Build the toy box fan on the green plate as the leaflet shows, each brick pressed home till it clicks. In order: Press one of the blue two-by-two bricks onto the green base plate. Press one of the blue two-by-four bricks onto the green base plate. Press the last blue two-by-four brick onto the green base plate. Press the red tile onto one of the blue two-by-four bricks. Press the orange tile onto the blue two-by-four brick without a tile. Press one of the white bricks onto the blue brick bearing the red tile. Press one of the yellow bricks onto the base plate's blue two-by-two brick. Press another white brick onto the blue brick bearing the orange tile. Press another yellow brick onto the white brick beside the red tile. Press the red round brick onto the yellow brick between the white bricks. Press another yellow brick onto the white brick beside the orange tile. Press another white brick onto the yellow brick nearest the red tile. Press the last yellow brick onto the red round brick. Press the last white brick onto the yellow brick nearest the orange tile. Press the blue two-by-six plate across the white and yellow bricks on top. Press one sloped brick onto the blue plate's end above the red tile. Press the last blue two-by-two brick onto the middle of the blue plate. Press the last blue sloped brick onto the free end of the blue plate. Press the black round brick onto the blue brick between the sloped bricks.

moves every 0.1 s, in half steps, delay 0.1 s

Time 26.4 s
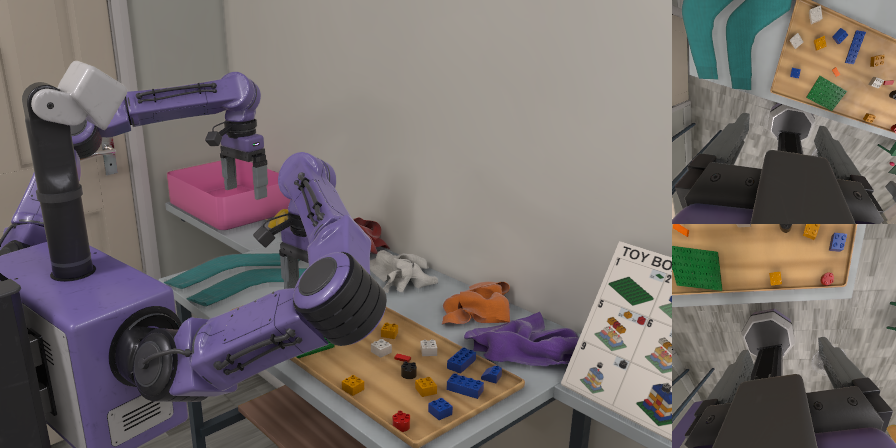C521 R484643531500600500571500430094e496601449 L446626629500600500571500430094e367582603

hold
R500494500 L500494500
R500480500e500482500 L500480500e500482500
R500460500e500462500 L500460500e501464498
R500444500e498446499 L500444500e501448498
R498438499e497440501 L498436499e501442498
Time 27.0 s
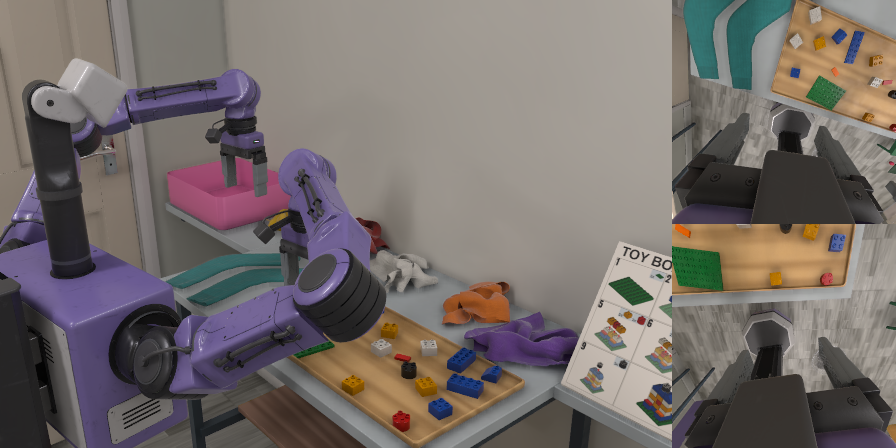C521 R485640531500600500571500430094e496597449 L446622629500600500571500430094e367578603

R498440499e500442500 L498440499e500442500
R500454500e503450499 L500454500e498448504
hold
hold
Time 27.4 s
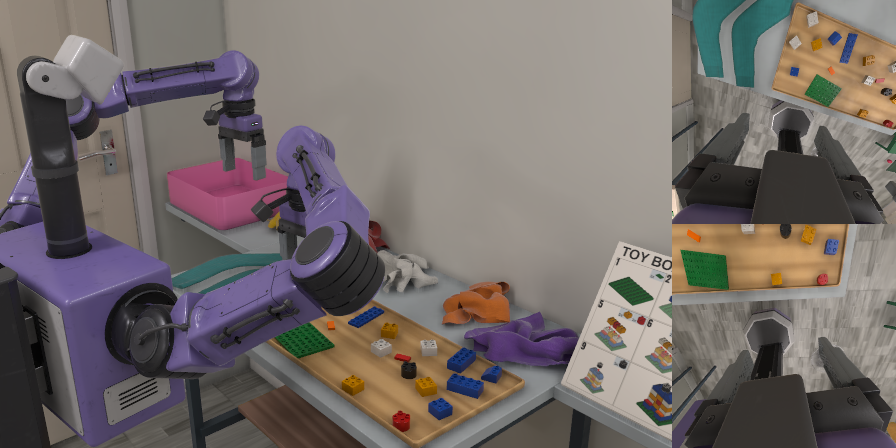C521 R484631531500600500571500430094e496588449 L446613629500600500571500430094e367570603

hold
hold
hold
B500500502
B502500511
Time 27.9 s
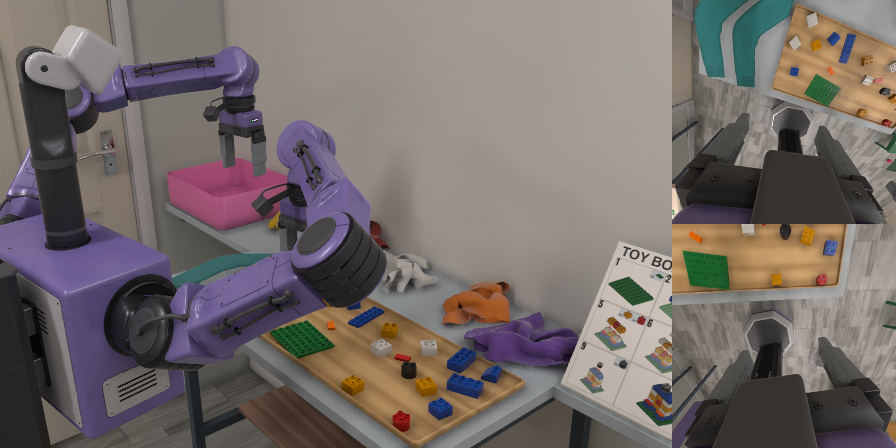C521 R484630531500600500571500430094e496588449 L446613629500600500571500430094e367570603

B506500526
R498500504 L498500504 B510500543
B512501556
L496502507 B514501566
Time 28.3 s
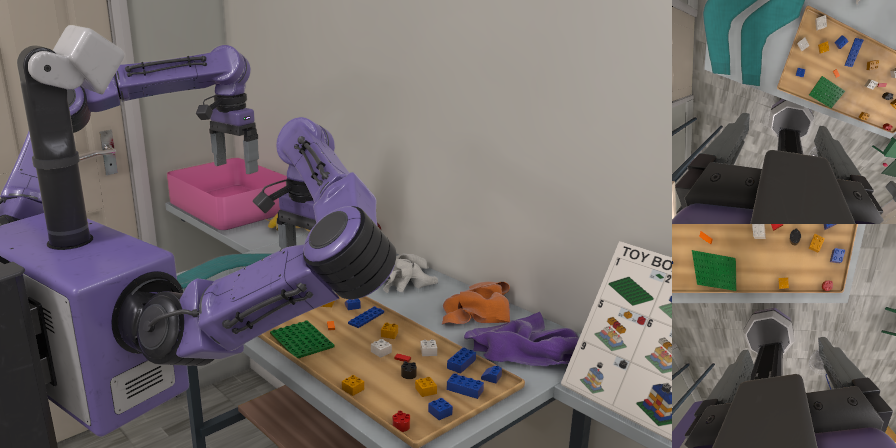C521 R484630541500600501577500436094e504588464 L437612636500600500577500436094e358570604

B515501572
R497498501 B516501575
L498500499 B516501575
L498500499 B515501571
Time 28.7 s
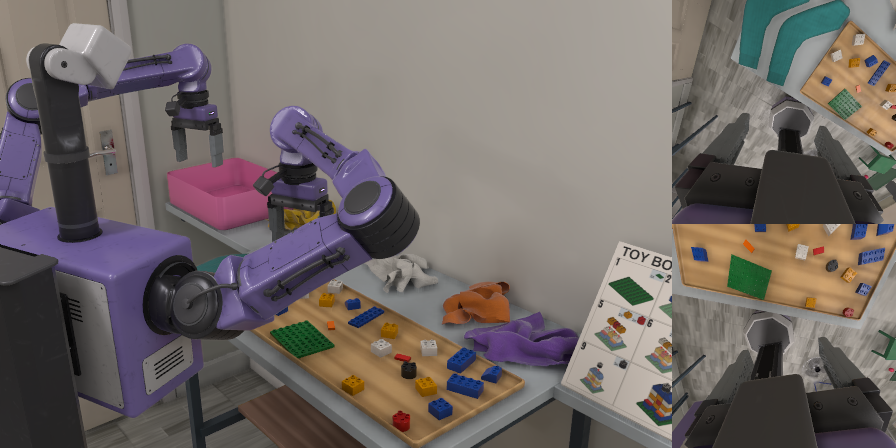C521 R477630567500600500589500454094e513588496 L412613650500600500589500454094e341570601

B514501562
B511501551
L502498496 B508500538
R503500495 B505500523
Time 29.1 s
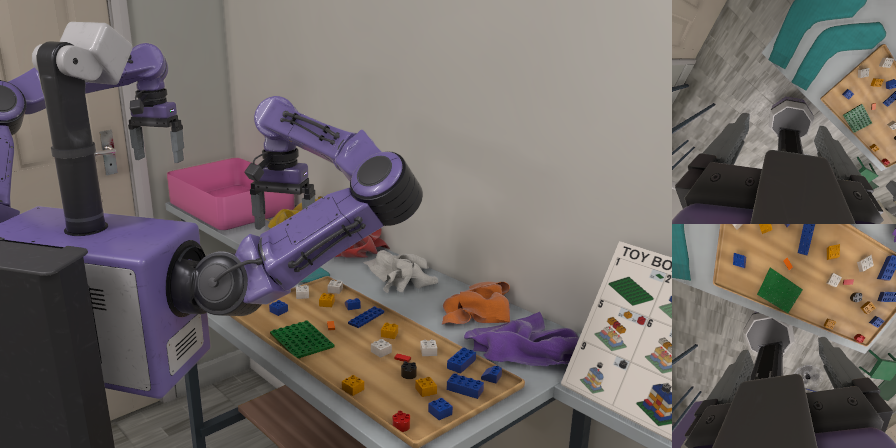C521 R468630587500600500595500470094e516588520 L389613657500600500595500469094e329570598

L505498496
R505500496 L505498498
hold
hold
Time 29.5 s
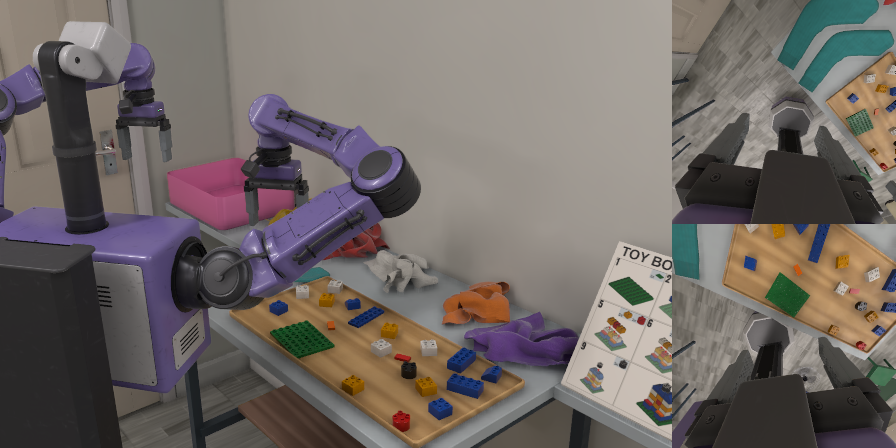C521 R467630589500600500596500472094e516588522 L386613657500600500596500472094e329570597

hold
hold
R525518479500492500460
R554538456500486500460
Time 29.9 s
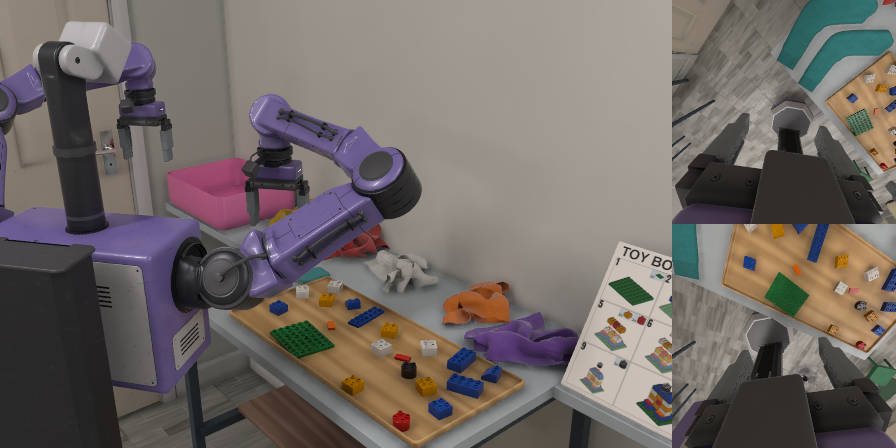C521 R467630589500600500596500472094e516588522 L387613657500600500596500472094e329570597

R581560435500478500460
R594574424500472500482e550640418
R599584420498468499500
R602588419498468499500
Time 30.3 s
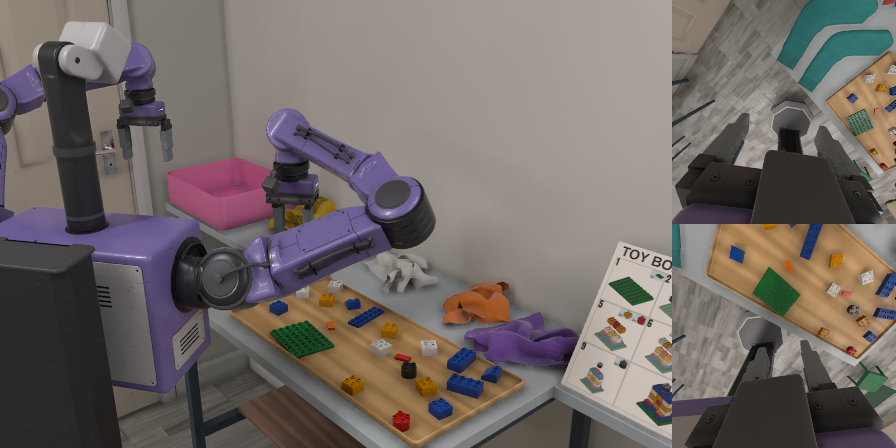C521 R479639580499600501599501483046e524607509 L387613657500600500596500472094e329570597

R602588419499468497500
R599588420501466498500e476670393
R600590418501466498500e453646390
R602590417499468497500e437618386
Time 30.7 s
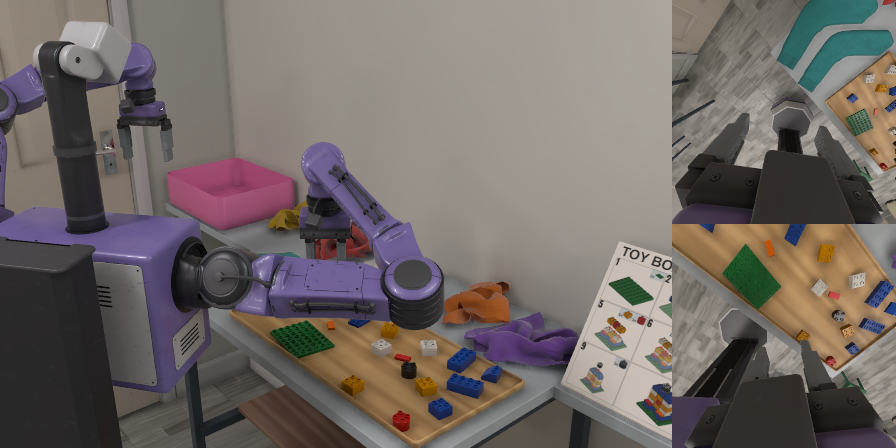C521 R494653568499600501600501501046e522634494 L387613657500600500596500472094e329570597

R605590416497468496500e426596386
R604588414497468496500e418580396
R604588414497468496500e414572407
R604588414496468498500e413568421
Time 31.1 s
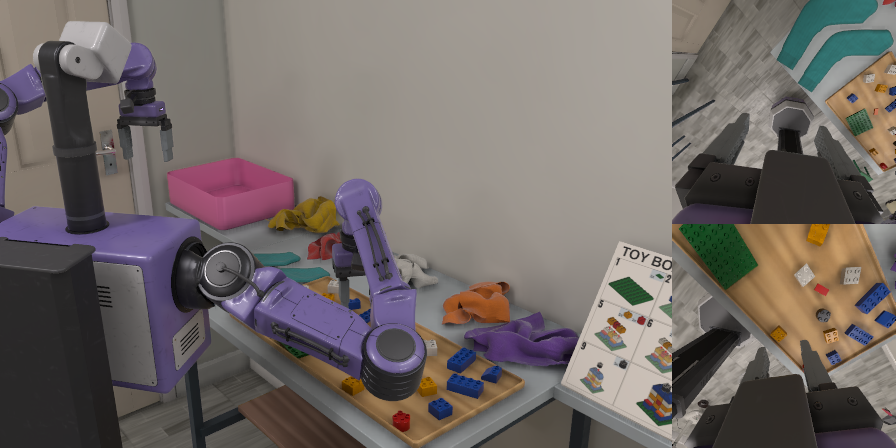C521 R510667555499600501598501518046e510649477 L387613657500600500596500472094e329570597

R604588414496468498500e416564440
R604590414498466499500e419562456
R603590415499466497500e425560470
R601588416499468497500e434556482
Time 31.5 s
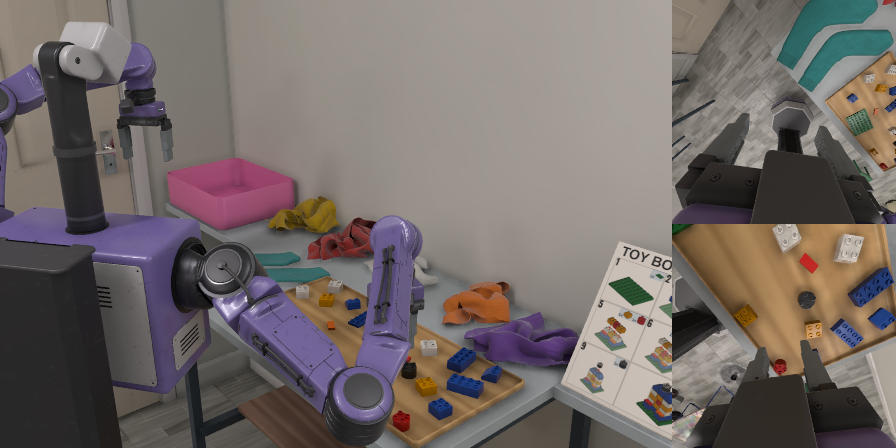C521 R525680542499600501594501535046e498659469 L387613657500600500596500472094e329570597

R591580425499472497500e448544490
R576568437498476499500e464530494
R551544457e479516497
R527524476498490499500e489508499
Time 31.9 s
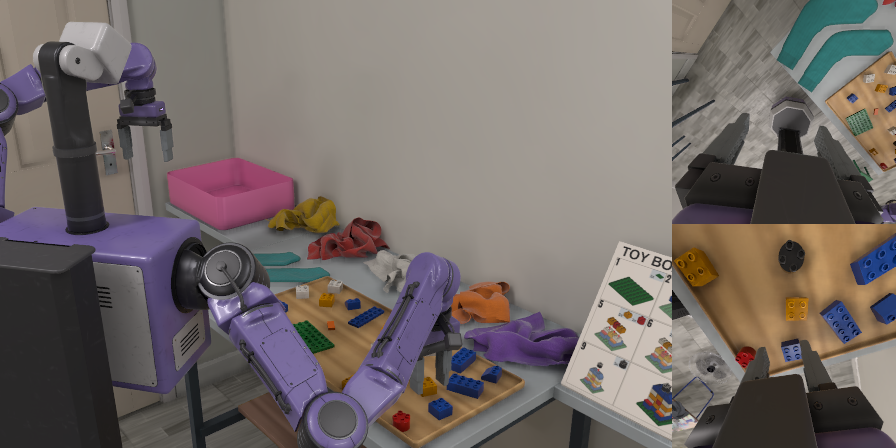C521 R538691532499600501588500547046e492664468 L387613657500600500596500472094e329570597

Re496504500
hold
hold
hold
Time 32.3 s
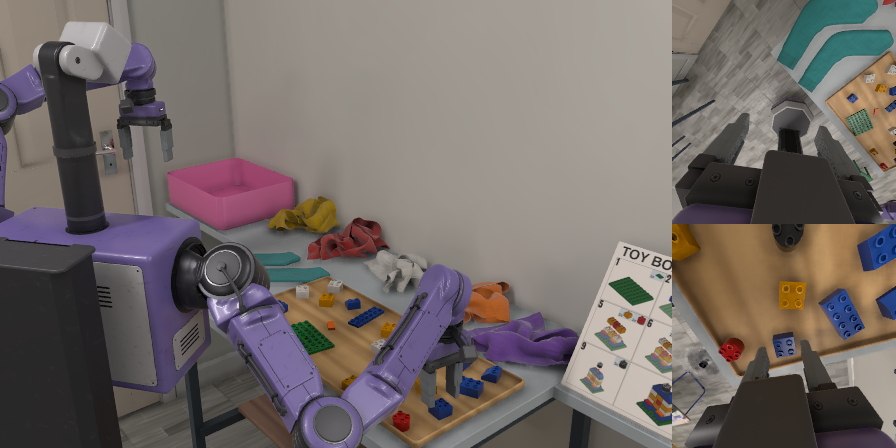C521 R541694529500600500586500551046e490665468 L387613657500600500596500472094e329570597

R502518501e494504499
R502534501501500498500e488506498
R502538501e489504496
R500528500e492500493
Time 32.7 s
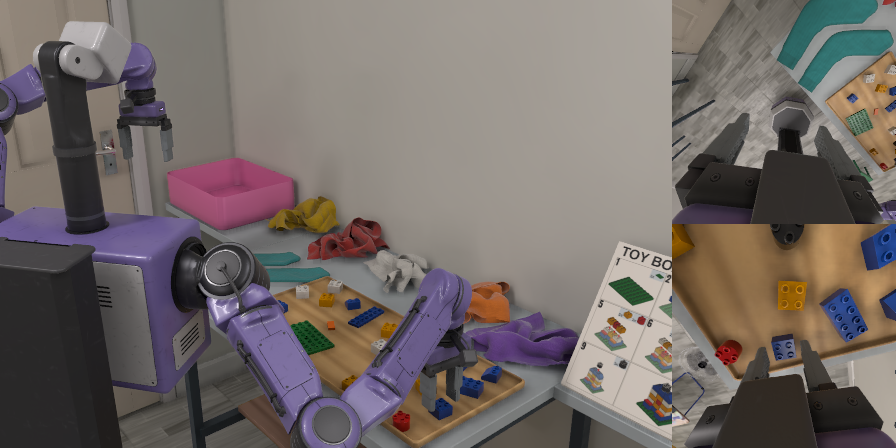C521 R541698529500600500586500551046e489666467 L387613657500600500596500472094e329569597

hold
hold
hold
R500500500
R500500500500500500460
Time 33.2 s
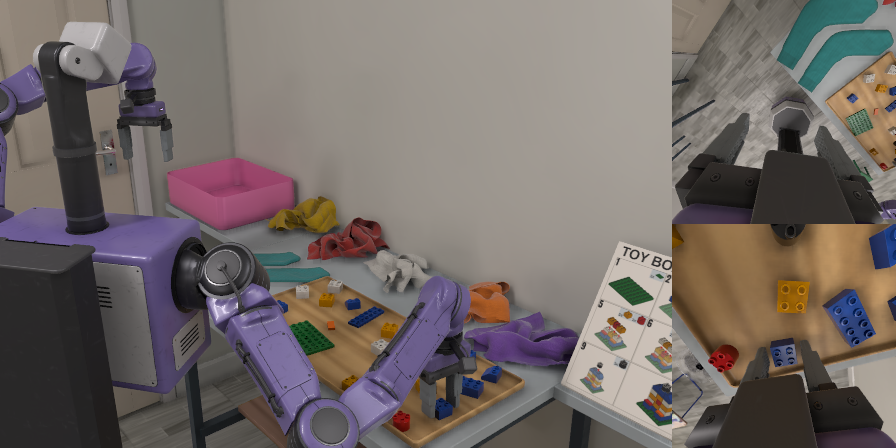C521 R541700529500600500586500551046e489666467 L387613657500600500596500472094e329570597

R500500500500500500460
R500500500500500500466
hold
R500496500
R500480500e513474489
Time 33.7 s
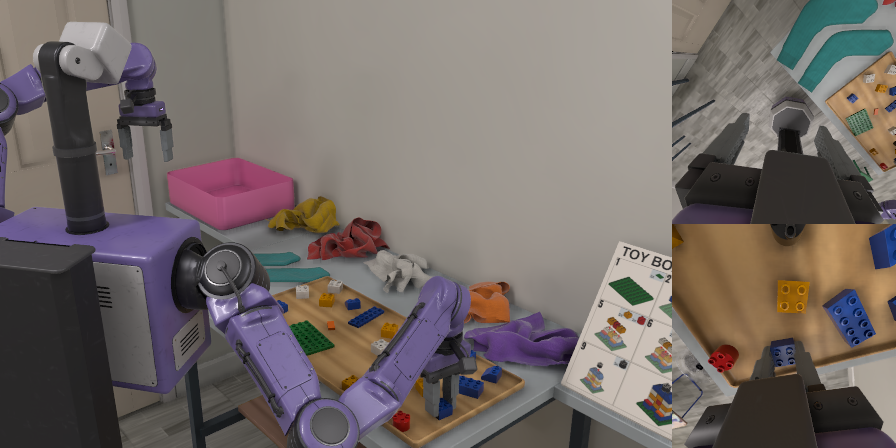C521 R541700529500600500586500551030e489666467 L387613657500600500596500472094e329570597

R496460503e523446478
R474450527e538420473
R447454555500502500500
R421468582
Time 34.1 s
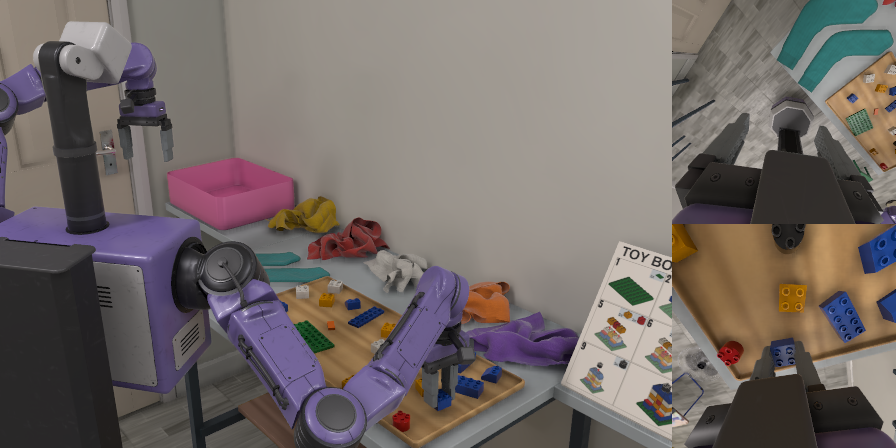C521 R539693532501600500586499551030e493656463 L387613657500600500596500472094e329570597

R406482597
R398494604
R395500604e565464547
R394502606501502503500e573464563
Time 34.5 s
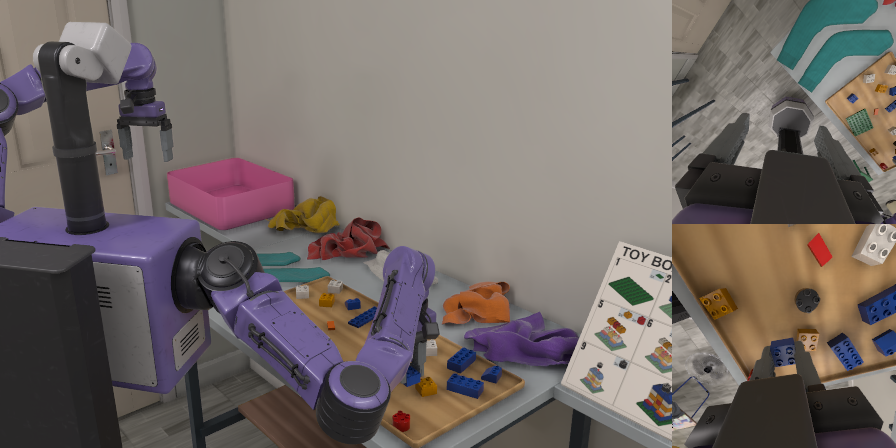C521 R524691547501600500586499550030e503648467 L387613657500600500596500472094e329570597

R394502606e579460577
R394500606
R396500607502502501500
R394502606
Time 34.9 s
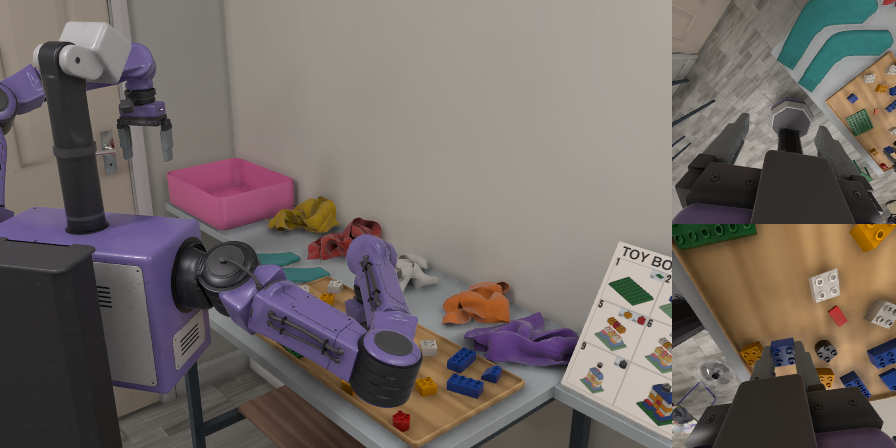C521 R508691564500600499587500550030e516641481 L387613657500600500596500472094e329570597

R394502606
R396502607502502501500
R398500606
R398502606
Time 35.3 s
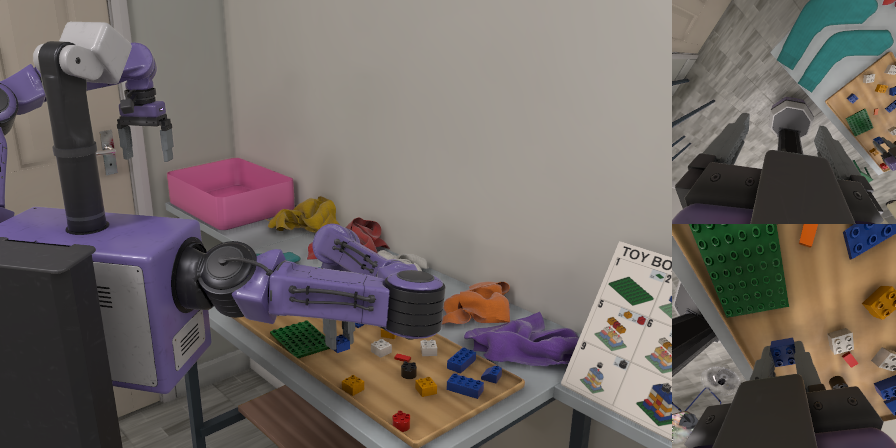C521 R492692580500600499587500549030e526624505 L387613657500600500596500472094e329570597

R399506605502502501500
R411514592
R426520576
R452518549
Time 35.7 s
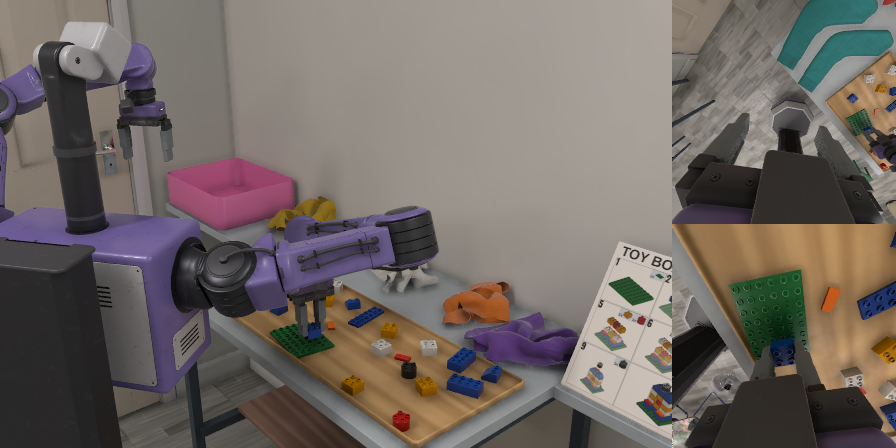C521 R478694595500600499588500548030e523611531 L387613658500600500596500472094e329570597

hold
hold
hold
hold
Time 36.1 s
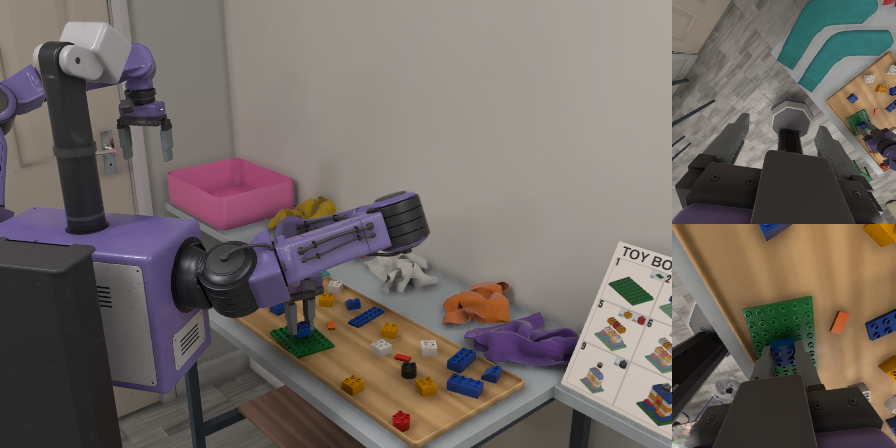C521 R475695598500600500588500548030e522609536 L387613657500600500596500472094e329570597

hold
R501504503
R502508501
R502512501
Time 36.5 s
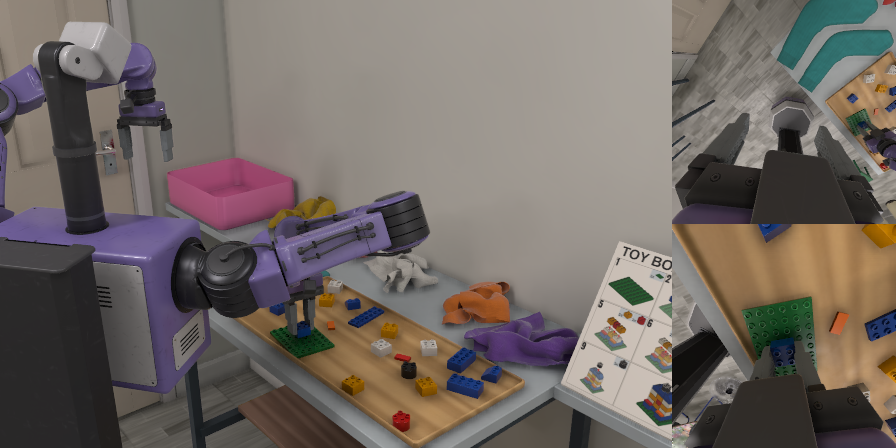C521 R475696598500600500588500548030e522610536 L387613657500600500596500472094e329570597

R500514500
R500520500
R501524498498500499500
R501520498
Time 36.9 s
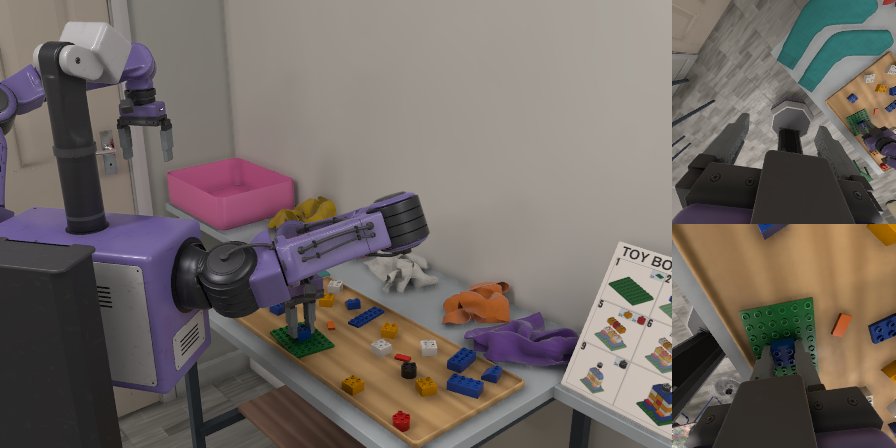C521 R475698598500600500588500548030e522610537 L387613657500600500596500472094e329570597

hold
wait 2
R500508500
R500502500500500500511
R500500500
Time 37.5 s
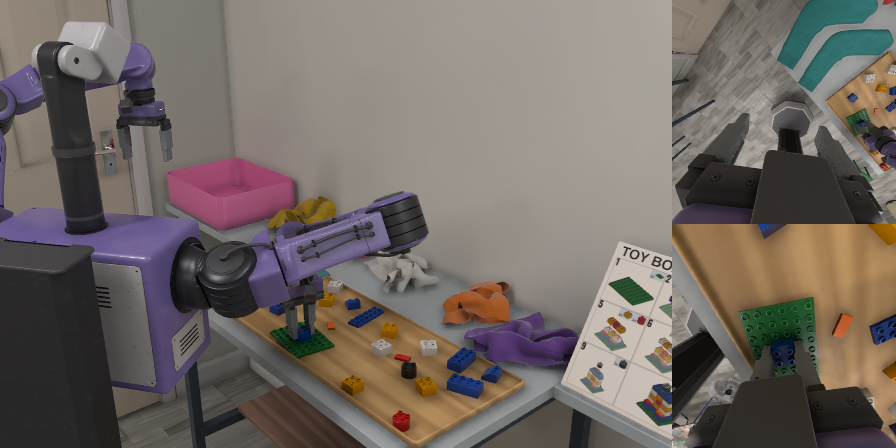C521 R475698598500600500588500548030e522610537 L386613657500600500596500472094e329570597

hold
hold
R501494498
R500478500
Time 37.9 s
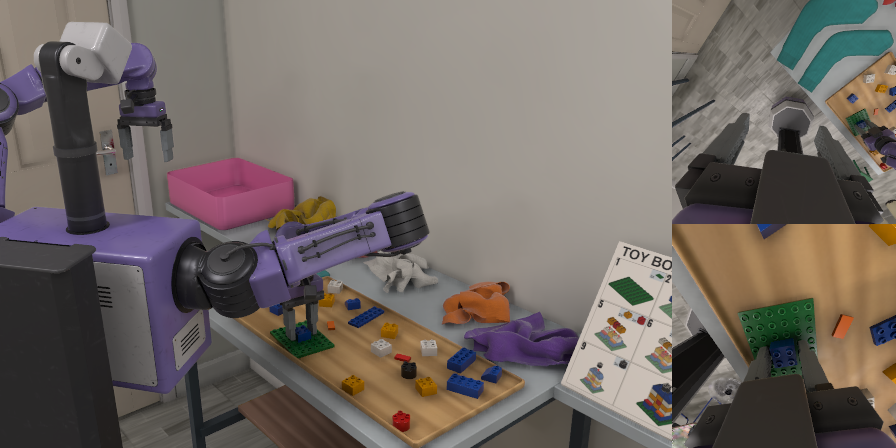C521 R475698598500600500588500548041e522610537 L387613657500600500596500472094e329570597

R508460498
R541456488500494500500
R579466473500490500537
R615482460500484500500
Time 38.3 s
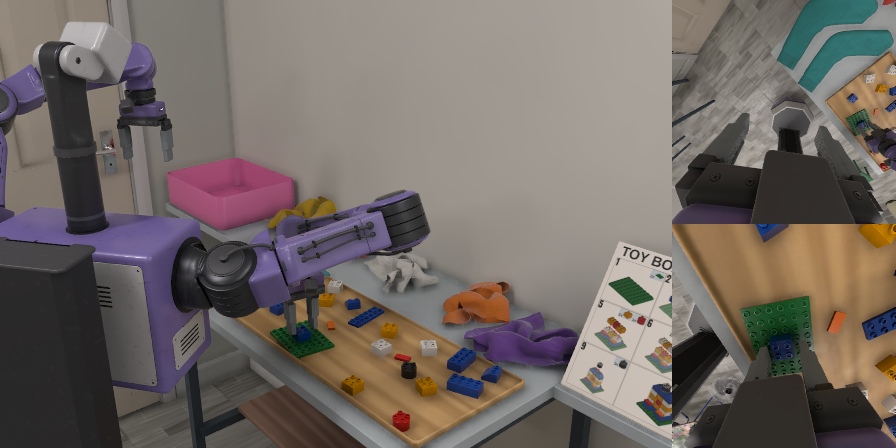C521 R478693598500600500587500549041e523609531 L386613658500600500596500472094e329570597

R632492454500482500500
R642498453500482500500
R643502451498482499500
R644502449498482499500
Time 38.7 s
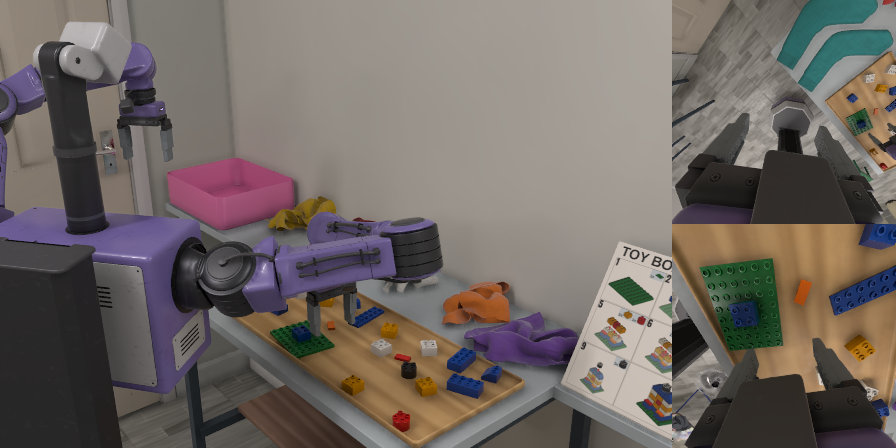C521 R498691591500600501582500557078e526619512 L387613657500600500596500472094e329570597

R644502449498480499500
R647502448499480497500
R649504449499480497500
R649504449499482497500e486538451
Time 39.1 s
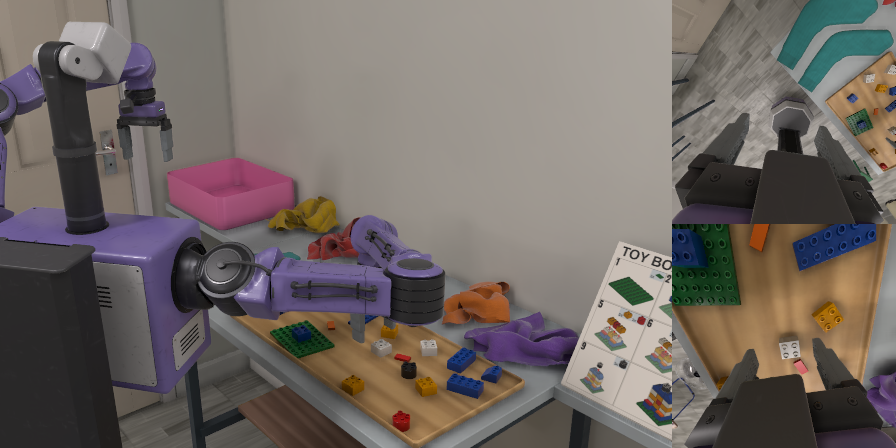C521 R517691584499600501577500564078e525627501 L387613657500600500596500472094e329570597

R646502450498482499500
R646504450498482499500
R643506451498482499500
R627514456499484497500
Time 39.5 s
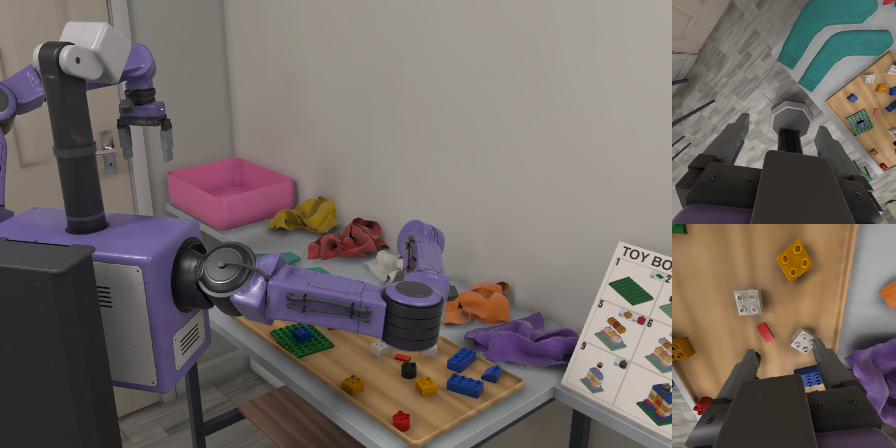C521 R542692576499600500569500572078e523633494 L387613657500600500596500472094e329570597

R603520465499488497500
R567518477499492497500
R536510488
R515504494501498498500
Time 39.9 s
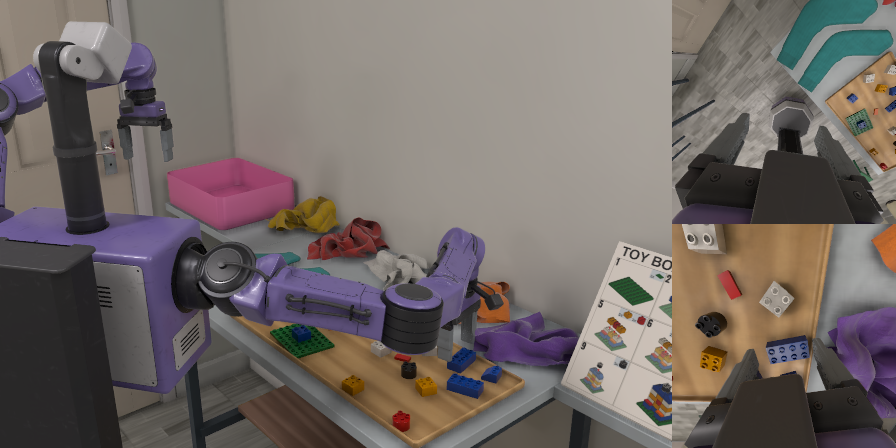C521 R557695570500600500564500577078e523633494 L387613657500600500596500472094e329570597

hold
hold
hold
R499514502
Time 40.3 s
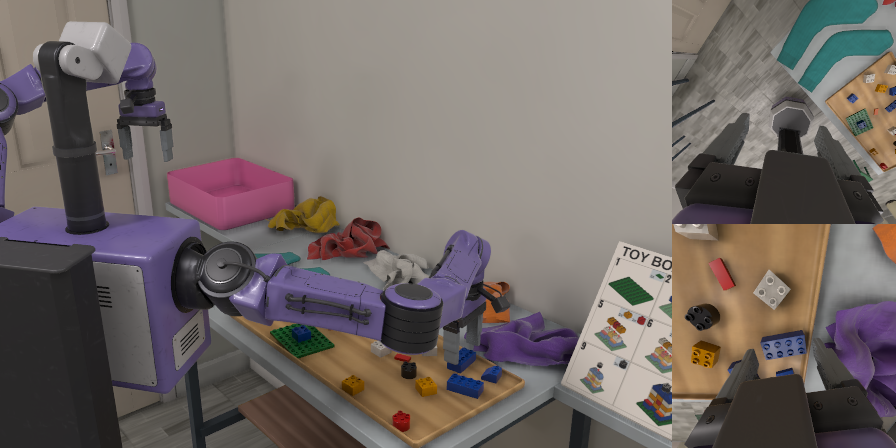C521 R558695570500600500564500577078e523633494 L387613657500600500596500472094e329570597

R499524502
R499528502
R500520500500498500500
R500512500
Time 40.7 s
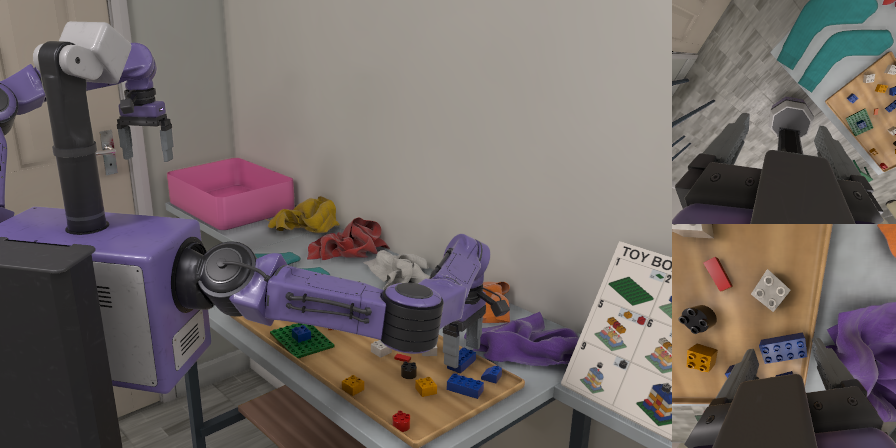C521 R558697570500600500564500577078e523633494 L387613657500600500596500472094e329570597

hold
R498502499500500500500
hold
R498500499500500500460
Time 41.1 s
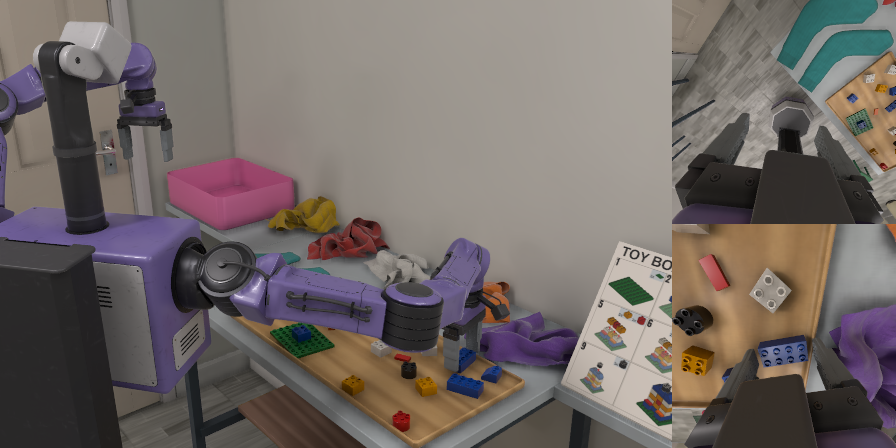C521 R558699570500600500563500578078e523633495 L387613657500600500596500472094e329570597

R500500500500500500460
R500500500500500500460
R499500502500500500490
R499496502500500500490
R500478500500500500490
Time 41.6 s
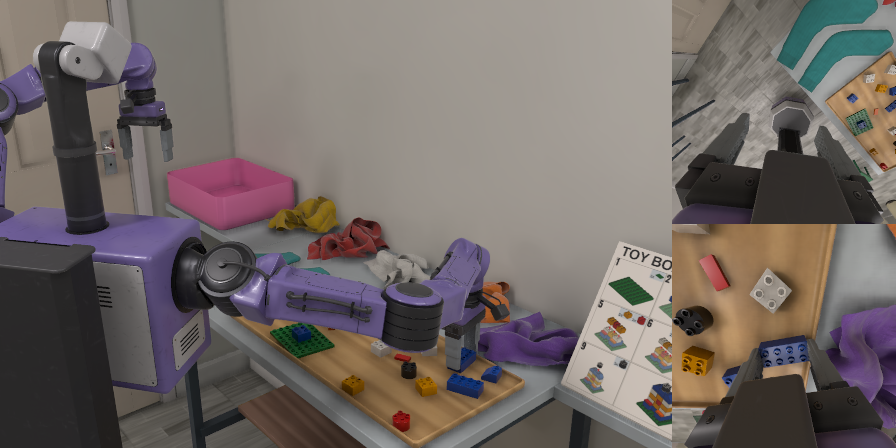C521 R558699570500600500563500578062e523633495 L387613657500600500596500472094e329570597

R495460502
R465448513500506500500
R430450528500510500500
R397462542500514500500
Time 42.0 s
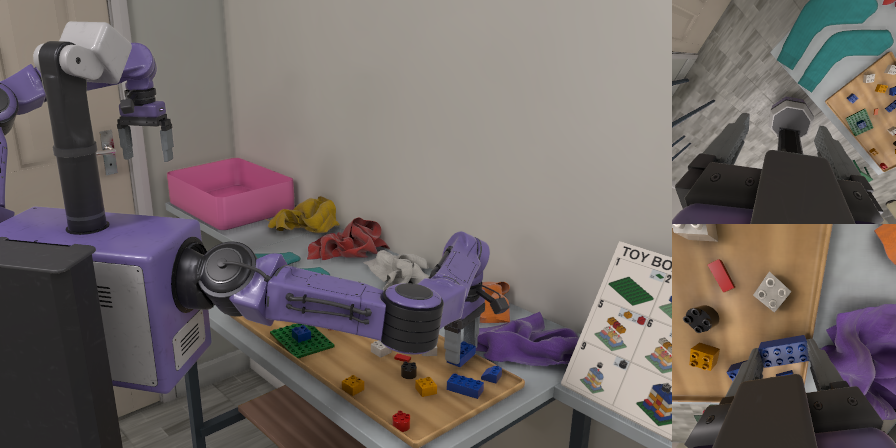C521 R557695571500600500563500577062e523633494 L387613657500600500596500472094e329570597

R377476549500516500500
R368486553499516502500
R365492554499516502500
R364494553499516502500
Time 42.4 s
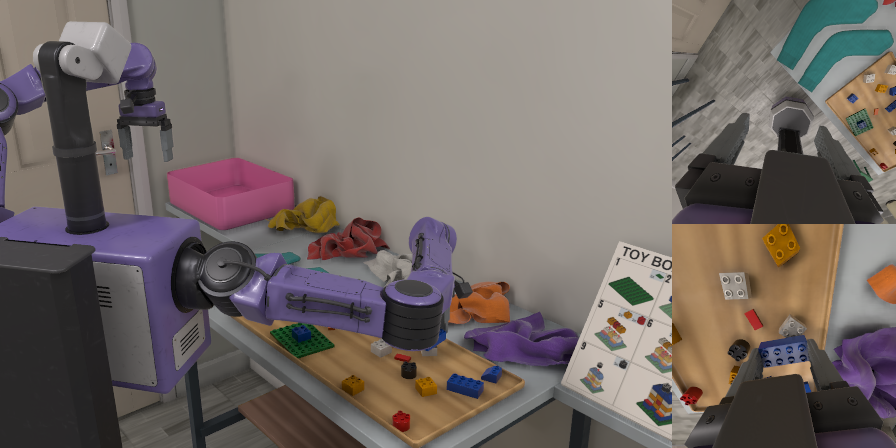C521 R538689579501600500570499571062e524630497 L387613657500600500596500472094e329570597

R364496553499516502500
R361496554502518501500
R361496554502518501500
R363496555502518501500
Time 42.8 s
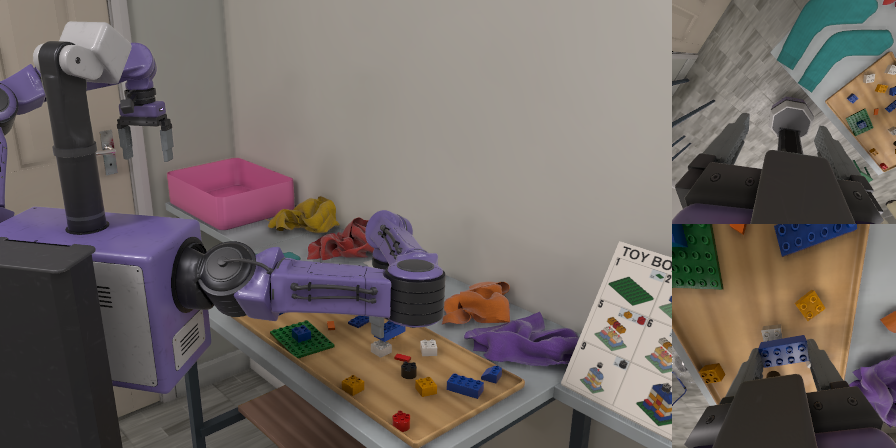C521 R520689586501600500575500566062e525625503 L387613657500600500596500472094e329570597

R363496555501516503500
R363494555501516503500
R363496555501516503500
R363496555500518500500
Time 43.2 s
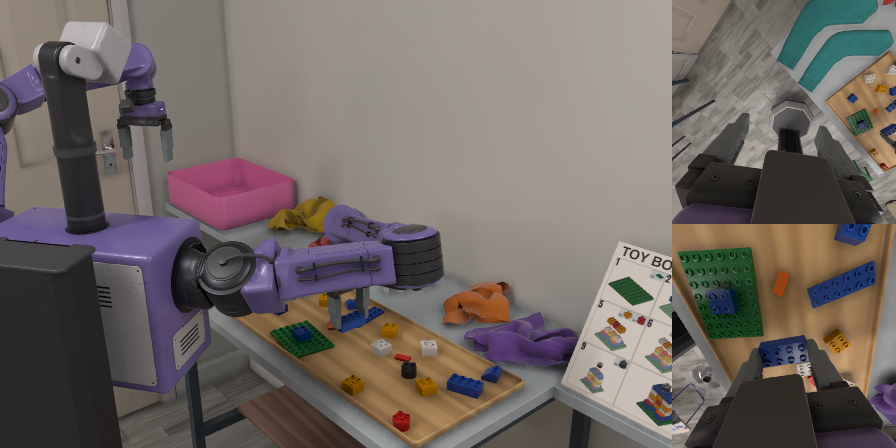C521 R499688595501600500581499558062e526615518 L387613657500600500596500472094e329570597

R365500554500516500500
R381508547502514501500e461462609
R404518538501512503500
R438516525
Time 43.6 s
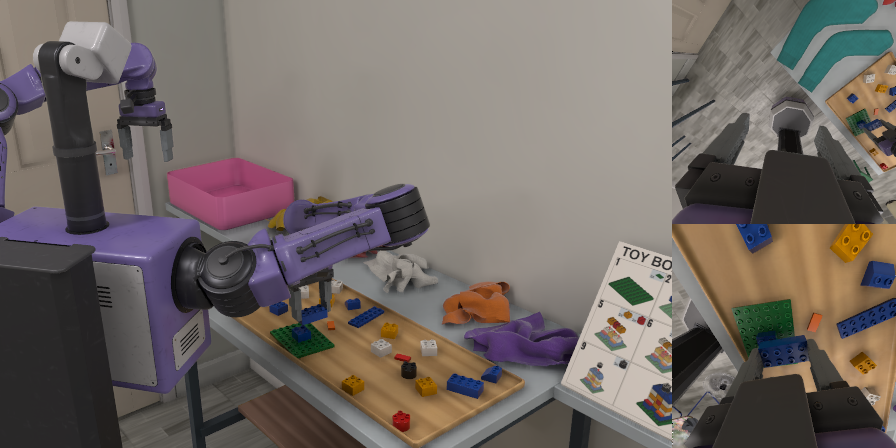C521 R476688604502600500586499550062e519605540 L386613657500600500596500472094e329570597

hold
hold
hold
hold
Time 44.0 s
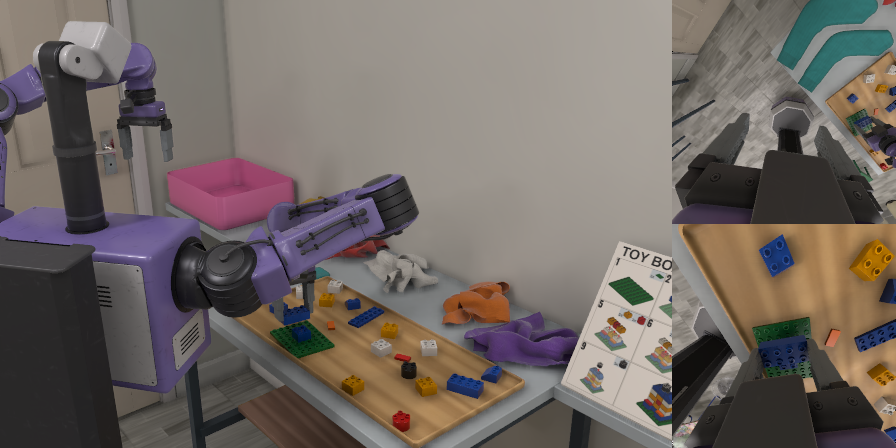C521 R471690606500600500588500548062e518604544 L387613657500600500596500472094e329569597

hold
R501514498
R502528496
R503536495
R502532496
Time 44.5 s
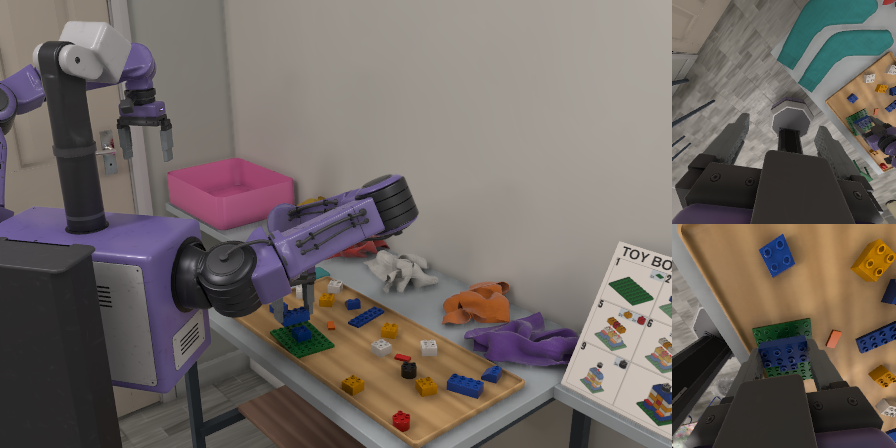C521 R471692606500600500588500548062e518605545 L387613657500600500596500472094e329570597

R502526496
R501520498
R501522498
R501524498
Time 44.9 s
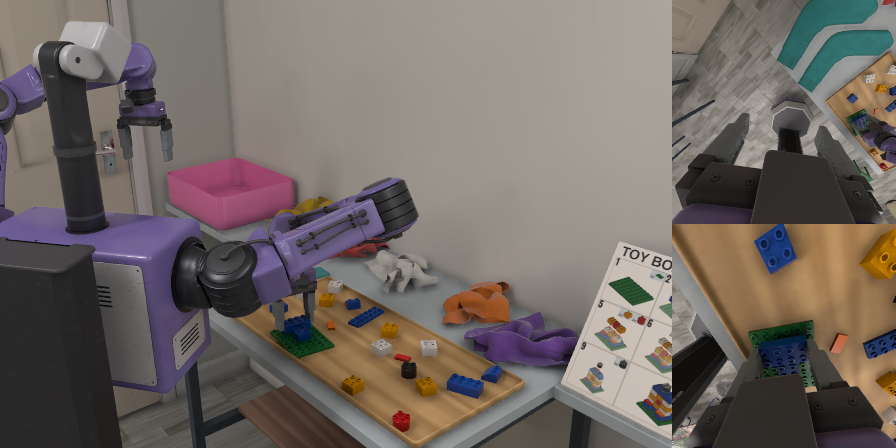C521 R471696606500600500588500548062e518607545 L387613657500600500596500472094e329569597

R501526498497500501500
R501530498
R503528499
hold
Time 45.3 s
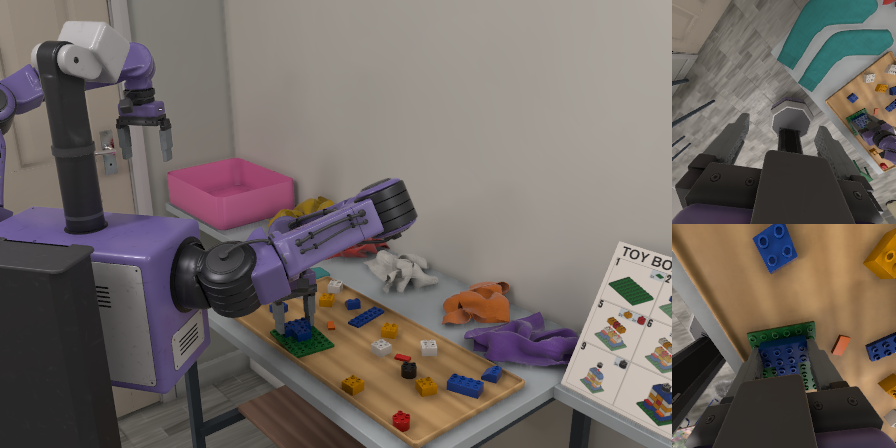C521 R471698606500600500588500548062e518607546 L386612657500600500596500472094e329569597

hold
hold
R501514498497500501500
R501504498500500500500
R500502500
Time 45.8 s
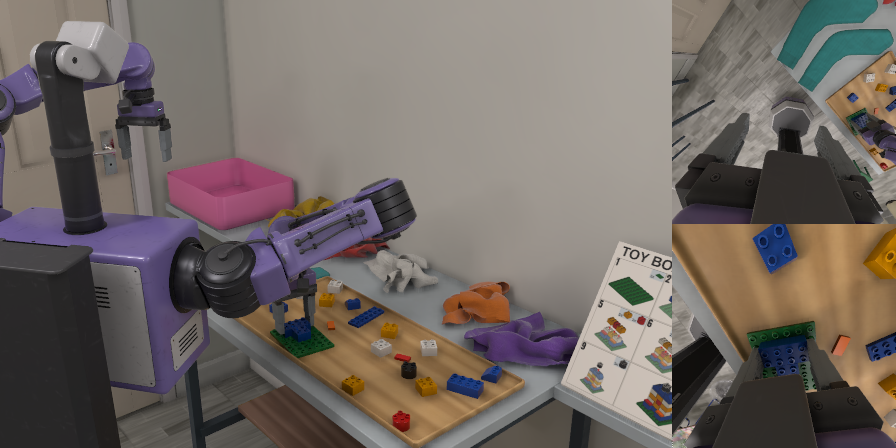C521 R471698606500600500588500548062e517607546 L386613657500600500596500472094e329570597

R500500500500500500511
hold
hold
hold
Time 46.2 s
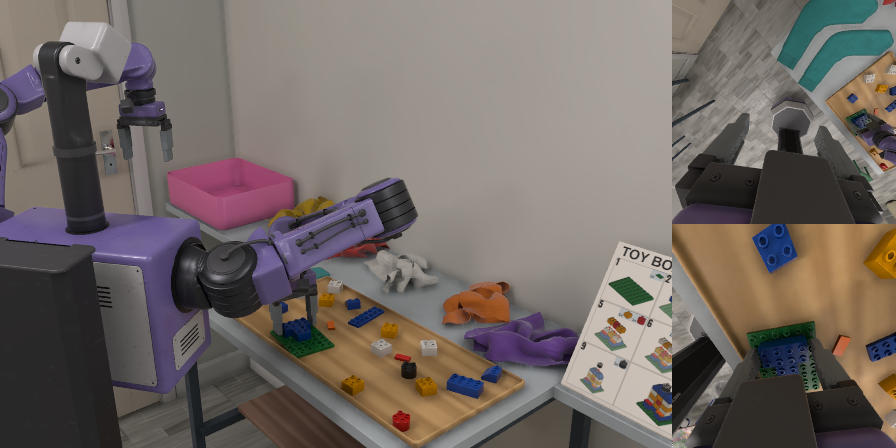C521 R471698606500600500588500548073e517607546 L387613657500600500596500472094e329570597

R500496500
R500480500e505500491
R506464494500502500500
R537460475500512500500
R573470451500526500505
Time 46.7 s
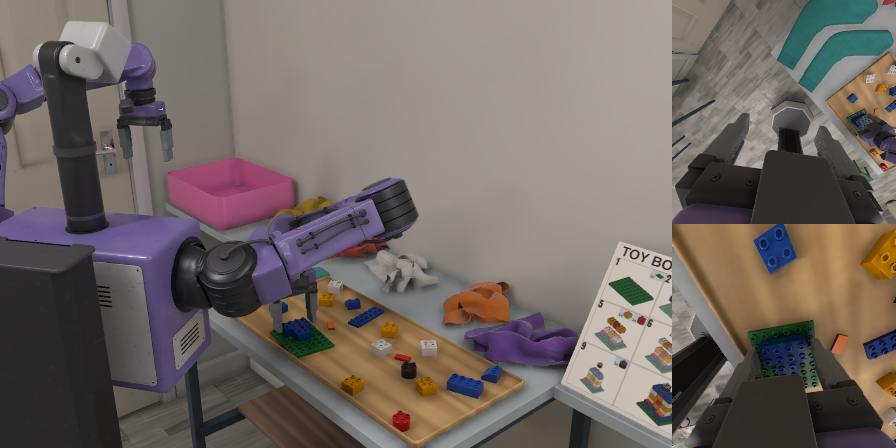C521 R471694605500600500588500548073e519606543 L387613657500600500596500472094e329569597

R605482430500538500500
R620492418500544500500e543554346
R626498412500546500500e533580336
R627502410498546499500
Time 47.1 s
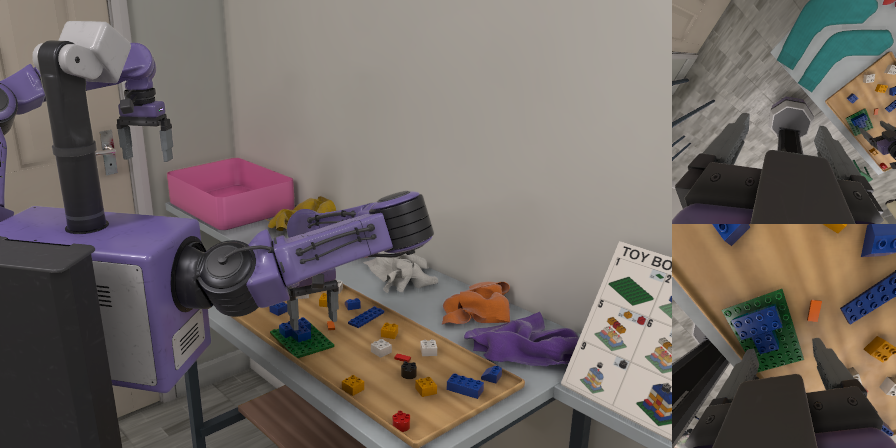C521 R487691595500600501595500530078e525612521 L387613657500600500596500472094e329570597

R625502409498546499500
R627504410497546501500e480626352
R627504410498546499500
R630504409498546499500
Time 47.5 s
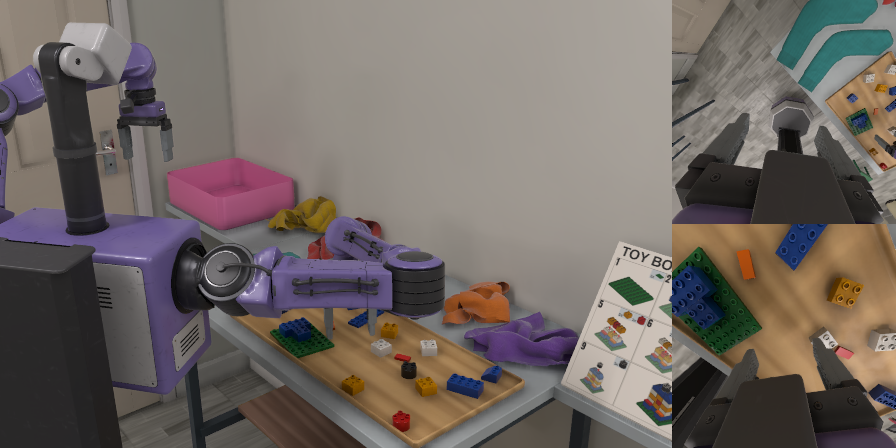C521 R506691582499600501600500506078e524631497 L387613657500600500596500472094e329570597

R632504408496548498500
R633504407496548498500
R633504407496548498500
R633502407498548499500e458544447
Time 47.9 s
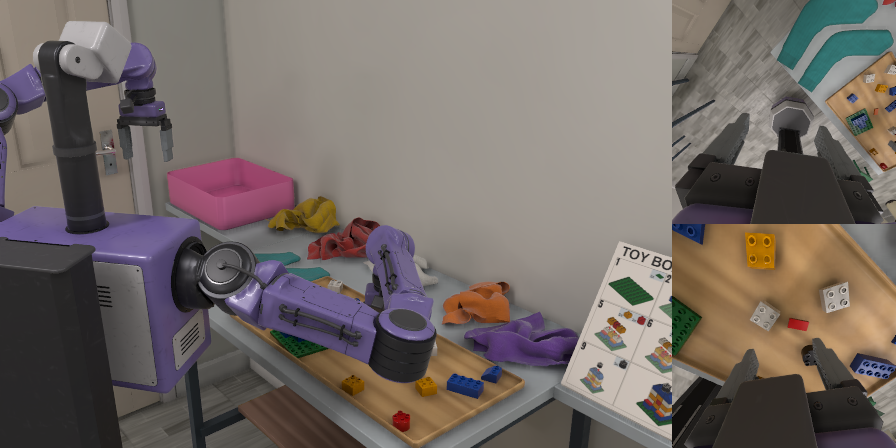C521 R526692568499600501598501482078e516643483 L387613657500600500596500472094e329569597

R633504407498546499500e465536460
R630506409498546499500e472528471
R612514420498540499500e481520480
R591520434498532499500e488514489
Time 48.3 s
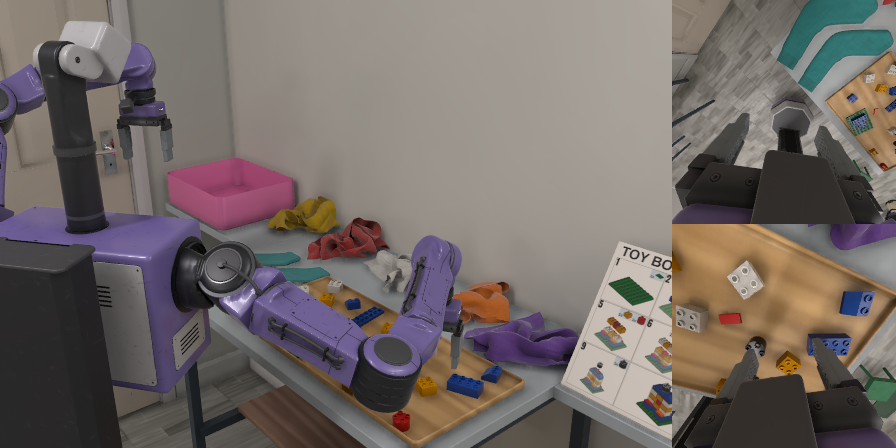C521 R546692554499600500591501458078e511648478 L387613657500600500596500472094e329570597

R560518457499520497500
hold
hold
hold
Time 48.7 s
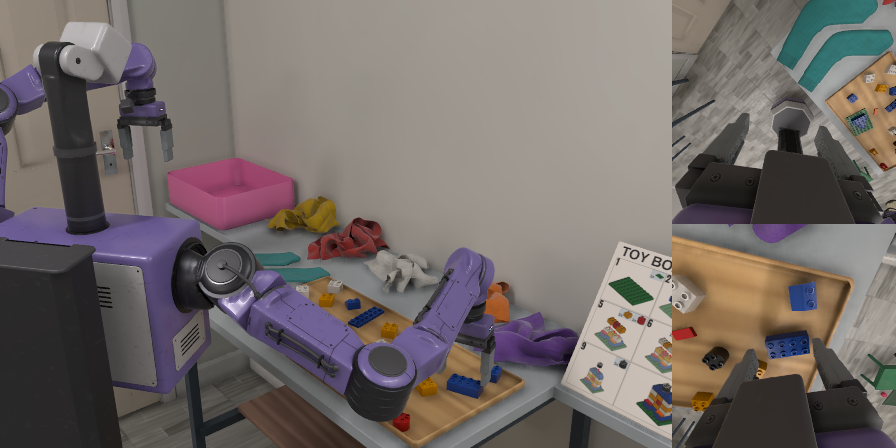C521 R555695547500600500586500448078e510650477 L387613657500600500596500472094e329570597

R501500498
hold
R501504498
R501516498
R501528498
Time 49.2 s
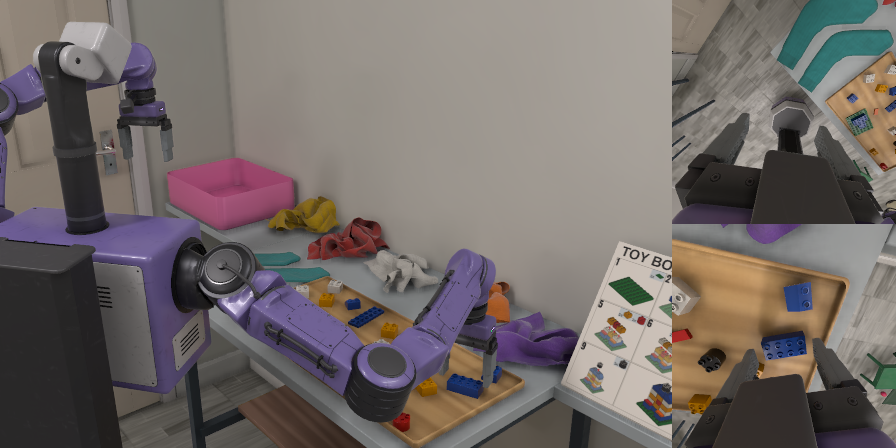C521 R556695547500600500586500448078e510650477 L387613657500600500596500472094e329570597

R500530500500502500500
R500524500
hold
hold
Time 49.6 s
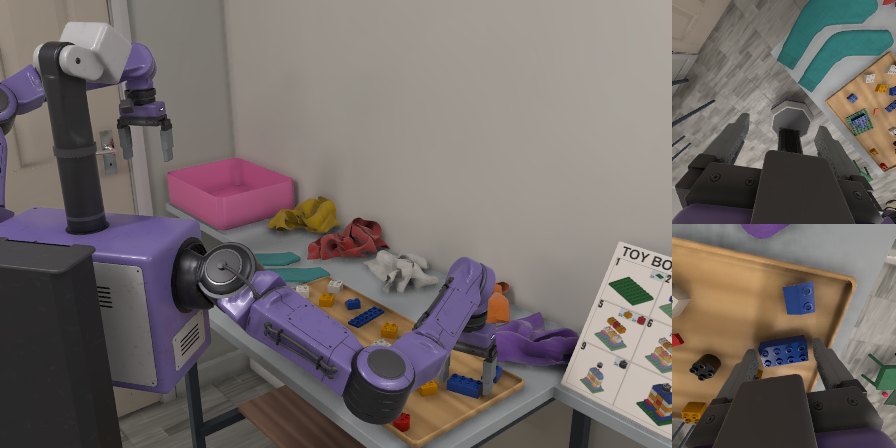C521 R556699547500600500585500448078e510651477 L387613657500600500596500472094e329570597

hold
hold
R500500500500500500460
R500500500500500500460
R500500500500500500460
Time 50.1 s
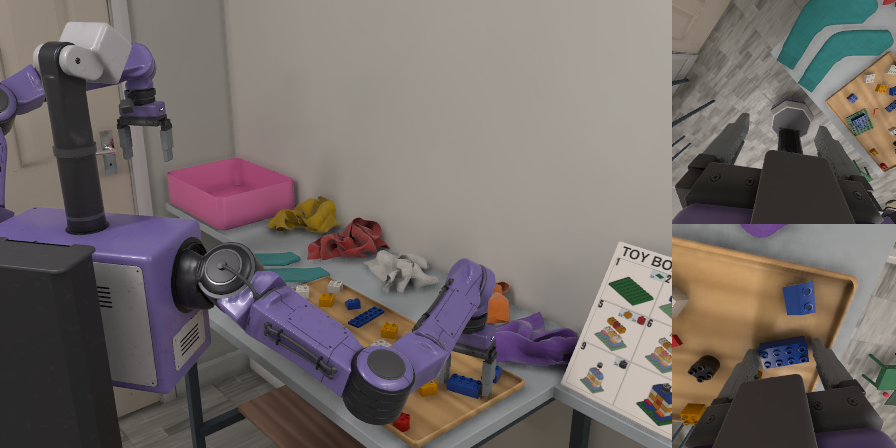C521 R556700547500600500585500447063e510651477 L387613657500600500596500472094e329570597

R500500500500500500490
R500488500500500500490
R500470500500500500490
R484450509500492500500e506488501
R453440527500478500500e508484502
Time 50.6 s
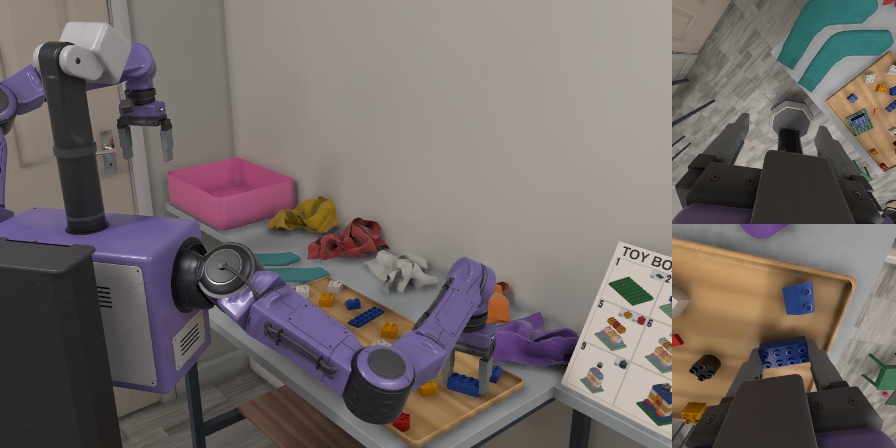C521 R556697547500600500585500447062e510650477 L387613657500600500596500472094e329570597

R418444546500462500500e511482506
R391460561499454502500e513482509
R375478570499450502500e518480517
R366492575499448502500e522482526
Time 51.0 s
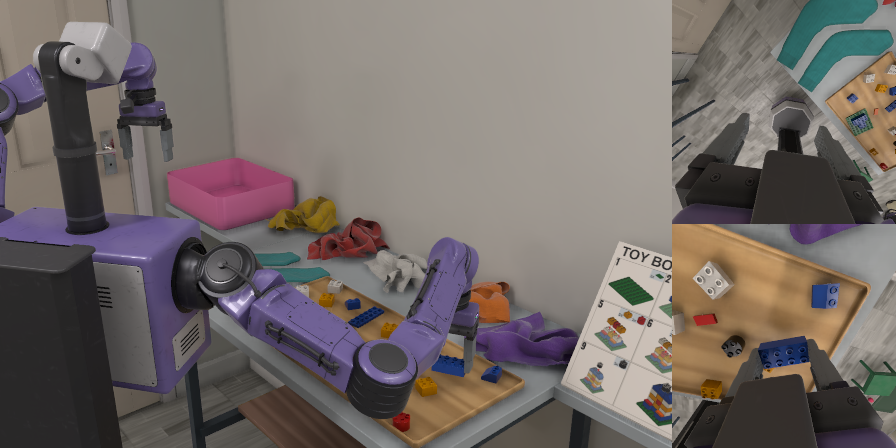C521 R547690552501600500592499461062e511648477 L387613657500600500596500472094e329570597

R363498575499446502500
R360500576501446503500
R360500576502446501500
R362500577502448501500
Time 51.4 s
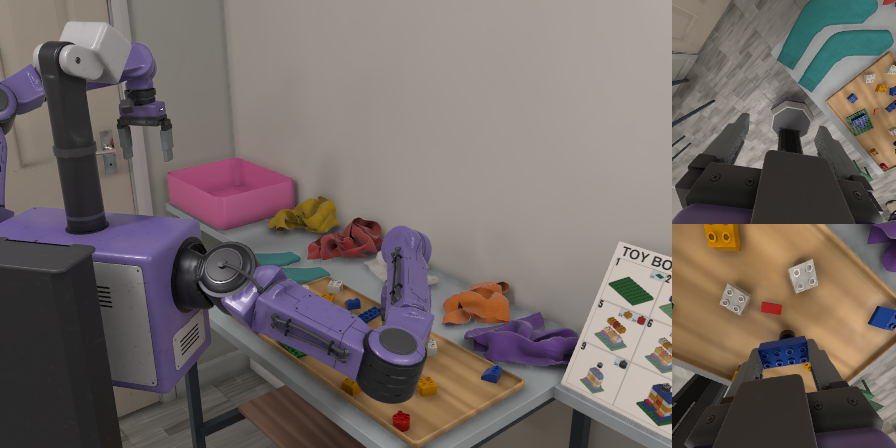C521 R523689566501600499600499492062e517642484 L387613657500600500596500472094e329570597

R362500577502448501500
R362500577501448503500
R363502575501446503500
R363502575499448502500
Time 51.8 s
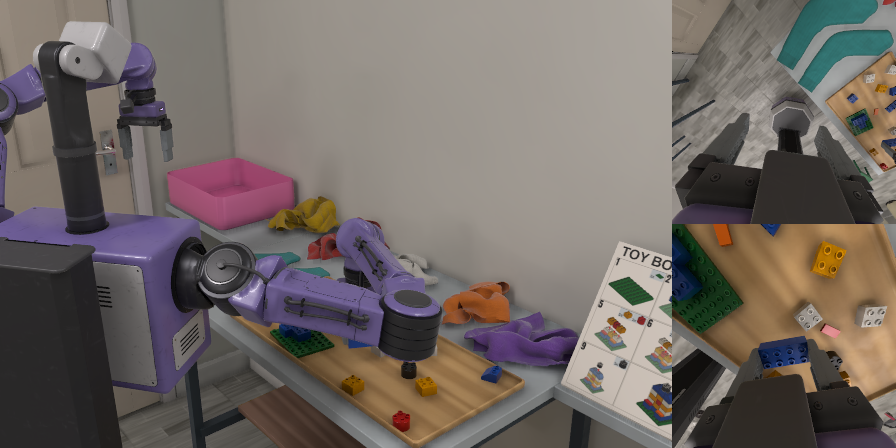C521 R502689578501600500598499519062e525628500 L387613657500600500596500472094e329570597

R373506570502452501500
R389512560502460501500
R416516545501470503500
R449512527501482503500
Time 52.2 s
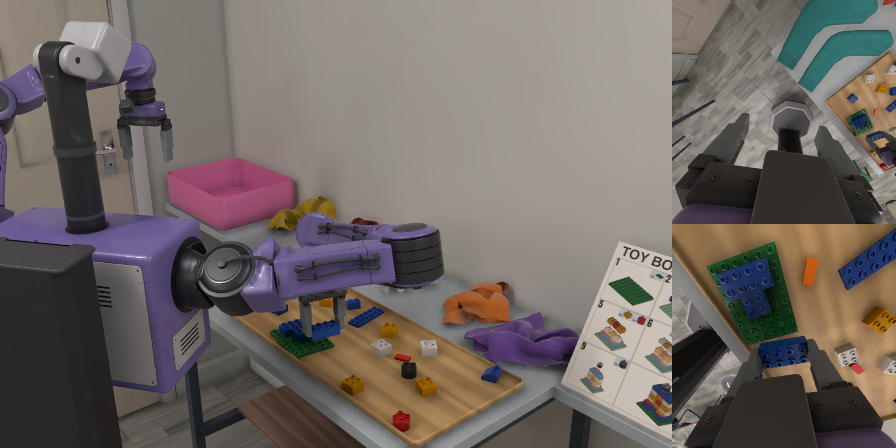C521 R484690588501600499590499543062e525611522 L387613658500600500596500472094e329570597

R476506514
hold
hold
hold
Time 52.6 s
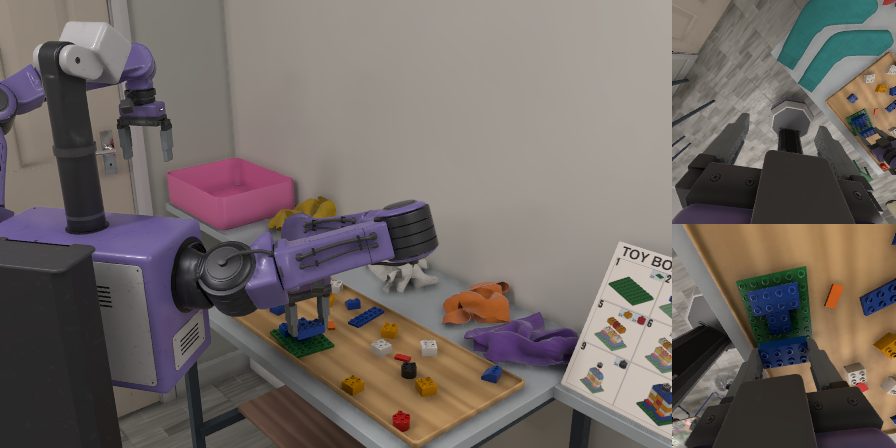C521 R479691591500600500588500548062e524610525 L387613657500600500596500472094e329570597

hold
R499514502
R498526504
R498532504
R498530504
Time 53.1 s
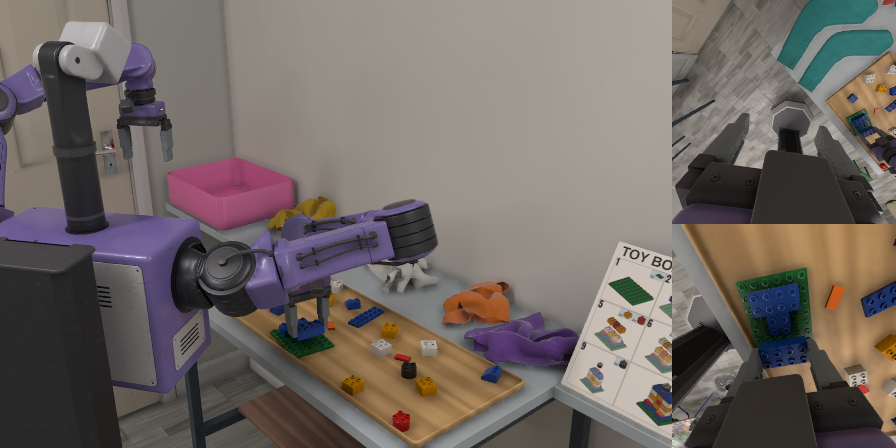C521 R479693591500600500588500548062e524610527 L387613657500600500596500472094e329570597

R498524504
R499522502
R500522500
R501524498
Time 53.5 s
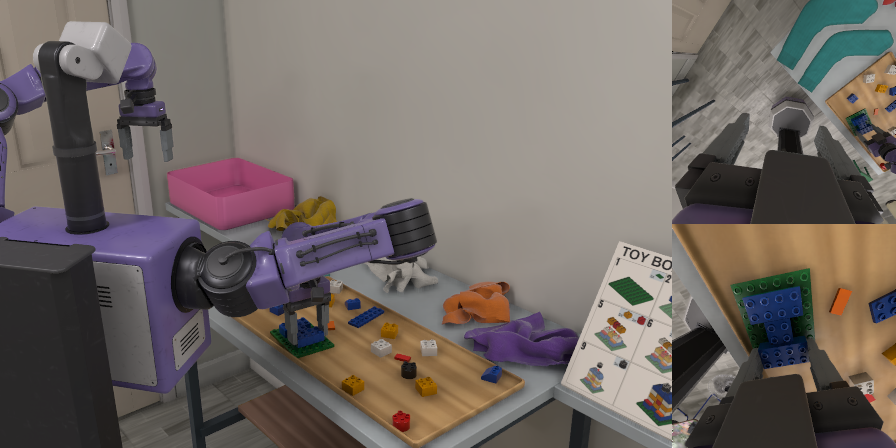C521 R479697592500600500588500548062e524610529 L387613657500600500596500472094e329570597

R501526498
R502530496497500501500
hold
R502526496
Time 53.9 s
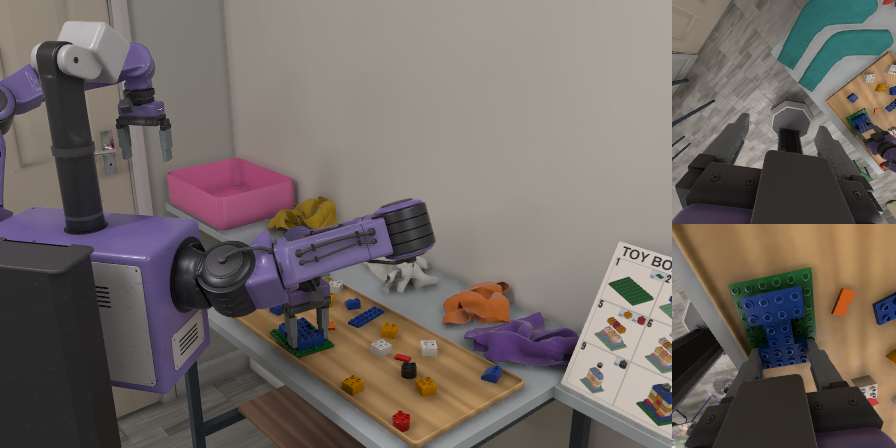C521 R479698592500600500588500548062e524610529 L386612657500600500596500472094e329569597

hold
hold
R501514498499500502500
R501504498500500500500
R500502500
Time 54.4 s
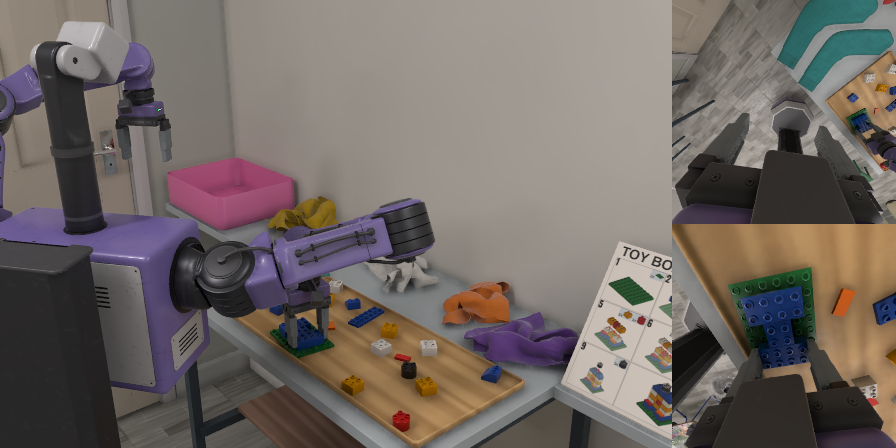C521 R479698592500600500588500548062e524610529 L386613657500600500596500472094e329570597

R500500500500500500511
hold
R500500500
hold
R500496500
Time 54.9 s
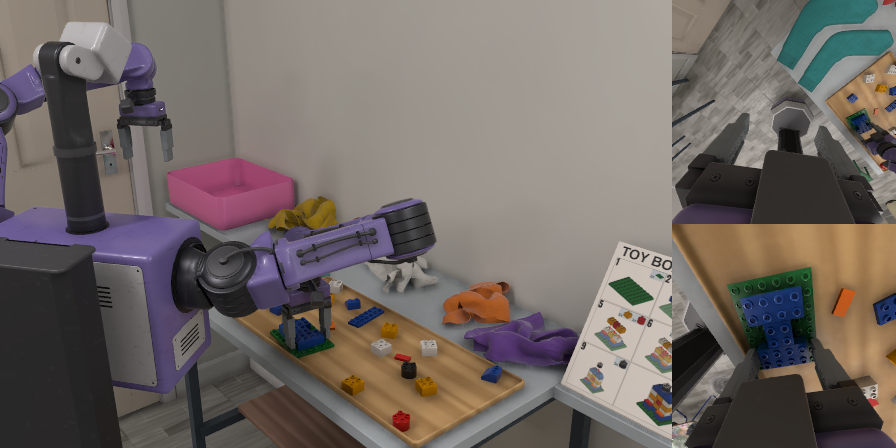C521 R479698592500600500588500548073e524610529 L387613657500600500596500472094e329570597

R500478500
R504456497500504500500
R525438491500520500500e509506450
R554436481500540500466e513520423
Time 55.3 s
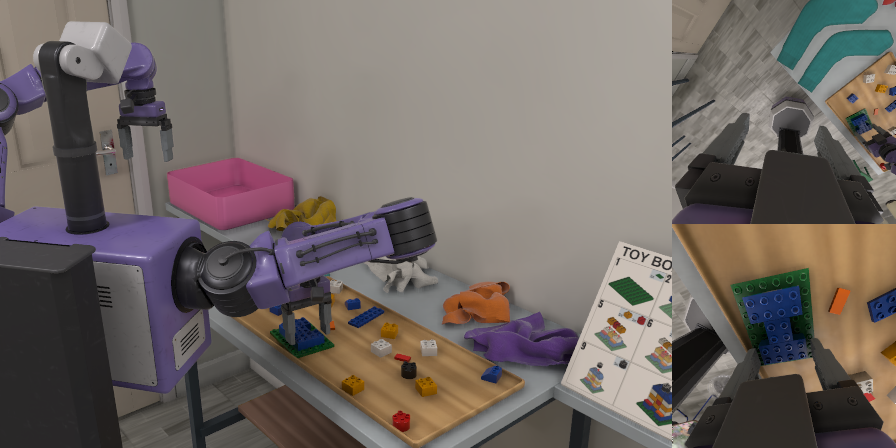C521 R479693591500600500589500546073e524609526 L387613657500600500596500472094e329570597

R584452471500556500500e514548403
R604474464500564500500
R618494460500568500500
R623508458500570500500
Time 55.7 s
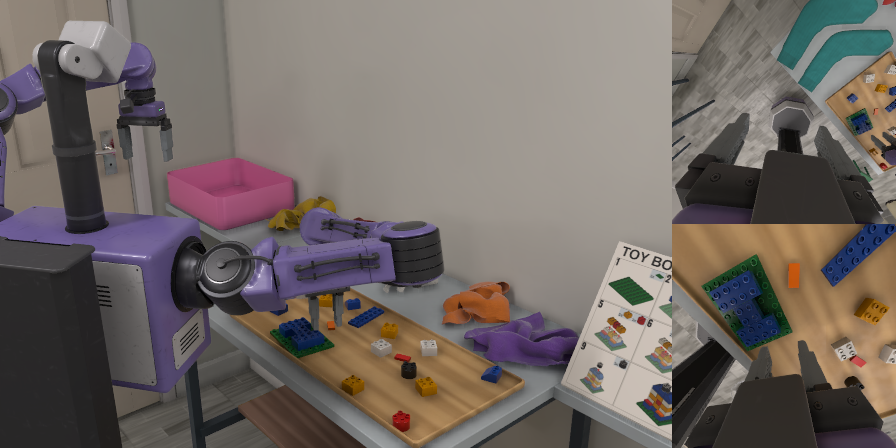C521 R491687587500600501598500521039e526615515 L387613657500600500596500472094e329569597

R626514457498572499500
R627516456498572499500
R627520456498572499500
R622524457498568499500e478566445
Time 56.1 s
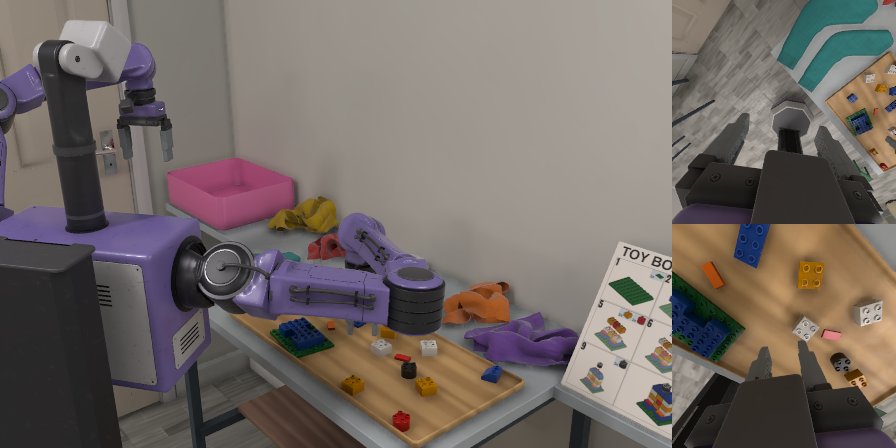C521 R513689580500600501598500479039e524631497 L387613657500600500596500472094e329569597

R603534463498558499500
R577538472498546499500
R548530483498530499500
hold
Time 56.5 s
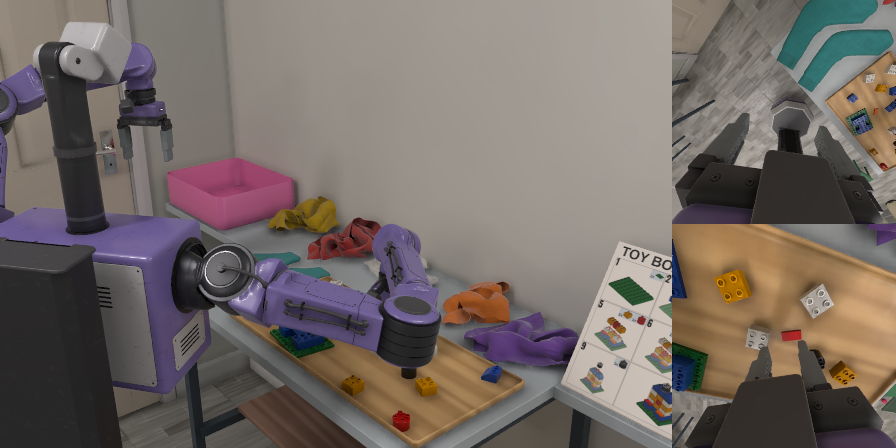C521 R526694575500600500588500453039e521638492 L387613657500600500596500472094e329570597

R509508496
hold
hold
hold
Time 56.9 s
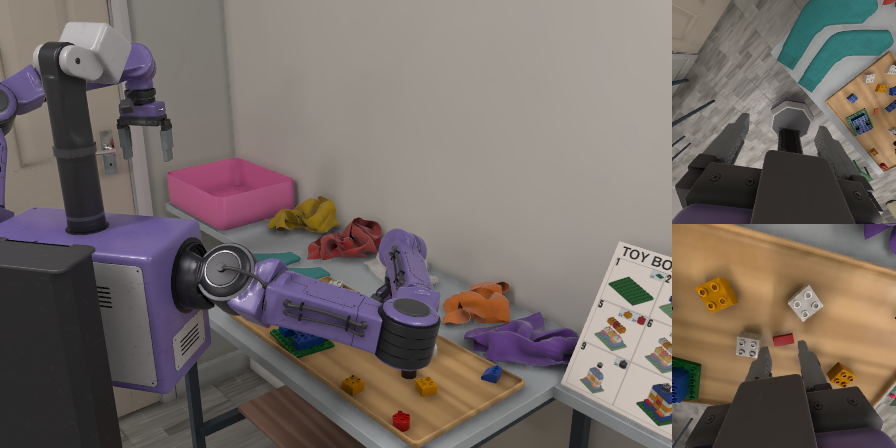C521 R528695575500600500587500450039e521638491 L387613657500600500596500472094e329570597

R500520500501498498500
R500538500
R500542500
R500532500
R500518500
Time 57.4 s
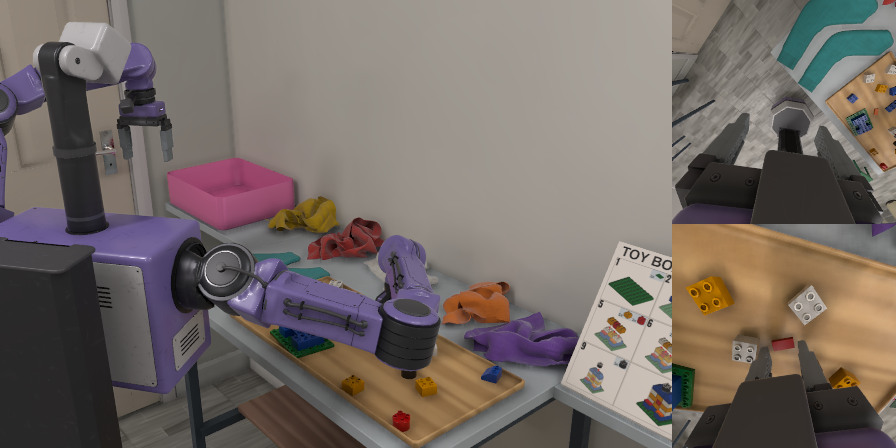C521 R528699575500600500587500451039e521638491 L387613657500600500596500472094e329570597

hold
hold
hold
R500500500500500500461
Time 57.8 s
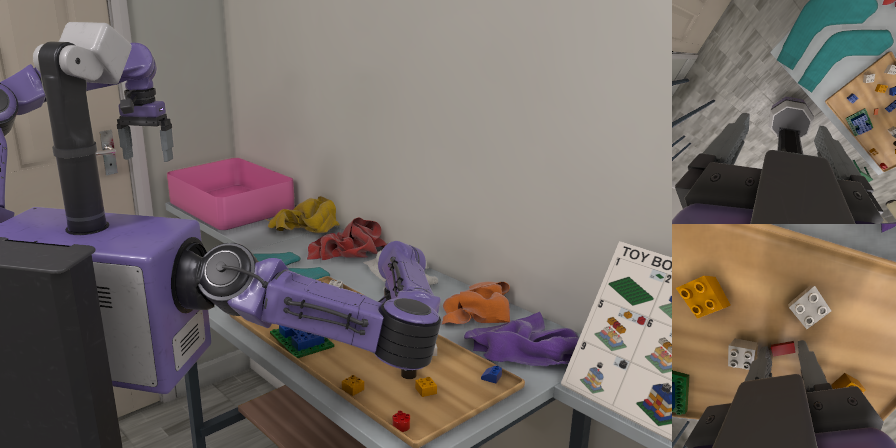C521 R528701575501600500587500451039e521638491 L387613657500600500596500472094e329570597

hold
hold
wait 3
R500480500
R495458502
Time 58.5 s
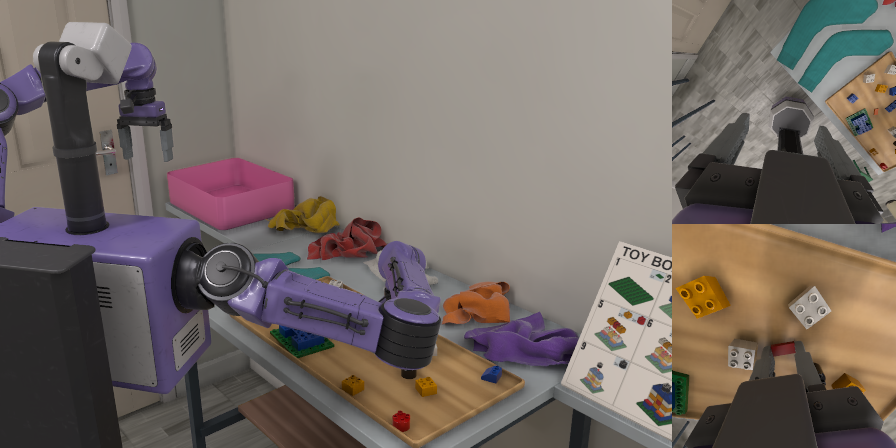C521 R528701575501600500587500451031e521638491 L387613657500600500596500472094e329570597

R474438511500508500500
R445434522500518500500
R414448537500526500500
R390468547499530502500
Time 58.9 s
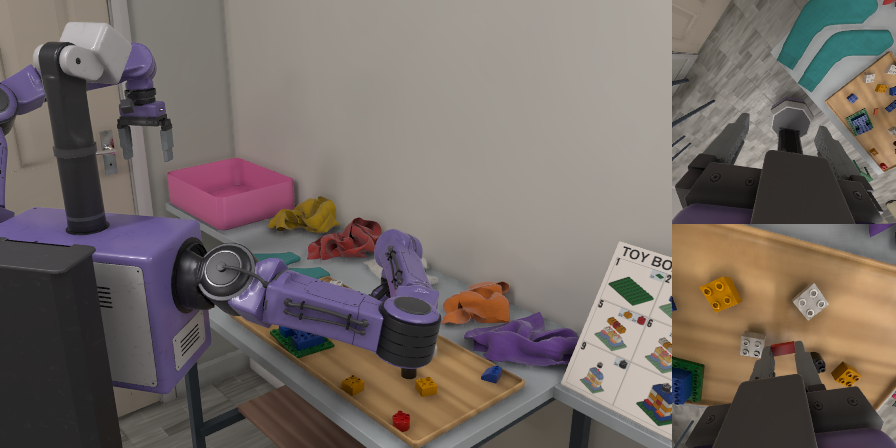C521 R523693577501600500585499447031e522635494 L387613657500600500596500472094e329570597

R375486553499530502500
R368498553499532502500
R365504554502532501500
R365506554502532501500
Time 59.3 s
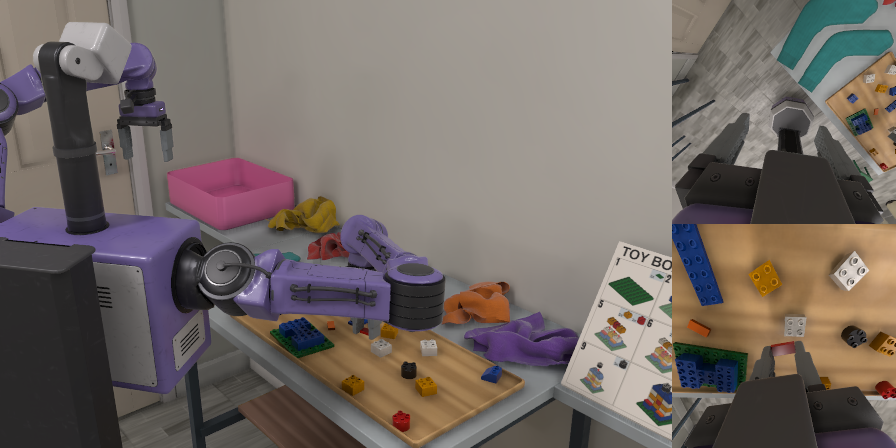C521 R505690585501600499575499434031e526622507 L387613657500600500596500472094e329570597

R365506554502532501500
R367506555501532503500
R367508555501532503500
R370508554501532503500
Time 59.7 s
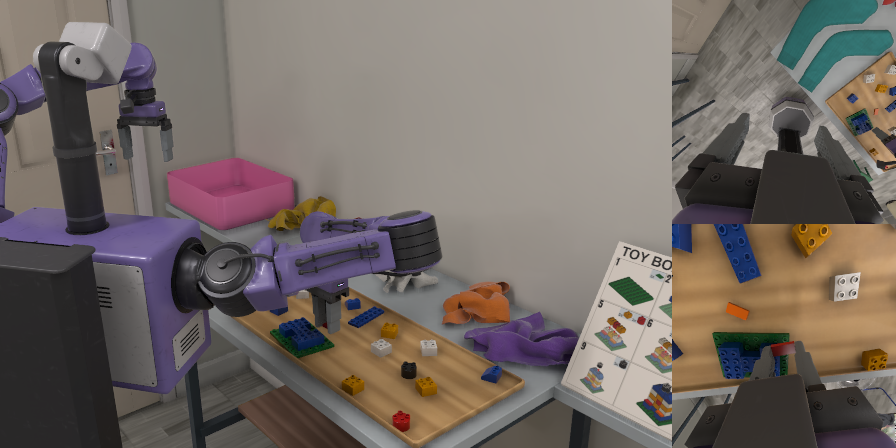C521 R484691594501600499562499422031e523607528 L387613657500600500596500472094e329570597

R383506547501528503500
R403504540502524501500e452464597
R435502526
R465502515
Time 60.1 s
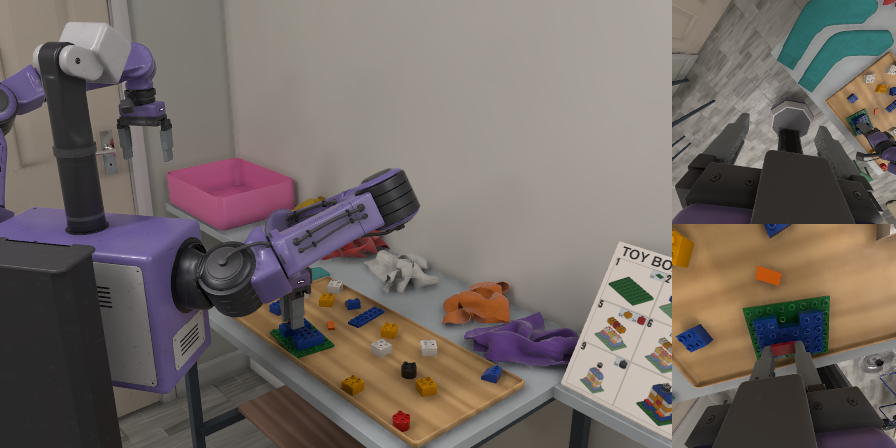C521 R467692601501600499550499413031e515600545 L386613658500600500596500472094e329570597

hold
hold
hold
hold
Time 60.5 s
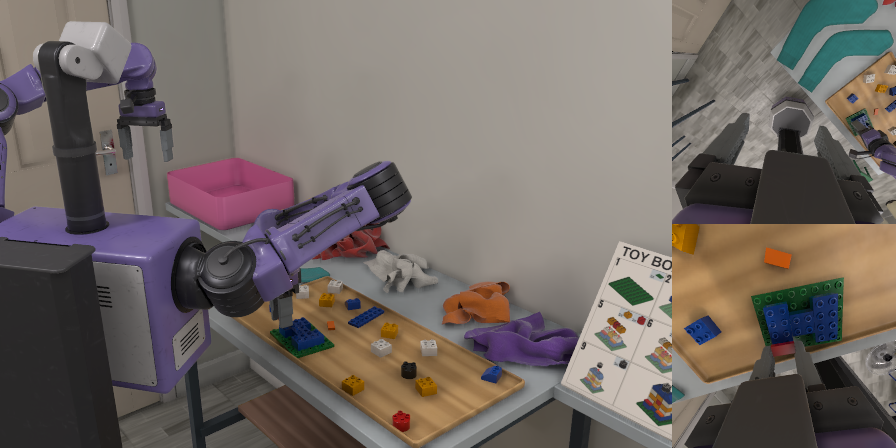C521 R464692602501600500548500412031e515600547 L387613657500600500596500472094e329570597

R500504500
R500508500
R500512500
R500516500
R500518500
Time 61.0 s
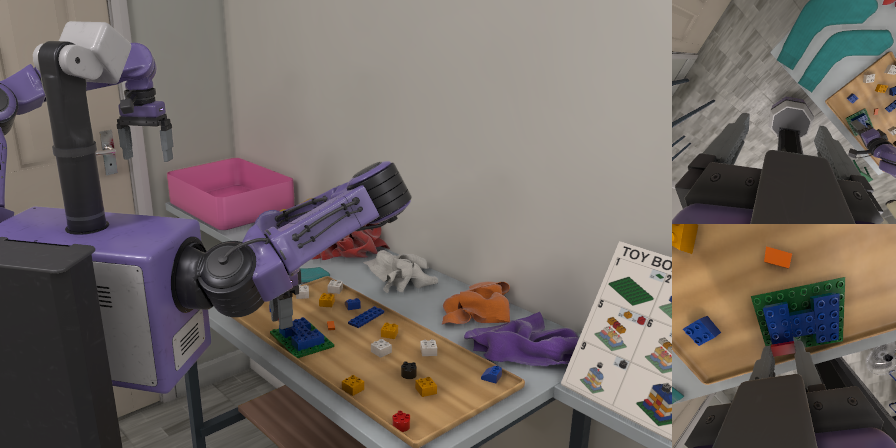C521 R464693602501600500548499412031e514600547 L387613657500600500596500472094e329570597

R500518500499500502500
R501514498
hold
hold
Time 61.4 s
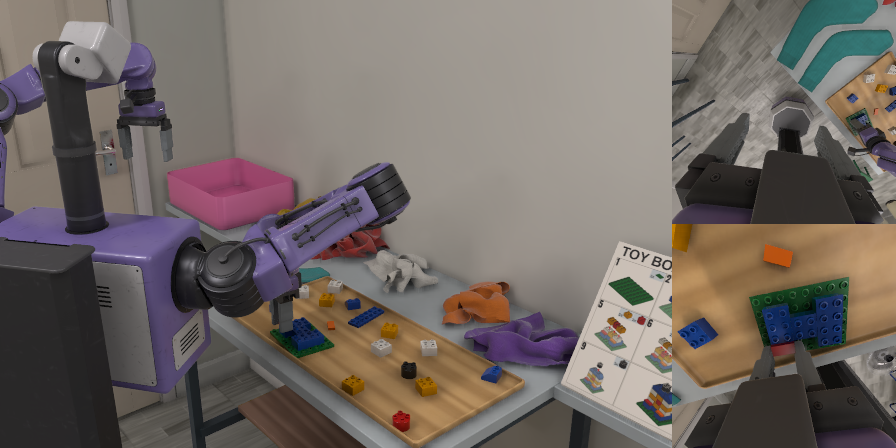C521 R464695602500600500548499412031e514601548 L386613657500600500596500472094e329569597

hold
R500504500
R500500500
R500500500502500501500
R500500500502500501510
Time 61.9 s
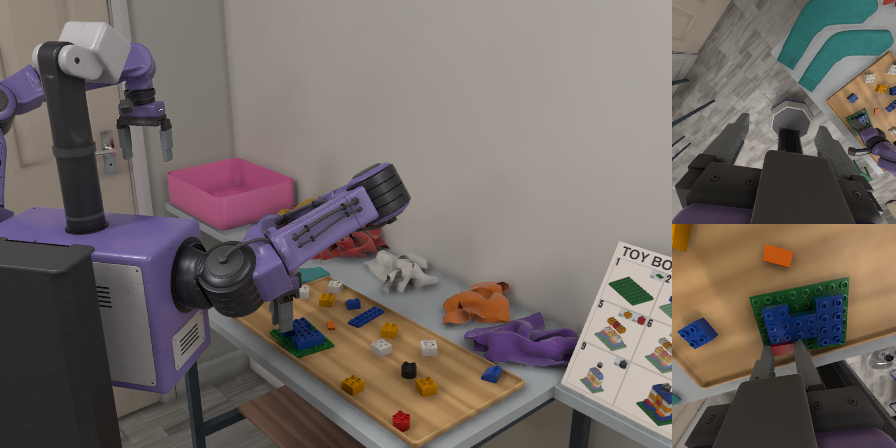C521 R464695602500600499548500412031e514601548 L387613657500600500596500472094e329570597

R500500500500500500507
R500500500500500500500
hold
R500496500
R500480500
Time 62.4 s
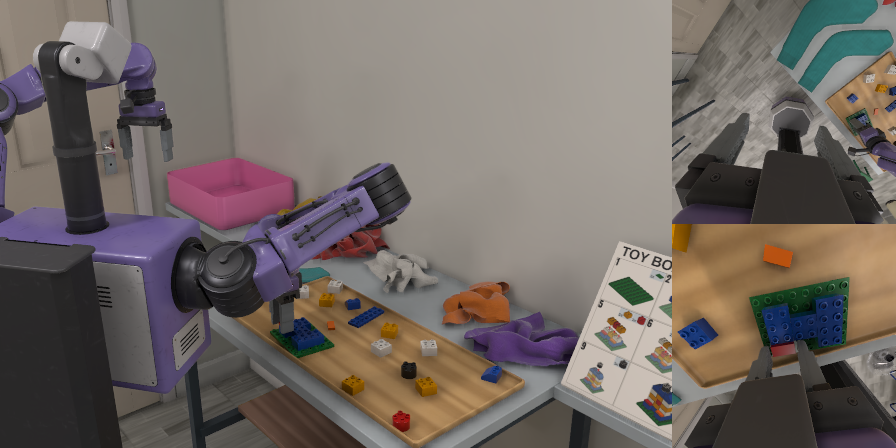C521 R464695602500600500548500412038e515601548 L387613657500600500596500472094e329570597

R506464501500502500500e505492482
R539468517500518500500e512498474
R578484533500534500508e519510469
R611506547500550500500
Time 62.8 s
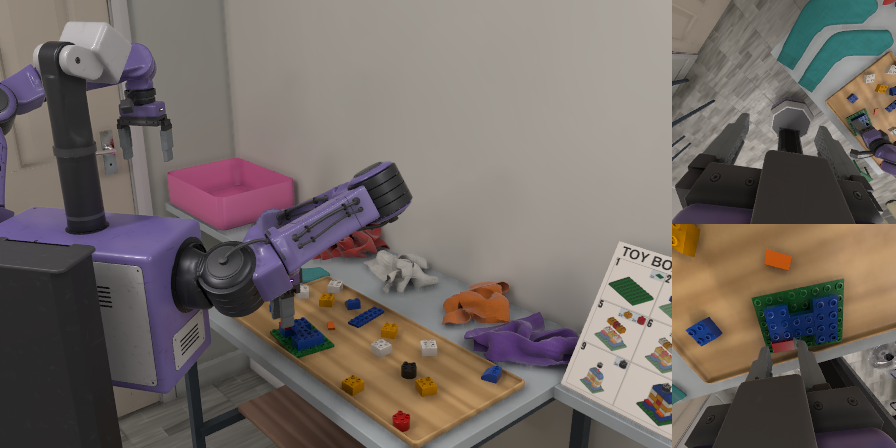C521 R467691603500600500544500410038e516600544 L386613657500600500596500472094e329570597

R627522551500554500500
R614536546500550500500
R590544536501540498500
R556536522501526498500
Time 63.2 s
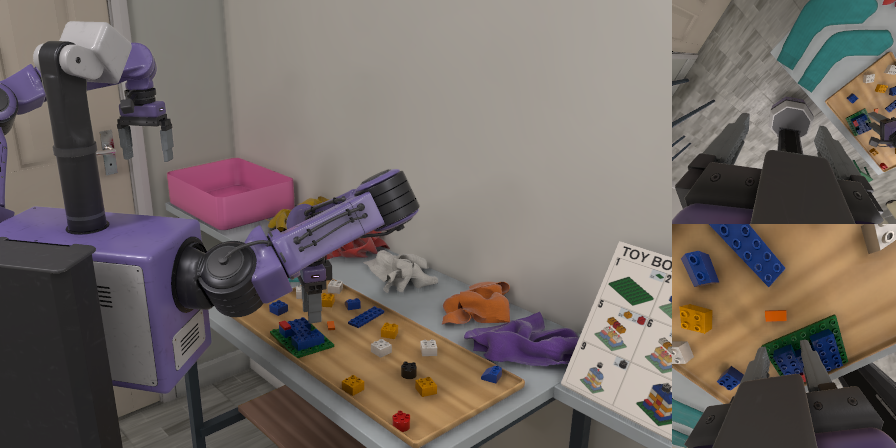C521 R485694611499600500519500402046e518603543 L387613657500600500596500472094e329570597

R528522511501514498500
hold
hold
hold
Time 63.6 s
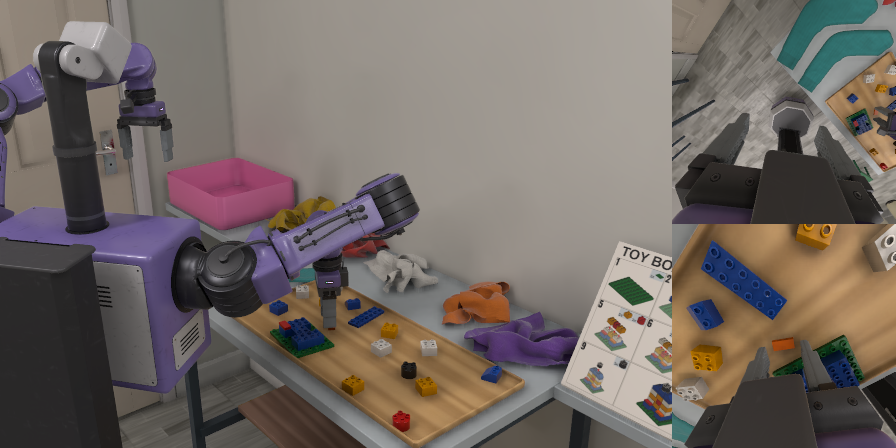C521 R490698612500600500510500401046e518604543 L387613657500600500596500472094e329570597

hold
R500510500500502500500
R500520500e502514505
R500522500
R500518500
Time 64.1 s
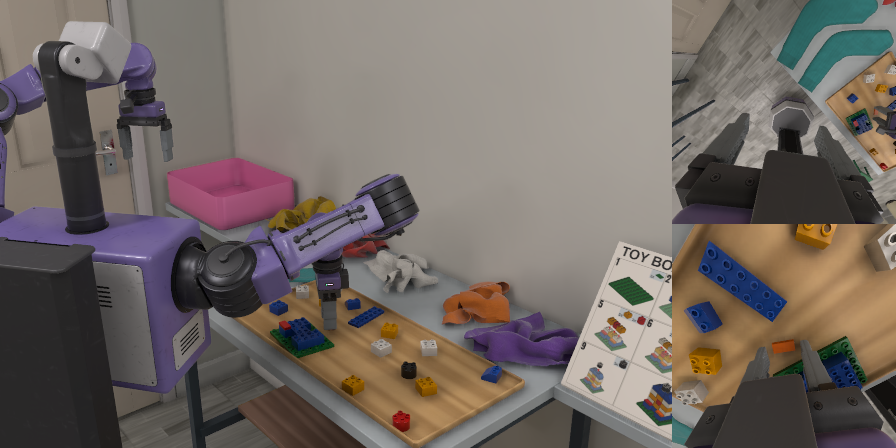C521 R490700613500600500509500400046e518605544 L387613657500600500596500472094e329570597

hold
hold
hold
R500500500500500500460
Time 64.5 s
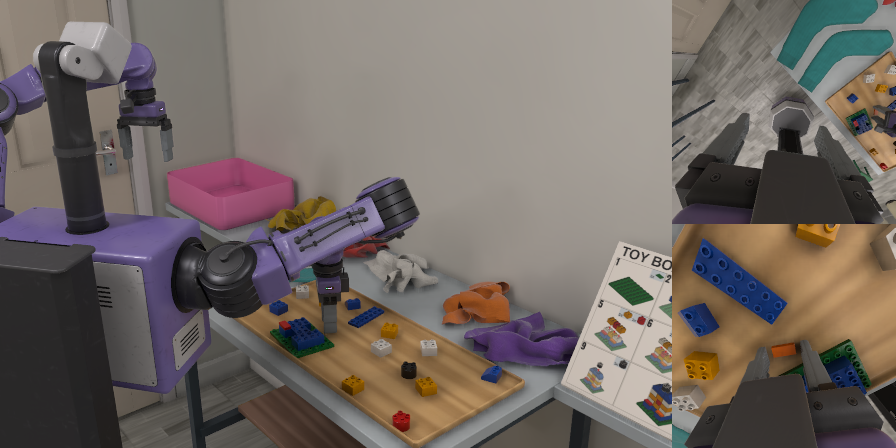C521 R490701613500600500509500400046e518606544 L387613657500600500596500472094e329570597

R500500500500500500460
R500500500500500500460
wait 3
R500480500
R497458496500498500500
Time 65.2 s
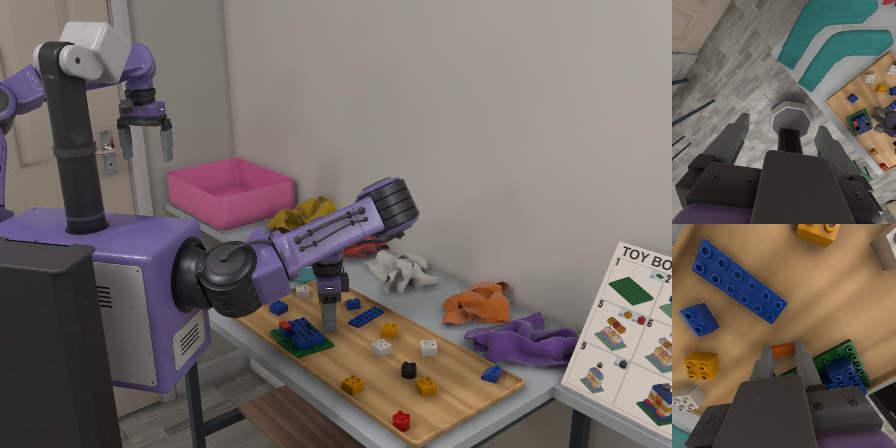C521 R490701613500600500509500400031e518606544 L387613657500600500596500472094e329570597

R487440482500488500500
R472436460500476500500
R455452437500466500500e515488447
R442472418500460500500e518500446
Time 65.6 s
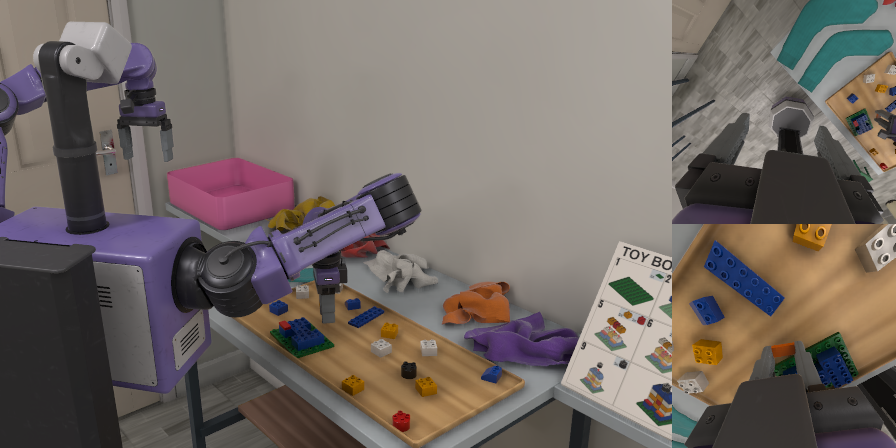C521 R488693609500600500516500401031e519602538 L387613657500600500596500472094e329570597

R435492407500458500500e520512447
R433502406498458499500e518514455
R440508414497462501500e512512466
R450508429497468501500e509510475
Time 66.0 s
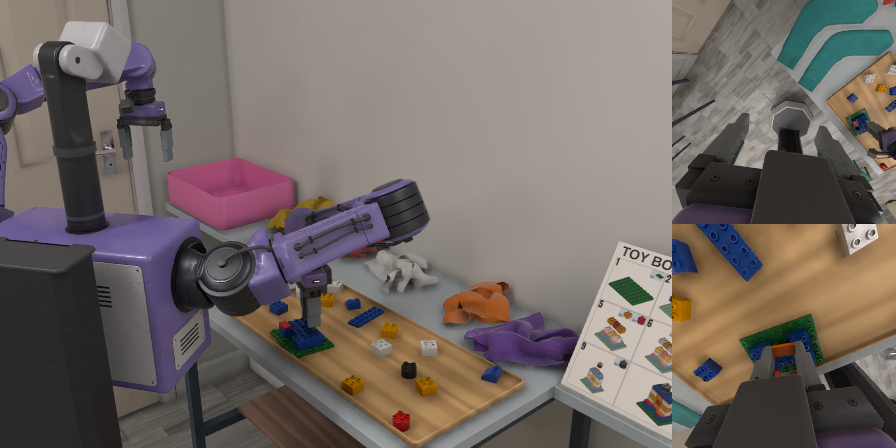C521 R478691596500600501538501407031e522604531 L387613657500600500596500472094e329570597

R466506454
hold
R493500492500496500500
hold
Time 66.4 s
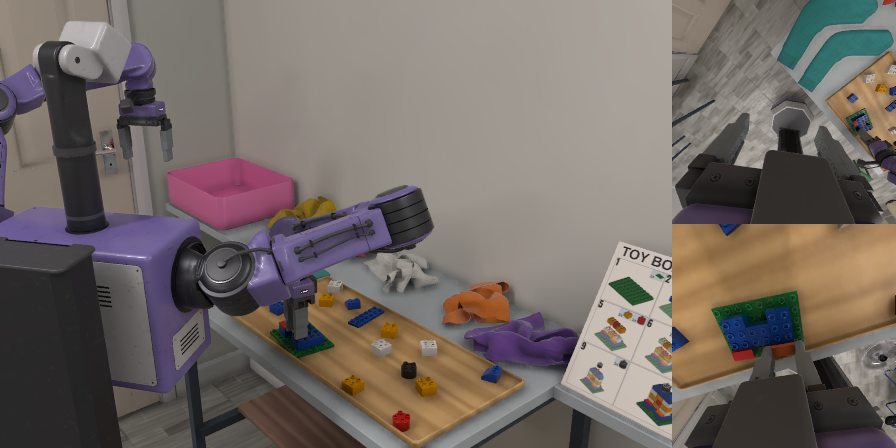C521 R473692589500600500548500412031e522605529 L387613657500600500596500472094e329569597

hold
hold
R498504499
R498510499
R498514499
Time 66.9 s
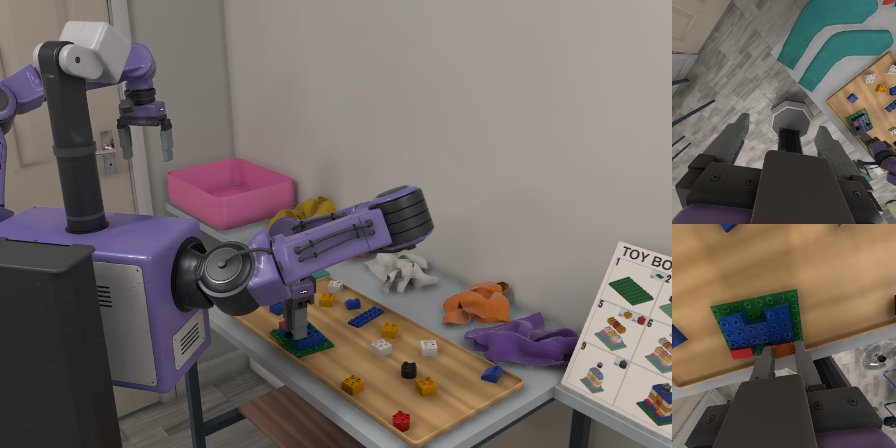C521 R472692588500600500548500412031e522605529 L387613657500600500596500472094e329569597

R500516500
R501518498
R501518498
R501514498
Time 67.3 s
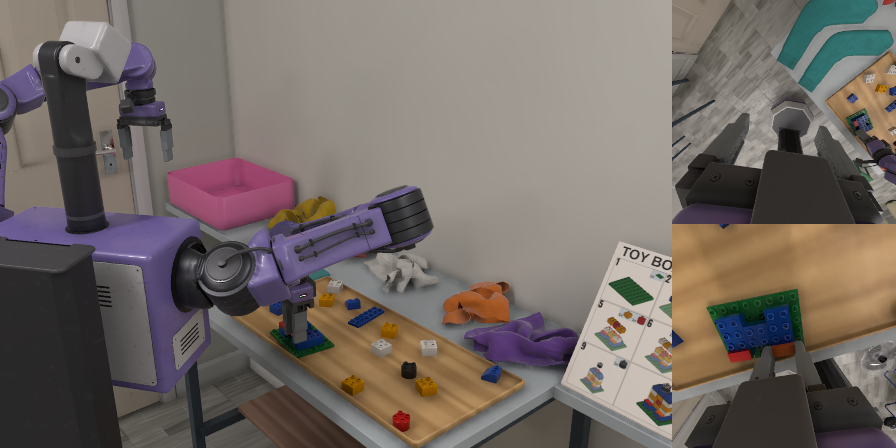C521 R472694588500600500548500412031e522605530 L387613657500600500596500472094e329569597

hold
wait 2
R500504500
R500500500
hold
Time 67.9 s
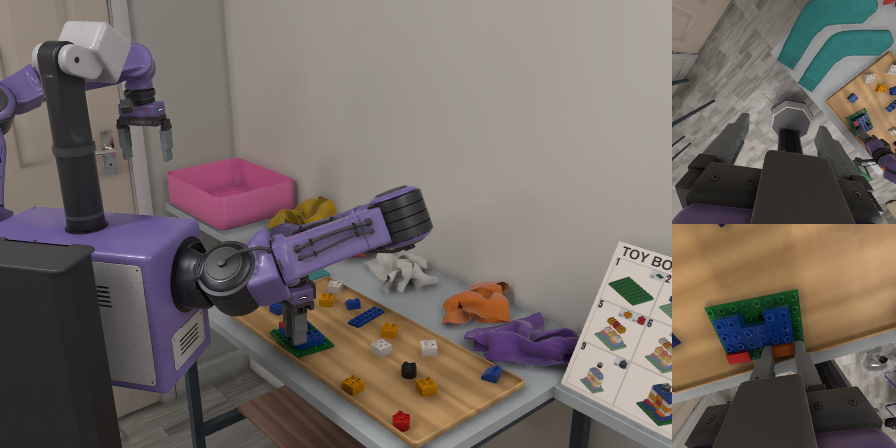C521 R472695588500600500548500412031e522605530 L386613657500600500596500472094e329569597

R500500500500500500510
R500500500500500500507
hold
hold
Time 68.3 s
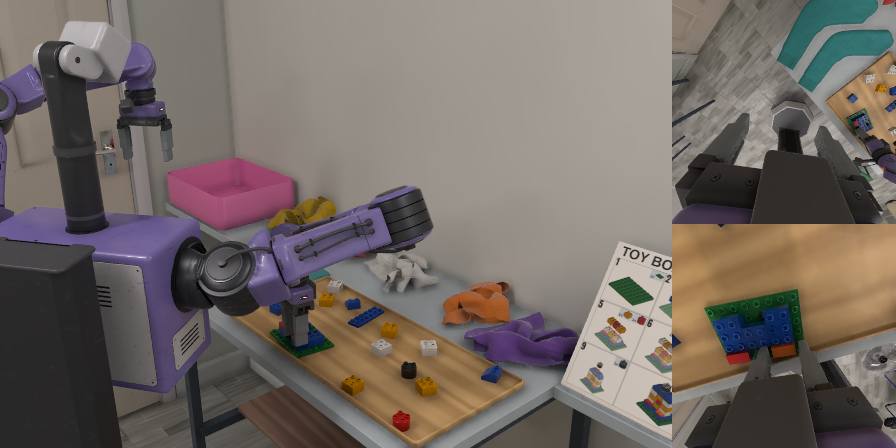C521 R472695588500600500548500412038e522605530 L387613657500600500596500472094e329569597

R500496500
R500480500
R505464498
R536464497500496500500
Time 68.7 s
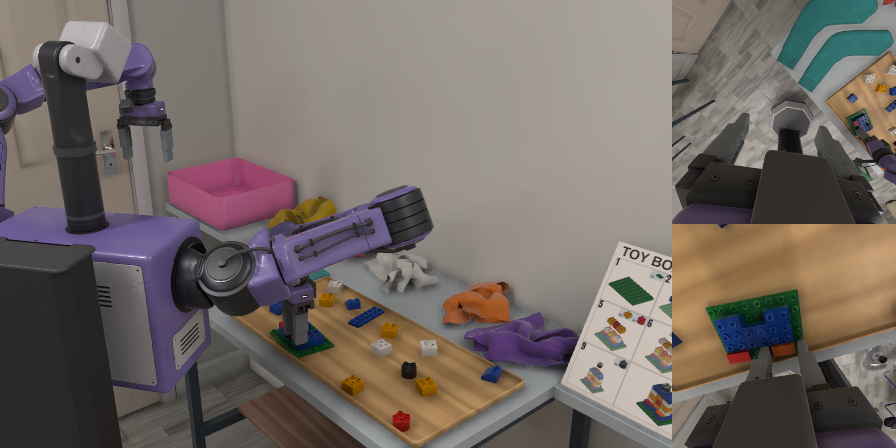C521 R472693588500600500548500412038e522605529 L387613657500600500596500472094e329569597

R572478494500492500508e521540425
R603496490500490500500
R621510487500488500500
R630516487500488500500
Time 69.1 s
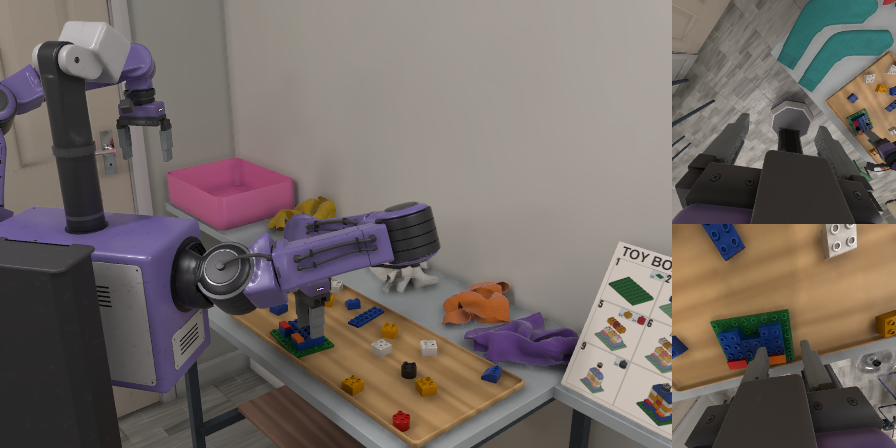C521 R483690587500600500551500414046e525609521 L386613657500600500596500472094e329570597

R631518485498486499500
R630518487498486499500
R628518488498488499500
R613516489499490497500
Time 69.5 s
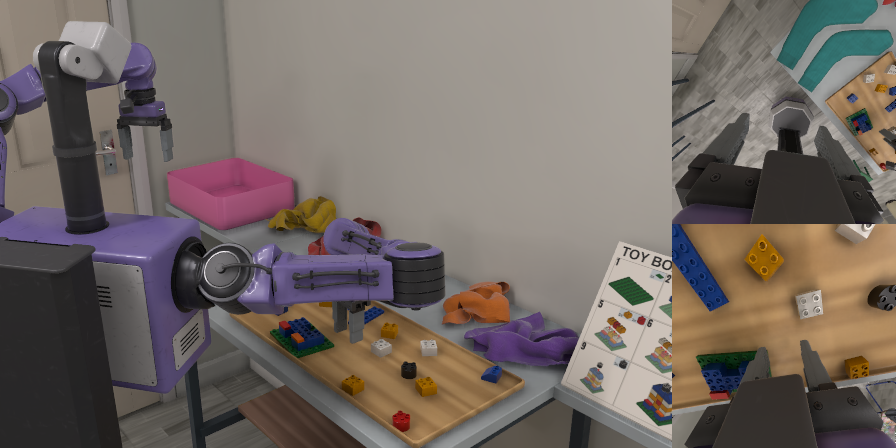C521 R505693585499600500558501418046e526623505 L387613657500600500596500472094e329570597

R594514490499492497500
R561510492499494497500
R534504496
hold
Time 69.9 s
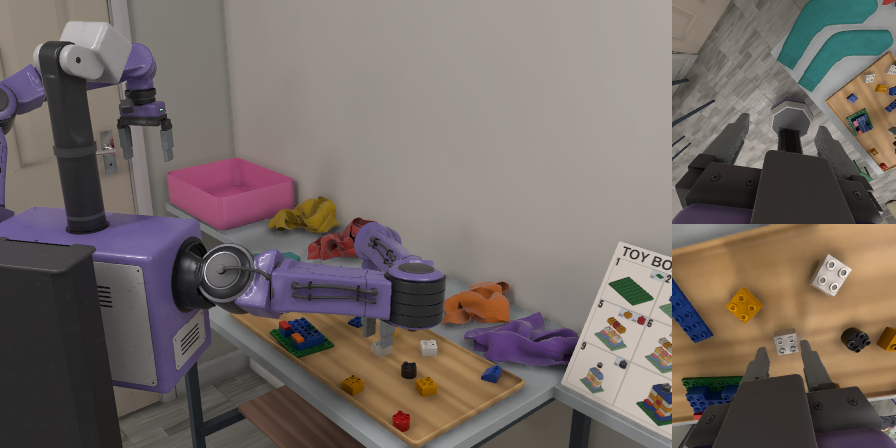C521 R517695584500600500561500421046e525627501 L387613657500600500596500472094e329570597

hold
hold
hold
R500516500500498500500
R499530502
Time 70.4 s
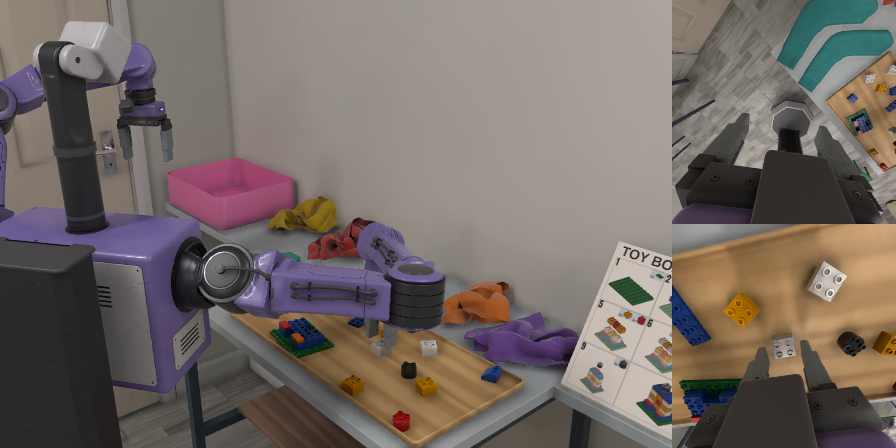C521 R518695584500600500561500421046e525628501 L387613657500600500596500472094e329569597

R499532502
R500524500
R500512500
R500506500502500501460
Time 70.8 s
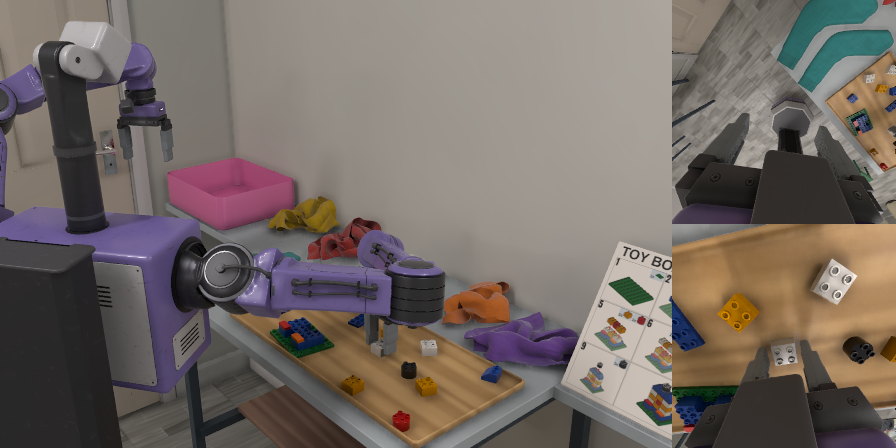C521 R518699584500600500562500421046e525626502 L387613657500600500596500472094e329569597

R500502500502500501460
R500500500500500500469
hold
R500498500
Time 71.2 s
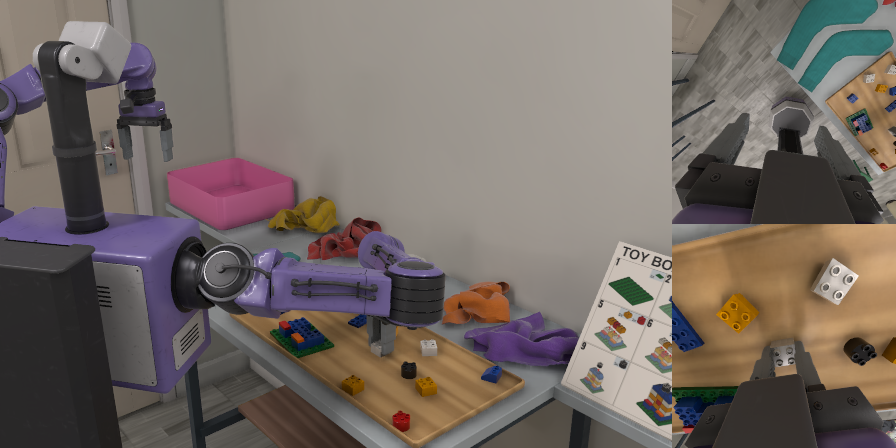C521 R518699584500600500562500421030e525626502 L387613657500600500596500472094e329569597

R500480500
R496460503500496500500
R476440510500474500500
R452436521500446500500
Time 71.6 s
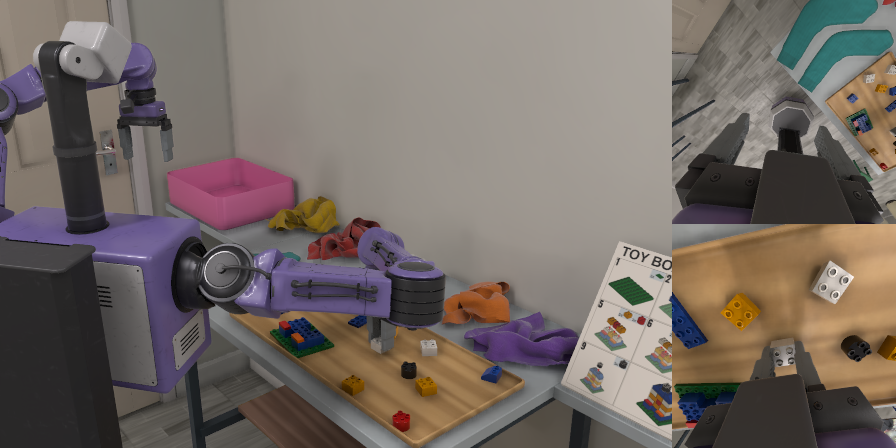C521 R517695584500600500564500423030e525627502 L387613657500600500596500472094e329570597

R424448534500424500500
R404468543500412500500
R392486548500408500500
R386498549499408502500e493424596
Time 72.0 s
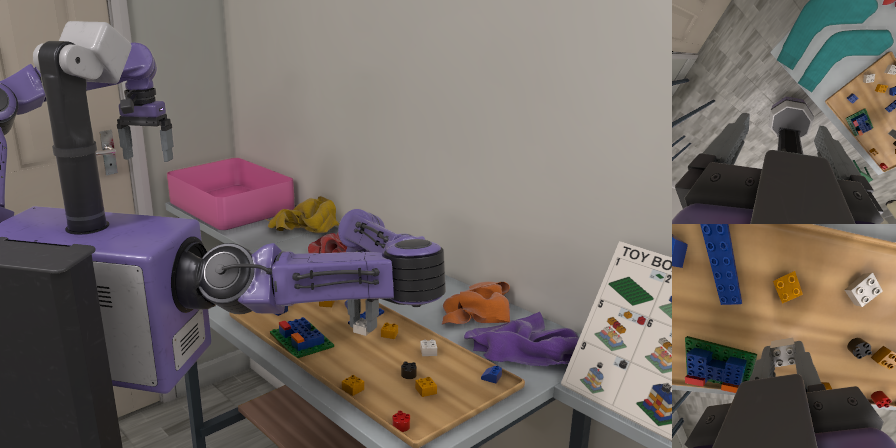C521 R506689589500600500587499451030e526620508 L387613657500600500596500472094e329569597

R385504551501408503500e485440606
R384508553501408503500e480452608
R383508552501406503500e473460611
R385508551501408503500e467468610
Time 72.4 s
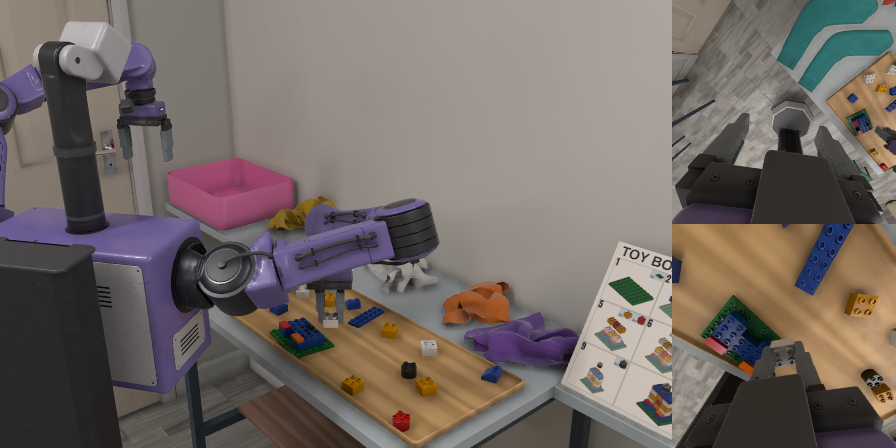C521 R487689598500600499600500505030e523607528 L387613657500600500596500472094e329570597

R394506547501416503500e467478598
R410506540502430501500e468488583
R439504528502452501500
hold
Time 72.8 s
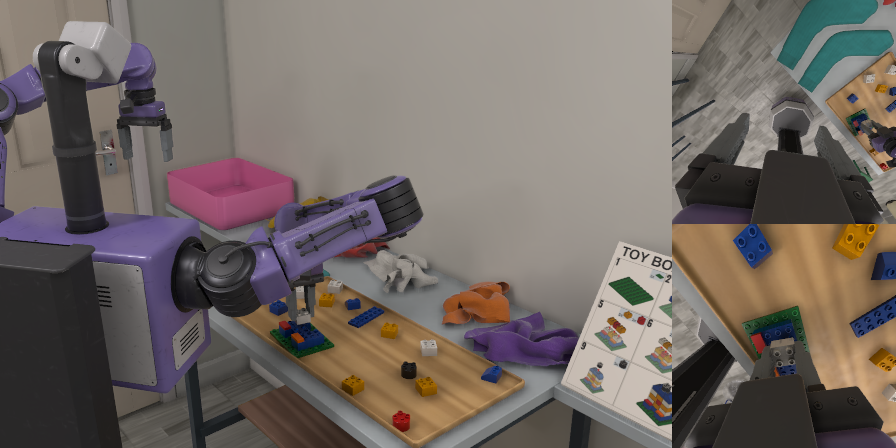C521 R472690605500600499590500544030e518604542 L387613657500600500596500472094e329570597

R487500507
hold
hold
hold
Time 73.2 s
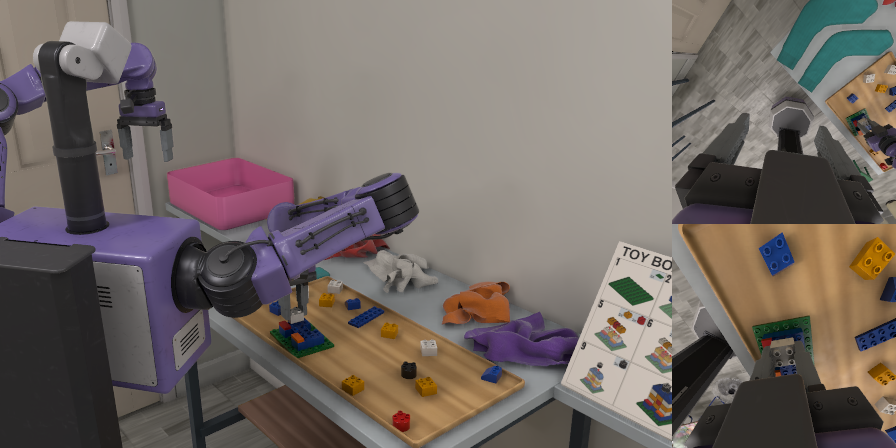C521 R471690606500600500588500548030e518604543 L387613657500600500596500472094e329570597

R500506500
R500510500
R501514498
R501516498
R501522498
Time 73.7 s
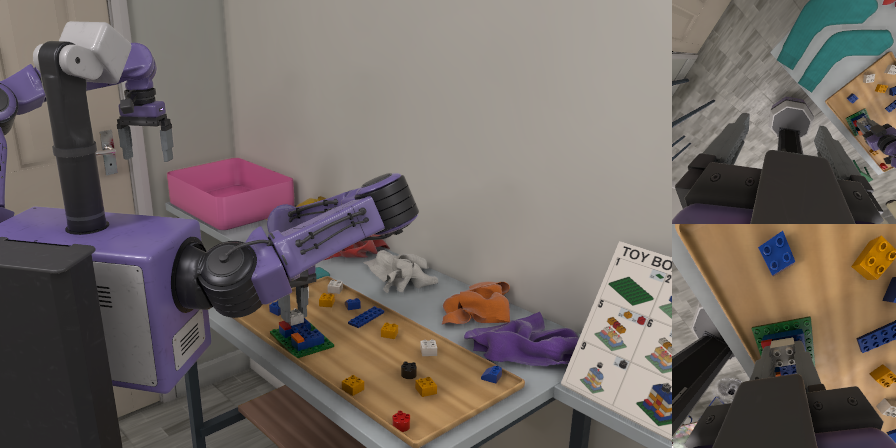C521 R471692606500600500588500548030e518604544 L387613657500600500596500472094e329570597

R501524498499500502500
R501520498
hold
hold
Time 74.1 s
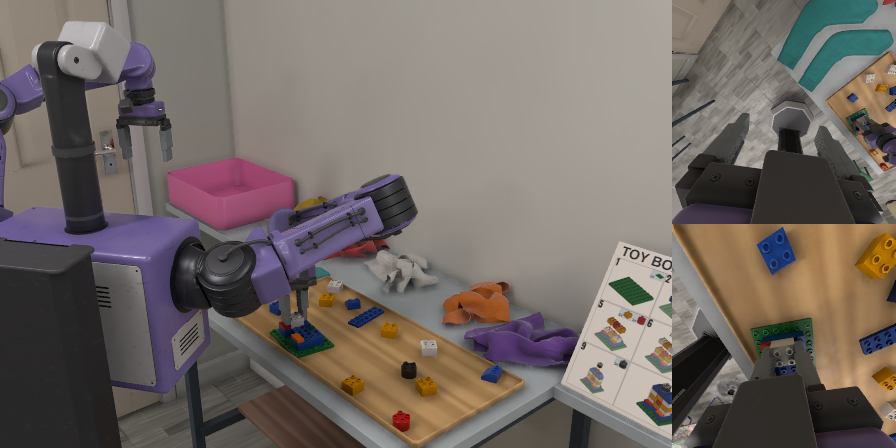C521 R471693606500600500588500548030e518605545 L386613657500600500596500472094e329569597

hold
R500510500
R500502500500500500511
hold
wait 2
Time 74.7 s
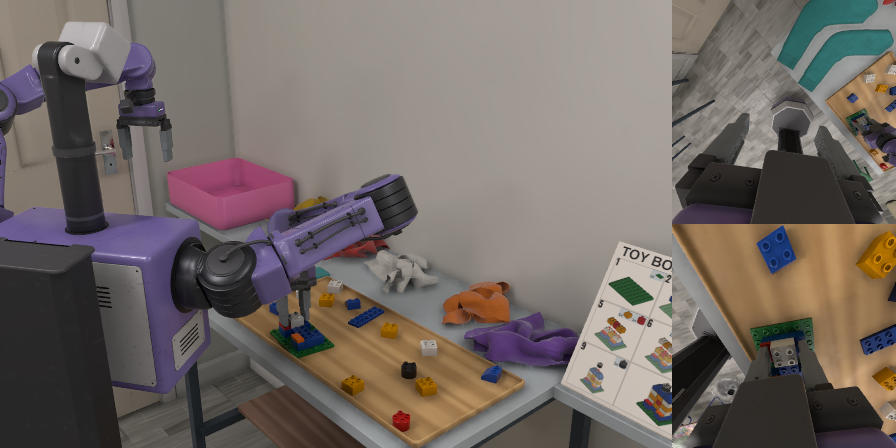C521 R471694606500600500588500548041e517605545 L387613657500600500596500472094e329570597

R500492500
R500476500
R503460506500504500500
R518458537500522500500
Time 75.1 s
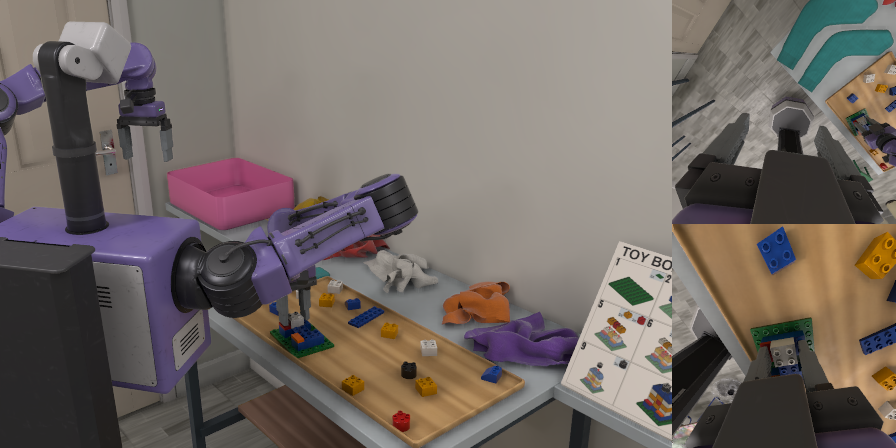C521 R471692606500600500588500548041e517604544 L387613657500600500596500472094e329570597

R536468572500544500505e483488527
R552488606500562500500e472496551
R560506624500572500500e464508569
R565522631500576500500
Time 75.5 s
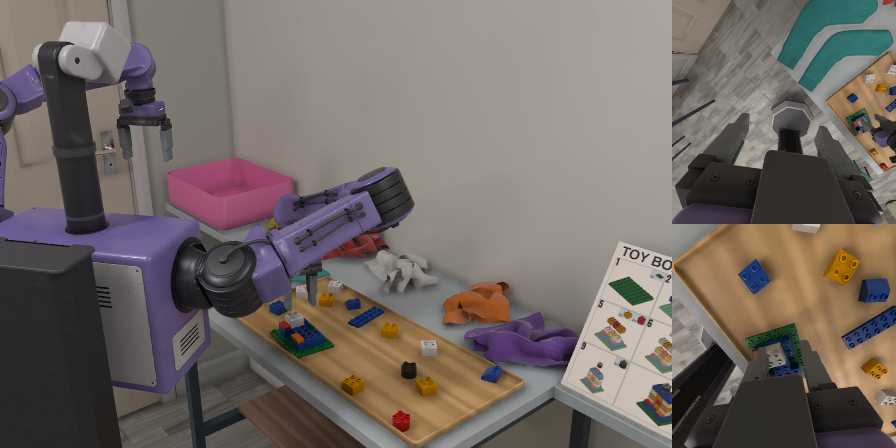C521 R476687616500600500596500527046e514602550 L387613657500600500596500472094e329570597

R563530630502576501500
R556536615503566499500
R544538590503552499500
R530530558503534499500
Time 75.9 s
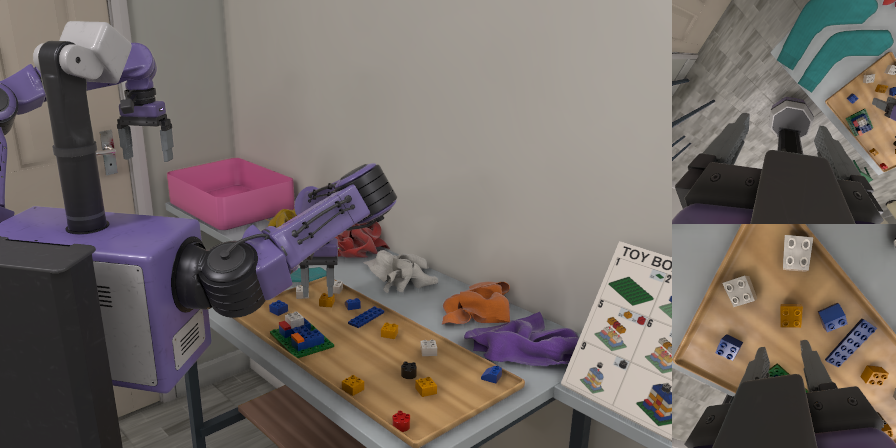C521 R486692635499600499599500489046e506606562 L387613657500600500596500472094e329569597

hold
R507508513
hold
hold
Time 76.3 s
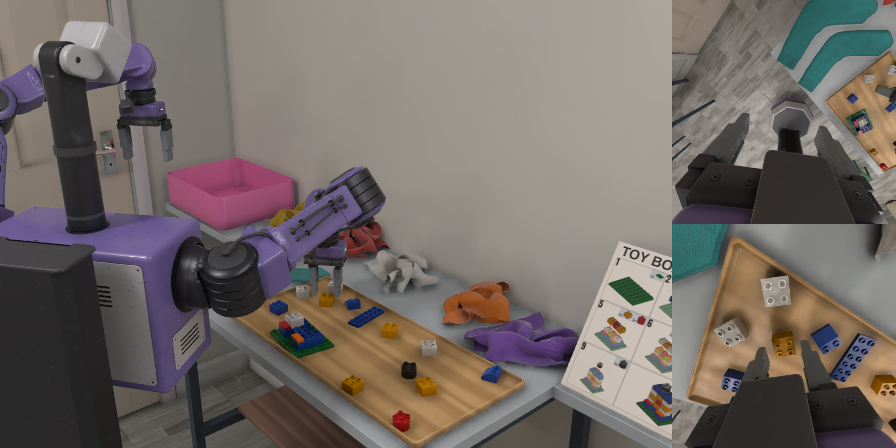C521 R489695641499600500598501478046e505607565 L387613657500600500596500472094e329569597

hold
R500516500
R500530500498502499500e499520506
R500534500
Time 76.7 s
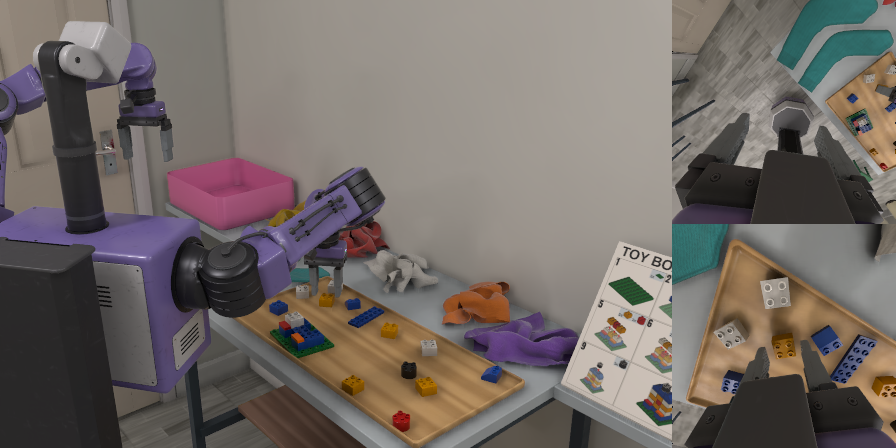C521 R489696641500600500598500478046e504608565 L387613657500600500596500472094e329570597

R499524502
R500514500
R500506500502500501460
R498502499502500501460
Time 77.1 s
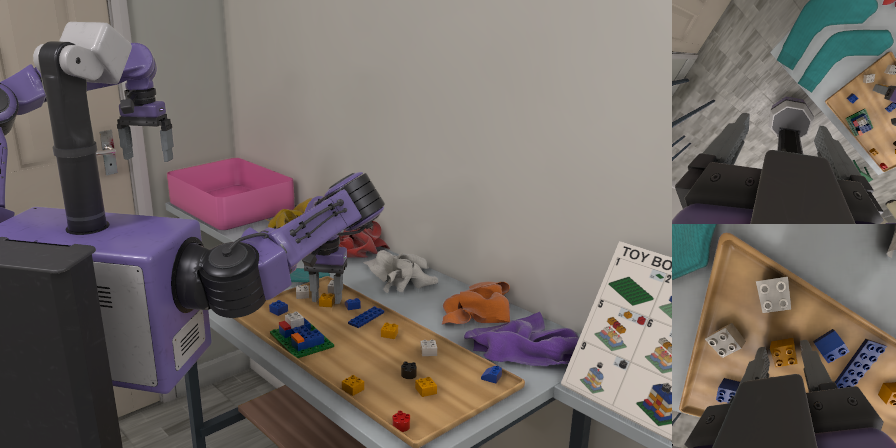C521 R489700641500600500597500477035e504611566 L387613657500600500596500472094e329570597

R500500500500500500465
hold
R500496500
R500478500
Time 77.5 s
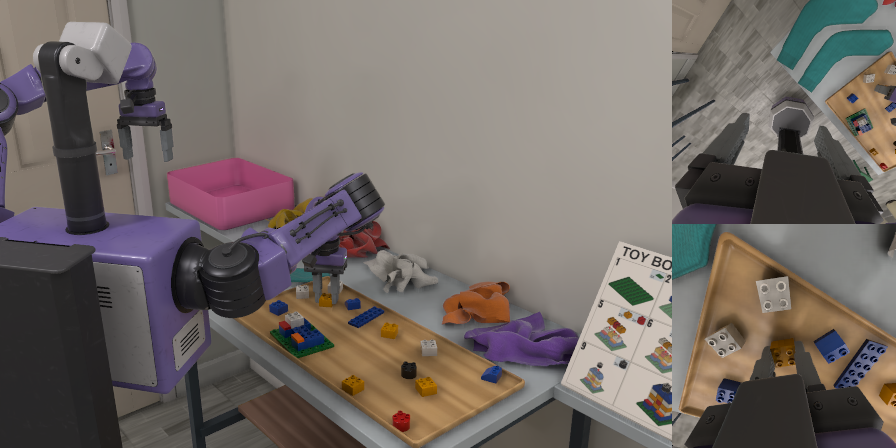C521 R489700641500600500597500477030e504611566 L387613657500600500596500472094e329570597

R498460495500496500500
R490448465500482500500
R479446429500466500500e540462440
R469450399500452500500e554464418
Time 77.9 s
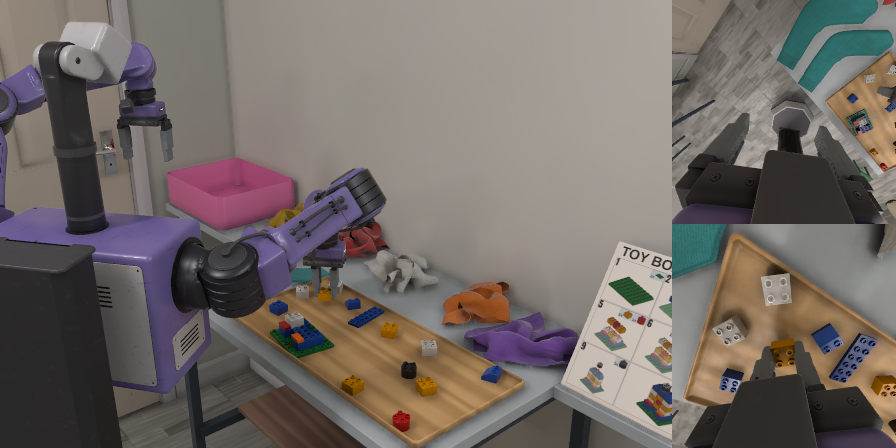C521 R487693637500600500599500484030e507606562 L387613658500600500596500472094e329570597

R463454380500444500500
R461458371500440500500
R460460369497438501500
R458466368497436501500e545494401
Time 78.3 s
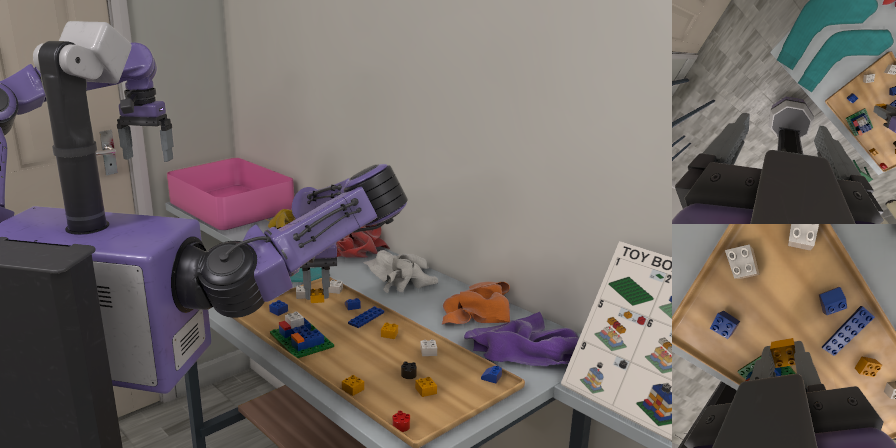C521 R483687621500600501599500510030e513602551 L387613657500600500596500472094e329570597

R458474372497438501500e541510408
R467496390498448499500
R474514418498460499500
R485520448498474499500
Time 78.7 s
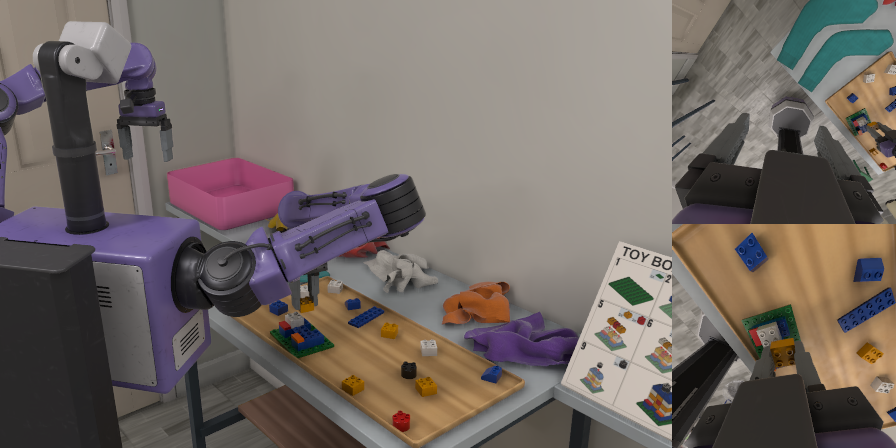C521 R476684601500600501591499542030e521603535 L387613657500600500596500472094e329570597

R491514475
hold
R497502496
hold
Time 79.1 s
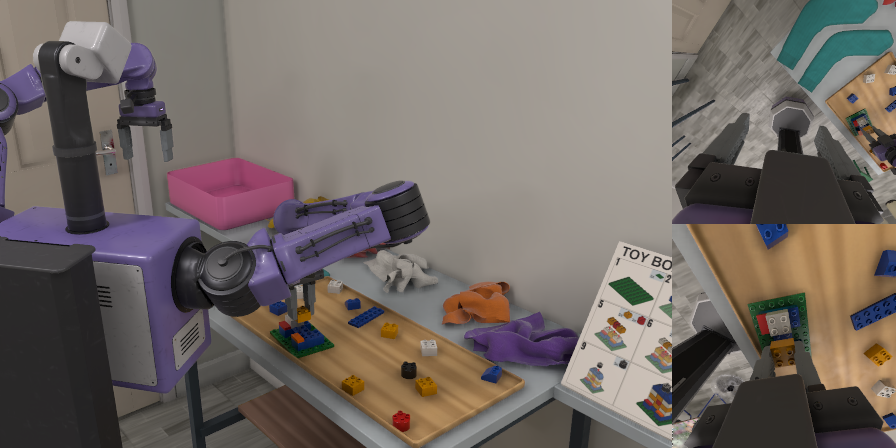C521 R475686598500600500588500548030e521604533 L387613657500600500596500472094e329570597

hold
R499514502
R498526504
R498534504
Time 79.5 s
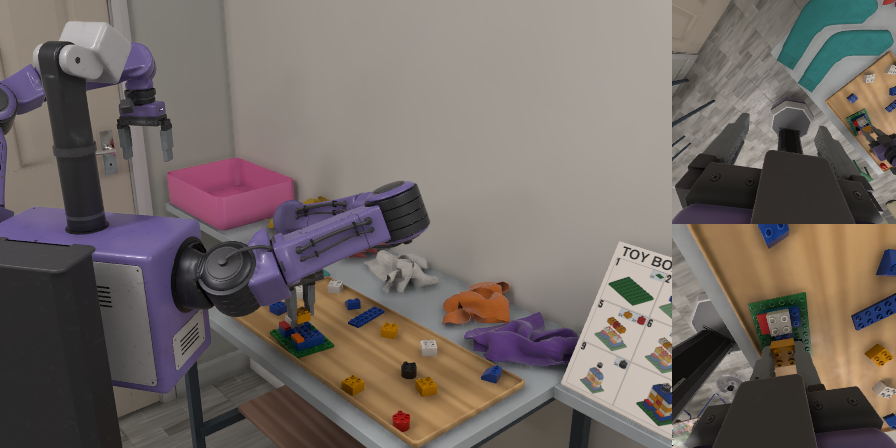C521 R475687598500600500588500548030e521604534 L387613657500600500596500472094e329570597

R498532504
R499526502
R500522500501500503500
R499522497
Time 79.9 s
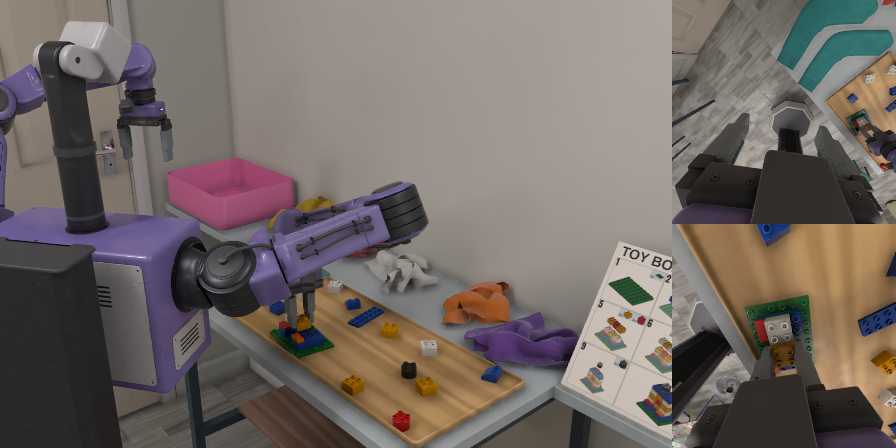C521 R475692598500600500588500548030e521606536 L387613657500600500596500472094e329570597

R501524498499500502500
R501522498
hold
hold
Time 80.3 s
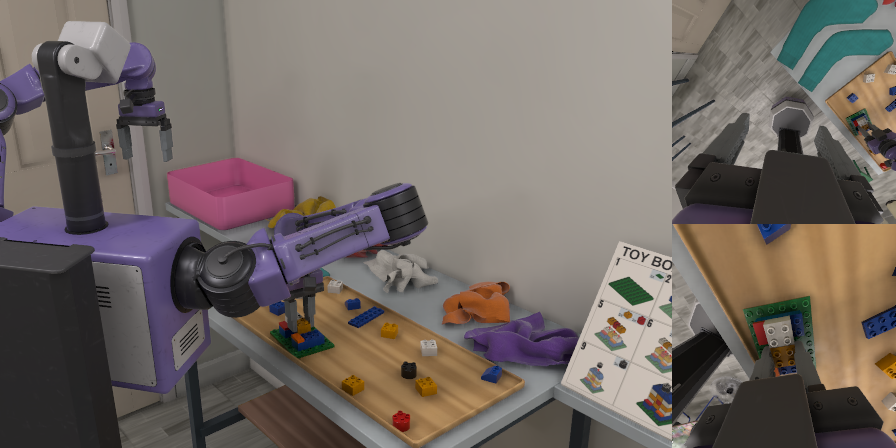C521 R475693598500600500588500548030e521606537 L386613657500600500596500472094e329569597

hold
hold
R500508500
R500502500500500500511
hold
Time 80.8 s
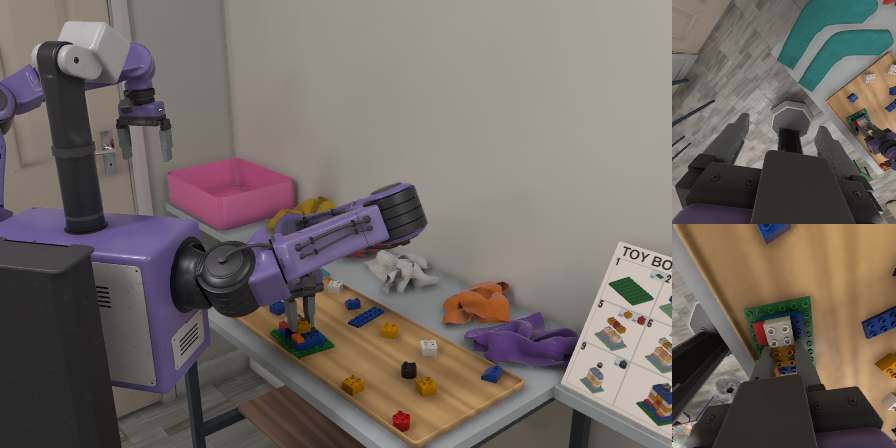C521 R475693598500600500588500548031e521606537 L386613657500600500596500472094e329570597

hold
R498496499
R498492499
R498474499e504500489
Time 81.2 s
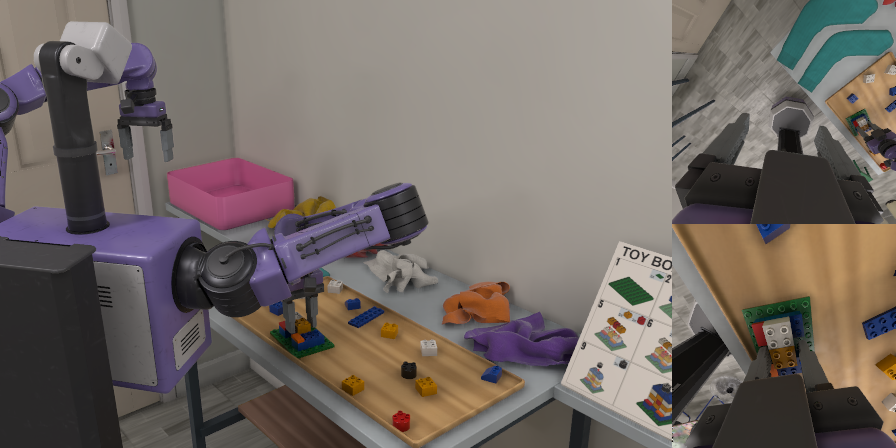C521 R475694598500600500588500548041e521606537 L387613657500600500596500472094e329570597

R505456498e505496478
R536452492500508500500
R573462483500516500505
R605482475500522500500
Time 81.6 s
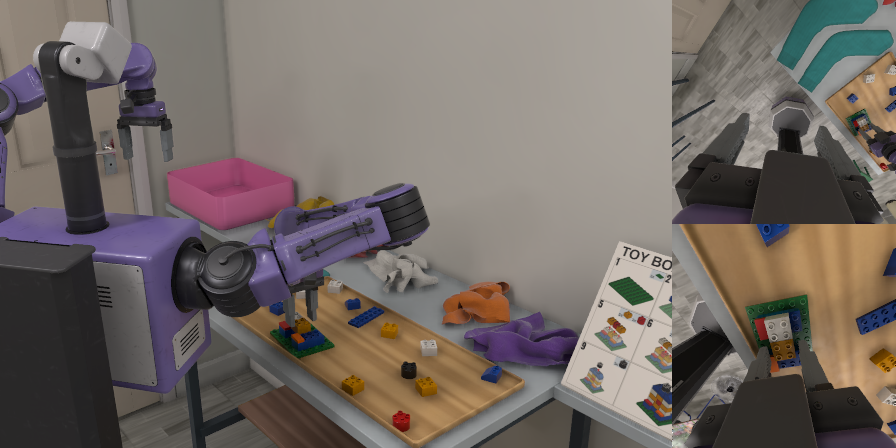C521 R477688598500600500589500546041e522606531 L387613658500600500596500472094e329570597

R626500471500526500500
R634514468500528500500
R636520468500528500500
R636522468498530499500
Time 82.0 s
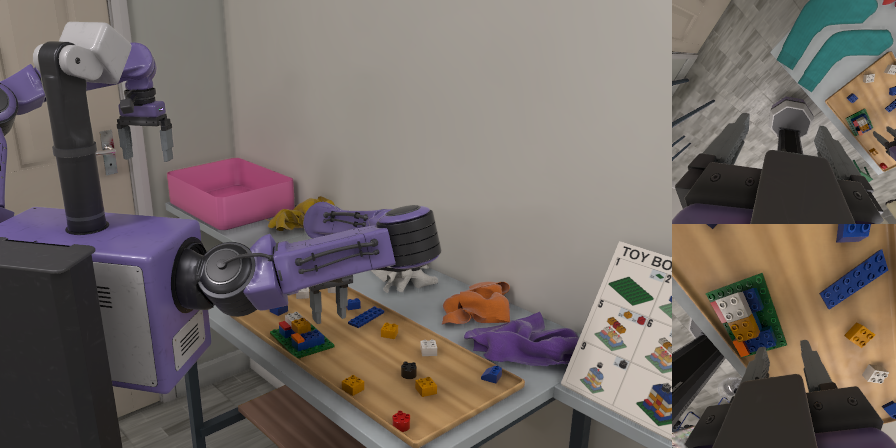C521 R496687594499600501594500534046e526614515 L387613657500600500596500472094e329570597

R639522467498530499500
R639524467498530499500
R639524467499528497500
R639524467499528497500
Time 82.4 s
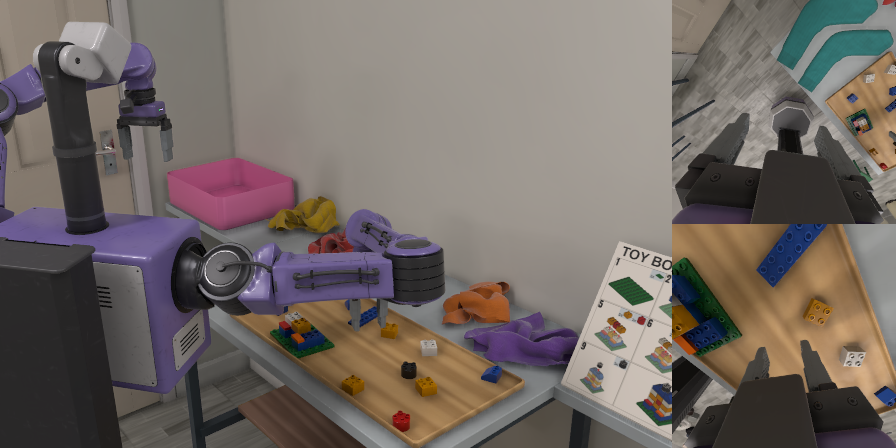C521 R517691589499600500598501519046e526623505 L387613657500600500596500472094e329570597

R636522468499528497500
R621520471498526499500
R600516475498520499500
R566510484501514498500
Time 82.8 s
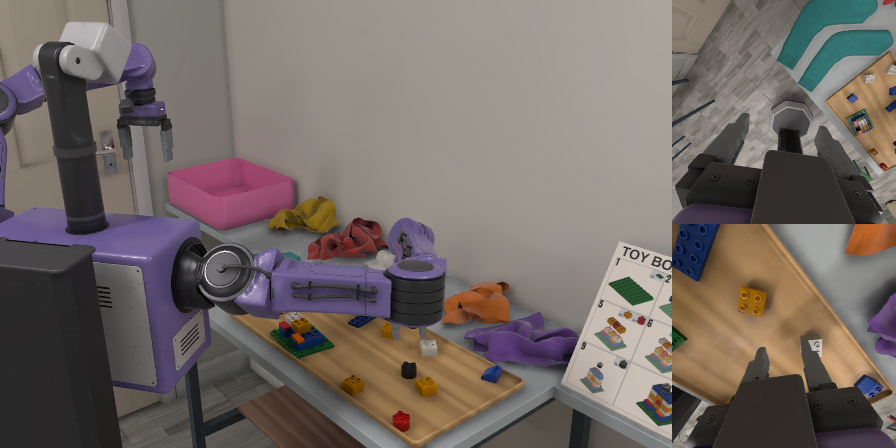C521 R535694584499600500600501506046e525627502 L387613657500600500596500472094e329570597

hold
hold
hold
hold
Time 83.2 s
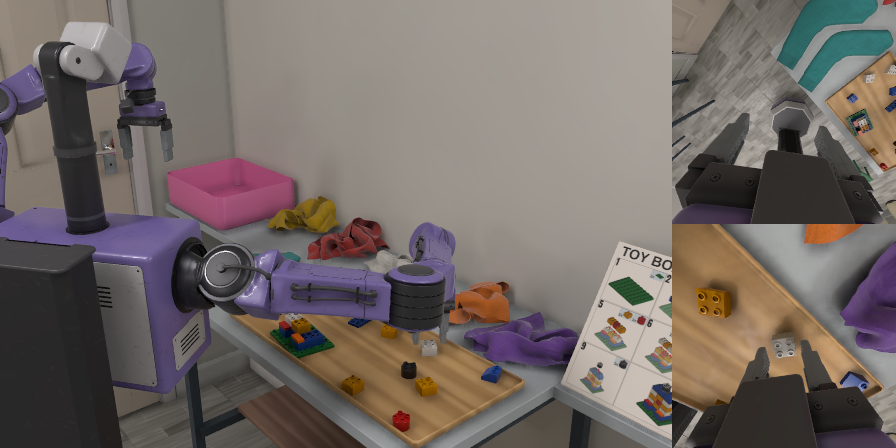C521 R543695582500600501600500500046e525628501 L387613657500600500596500472094e329570597

hold
R499516502
R499530502498502499500
R499532502
R499524502
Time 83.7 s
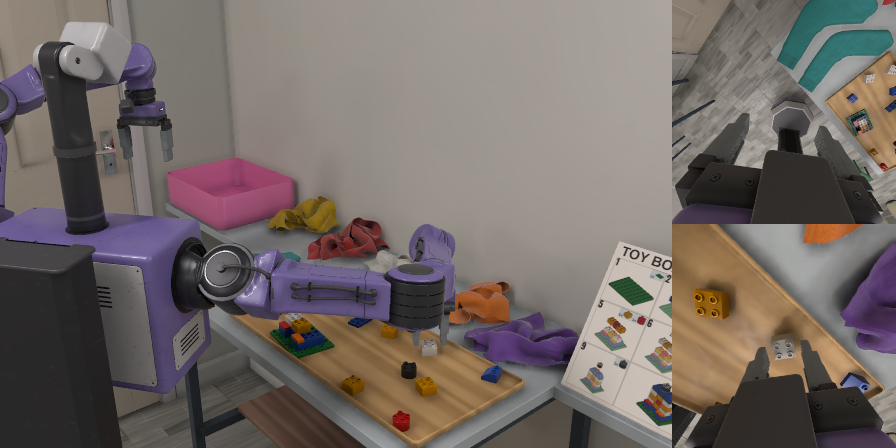C521 R543697582500600500600500500046e525627502 L387613657500600500596500472094e329570597

R500512500500500500500
hold
hold
R500500500
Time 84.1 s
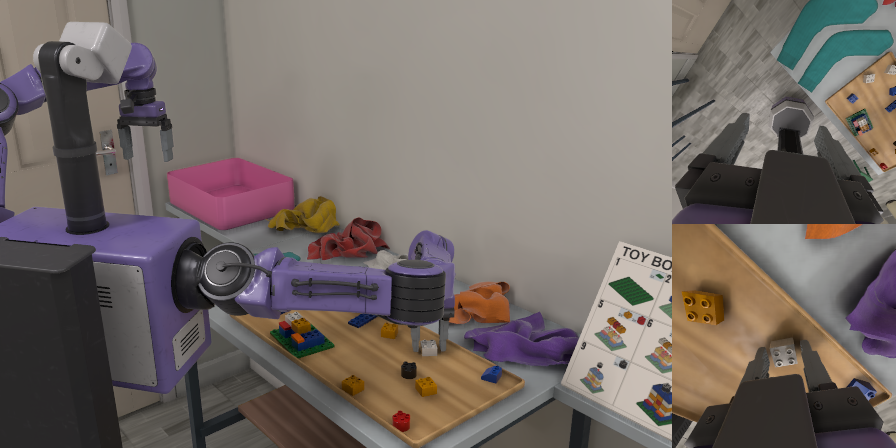C521 R543700583500600500600500499046e525626502 L387613657500600500596500472094e329570597

R500500500500500500460
R499500502500500500460
R500500500500500500465
hold
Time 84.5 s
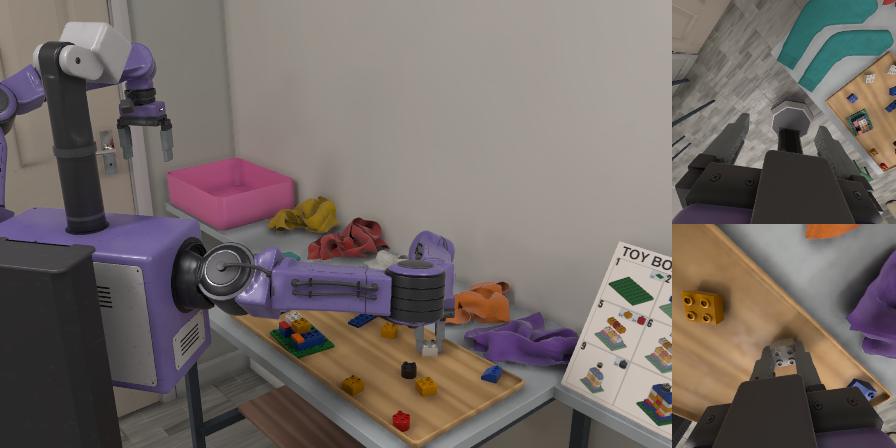C521 R543700583500600500600500499030e525626503 L387613657500600500596500472094e329570597

R500496500
R500480500
R493460501500498500500
R459454505500490500500
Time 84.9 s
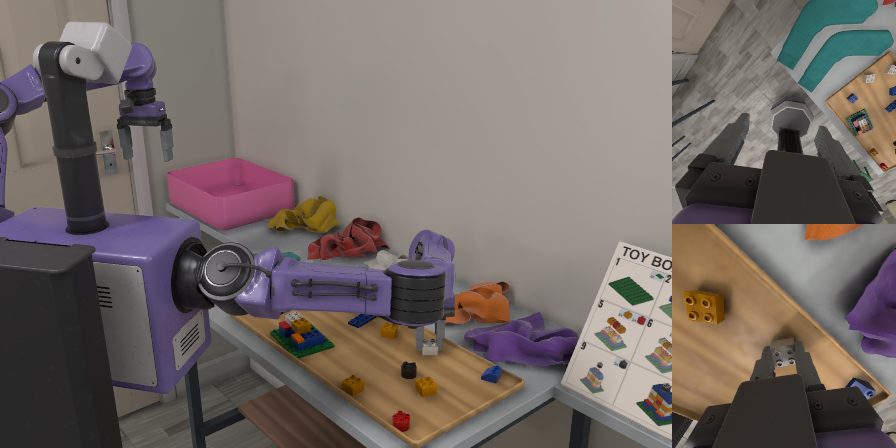C521 R543697583500600500600500499030e525627502 L387613657500600500596500472094e329570597

R417458509500480500500
R380468514500474500500
R361474517500468500500
R352480517499466502500
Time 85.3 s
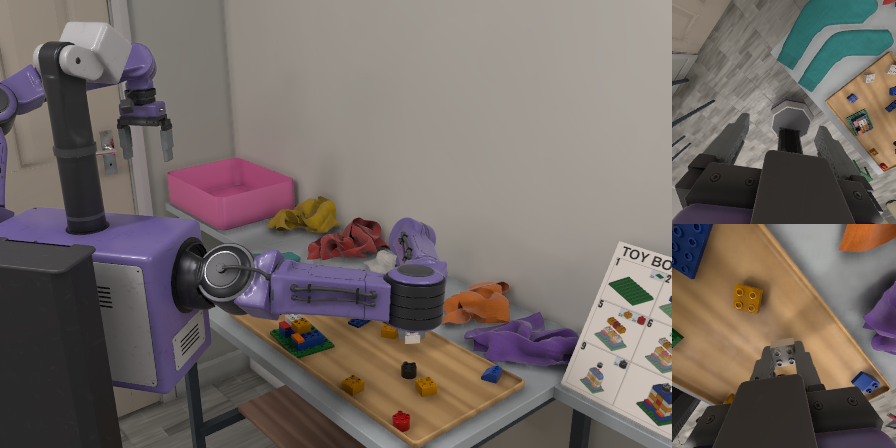C521 R528692585501600500599499511030e525627501 L387613657500600500596500472094e329570597

R350482516499466502500
R348484515499466502500
R348484515499466502500e505444557
R347484517499466502500e502436572
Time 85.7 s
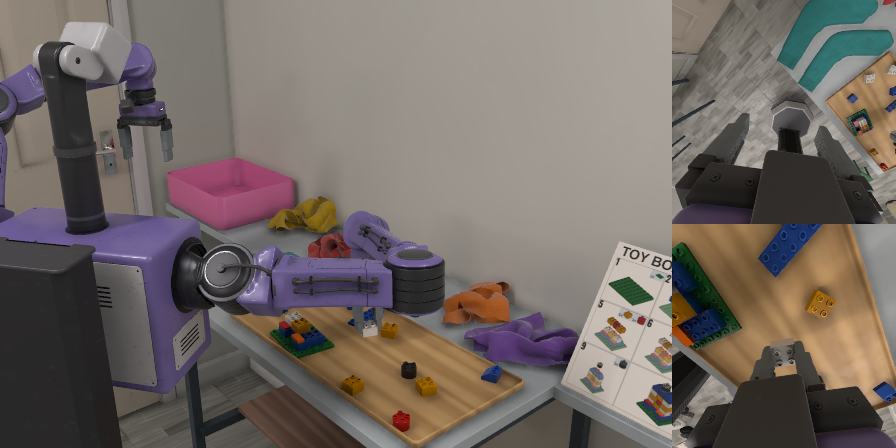C521 R505689588501600500596499529030e526621507 L387613657500600500596500472094e329570597

R350486516499466502500e496438587
R366486516499470502500e492442585
R387490511501474503500e486446575
R425494507e488462551
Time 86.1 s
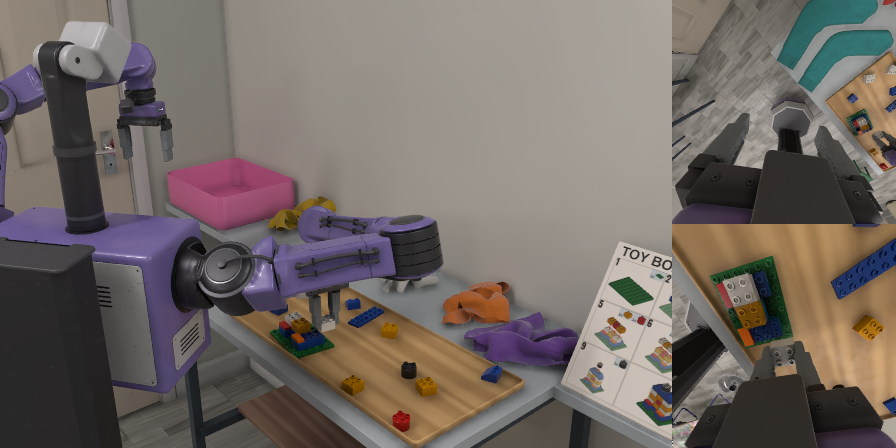C521 R484687590501600499590499544030e525611520 L387613657500600500596500472094e329569597

R459496505e494482528
hold
hold
hold
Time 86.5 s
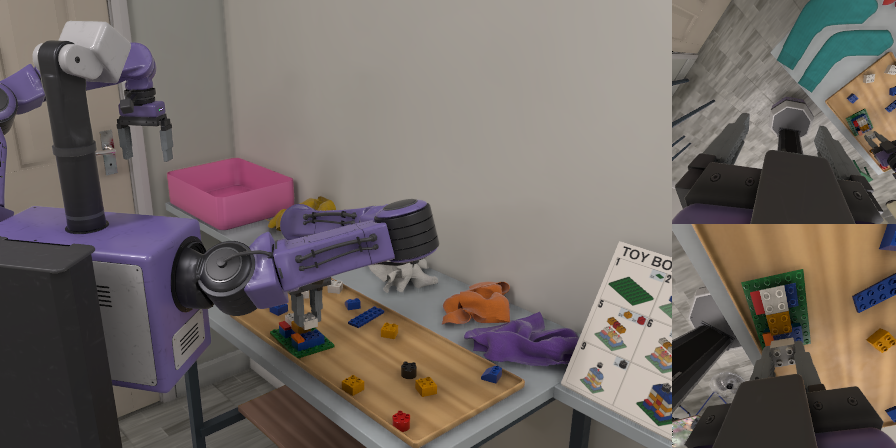C521 R479686591500600500588500548030e524609524 L387613657500600500596500472094e329569597

hold
R499514502
R499526502
R499534502
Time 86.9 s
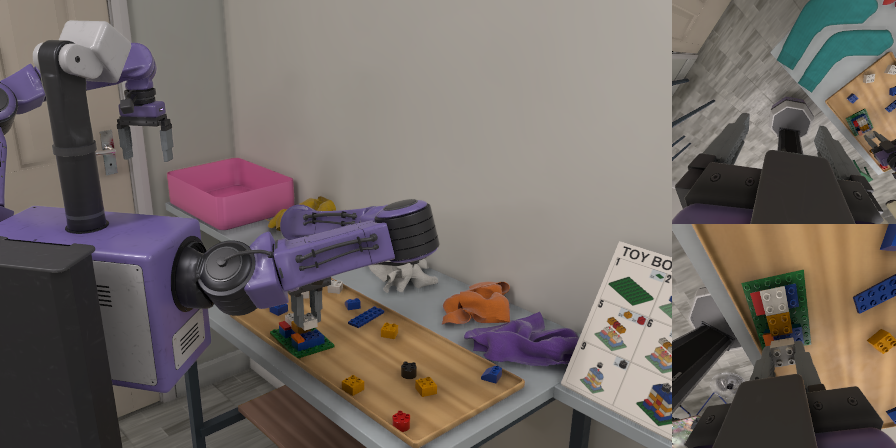C521 R479688591500600500588500548030e524609524 L387613657500600500596500472094e329569597

R499530502500498500500
R499526502
R499520502
R500522500
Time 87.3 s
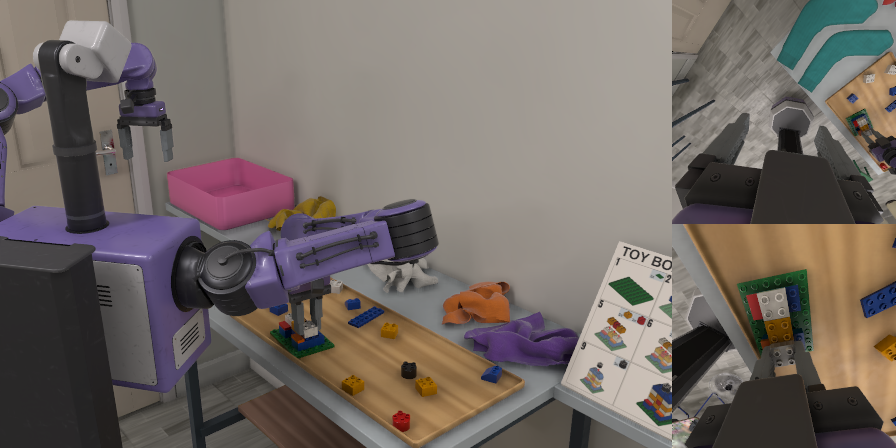C521 R479692591500600500588500548030e524610526 L387613657500600500596500472094e329569597

R500524500498500499500
R501520498
hold
hold
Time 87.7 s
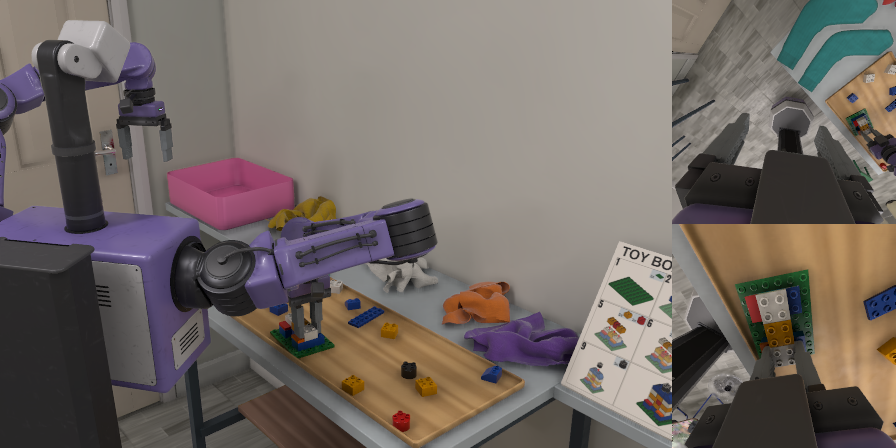C521 R479693591500600500587500548030e524610527 L386612657500600500596500472094e329569597

hold
R501508498
R500502500500500500511
hold
R500500500
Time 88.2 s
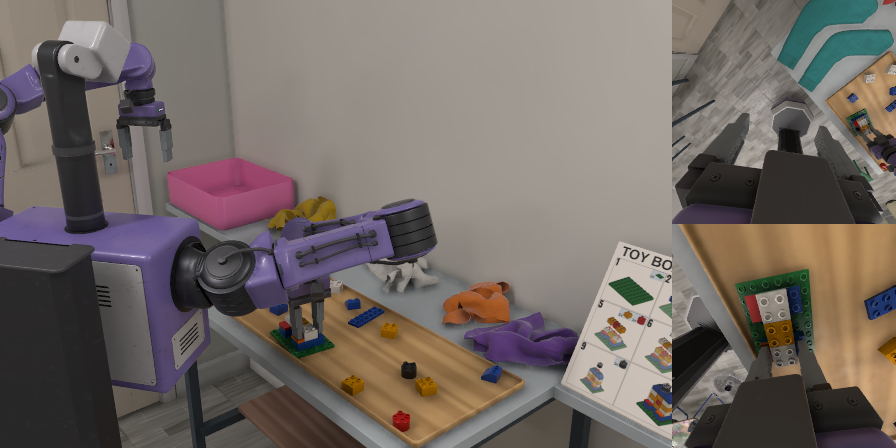C521 R479694591500600500587500548041e524610527 L387613657500600500596500472094e329569597

hold
R498494499
R500476500
R506458497
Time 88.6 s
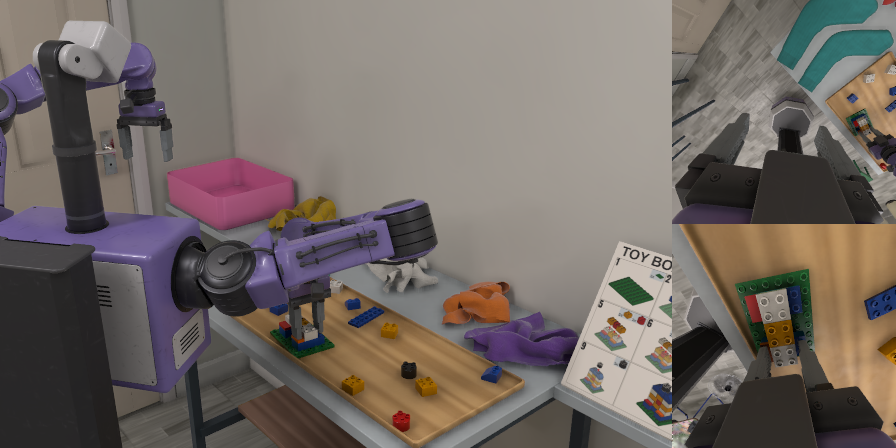C521 R479693591500600500587500548041e524610527 L387613657500600500596500472094e329569597

R530452478500504500500
R562462454500506500505
R590482431500510500500
R606500419500510500500
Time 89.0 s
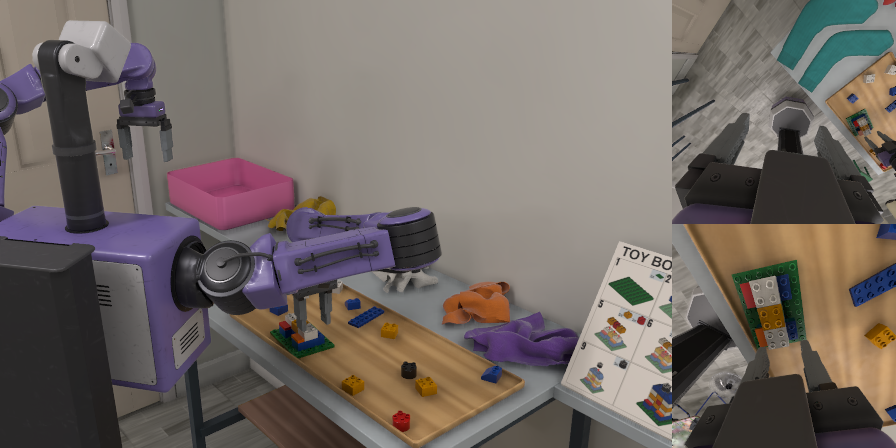C521 R486686586500600500589500546046e526615514 L386613658500600500596500472094e329569597

R612514413498510499500
R613520411498510499500e454652359
R614522412498512499500
R616524409498512499500
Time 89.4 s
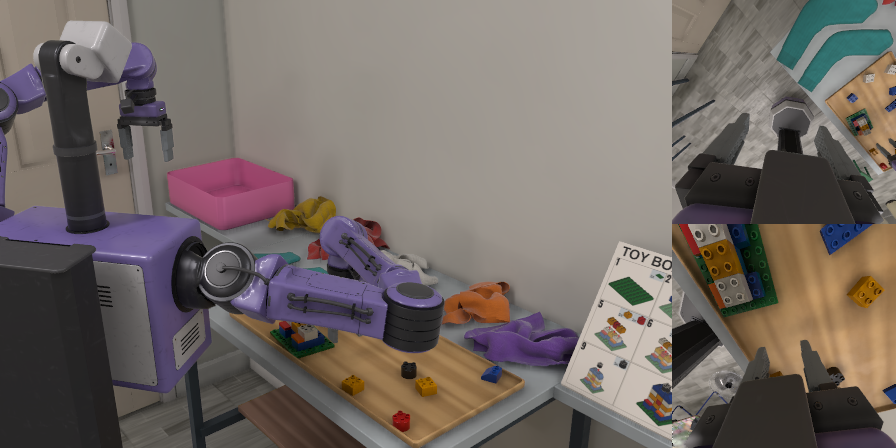C521 R503688573499600501591500541046e521638491 L387613657500600500596500472094e329570597

R620524406496512498500
R620524406496512498500e430568420
R622524407496512498500e434558437
R618522410498512499500e441550449
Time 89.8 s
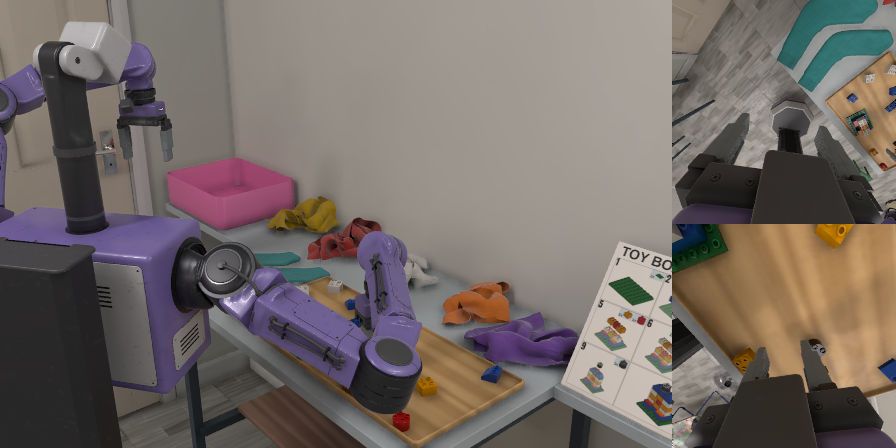C521 R521692559499600501594500535046e510651477 L387613657500600500596500472094e329569597

R603520420498510499500e452538462
R585516432498508499500e465528476
R557512454
R532508474499504497500
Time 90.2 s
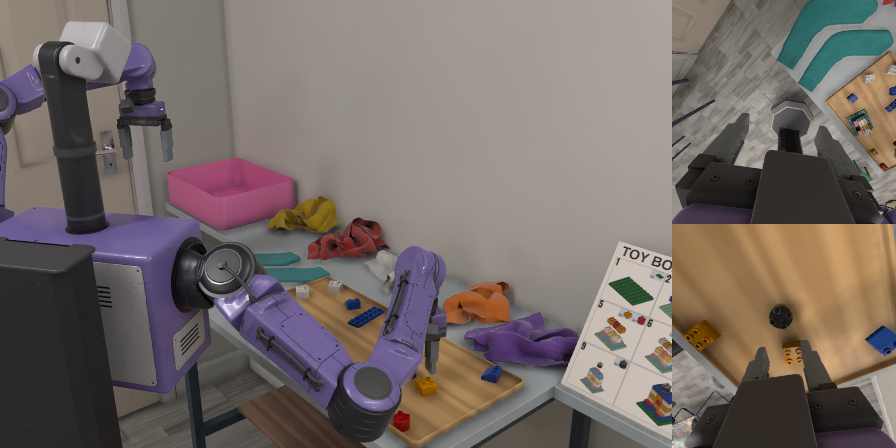C521 R535694548499600500595501531046e503656472 L387613657500600500596500472094e329569597

hold
hold
R501500498
hold
R501502498
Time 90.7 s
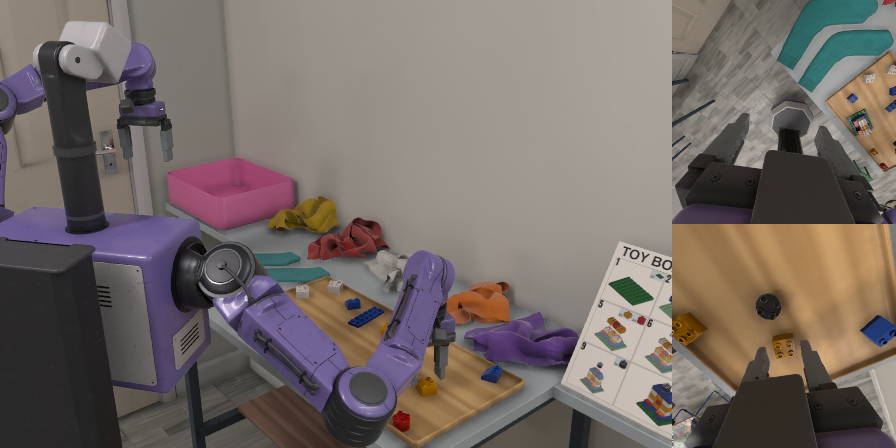C521 R537695547500600500595500530046e502657472 L387613657500600500596500472094e329569597

R500516500
R500532500
R500534500
R501526498
hold
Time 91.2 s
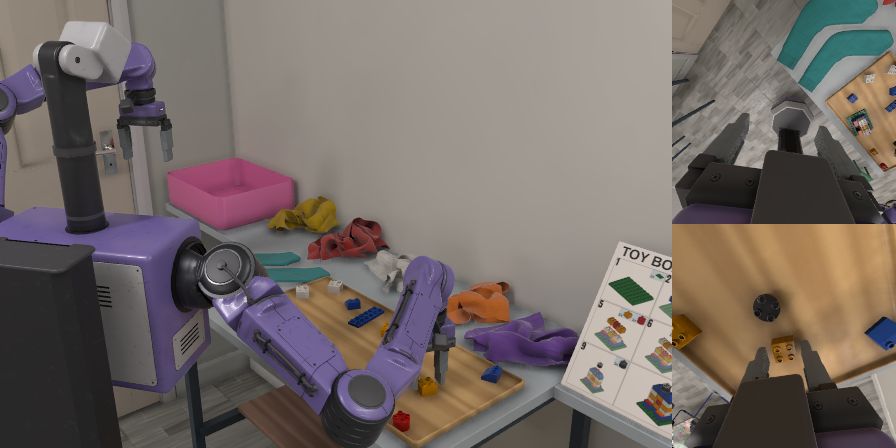C521 R537699547500600500595500530046e501658472 L387613657500600500596500472094e329569597

hold
hold
hold
R500500500500500500460
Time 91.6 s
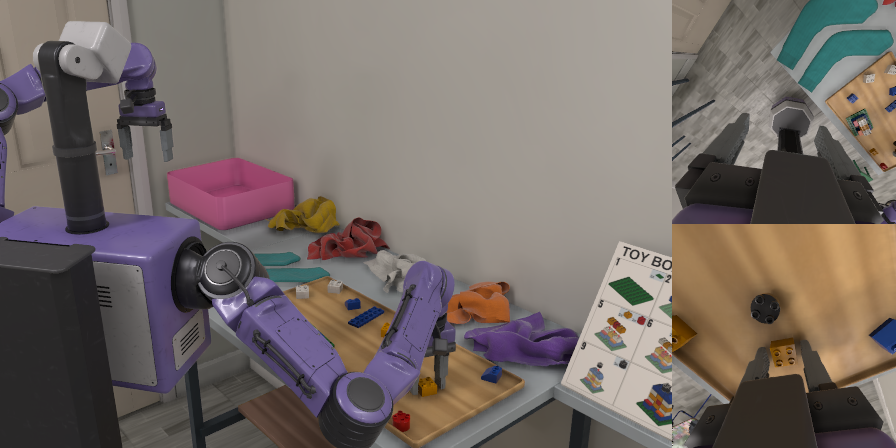C521 R537700547500600500595500530046e501659472 L387613657500600500596500472094e329569597

R500500500500500500460
R500500500500500500460
hold
R500488500
R500470500
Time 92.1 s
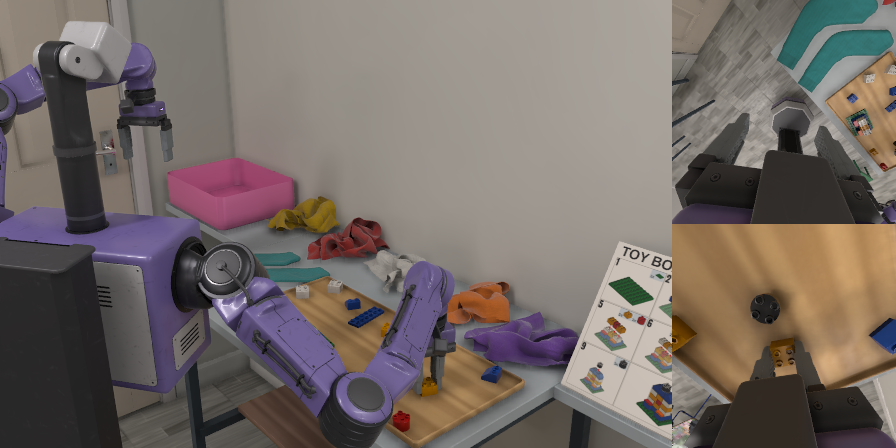C521 R537700547500600500595500530030e501659472 L387613657500600500596500472094e329569597

R483452514e522472505
R457444538498496499500e536460513
R425450566498492499500e549454527
R404462584499490502500e558450543
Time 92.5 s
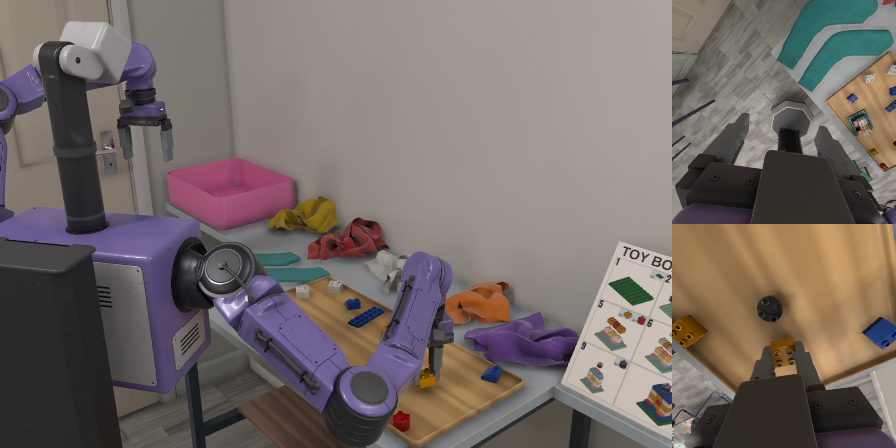C521 R534693550501600500595499531030e505653473 L387613657500600500596500472094e329570597

R391474595499490502500e563448555
R384480599501490503500
R383482600502490501500
R381484601502490501500
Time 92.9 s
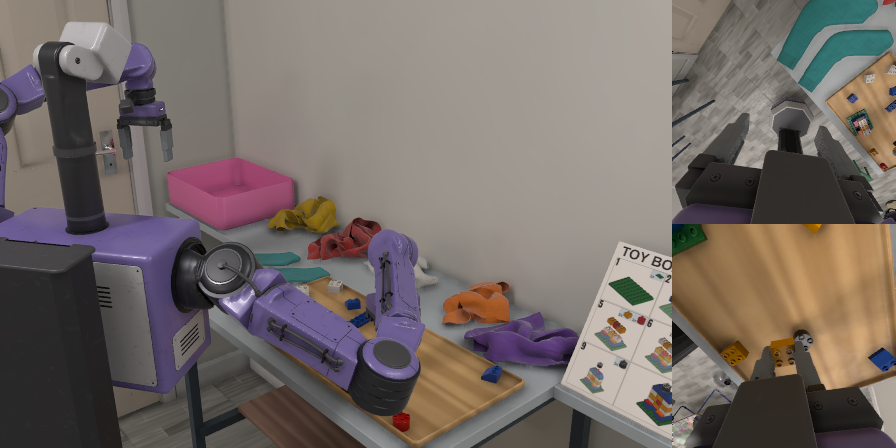C521 R518689564501600499593500536030e516644483 L387613657500600500596500472094e329570597

R381484601502490501500
R382486599502490501500
R383486600502490501500
R383486600502490501500
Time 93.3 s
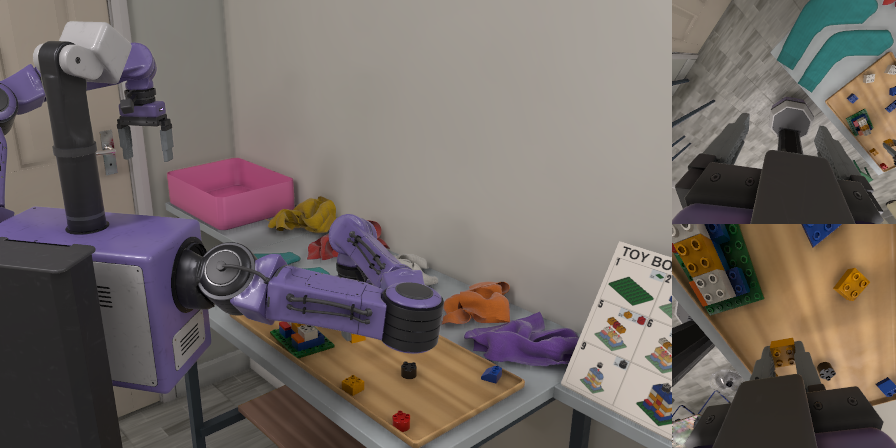C521 R500686580501600499591499541030e526624504 L387613657500600500596500472094e329570597

R384486603501490503500
R382488602501490503500
R388496596503490504500e456424651
R402506583504492502500
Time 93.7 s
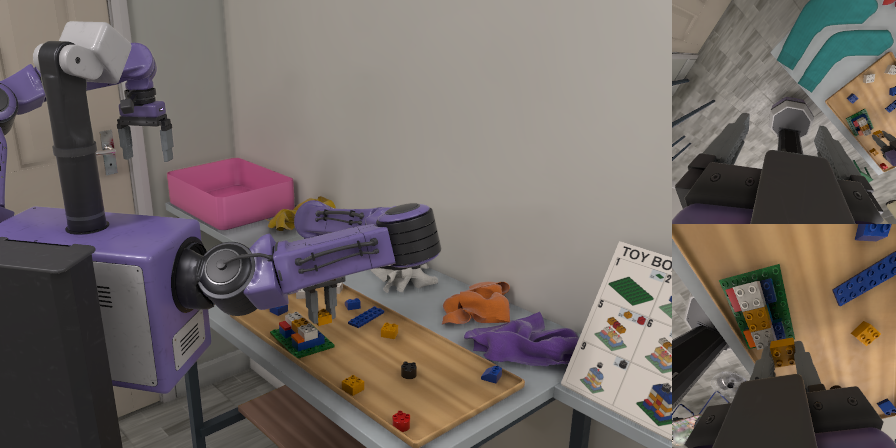C521 R482684595501600498589500546030e522604530 L387613657500600500596500472094e329569597

R428512561
R457510538
hold
hold
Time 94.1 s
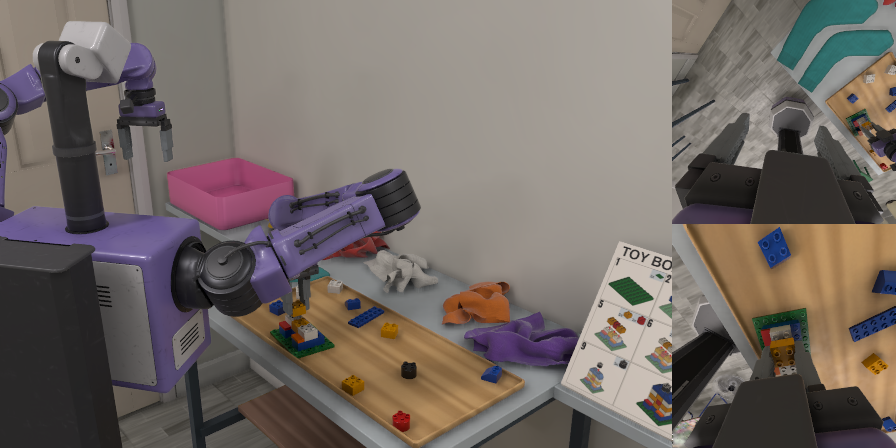C521 R471686605501600499588500548030e517601542 L387613658500600500596500472094e329569597

hold
hold
hold
R503504499
R503508499
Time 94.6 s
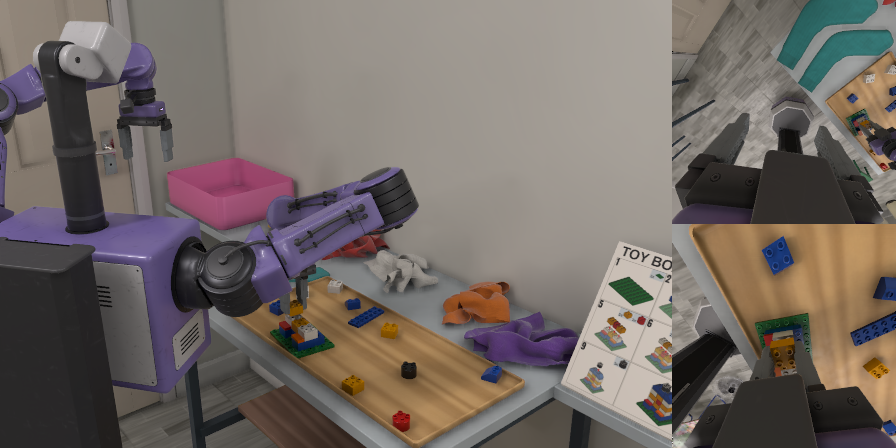C521 R471686605500600500588500548030e517601542 L387613657500600500596500472094e329569597

R503512499
R501516498
R501520498
R501524498497500501500
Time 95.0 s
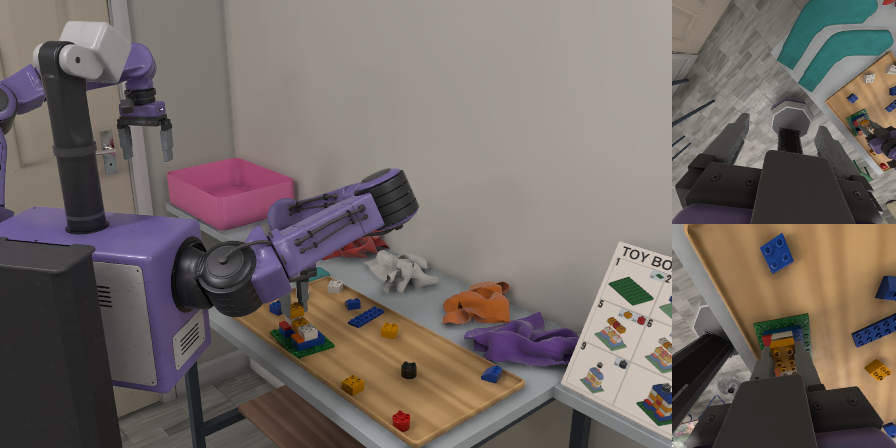C521 R471688605500600500588500548030e517602543 L387613657500600500596500472094e329569597

R501520498
hold
R501516498
hold
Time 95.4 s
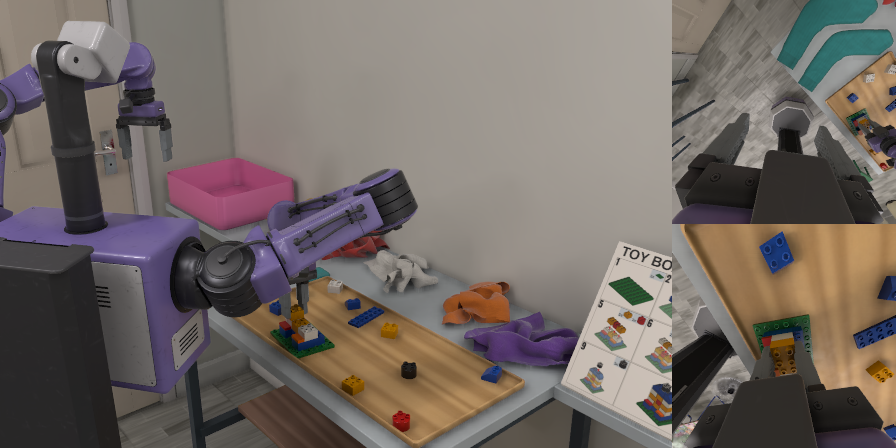C521 R471689605500600500588500548030e517602543 L386613657500600500596500472094e329569597

hold
hold
R501508498
R500502500500500500511
R500500500
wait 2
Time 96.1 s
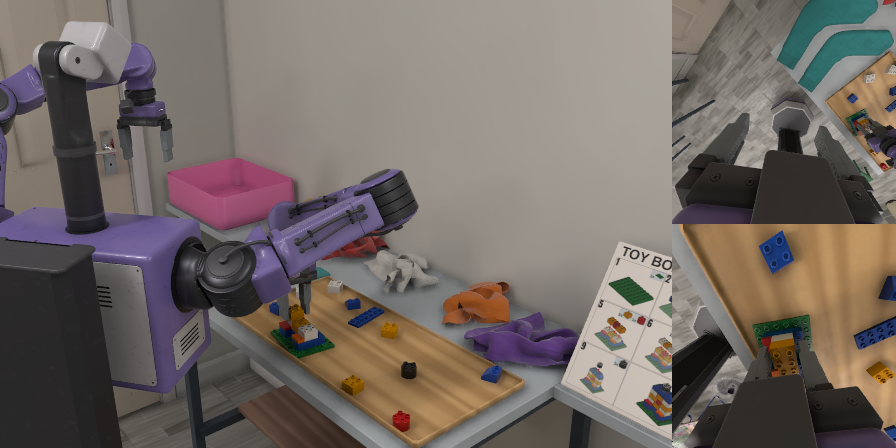C521 R471689605500600500588500548041e517602543 L387613658500600500596500472094e329570597

hold
hold
hold
hold
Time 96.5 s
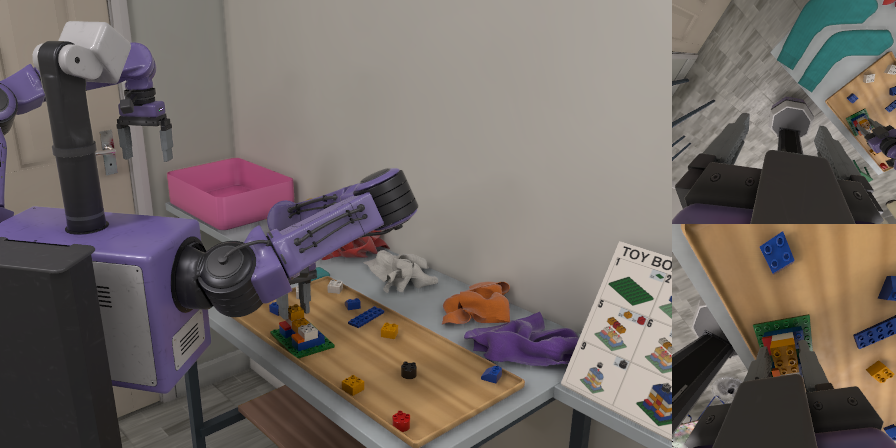C521 R471689605500600500588500548041e517602543 L387613657500600500596500472094e329569597

R500496500 L500496500
R500484500e503488499 L500484500e500484500
R500466500e503470499 L500466500e500466500
R500446500e501452498 L500446500e500448500
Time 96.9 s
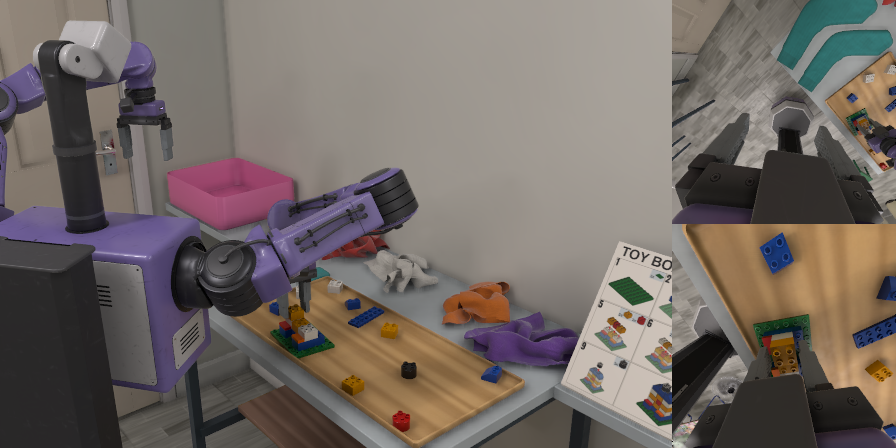C521 R471687605500600500588500548041e517600543 L387611657500600500596500472094e329568597

R501432498e499440497 L501432498e503440499
R499430497e499436497 L499428497e504438497
R498434499e499438497 L498434499e503440499
R500440500e500442500 L498440499e501442498
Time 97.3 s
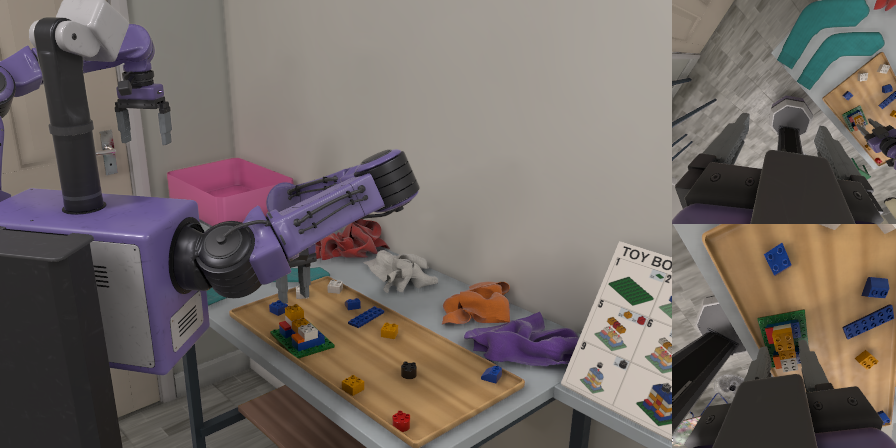C521 R471676605500600500588500548041e517591542 L387600657500600500596500472094e330558597

R500446500e499444502 L500448500e500444500
R500458500e500450504 L500458500e496446503
hold
hold
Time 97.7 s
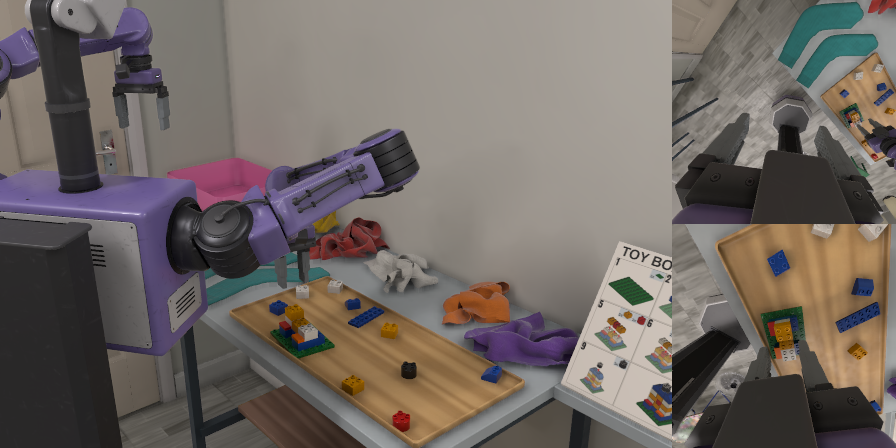C521 R471669605500600500588500548041e517583543 L387593657500600500596500472094e329550597

hold
hold
R520504468500496500505
R540512435500492500500
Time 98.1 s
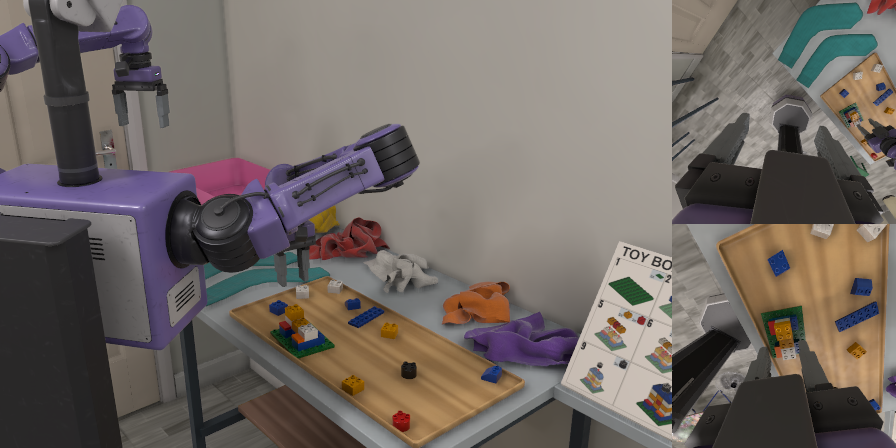C521 R472669604500600500587500548046e518582542 L387593657500600500596500472094e329550597

R562522399500488500500
R572530382500486500500
R576536373499484502500
R576540370499484502500
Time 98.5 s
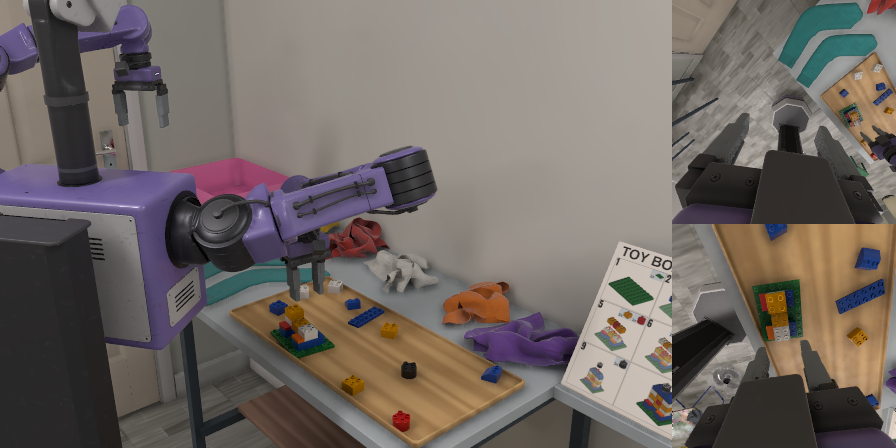C521 R482673588500600500584500554046e525592521 L387593657500600500596500472094e329550597

R573542371500482500500e483674294
R570542372498482499500e444686289
R574542369498482499500e405664302
R579542368499484497500e376630318
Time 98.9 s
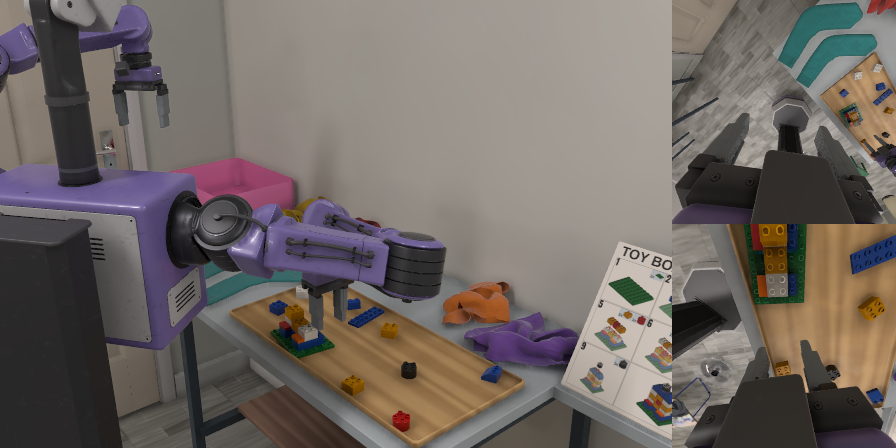C521 R493679569499600501578501562046e520619489 L387593657500600500596500472094e329550597

R580542366497484496500e359598336
R581542364497484496500e352566357
R581542364496484498500e364524378
R582544363496484498500e383482397
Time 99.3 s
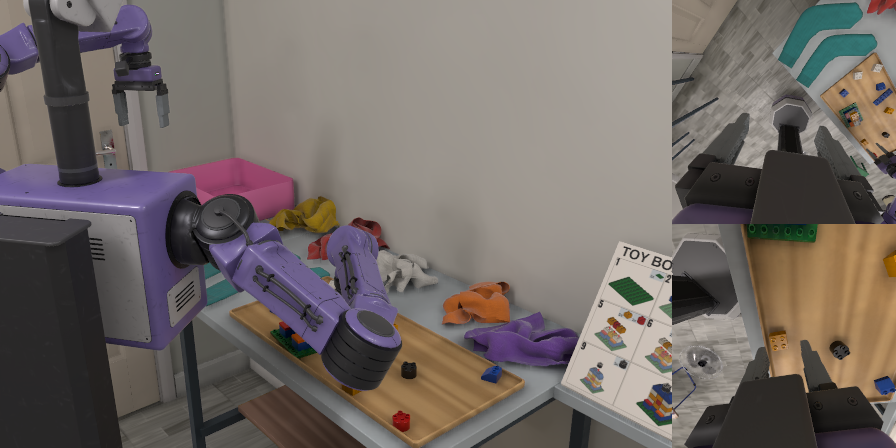C521 R504685551499600501573500568046e503631469 L387593657500600500596500472094e329550597

R582542363496484498500e407446412
R580540366497484496500e427428430
R573536380497484496500e447422446
R561528401499488497500e468428467
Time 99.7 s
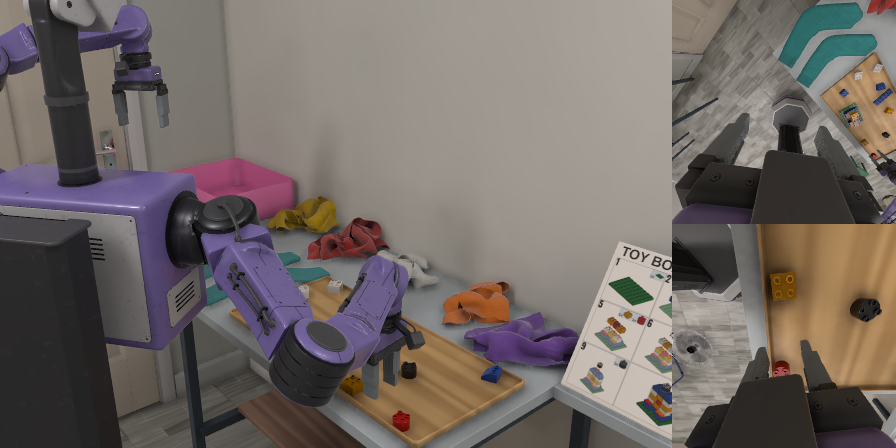C521 R517692529499600500567501575046e485624453 L387593657500600500596500472094e329550597

R542518436e484448480
R524510465
hold
R503500495498498499500
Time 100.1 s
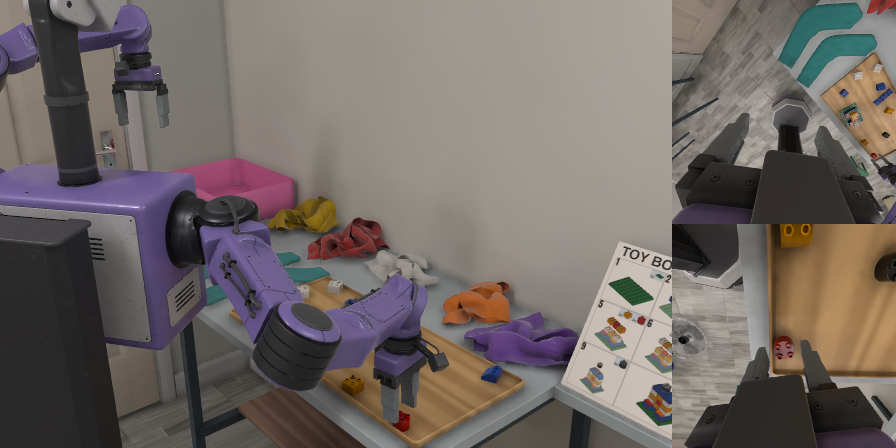C521 R522695520500600500564500577046e482617450 L387593657500600500596500472094e329549597

hold
hold
R500514500500502500500e511490504
R500526500500504500500e519482506
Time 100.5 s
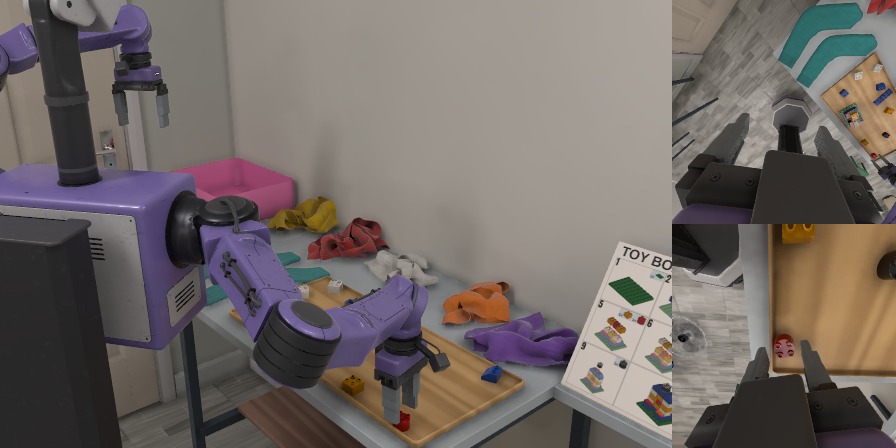C521 R522695520500600499564500577046e483617450 L387593657500600500596500472094e329549597

R501530498e520476504
R501522498e519478506
Re511486504
hold
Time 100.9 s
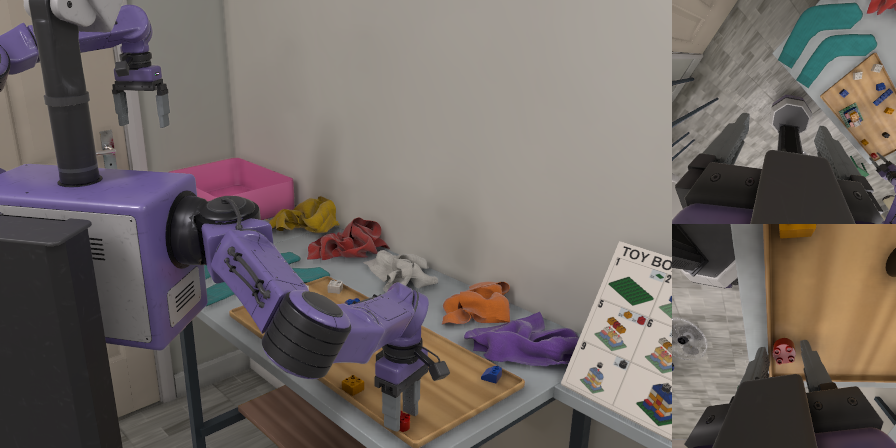C521 R522699520500600499565501576046e486613451 L387593657500600500596500472094e329550597

hold
hold
R500500500500500500460
R500500500500500500460
R500500500500500500460
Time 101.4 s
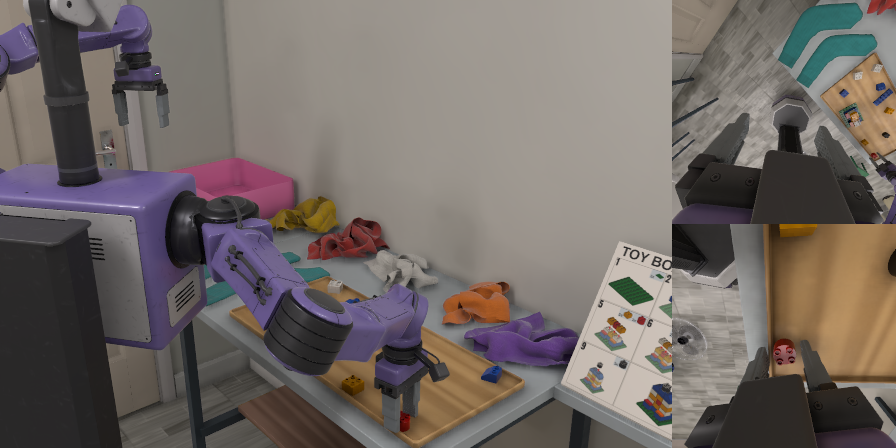C521 R522699520500600499565501576031e486613451 L387593657500600500596500472094e329549597

hold
R500496500
R500478500e501480498
R496460507500502500500e504466497
R477454538500506500500e523468508
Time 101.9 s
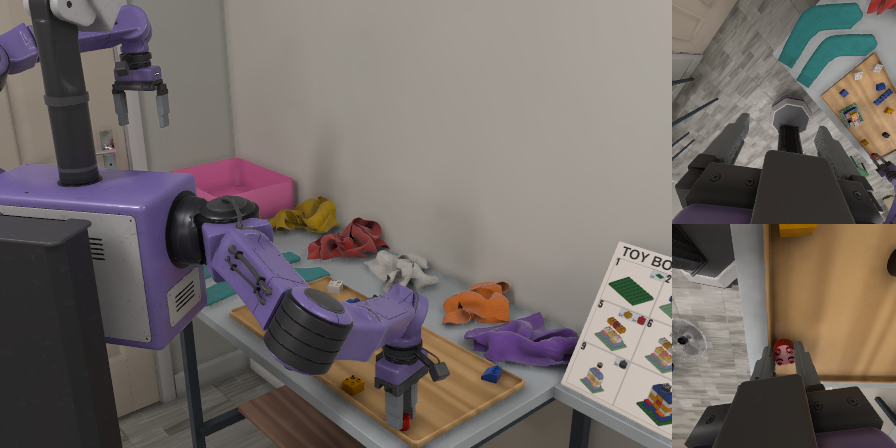C521 R522698520500600499565500576030e486611451 L387593657500600500596500472094e329549597

R453456573500510500500e547480526
R433466605500514500500e575492546
R424472622500516500500e596496566
R420478629502518501500e606502585
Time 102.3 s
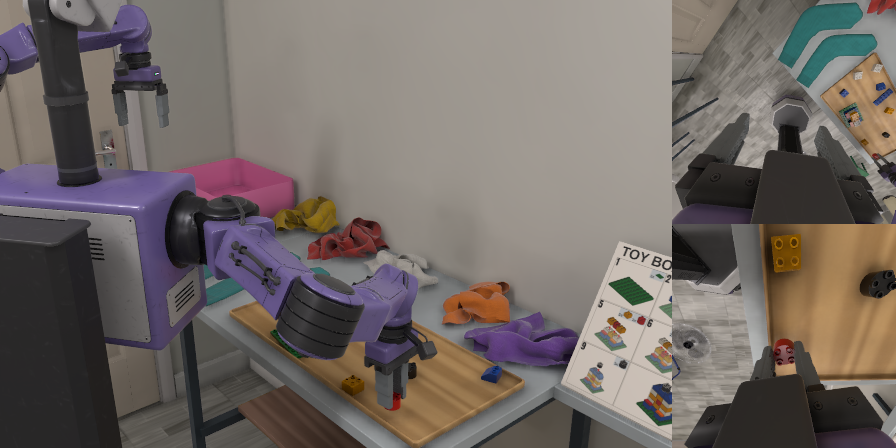C521 R516691531500600499569500572030e496608456 L386593657500600500596500472094e329549597

R418478633502518501500e613504610
R418478633502518501500e611504622
R416478632502518501500
R416478632500518500500
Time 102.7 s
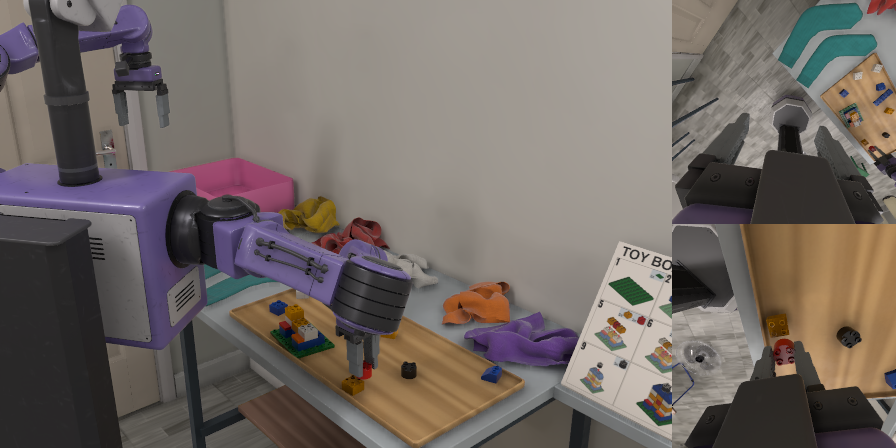C521 R505688549500600500575500566030e509609469 L387593657500600500596500472094e329549597

R416480632500518500500
R417480635500518500500
R417480635502518501500
R417478635502518501500
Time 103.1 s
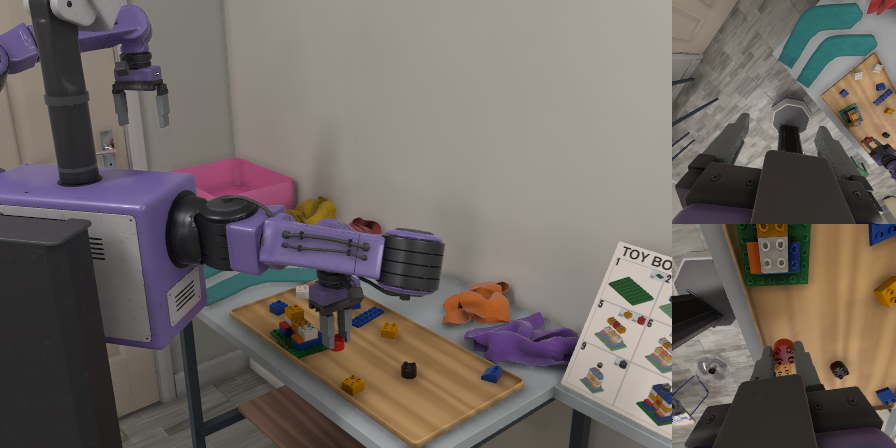C521 R491685572500600499581500558030e525607503 L387593657500600500596500472094e329549597

R419478631502518501500
R427480617502516501500
R437484598502514501500
R460488565 L500500500
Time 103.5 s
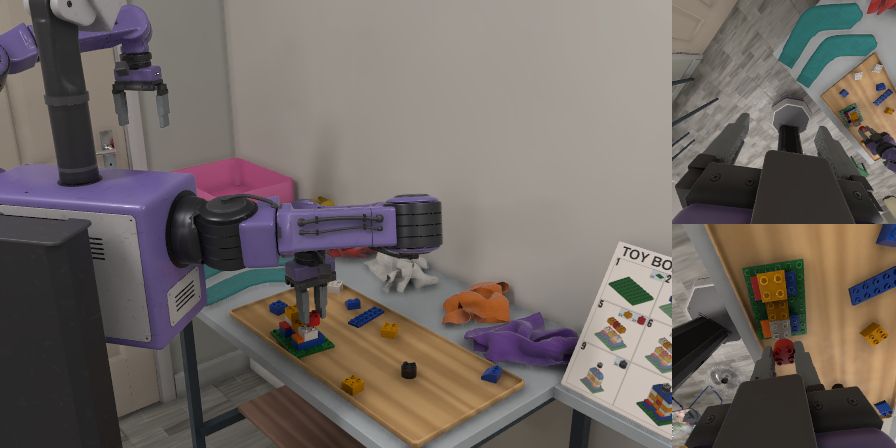C521 R479682592500600499586500551030e525603529 L387593657500600500596500472094e329549597

R478494536
Re498504512
hold
hold
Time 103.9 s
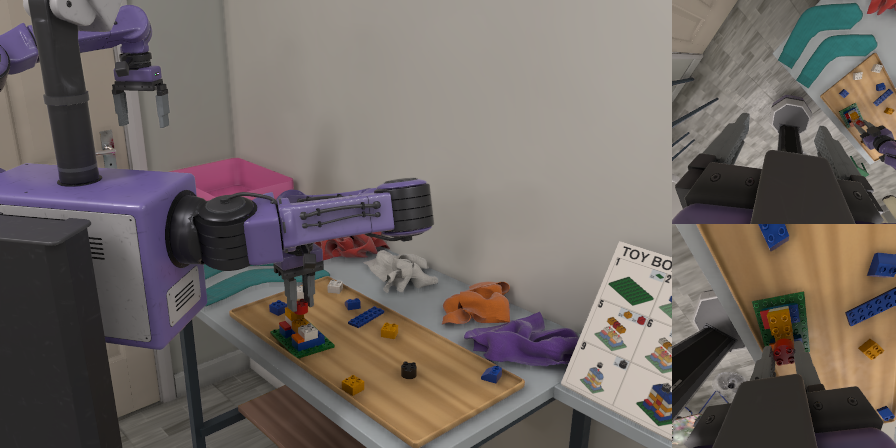C521 R475681598500600500588500548030e524603534 L387593657500600500596500472094e329549597

hold
hold
R502512501
R501526503500502500500
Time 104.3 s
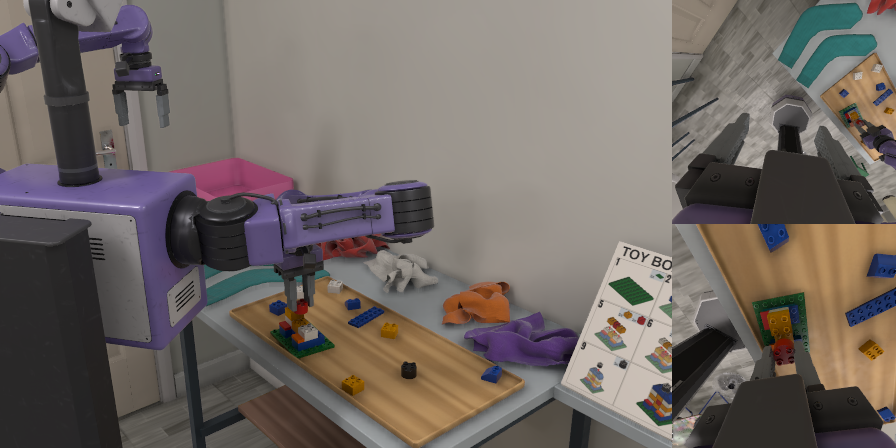C521 R475681598500600500588500548030e524603534 L387593657500600500596500472094e329550597

R499532502
R499532502
R499526502
R500522500
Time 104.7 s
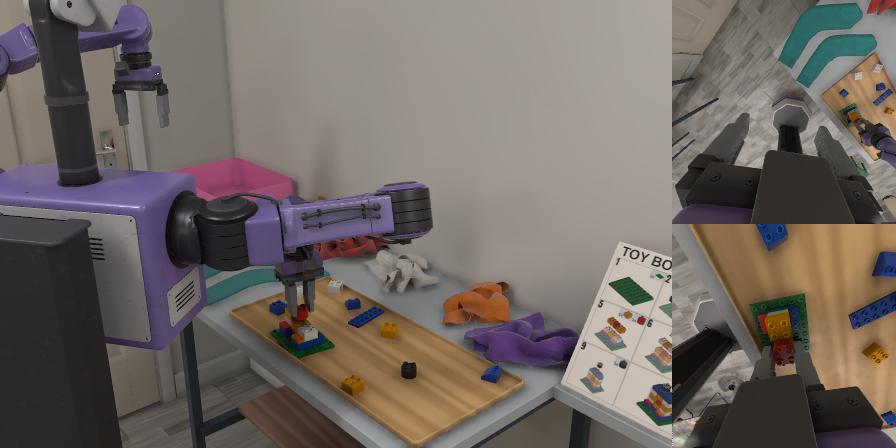C521 R475685598500600500588500548030e524604535 L387593657500600500596500472094e329550597

R500522500
R501524498
R501520498498500499500
hold
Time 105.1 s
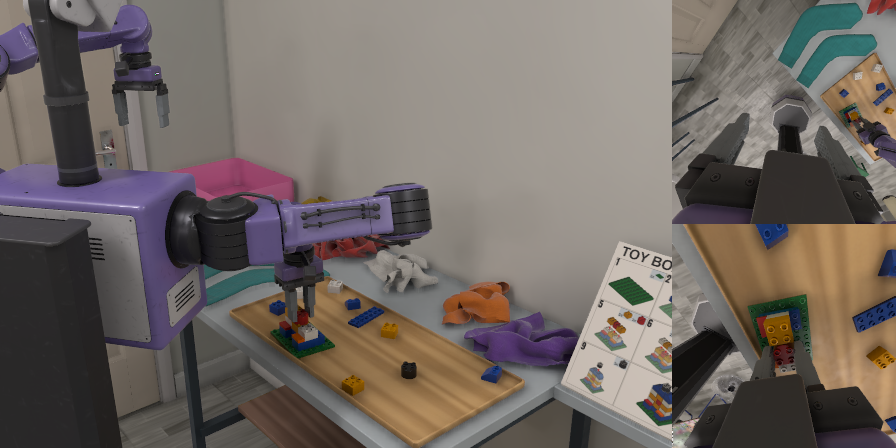C521 R475688598500600500588500547030e524605536 L387593657500600500596500472094e329549597

hold
hold
R501508498500500500500
R500502500500500500511
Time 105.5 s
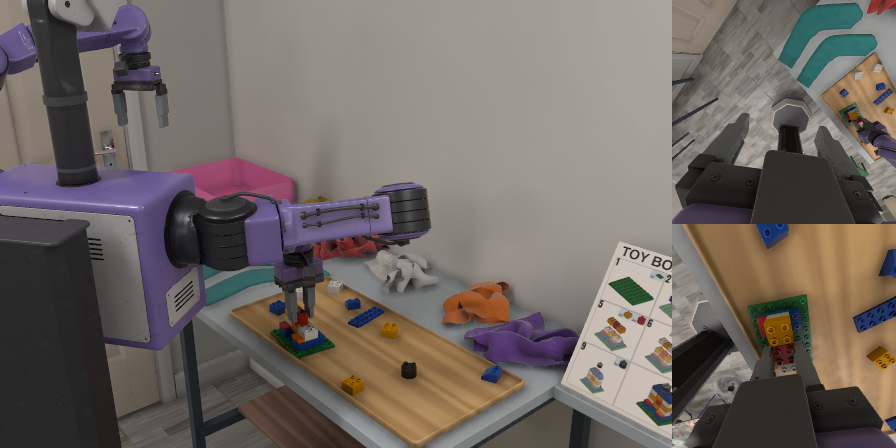C521 R475688598500600500588500548030e524605536 L386593657500600500596500472094e329550597

R500500500
hold
hold
R498494499
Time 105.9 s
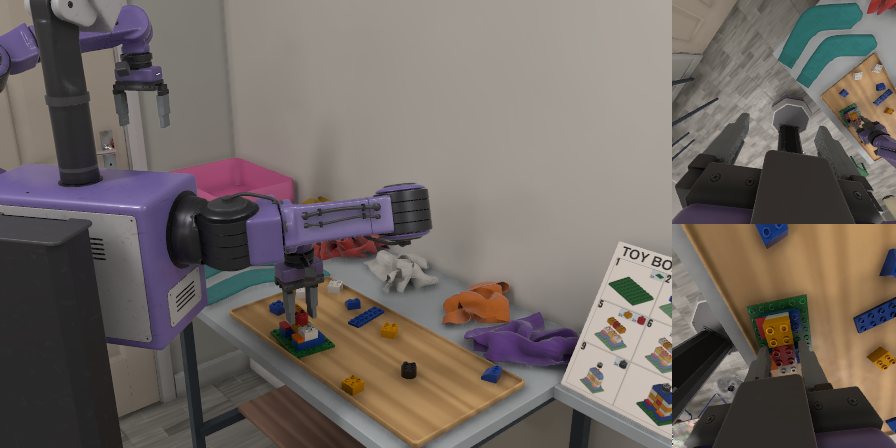C521 R475688598500600500588500548041e524605536 L387593657500600500596500472094e329550597

R500478500
R503464495
R519462469500496500500
R535474437500492500505
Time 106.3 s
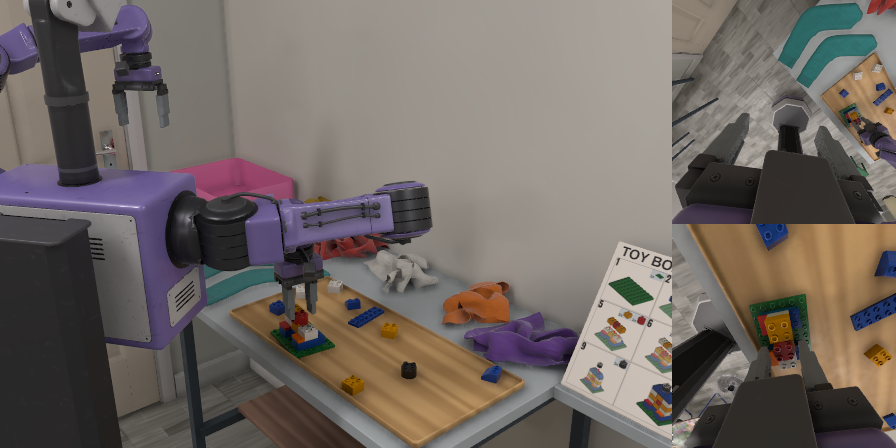C521 R475685598500600500588500548041e524604535 L387593657500600500596500472094e329550597

R550496409500488500500
R559514393500486500500
R562528388500484500500
R562532386500484500500
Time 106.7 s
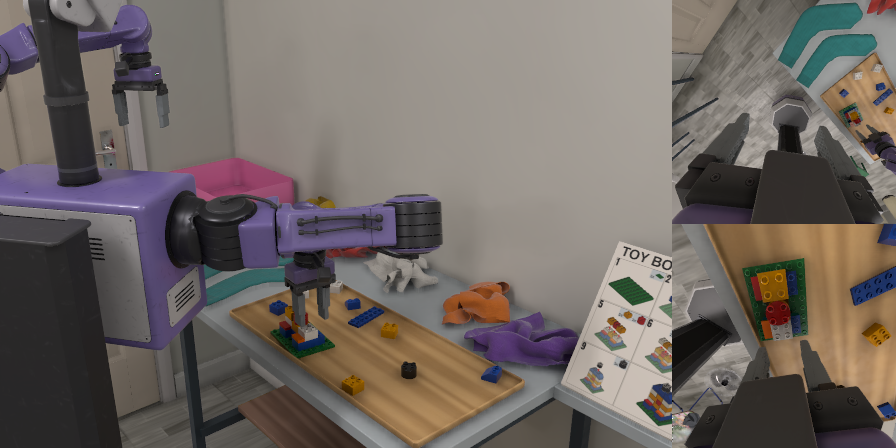C521 R484684583500600500584500554046e526606514 L387593657500600500596500472094e329550597

R562536386498484499500
R562536386498484499500e466514347
R562536386498484499500e452510355
R562534388498484499500e444498365
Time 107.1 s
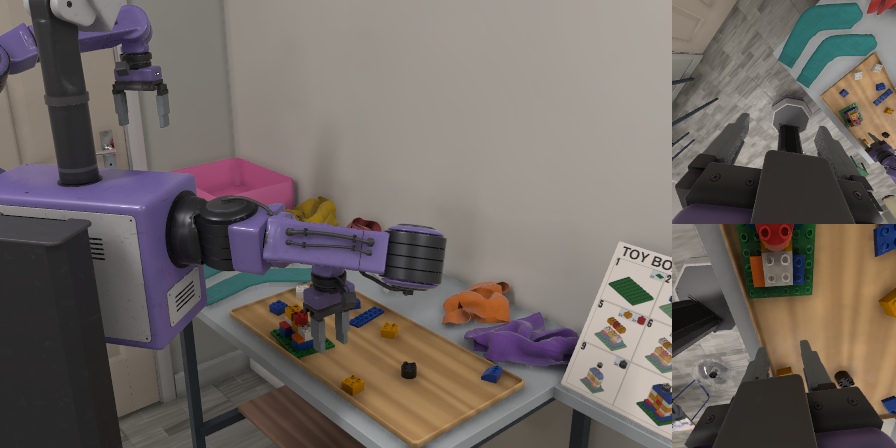C521 R494690565500600500579500561046e522609490 L387593657500600500596500472094e329549597

R555530400498486499500e442498381
R545524418500490500500e447492409
R529516447500494500500e463498443
hold
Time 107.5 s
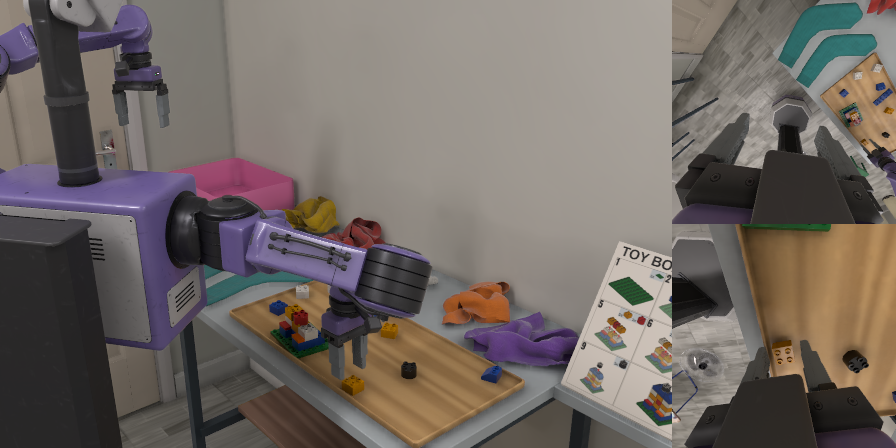C521 R501694551500600500575500566046e513608474 L387593657500600500596500472094e329550597

R506504489
hold
hold
hold
R500514500
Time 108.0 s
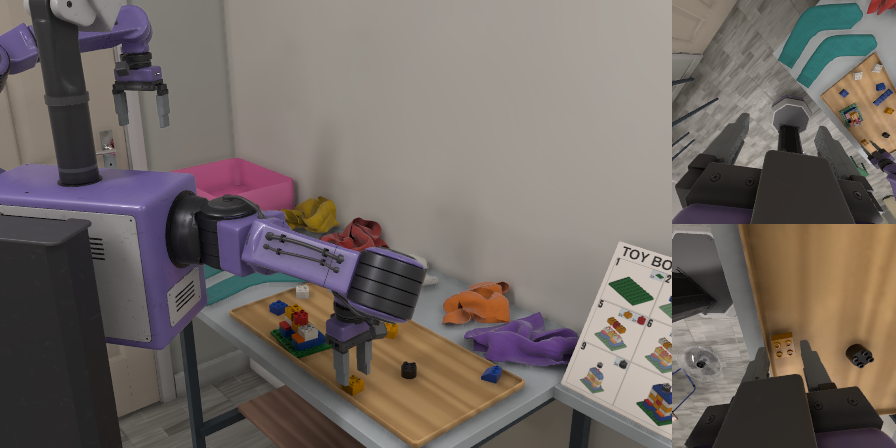C521 R502695550500600500575500566046e512608473 L387593657500600500596500472094e329549597

R500526500
R500528500
R497520501
R498512499
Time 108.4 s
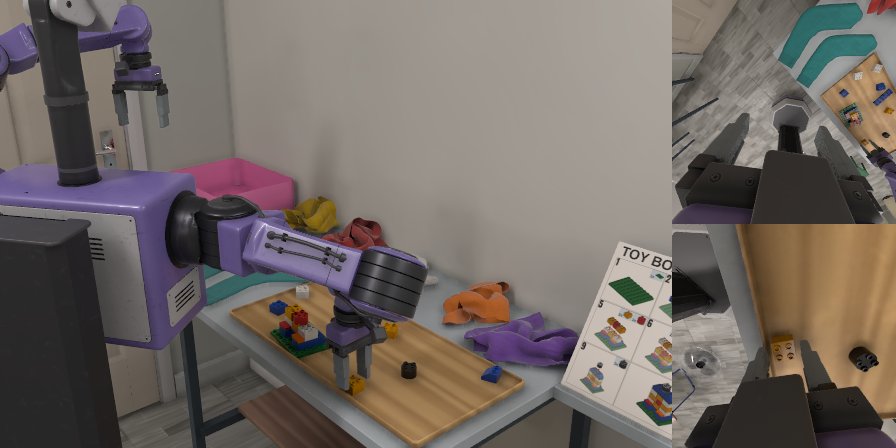C521 R502698550500600500575500566046e513608474 L387593657500600500596500472094e329549597

hold
R500502500
hold
R500500500500500500460
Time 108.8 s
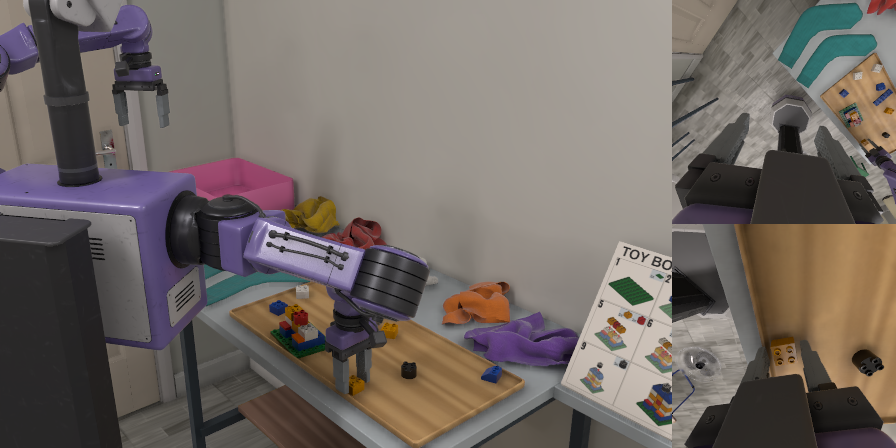C521 R502699550500600500575500566046e514609475 L387593657500600500596500472094e329549597

R500500500500500500460
R500498500500500500460
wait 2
R500500500500500500460
hold
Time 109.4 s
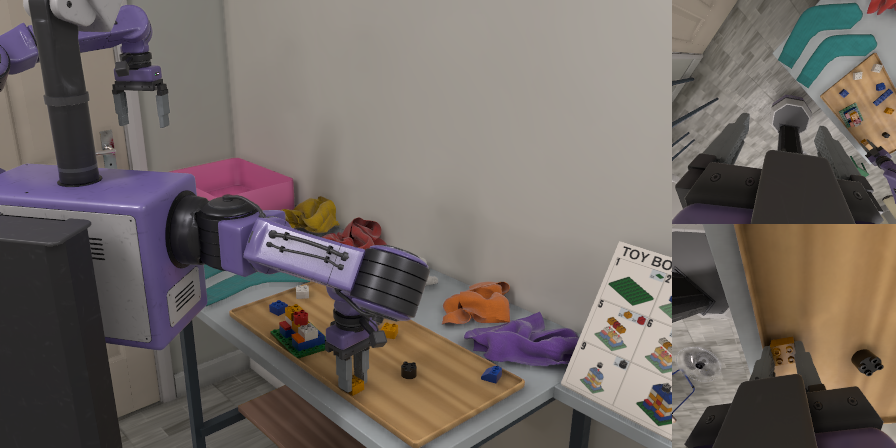C521 R502699550500600500575500566030e514609475 L387593657500600500596500472094e329549597

hold
R500496500
R500480500
R497460505
R483450532500504500500
R463450564498510499500
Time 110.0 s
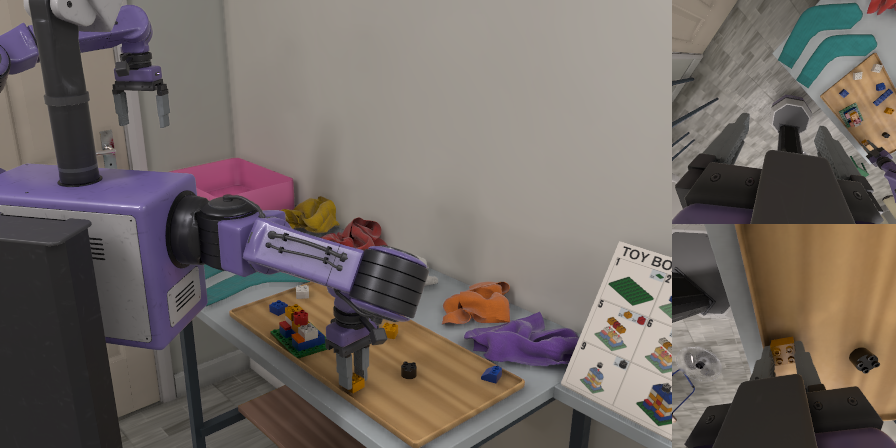C521 R502696550500600500575500566030e513608474 L387593657500600500596500472094e329549597

R447454592498514499500
R439460610500518500500
R437462616500518500500
R434464617502520501500
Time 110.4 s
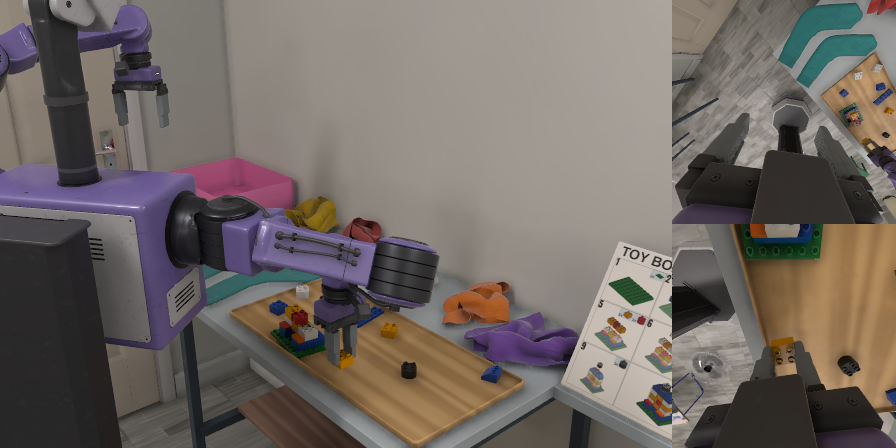C521 R494689564500600499580500560030e522608492 L387593657500600500596500472094e329549597

R432464616500518500500
R433466614502518501500
R440470602502516501500
R451474585502514501500
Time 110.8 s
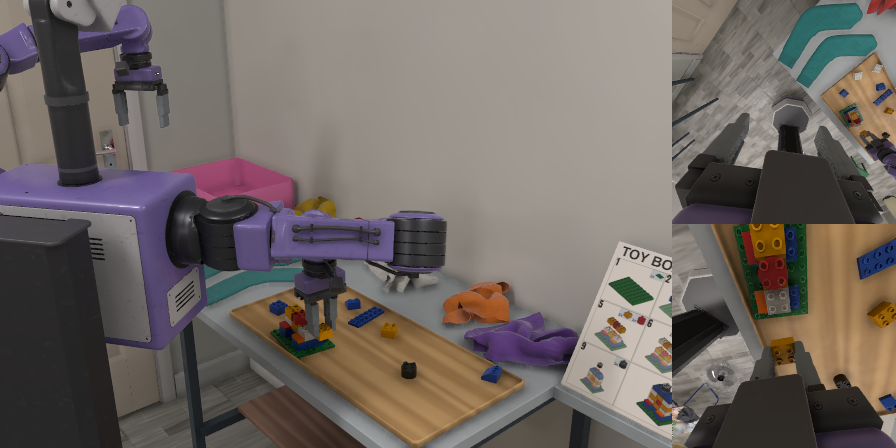C521 R484683582500600499585500552030e526606516 L387593657500600500596500472094e329549597

R468482553
R483490527
hold
hold
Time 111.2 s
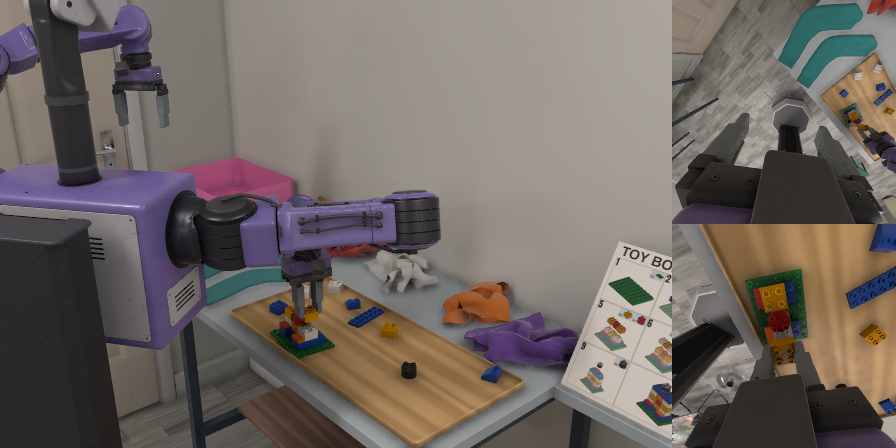C521 R479681591500600500588500548030e526604524 L387593658500600500596500472094e329549597

hold
hold
R499514502
R498526504
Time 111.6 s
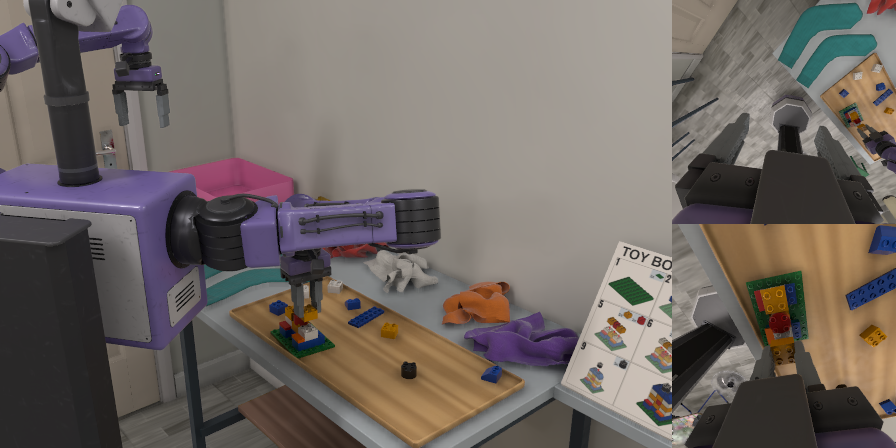C521 R479681591500600500588500548030e526604524 L387593657500600500596500472094e329549597

R498534504
R500532504
R501526503
R502520501
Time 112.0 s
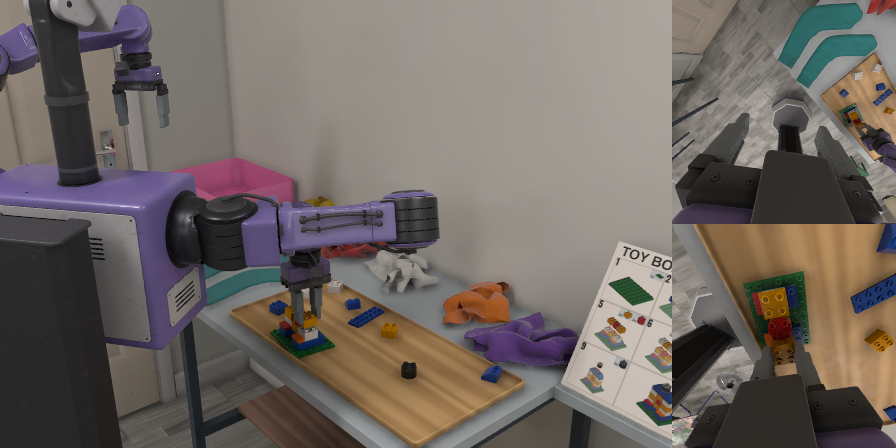C521 R479686591500600500588500548030e526605527 L387593657500600500596500472094e329549597

R500522500
R498522499498500499500
R501524498
hold
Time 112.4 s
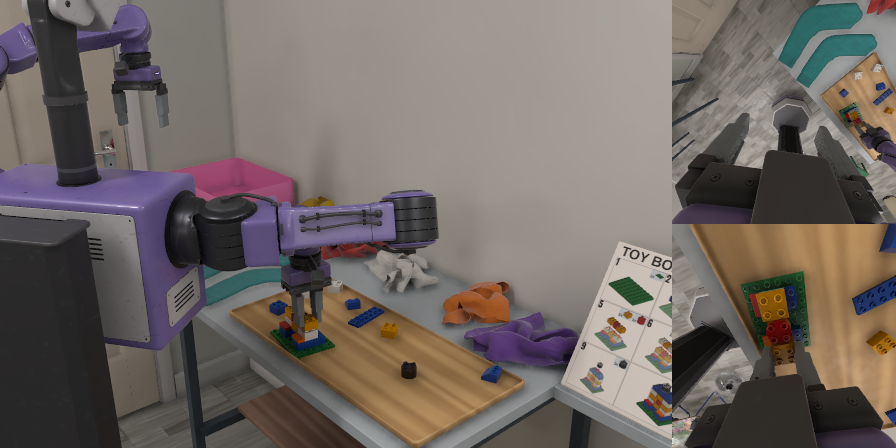C521 R479687591500600500588500548030e526605527 L386592657500600500596500472094e329549597

R501524498497500501500
hold
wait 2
R498514499
R498506499500498500500
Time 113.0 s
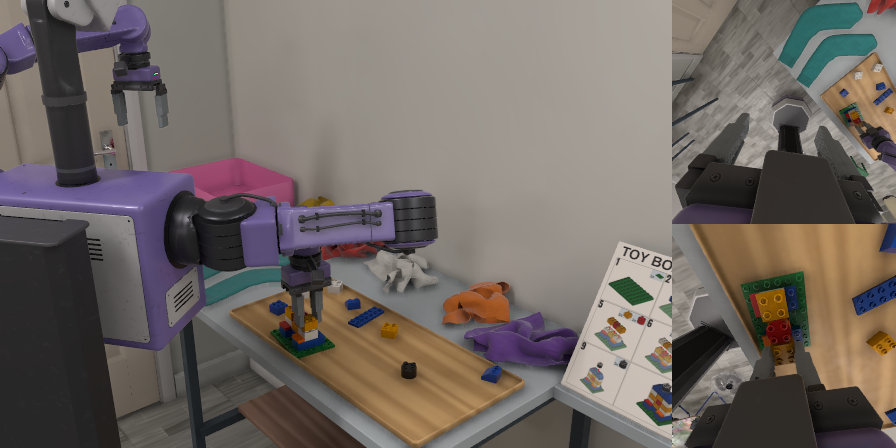C521 R479687591500600500588500548030e526605527 L386593657500600500596500472094e329550597

R496504498
R495504497
R495506497
R496510498
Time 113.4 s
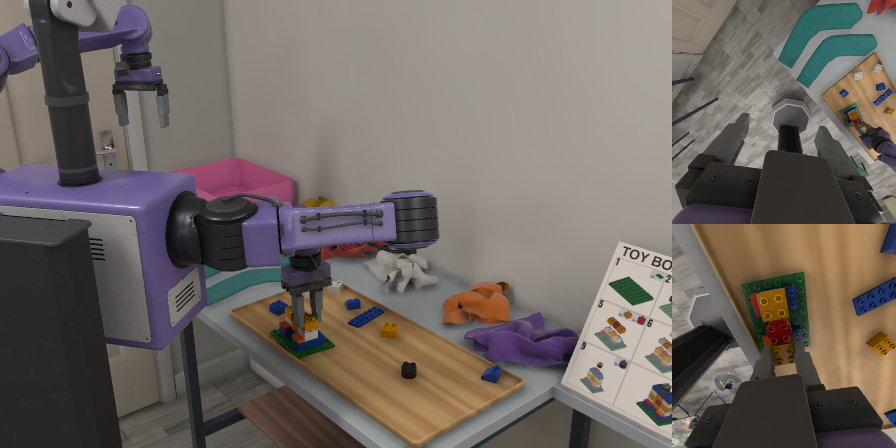C521 R479687591500600500587500549030e526605527 L387593657500600500596500472094e329550597

R500514500e498508504
R503518499497500501500e498514504
R503516499e501508503
Re498508504
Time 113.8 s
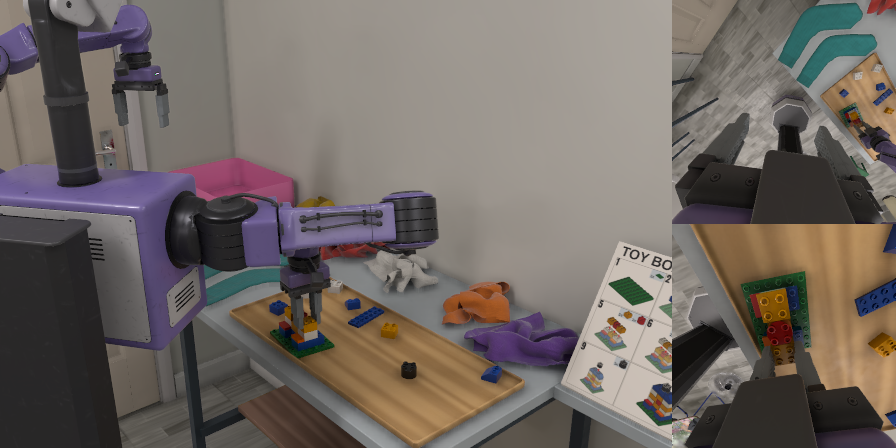C521 R479688591500600500587500549030e526606527 L386592657500600500596500472094e329550597

hold
hold
hold
hold
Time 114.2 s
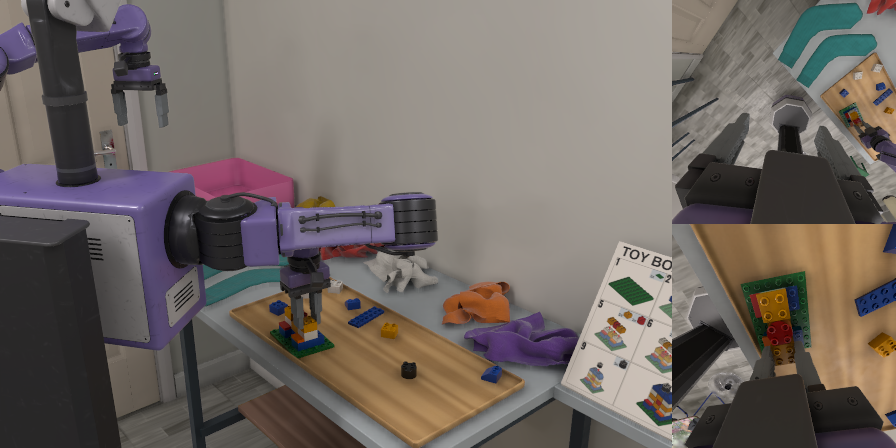C521 R479688591500600500587500549030e526606527 L386592657500600500596500472094e329549597

R503508499
R502502501500500500511
hold
R500498500
hold
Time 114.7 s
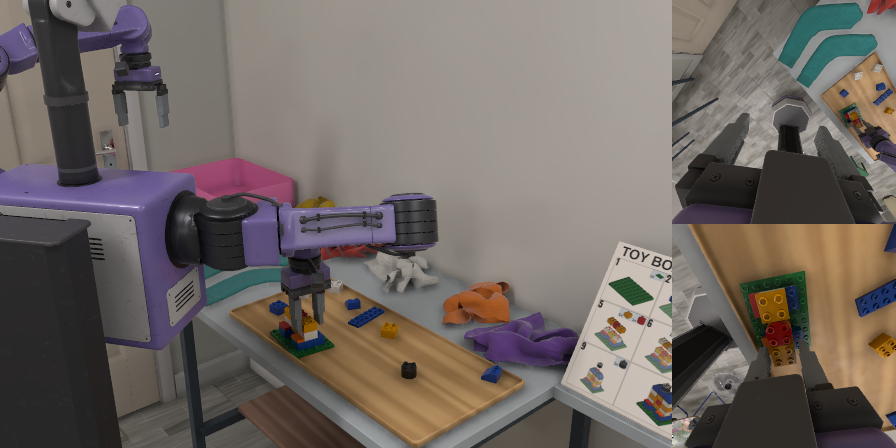C521 R479689592500600500587500549041e526607527 L387593658500600500596500472094e329549597

R496494498
R498480499
R501464507
R498462542500488500500
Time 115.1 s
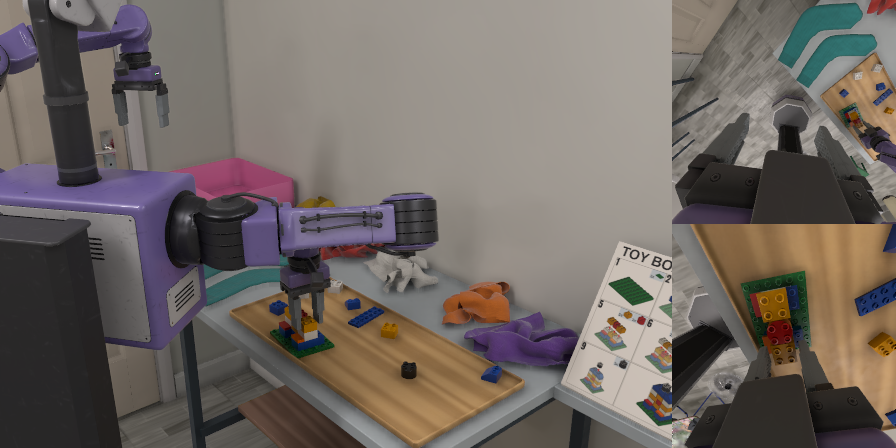C521 R479687591500600500587500549041e526606527 L387593657500600500596500472094e329549597

R493470583500476500505
R487486619500466500500
R485496640500460500500e461500620
R484502646500458500500e453508623
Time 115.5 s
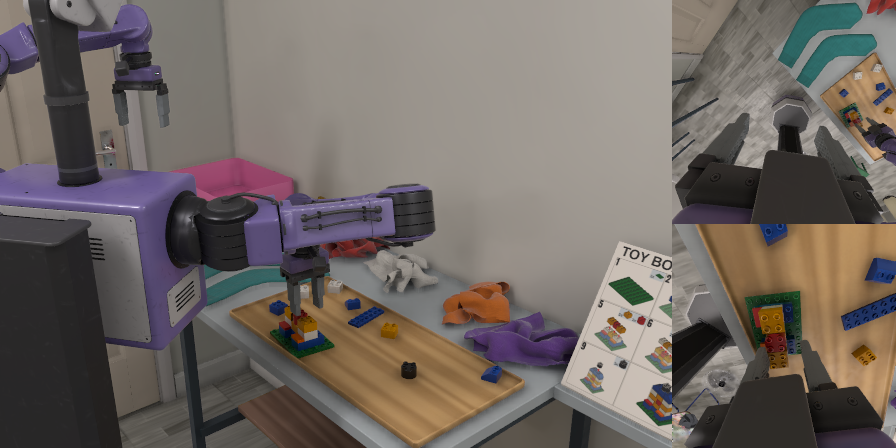C521 R478682603500600500581500559046e523604539 L387592657500600500596500472094e329549597

R485504649500456500500e440512618
R483504648502456501500e435516615
R483508648502456501500e426524610 Le503504499
R483524643502458501500e418536603
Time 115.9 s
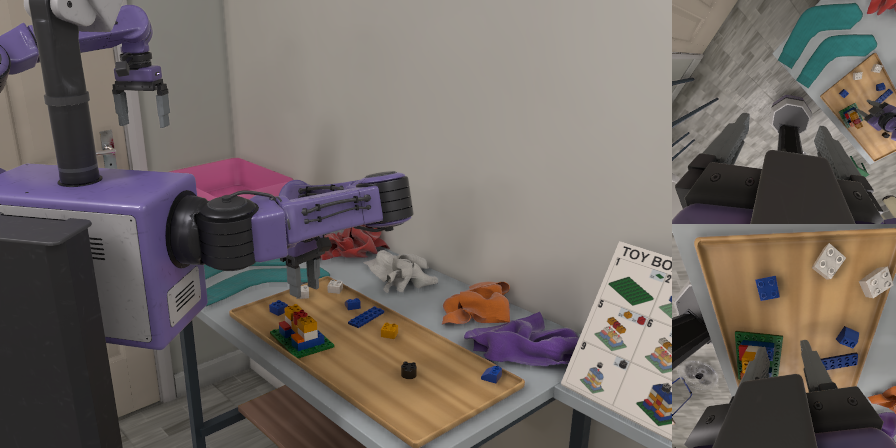C521 R476683626500600499565501576046e513606558 L387593657500600500596500472094e329550597

R486542634502458501500e411544595 Le497496501
R490562602503464499500e422552571
R493570567503472499500
R496558532503482499500
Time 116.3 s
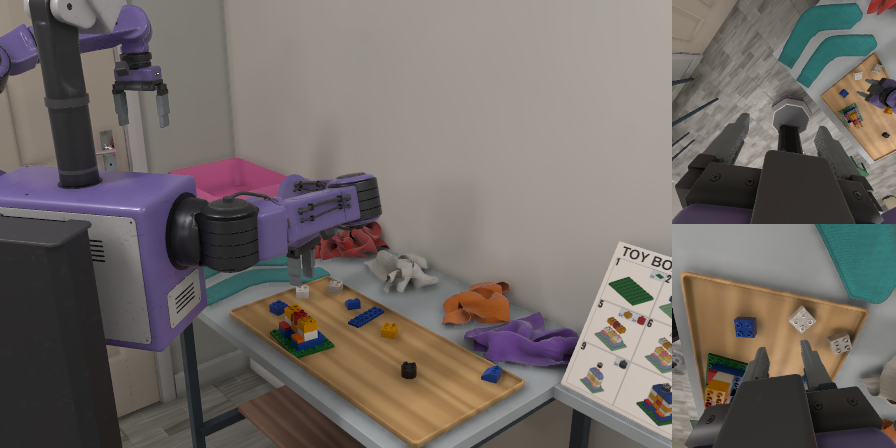C521 R474688644500600499549501587046e503611569 L387593658500600500596500472094e329550597

R499534513
hold
hold
hold
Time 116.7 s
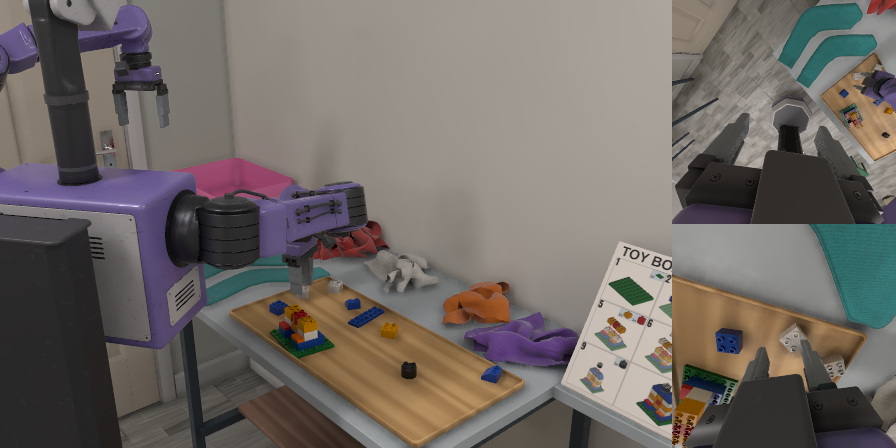C521 R473695648500600500542500591046e498615572 L387593657500600500596500472094e329549597

hold
R500490500500520500500
R500480500500540500500
R500472504500562500500
R499474506500574500500e497478505
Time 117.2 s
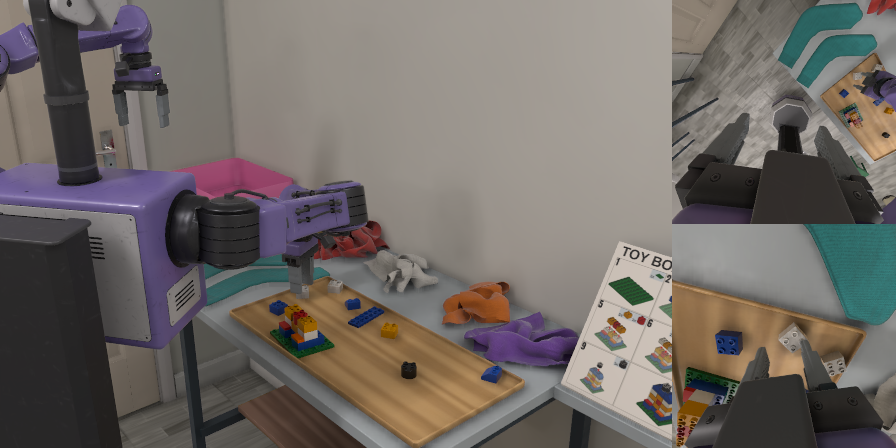C521 R473693649500600500552500585046e499613572 L387593657500600500596500472094e329549597

R499486511500580500500e491486509
R499500513500582500500e486496513
R500512516500582500500e481500514
R500518516500584500500e481504514
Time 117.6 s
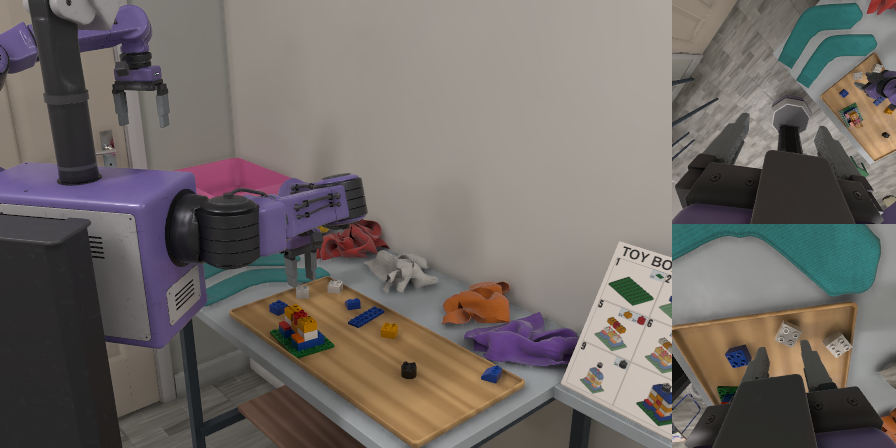C521 R473691650500600500583500556046e497612574 L387593657500600500596500472094e329549597

R499518515500584500500e479502514
R499520513500580500500e480504512
R500514509500558500500e485504510
R500508504500534500500e493504505
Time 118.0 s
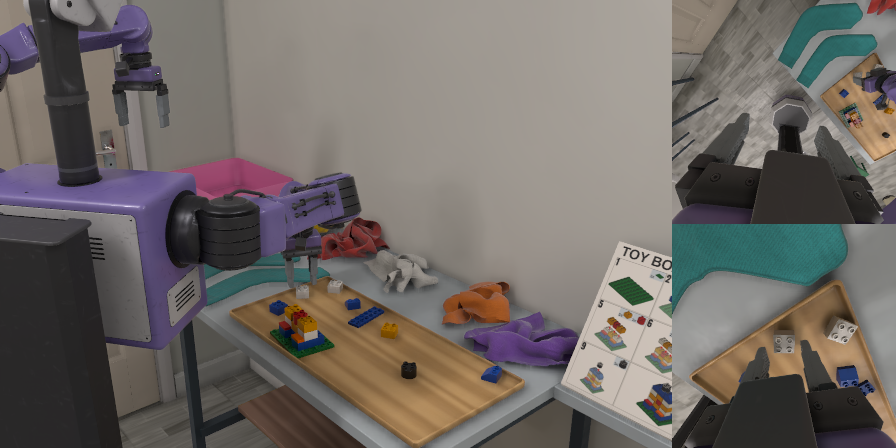C521 R473694653500600500599500515046e494612576 L387593657500600500596500472094e329549597

hold
R502500501
hold
R500500500
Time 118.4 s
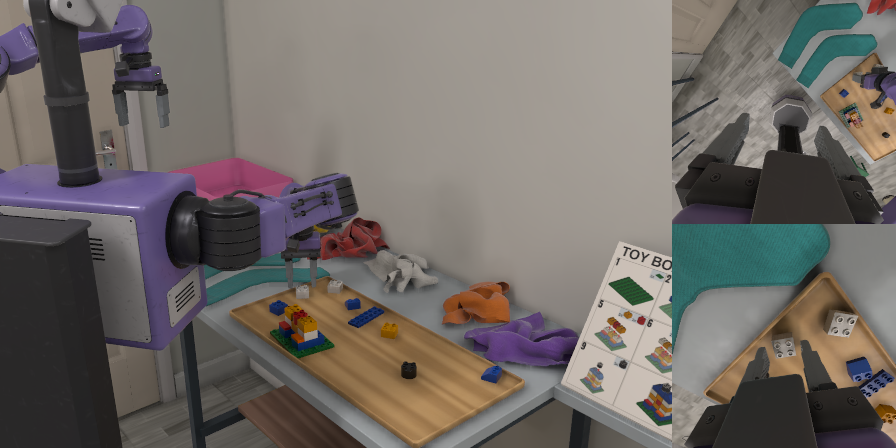C521 R473695653500600500600500505046e493613576 L387593657500600500596500472094e329550597

R500502500
R498514499
R500526500
R500528500
R500520500
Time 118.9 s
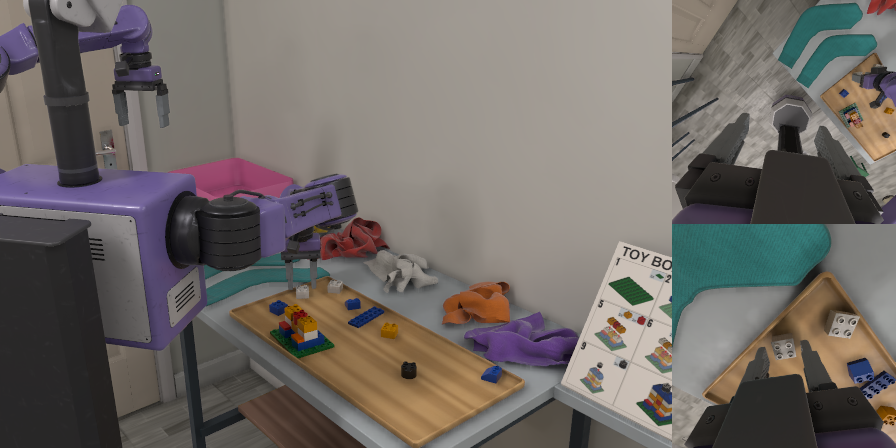C521 R473696653500600500600500505046e493613576 L387593657500600500596500472094e329550597

hold
R498504499
hold
R500500500500500500460
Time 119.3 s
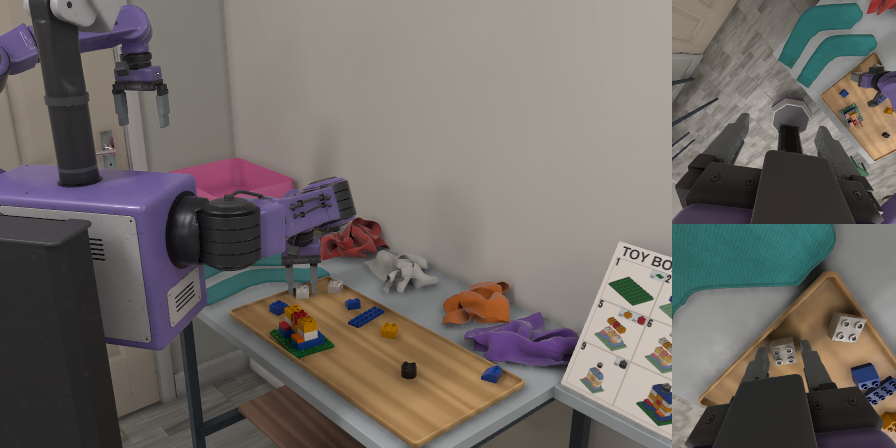C521 R473699653500600500600500505046e492615577 L387593657500600500596500472094e329550597

R500500500500500500460
R500500500500500500465
hold
R500496500
R500480500
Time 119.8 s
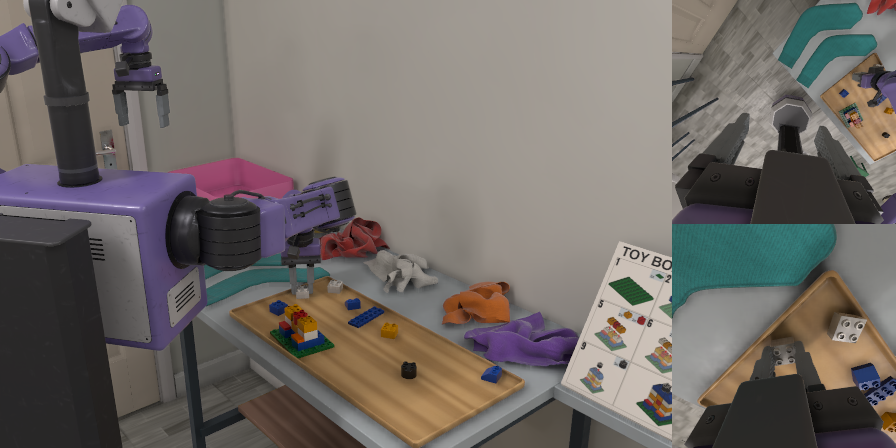C521 R473699653500600500600500506030e492615577 L387593657500600500596500472094e329550597

R500460496500498500500
R498444462500488500500e548462471
R497438423500478500500e577454447
R497438389500470500500e596448425
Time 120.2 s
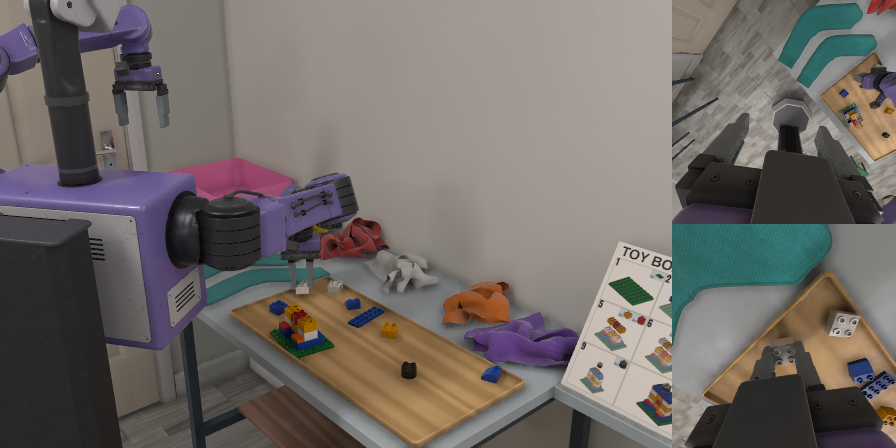C521 R473693651500600500600500508030e498610573 L387593658500600500596500472094e329550597

R496440370500466500500e596454411
R495442360497464501500
R494444357497462501500
R493450355497462501500e570470397
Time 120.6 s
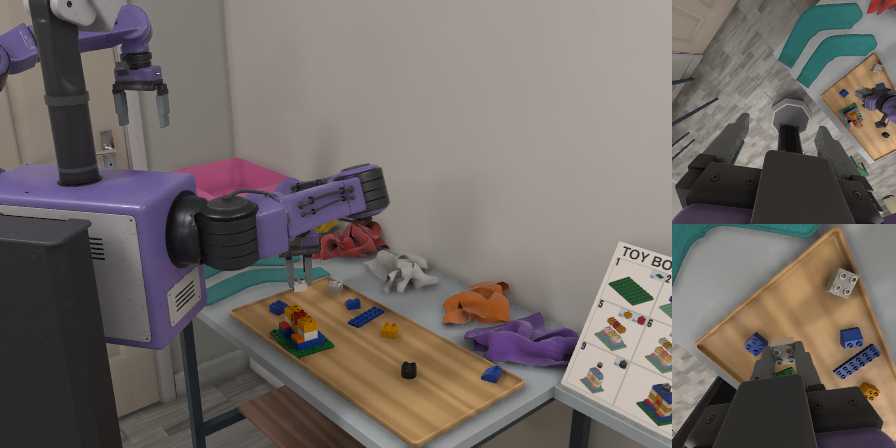C521 R472684632500600501597499526030e512603559 L387593657500600500596500472094e329549597

R494458357497462501500e560482398
R495482376497468501500e544494415
R496504404497474501500e530506437
R497514439
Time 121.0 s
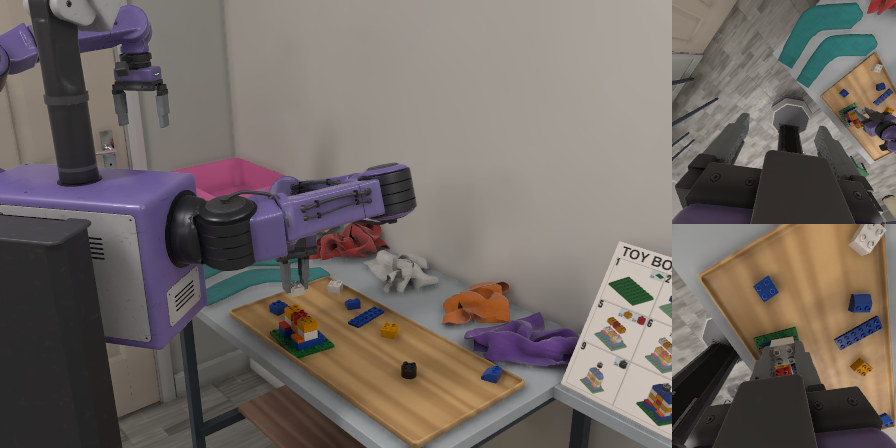C521 R471678611500600501590500544030e520601545 L387593657500600500596500472094e329550597

hold
hold
hold
hold
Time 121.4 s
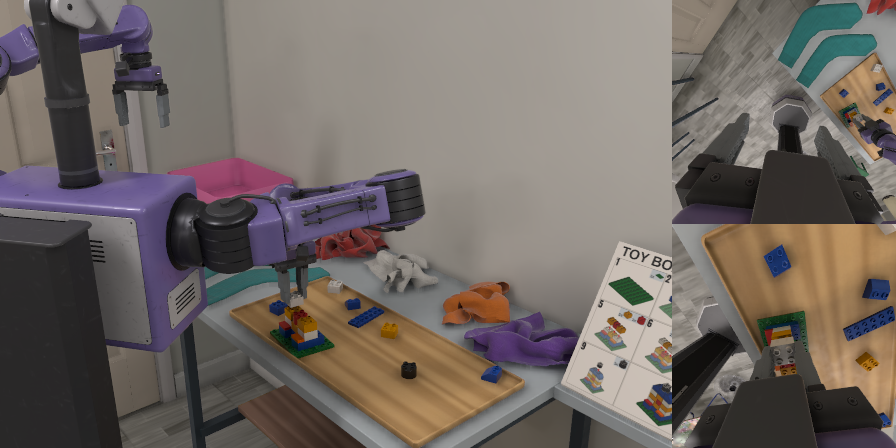C521 R471680606500600500588500548030e521601543 L387593657500600500596500472094e329550597

hold
R499506497
R499510497
R499514497
R499516497
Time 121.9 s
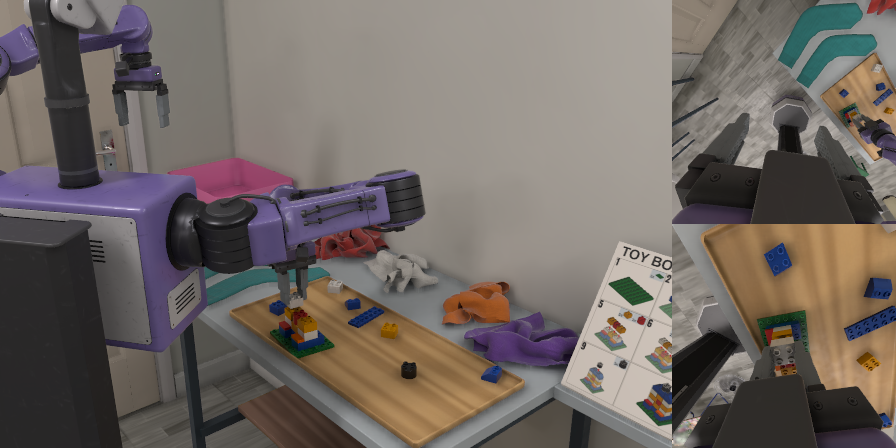C521 R471681605500600500588500548030e521602543 L387593657500600500596500472094e329550597

R501522498
R501524498
R501524498
hold
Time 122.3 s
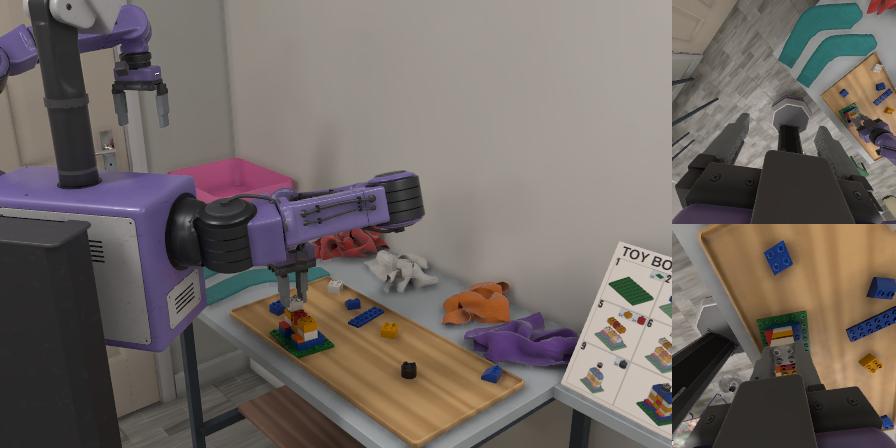C521 R471682605500600500588500548030e521602543 L386592657500600500596500472094e329550597

hold
R501524498497500501500
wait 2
R500514500
R500506500500500500500
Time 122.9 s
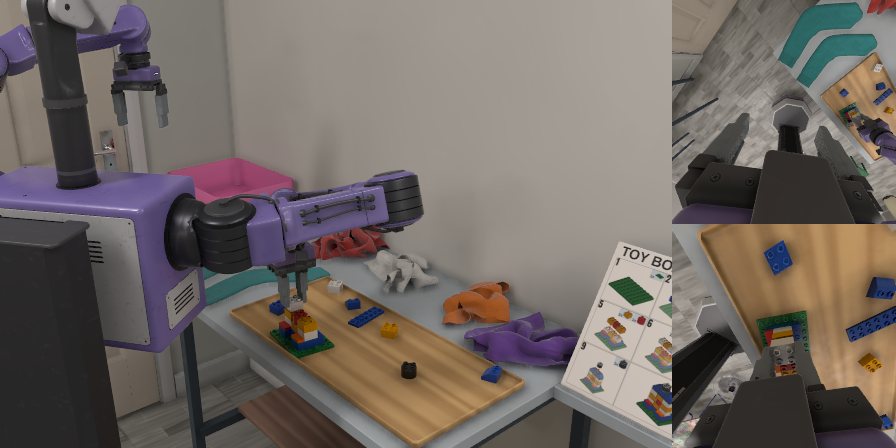C521 R471682605500600500588500548030e521602543 L386593657500600500596500472094e329550597

R501504503
hold
R501506503
R501510503
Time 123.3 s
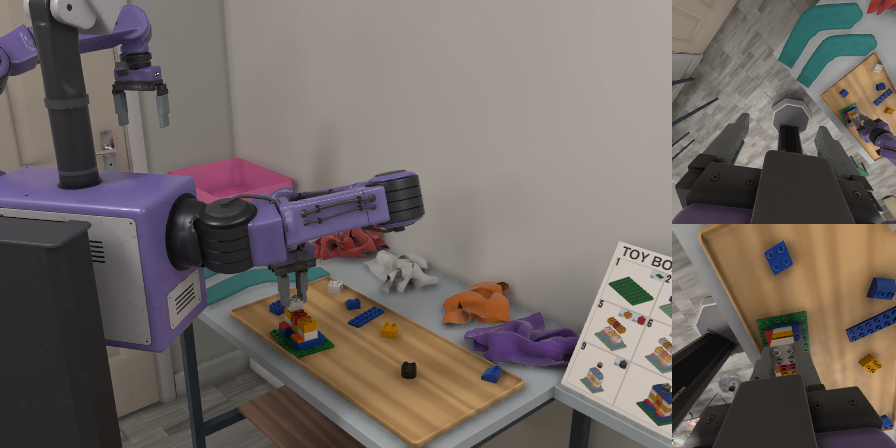C521 R471682605500600500588500548030e521602543 L387593657500600500596500472094e329550597

R500514500
R501520498
R501516498499500502500
R501516498
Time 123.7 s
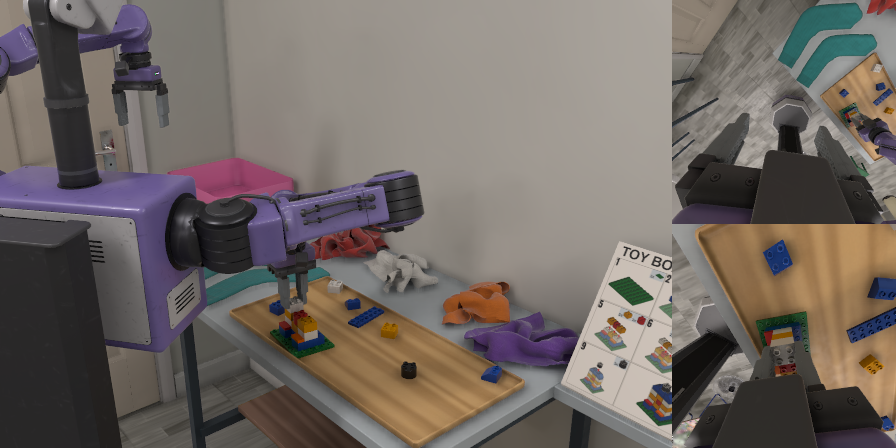C521 R471683605500600500588500548030e521602543 L386592657500600500596500472094e329550597

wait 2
R501510498500500500500
R500504500500500500511
R500502500
hold
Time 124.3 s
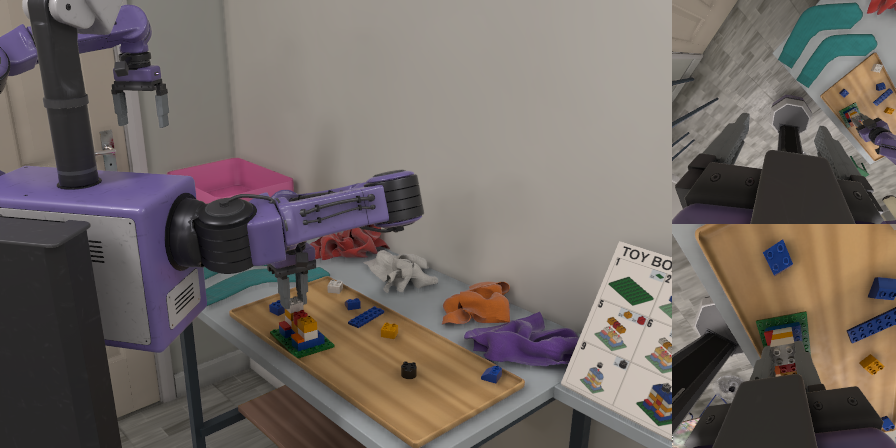C521 R471684605500600499588500548041e521602544 L387593657500600500596500472094e329550597

hold
R499492497
R499478497
R505462498500496500500e504492489
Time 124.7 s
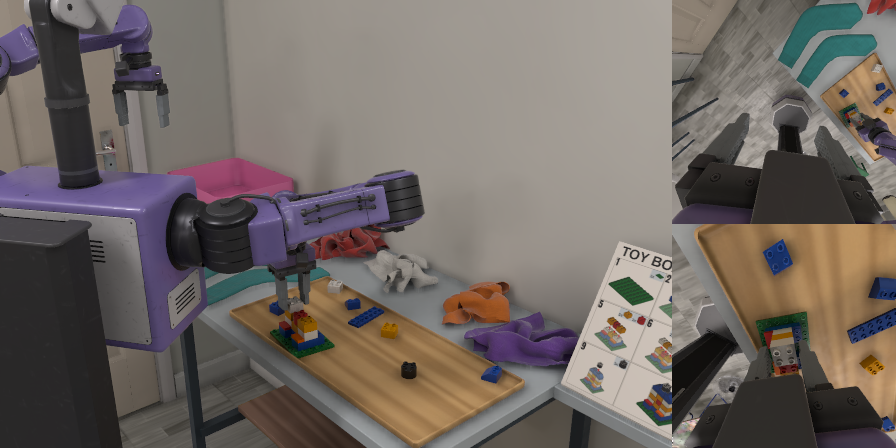C521 R471683605500600500588500548041e521602543 L387593657500600500596500472094e329550597

R532456499500486500500e514494467
R563460498500472500505
R592486494500462500500
R613514494500456500500
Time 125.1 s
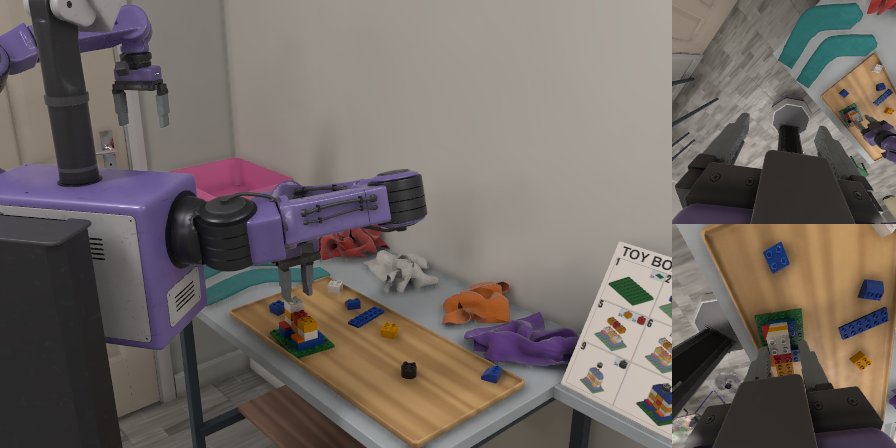C521 R476677605500600500583500555041e523601537 L386593658500600500596500472094e329549597

R623538492500454500500
R626552494500452500500
R626556491500452500500e510524453
R626556491501452498500e505524462
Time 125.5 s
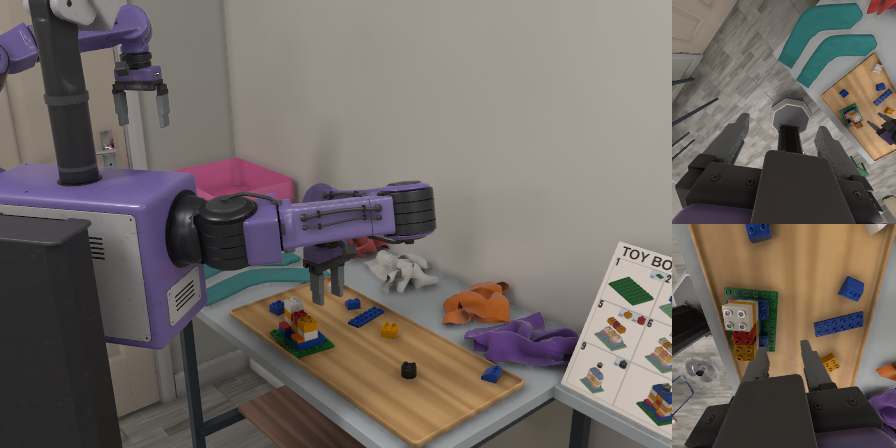C521 R495682604500600500567500574046e525604528 L387593657500600500596500472094e329549597

R626556491501452498500e503524470
R623554492501452498500
R609548493501458498500
R590540494501464498500
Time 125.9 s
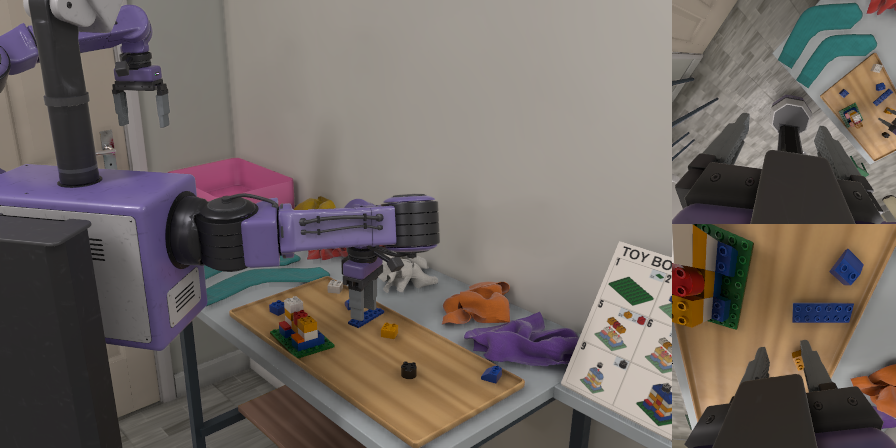C521 R514691603500600500546500589046e526607525 L387593657500600500596500472094e329550597

R558526498
hold
R512504500
R503500499500498500500
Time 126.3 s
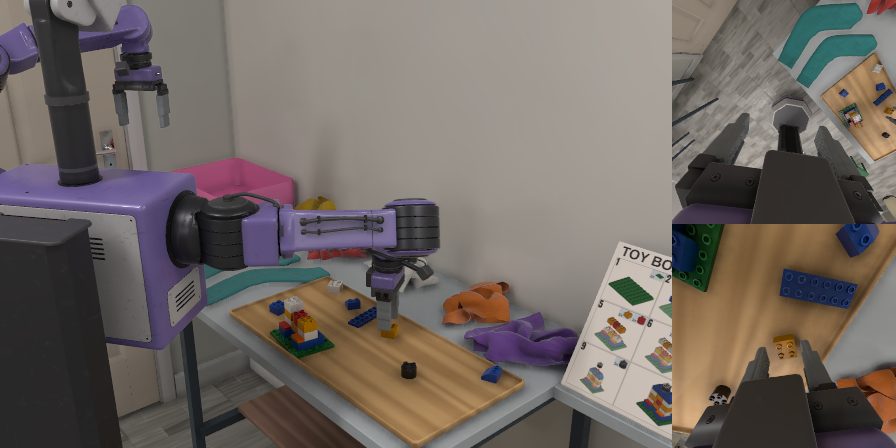C521 R523695602500600500535500594046e526608524 L387593657500600500596500472094e329550597

hold
hold
hold
R500518500
R499532502
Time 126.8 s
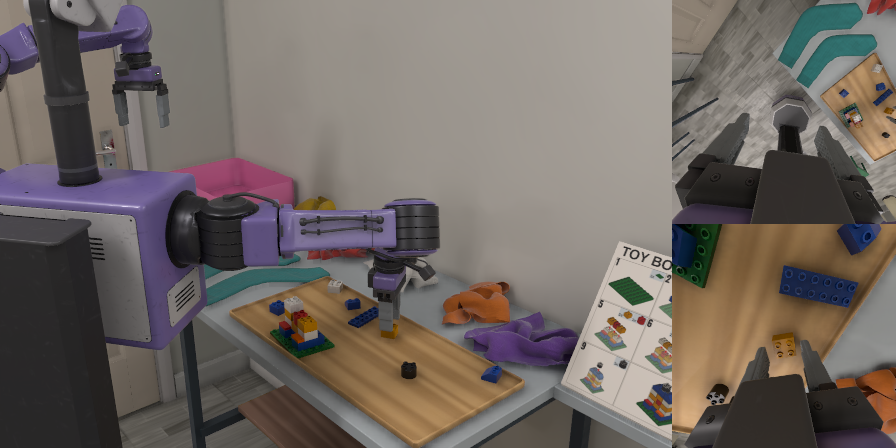C521 R524695602500600500534500594046e526608524 L387593657500600500596500472094e329550597

R500536500
R500526500
R500514500
R500506500500498500460
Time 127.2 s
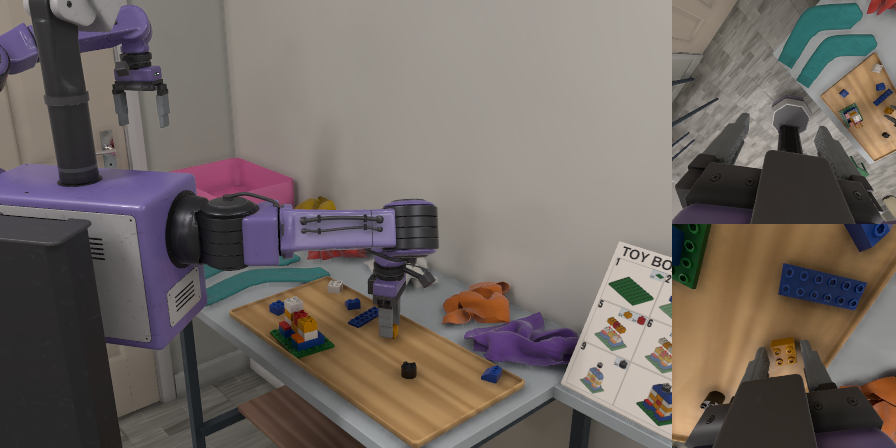C521 R524700602500600500535500594046e526609526 L387593657500600500596500472094e329550597

R500502500500500500460
R500500500500500500462
hold
R500496500
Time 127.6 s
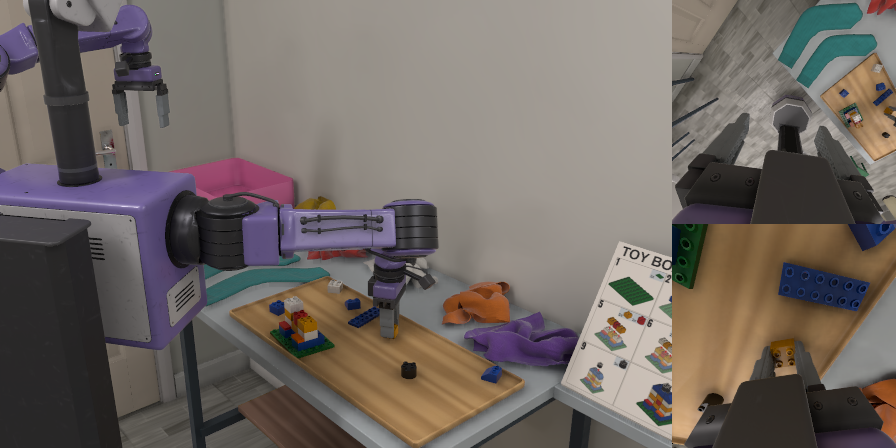C521 R524700602500600500534500594030e526609526 L387593657500600500596500472094e329550597

R500480500
R494460499500502500500
R461446497500516500500
R424442493500532500500
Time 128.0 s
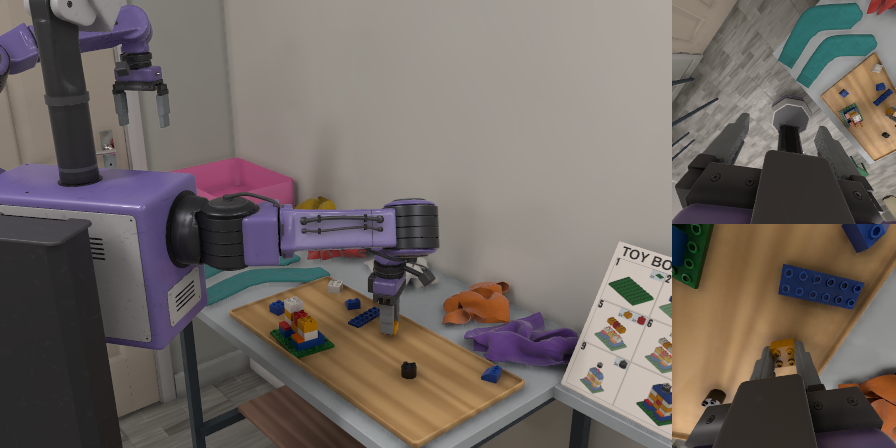C521 R523696602500600500536500593030e526608525 L387593657500600500596500472094e329550597

R389444490500546500500e500490491
R372446487500554500500e501492498
R365448485500558500500
R362450486500560500500
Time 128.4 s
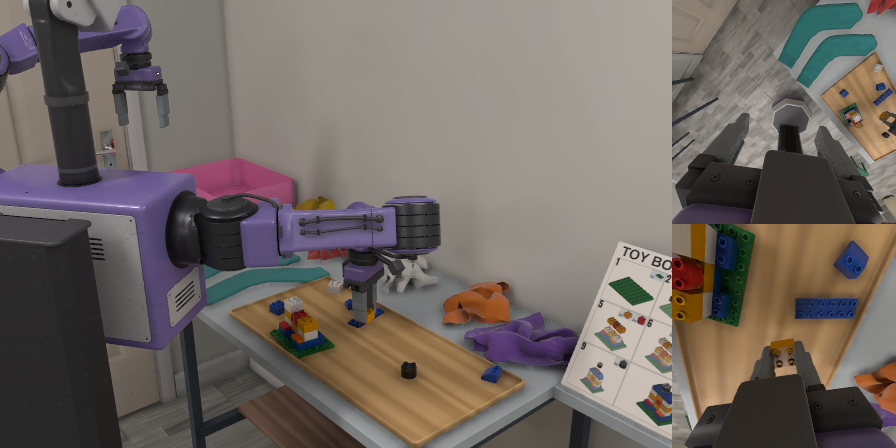C521 R507688601500600501556499583030e526606523 L387593657500600500596500472094e329550597

R360452485499560502500
R363454484499558502500
R377458487499552502500
R399466488499542502500e490486543
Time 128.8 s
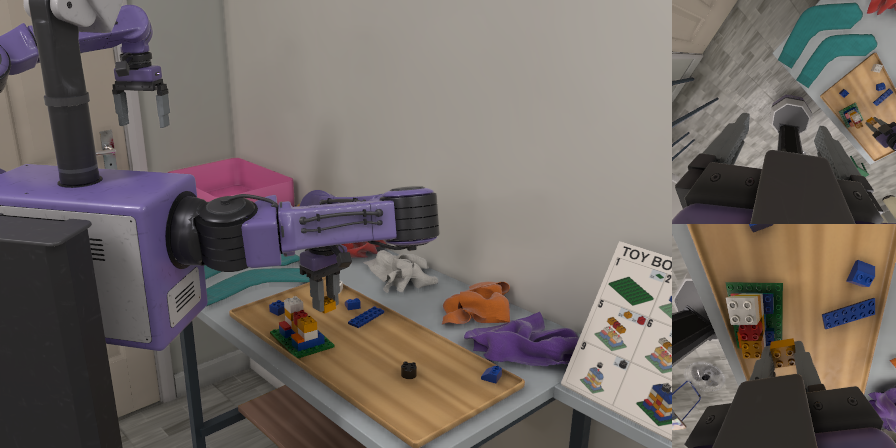C521 R484680599500600501581499559030e525603529 L387593657500600500596500472094e329550597

R434478491499528502500
hold
hold
R496498500500502500500
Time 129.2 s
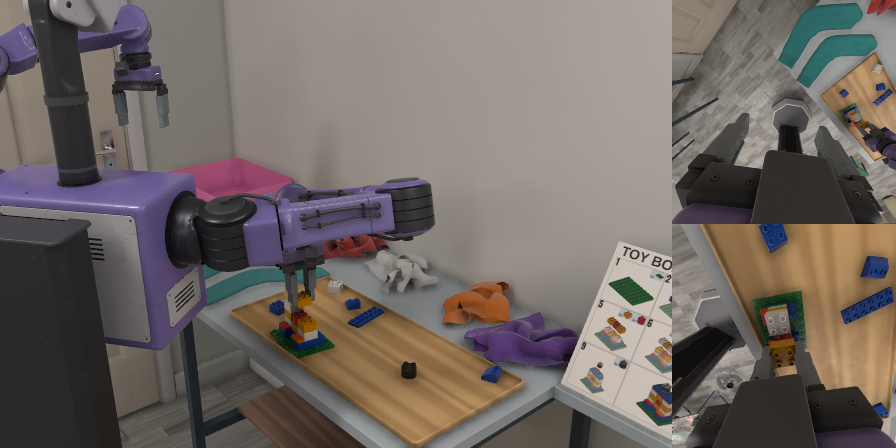C521 R475677598500600500587500549030e525602532 L387593657500600500596500472094e329550597

hold
hold
hold
R499514502
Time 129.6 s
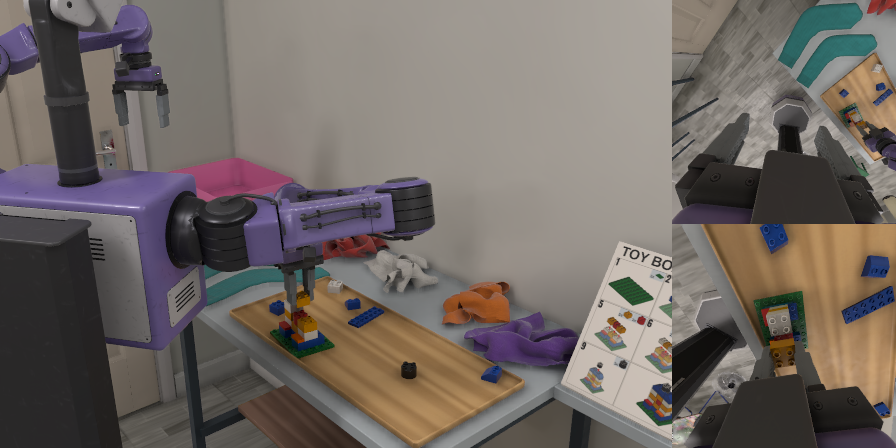C521 R475677598500600500588500548030e524602533 L387593657500600500596500472094e329550597

R498526504
R498534504
R498532504
R498526504
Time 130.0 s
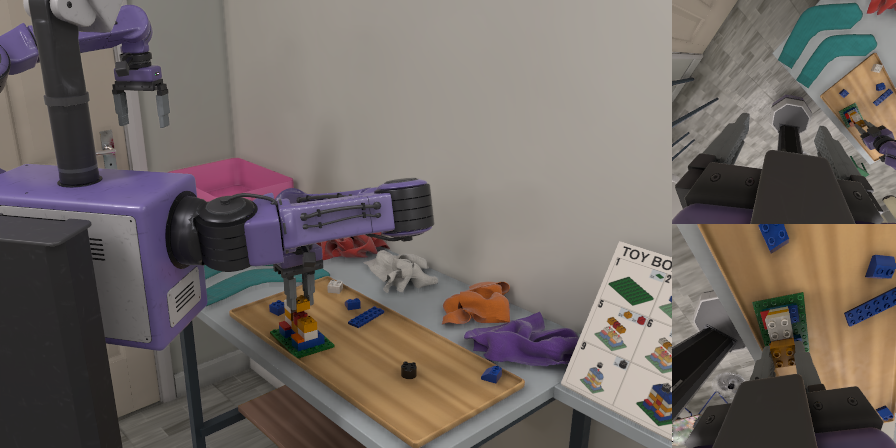C521 R475681598500600500587500548030e524603534 L387593657500600500596500472094e329550597

R499520502
R500522500
R501524498497500501500
R501520498
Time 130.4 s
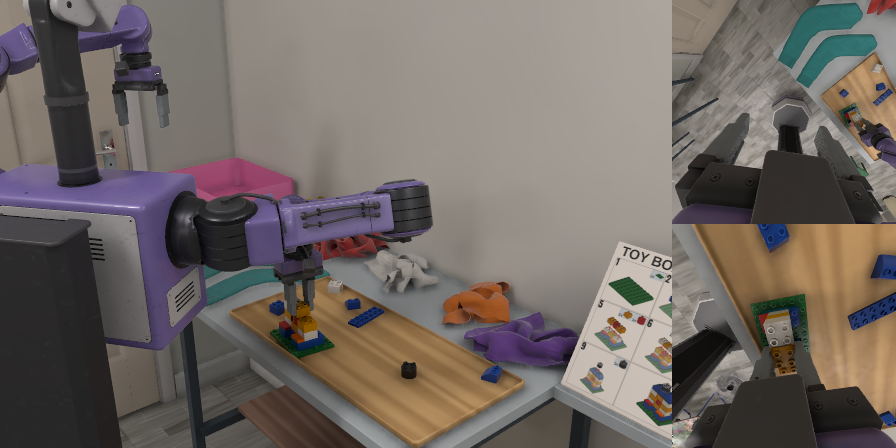C521 R475684598500600500587500549030e524604535 L387593657500600500596500472094e329550597

hold
hold
hold
R501508498500502500500
R500502500500502500511
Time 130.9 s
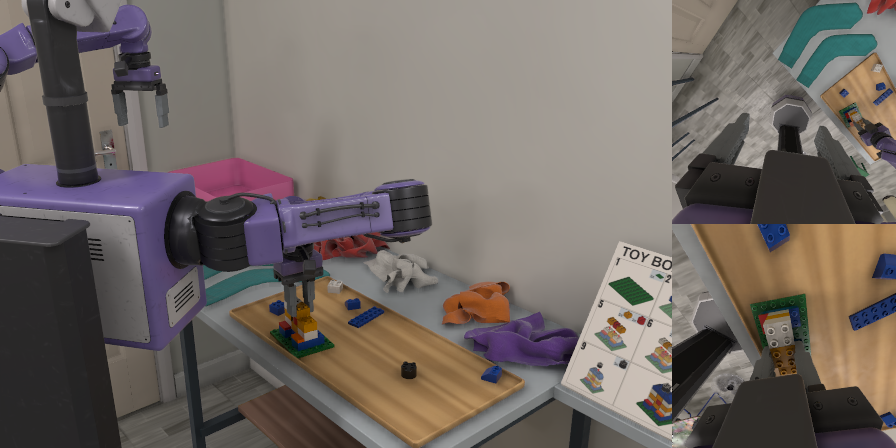C521 R475684598500600500587500548030e524604535 L386593657500600500596500472094e329550597

hold
hold
hold
R498492499
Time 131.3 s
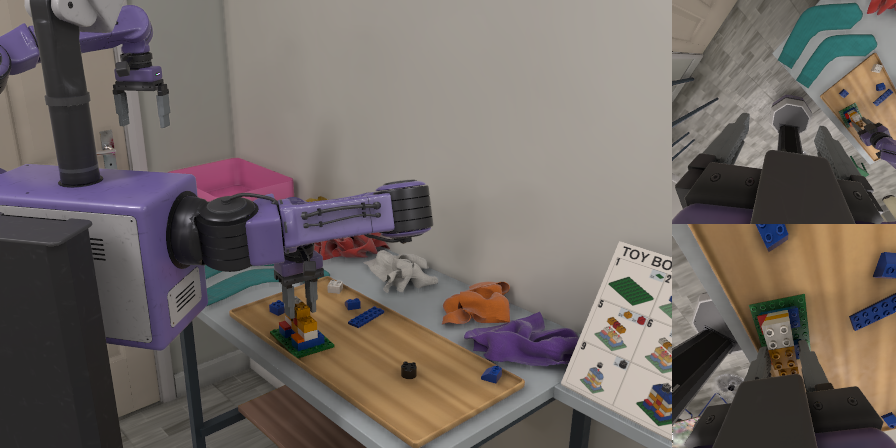C521 R475685598500600500588500548041e524604535 L387593657500600500596500472094e329550597

R500472500
R502452505500498500500e502488492
R509442530500486500500e496486507
R518448558500474500505e492488527 Le500500500
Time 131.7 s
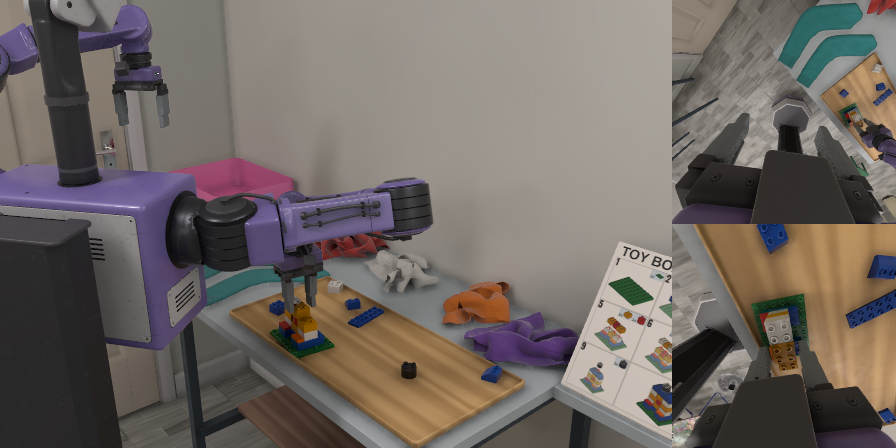C521 R475679599500600500587500549041e524602535 L387593657500600500596500472094e329550597

R527476588500464500500e483496552
R533504610500460500500e475506571
R537530620500456500500e468520583
R536542625500456500500
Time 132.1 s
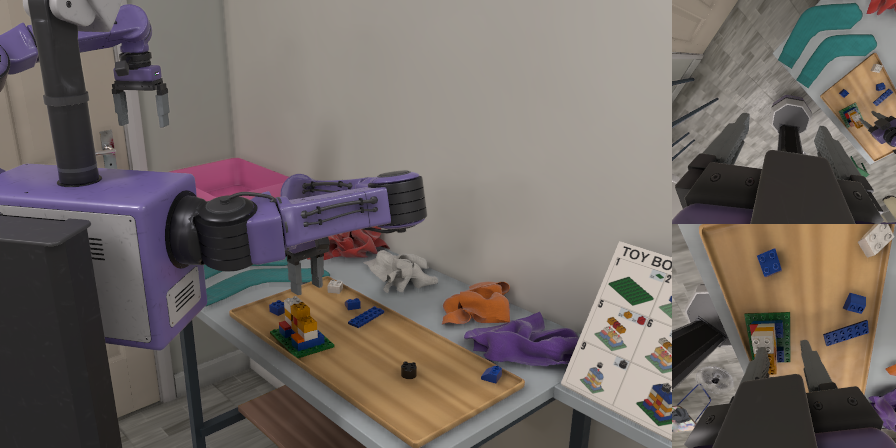C521 R480677614500600499576500565046e521602544 L387593657500600500596500472094e329549597

R538548626501454498500
R537550623503456499500
R537550623503456499500e440544584
R537550623503456499500
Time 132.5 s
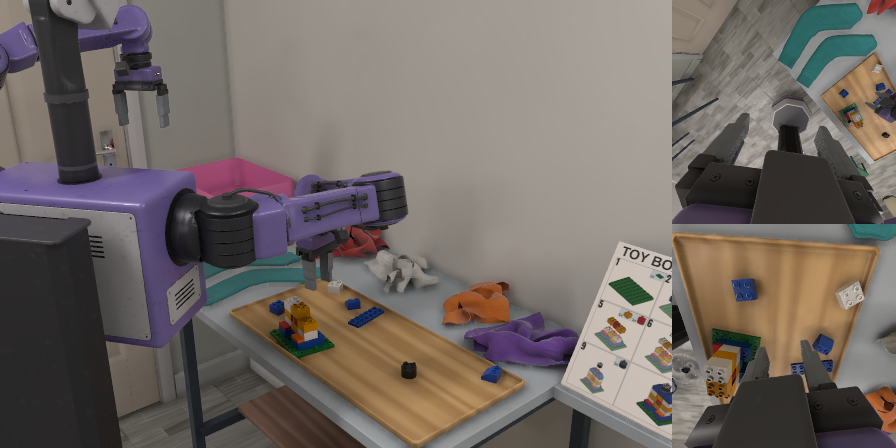C521 R486684633500600499558501582046e513607558 L387593657500600500596500472094e329549597

R536550625503456499500
R537550623503456499500
R533544607503460499500
R525536587503468499500
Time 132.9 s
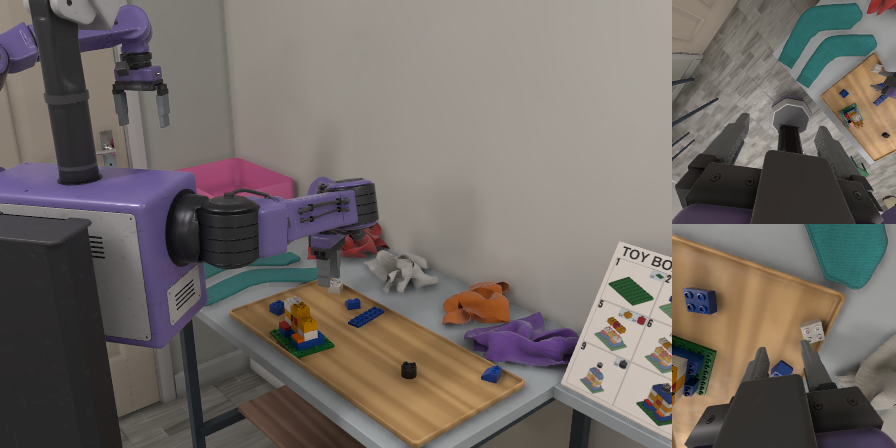C521 R492692652499600499537501593046e499614572 L387593657500600500596500472094e329549597

R518524555503478499500
hold
hold
hold
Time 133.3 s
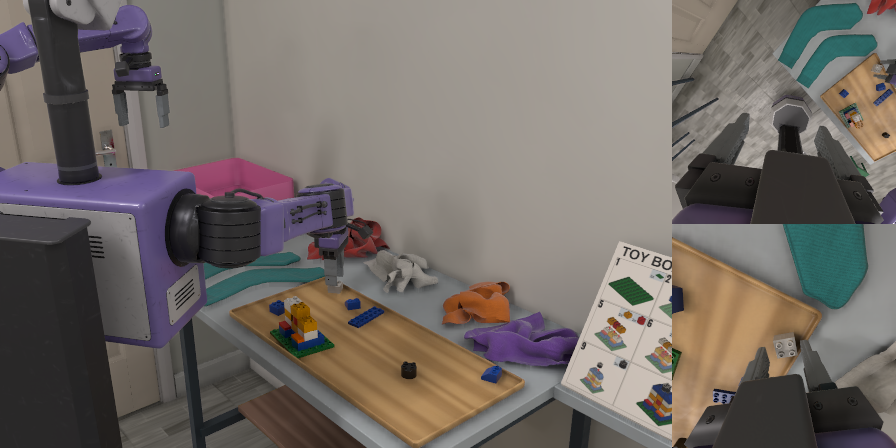C521 R494695659499600500528500596046e489618578 L387593657500600500596500472094e329549597

R502502501501500498500
hold
R499504502
R497514501
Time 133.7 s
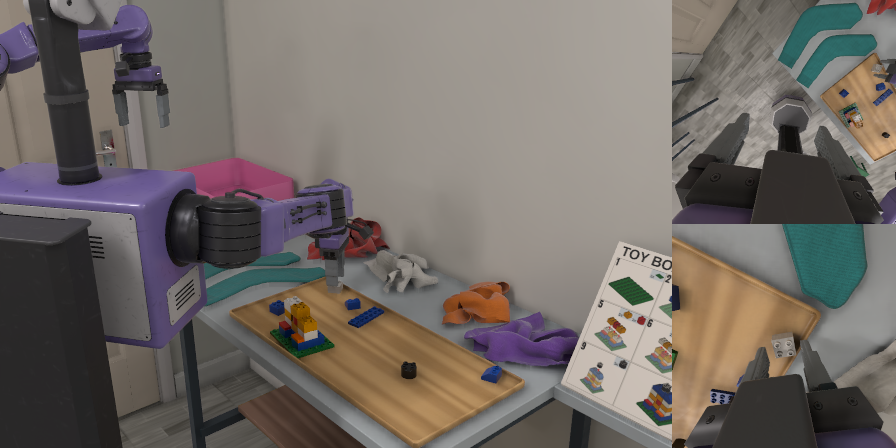C521 R494695659500600500528500596046e488618578 L387593657500600500596500472094e329549597

R498526499500498500500
R498528499
R500522500
hold
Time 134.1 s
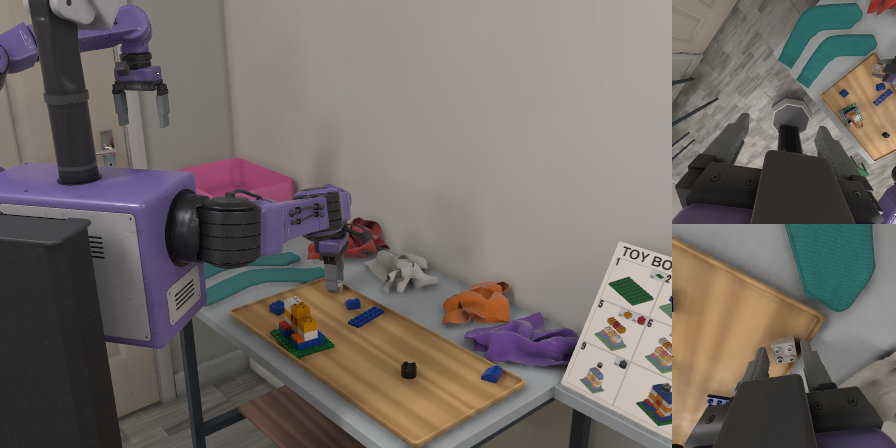C521 R494699659500600500528500596046e486620579 L387593657500600500596500472094e329549597

hold
hold
hold
R500500500500500500460
R500500500500500500460
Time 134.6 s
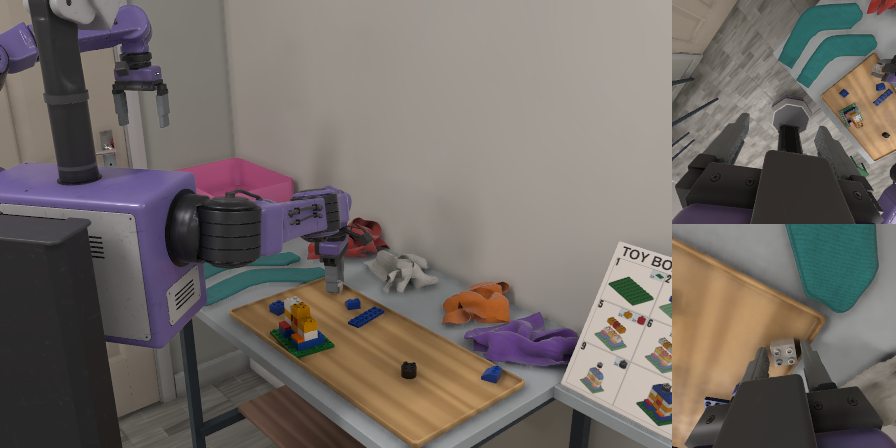C521 R494699659500600500528500596046e486621579 L387593657500600500596500472094e329549597

R500500500500500500465
hold
R500488500
R500468500e522488494
R497452485500504500500e555476475
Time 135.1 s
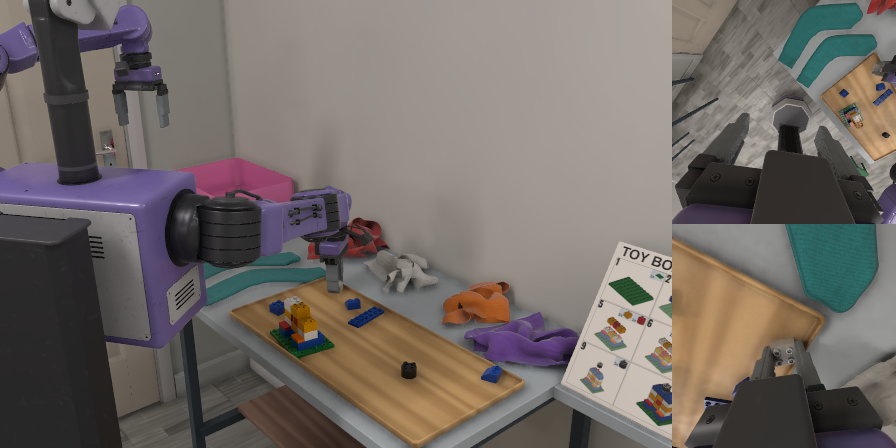C521 R494699659500600500528500596030e486620579 L387593657500600500596500472094e329549597

R492448457500514500500
R487448424500524500500
R480450395500534500500
R474452372499540502500e611448401
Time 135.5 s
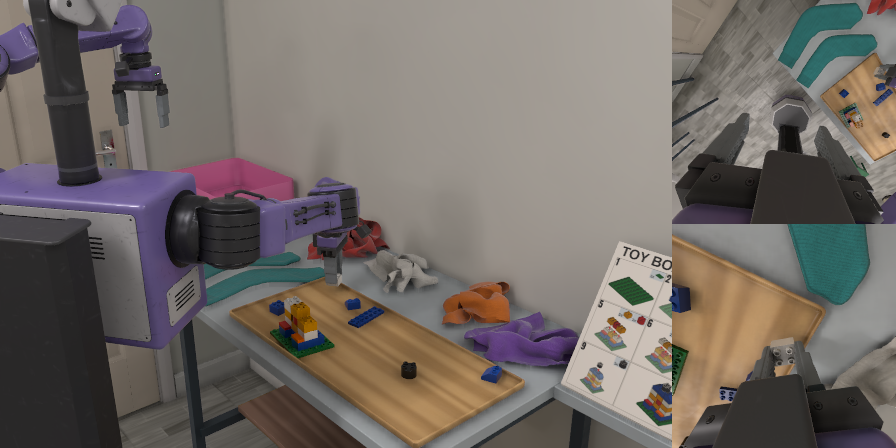C521 R492691653501600501535499594030e502613570 L387593658500600500596500472094e329549597

R469454360497544501500e598452396
R467454356496546503500e584456398
R469454357496548503500e572464398
R469454357496548503500
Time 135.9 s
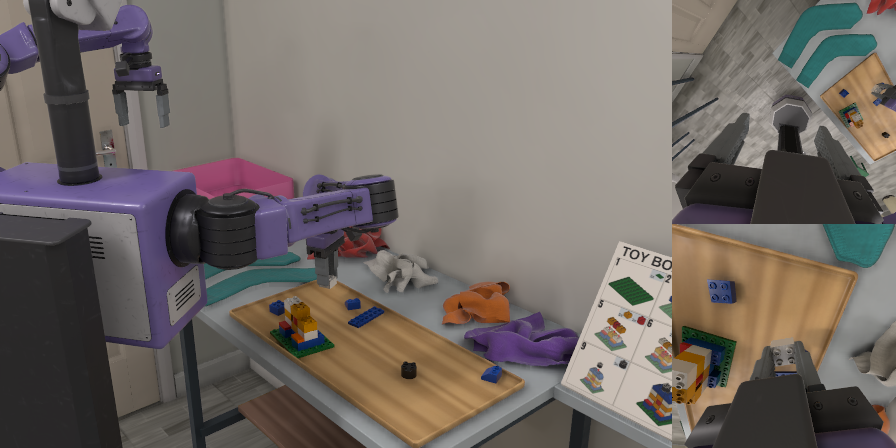C521 R488683633501600501555498583030e516606554 L387593657500600500596500472094e329550597

R470454356497548501500
R470454356497546501500
R470460356497546501500
R469468360497544501500e529494393
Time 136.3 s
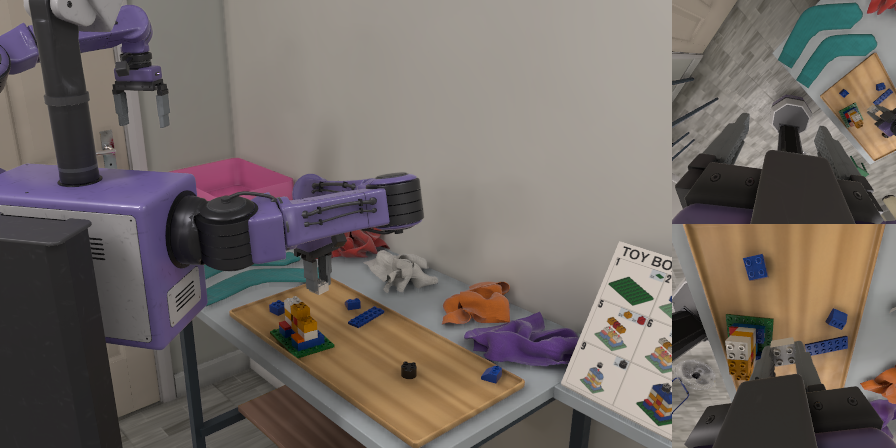C521 R483676611501600501574499567030e523601537 L387593657500600500596500472094e329550597

R474490381497540501500 Le500500500
R478510406497532501500
R487518440
hold
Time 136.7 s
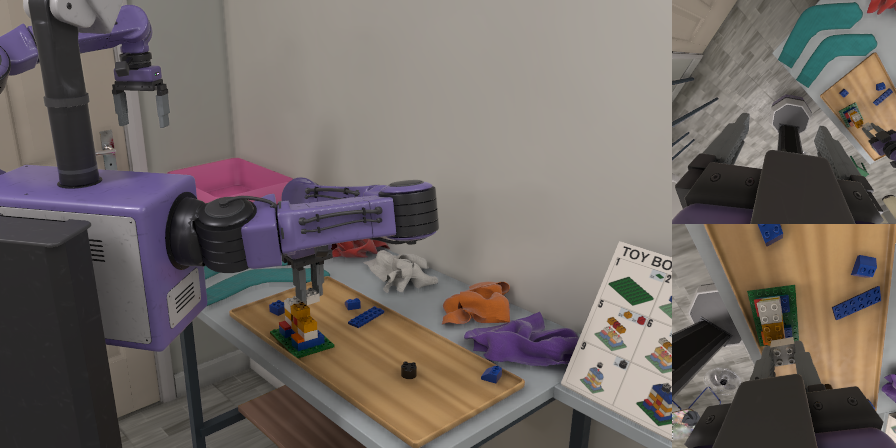C521 R480674593501600500586499551030e526602525 L387592657500600500596500472094e329550597

hold
R499502497500502500500
hold
hold
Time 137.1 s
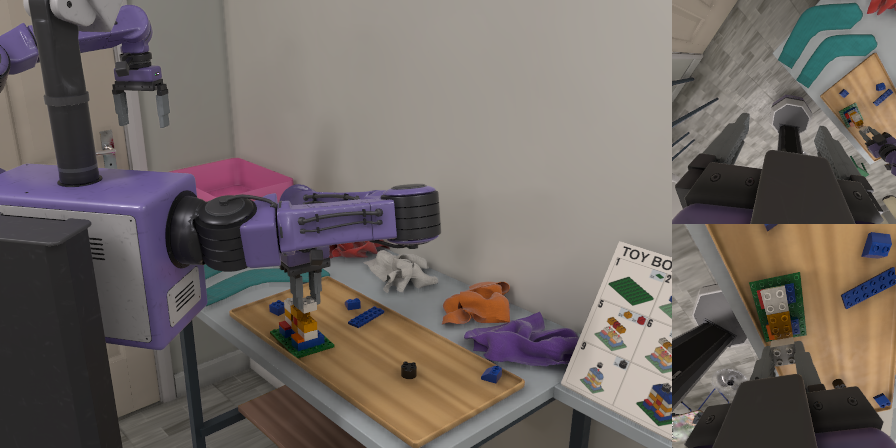C521 R479676591500600500588500548030e526602524 L387593657500600500596500472094e329550597

R499514502
R498526504e501512507
R498534504
R498532504
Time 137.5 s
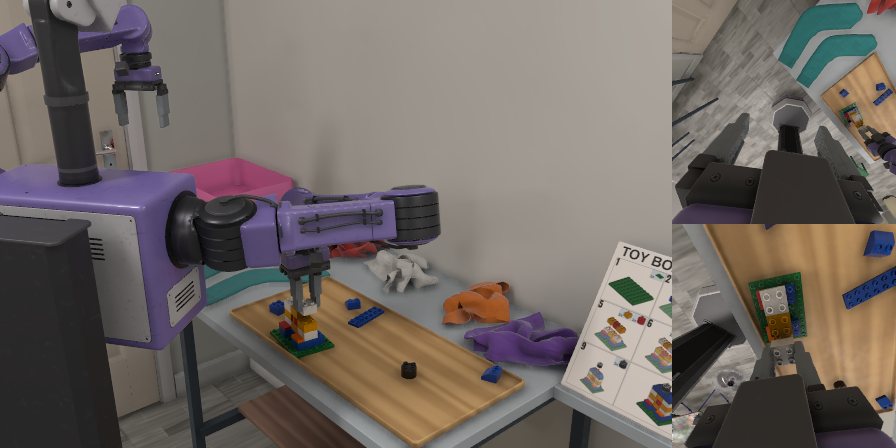C521 R479678591500600500588500548030e526602525 L387593657500600500596500472094e329550597

R499526502
R500520500
R501522498
R501524498499500502500
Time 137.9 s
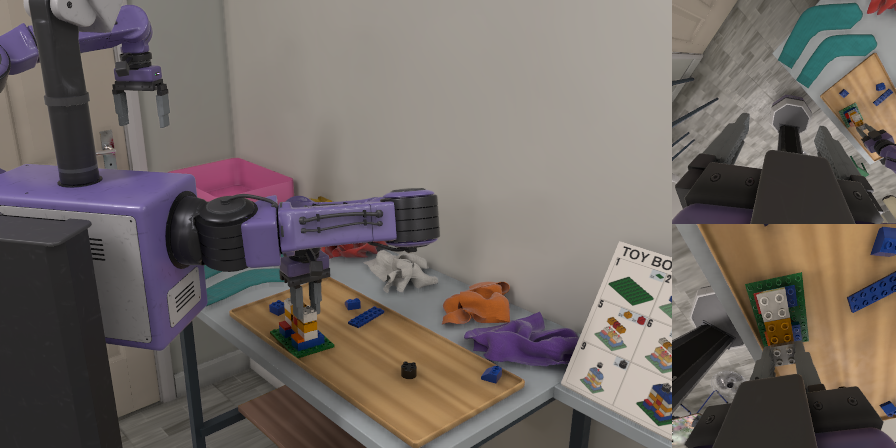C521 R479682591500600500588500548030e526604526 L387593657500600500596500472094e329550597

hold
hold
R501514498
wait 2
R501508498
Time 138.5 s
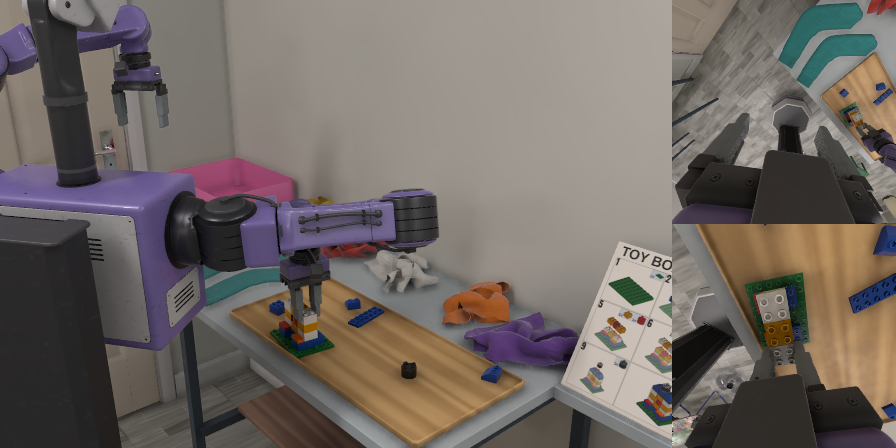C521 R479683591500600500588500548030e526604526 L386593657500600500596500472094e329550597

R500502500500500500511
hold
hold
R500496500
R498492499
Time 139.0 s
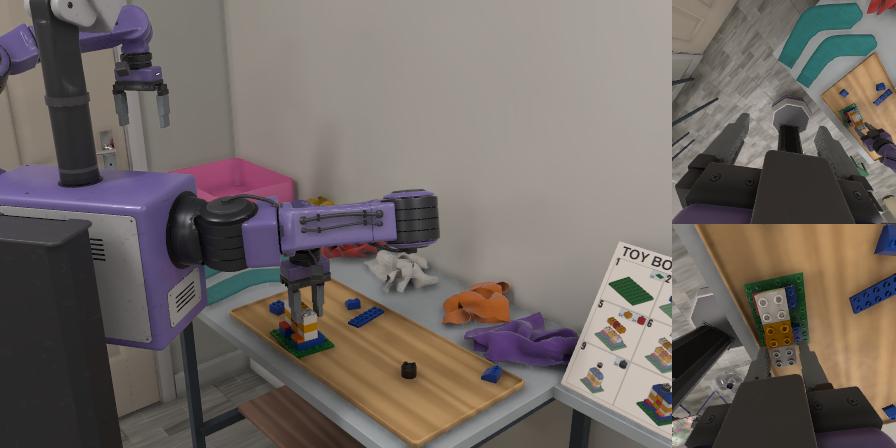C521 R479684591500600500588500548041e526605526 L387593657500600500596500472094e329550597

R498478499
R504462505500504500500
R524454522500528500500
R550458546500558500505
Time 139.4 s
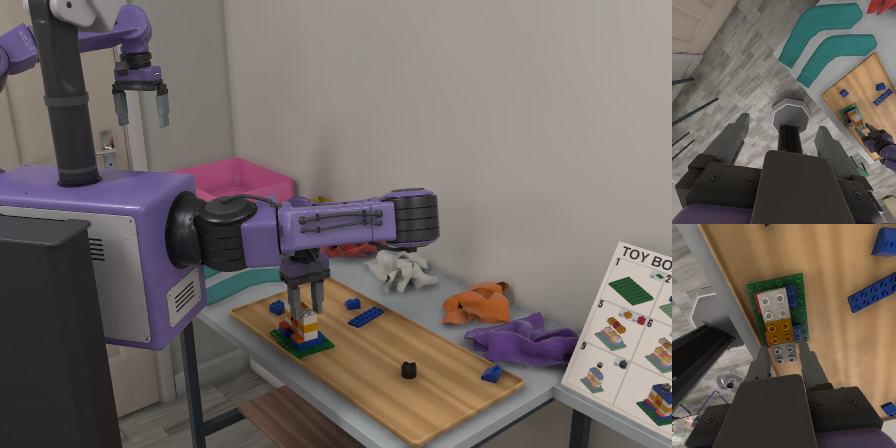C521 R479680592500600500588500547041e526603525 L387593657500600500596500472094e329550597

R574488568500582500500e496496523
R593522585500596500500
R601548594500602500500
R604562598500604500500
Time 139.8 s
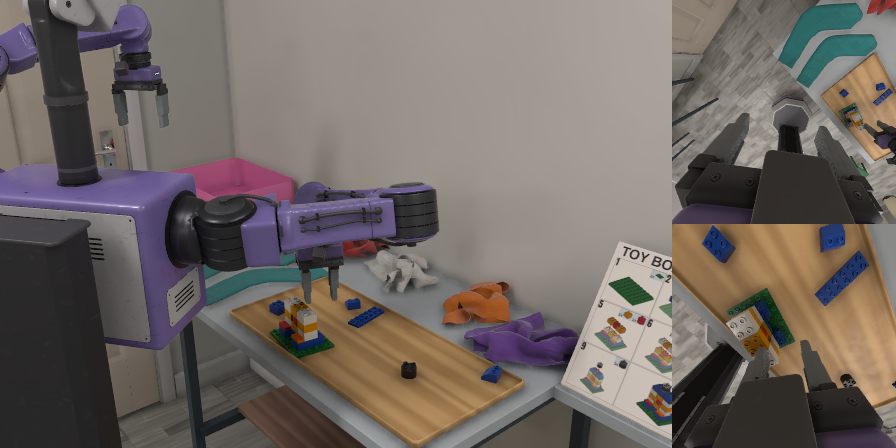C521 R490679602500600500600500507046e525603530 L387593657500600500596500472094e329549597

R604568598500604500500
R600574591501600498500e477520576
R582578575501588498500e475530566
R558578552501570498500
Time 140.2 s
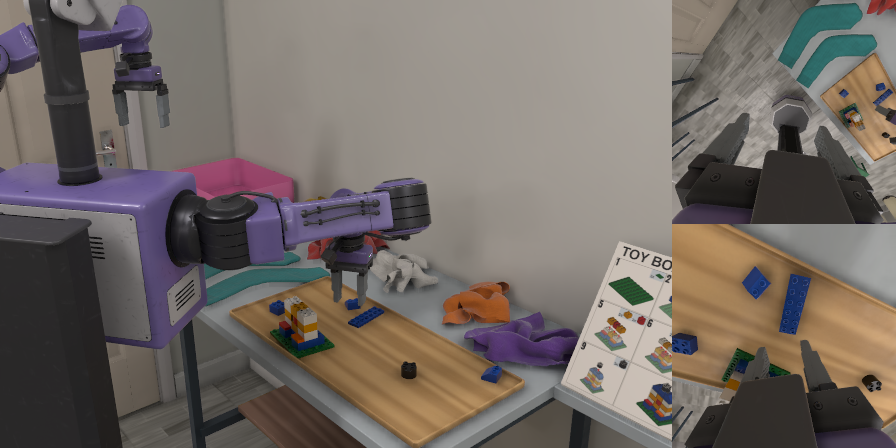C521 R506689616499600499589500454046e522605541 L387593657500600500596500472094e329550597

R534558530503546499500
hold
R506514506
hold
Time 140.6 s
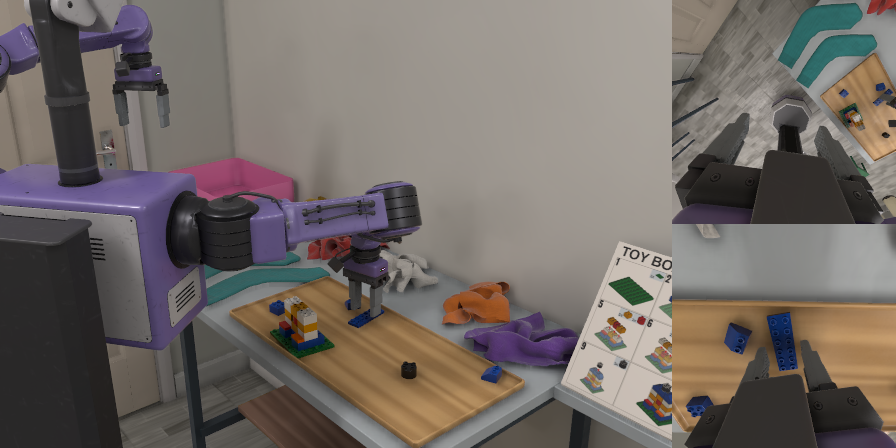C521 R511697621499600499575500434046e520608546 L387593658500600500596500472094e329550597

hold
hold
R500512500
R498522499
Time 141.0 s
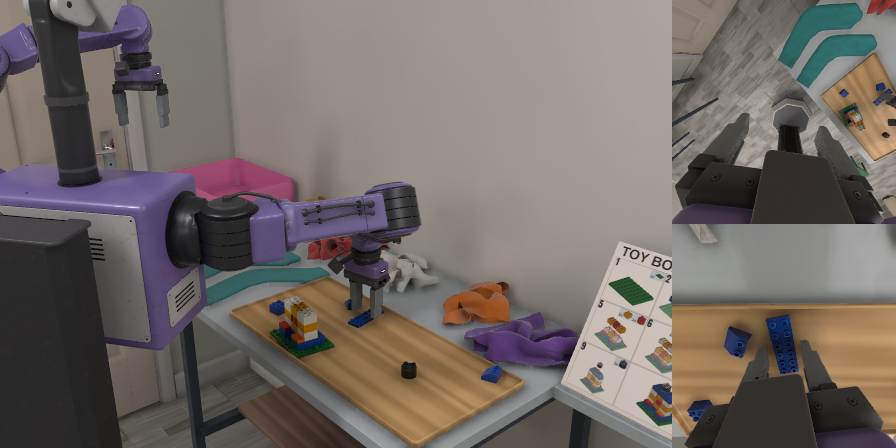C521 R512698622500600500574500433046e520608546 L387593657500600500596500472094e329550597

R498524499
R500518500
hold
R500504500498500499460
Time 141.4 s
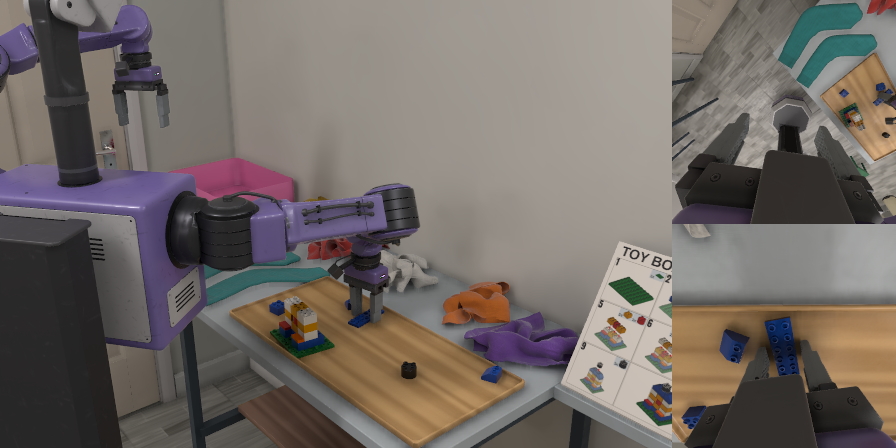C521 R512701622500600500574500433046e519609547 L387593657500600500596500472094e329550597

R500500500500500500460
R500500500500500500469
R500500500
R500496500
R500480500
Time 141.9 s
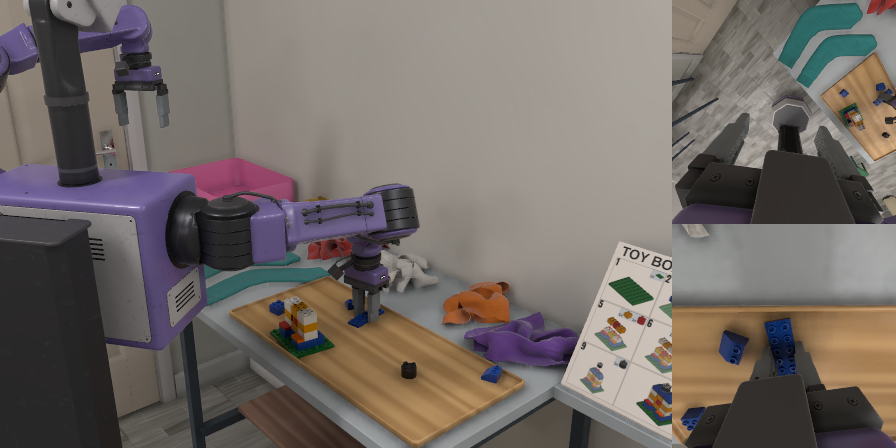C521 R512702622500600500574500433031e519609547 L387593657500600500596500472094e329550597

R496458498500496500500
R480430487500470500500
R456412472500442500500e518468459
R429410454500418500500e520474452
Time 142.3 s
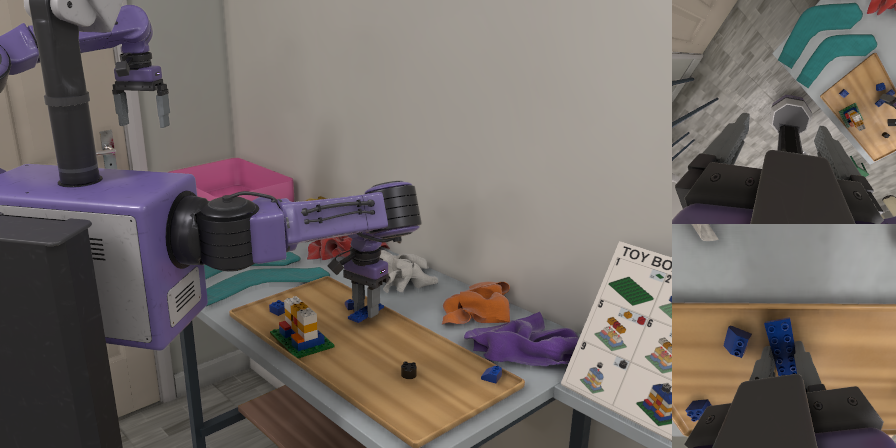C521 R510695621500600500579500438031e521606543 L387593657500600500596500472094e329550597

R409416441498404499500e518480451
R396428432498400499500
R389436428498398499500
R384446425500396500500
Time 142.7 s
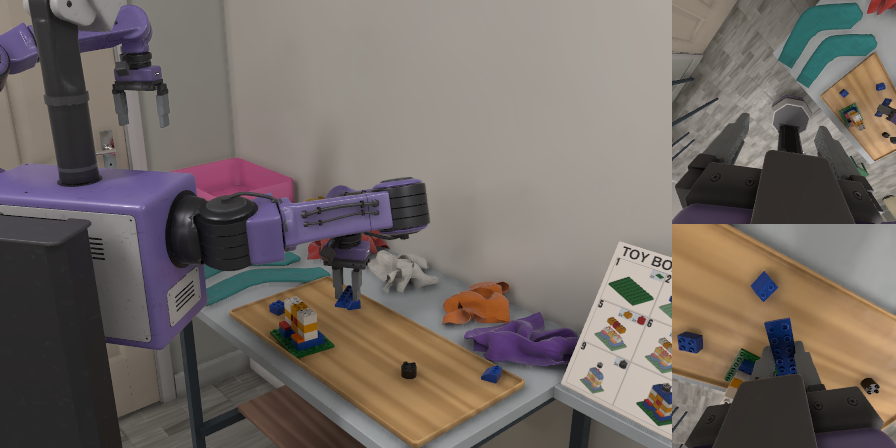C521 R497682612500600500598500483031e524602536 L387593657500600500596500472094e329549597

R386456426499398502500
R398480433499410502500
R418502446497428501500e499508502
R446512466498452499500 Le500502500
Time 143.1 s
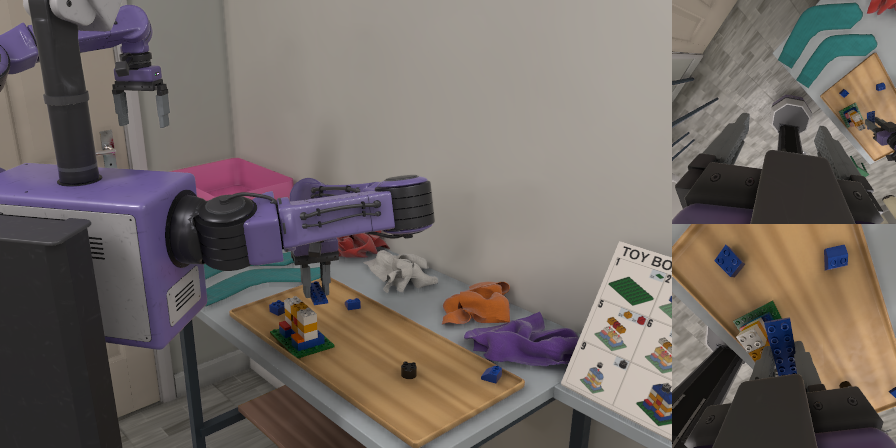C521 R482676603500600501596500529031e524601533 L387593657500600500596500472094e329549597

hold
R488504493
hold
hold
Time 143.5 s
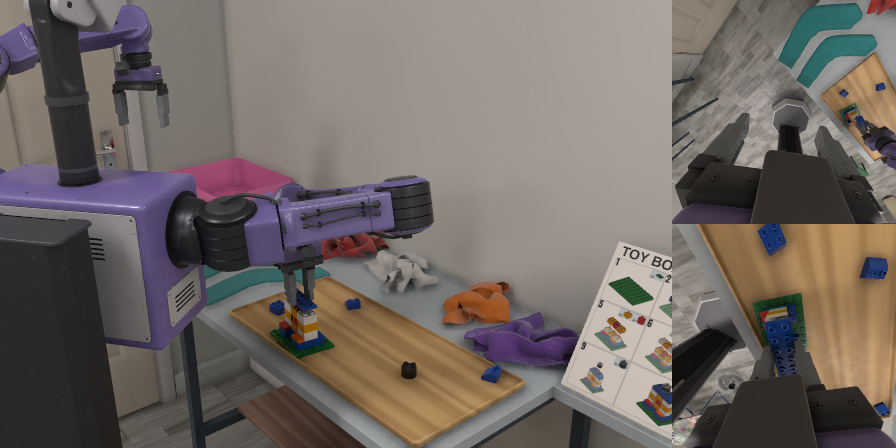C521 R475678599501600500588499548031e524601534 L387593657500600500596500472094e329550597

hold
R500506500
R500510500
R500514500499500502500
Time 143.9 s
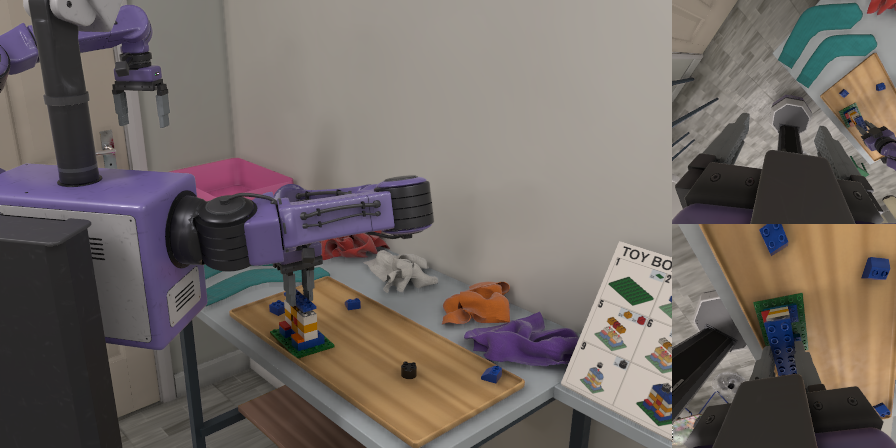C521 R475678598501600500588499548031e524602534 L387593657500600500596500472094e329550597

R501516498
R501520498e500512500
R501522498e502516501
R501526498
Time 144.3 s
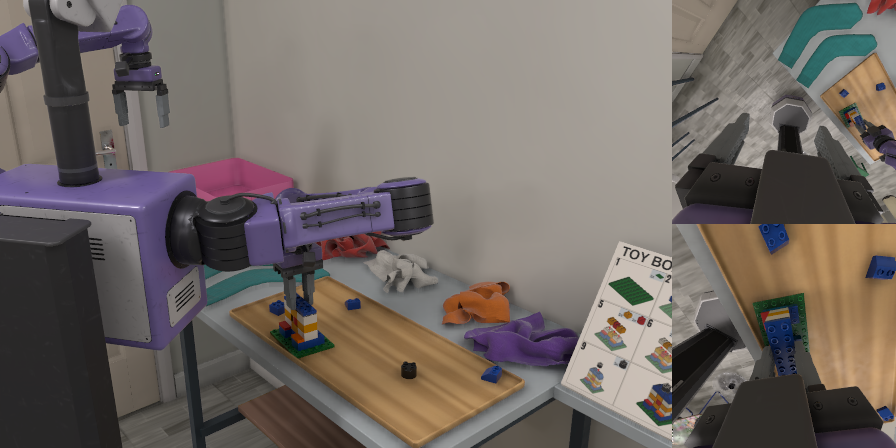C521 R475680598500600500588500548031e524603534 L387593657500600500596500472094e329550597

R501530498497500501500
R501528498
hold
hold
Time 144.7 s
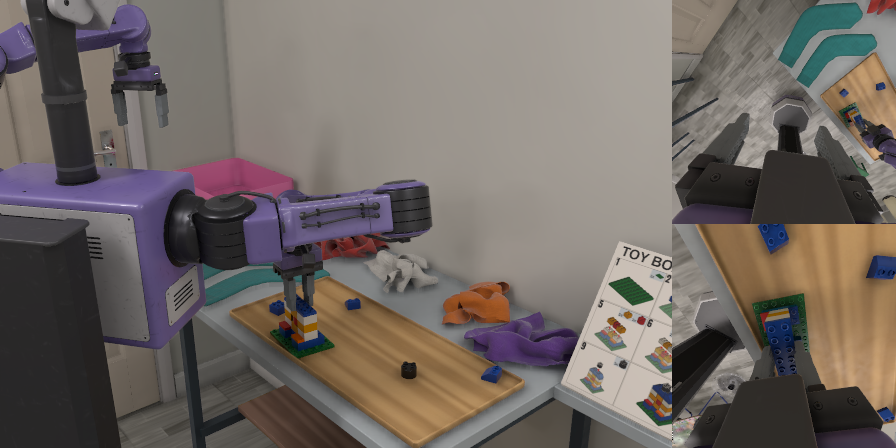C521 R475681598500600500588500548031e524603535 L386593657500600500596500472094e329549598

hold
R501514498499500502500
R501504498
R501502498500500500500
R501502498500500500510
hold
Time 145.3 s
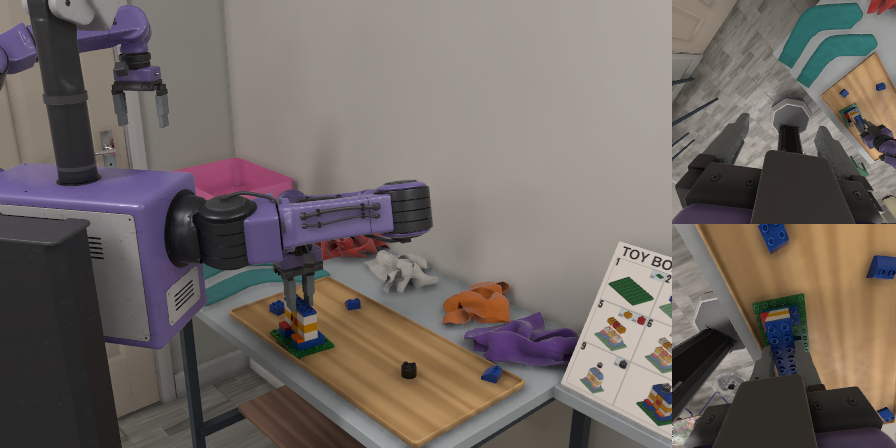C521 R475681598500600500588500548031e524603534 L387593657500600500596500472094e329549597

hold
hold
R497496501
R499480502
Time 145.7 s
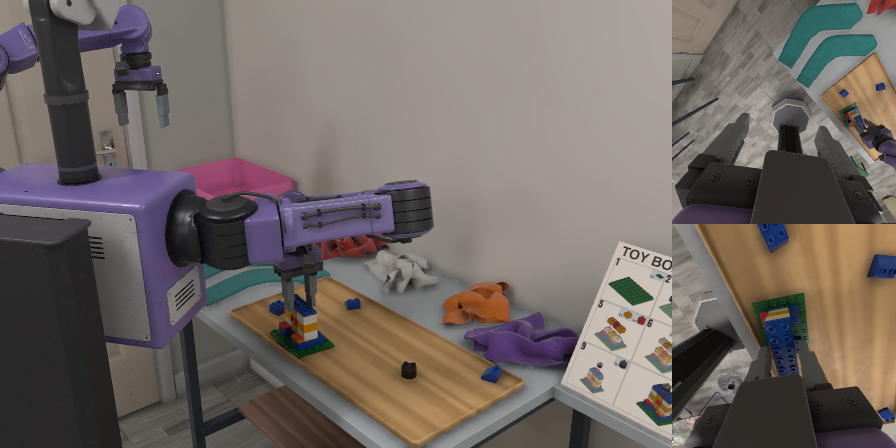C521 R475681598500600500588500548041e524603534 L387593657500600500596500472094e329549597

R503462504500502500500
R517454523500506500500
R536458547500510500505
R552486572500514500500
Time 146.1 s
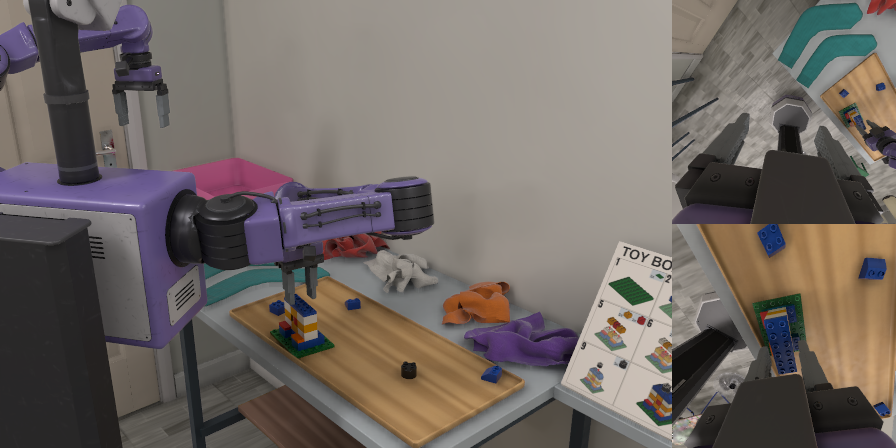C521 R477675601500600500589500546042e524601534 L387593657500600500596500472094e329549597

R564514587500518500500e488504539
R571538596500518500500e484516550 Le503504499
R572550597500518500500e480526557
R572554597500518500500
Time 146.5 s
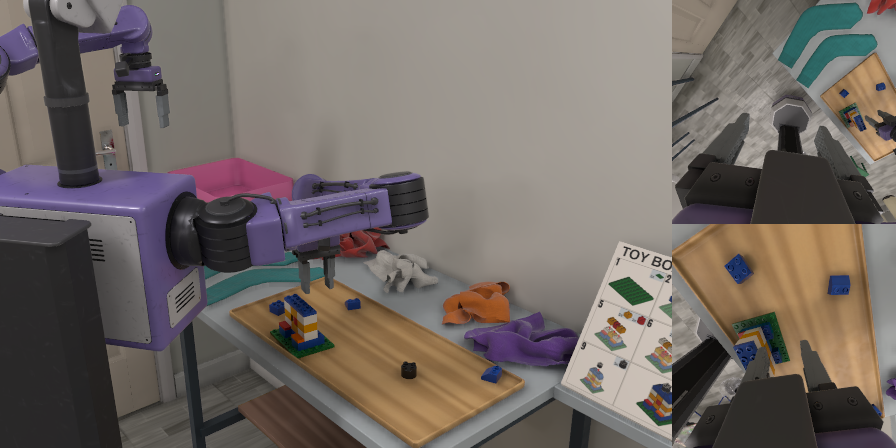C521 R487679615500600499593500538046e522602541 L387593657500600500596500472094e329550597

R572558594502518501500
R572560594503518499500
R569562590503518499500
R558560577503516499500
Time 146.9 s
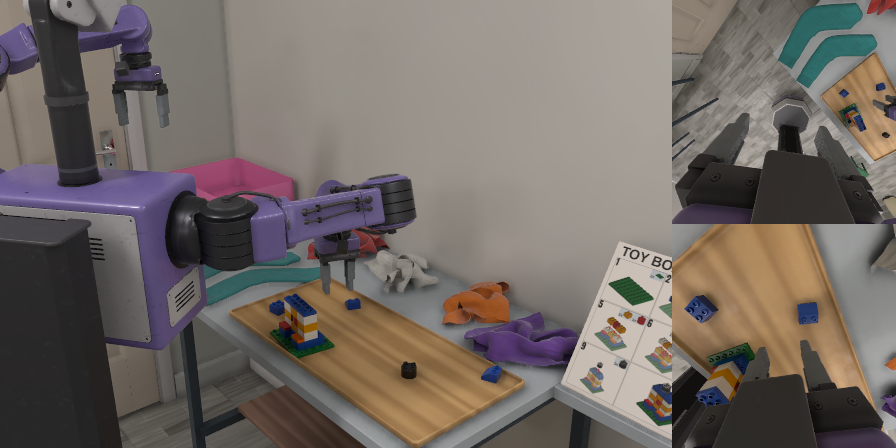C521 R497686627499600499595501530046e518605549 L387593657500600500596500472094e329550597

R545556559501512498500
R526540535
hold
hold
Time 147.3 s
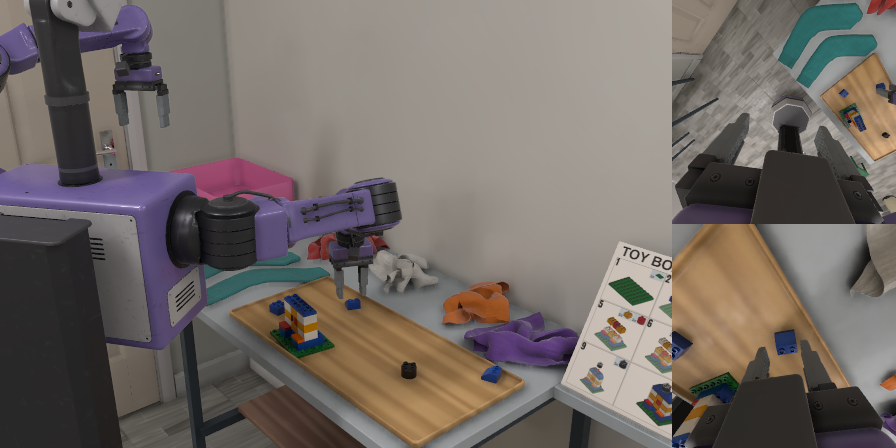C521 R504695637499600499597501524046e512610559 L387593658500600500596500472094e329550597

R502502501
hold
hold
R502520501e497516501
R501536503502502501500e495522502
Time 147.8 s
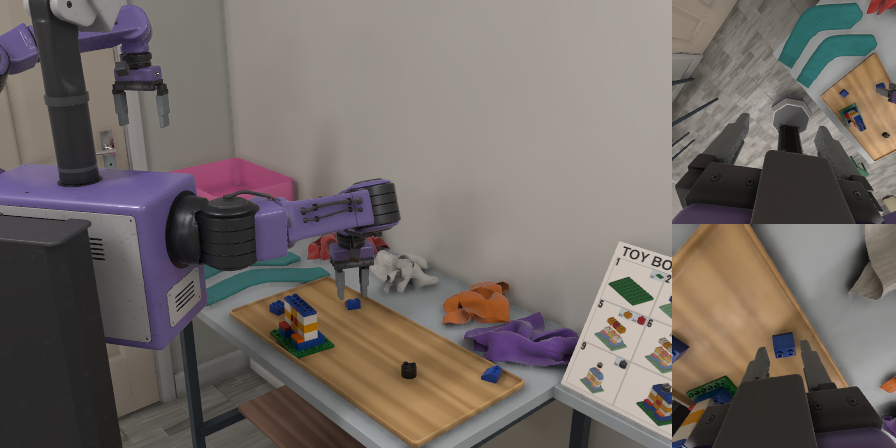C521 R504695637500600500597500523046e512610559 L387593657500600500596500472094e329550597

R500540500e493524508
R500528500e496514503
R500516500e498508499
R500506500501500498500
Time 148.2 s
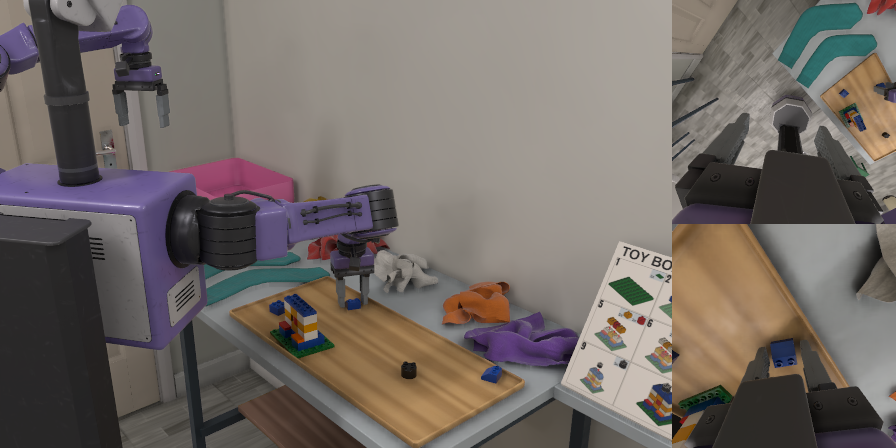C521 R504700637499600500597501523046e511614559 L387593657500600500596500472094e329549597

hold
hold
hold
R500500500500500500460
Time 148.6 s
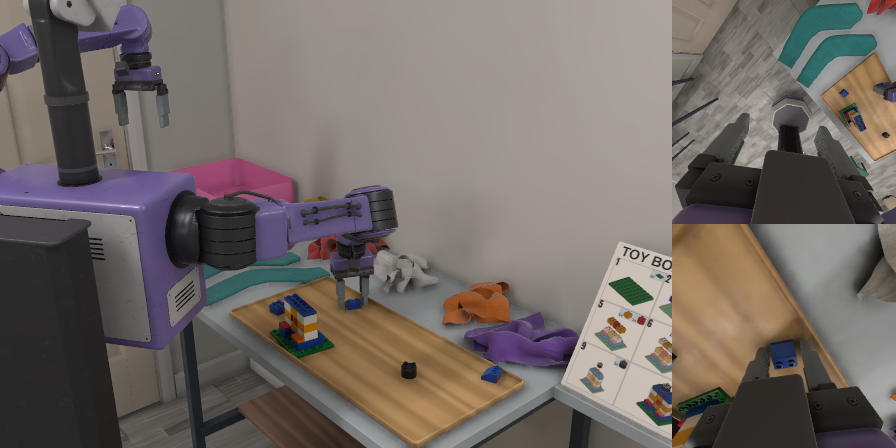C521 R504701637500600500597500523046e511614559 L387593657500600500596500472094e329550597

R500500500500500500460
R500500500500500500460
hold
R500496500
R500480500
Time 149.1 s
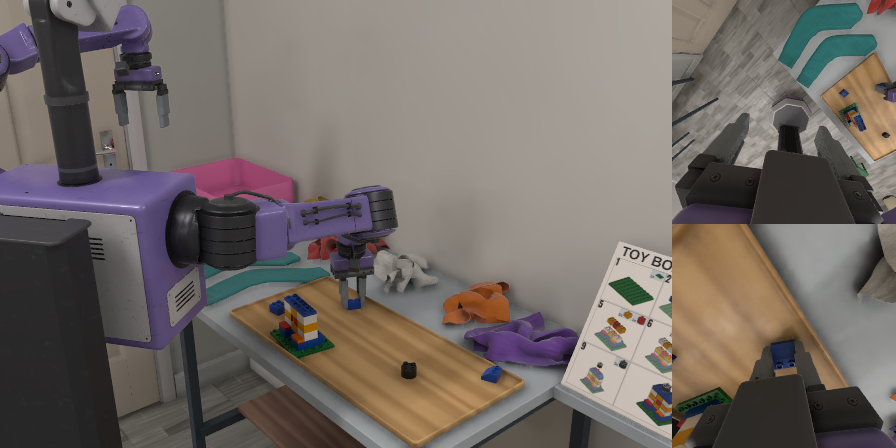C521 R504701637500600500597500523031e511614559 L387593657500600500596500472094e329550597

R496458495500498500500
R475438475500494500500
R448428449500488500500e535458453
R424424426499482502500e540458444
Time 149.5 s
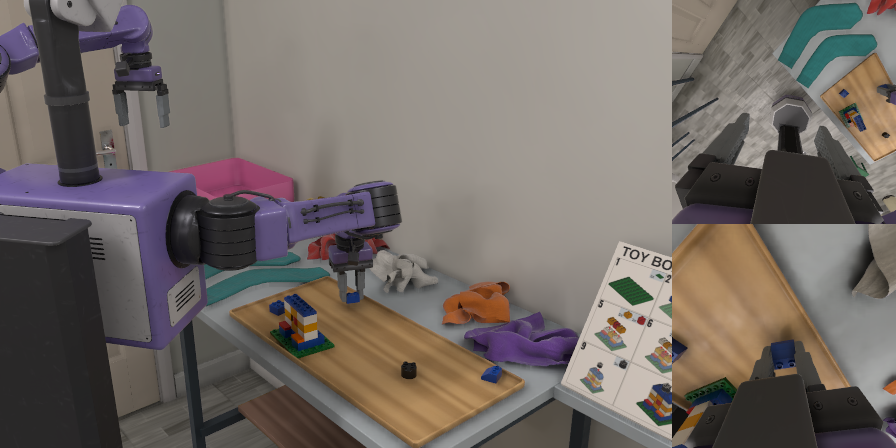C521 R501693634500600501597499525031e514609556 L387593658500600500596500472094e329549597

R412424415499478502500e537464441
R406424410497478501500e530466446
R403426406497478501500
R402430405497478501500
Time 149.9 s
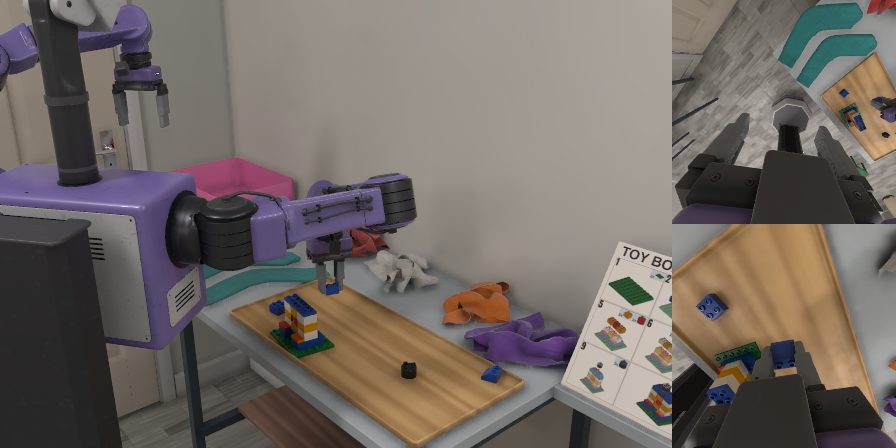C521 R487681621500600501593499536031e520603547 L387593657500600500596500472094e329549597

R403438406497478501500
R415464417497480501500
R433490431497484501500
R456506455e506506489
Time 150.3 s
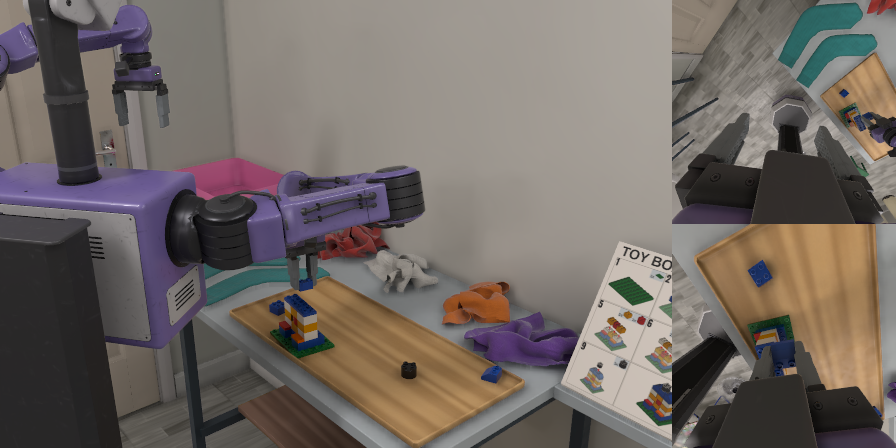C521 R474674608500600500589500546031e521599542 L387593657500600500596500472094e329549597

hold
R490504490500498500500
R497502496
hold
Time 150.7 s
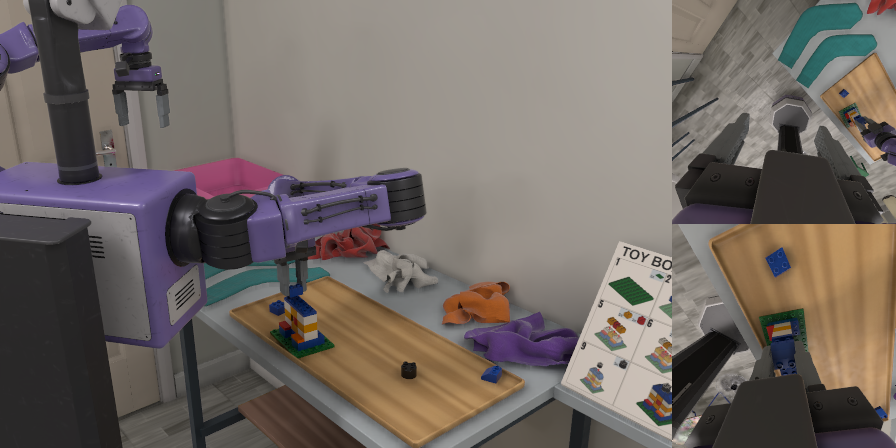C521 R471675605500600500588500548031e522601541 L387593657500600500596500472094e329549597

hold
R500504500
R499510502
R499514502
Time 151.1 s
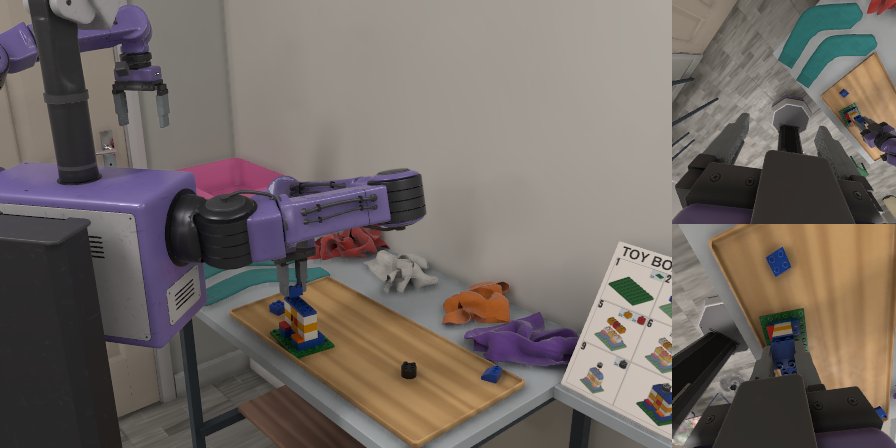C521 R471676605500600500588500548031e522601541 L387593657500600500596500472094e329549597

R500516500
R500520500
R501524498499500502500
R501520498
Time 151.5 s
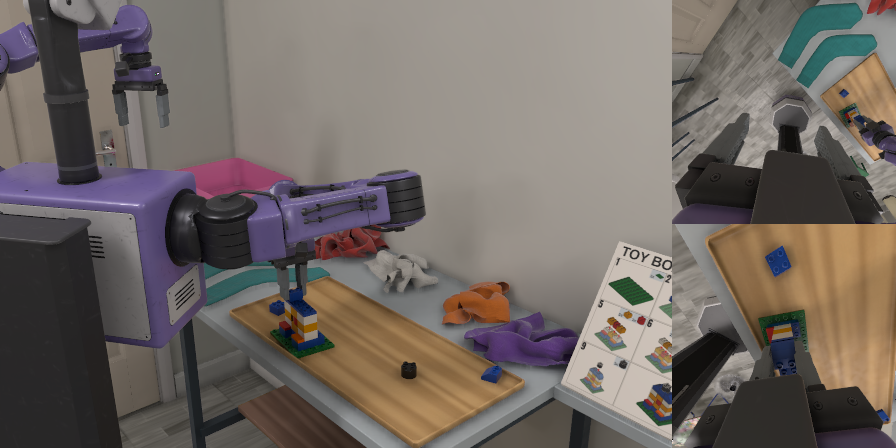C521 R471678605500600500588500548031e522602542 L387593657500600500596500472094e329549597

hold
hold
hold
hold
R500508500
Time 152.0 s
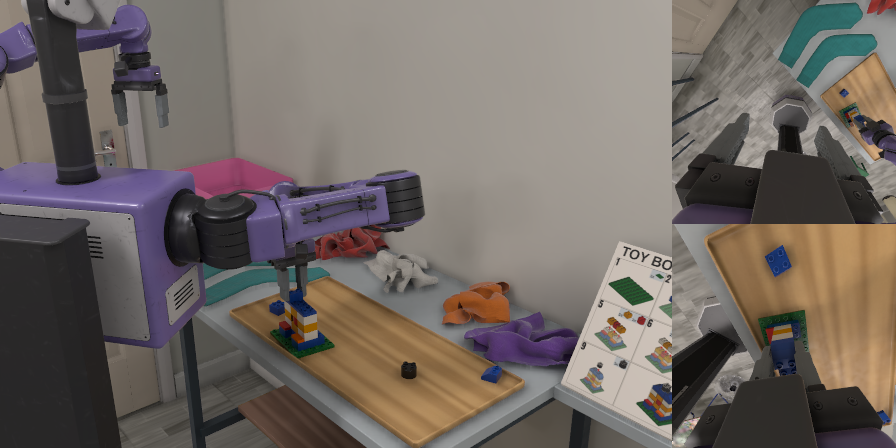C521 R471678605500600500588500548031e522602542 L386593657500600500596500472094e329549597

R500502500500500500510
hold
hold
hold
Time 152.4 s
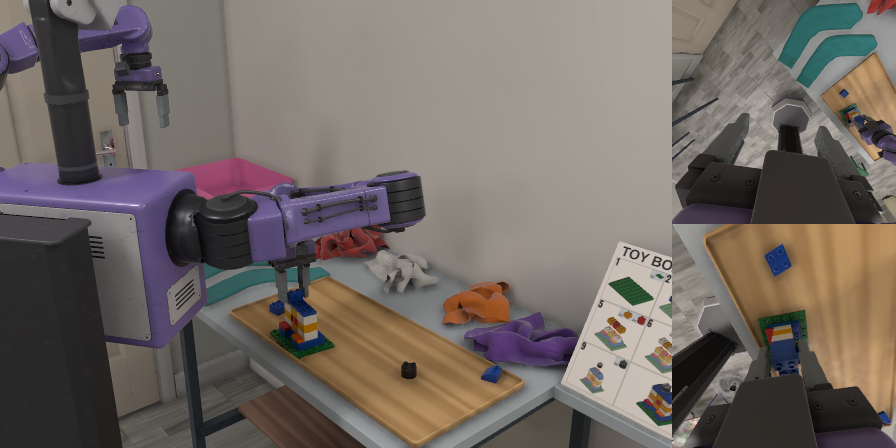C521 R471679605500600500588500548041e521602542 L387593658500600500596500472094e329549597

R498492499
R498470499
R497448505500504500500
R488448530500530500500
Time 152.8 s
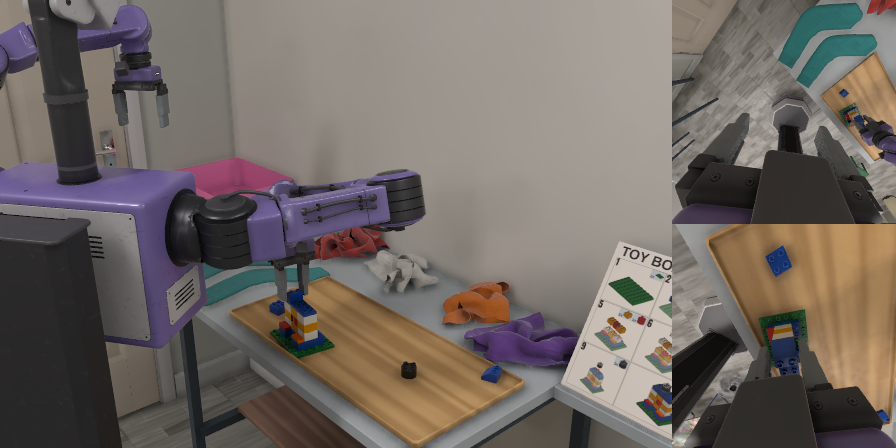C521 R471676606500600500588500548041e522600542 L387593657500600500596500472094e329549597

R476464560500560500505e472478555
R465494585500584500500e457484583
R459518600500596500500e445494596
R459540600500602500500e437498598
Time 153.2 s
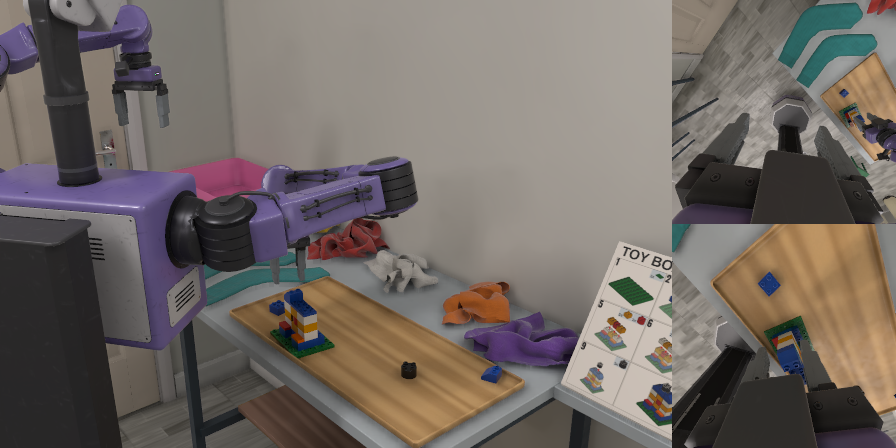C521 R467672616500600500599500513046e516597552 L387593657500600500596500472094e329549597

R460558594500602500500e438512589
R467576578502604501500e438520580
R473590563503600499500e447534564
R481598542503592499500
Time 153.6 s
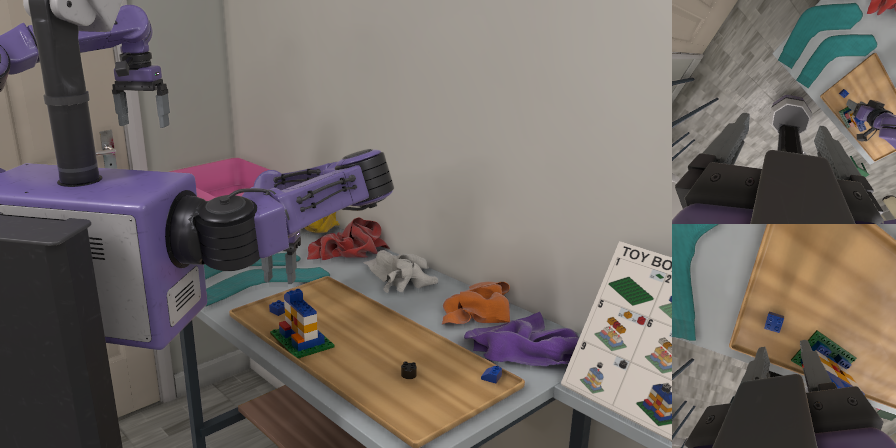C521 R462680628500600499594500465046e509598563 L387593657500600500596500472094e329549597

R490594526503578499500
R495570513502552501500
hold
hold
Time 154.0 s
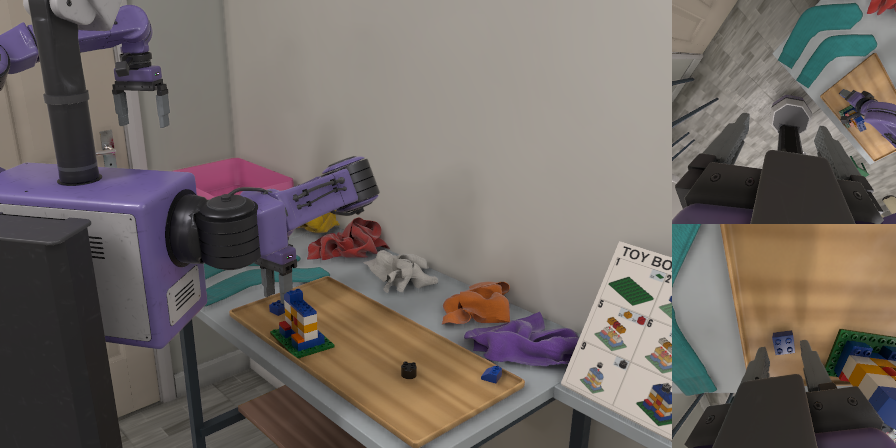C521 R460694633500600500572500431046e502604570 L387593658500600500596500472094e329549597

hold
hold
hold
R501518498500502500500
R501534498
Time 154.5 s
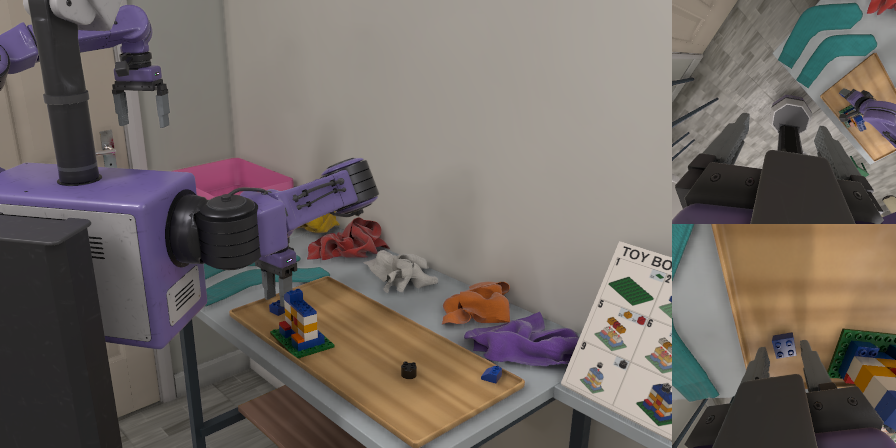C521 R460695633500600500572500430046e502604570 L387593657500600500596500472094e329549597

R501536498
R500526500
R500514500
R500506500500500500460
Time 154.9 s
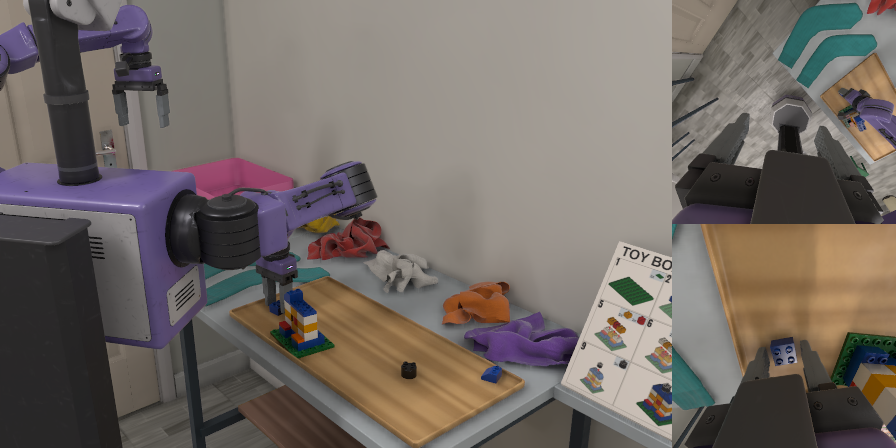C521 R460700633500600500571500429046e501606571 L387593657500600500596500472094e329549597

R500502500500500500460
R500500500500500500460
R500500500500500500490
R500498500500500500490
R500480500500500500490e508494493
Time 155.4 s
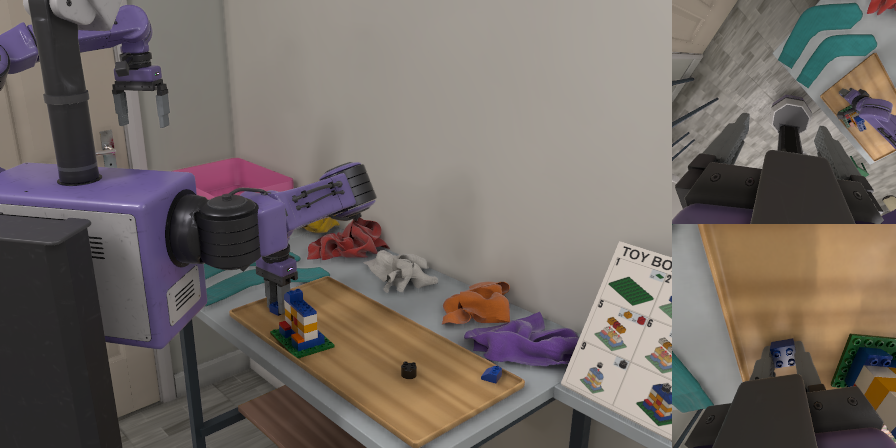C521 R460700633500600500571500429030e501606571 L387593657500600500596500472094e329549597

R500456500500496500500e508482493
R500424500500476500500e514468487
R501398498500452500500e520456479
R504380489500430500500e527454471
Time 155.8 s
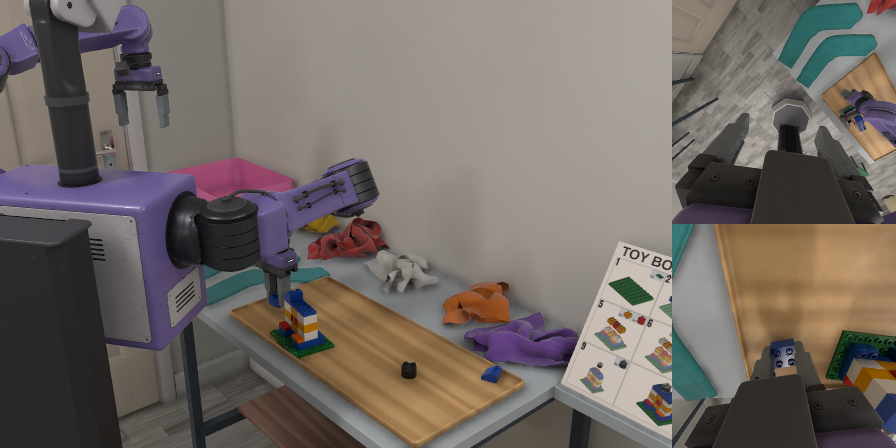C521 R460691633500600500577500437030e503602569 L387593657500600500596500472094e329550597

R512376474500418500500e536454460
R521388450500412500500e547460444
R532408424498410499500e556468426
R543438400498410499500e567488407
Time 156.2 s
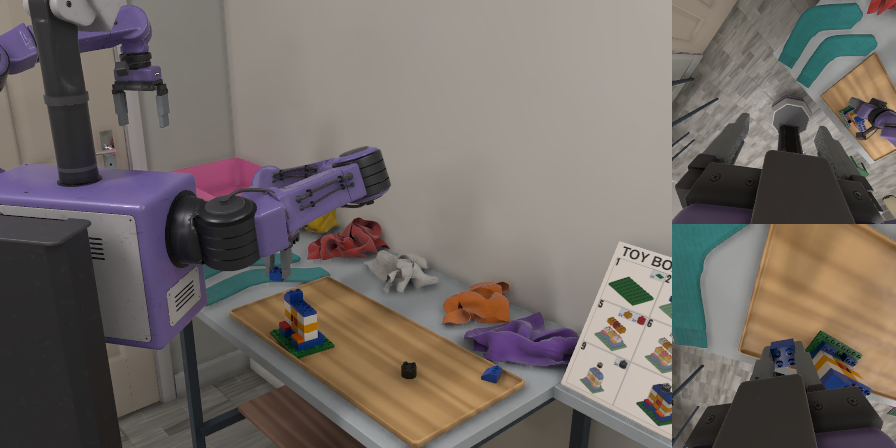C521 R462673627500600501597500476030e510596561 L387593657500600500596500472094e329550597

R551464386498410499500e571506391
R556486378498412499500
R553498378498414499500
R546508391498428499500
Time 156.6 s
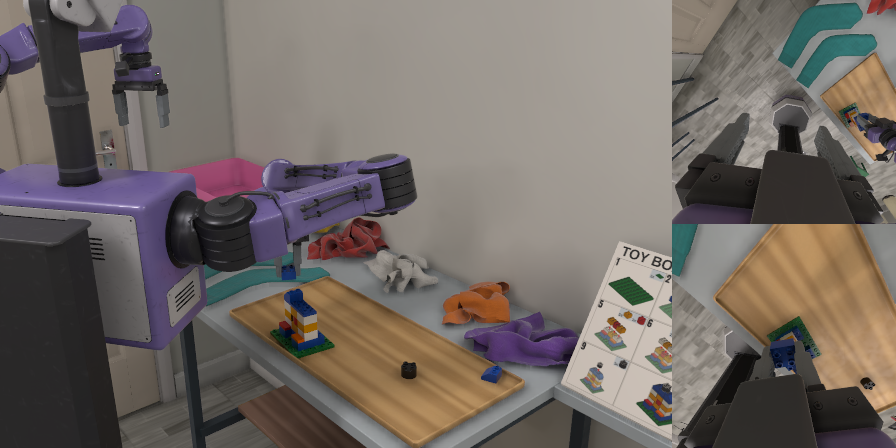C521 R470669609500600501597500523030e521597544 L387593657500600500596500472094e329550597

R537514411498442499500
R523514442498464499500
hold
hold
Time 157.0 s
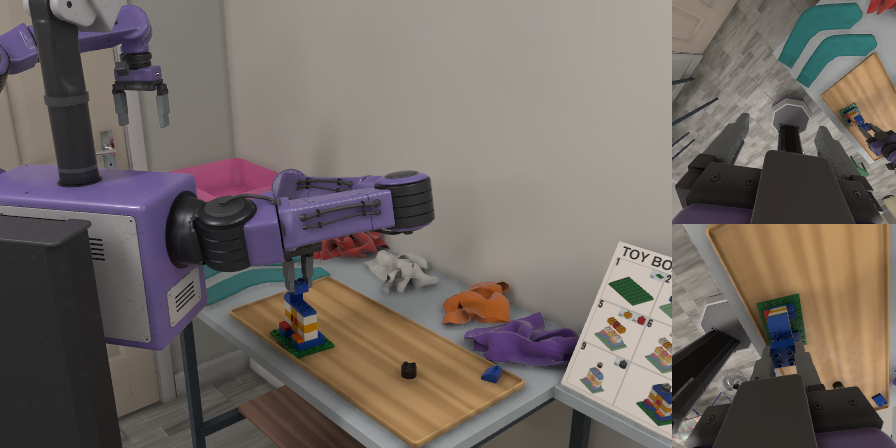C521 R475670598500600501588500547030e524599532 L387593657500600500596500472094e329550597

R502502496
hold
hold
hold
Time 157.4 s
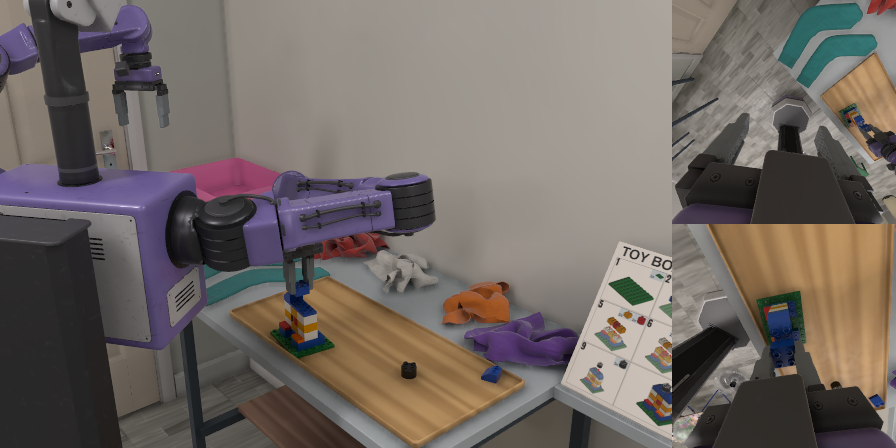C521 R475671598500600500588500548030e525600532 L387593657500600500596500472094e329550597

hold
R499514502
R498526504
R498534504
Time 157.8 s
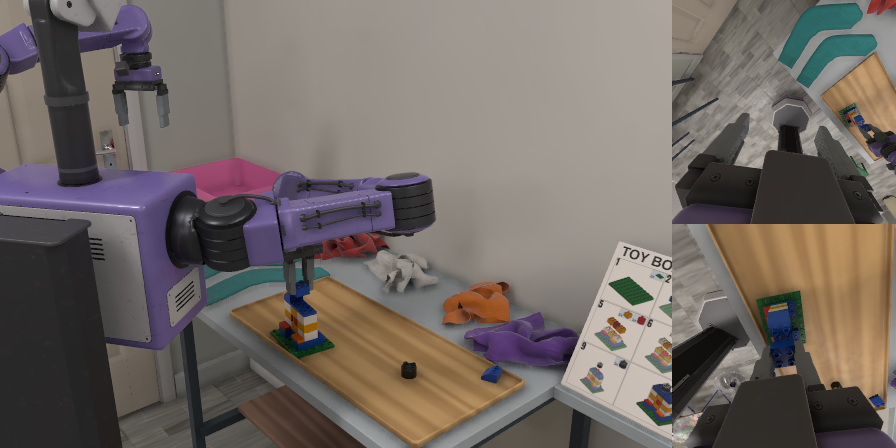C521 R475672598500600500588500548030e524600532 L387593657500600500596500472094e329550597

R498532504
R499526502
R500520500
R500520500499500502500
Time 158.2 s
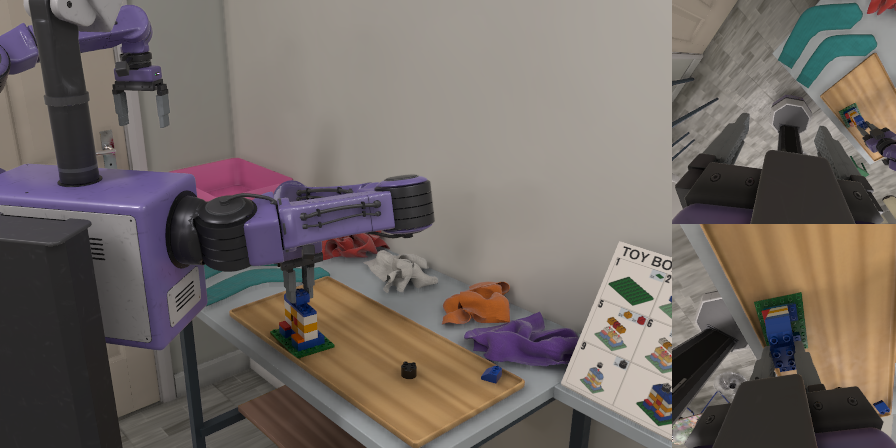C521 R475677598500600500588500547030e524601533 L387593657500600500596500472094e329550597

R501522498
R501520498
R501516498
hold
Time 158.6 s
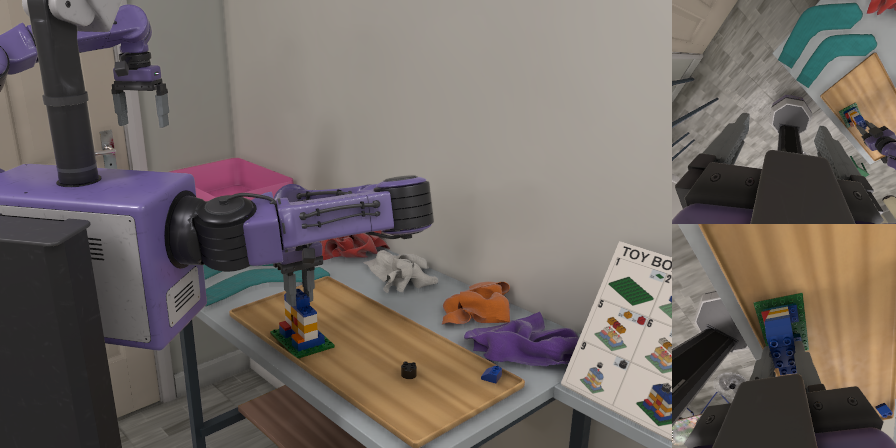C521 R475678598500600500588500548030e524601534 L386593657500600500596500472094e329549597

R501516498497500501500
hold
hold
R501508498
R500502500500500500511
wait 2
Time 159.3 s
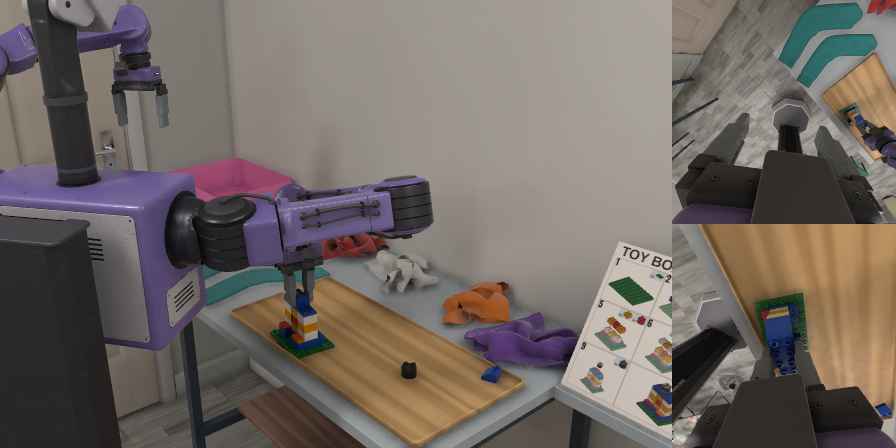C521 R475678598500600500588500548041e524602534 L387593657500600500596500472094e329550597

hold
R498492499
R498472499e501496494
R505450498500504500500e504492484
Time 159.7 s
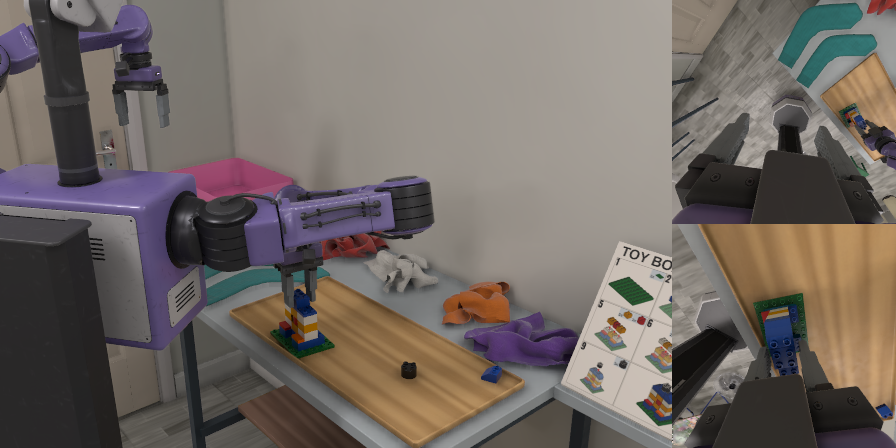C521 R475678598500600500588500548041e524601534 L387593657500600500596500472094e329550597

R532440488500528500500e510492457
R563444473500556500505e513494427 Le500500500
R596472459500582500500e514504400
R616500450500594500500e510518389
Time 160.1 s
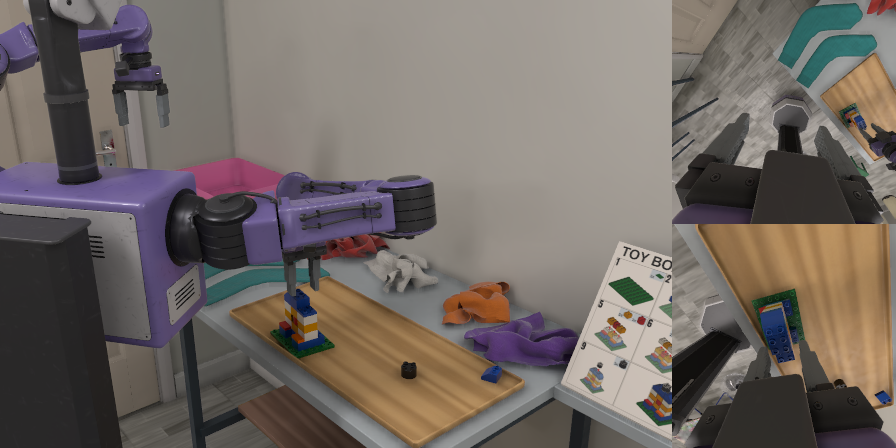C521 R480669596500600500595500533046e526600524 L387593658500600500596500472094e329549597

R626522446500600500500e505530387
R629534443498602499500
R630540441498602499500
R632542442498602499500
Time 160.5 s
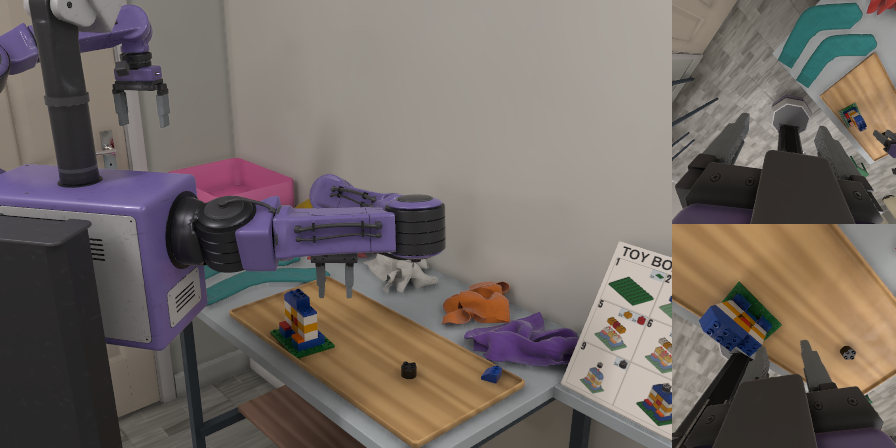C521 R499672588500600501598500480046e526605507 L387593657500600500596500472094e329550597

R630542441500600500500
R631542444500600500500
R631542444500600500500
R631542444498602499500
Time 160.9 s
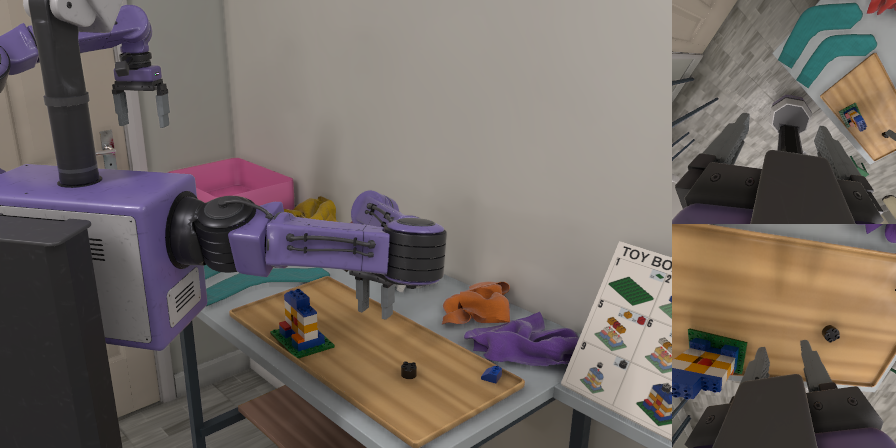C521 R520679579499600500573501432046e523609495 L387593657500600500596500472094e329550597

R632542442498602499500
R632540442499602497500
R632540442501600498500
R631540444501600498500
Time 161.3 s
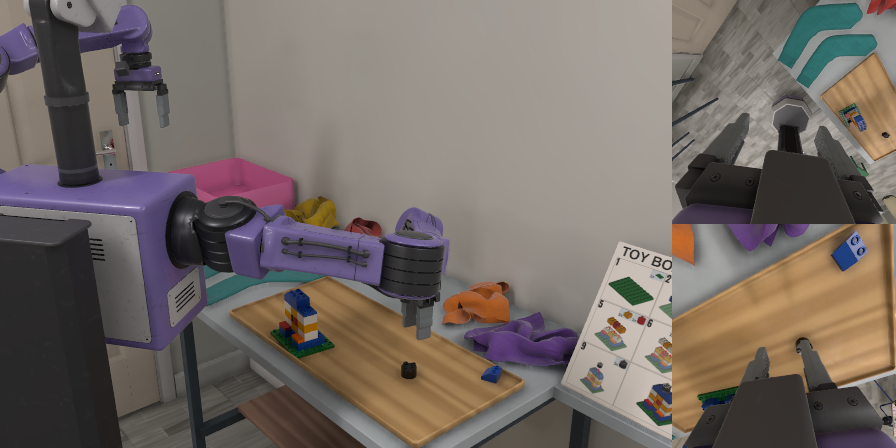C521 R537684571499600500534500406046e522610491 L387593657500600500596500472094e329550597

R632542442500600500500
R628540445498598499500
R616536450499590497500
R597530460499576497500
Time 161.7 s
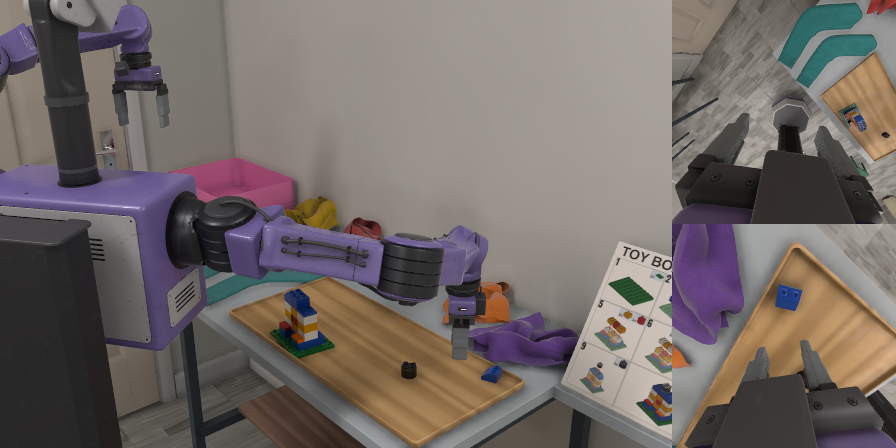C521 R560692561499600500474500403046e522610492 L387593657500600500596500472094e329550597

R566518475501552498500
R535510485
hold
hold
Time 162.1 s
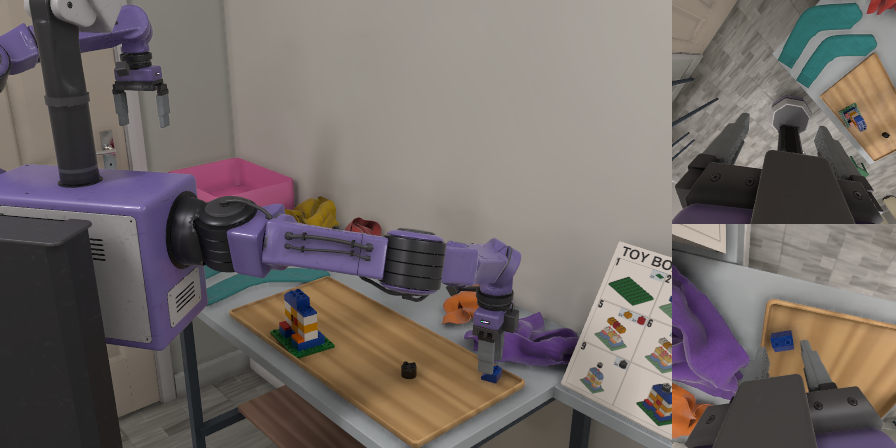C521 R570695557500600500448500415046e523609495 L387593657500600500596500472094e329550597

hold
hold
R501512503500498500500
R501524503
R502528501498496499500
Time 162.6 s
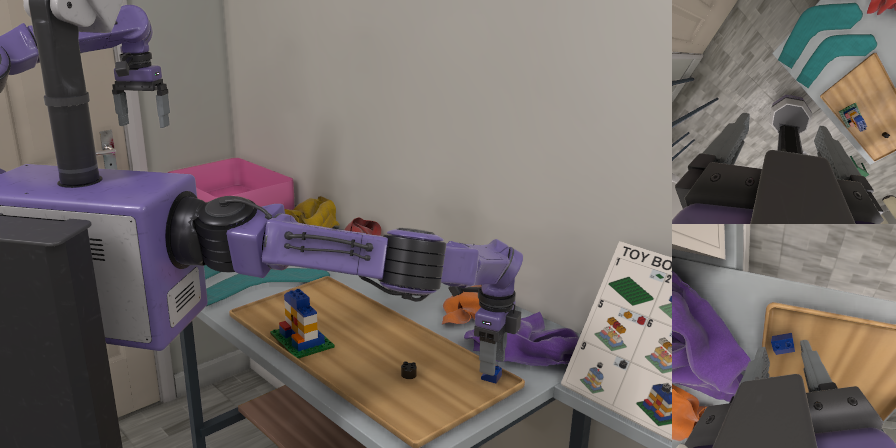C521 R571696557500600500448500415046e523609495 L387593657500600500596500472094e329550597

R500522500
hold
R500504500500500500460
R500500500500500500460
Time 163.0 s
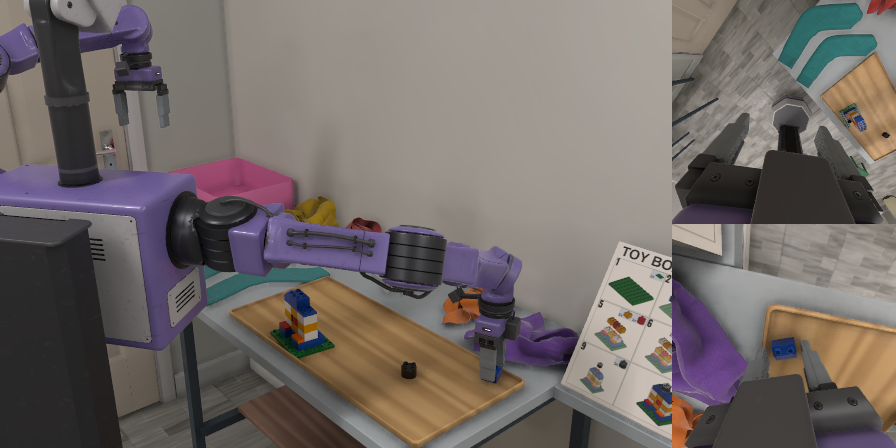C521 R571699557500600499449500414045e524609497 L387593657500600500596500472094e329550597

R500500500500500500468
hold
R500496500
R498480499
R495460502500496500500
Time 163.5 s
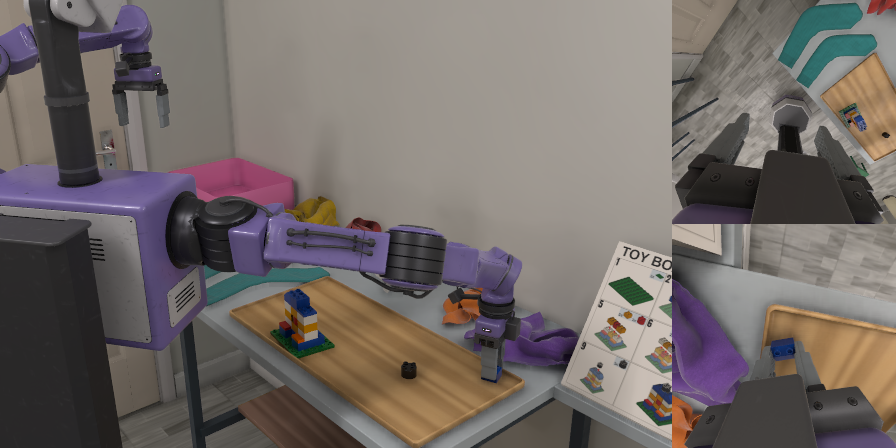C521 R571699557500600499449500414030e524609497 L387593657500600500596500472094e329550597

R464450512502472501500
R431450526502442501500
R401456535500418500500
R387462540500406500500
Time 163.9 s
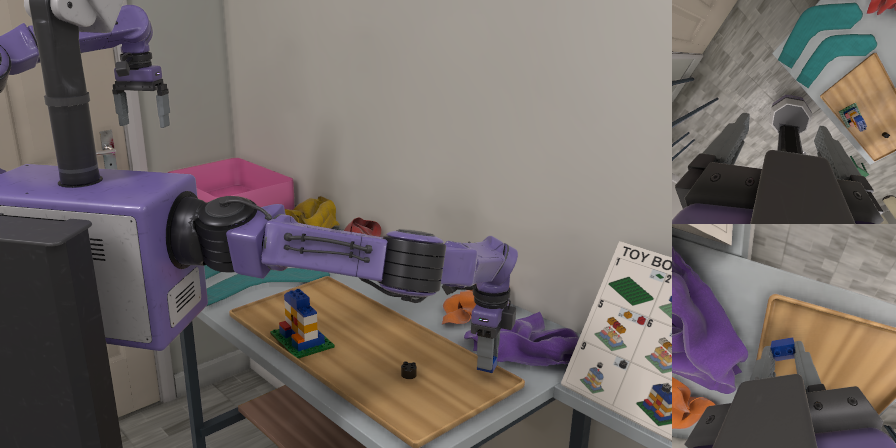C521 R565692559500600500464500407030e522610491 L387593657500600500596500472094e329550597

R380464544500402500500
R376468544500400500500
R375468545500400500500
R374470543499400502500
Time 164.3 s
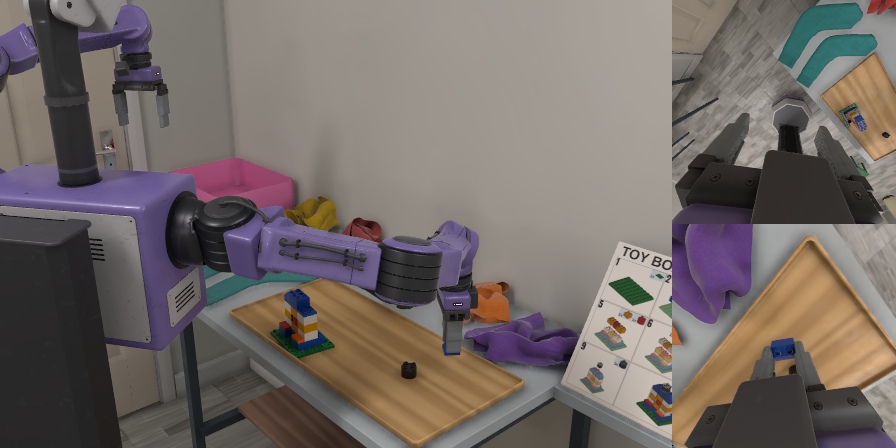C521 R547686566501600500516500401030e521611488 L387593657500600500596500472094e329550597

R374470543499400502500
R376470544499398502500
R376468544499398502500
R375468545499400502500
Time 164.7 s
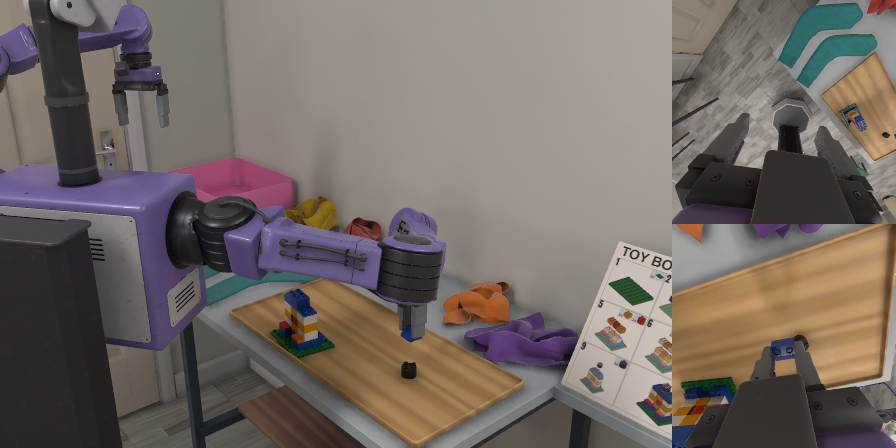C521 R528682573501600500564500423030e522610491 L387593657500600500596500472094e329550597

R376468544499400502500
R376470544500400500500
R377470542500400500500
R376470544500400500500
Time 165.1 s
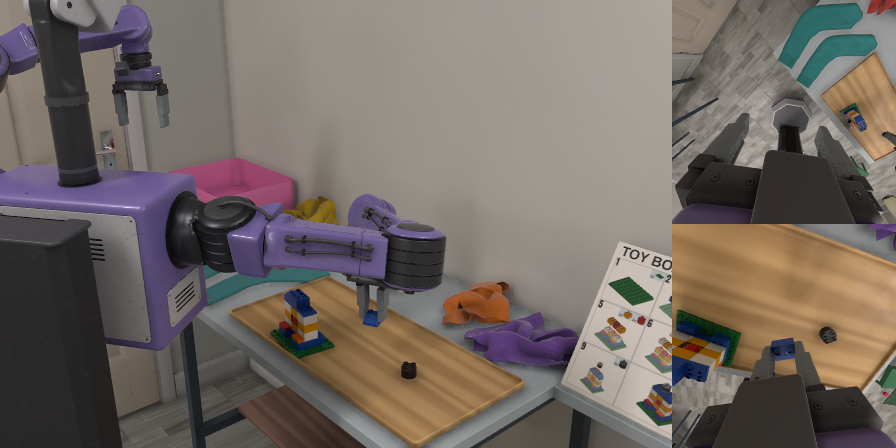C521 R509677580501600500595500468030e525607500 L387593657500600500596500472094e329550597

R376468544499400502500
R378468543499402502500
R388472539501410503500e503472591
R405476532502424501500e498482583
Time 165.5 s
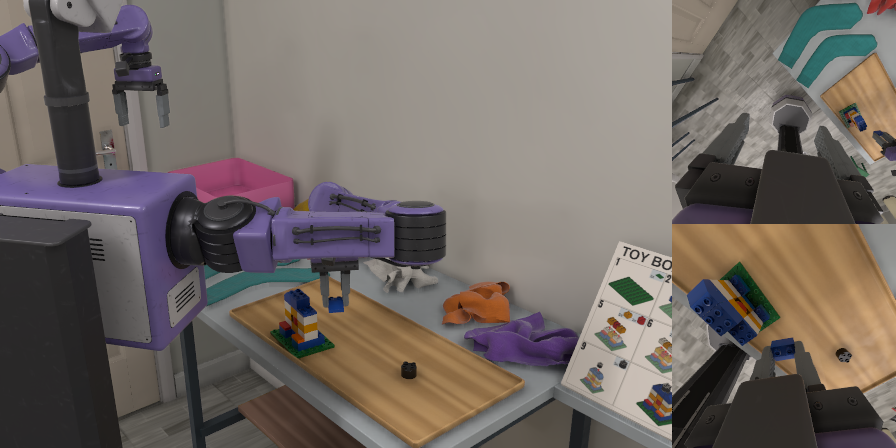C521 R490672587500600500598500521030e526602515 L387593657500600500596500472094e329550597

R434484521502448501500e496490557
hold
hold
hold
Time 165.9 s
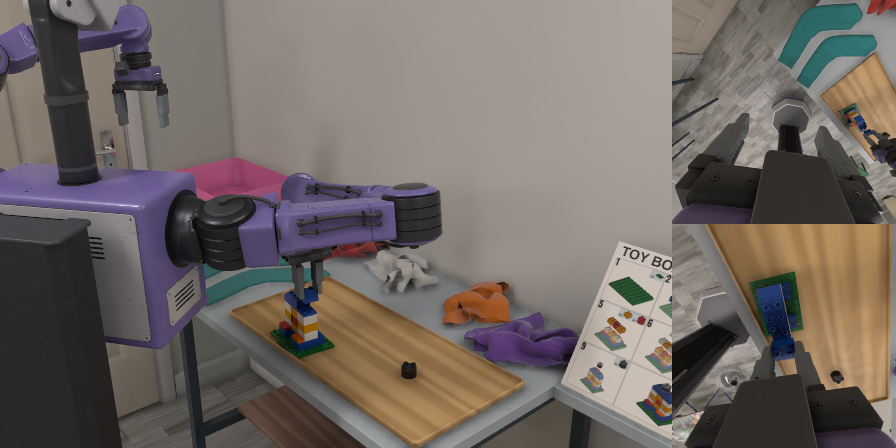C521 R479669590500600500589500546030e526601522 L387593657500600500596500472094e329549597

hold
hold
R498514504
R497526505
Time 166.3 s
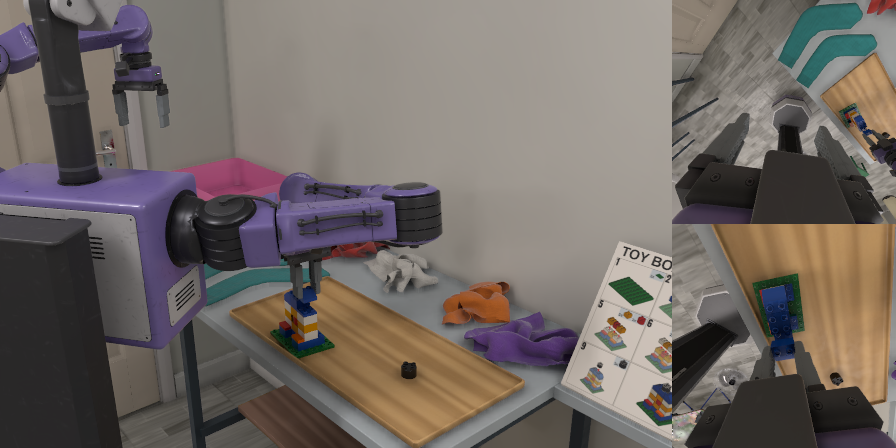C521 R479670591500600501588500548030e526601522 L387593657500600500596500472094e329549597

R496532507
R497530505500498500500
R498526504
R500522500
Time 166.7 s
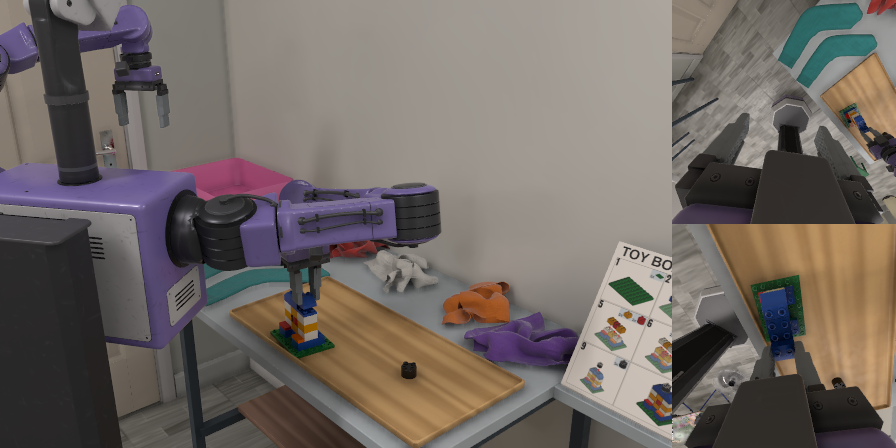C521 R479674591500600500588500548030e526602524 L387593657500600500596500472094e329549597

R500522500499500502500
R501524498497500501500
R501520498
hold
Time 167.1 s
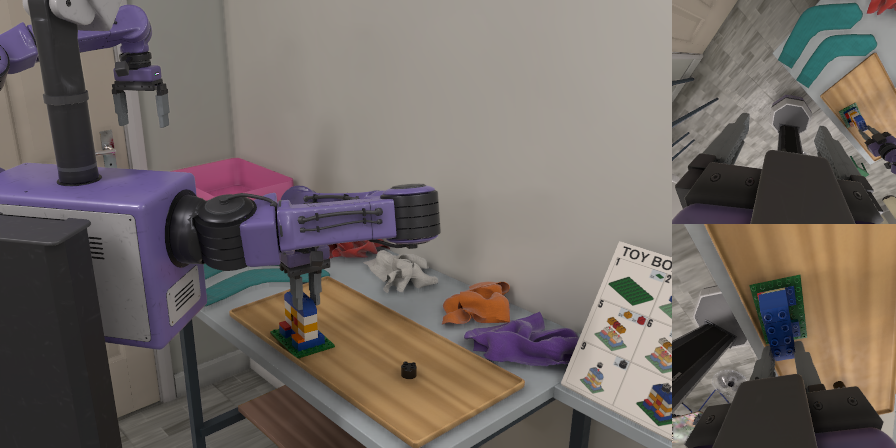C521 R479677592500600500588500548030e526602525 L386593657500600500596500472094e329549597

hold
hold
R501508498
R500502500500500500511
hold
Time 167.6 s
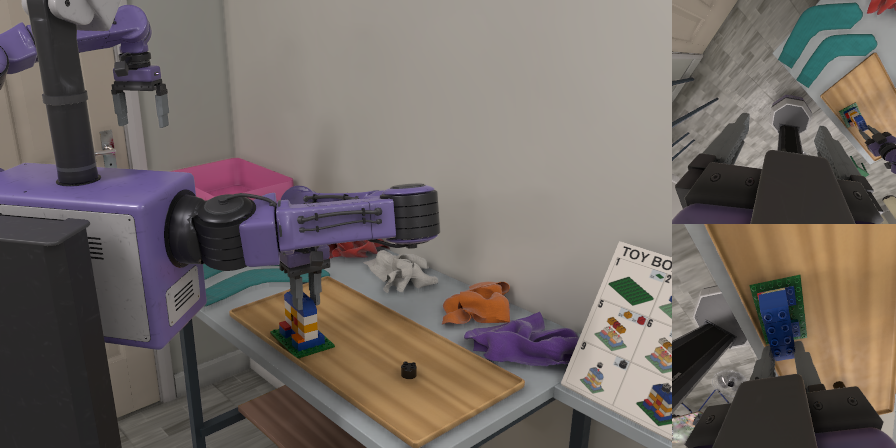C521 R479677591500600500588500548033e526602525 L386593657500600500596500472094e329549597

R500496500
R498494499
R498492499
R498478499
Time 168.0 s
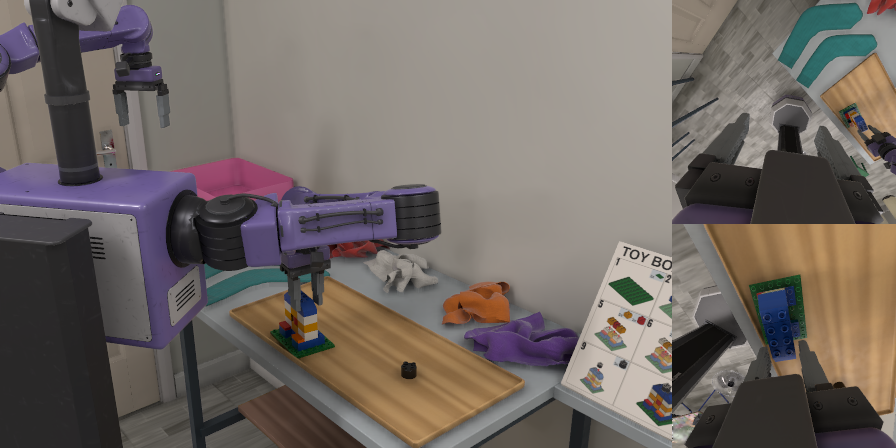C521 R479677591500600500588500548041e526602525 L387593657500600500596500472094e329549597

R505464498500504500500
R532458483500516500500
R563466464500530500505
R592498445500540500500
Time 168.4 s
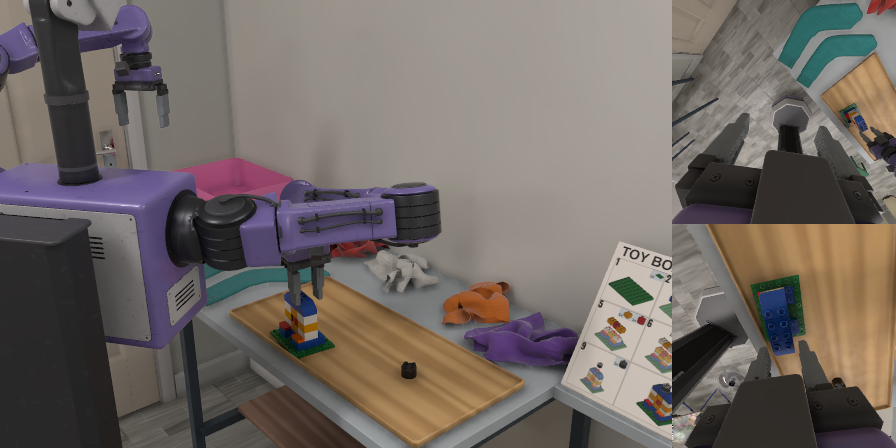C521 R481672591500600500589500545041e526601519 L387593658500600500596500472094e329549597

R609528434500546500500
R618554430498550499500
R622566428498550499500
R624570429498552499500
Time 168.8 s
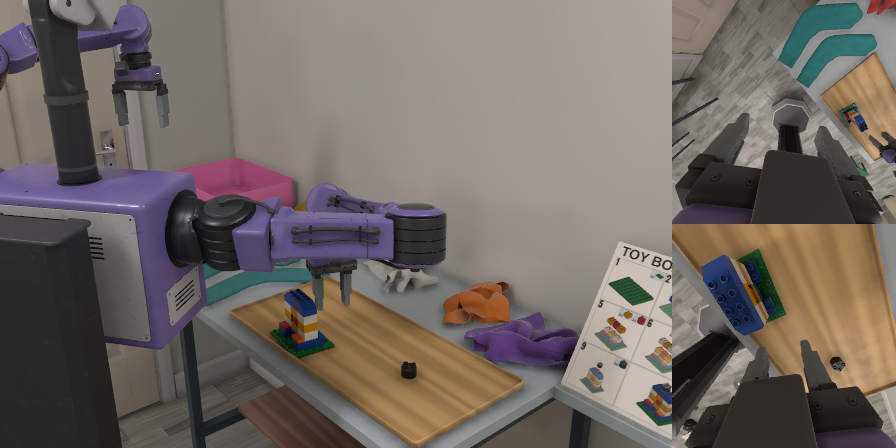C521 R497675581499600501598500522046e525607501 L387593657500600500596500472094e329549597

R622570428498552499500
R622570428498552499500
R618570430500550500500
R607562438501544498500
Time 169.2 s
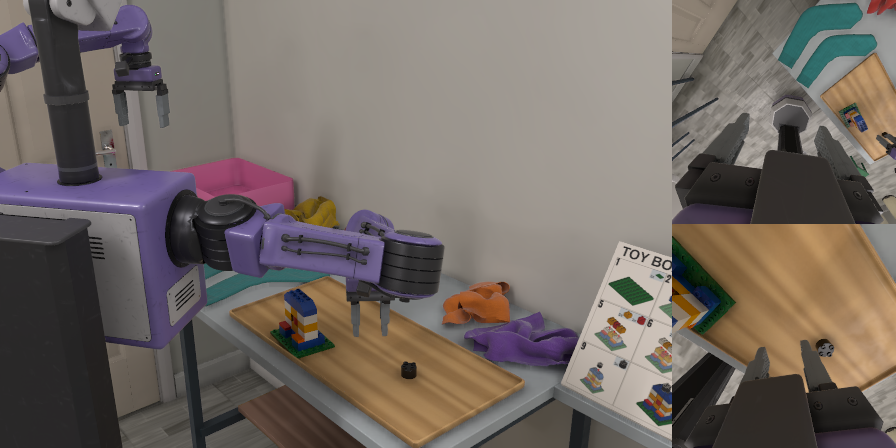C521 R514685571499600500600501498046e522610490 L387593657500600500596500472094e329549597

R591552447501536498500
R560534465499524497500
R531518481
hold
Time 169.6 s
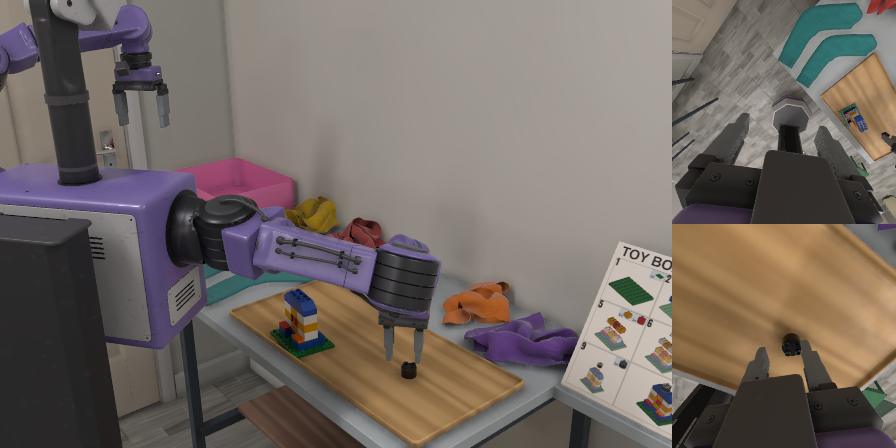C521 R529694562500600500597500475046e518611483 L387593657500600500596500472094e329549597

R503502499500502500500
R500500500
hold
R500502500
R500516500500502500500
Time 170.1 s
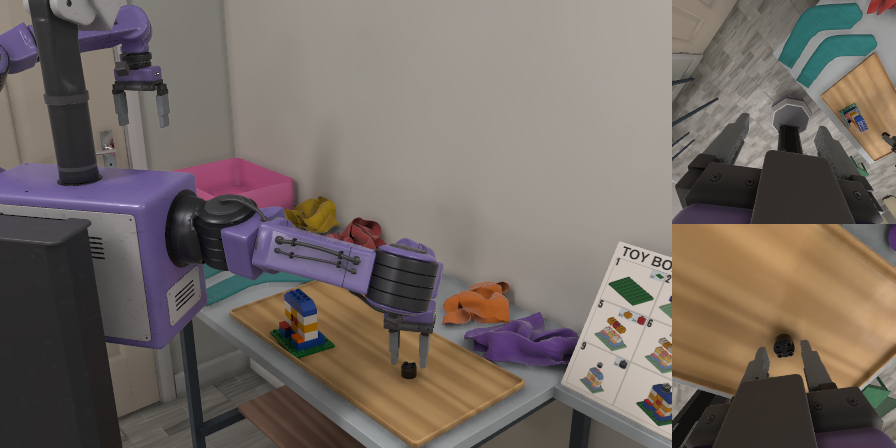C521 R530695561500600500597500474046e518611483 L387593657500600500596500472094e329549597

R500532500
R500534500
R500526500500502500500
R500514500
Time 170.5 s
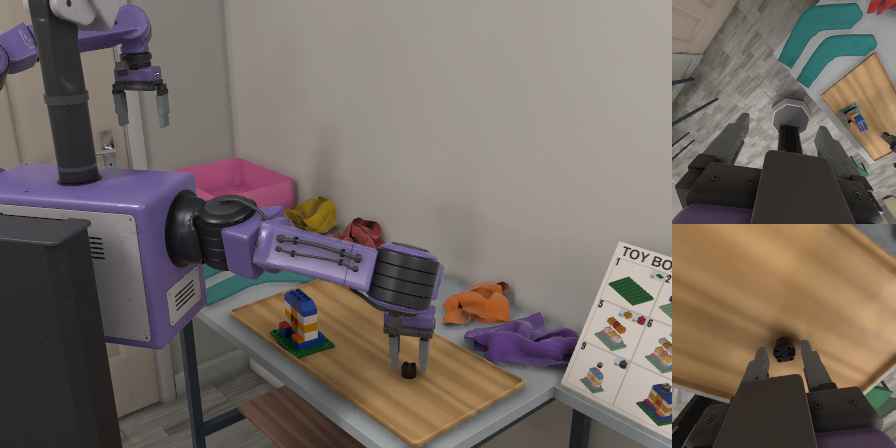C521 R530699561500600500596500473046e519611485 L387593657500600500596500472094e329549597

hold
hold
hold
R500500500500500500460
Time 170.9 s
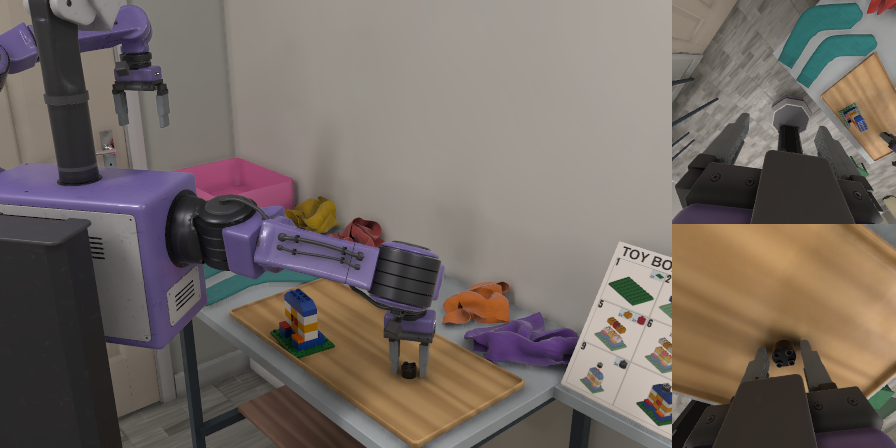C521 R530700561500600500596500473046e520611485 L387593657500600500596500472094e329549597

R500500500500500500460
R500500500500500500462
hold
R500496500
R500478500
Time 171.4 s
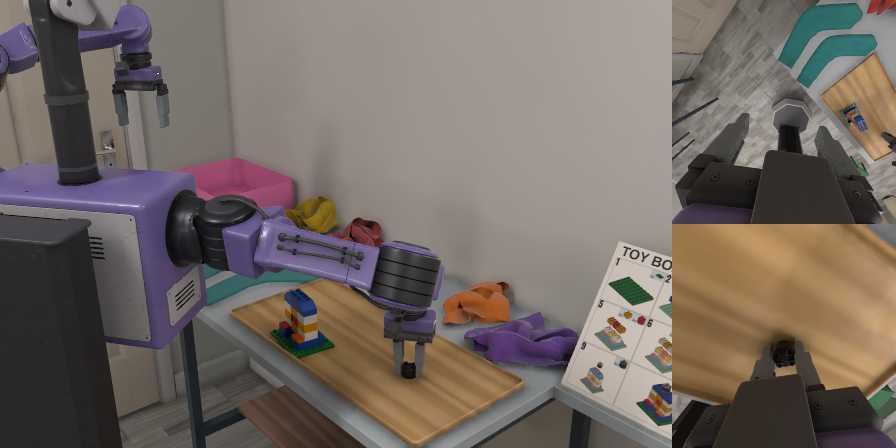C521 R530700561500600500596500473030e520611485 L387593657500600500596500472094e329549597

R494458503500498500500
R468440521500488500500
R439430540500474500500
R411426558500464500500
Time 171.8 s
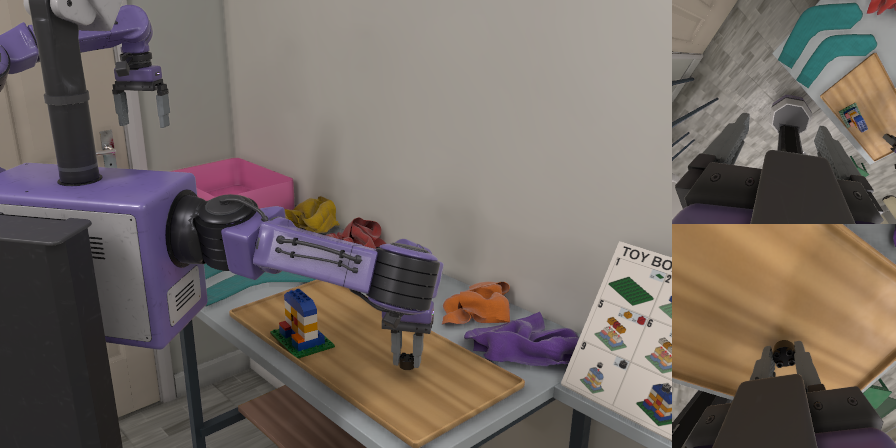C521 R527693564500600500597500477030e519611484 L387593657500600500596500472094e329549597

R396424569500458500500
R389426574500456500500
R384428574500456500500
R384428574500456500500
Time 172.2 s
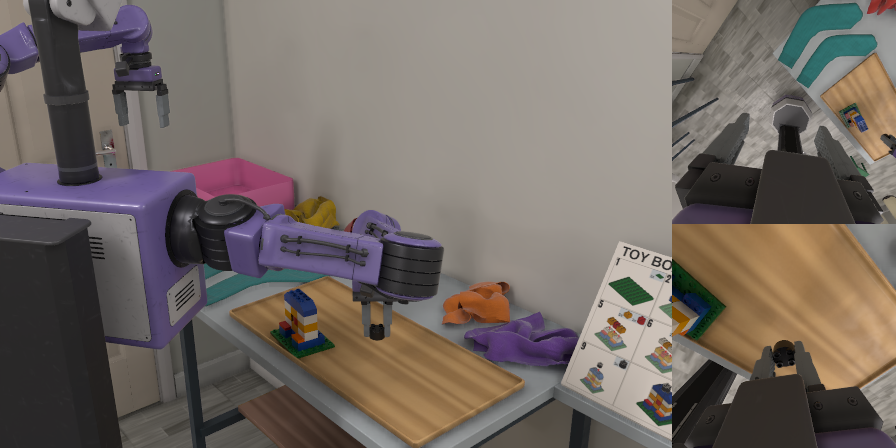C521 R510681575500600500600500500030e523609494 L387593657500600500596500472094e329549597

R384428574500456500500
R383428575500454500500
R383430575499454502500e512460620
R381440576499454502500e501460631
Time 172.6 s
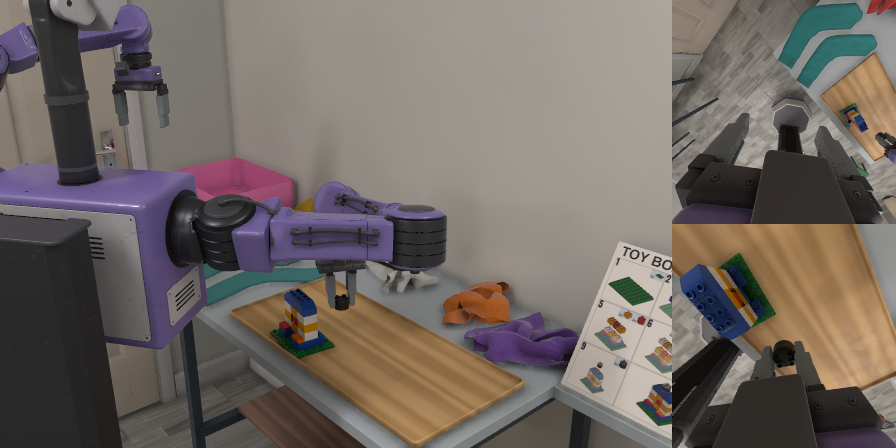C521 R495671585501600500598499521030e526605506 L387593657500600500596500472094e329549597

R383458575499456502500
R405496562502462501500
R433528543502470501500
R462538523
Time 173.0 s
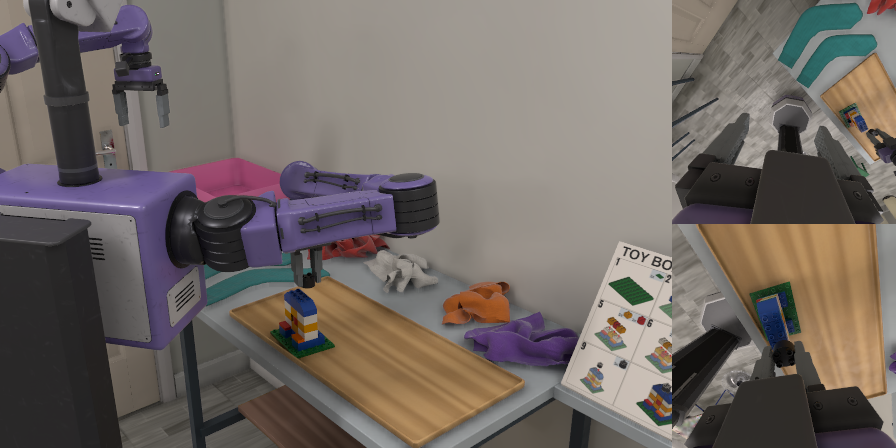C521 R477666597501600500590500544030e525598530 L386593658500600500596500472094e329550597

hold
hold
hold
hold
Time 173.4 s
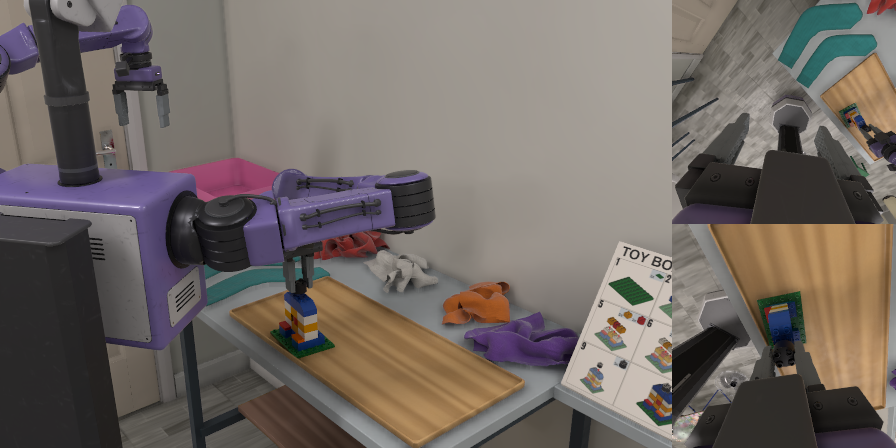C521 R475670598500600500588500548030e524599532 L387593657500600500596500472094e329550597

hold
R500502504
R499504506
R499510506
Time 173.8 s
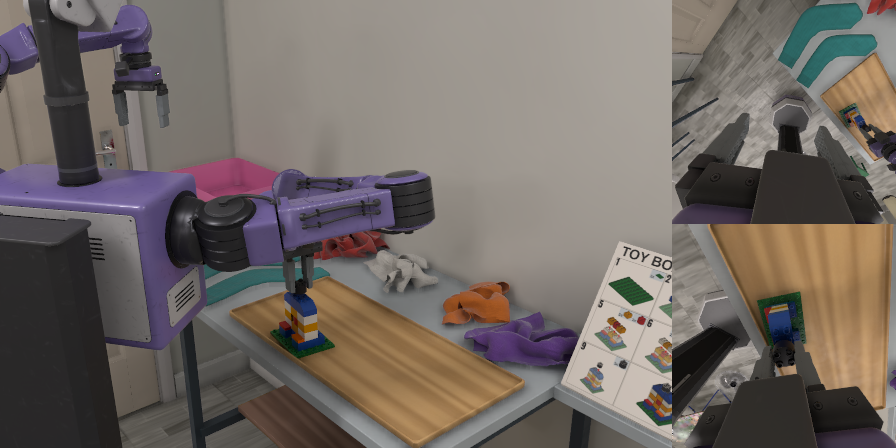C521 R475670599500600500588500547030e524599533 L387593657500600500596500472094e329550597

R498516504
R497520501
R498520499
R501522498
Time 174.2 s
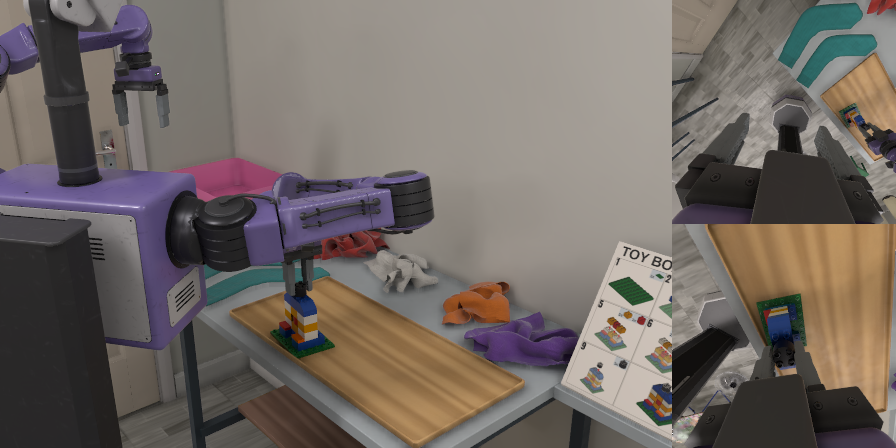C521 R475672599500600500588500547030e524599534 L387593657500600500596500472094e329549597

R501530498497500501500
R501532498
hold
hold
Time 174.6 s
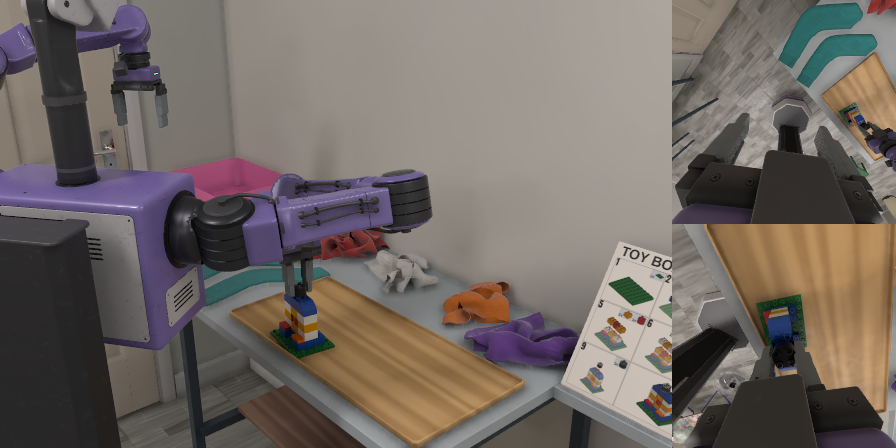C521 R474673599500600500588500548030e524599534 L386593657500600500596500472094e329549597

hold
R502512496499500502500
R503498495
R504496493
R505496491
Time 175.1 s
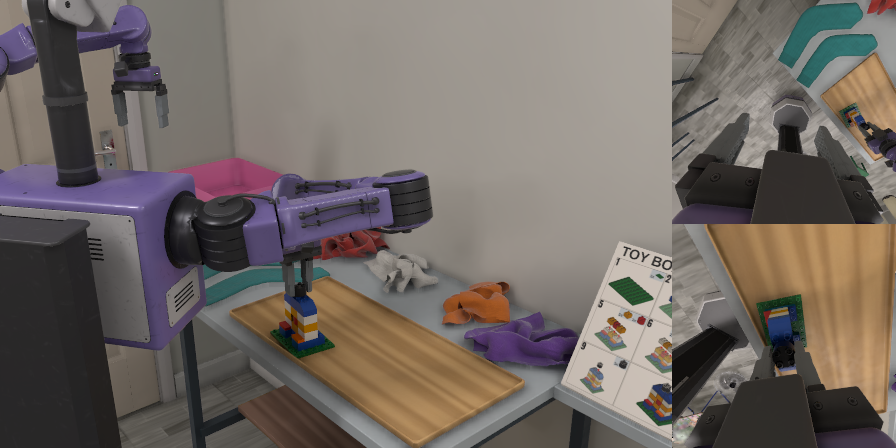C521 R475673599500600500588500548030e524599534 L387593658500600500596500472094e329550597

R504500493
R500506496
R499514497
R500522500
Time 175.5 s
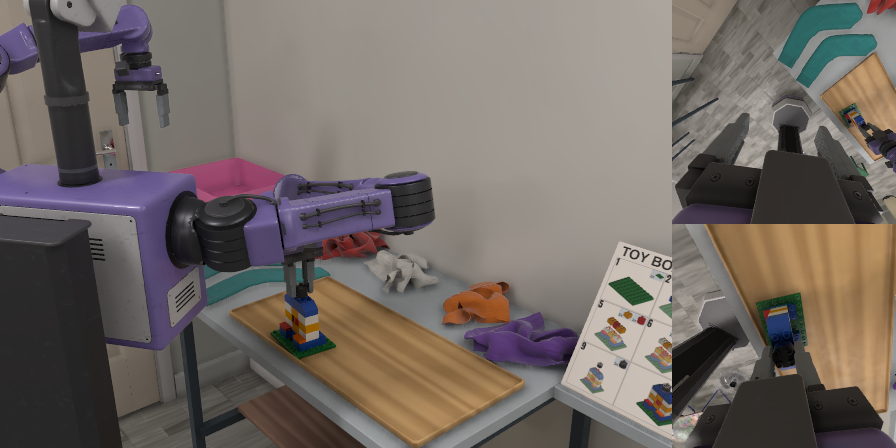C521 R475673598500600500588500548030e524599533 L387593657500600500596500472094e329550597

R501524498497502501500
Re500514504
hold
hold
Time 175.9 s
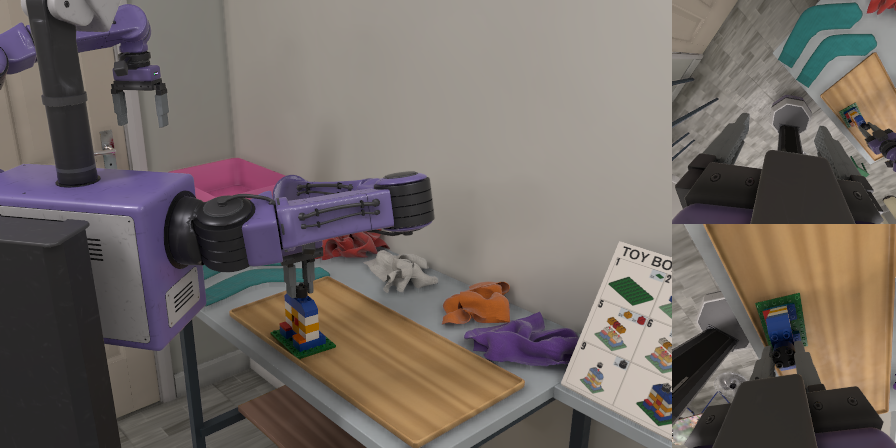C521 R475673598500600500588500547030e524600533 L386592657500600500596500472094e329550597

R500522500497500501500
hold
hold
R500524500496500500500
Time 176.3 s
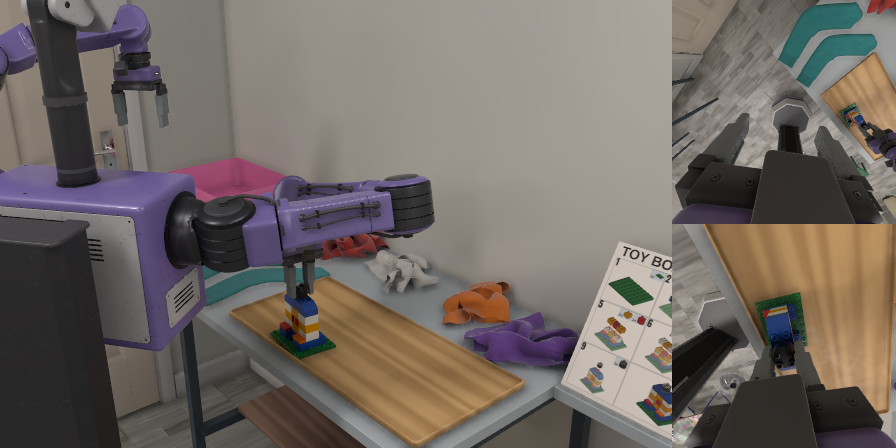C521 R475673598500600501588500547030e524600532 L386592657500600500596500472094e329550597

R501528498
hold
R501528498496500500500
hold
hold
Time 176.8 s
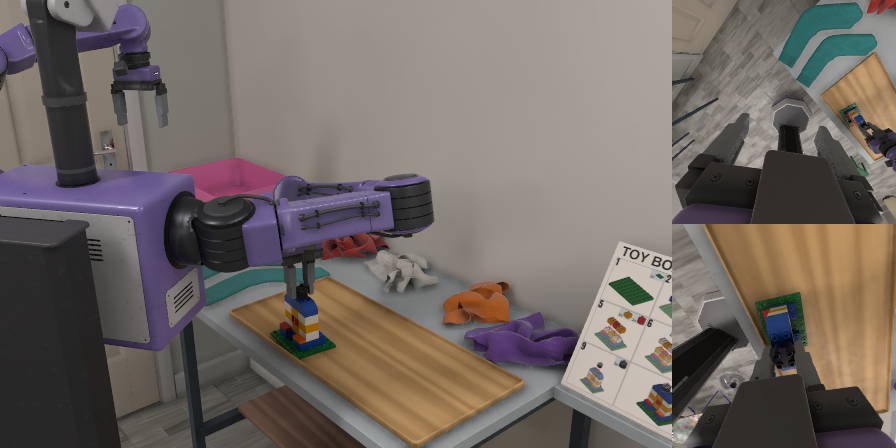C521 R475673598500600500588500547030e524600533 L386592657500600500596500472094e329550597

R500514500497500501500
R499504502500500500500
R498502504
R498502504500500500511
hold
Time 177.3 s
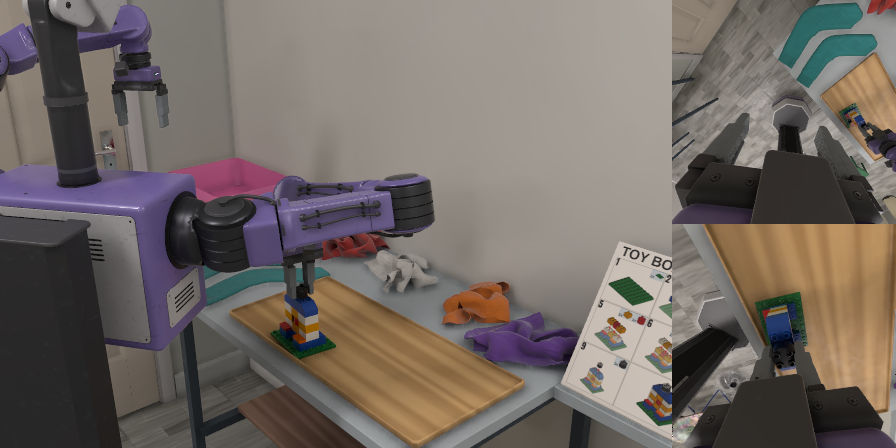C521 R475673598500600500588500547030e524600533 L387593657500600500596500472094e329550597

hold
R498498499
R499494497
R501472498
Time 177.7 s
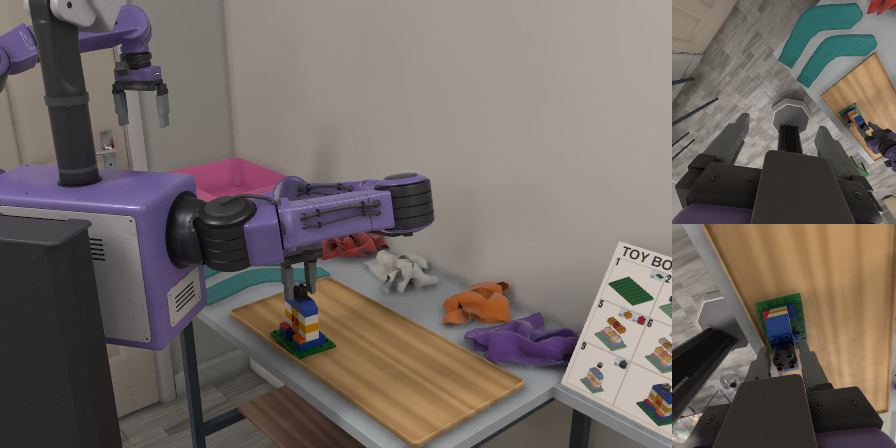C521 R475674598500600500588500547041e524600533 L387593657500600500596500472094e329550597

R498450495
R491440463
R480444425500500500540
R471456391500500500540
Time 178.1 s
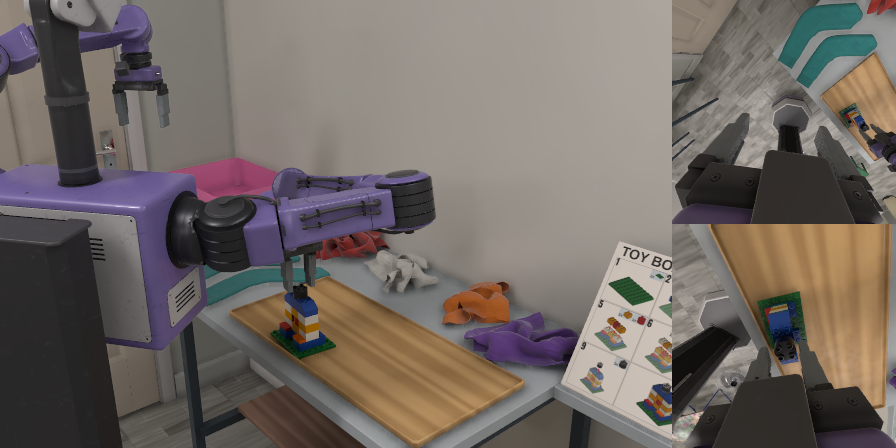C521 R474667596500600500588500547041e525598529 L387593658500600500596500472094e329550597

R469464378500500500540
R475476400500500500520
R484488437497500501500
hold
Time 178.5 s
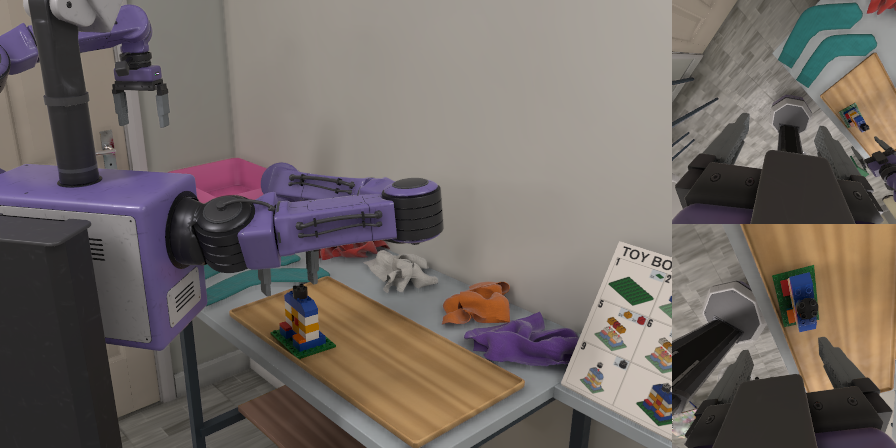C521 R470661579500600501588500547094e526599516 L387592657500600500596500472094e329550597

hold
hold
hold
hold
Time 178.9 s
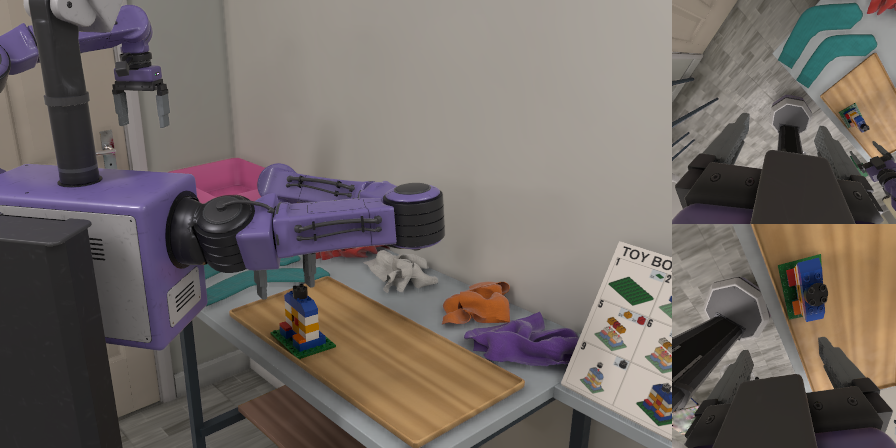C521 R470661577500600500588500547094e526599516 L387593658500600500596500472094e329550597

hold
hold
hold
hold
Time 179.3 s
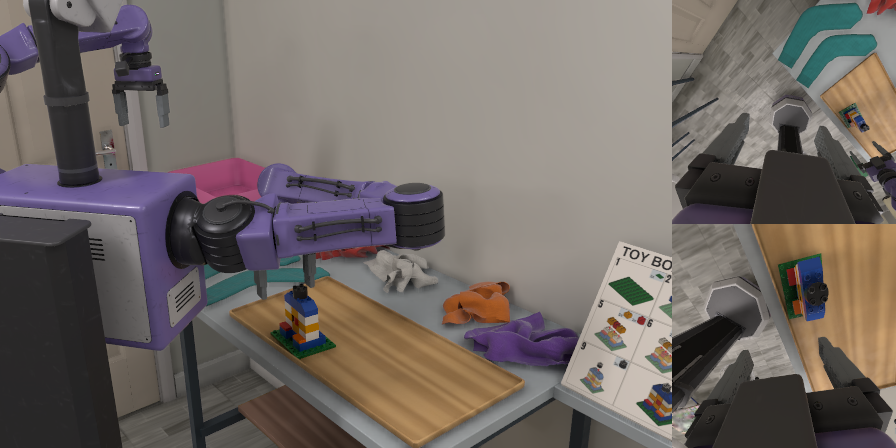C521 R470661577500600500588500547094e526599516 L387593657500600500596500472094e329550597

hold
hold
hold
hold
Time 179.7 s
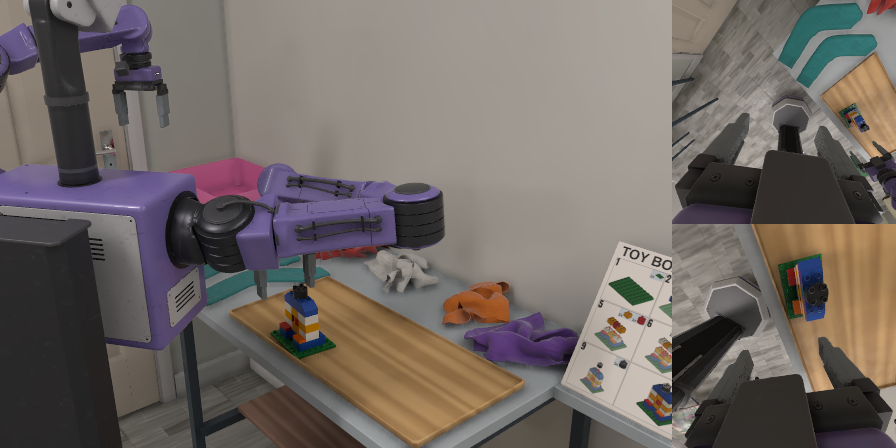C521 R470661577500600500588501547094e526599516 L387593657500600500596500472094e329550597

hold
hold
hold
hold
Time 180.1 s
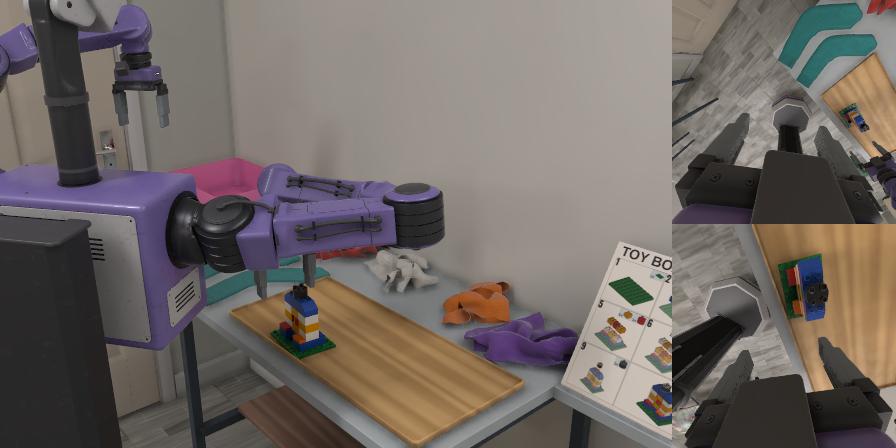C521 R470661577500600500588501547094e526599516 L387593657500600500596500472094e329550597

done
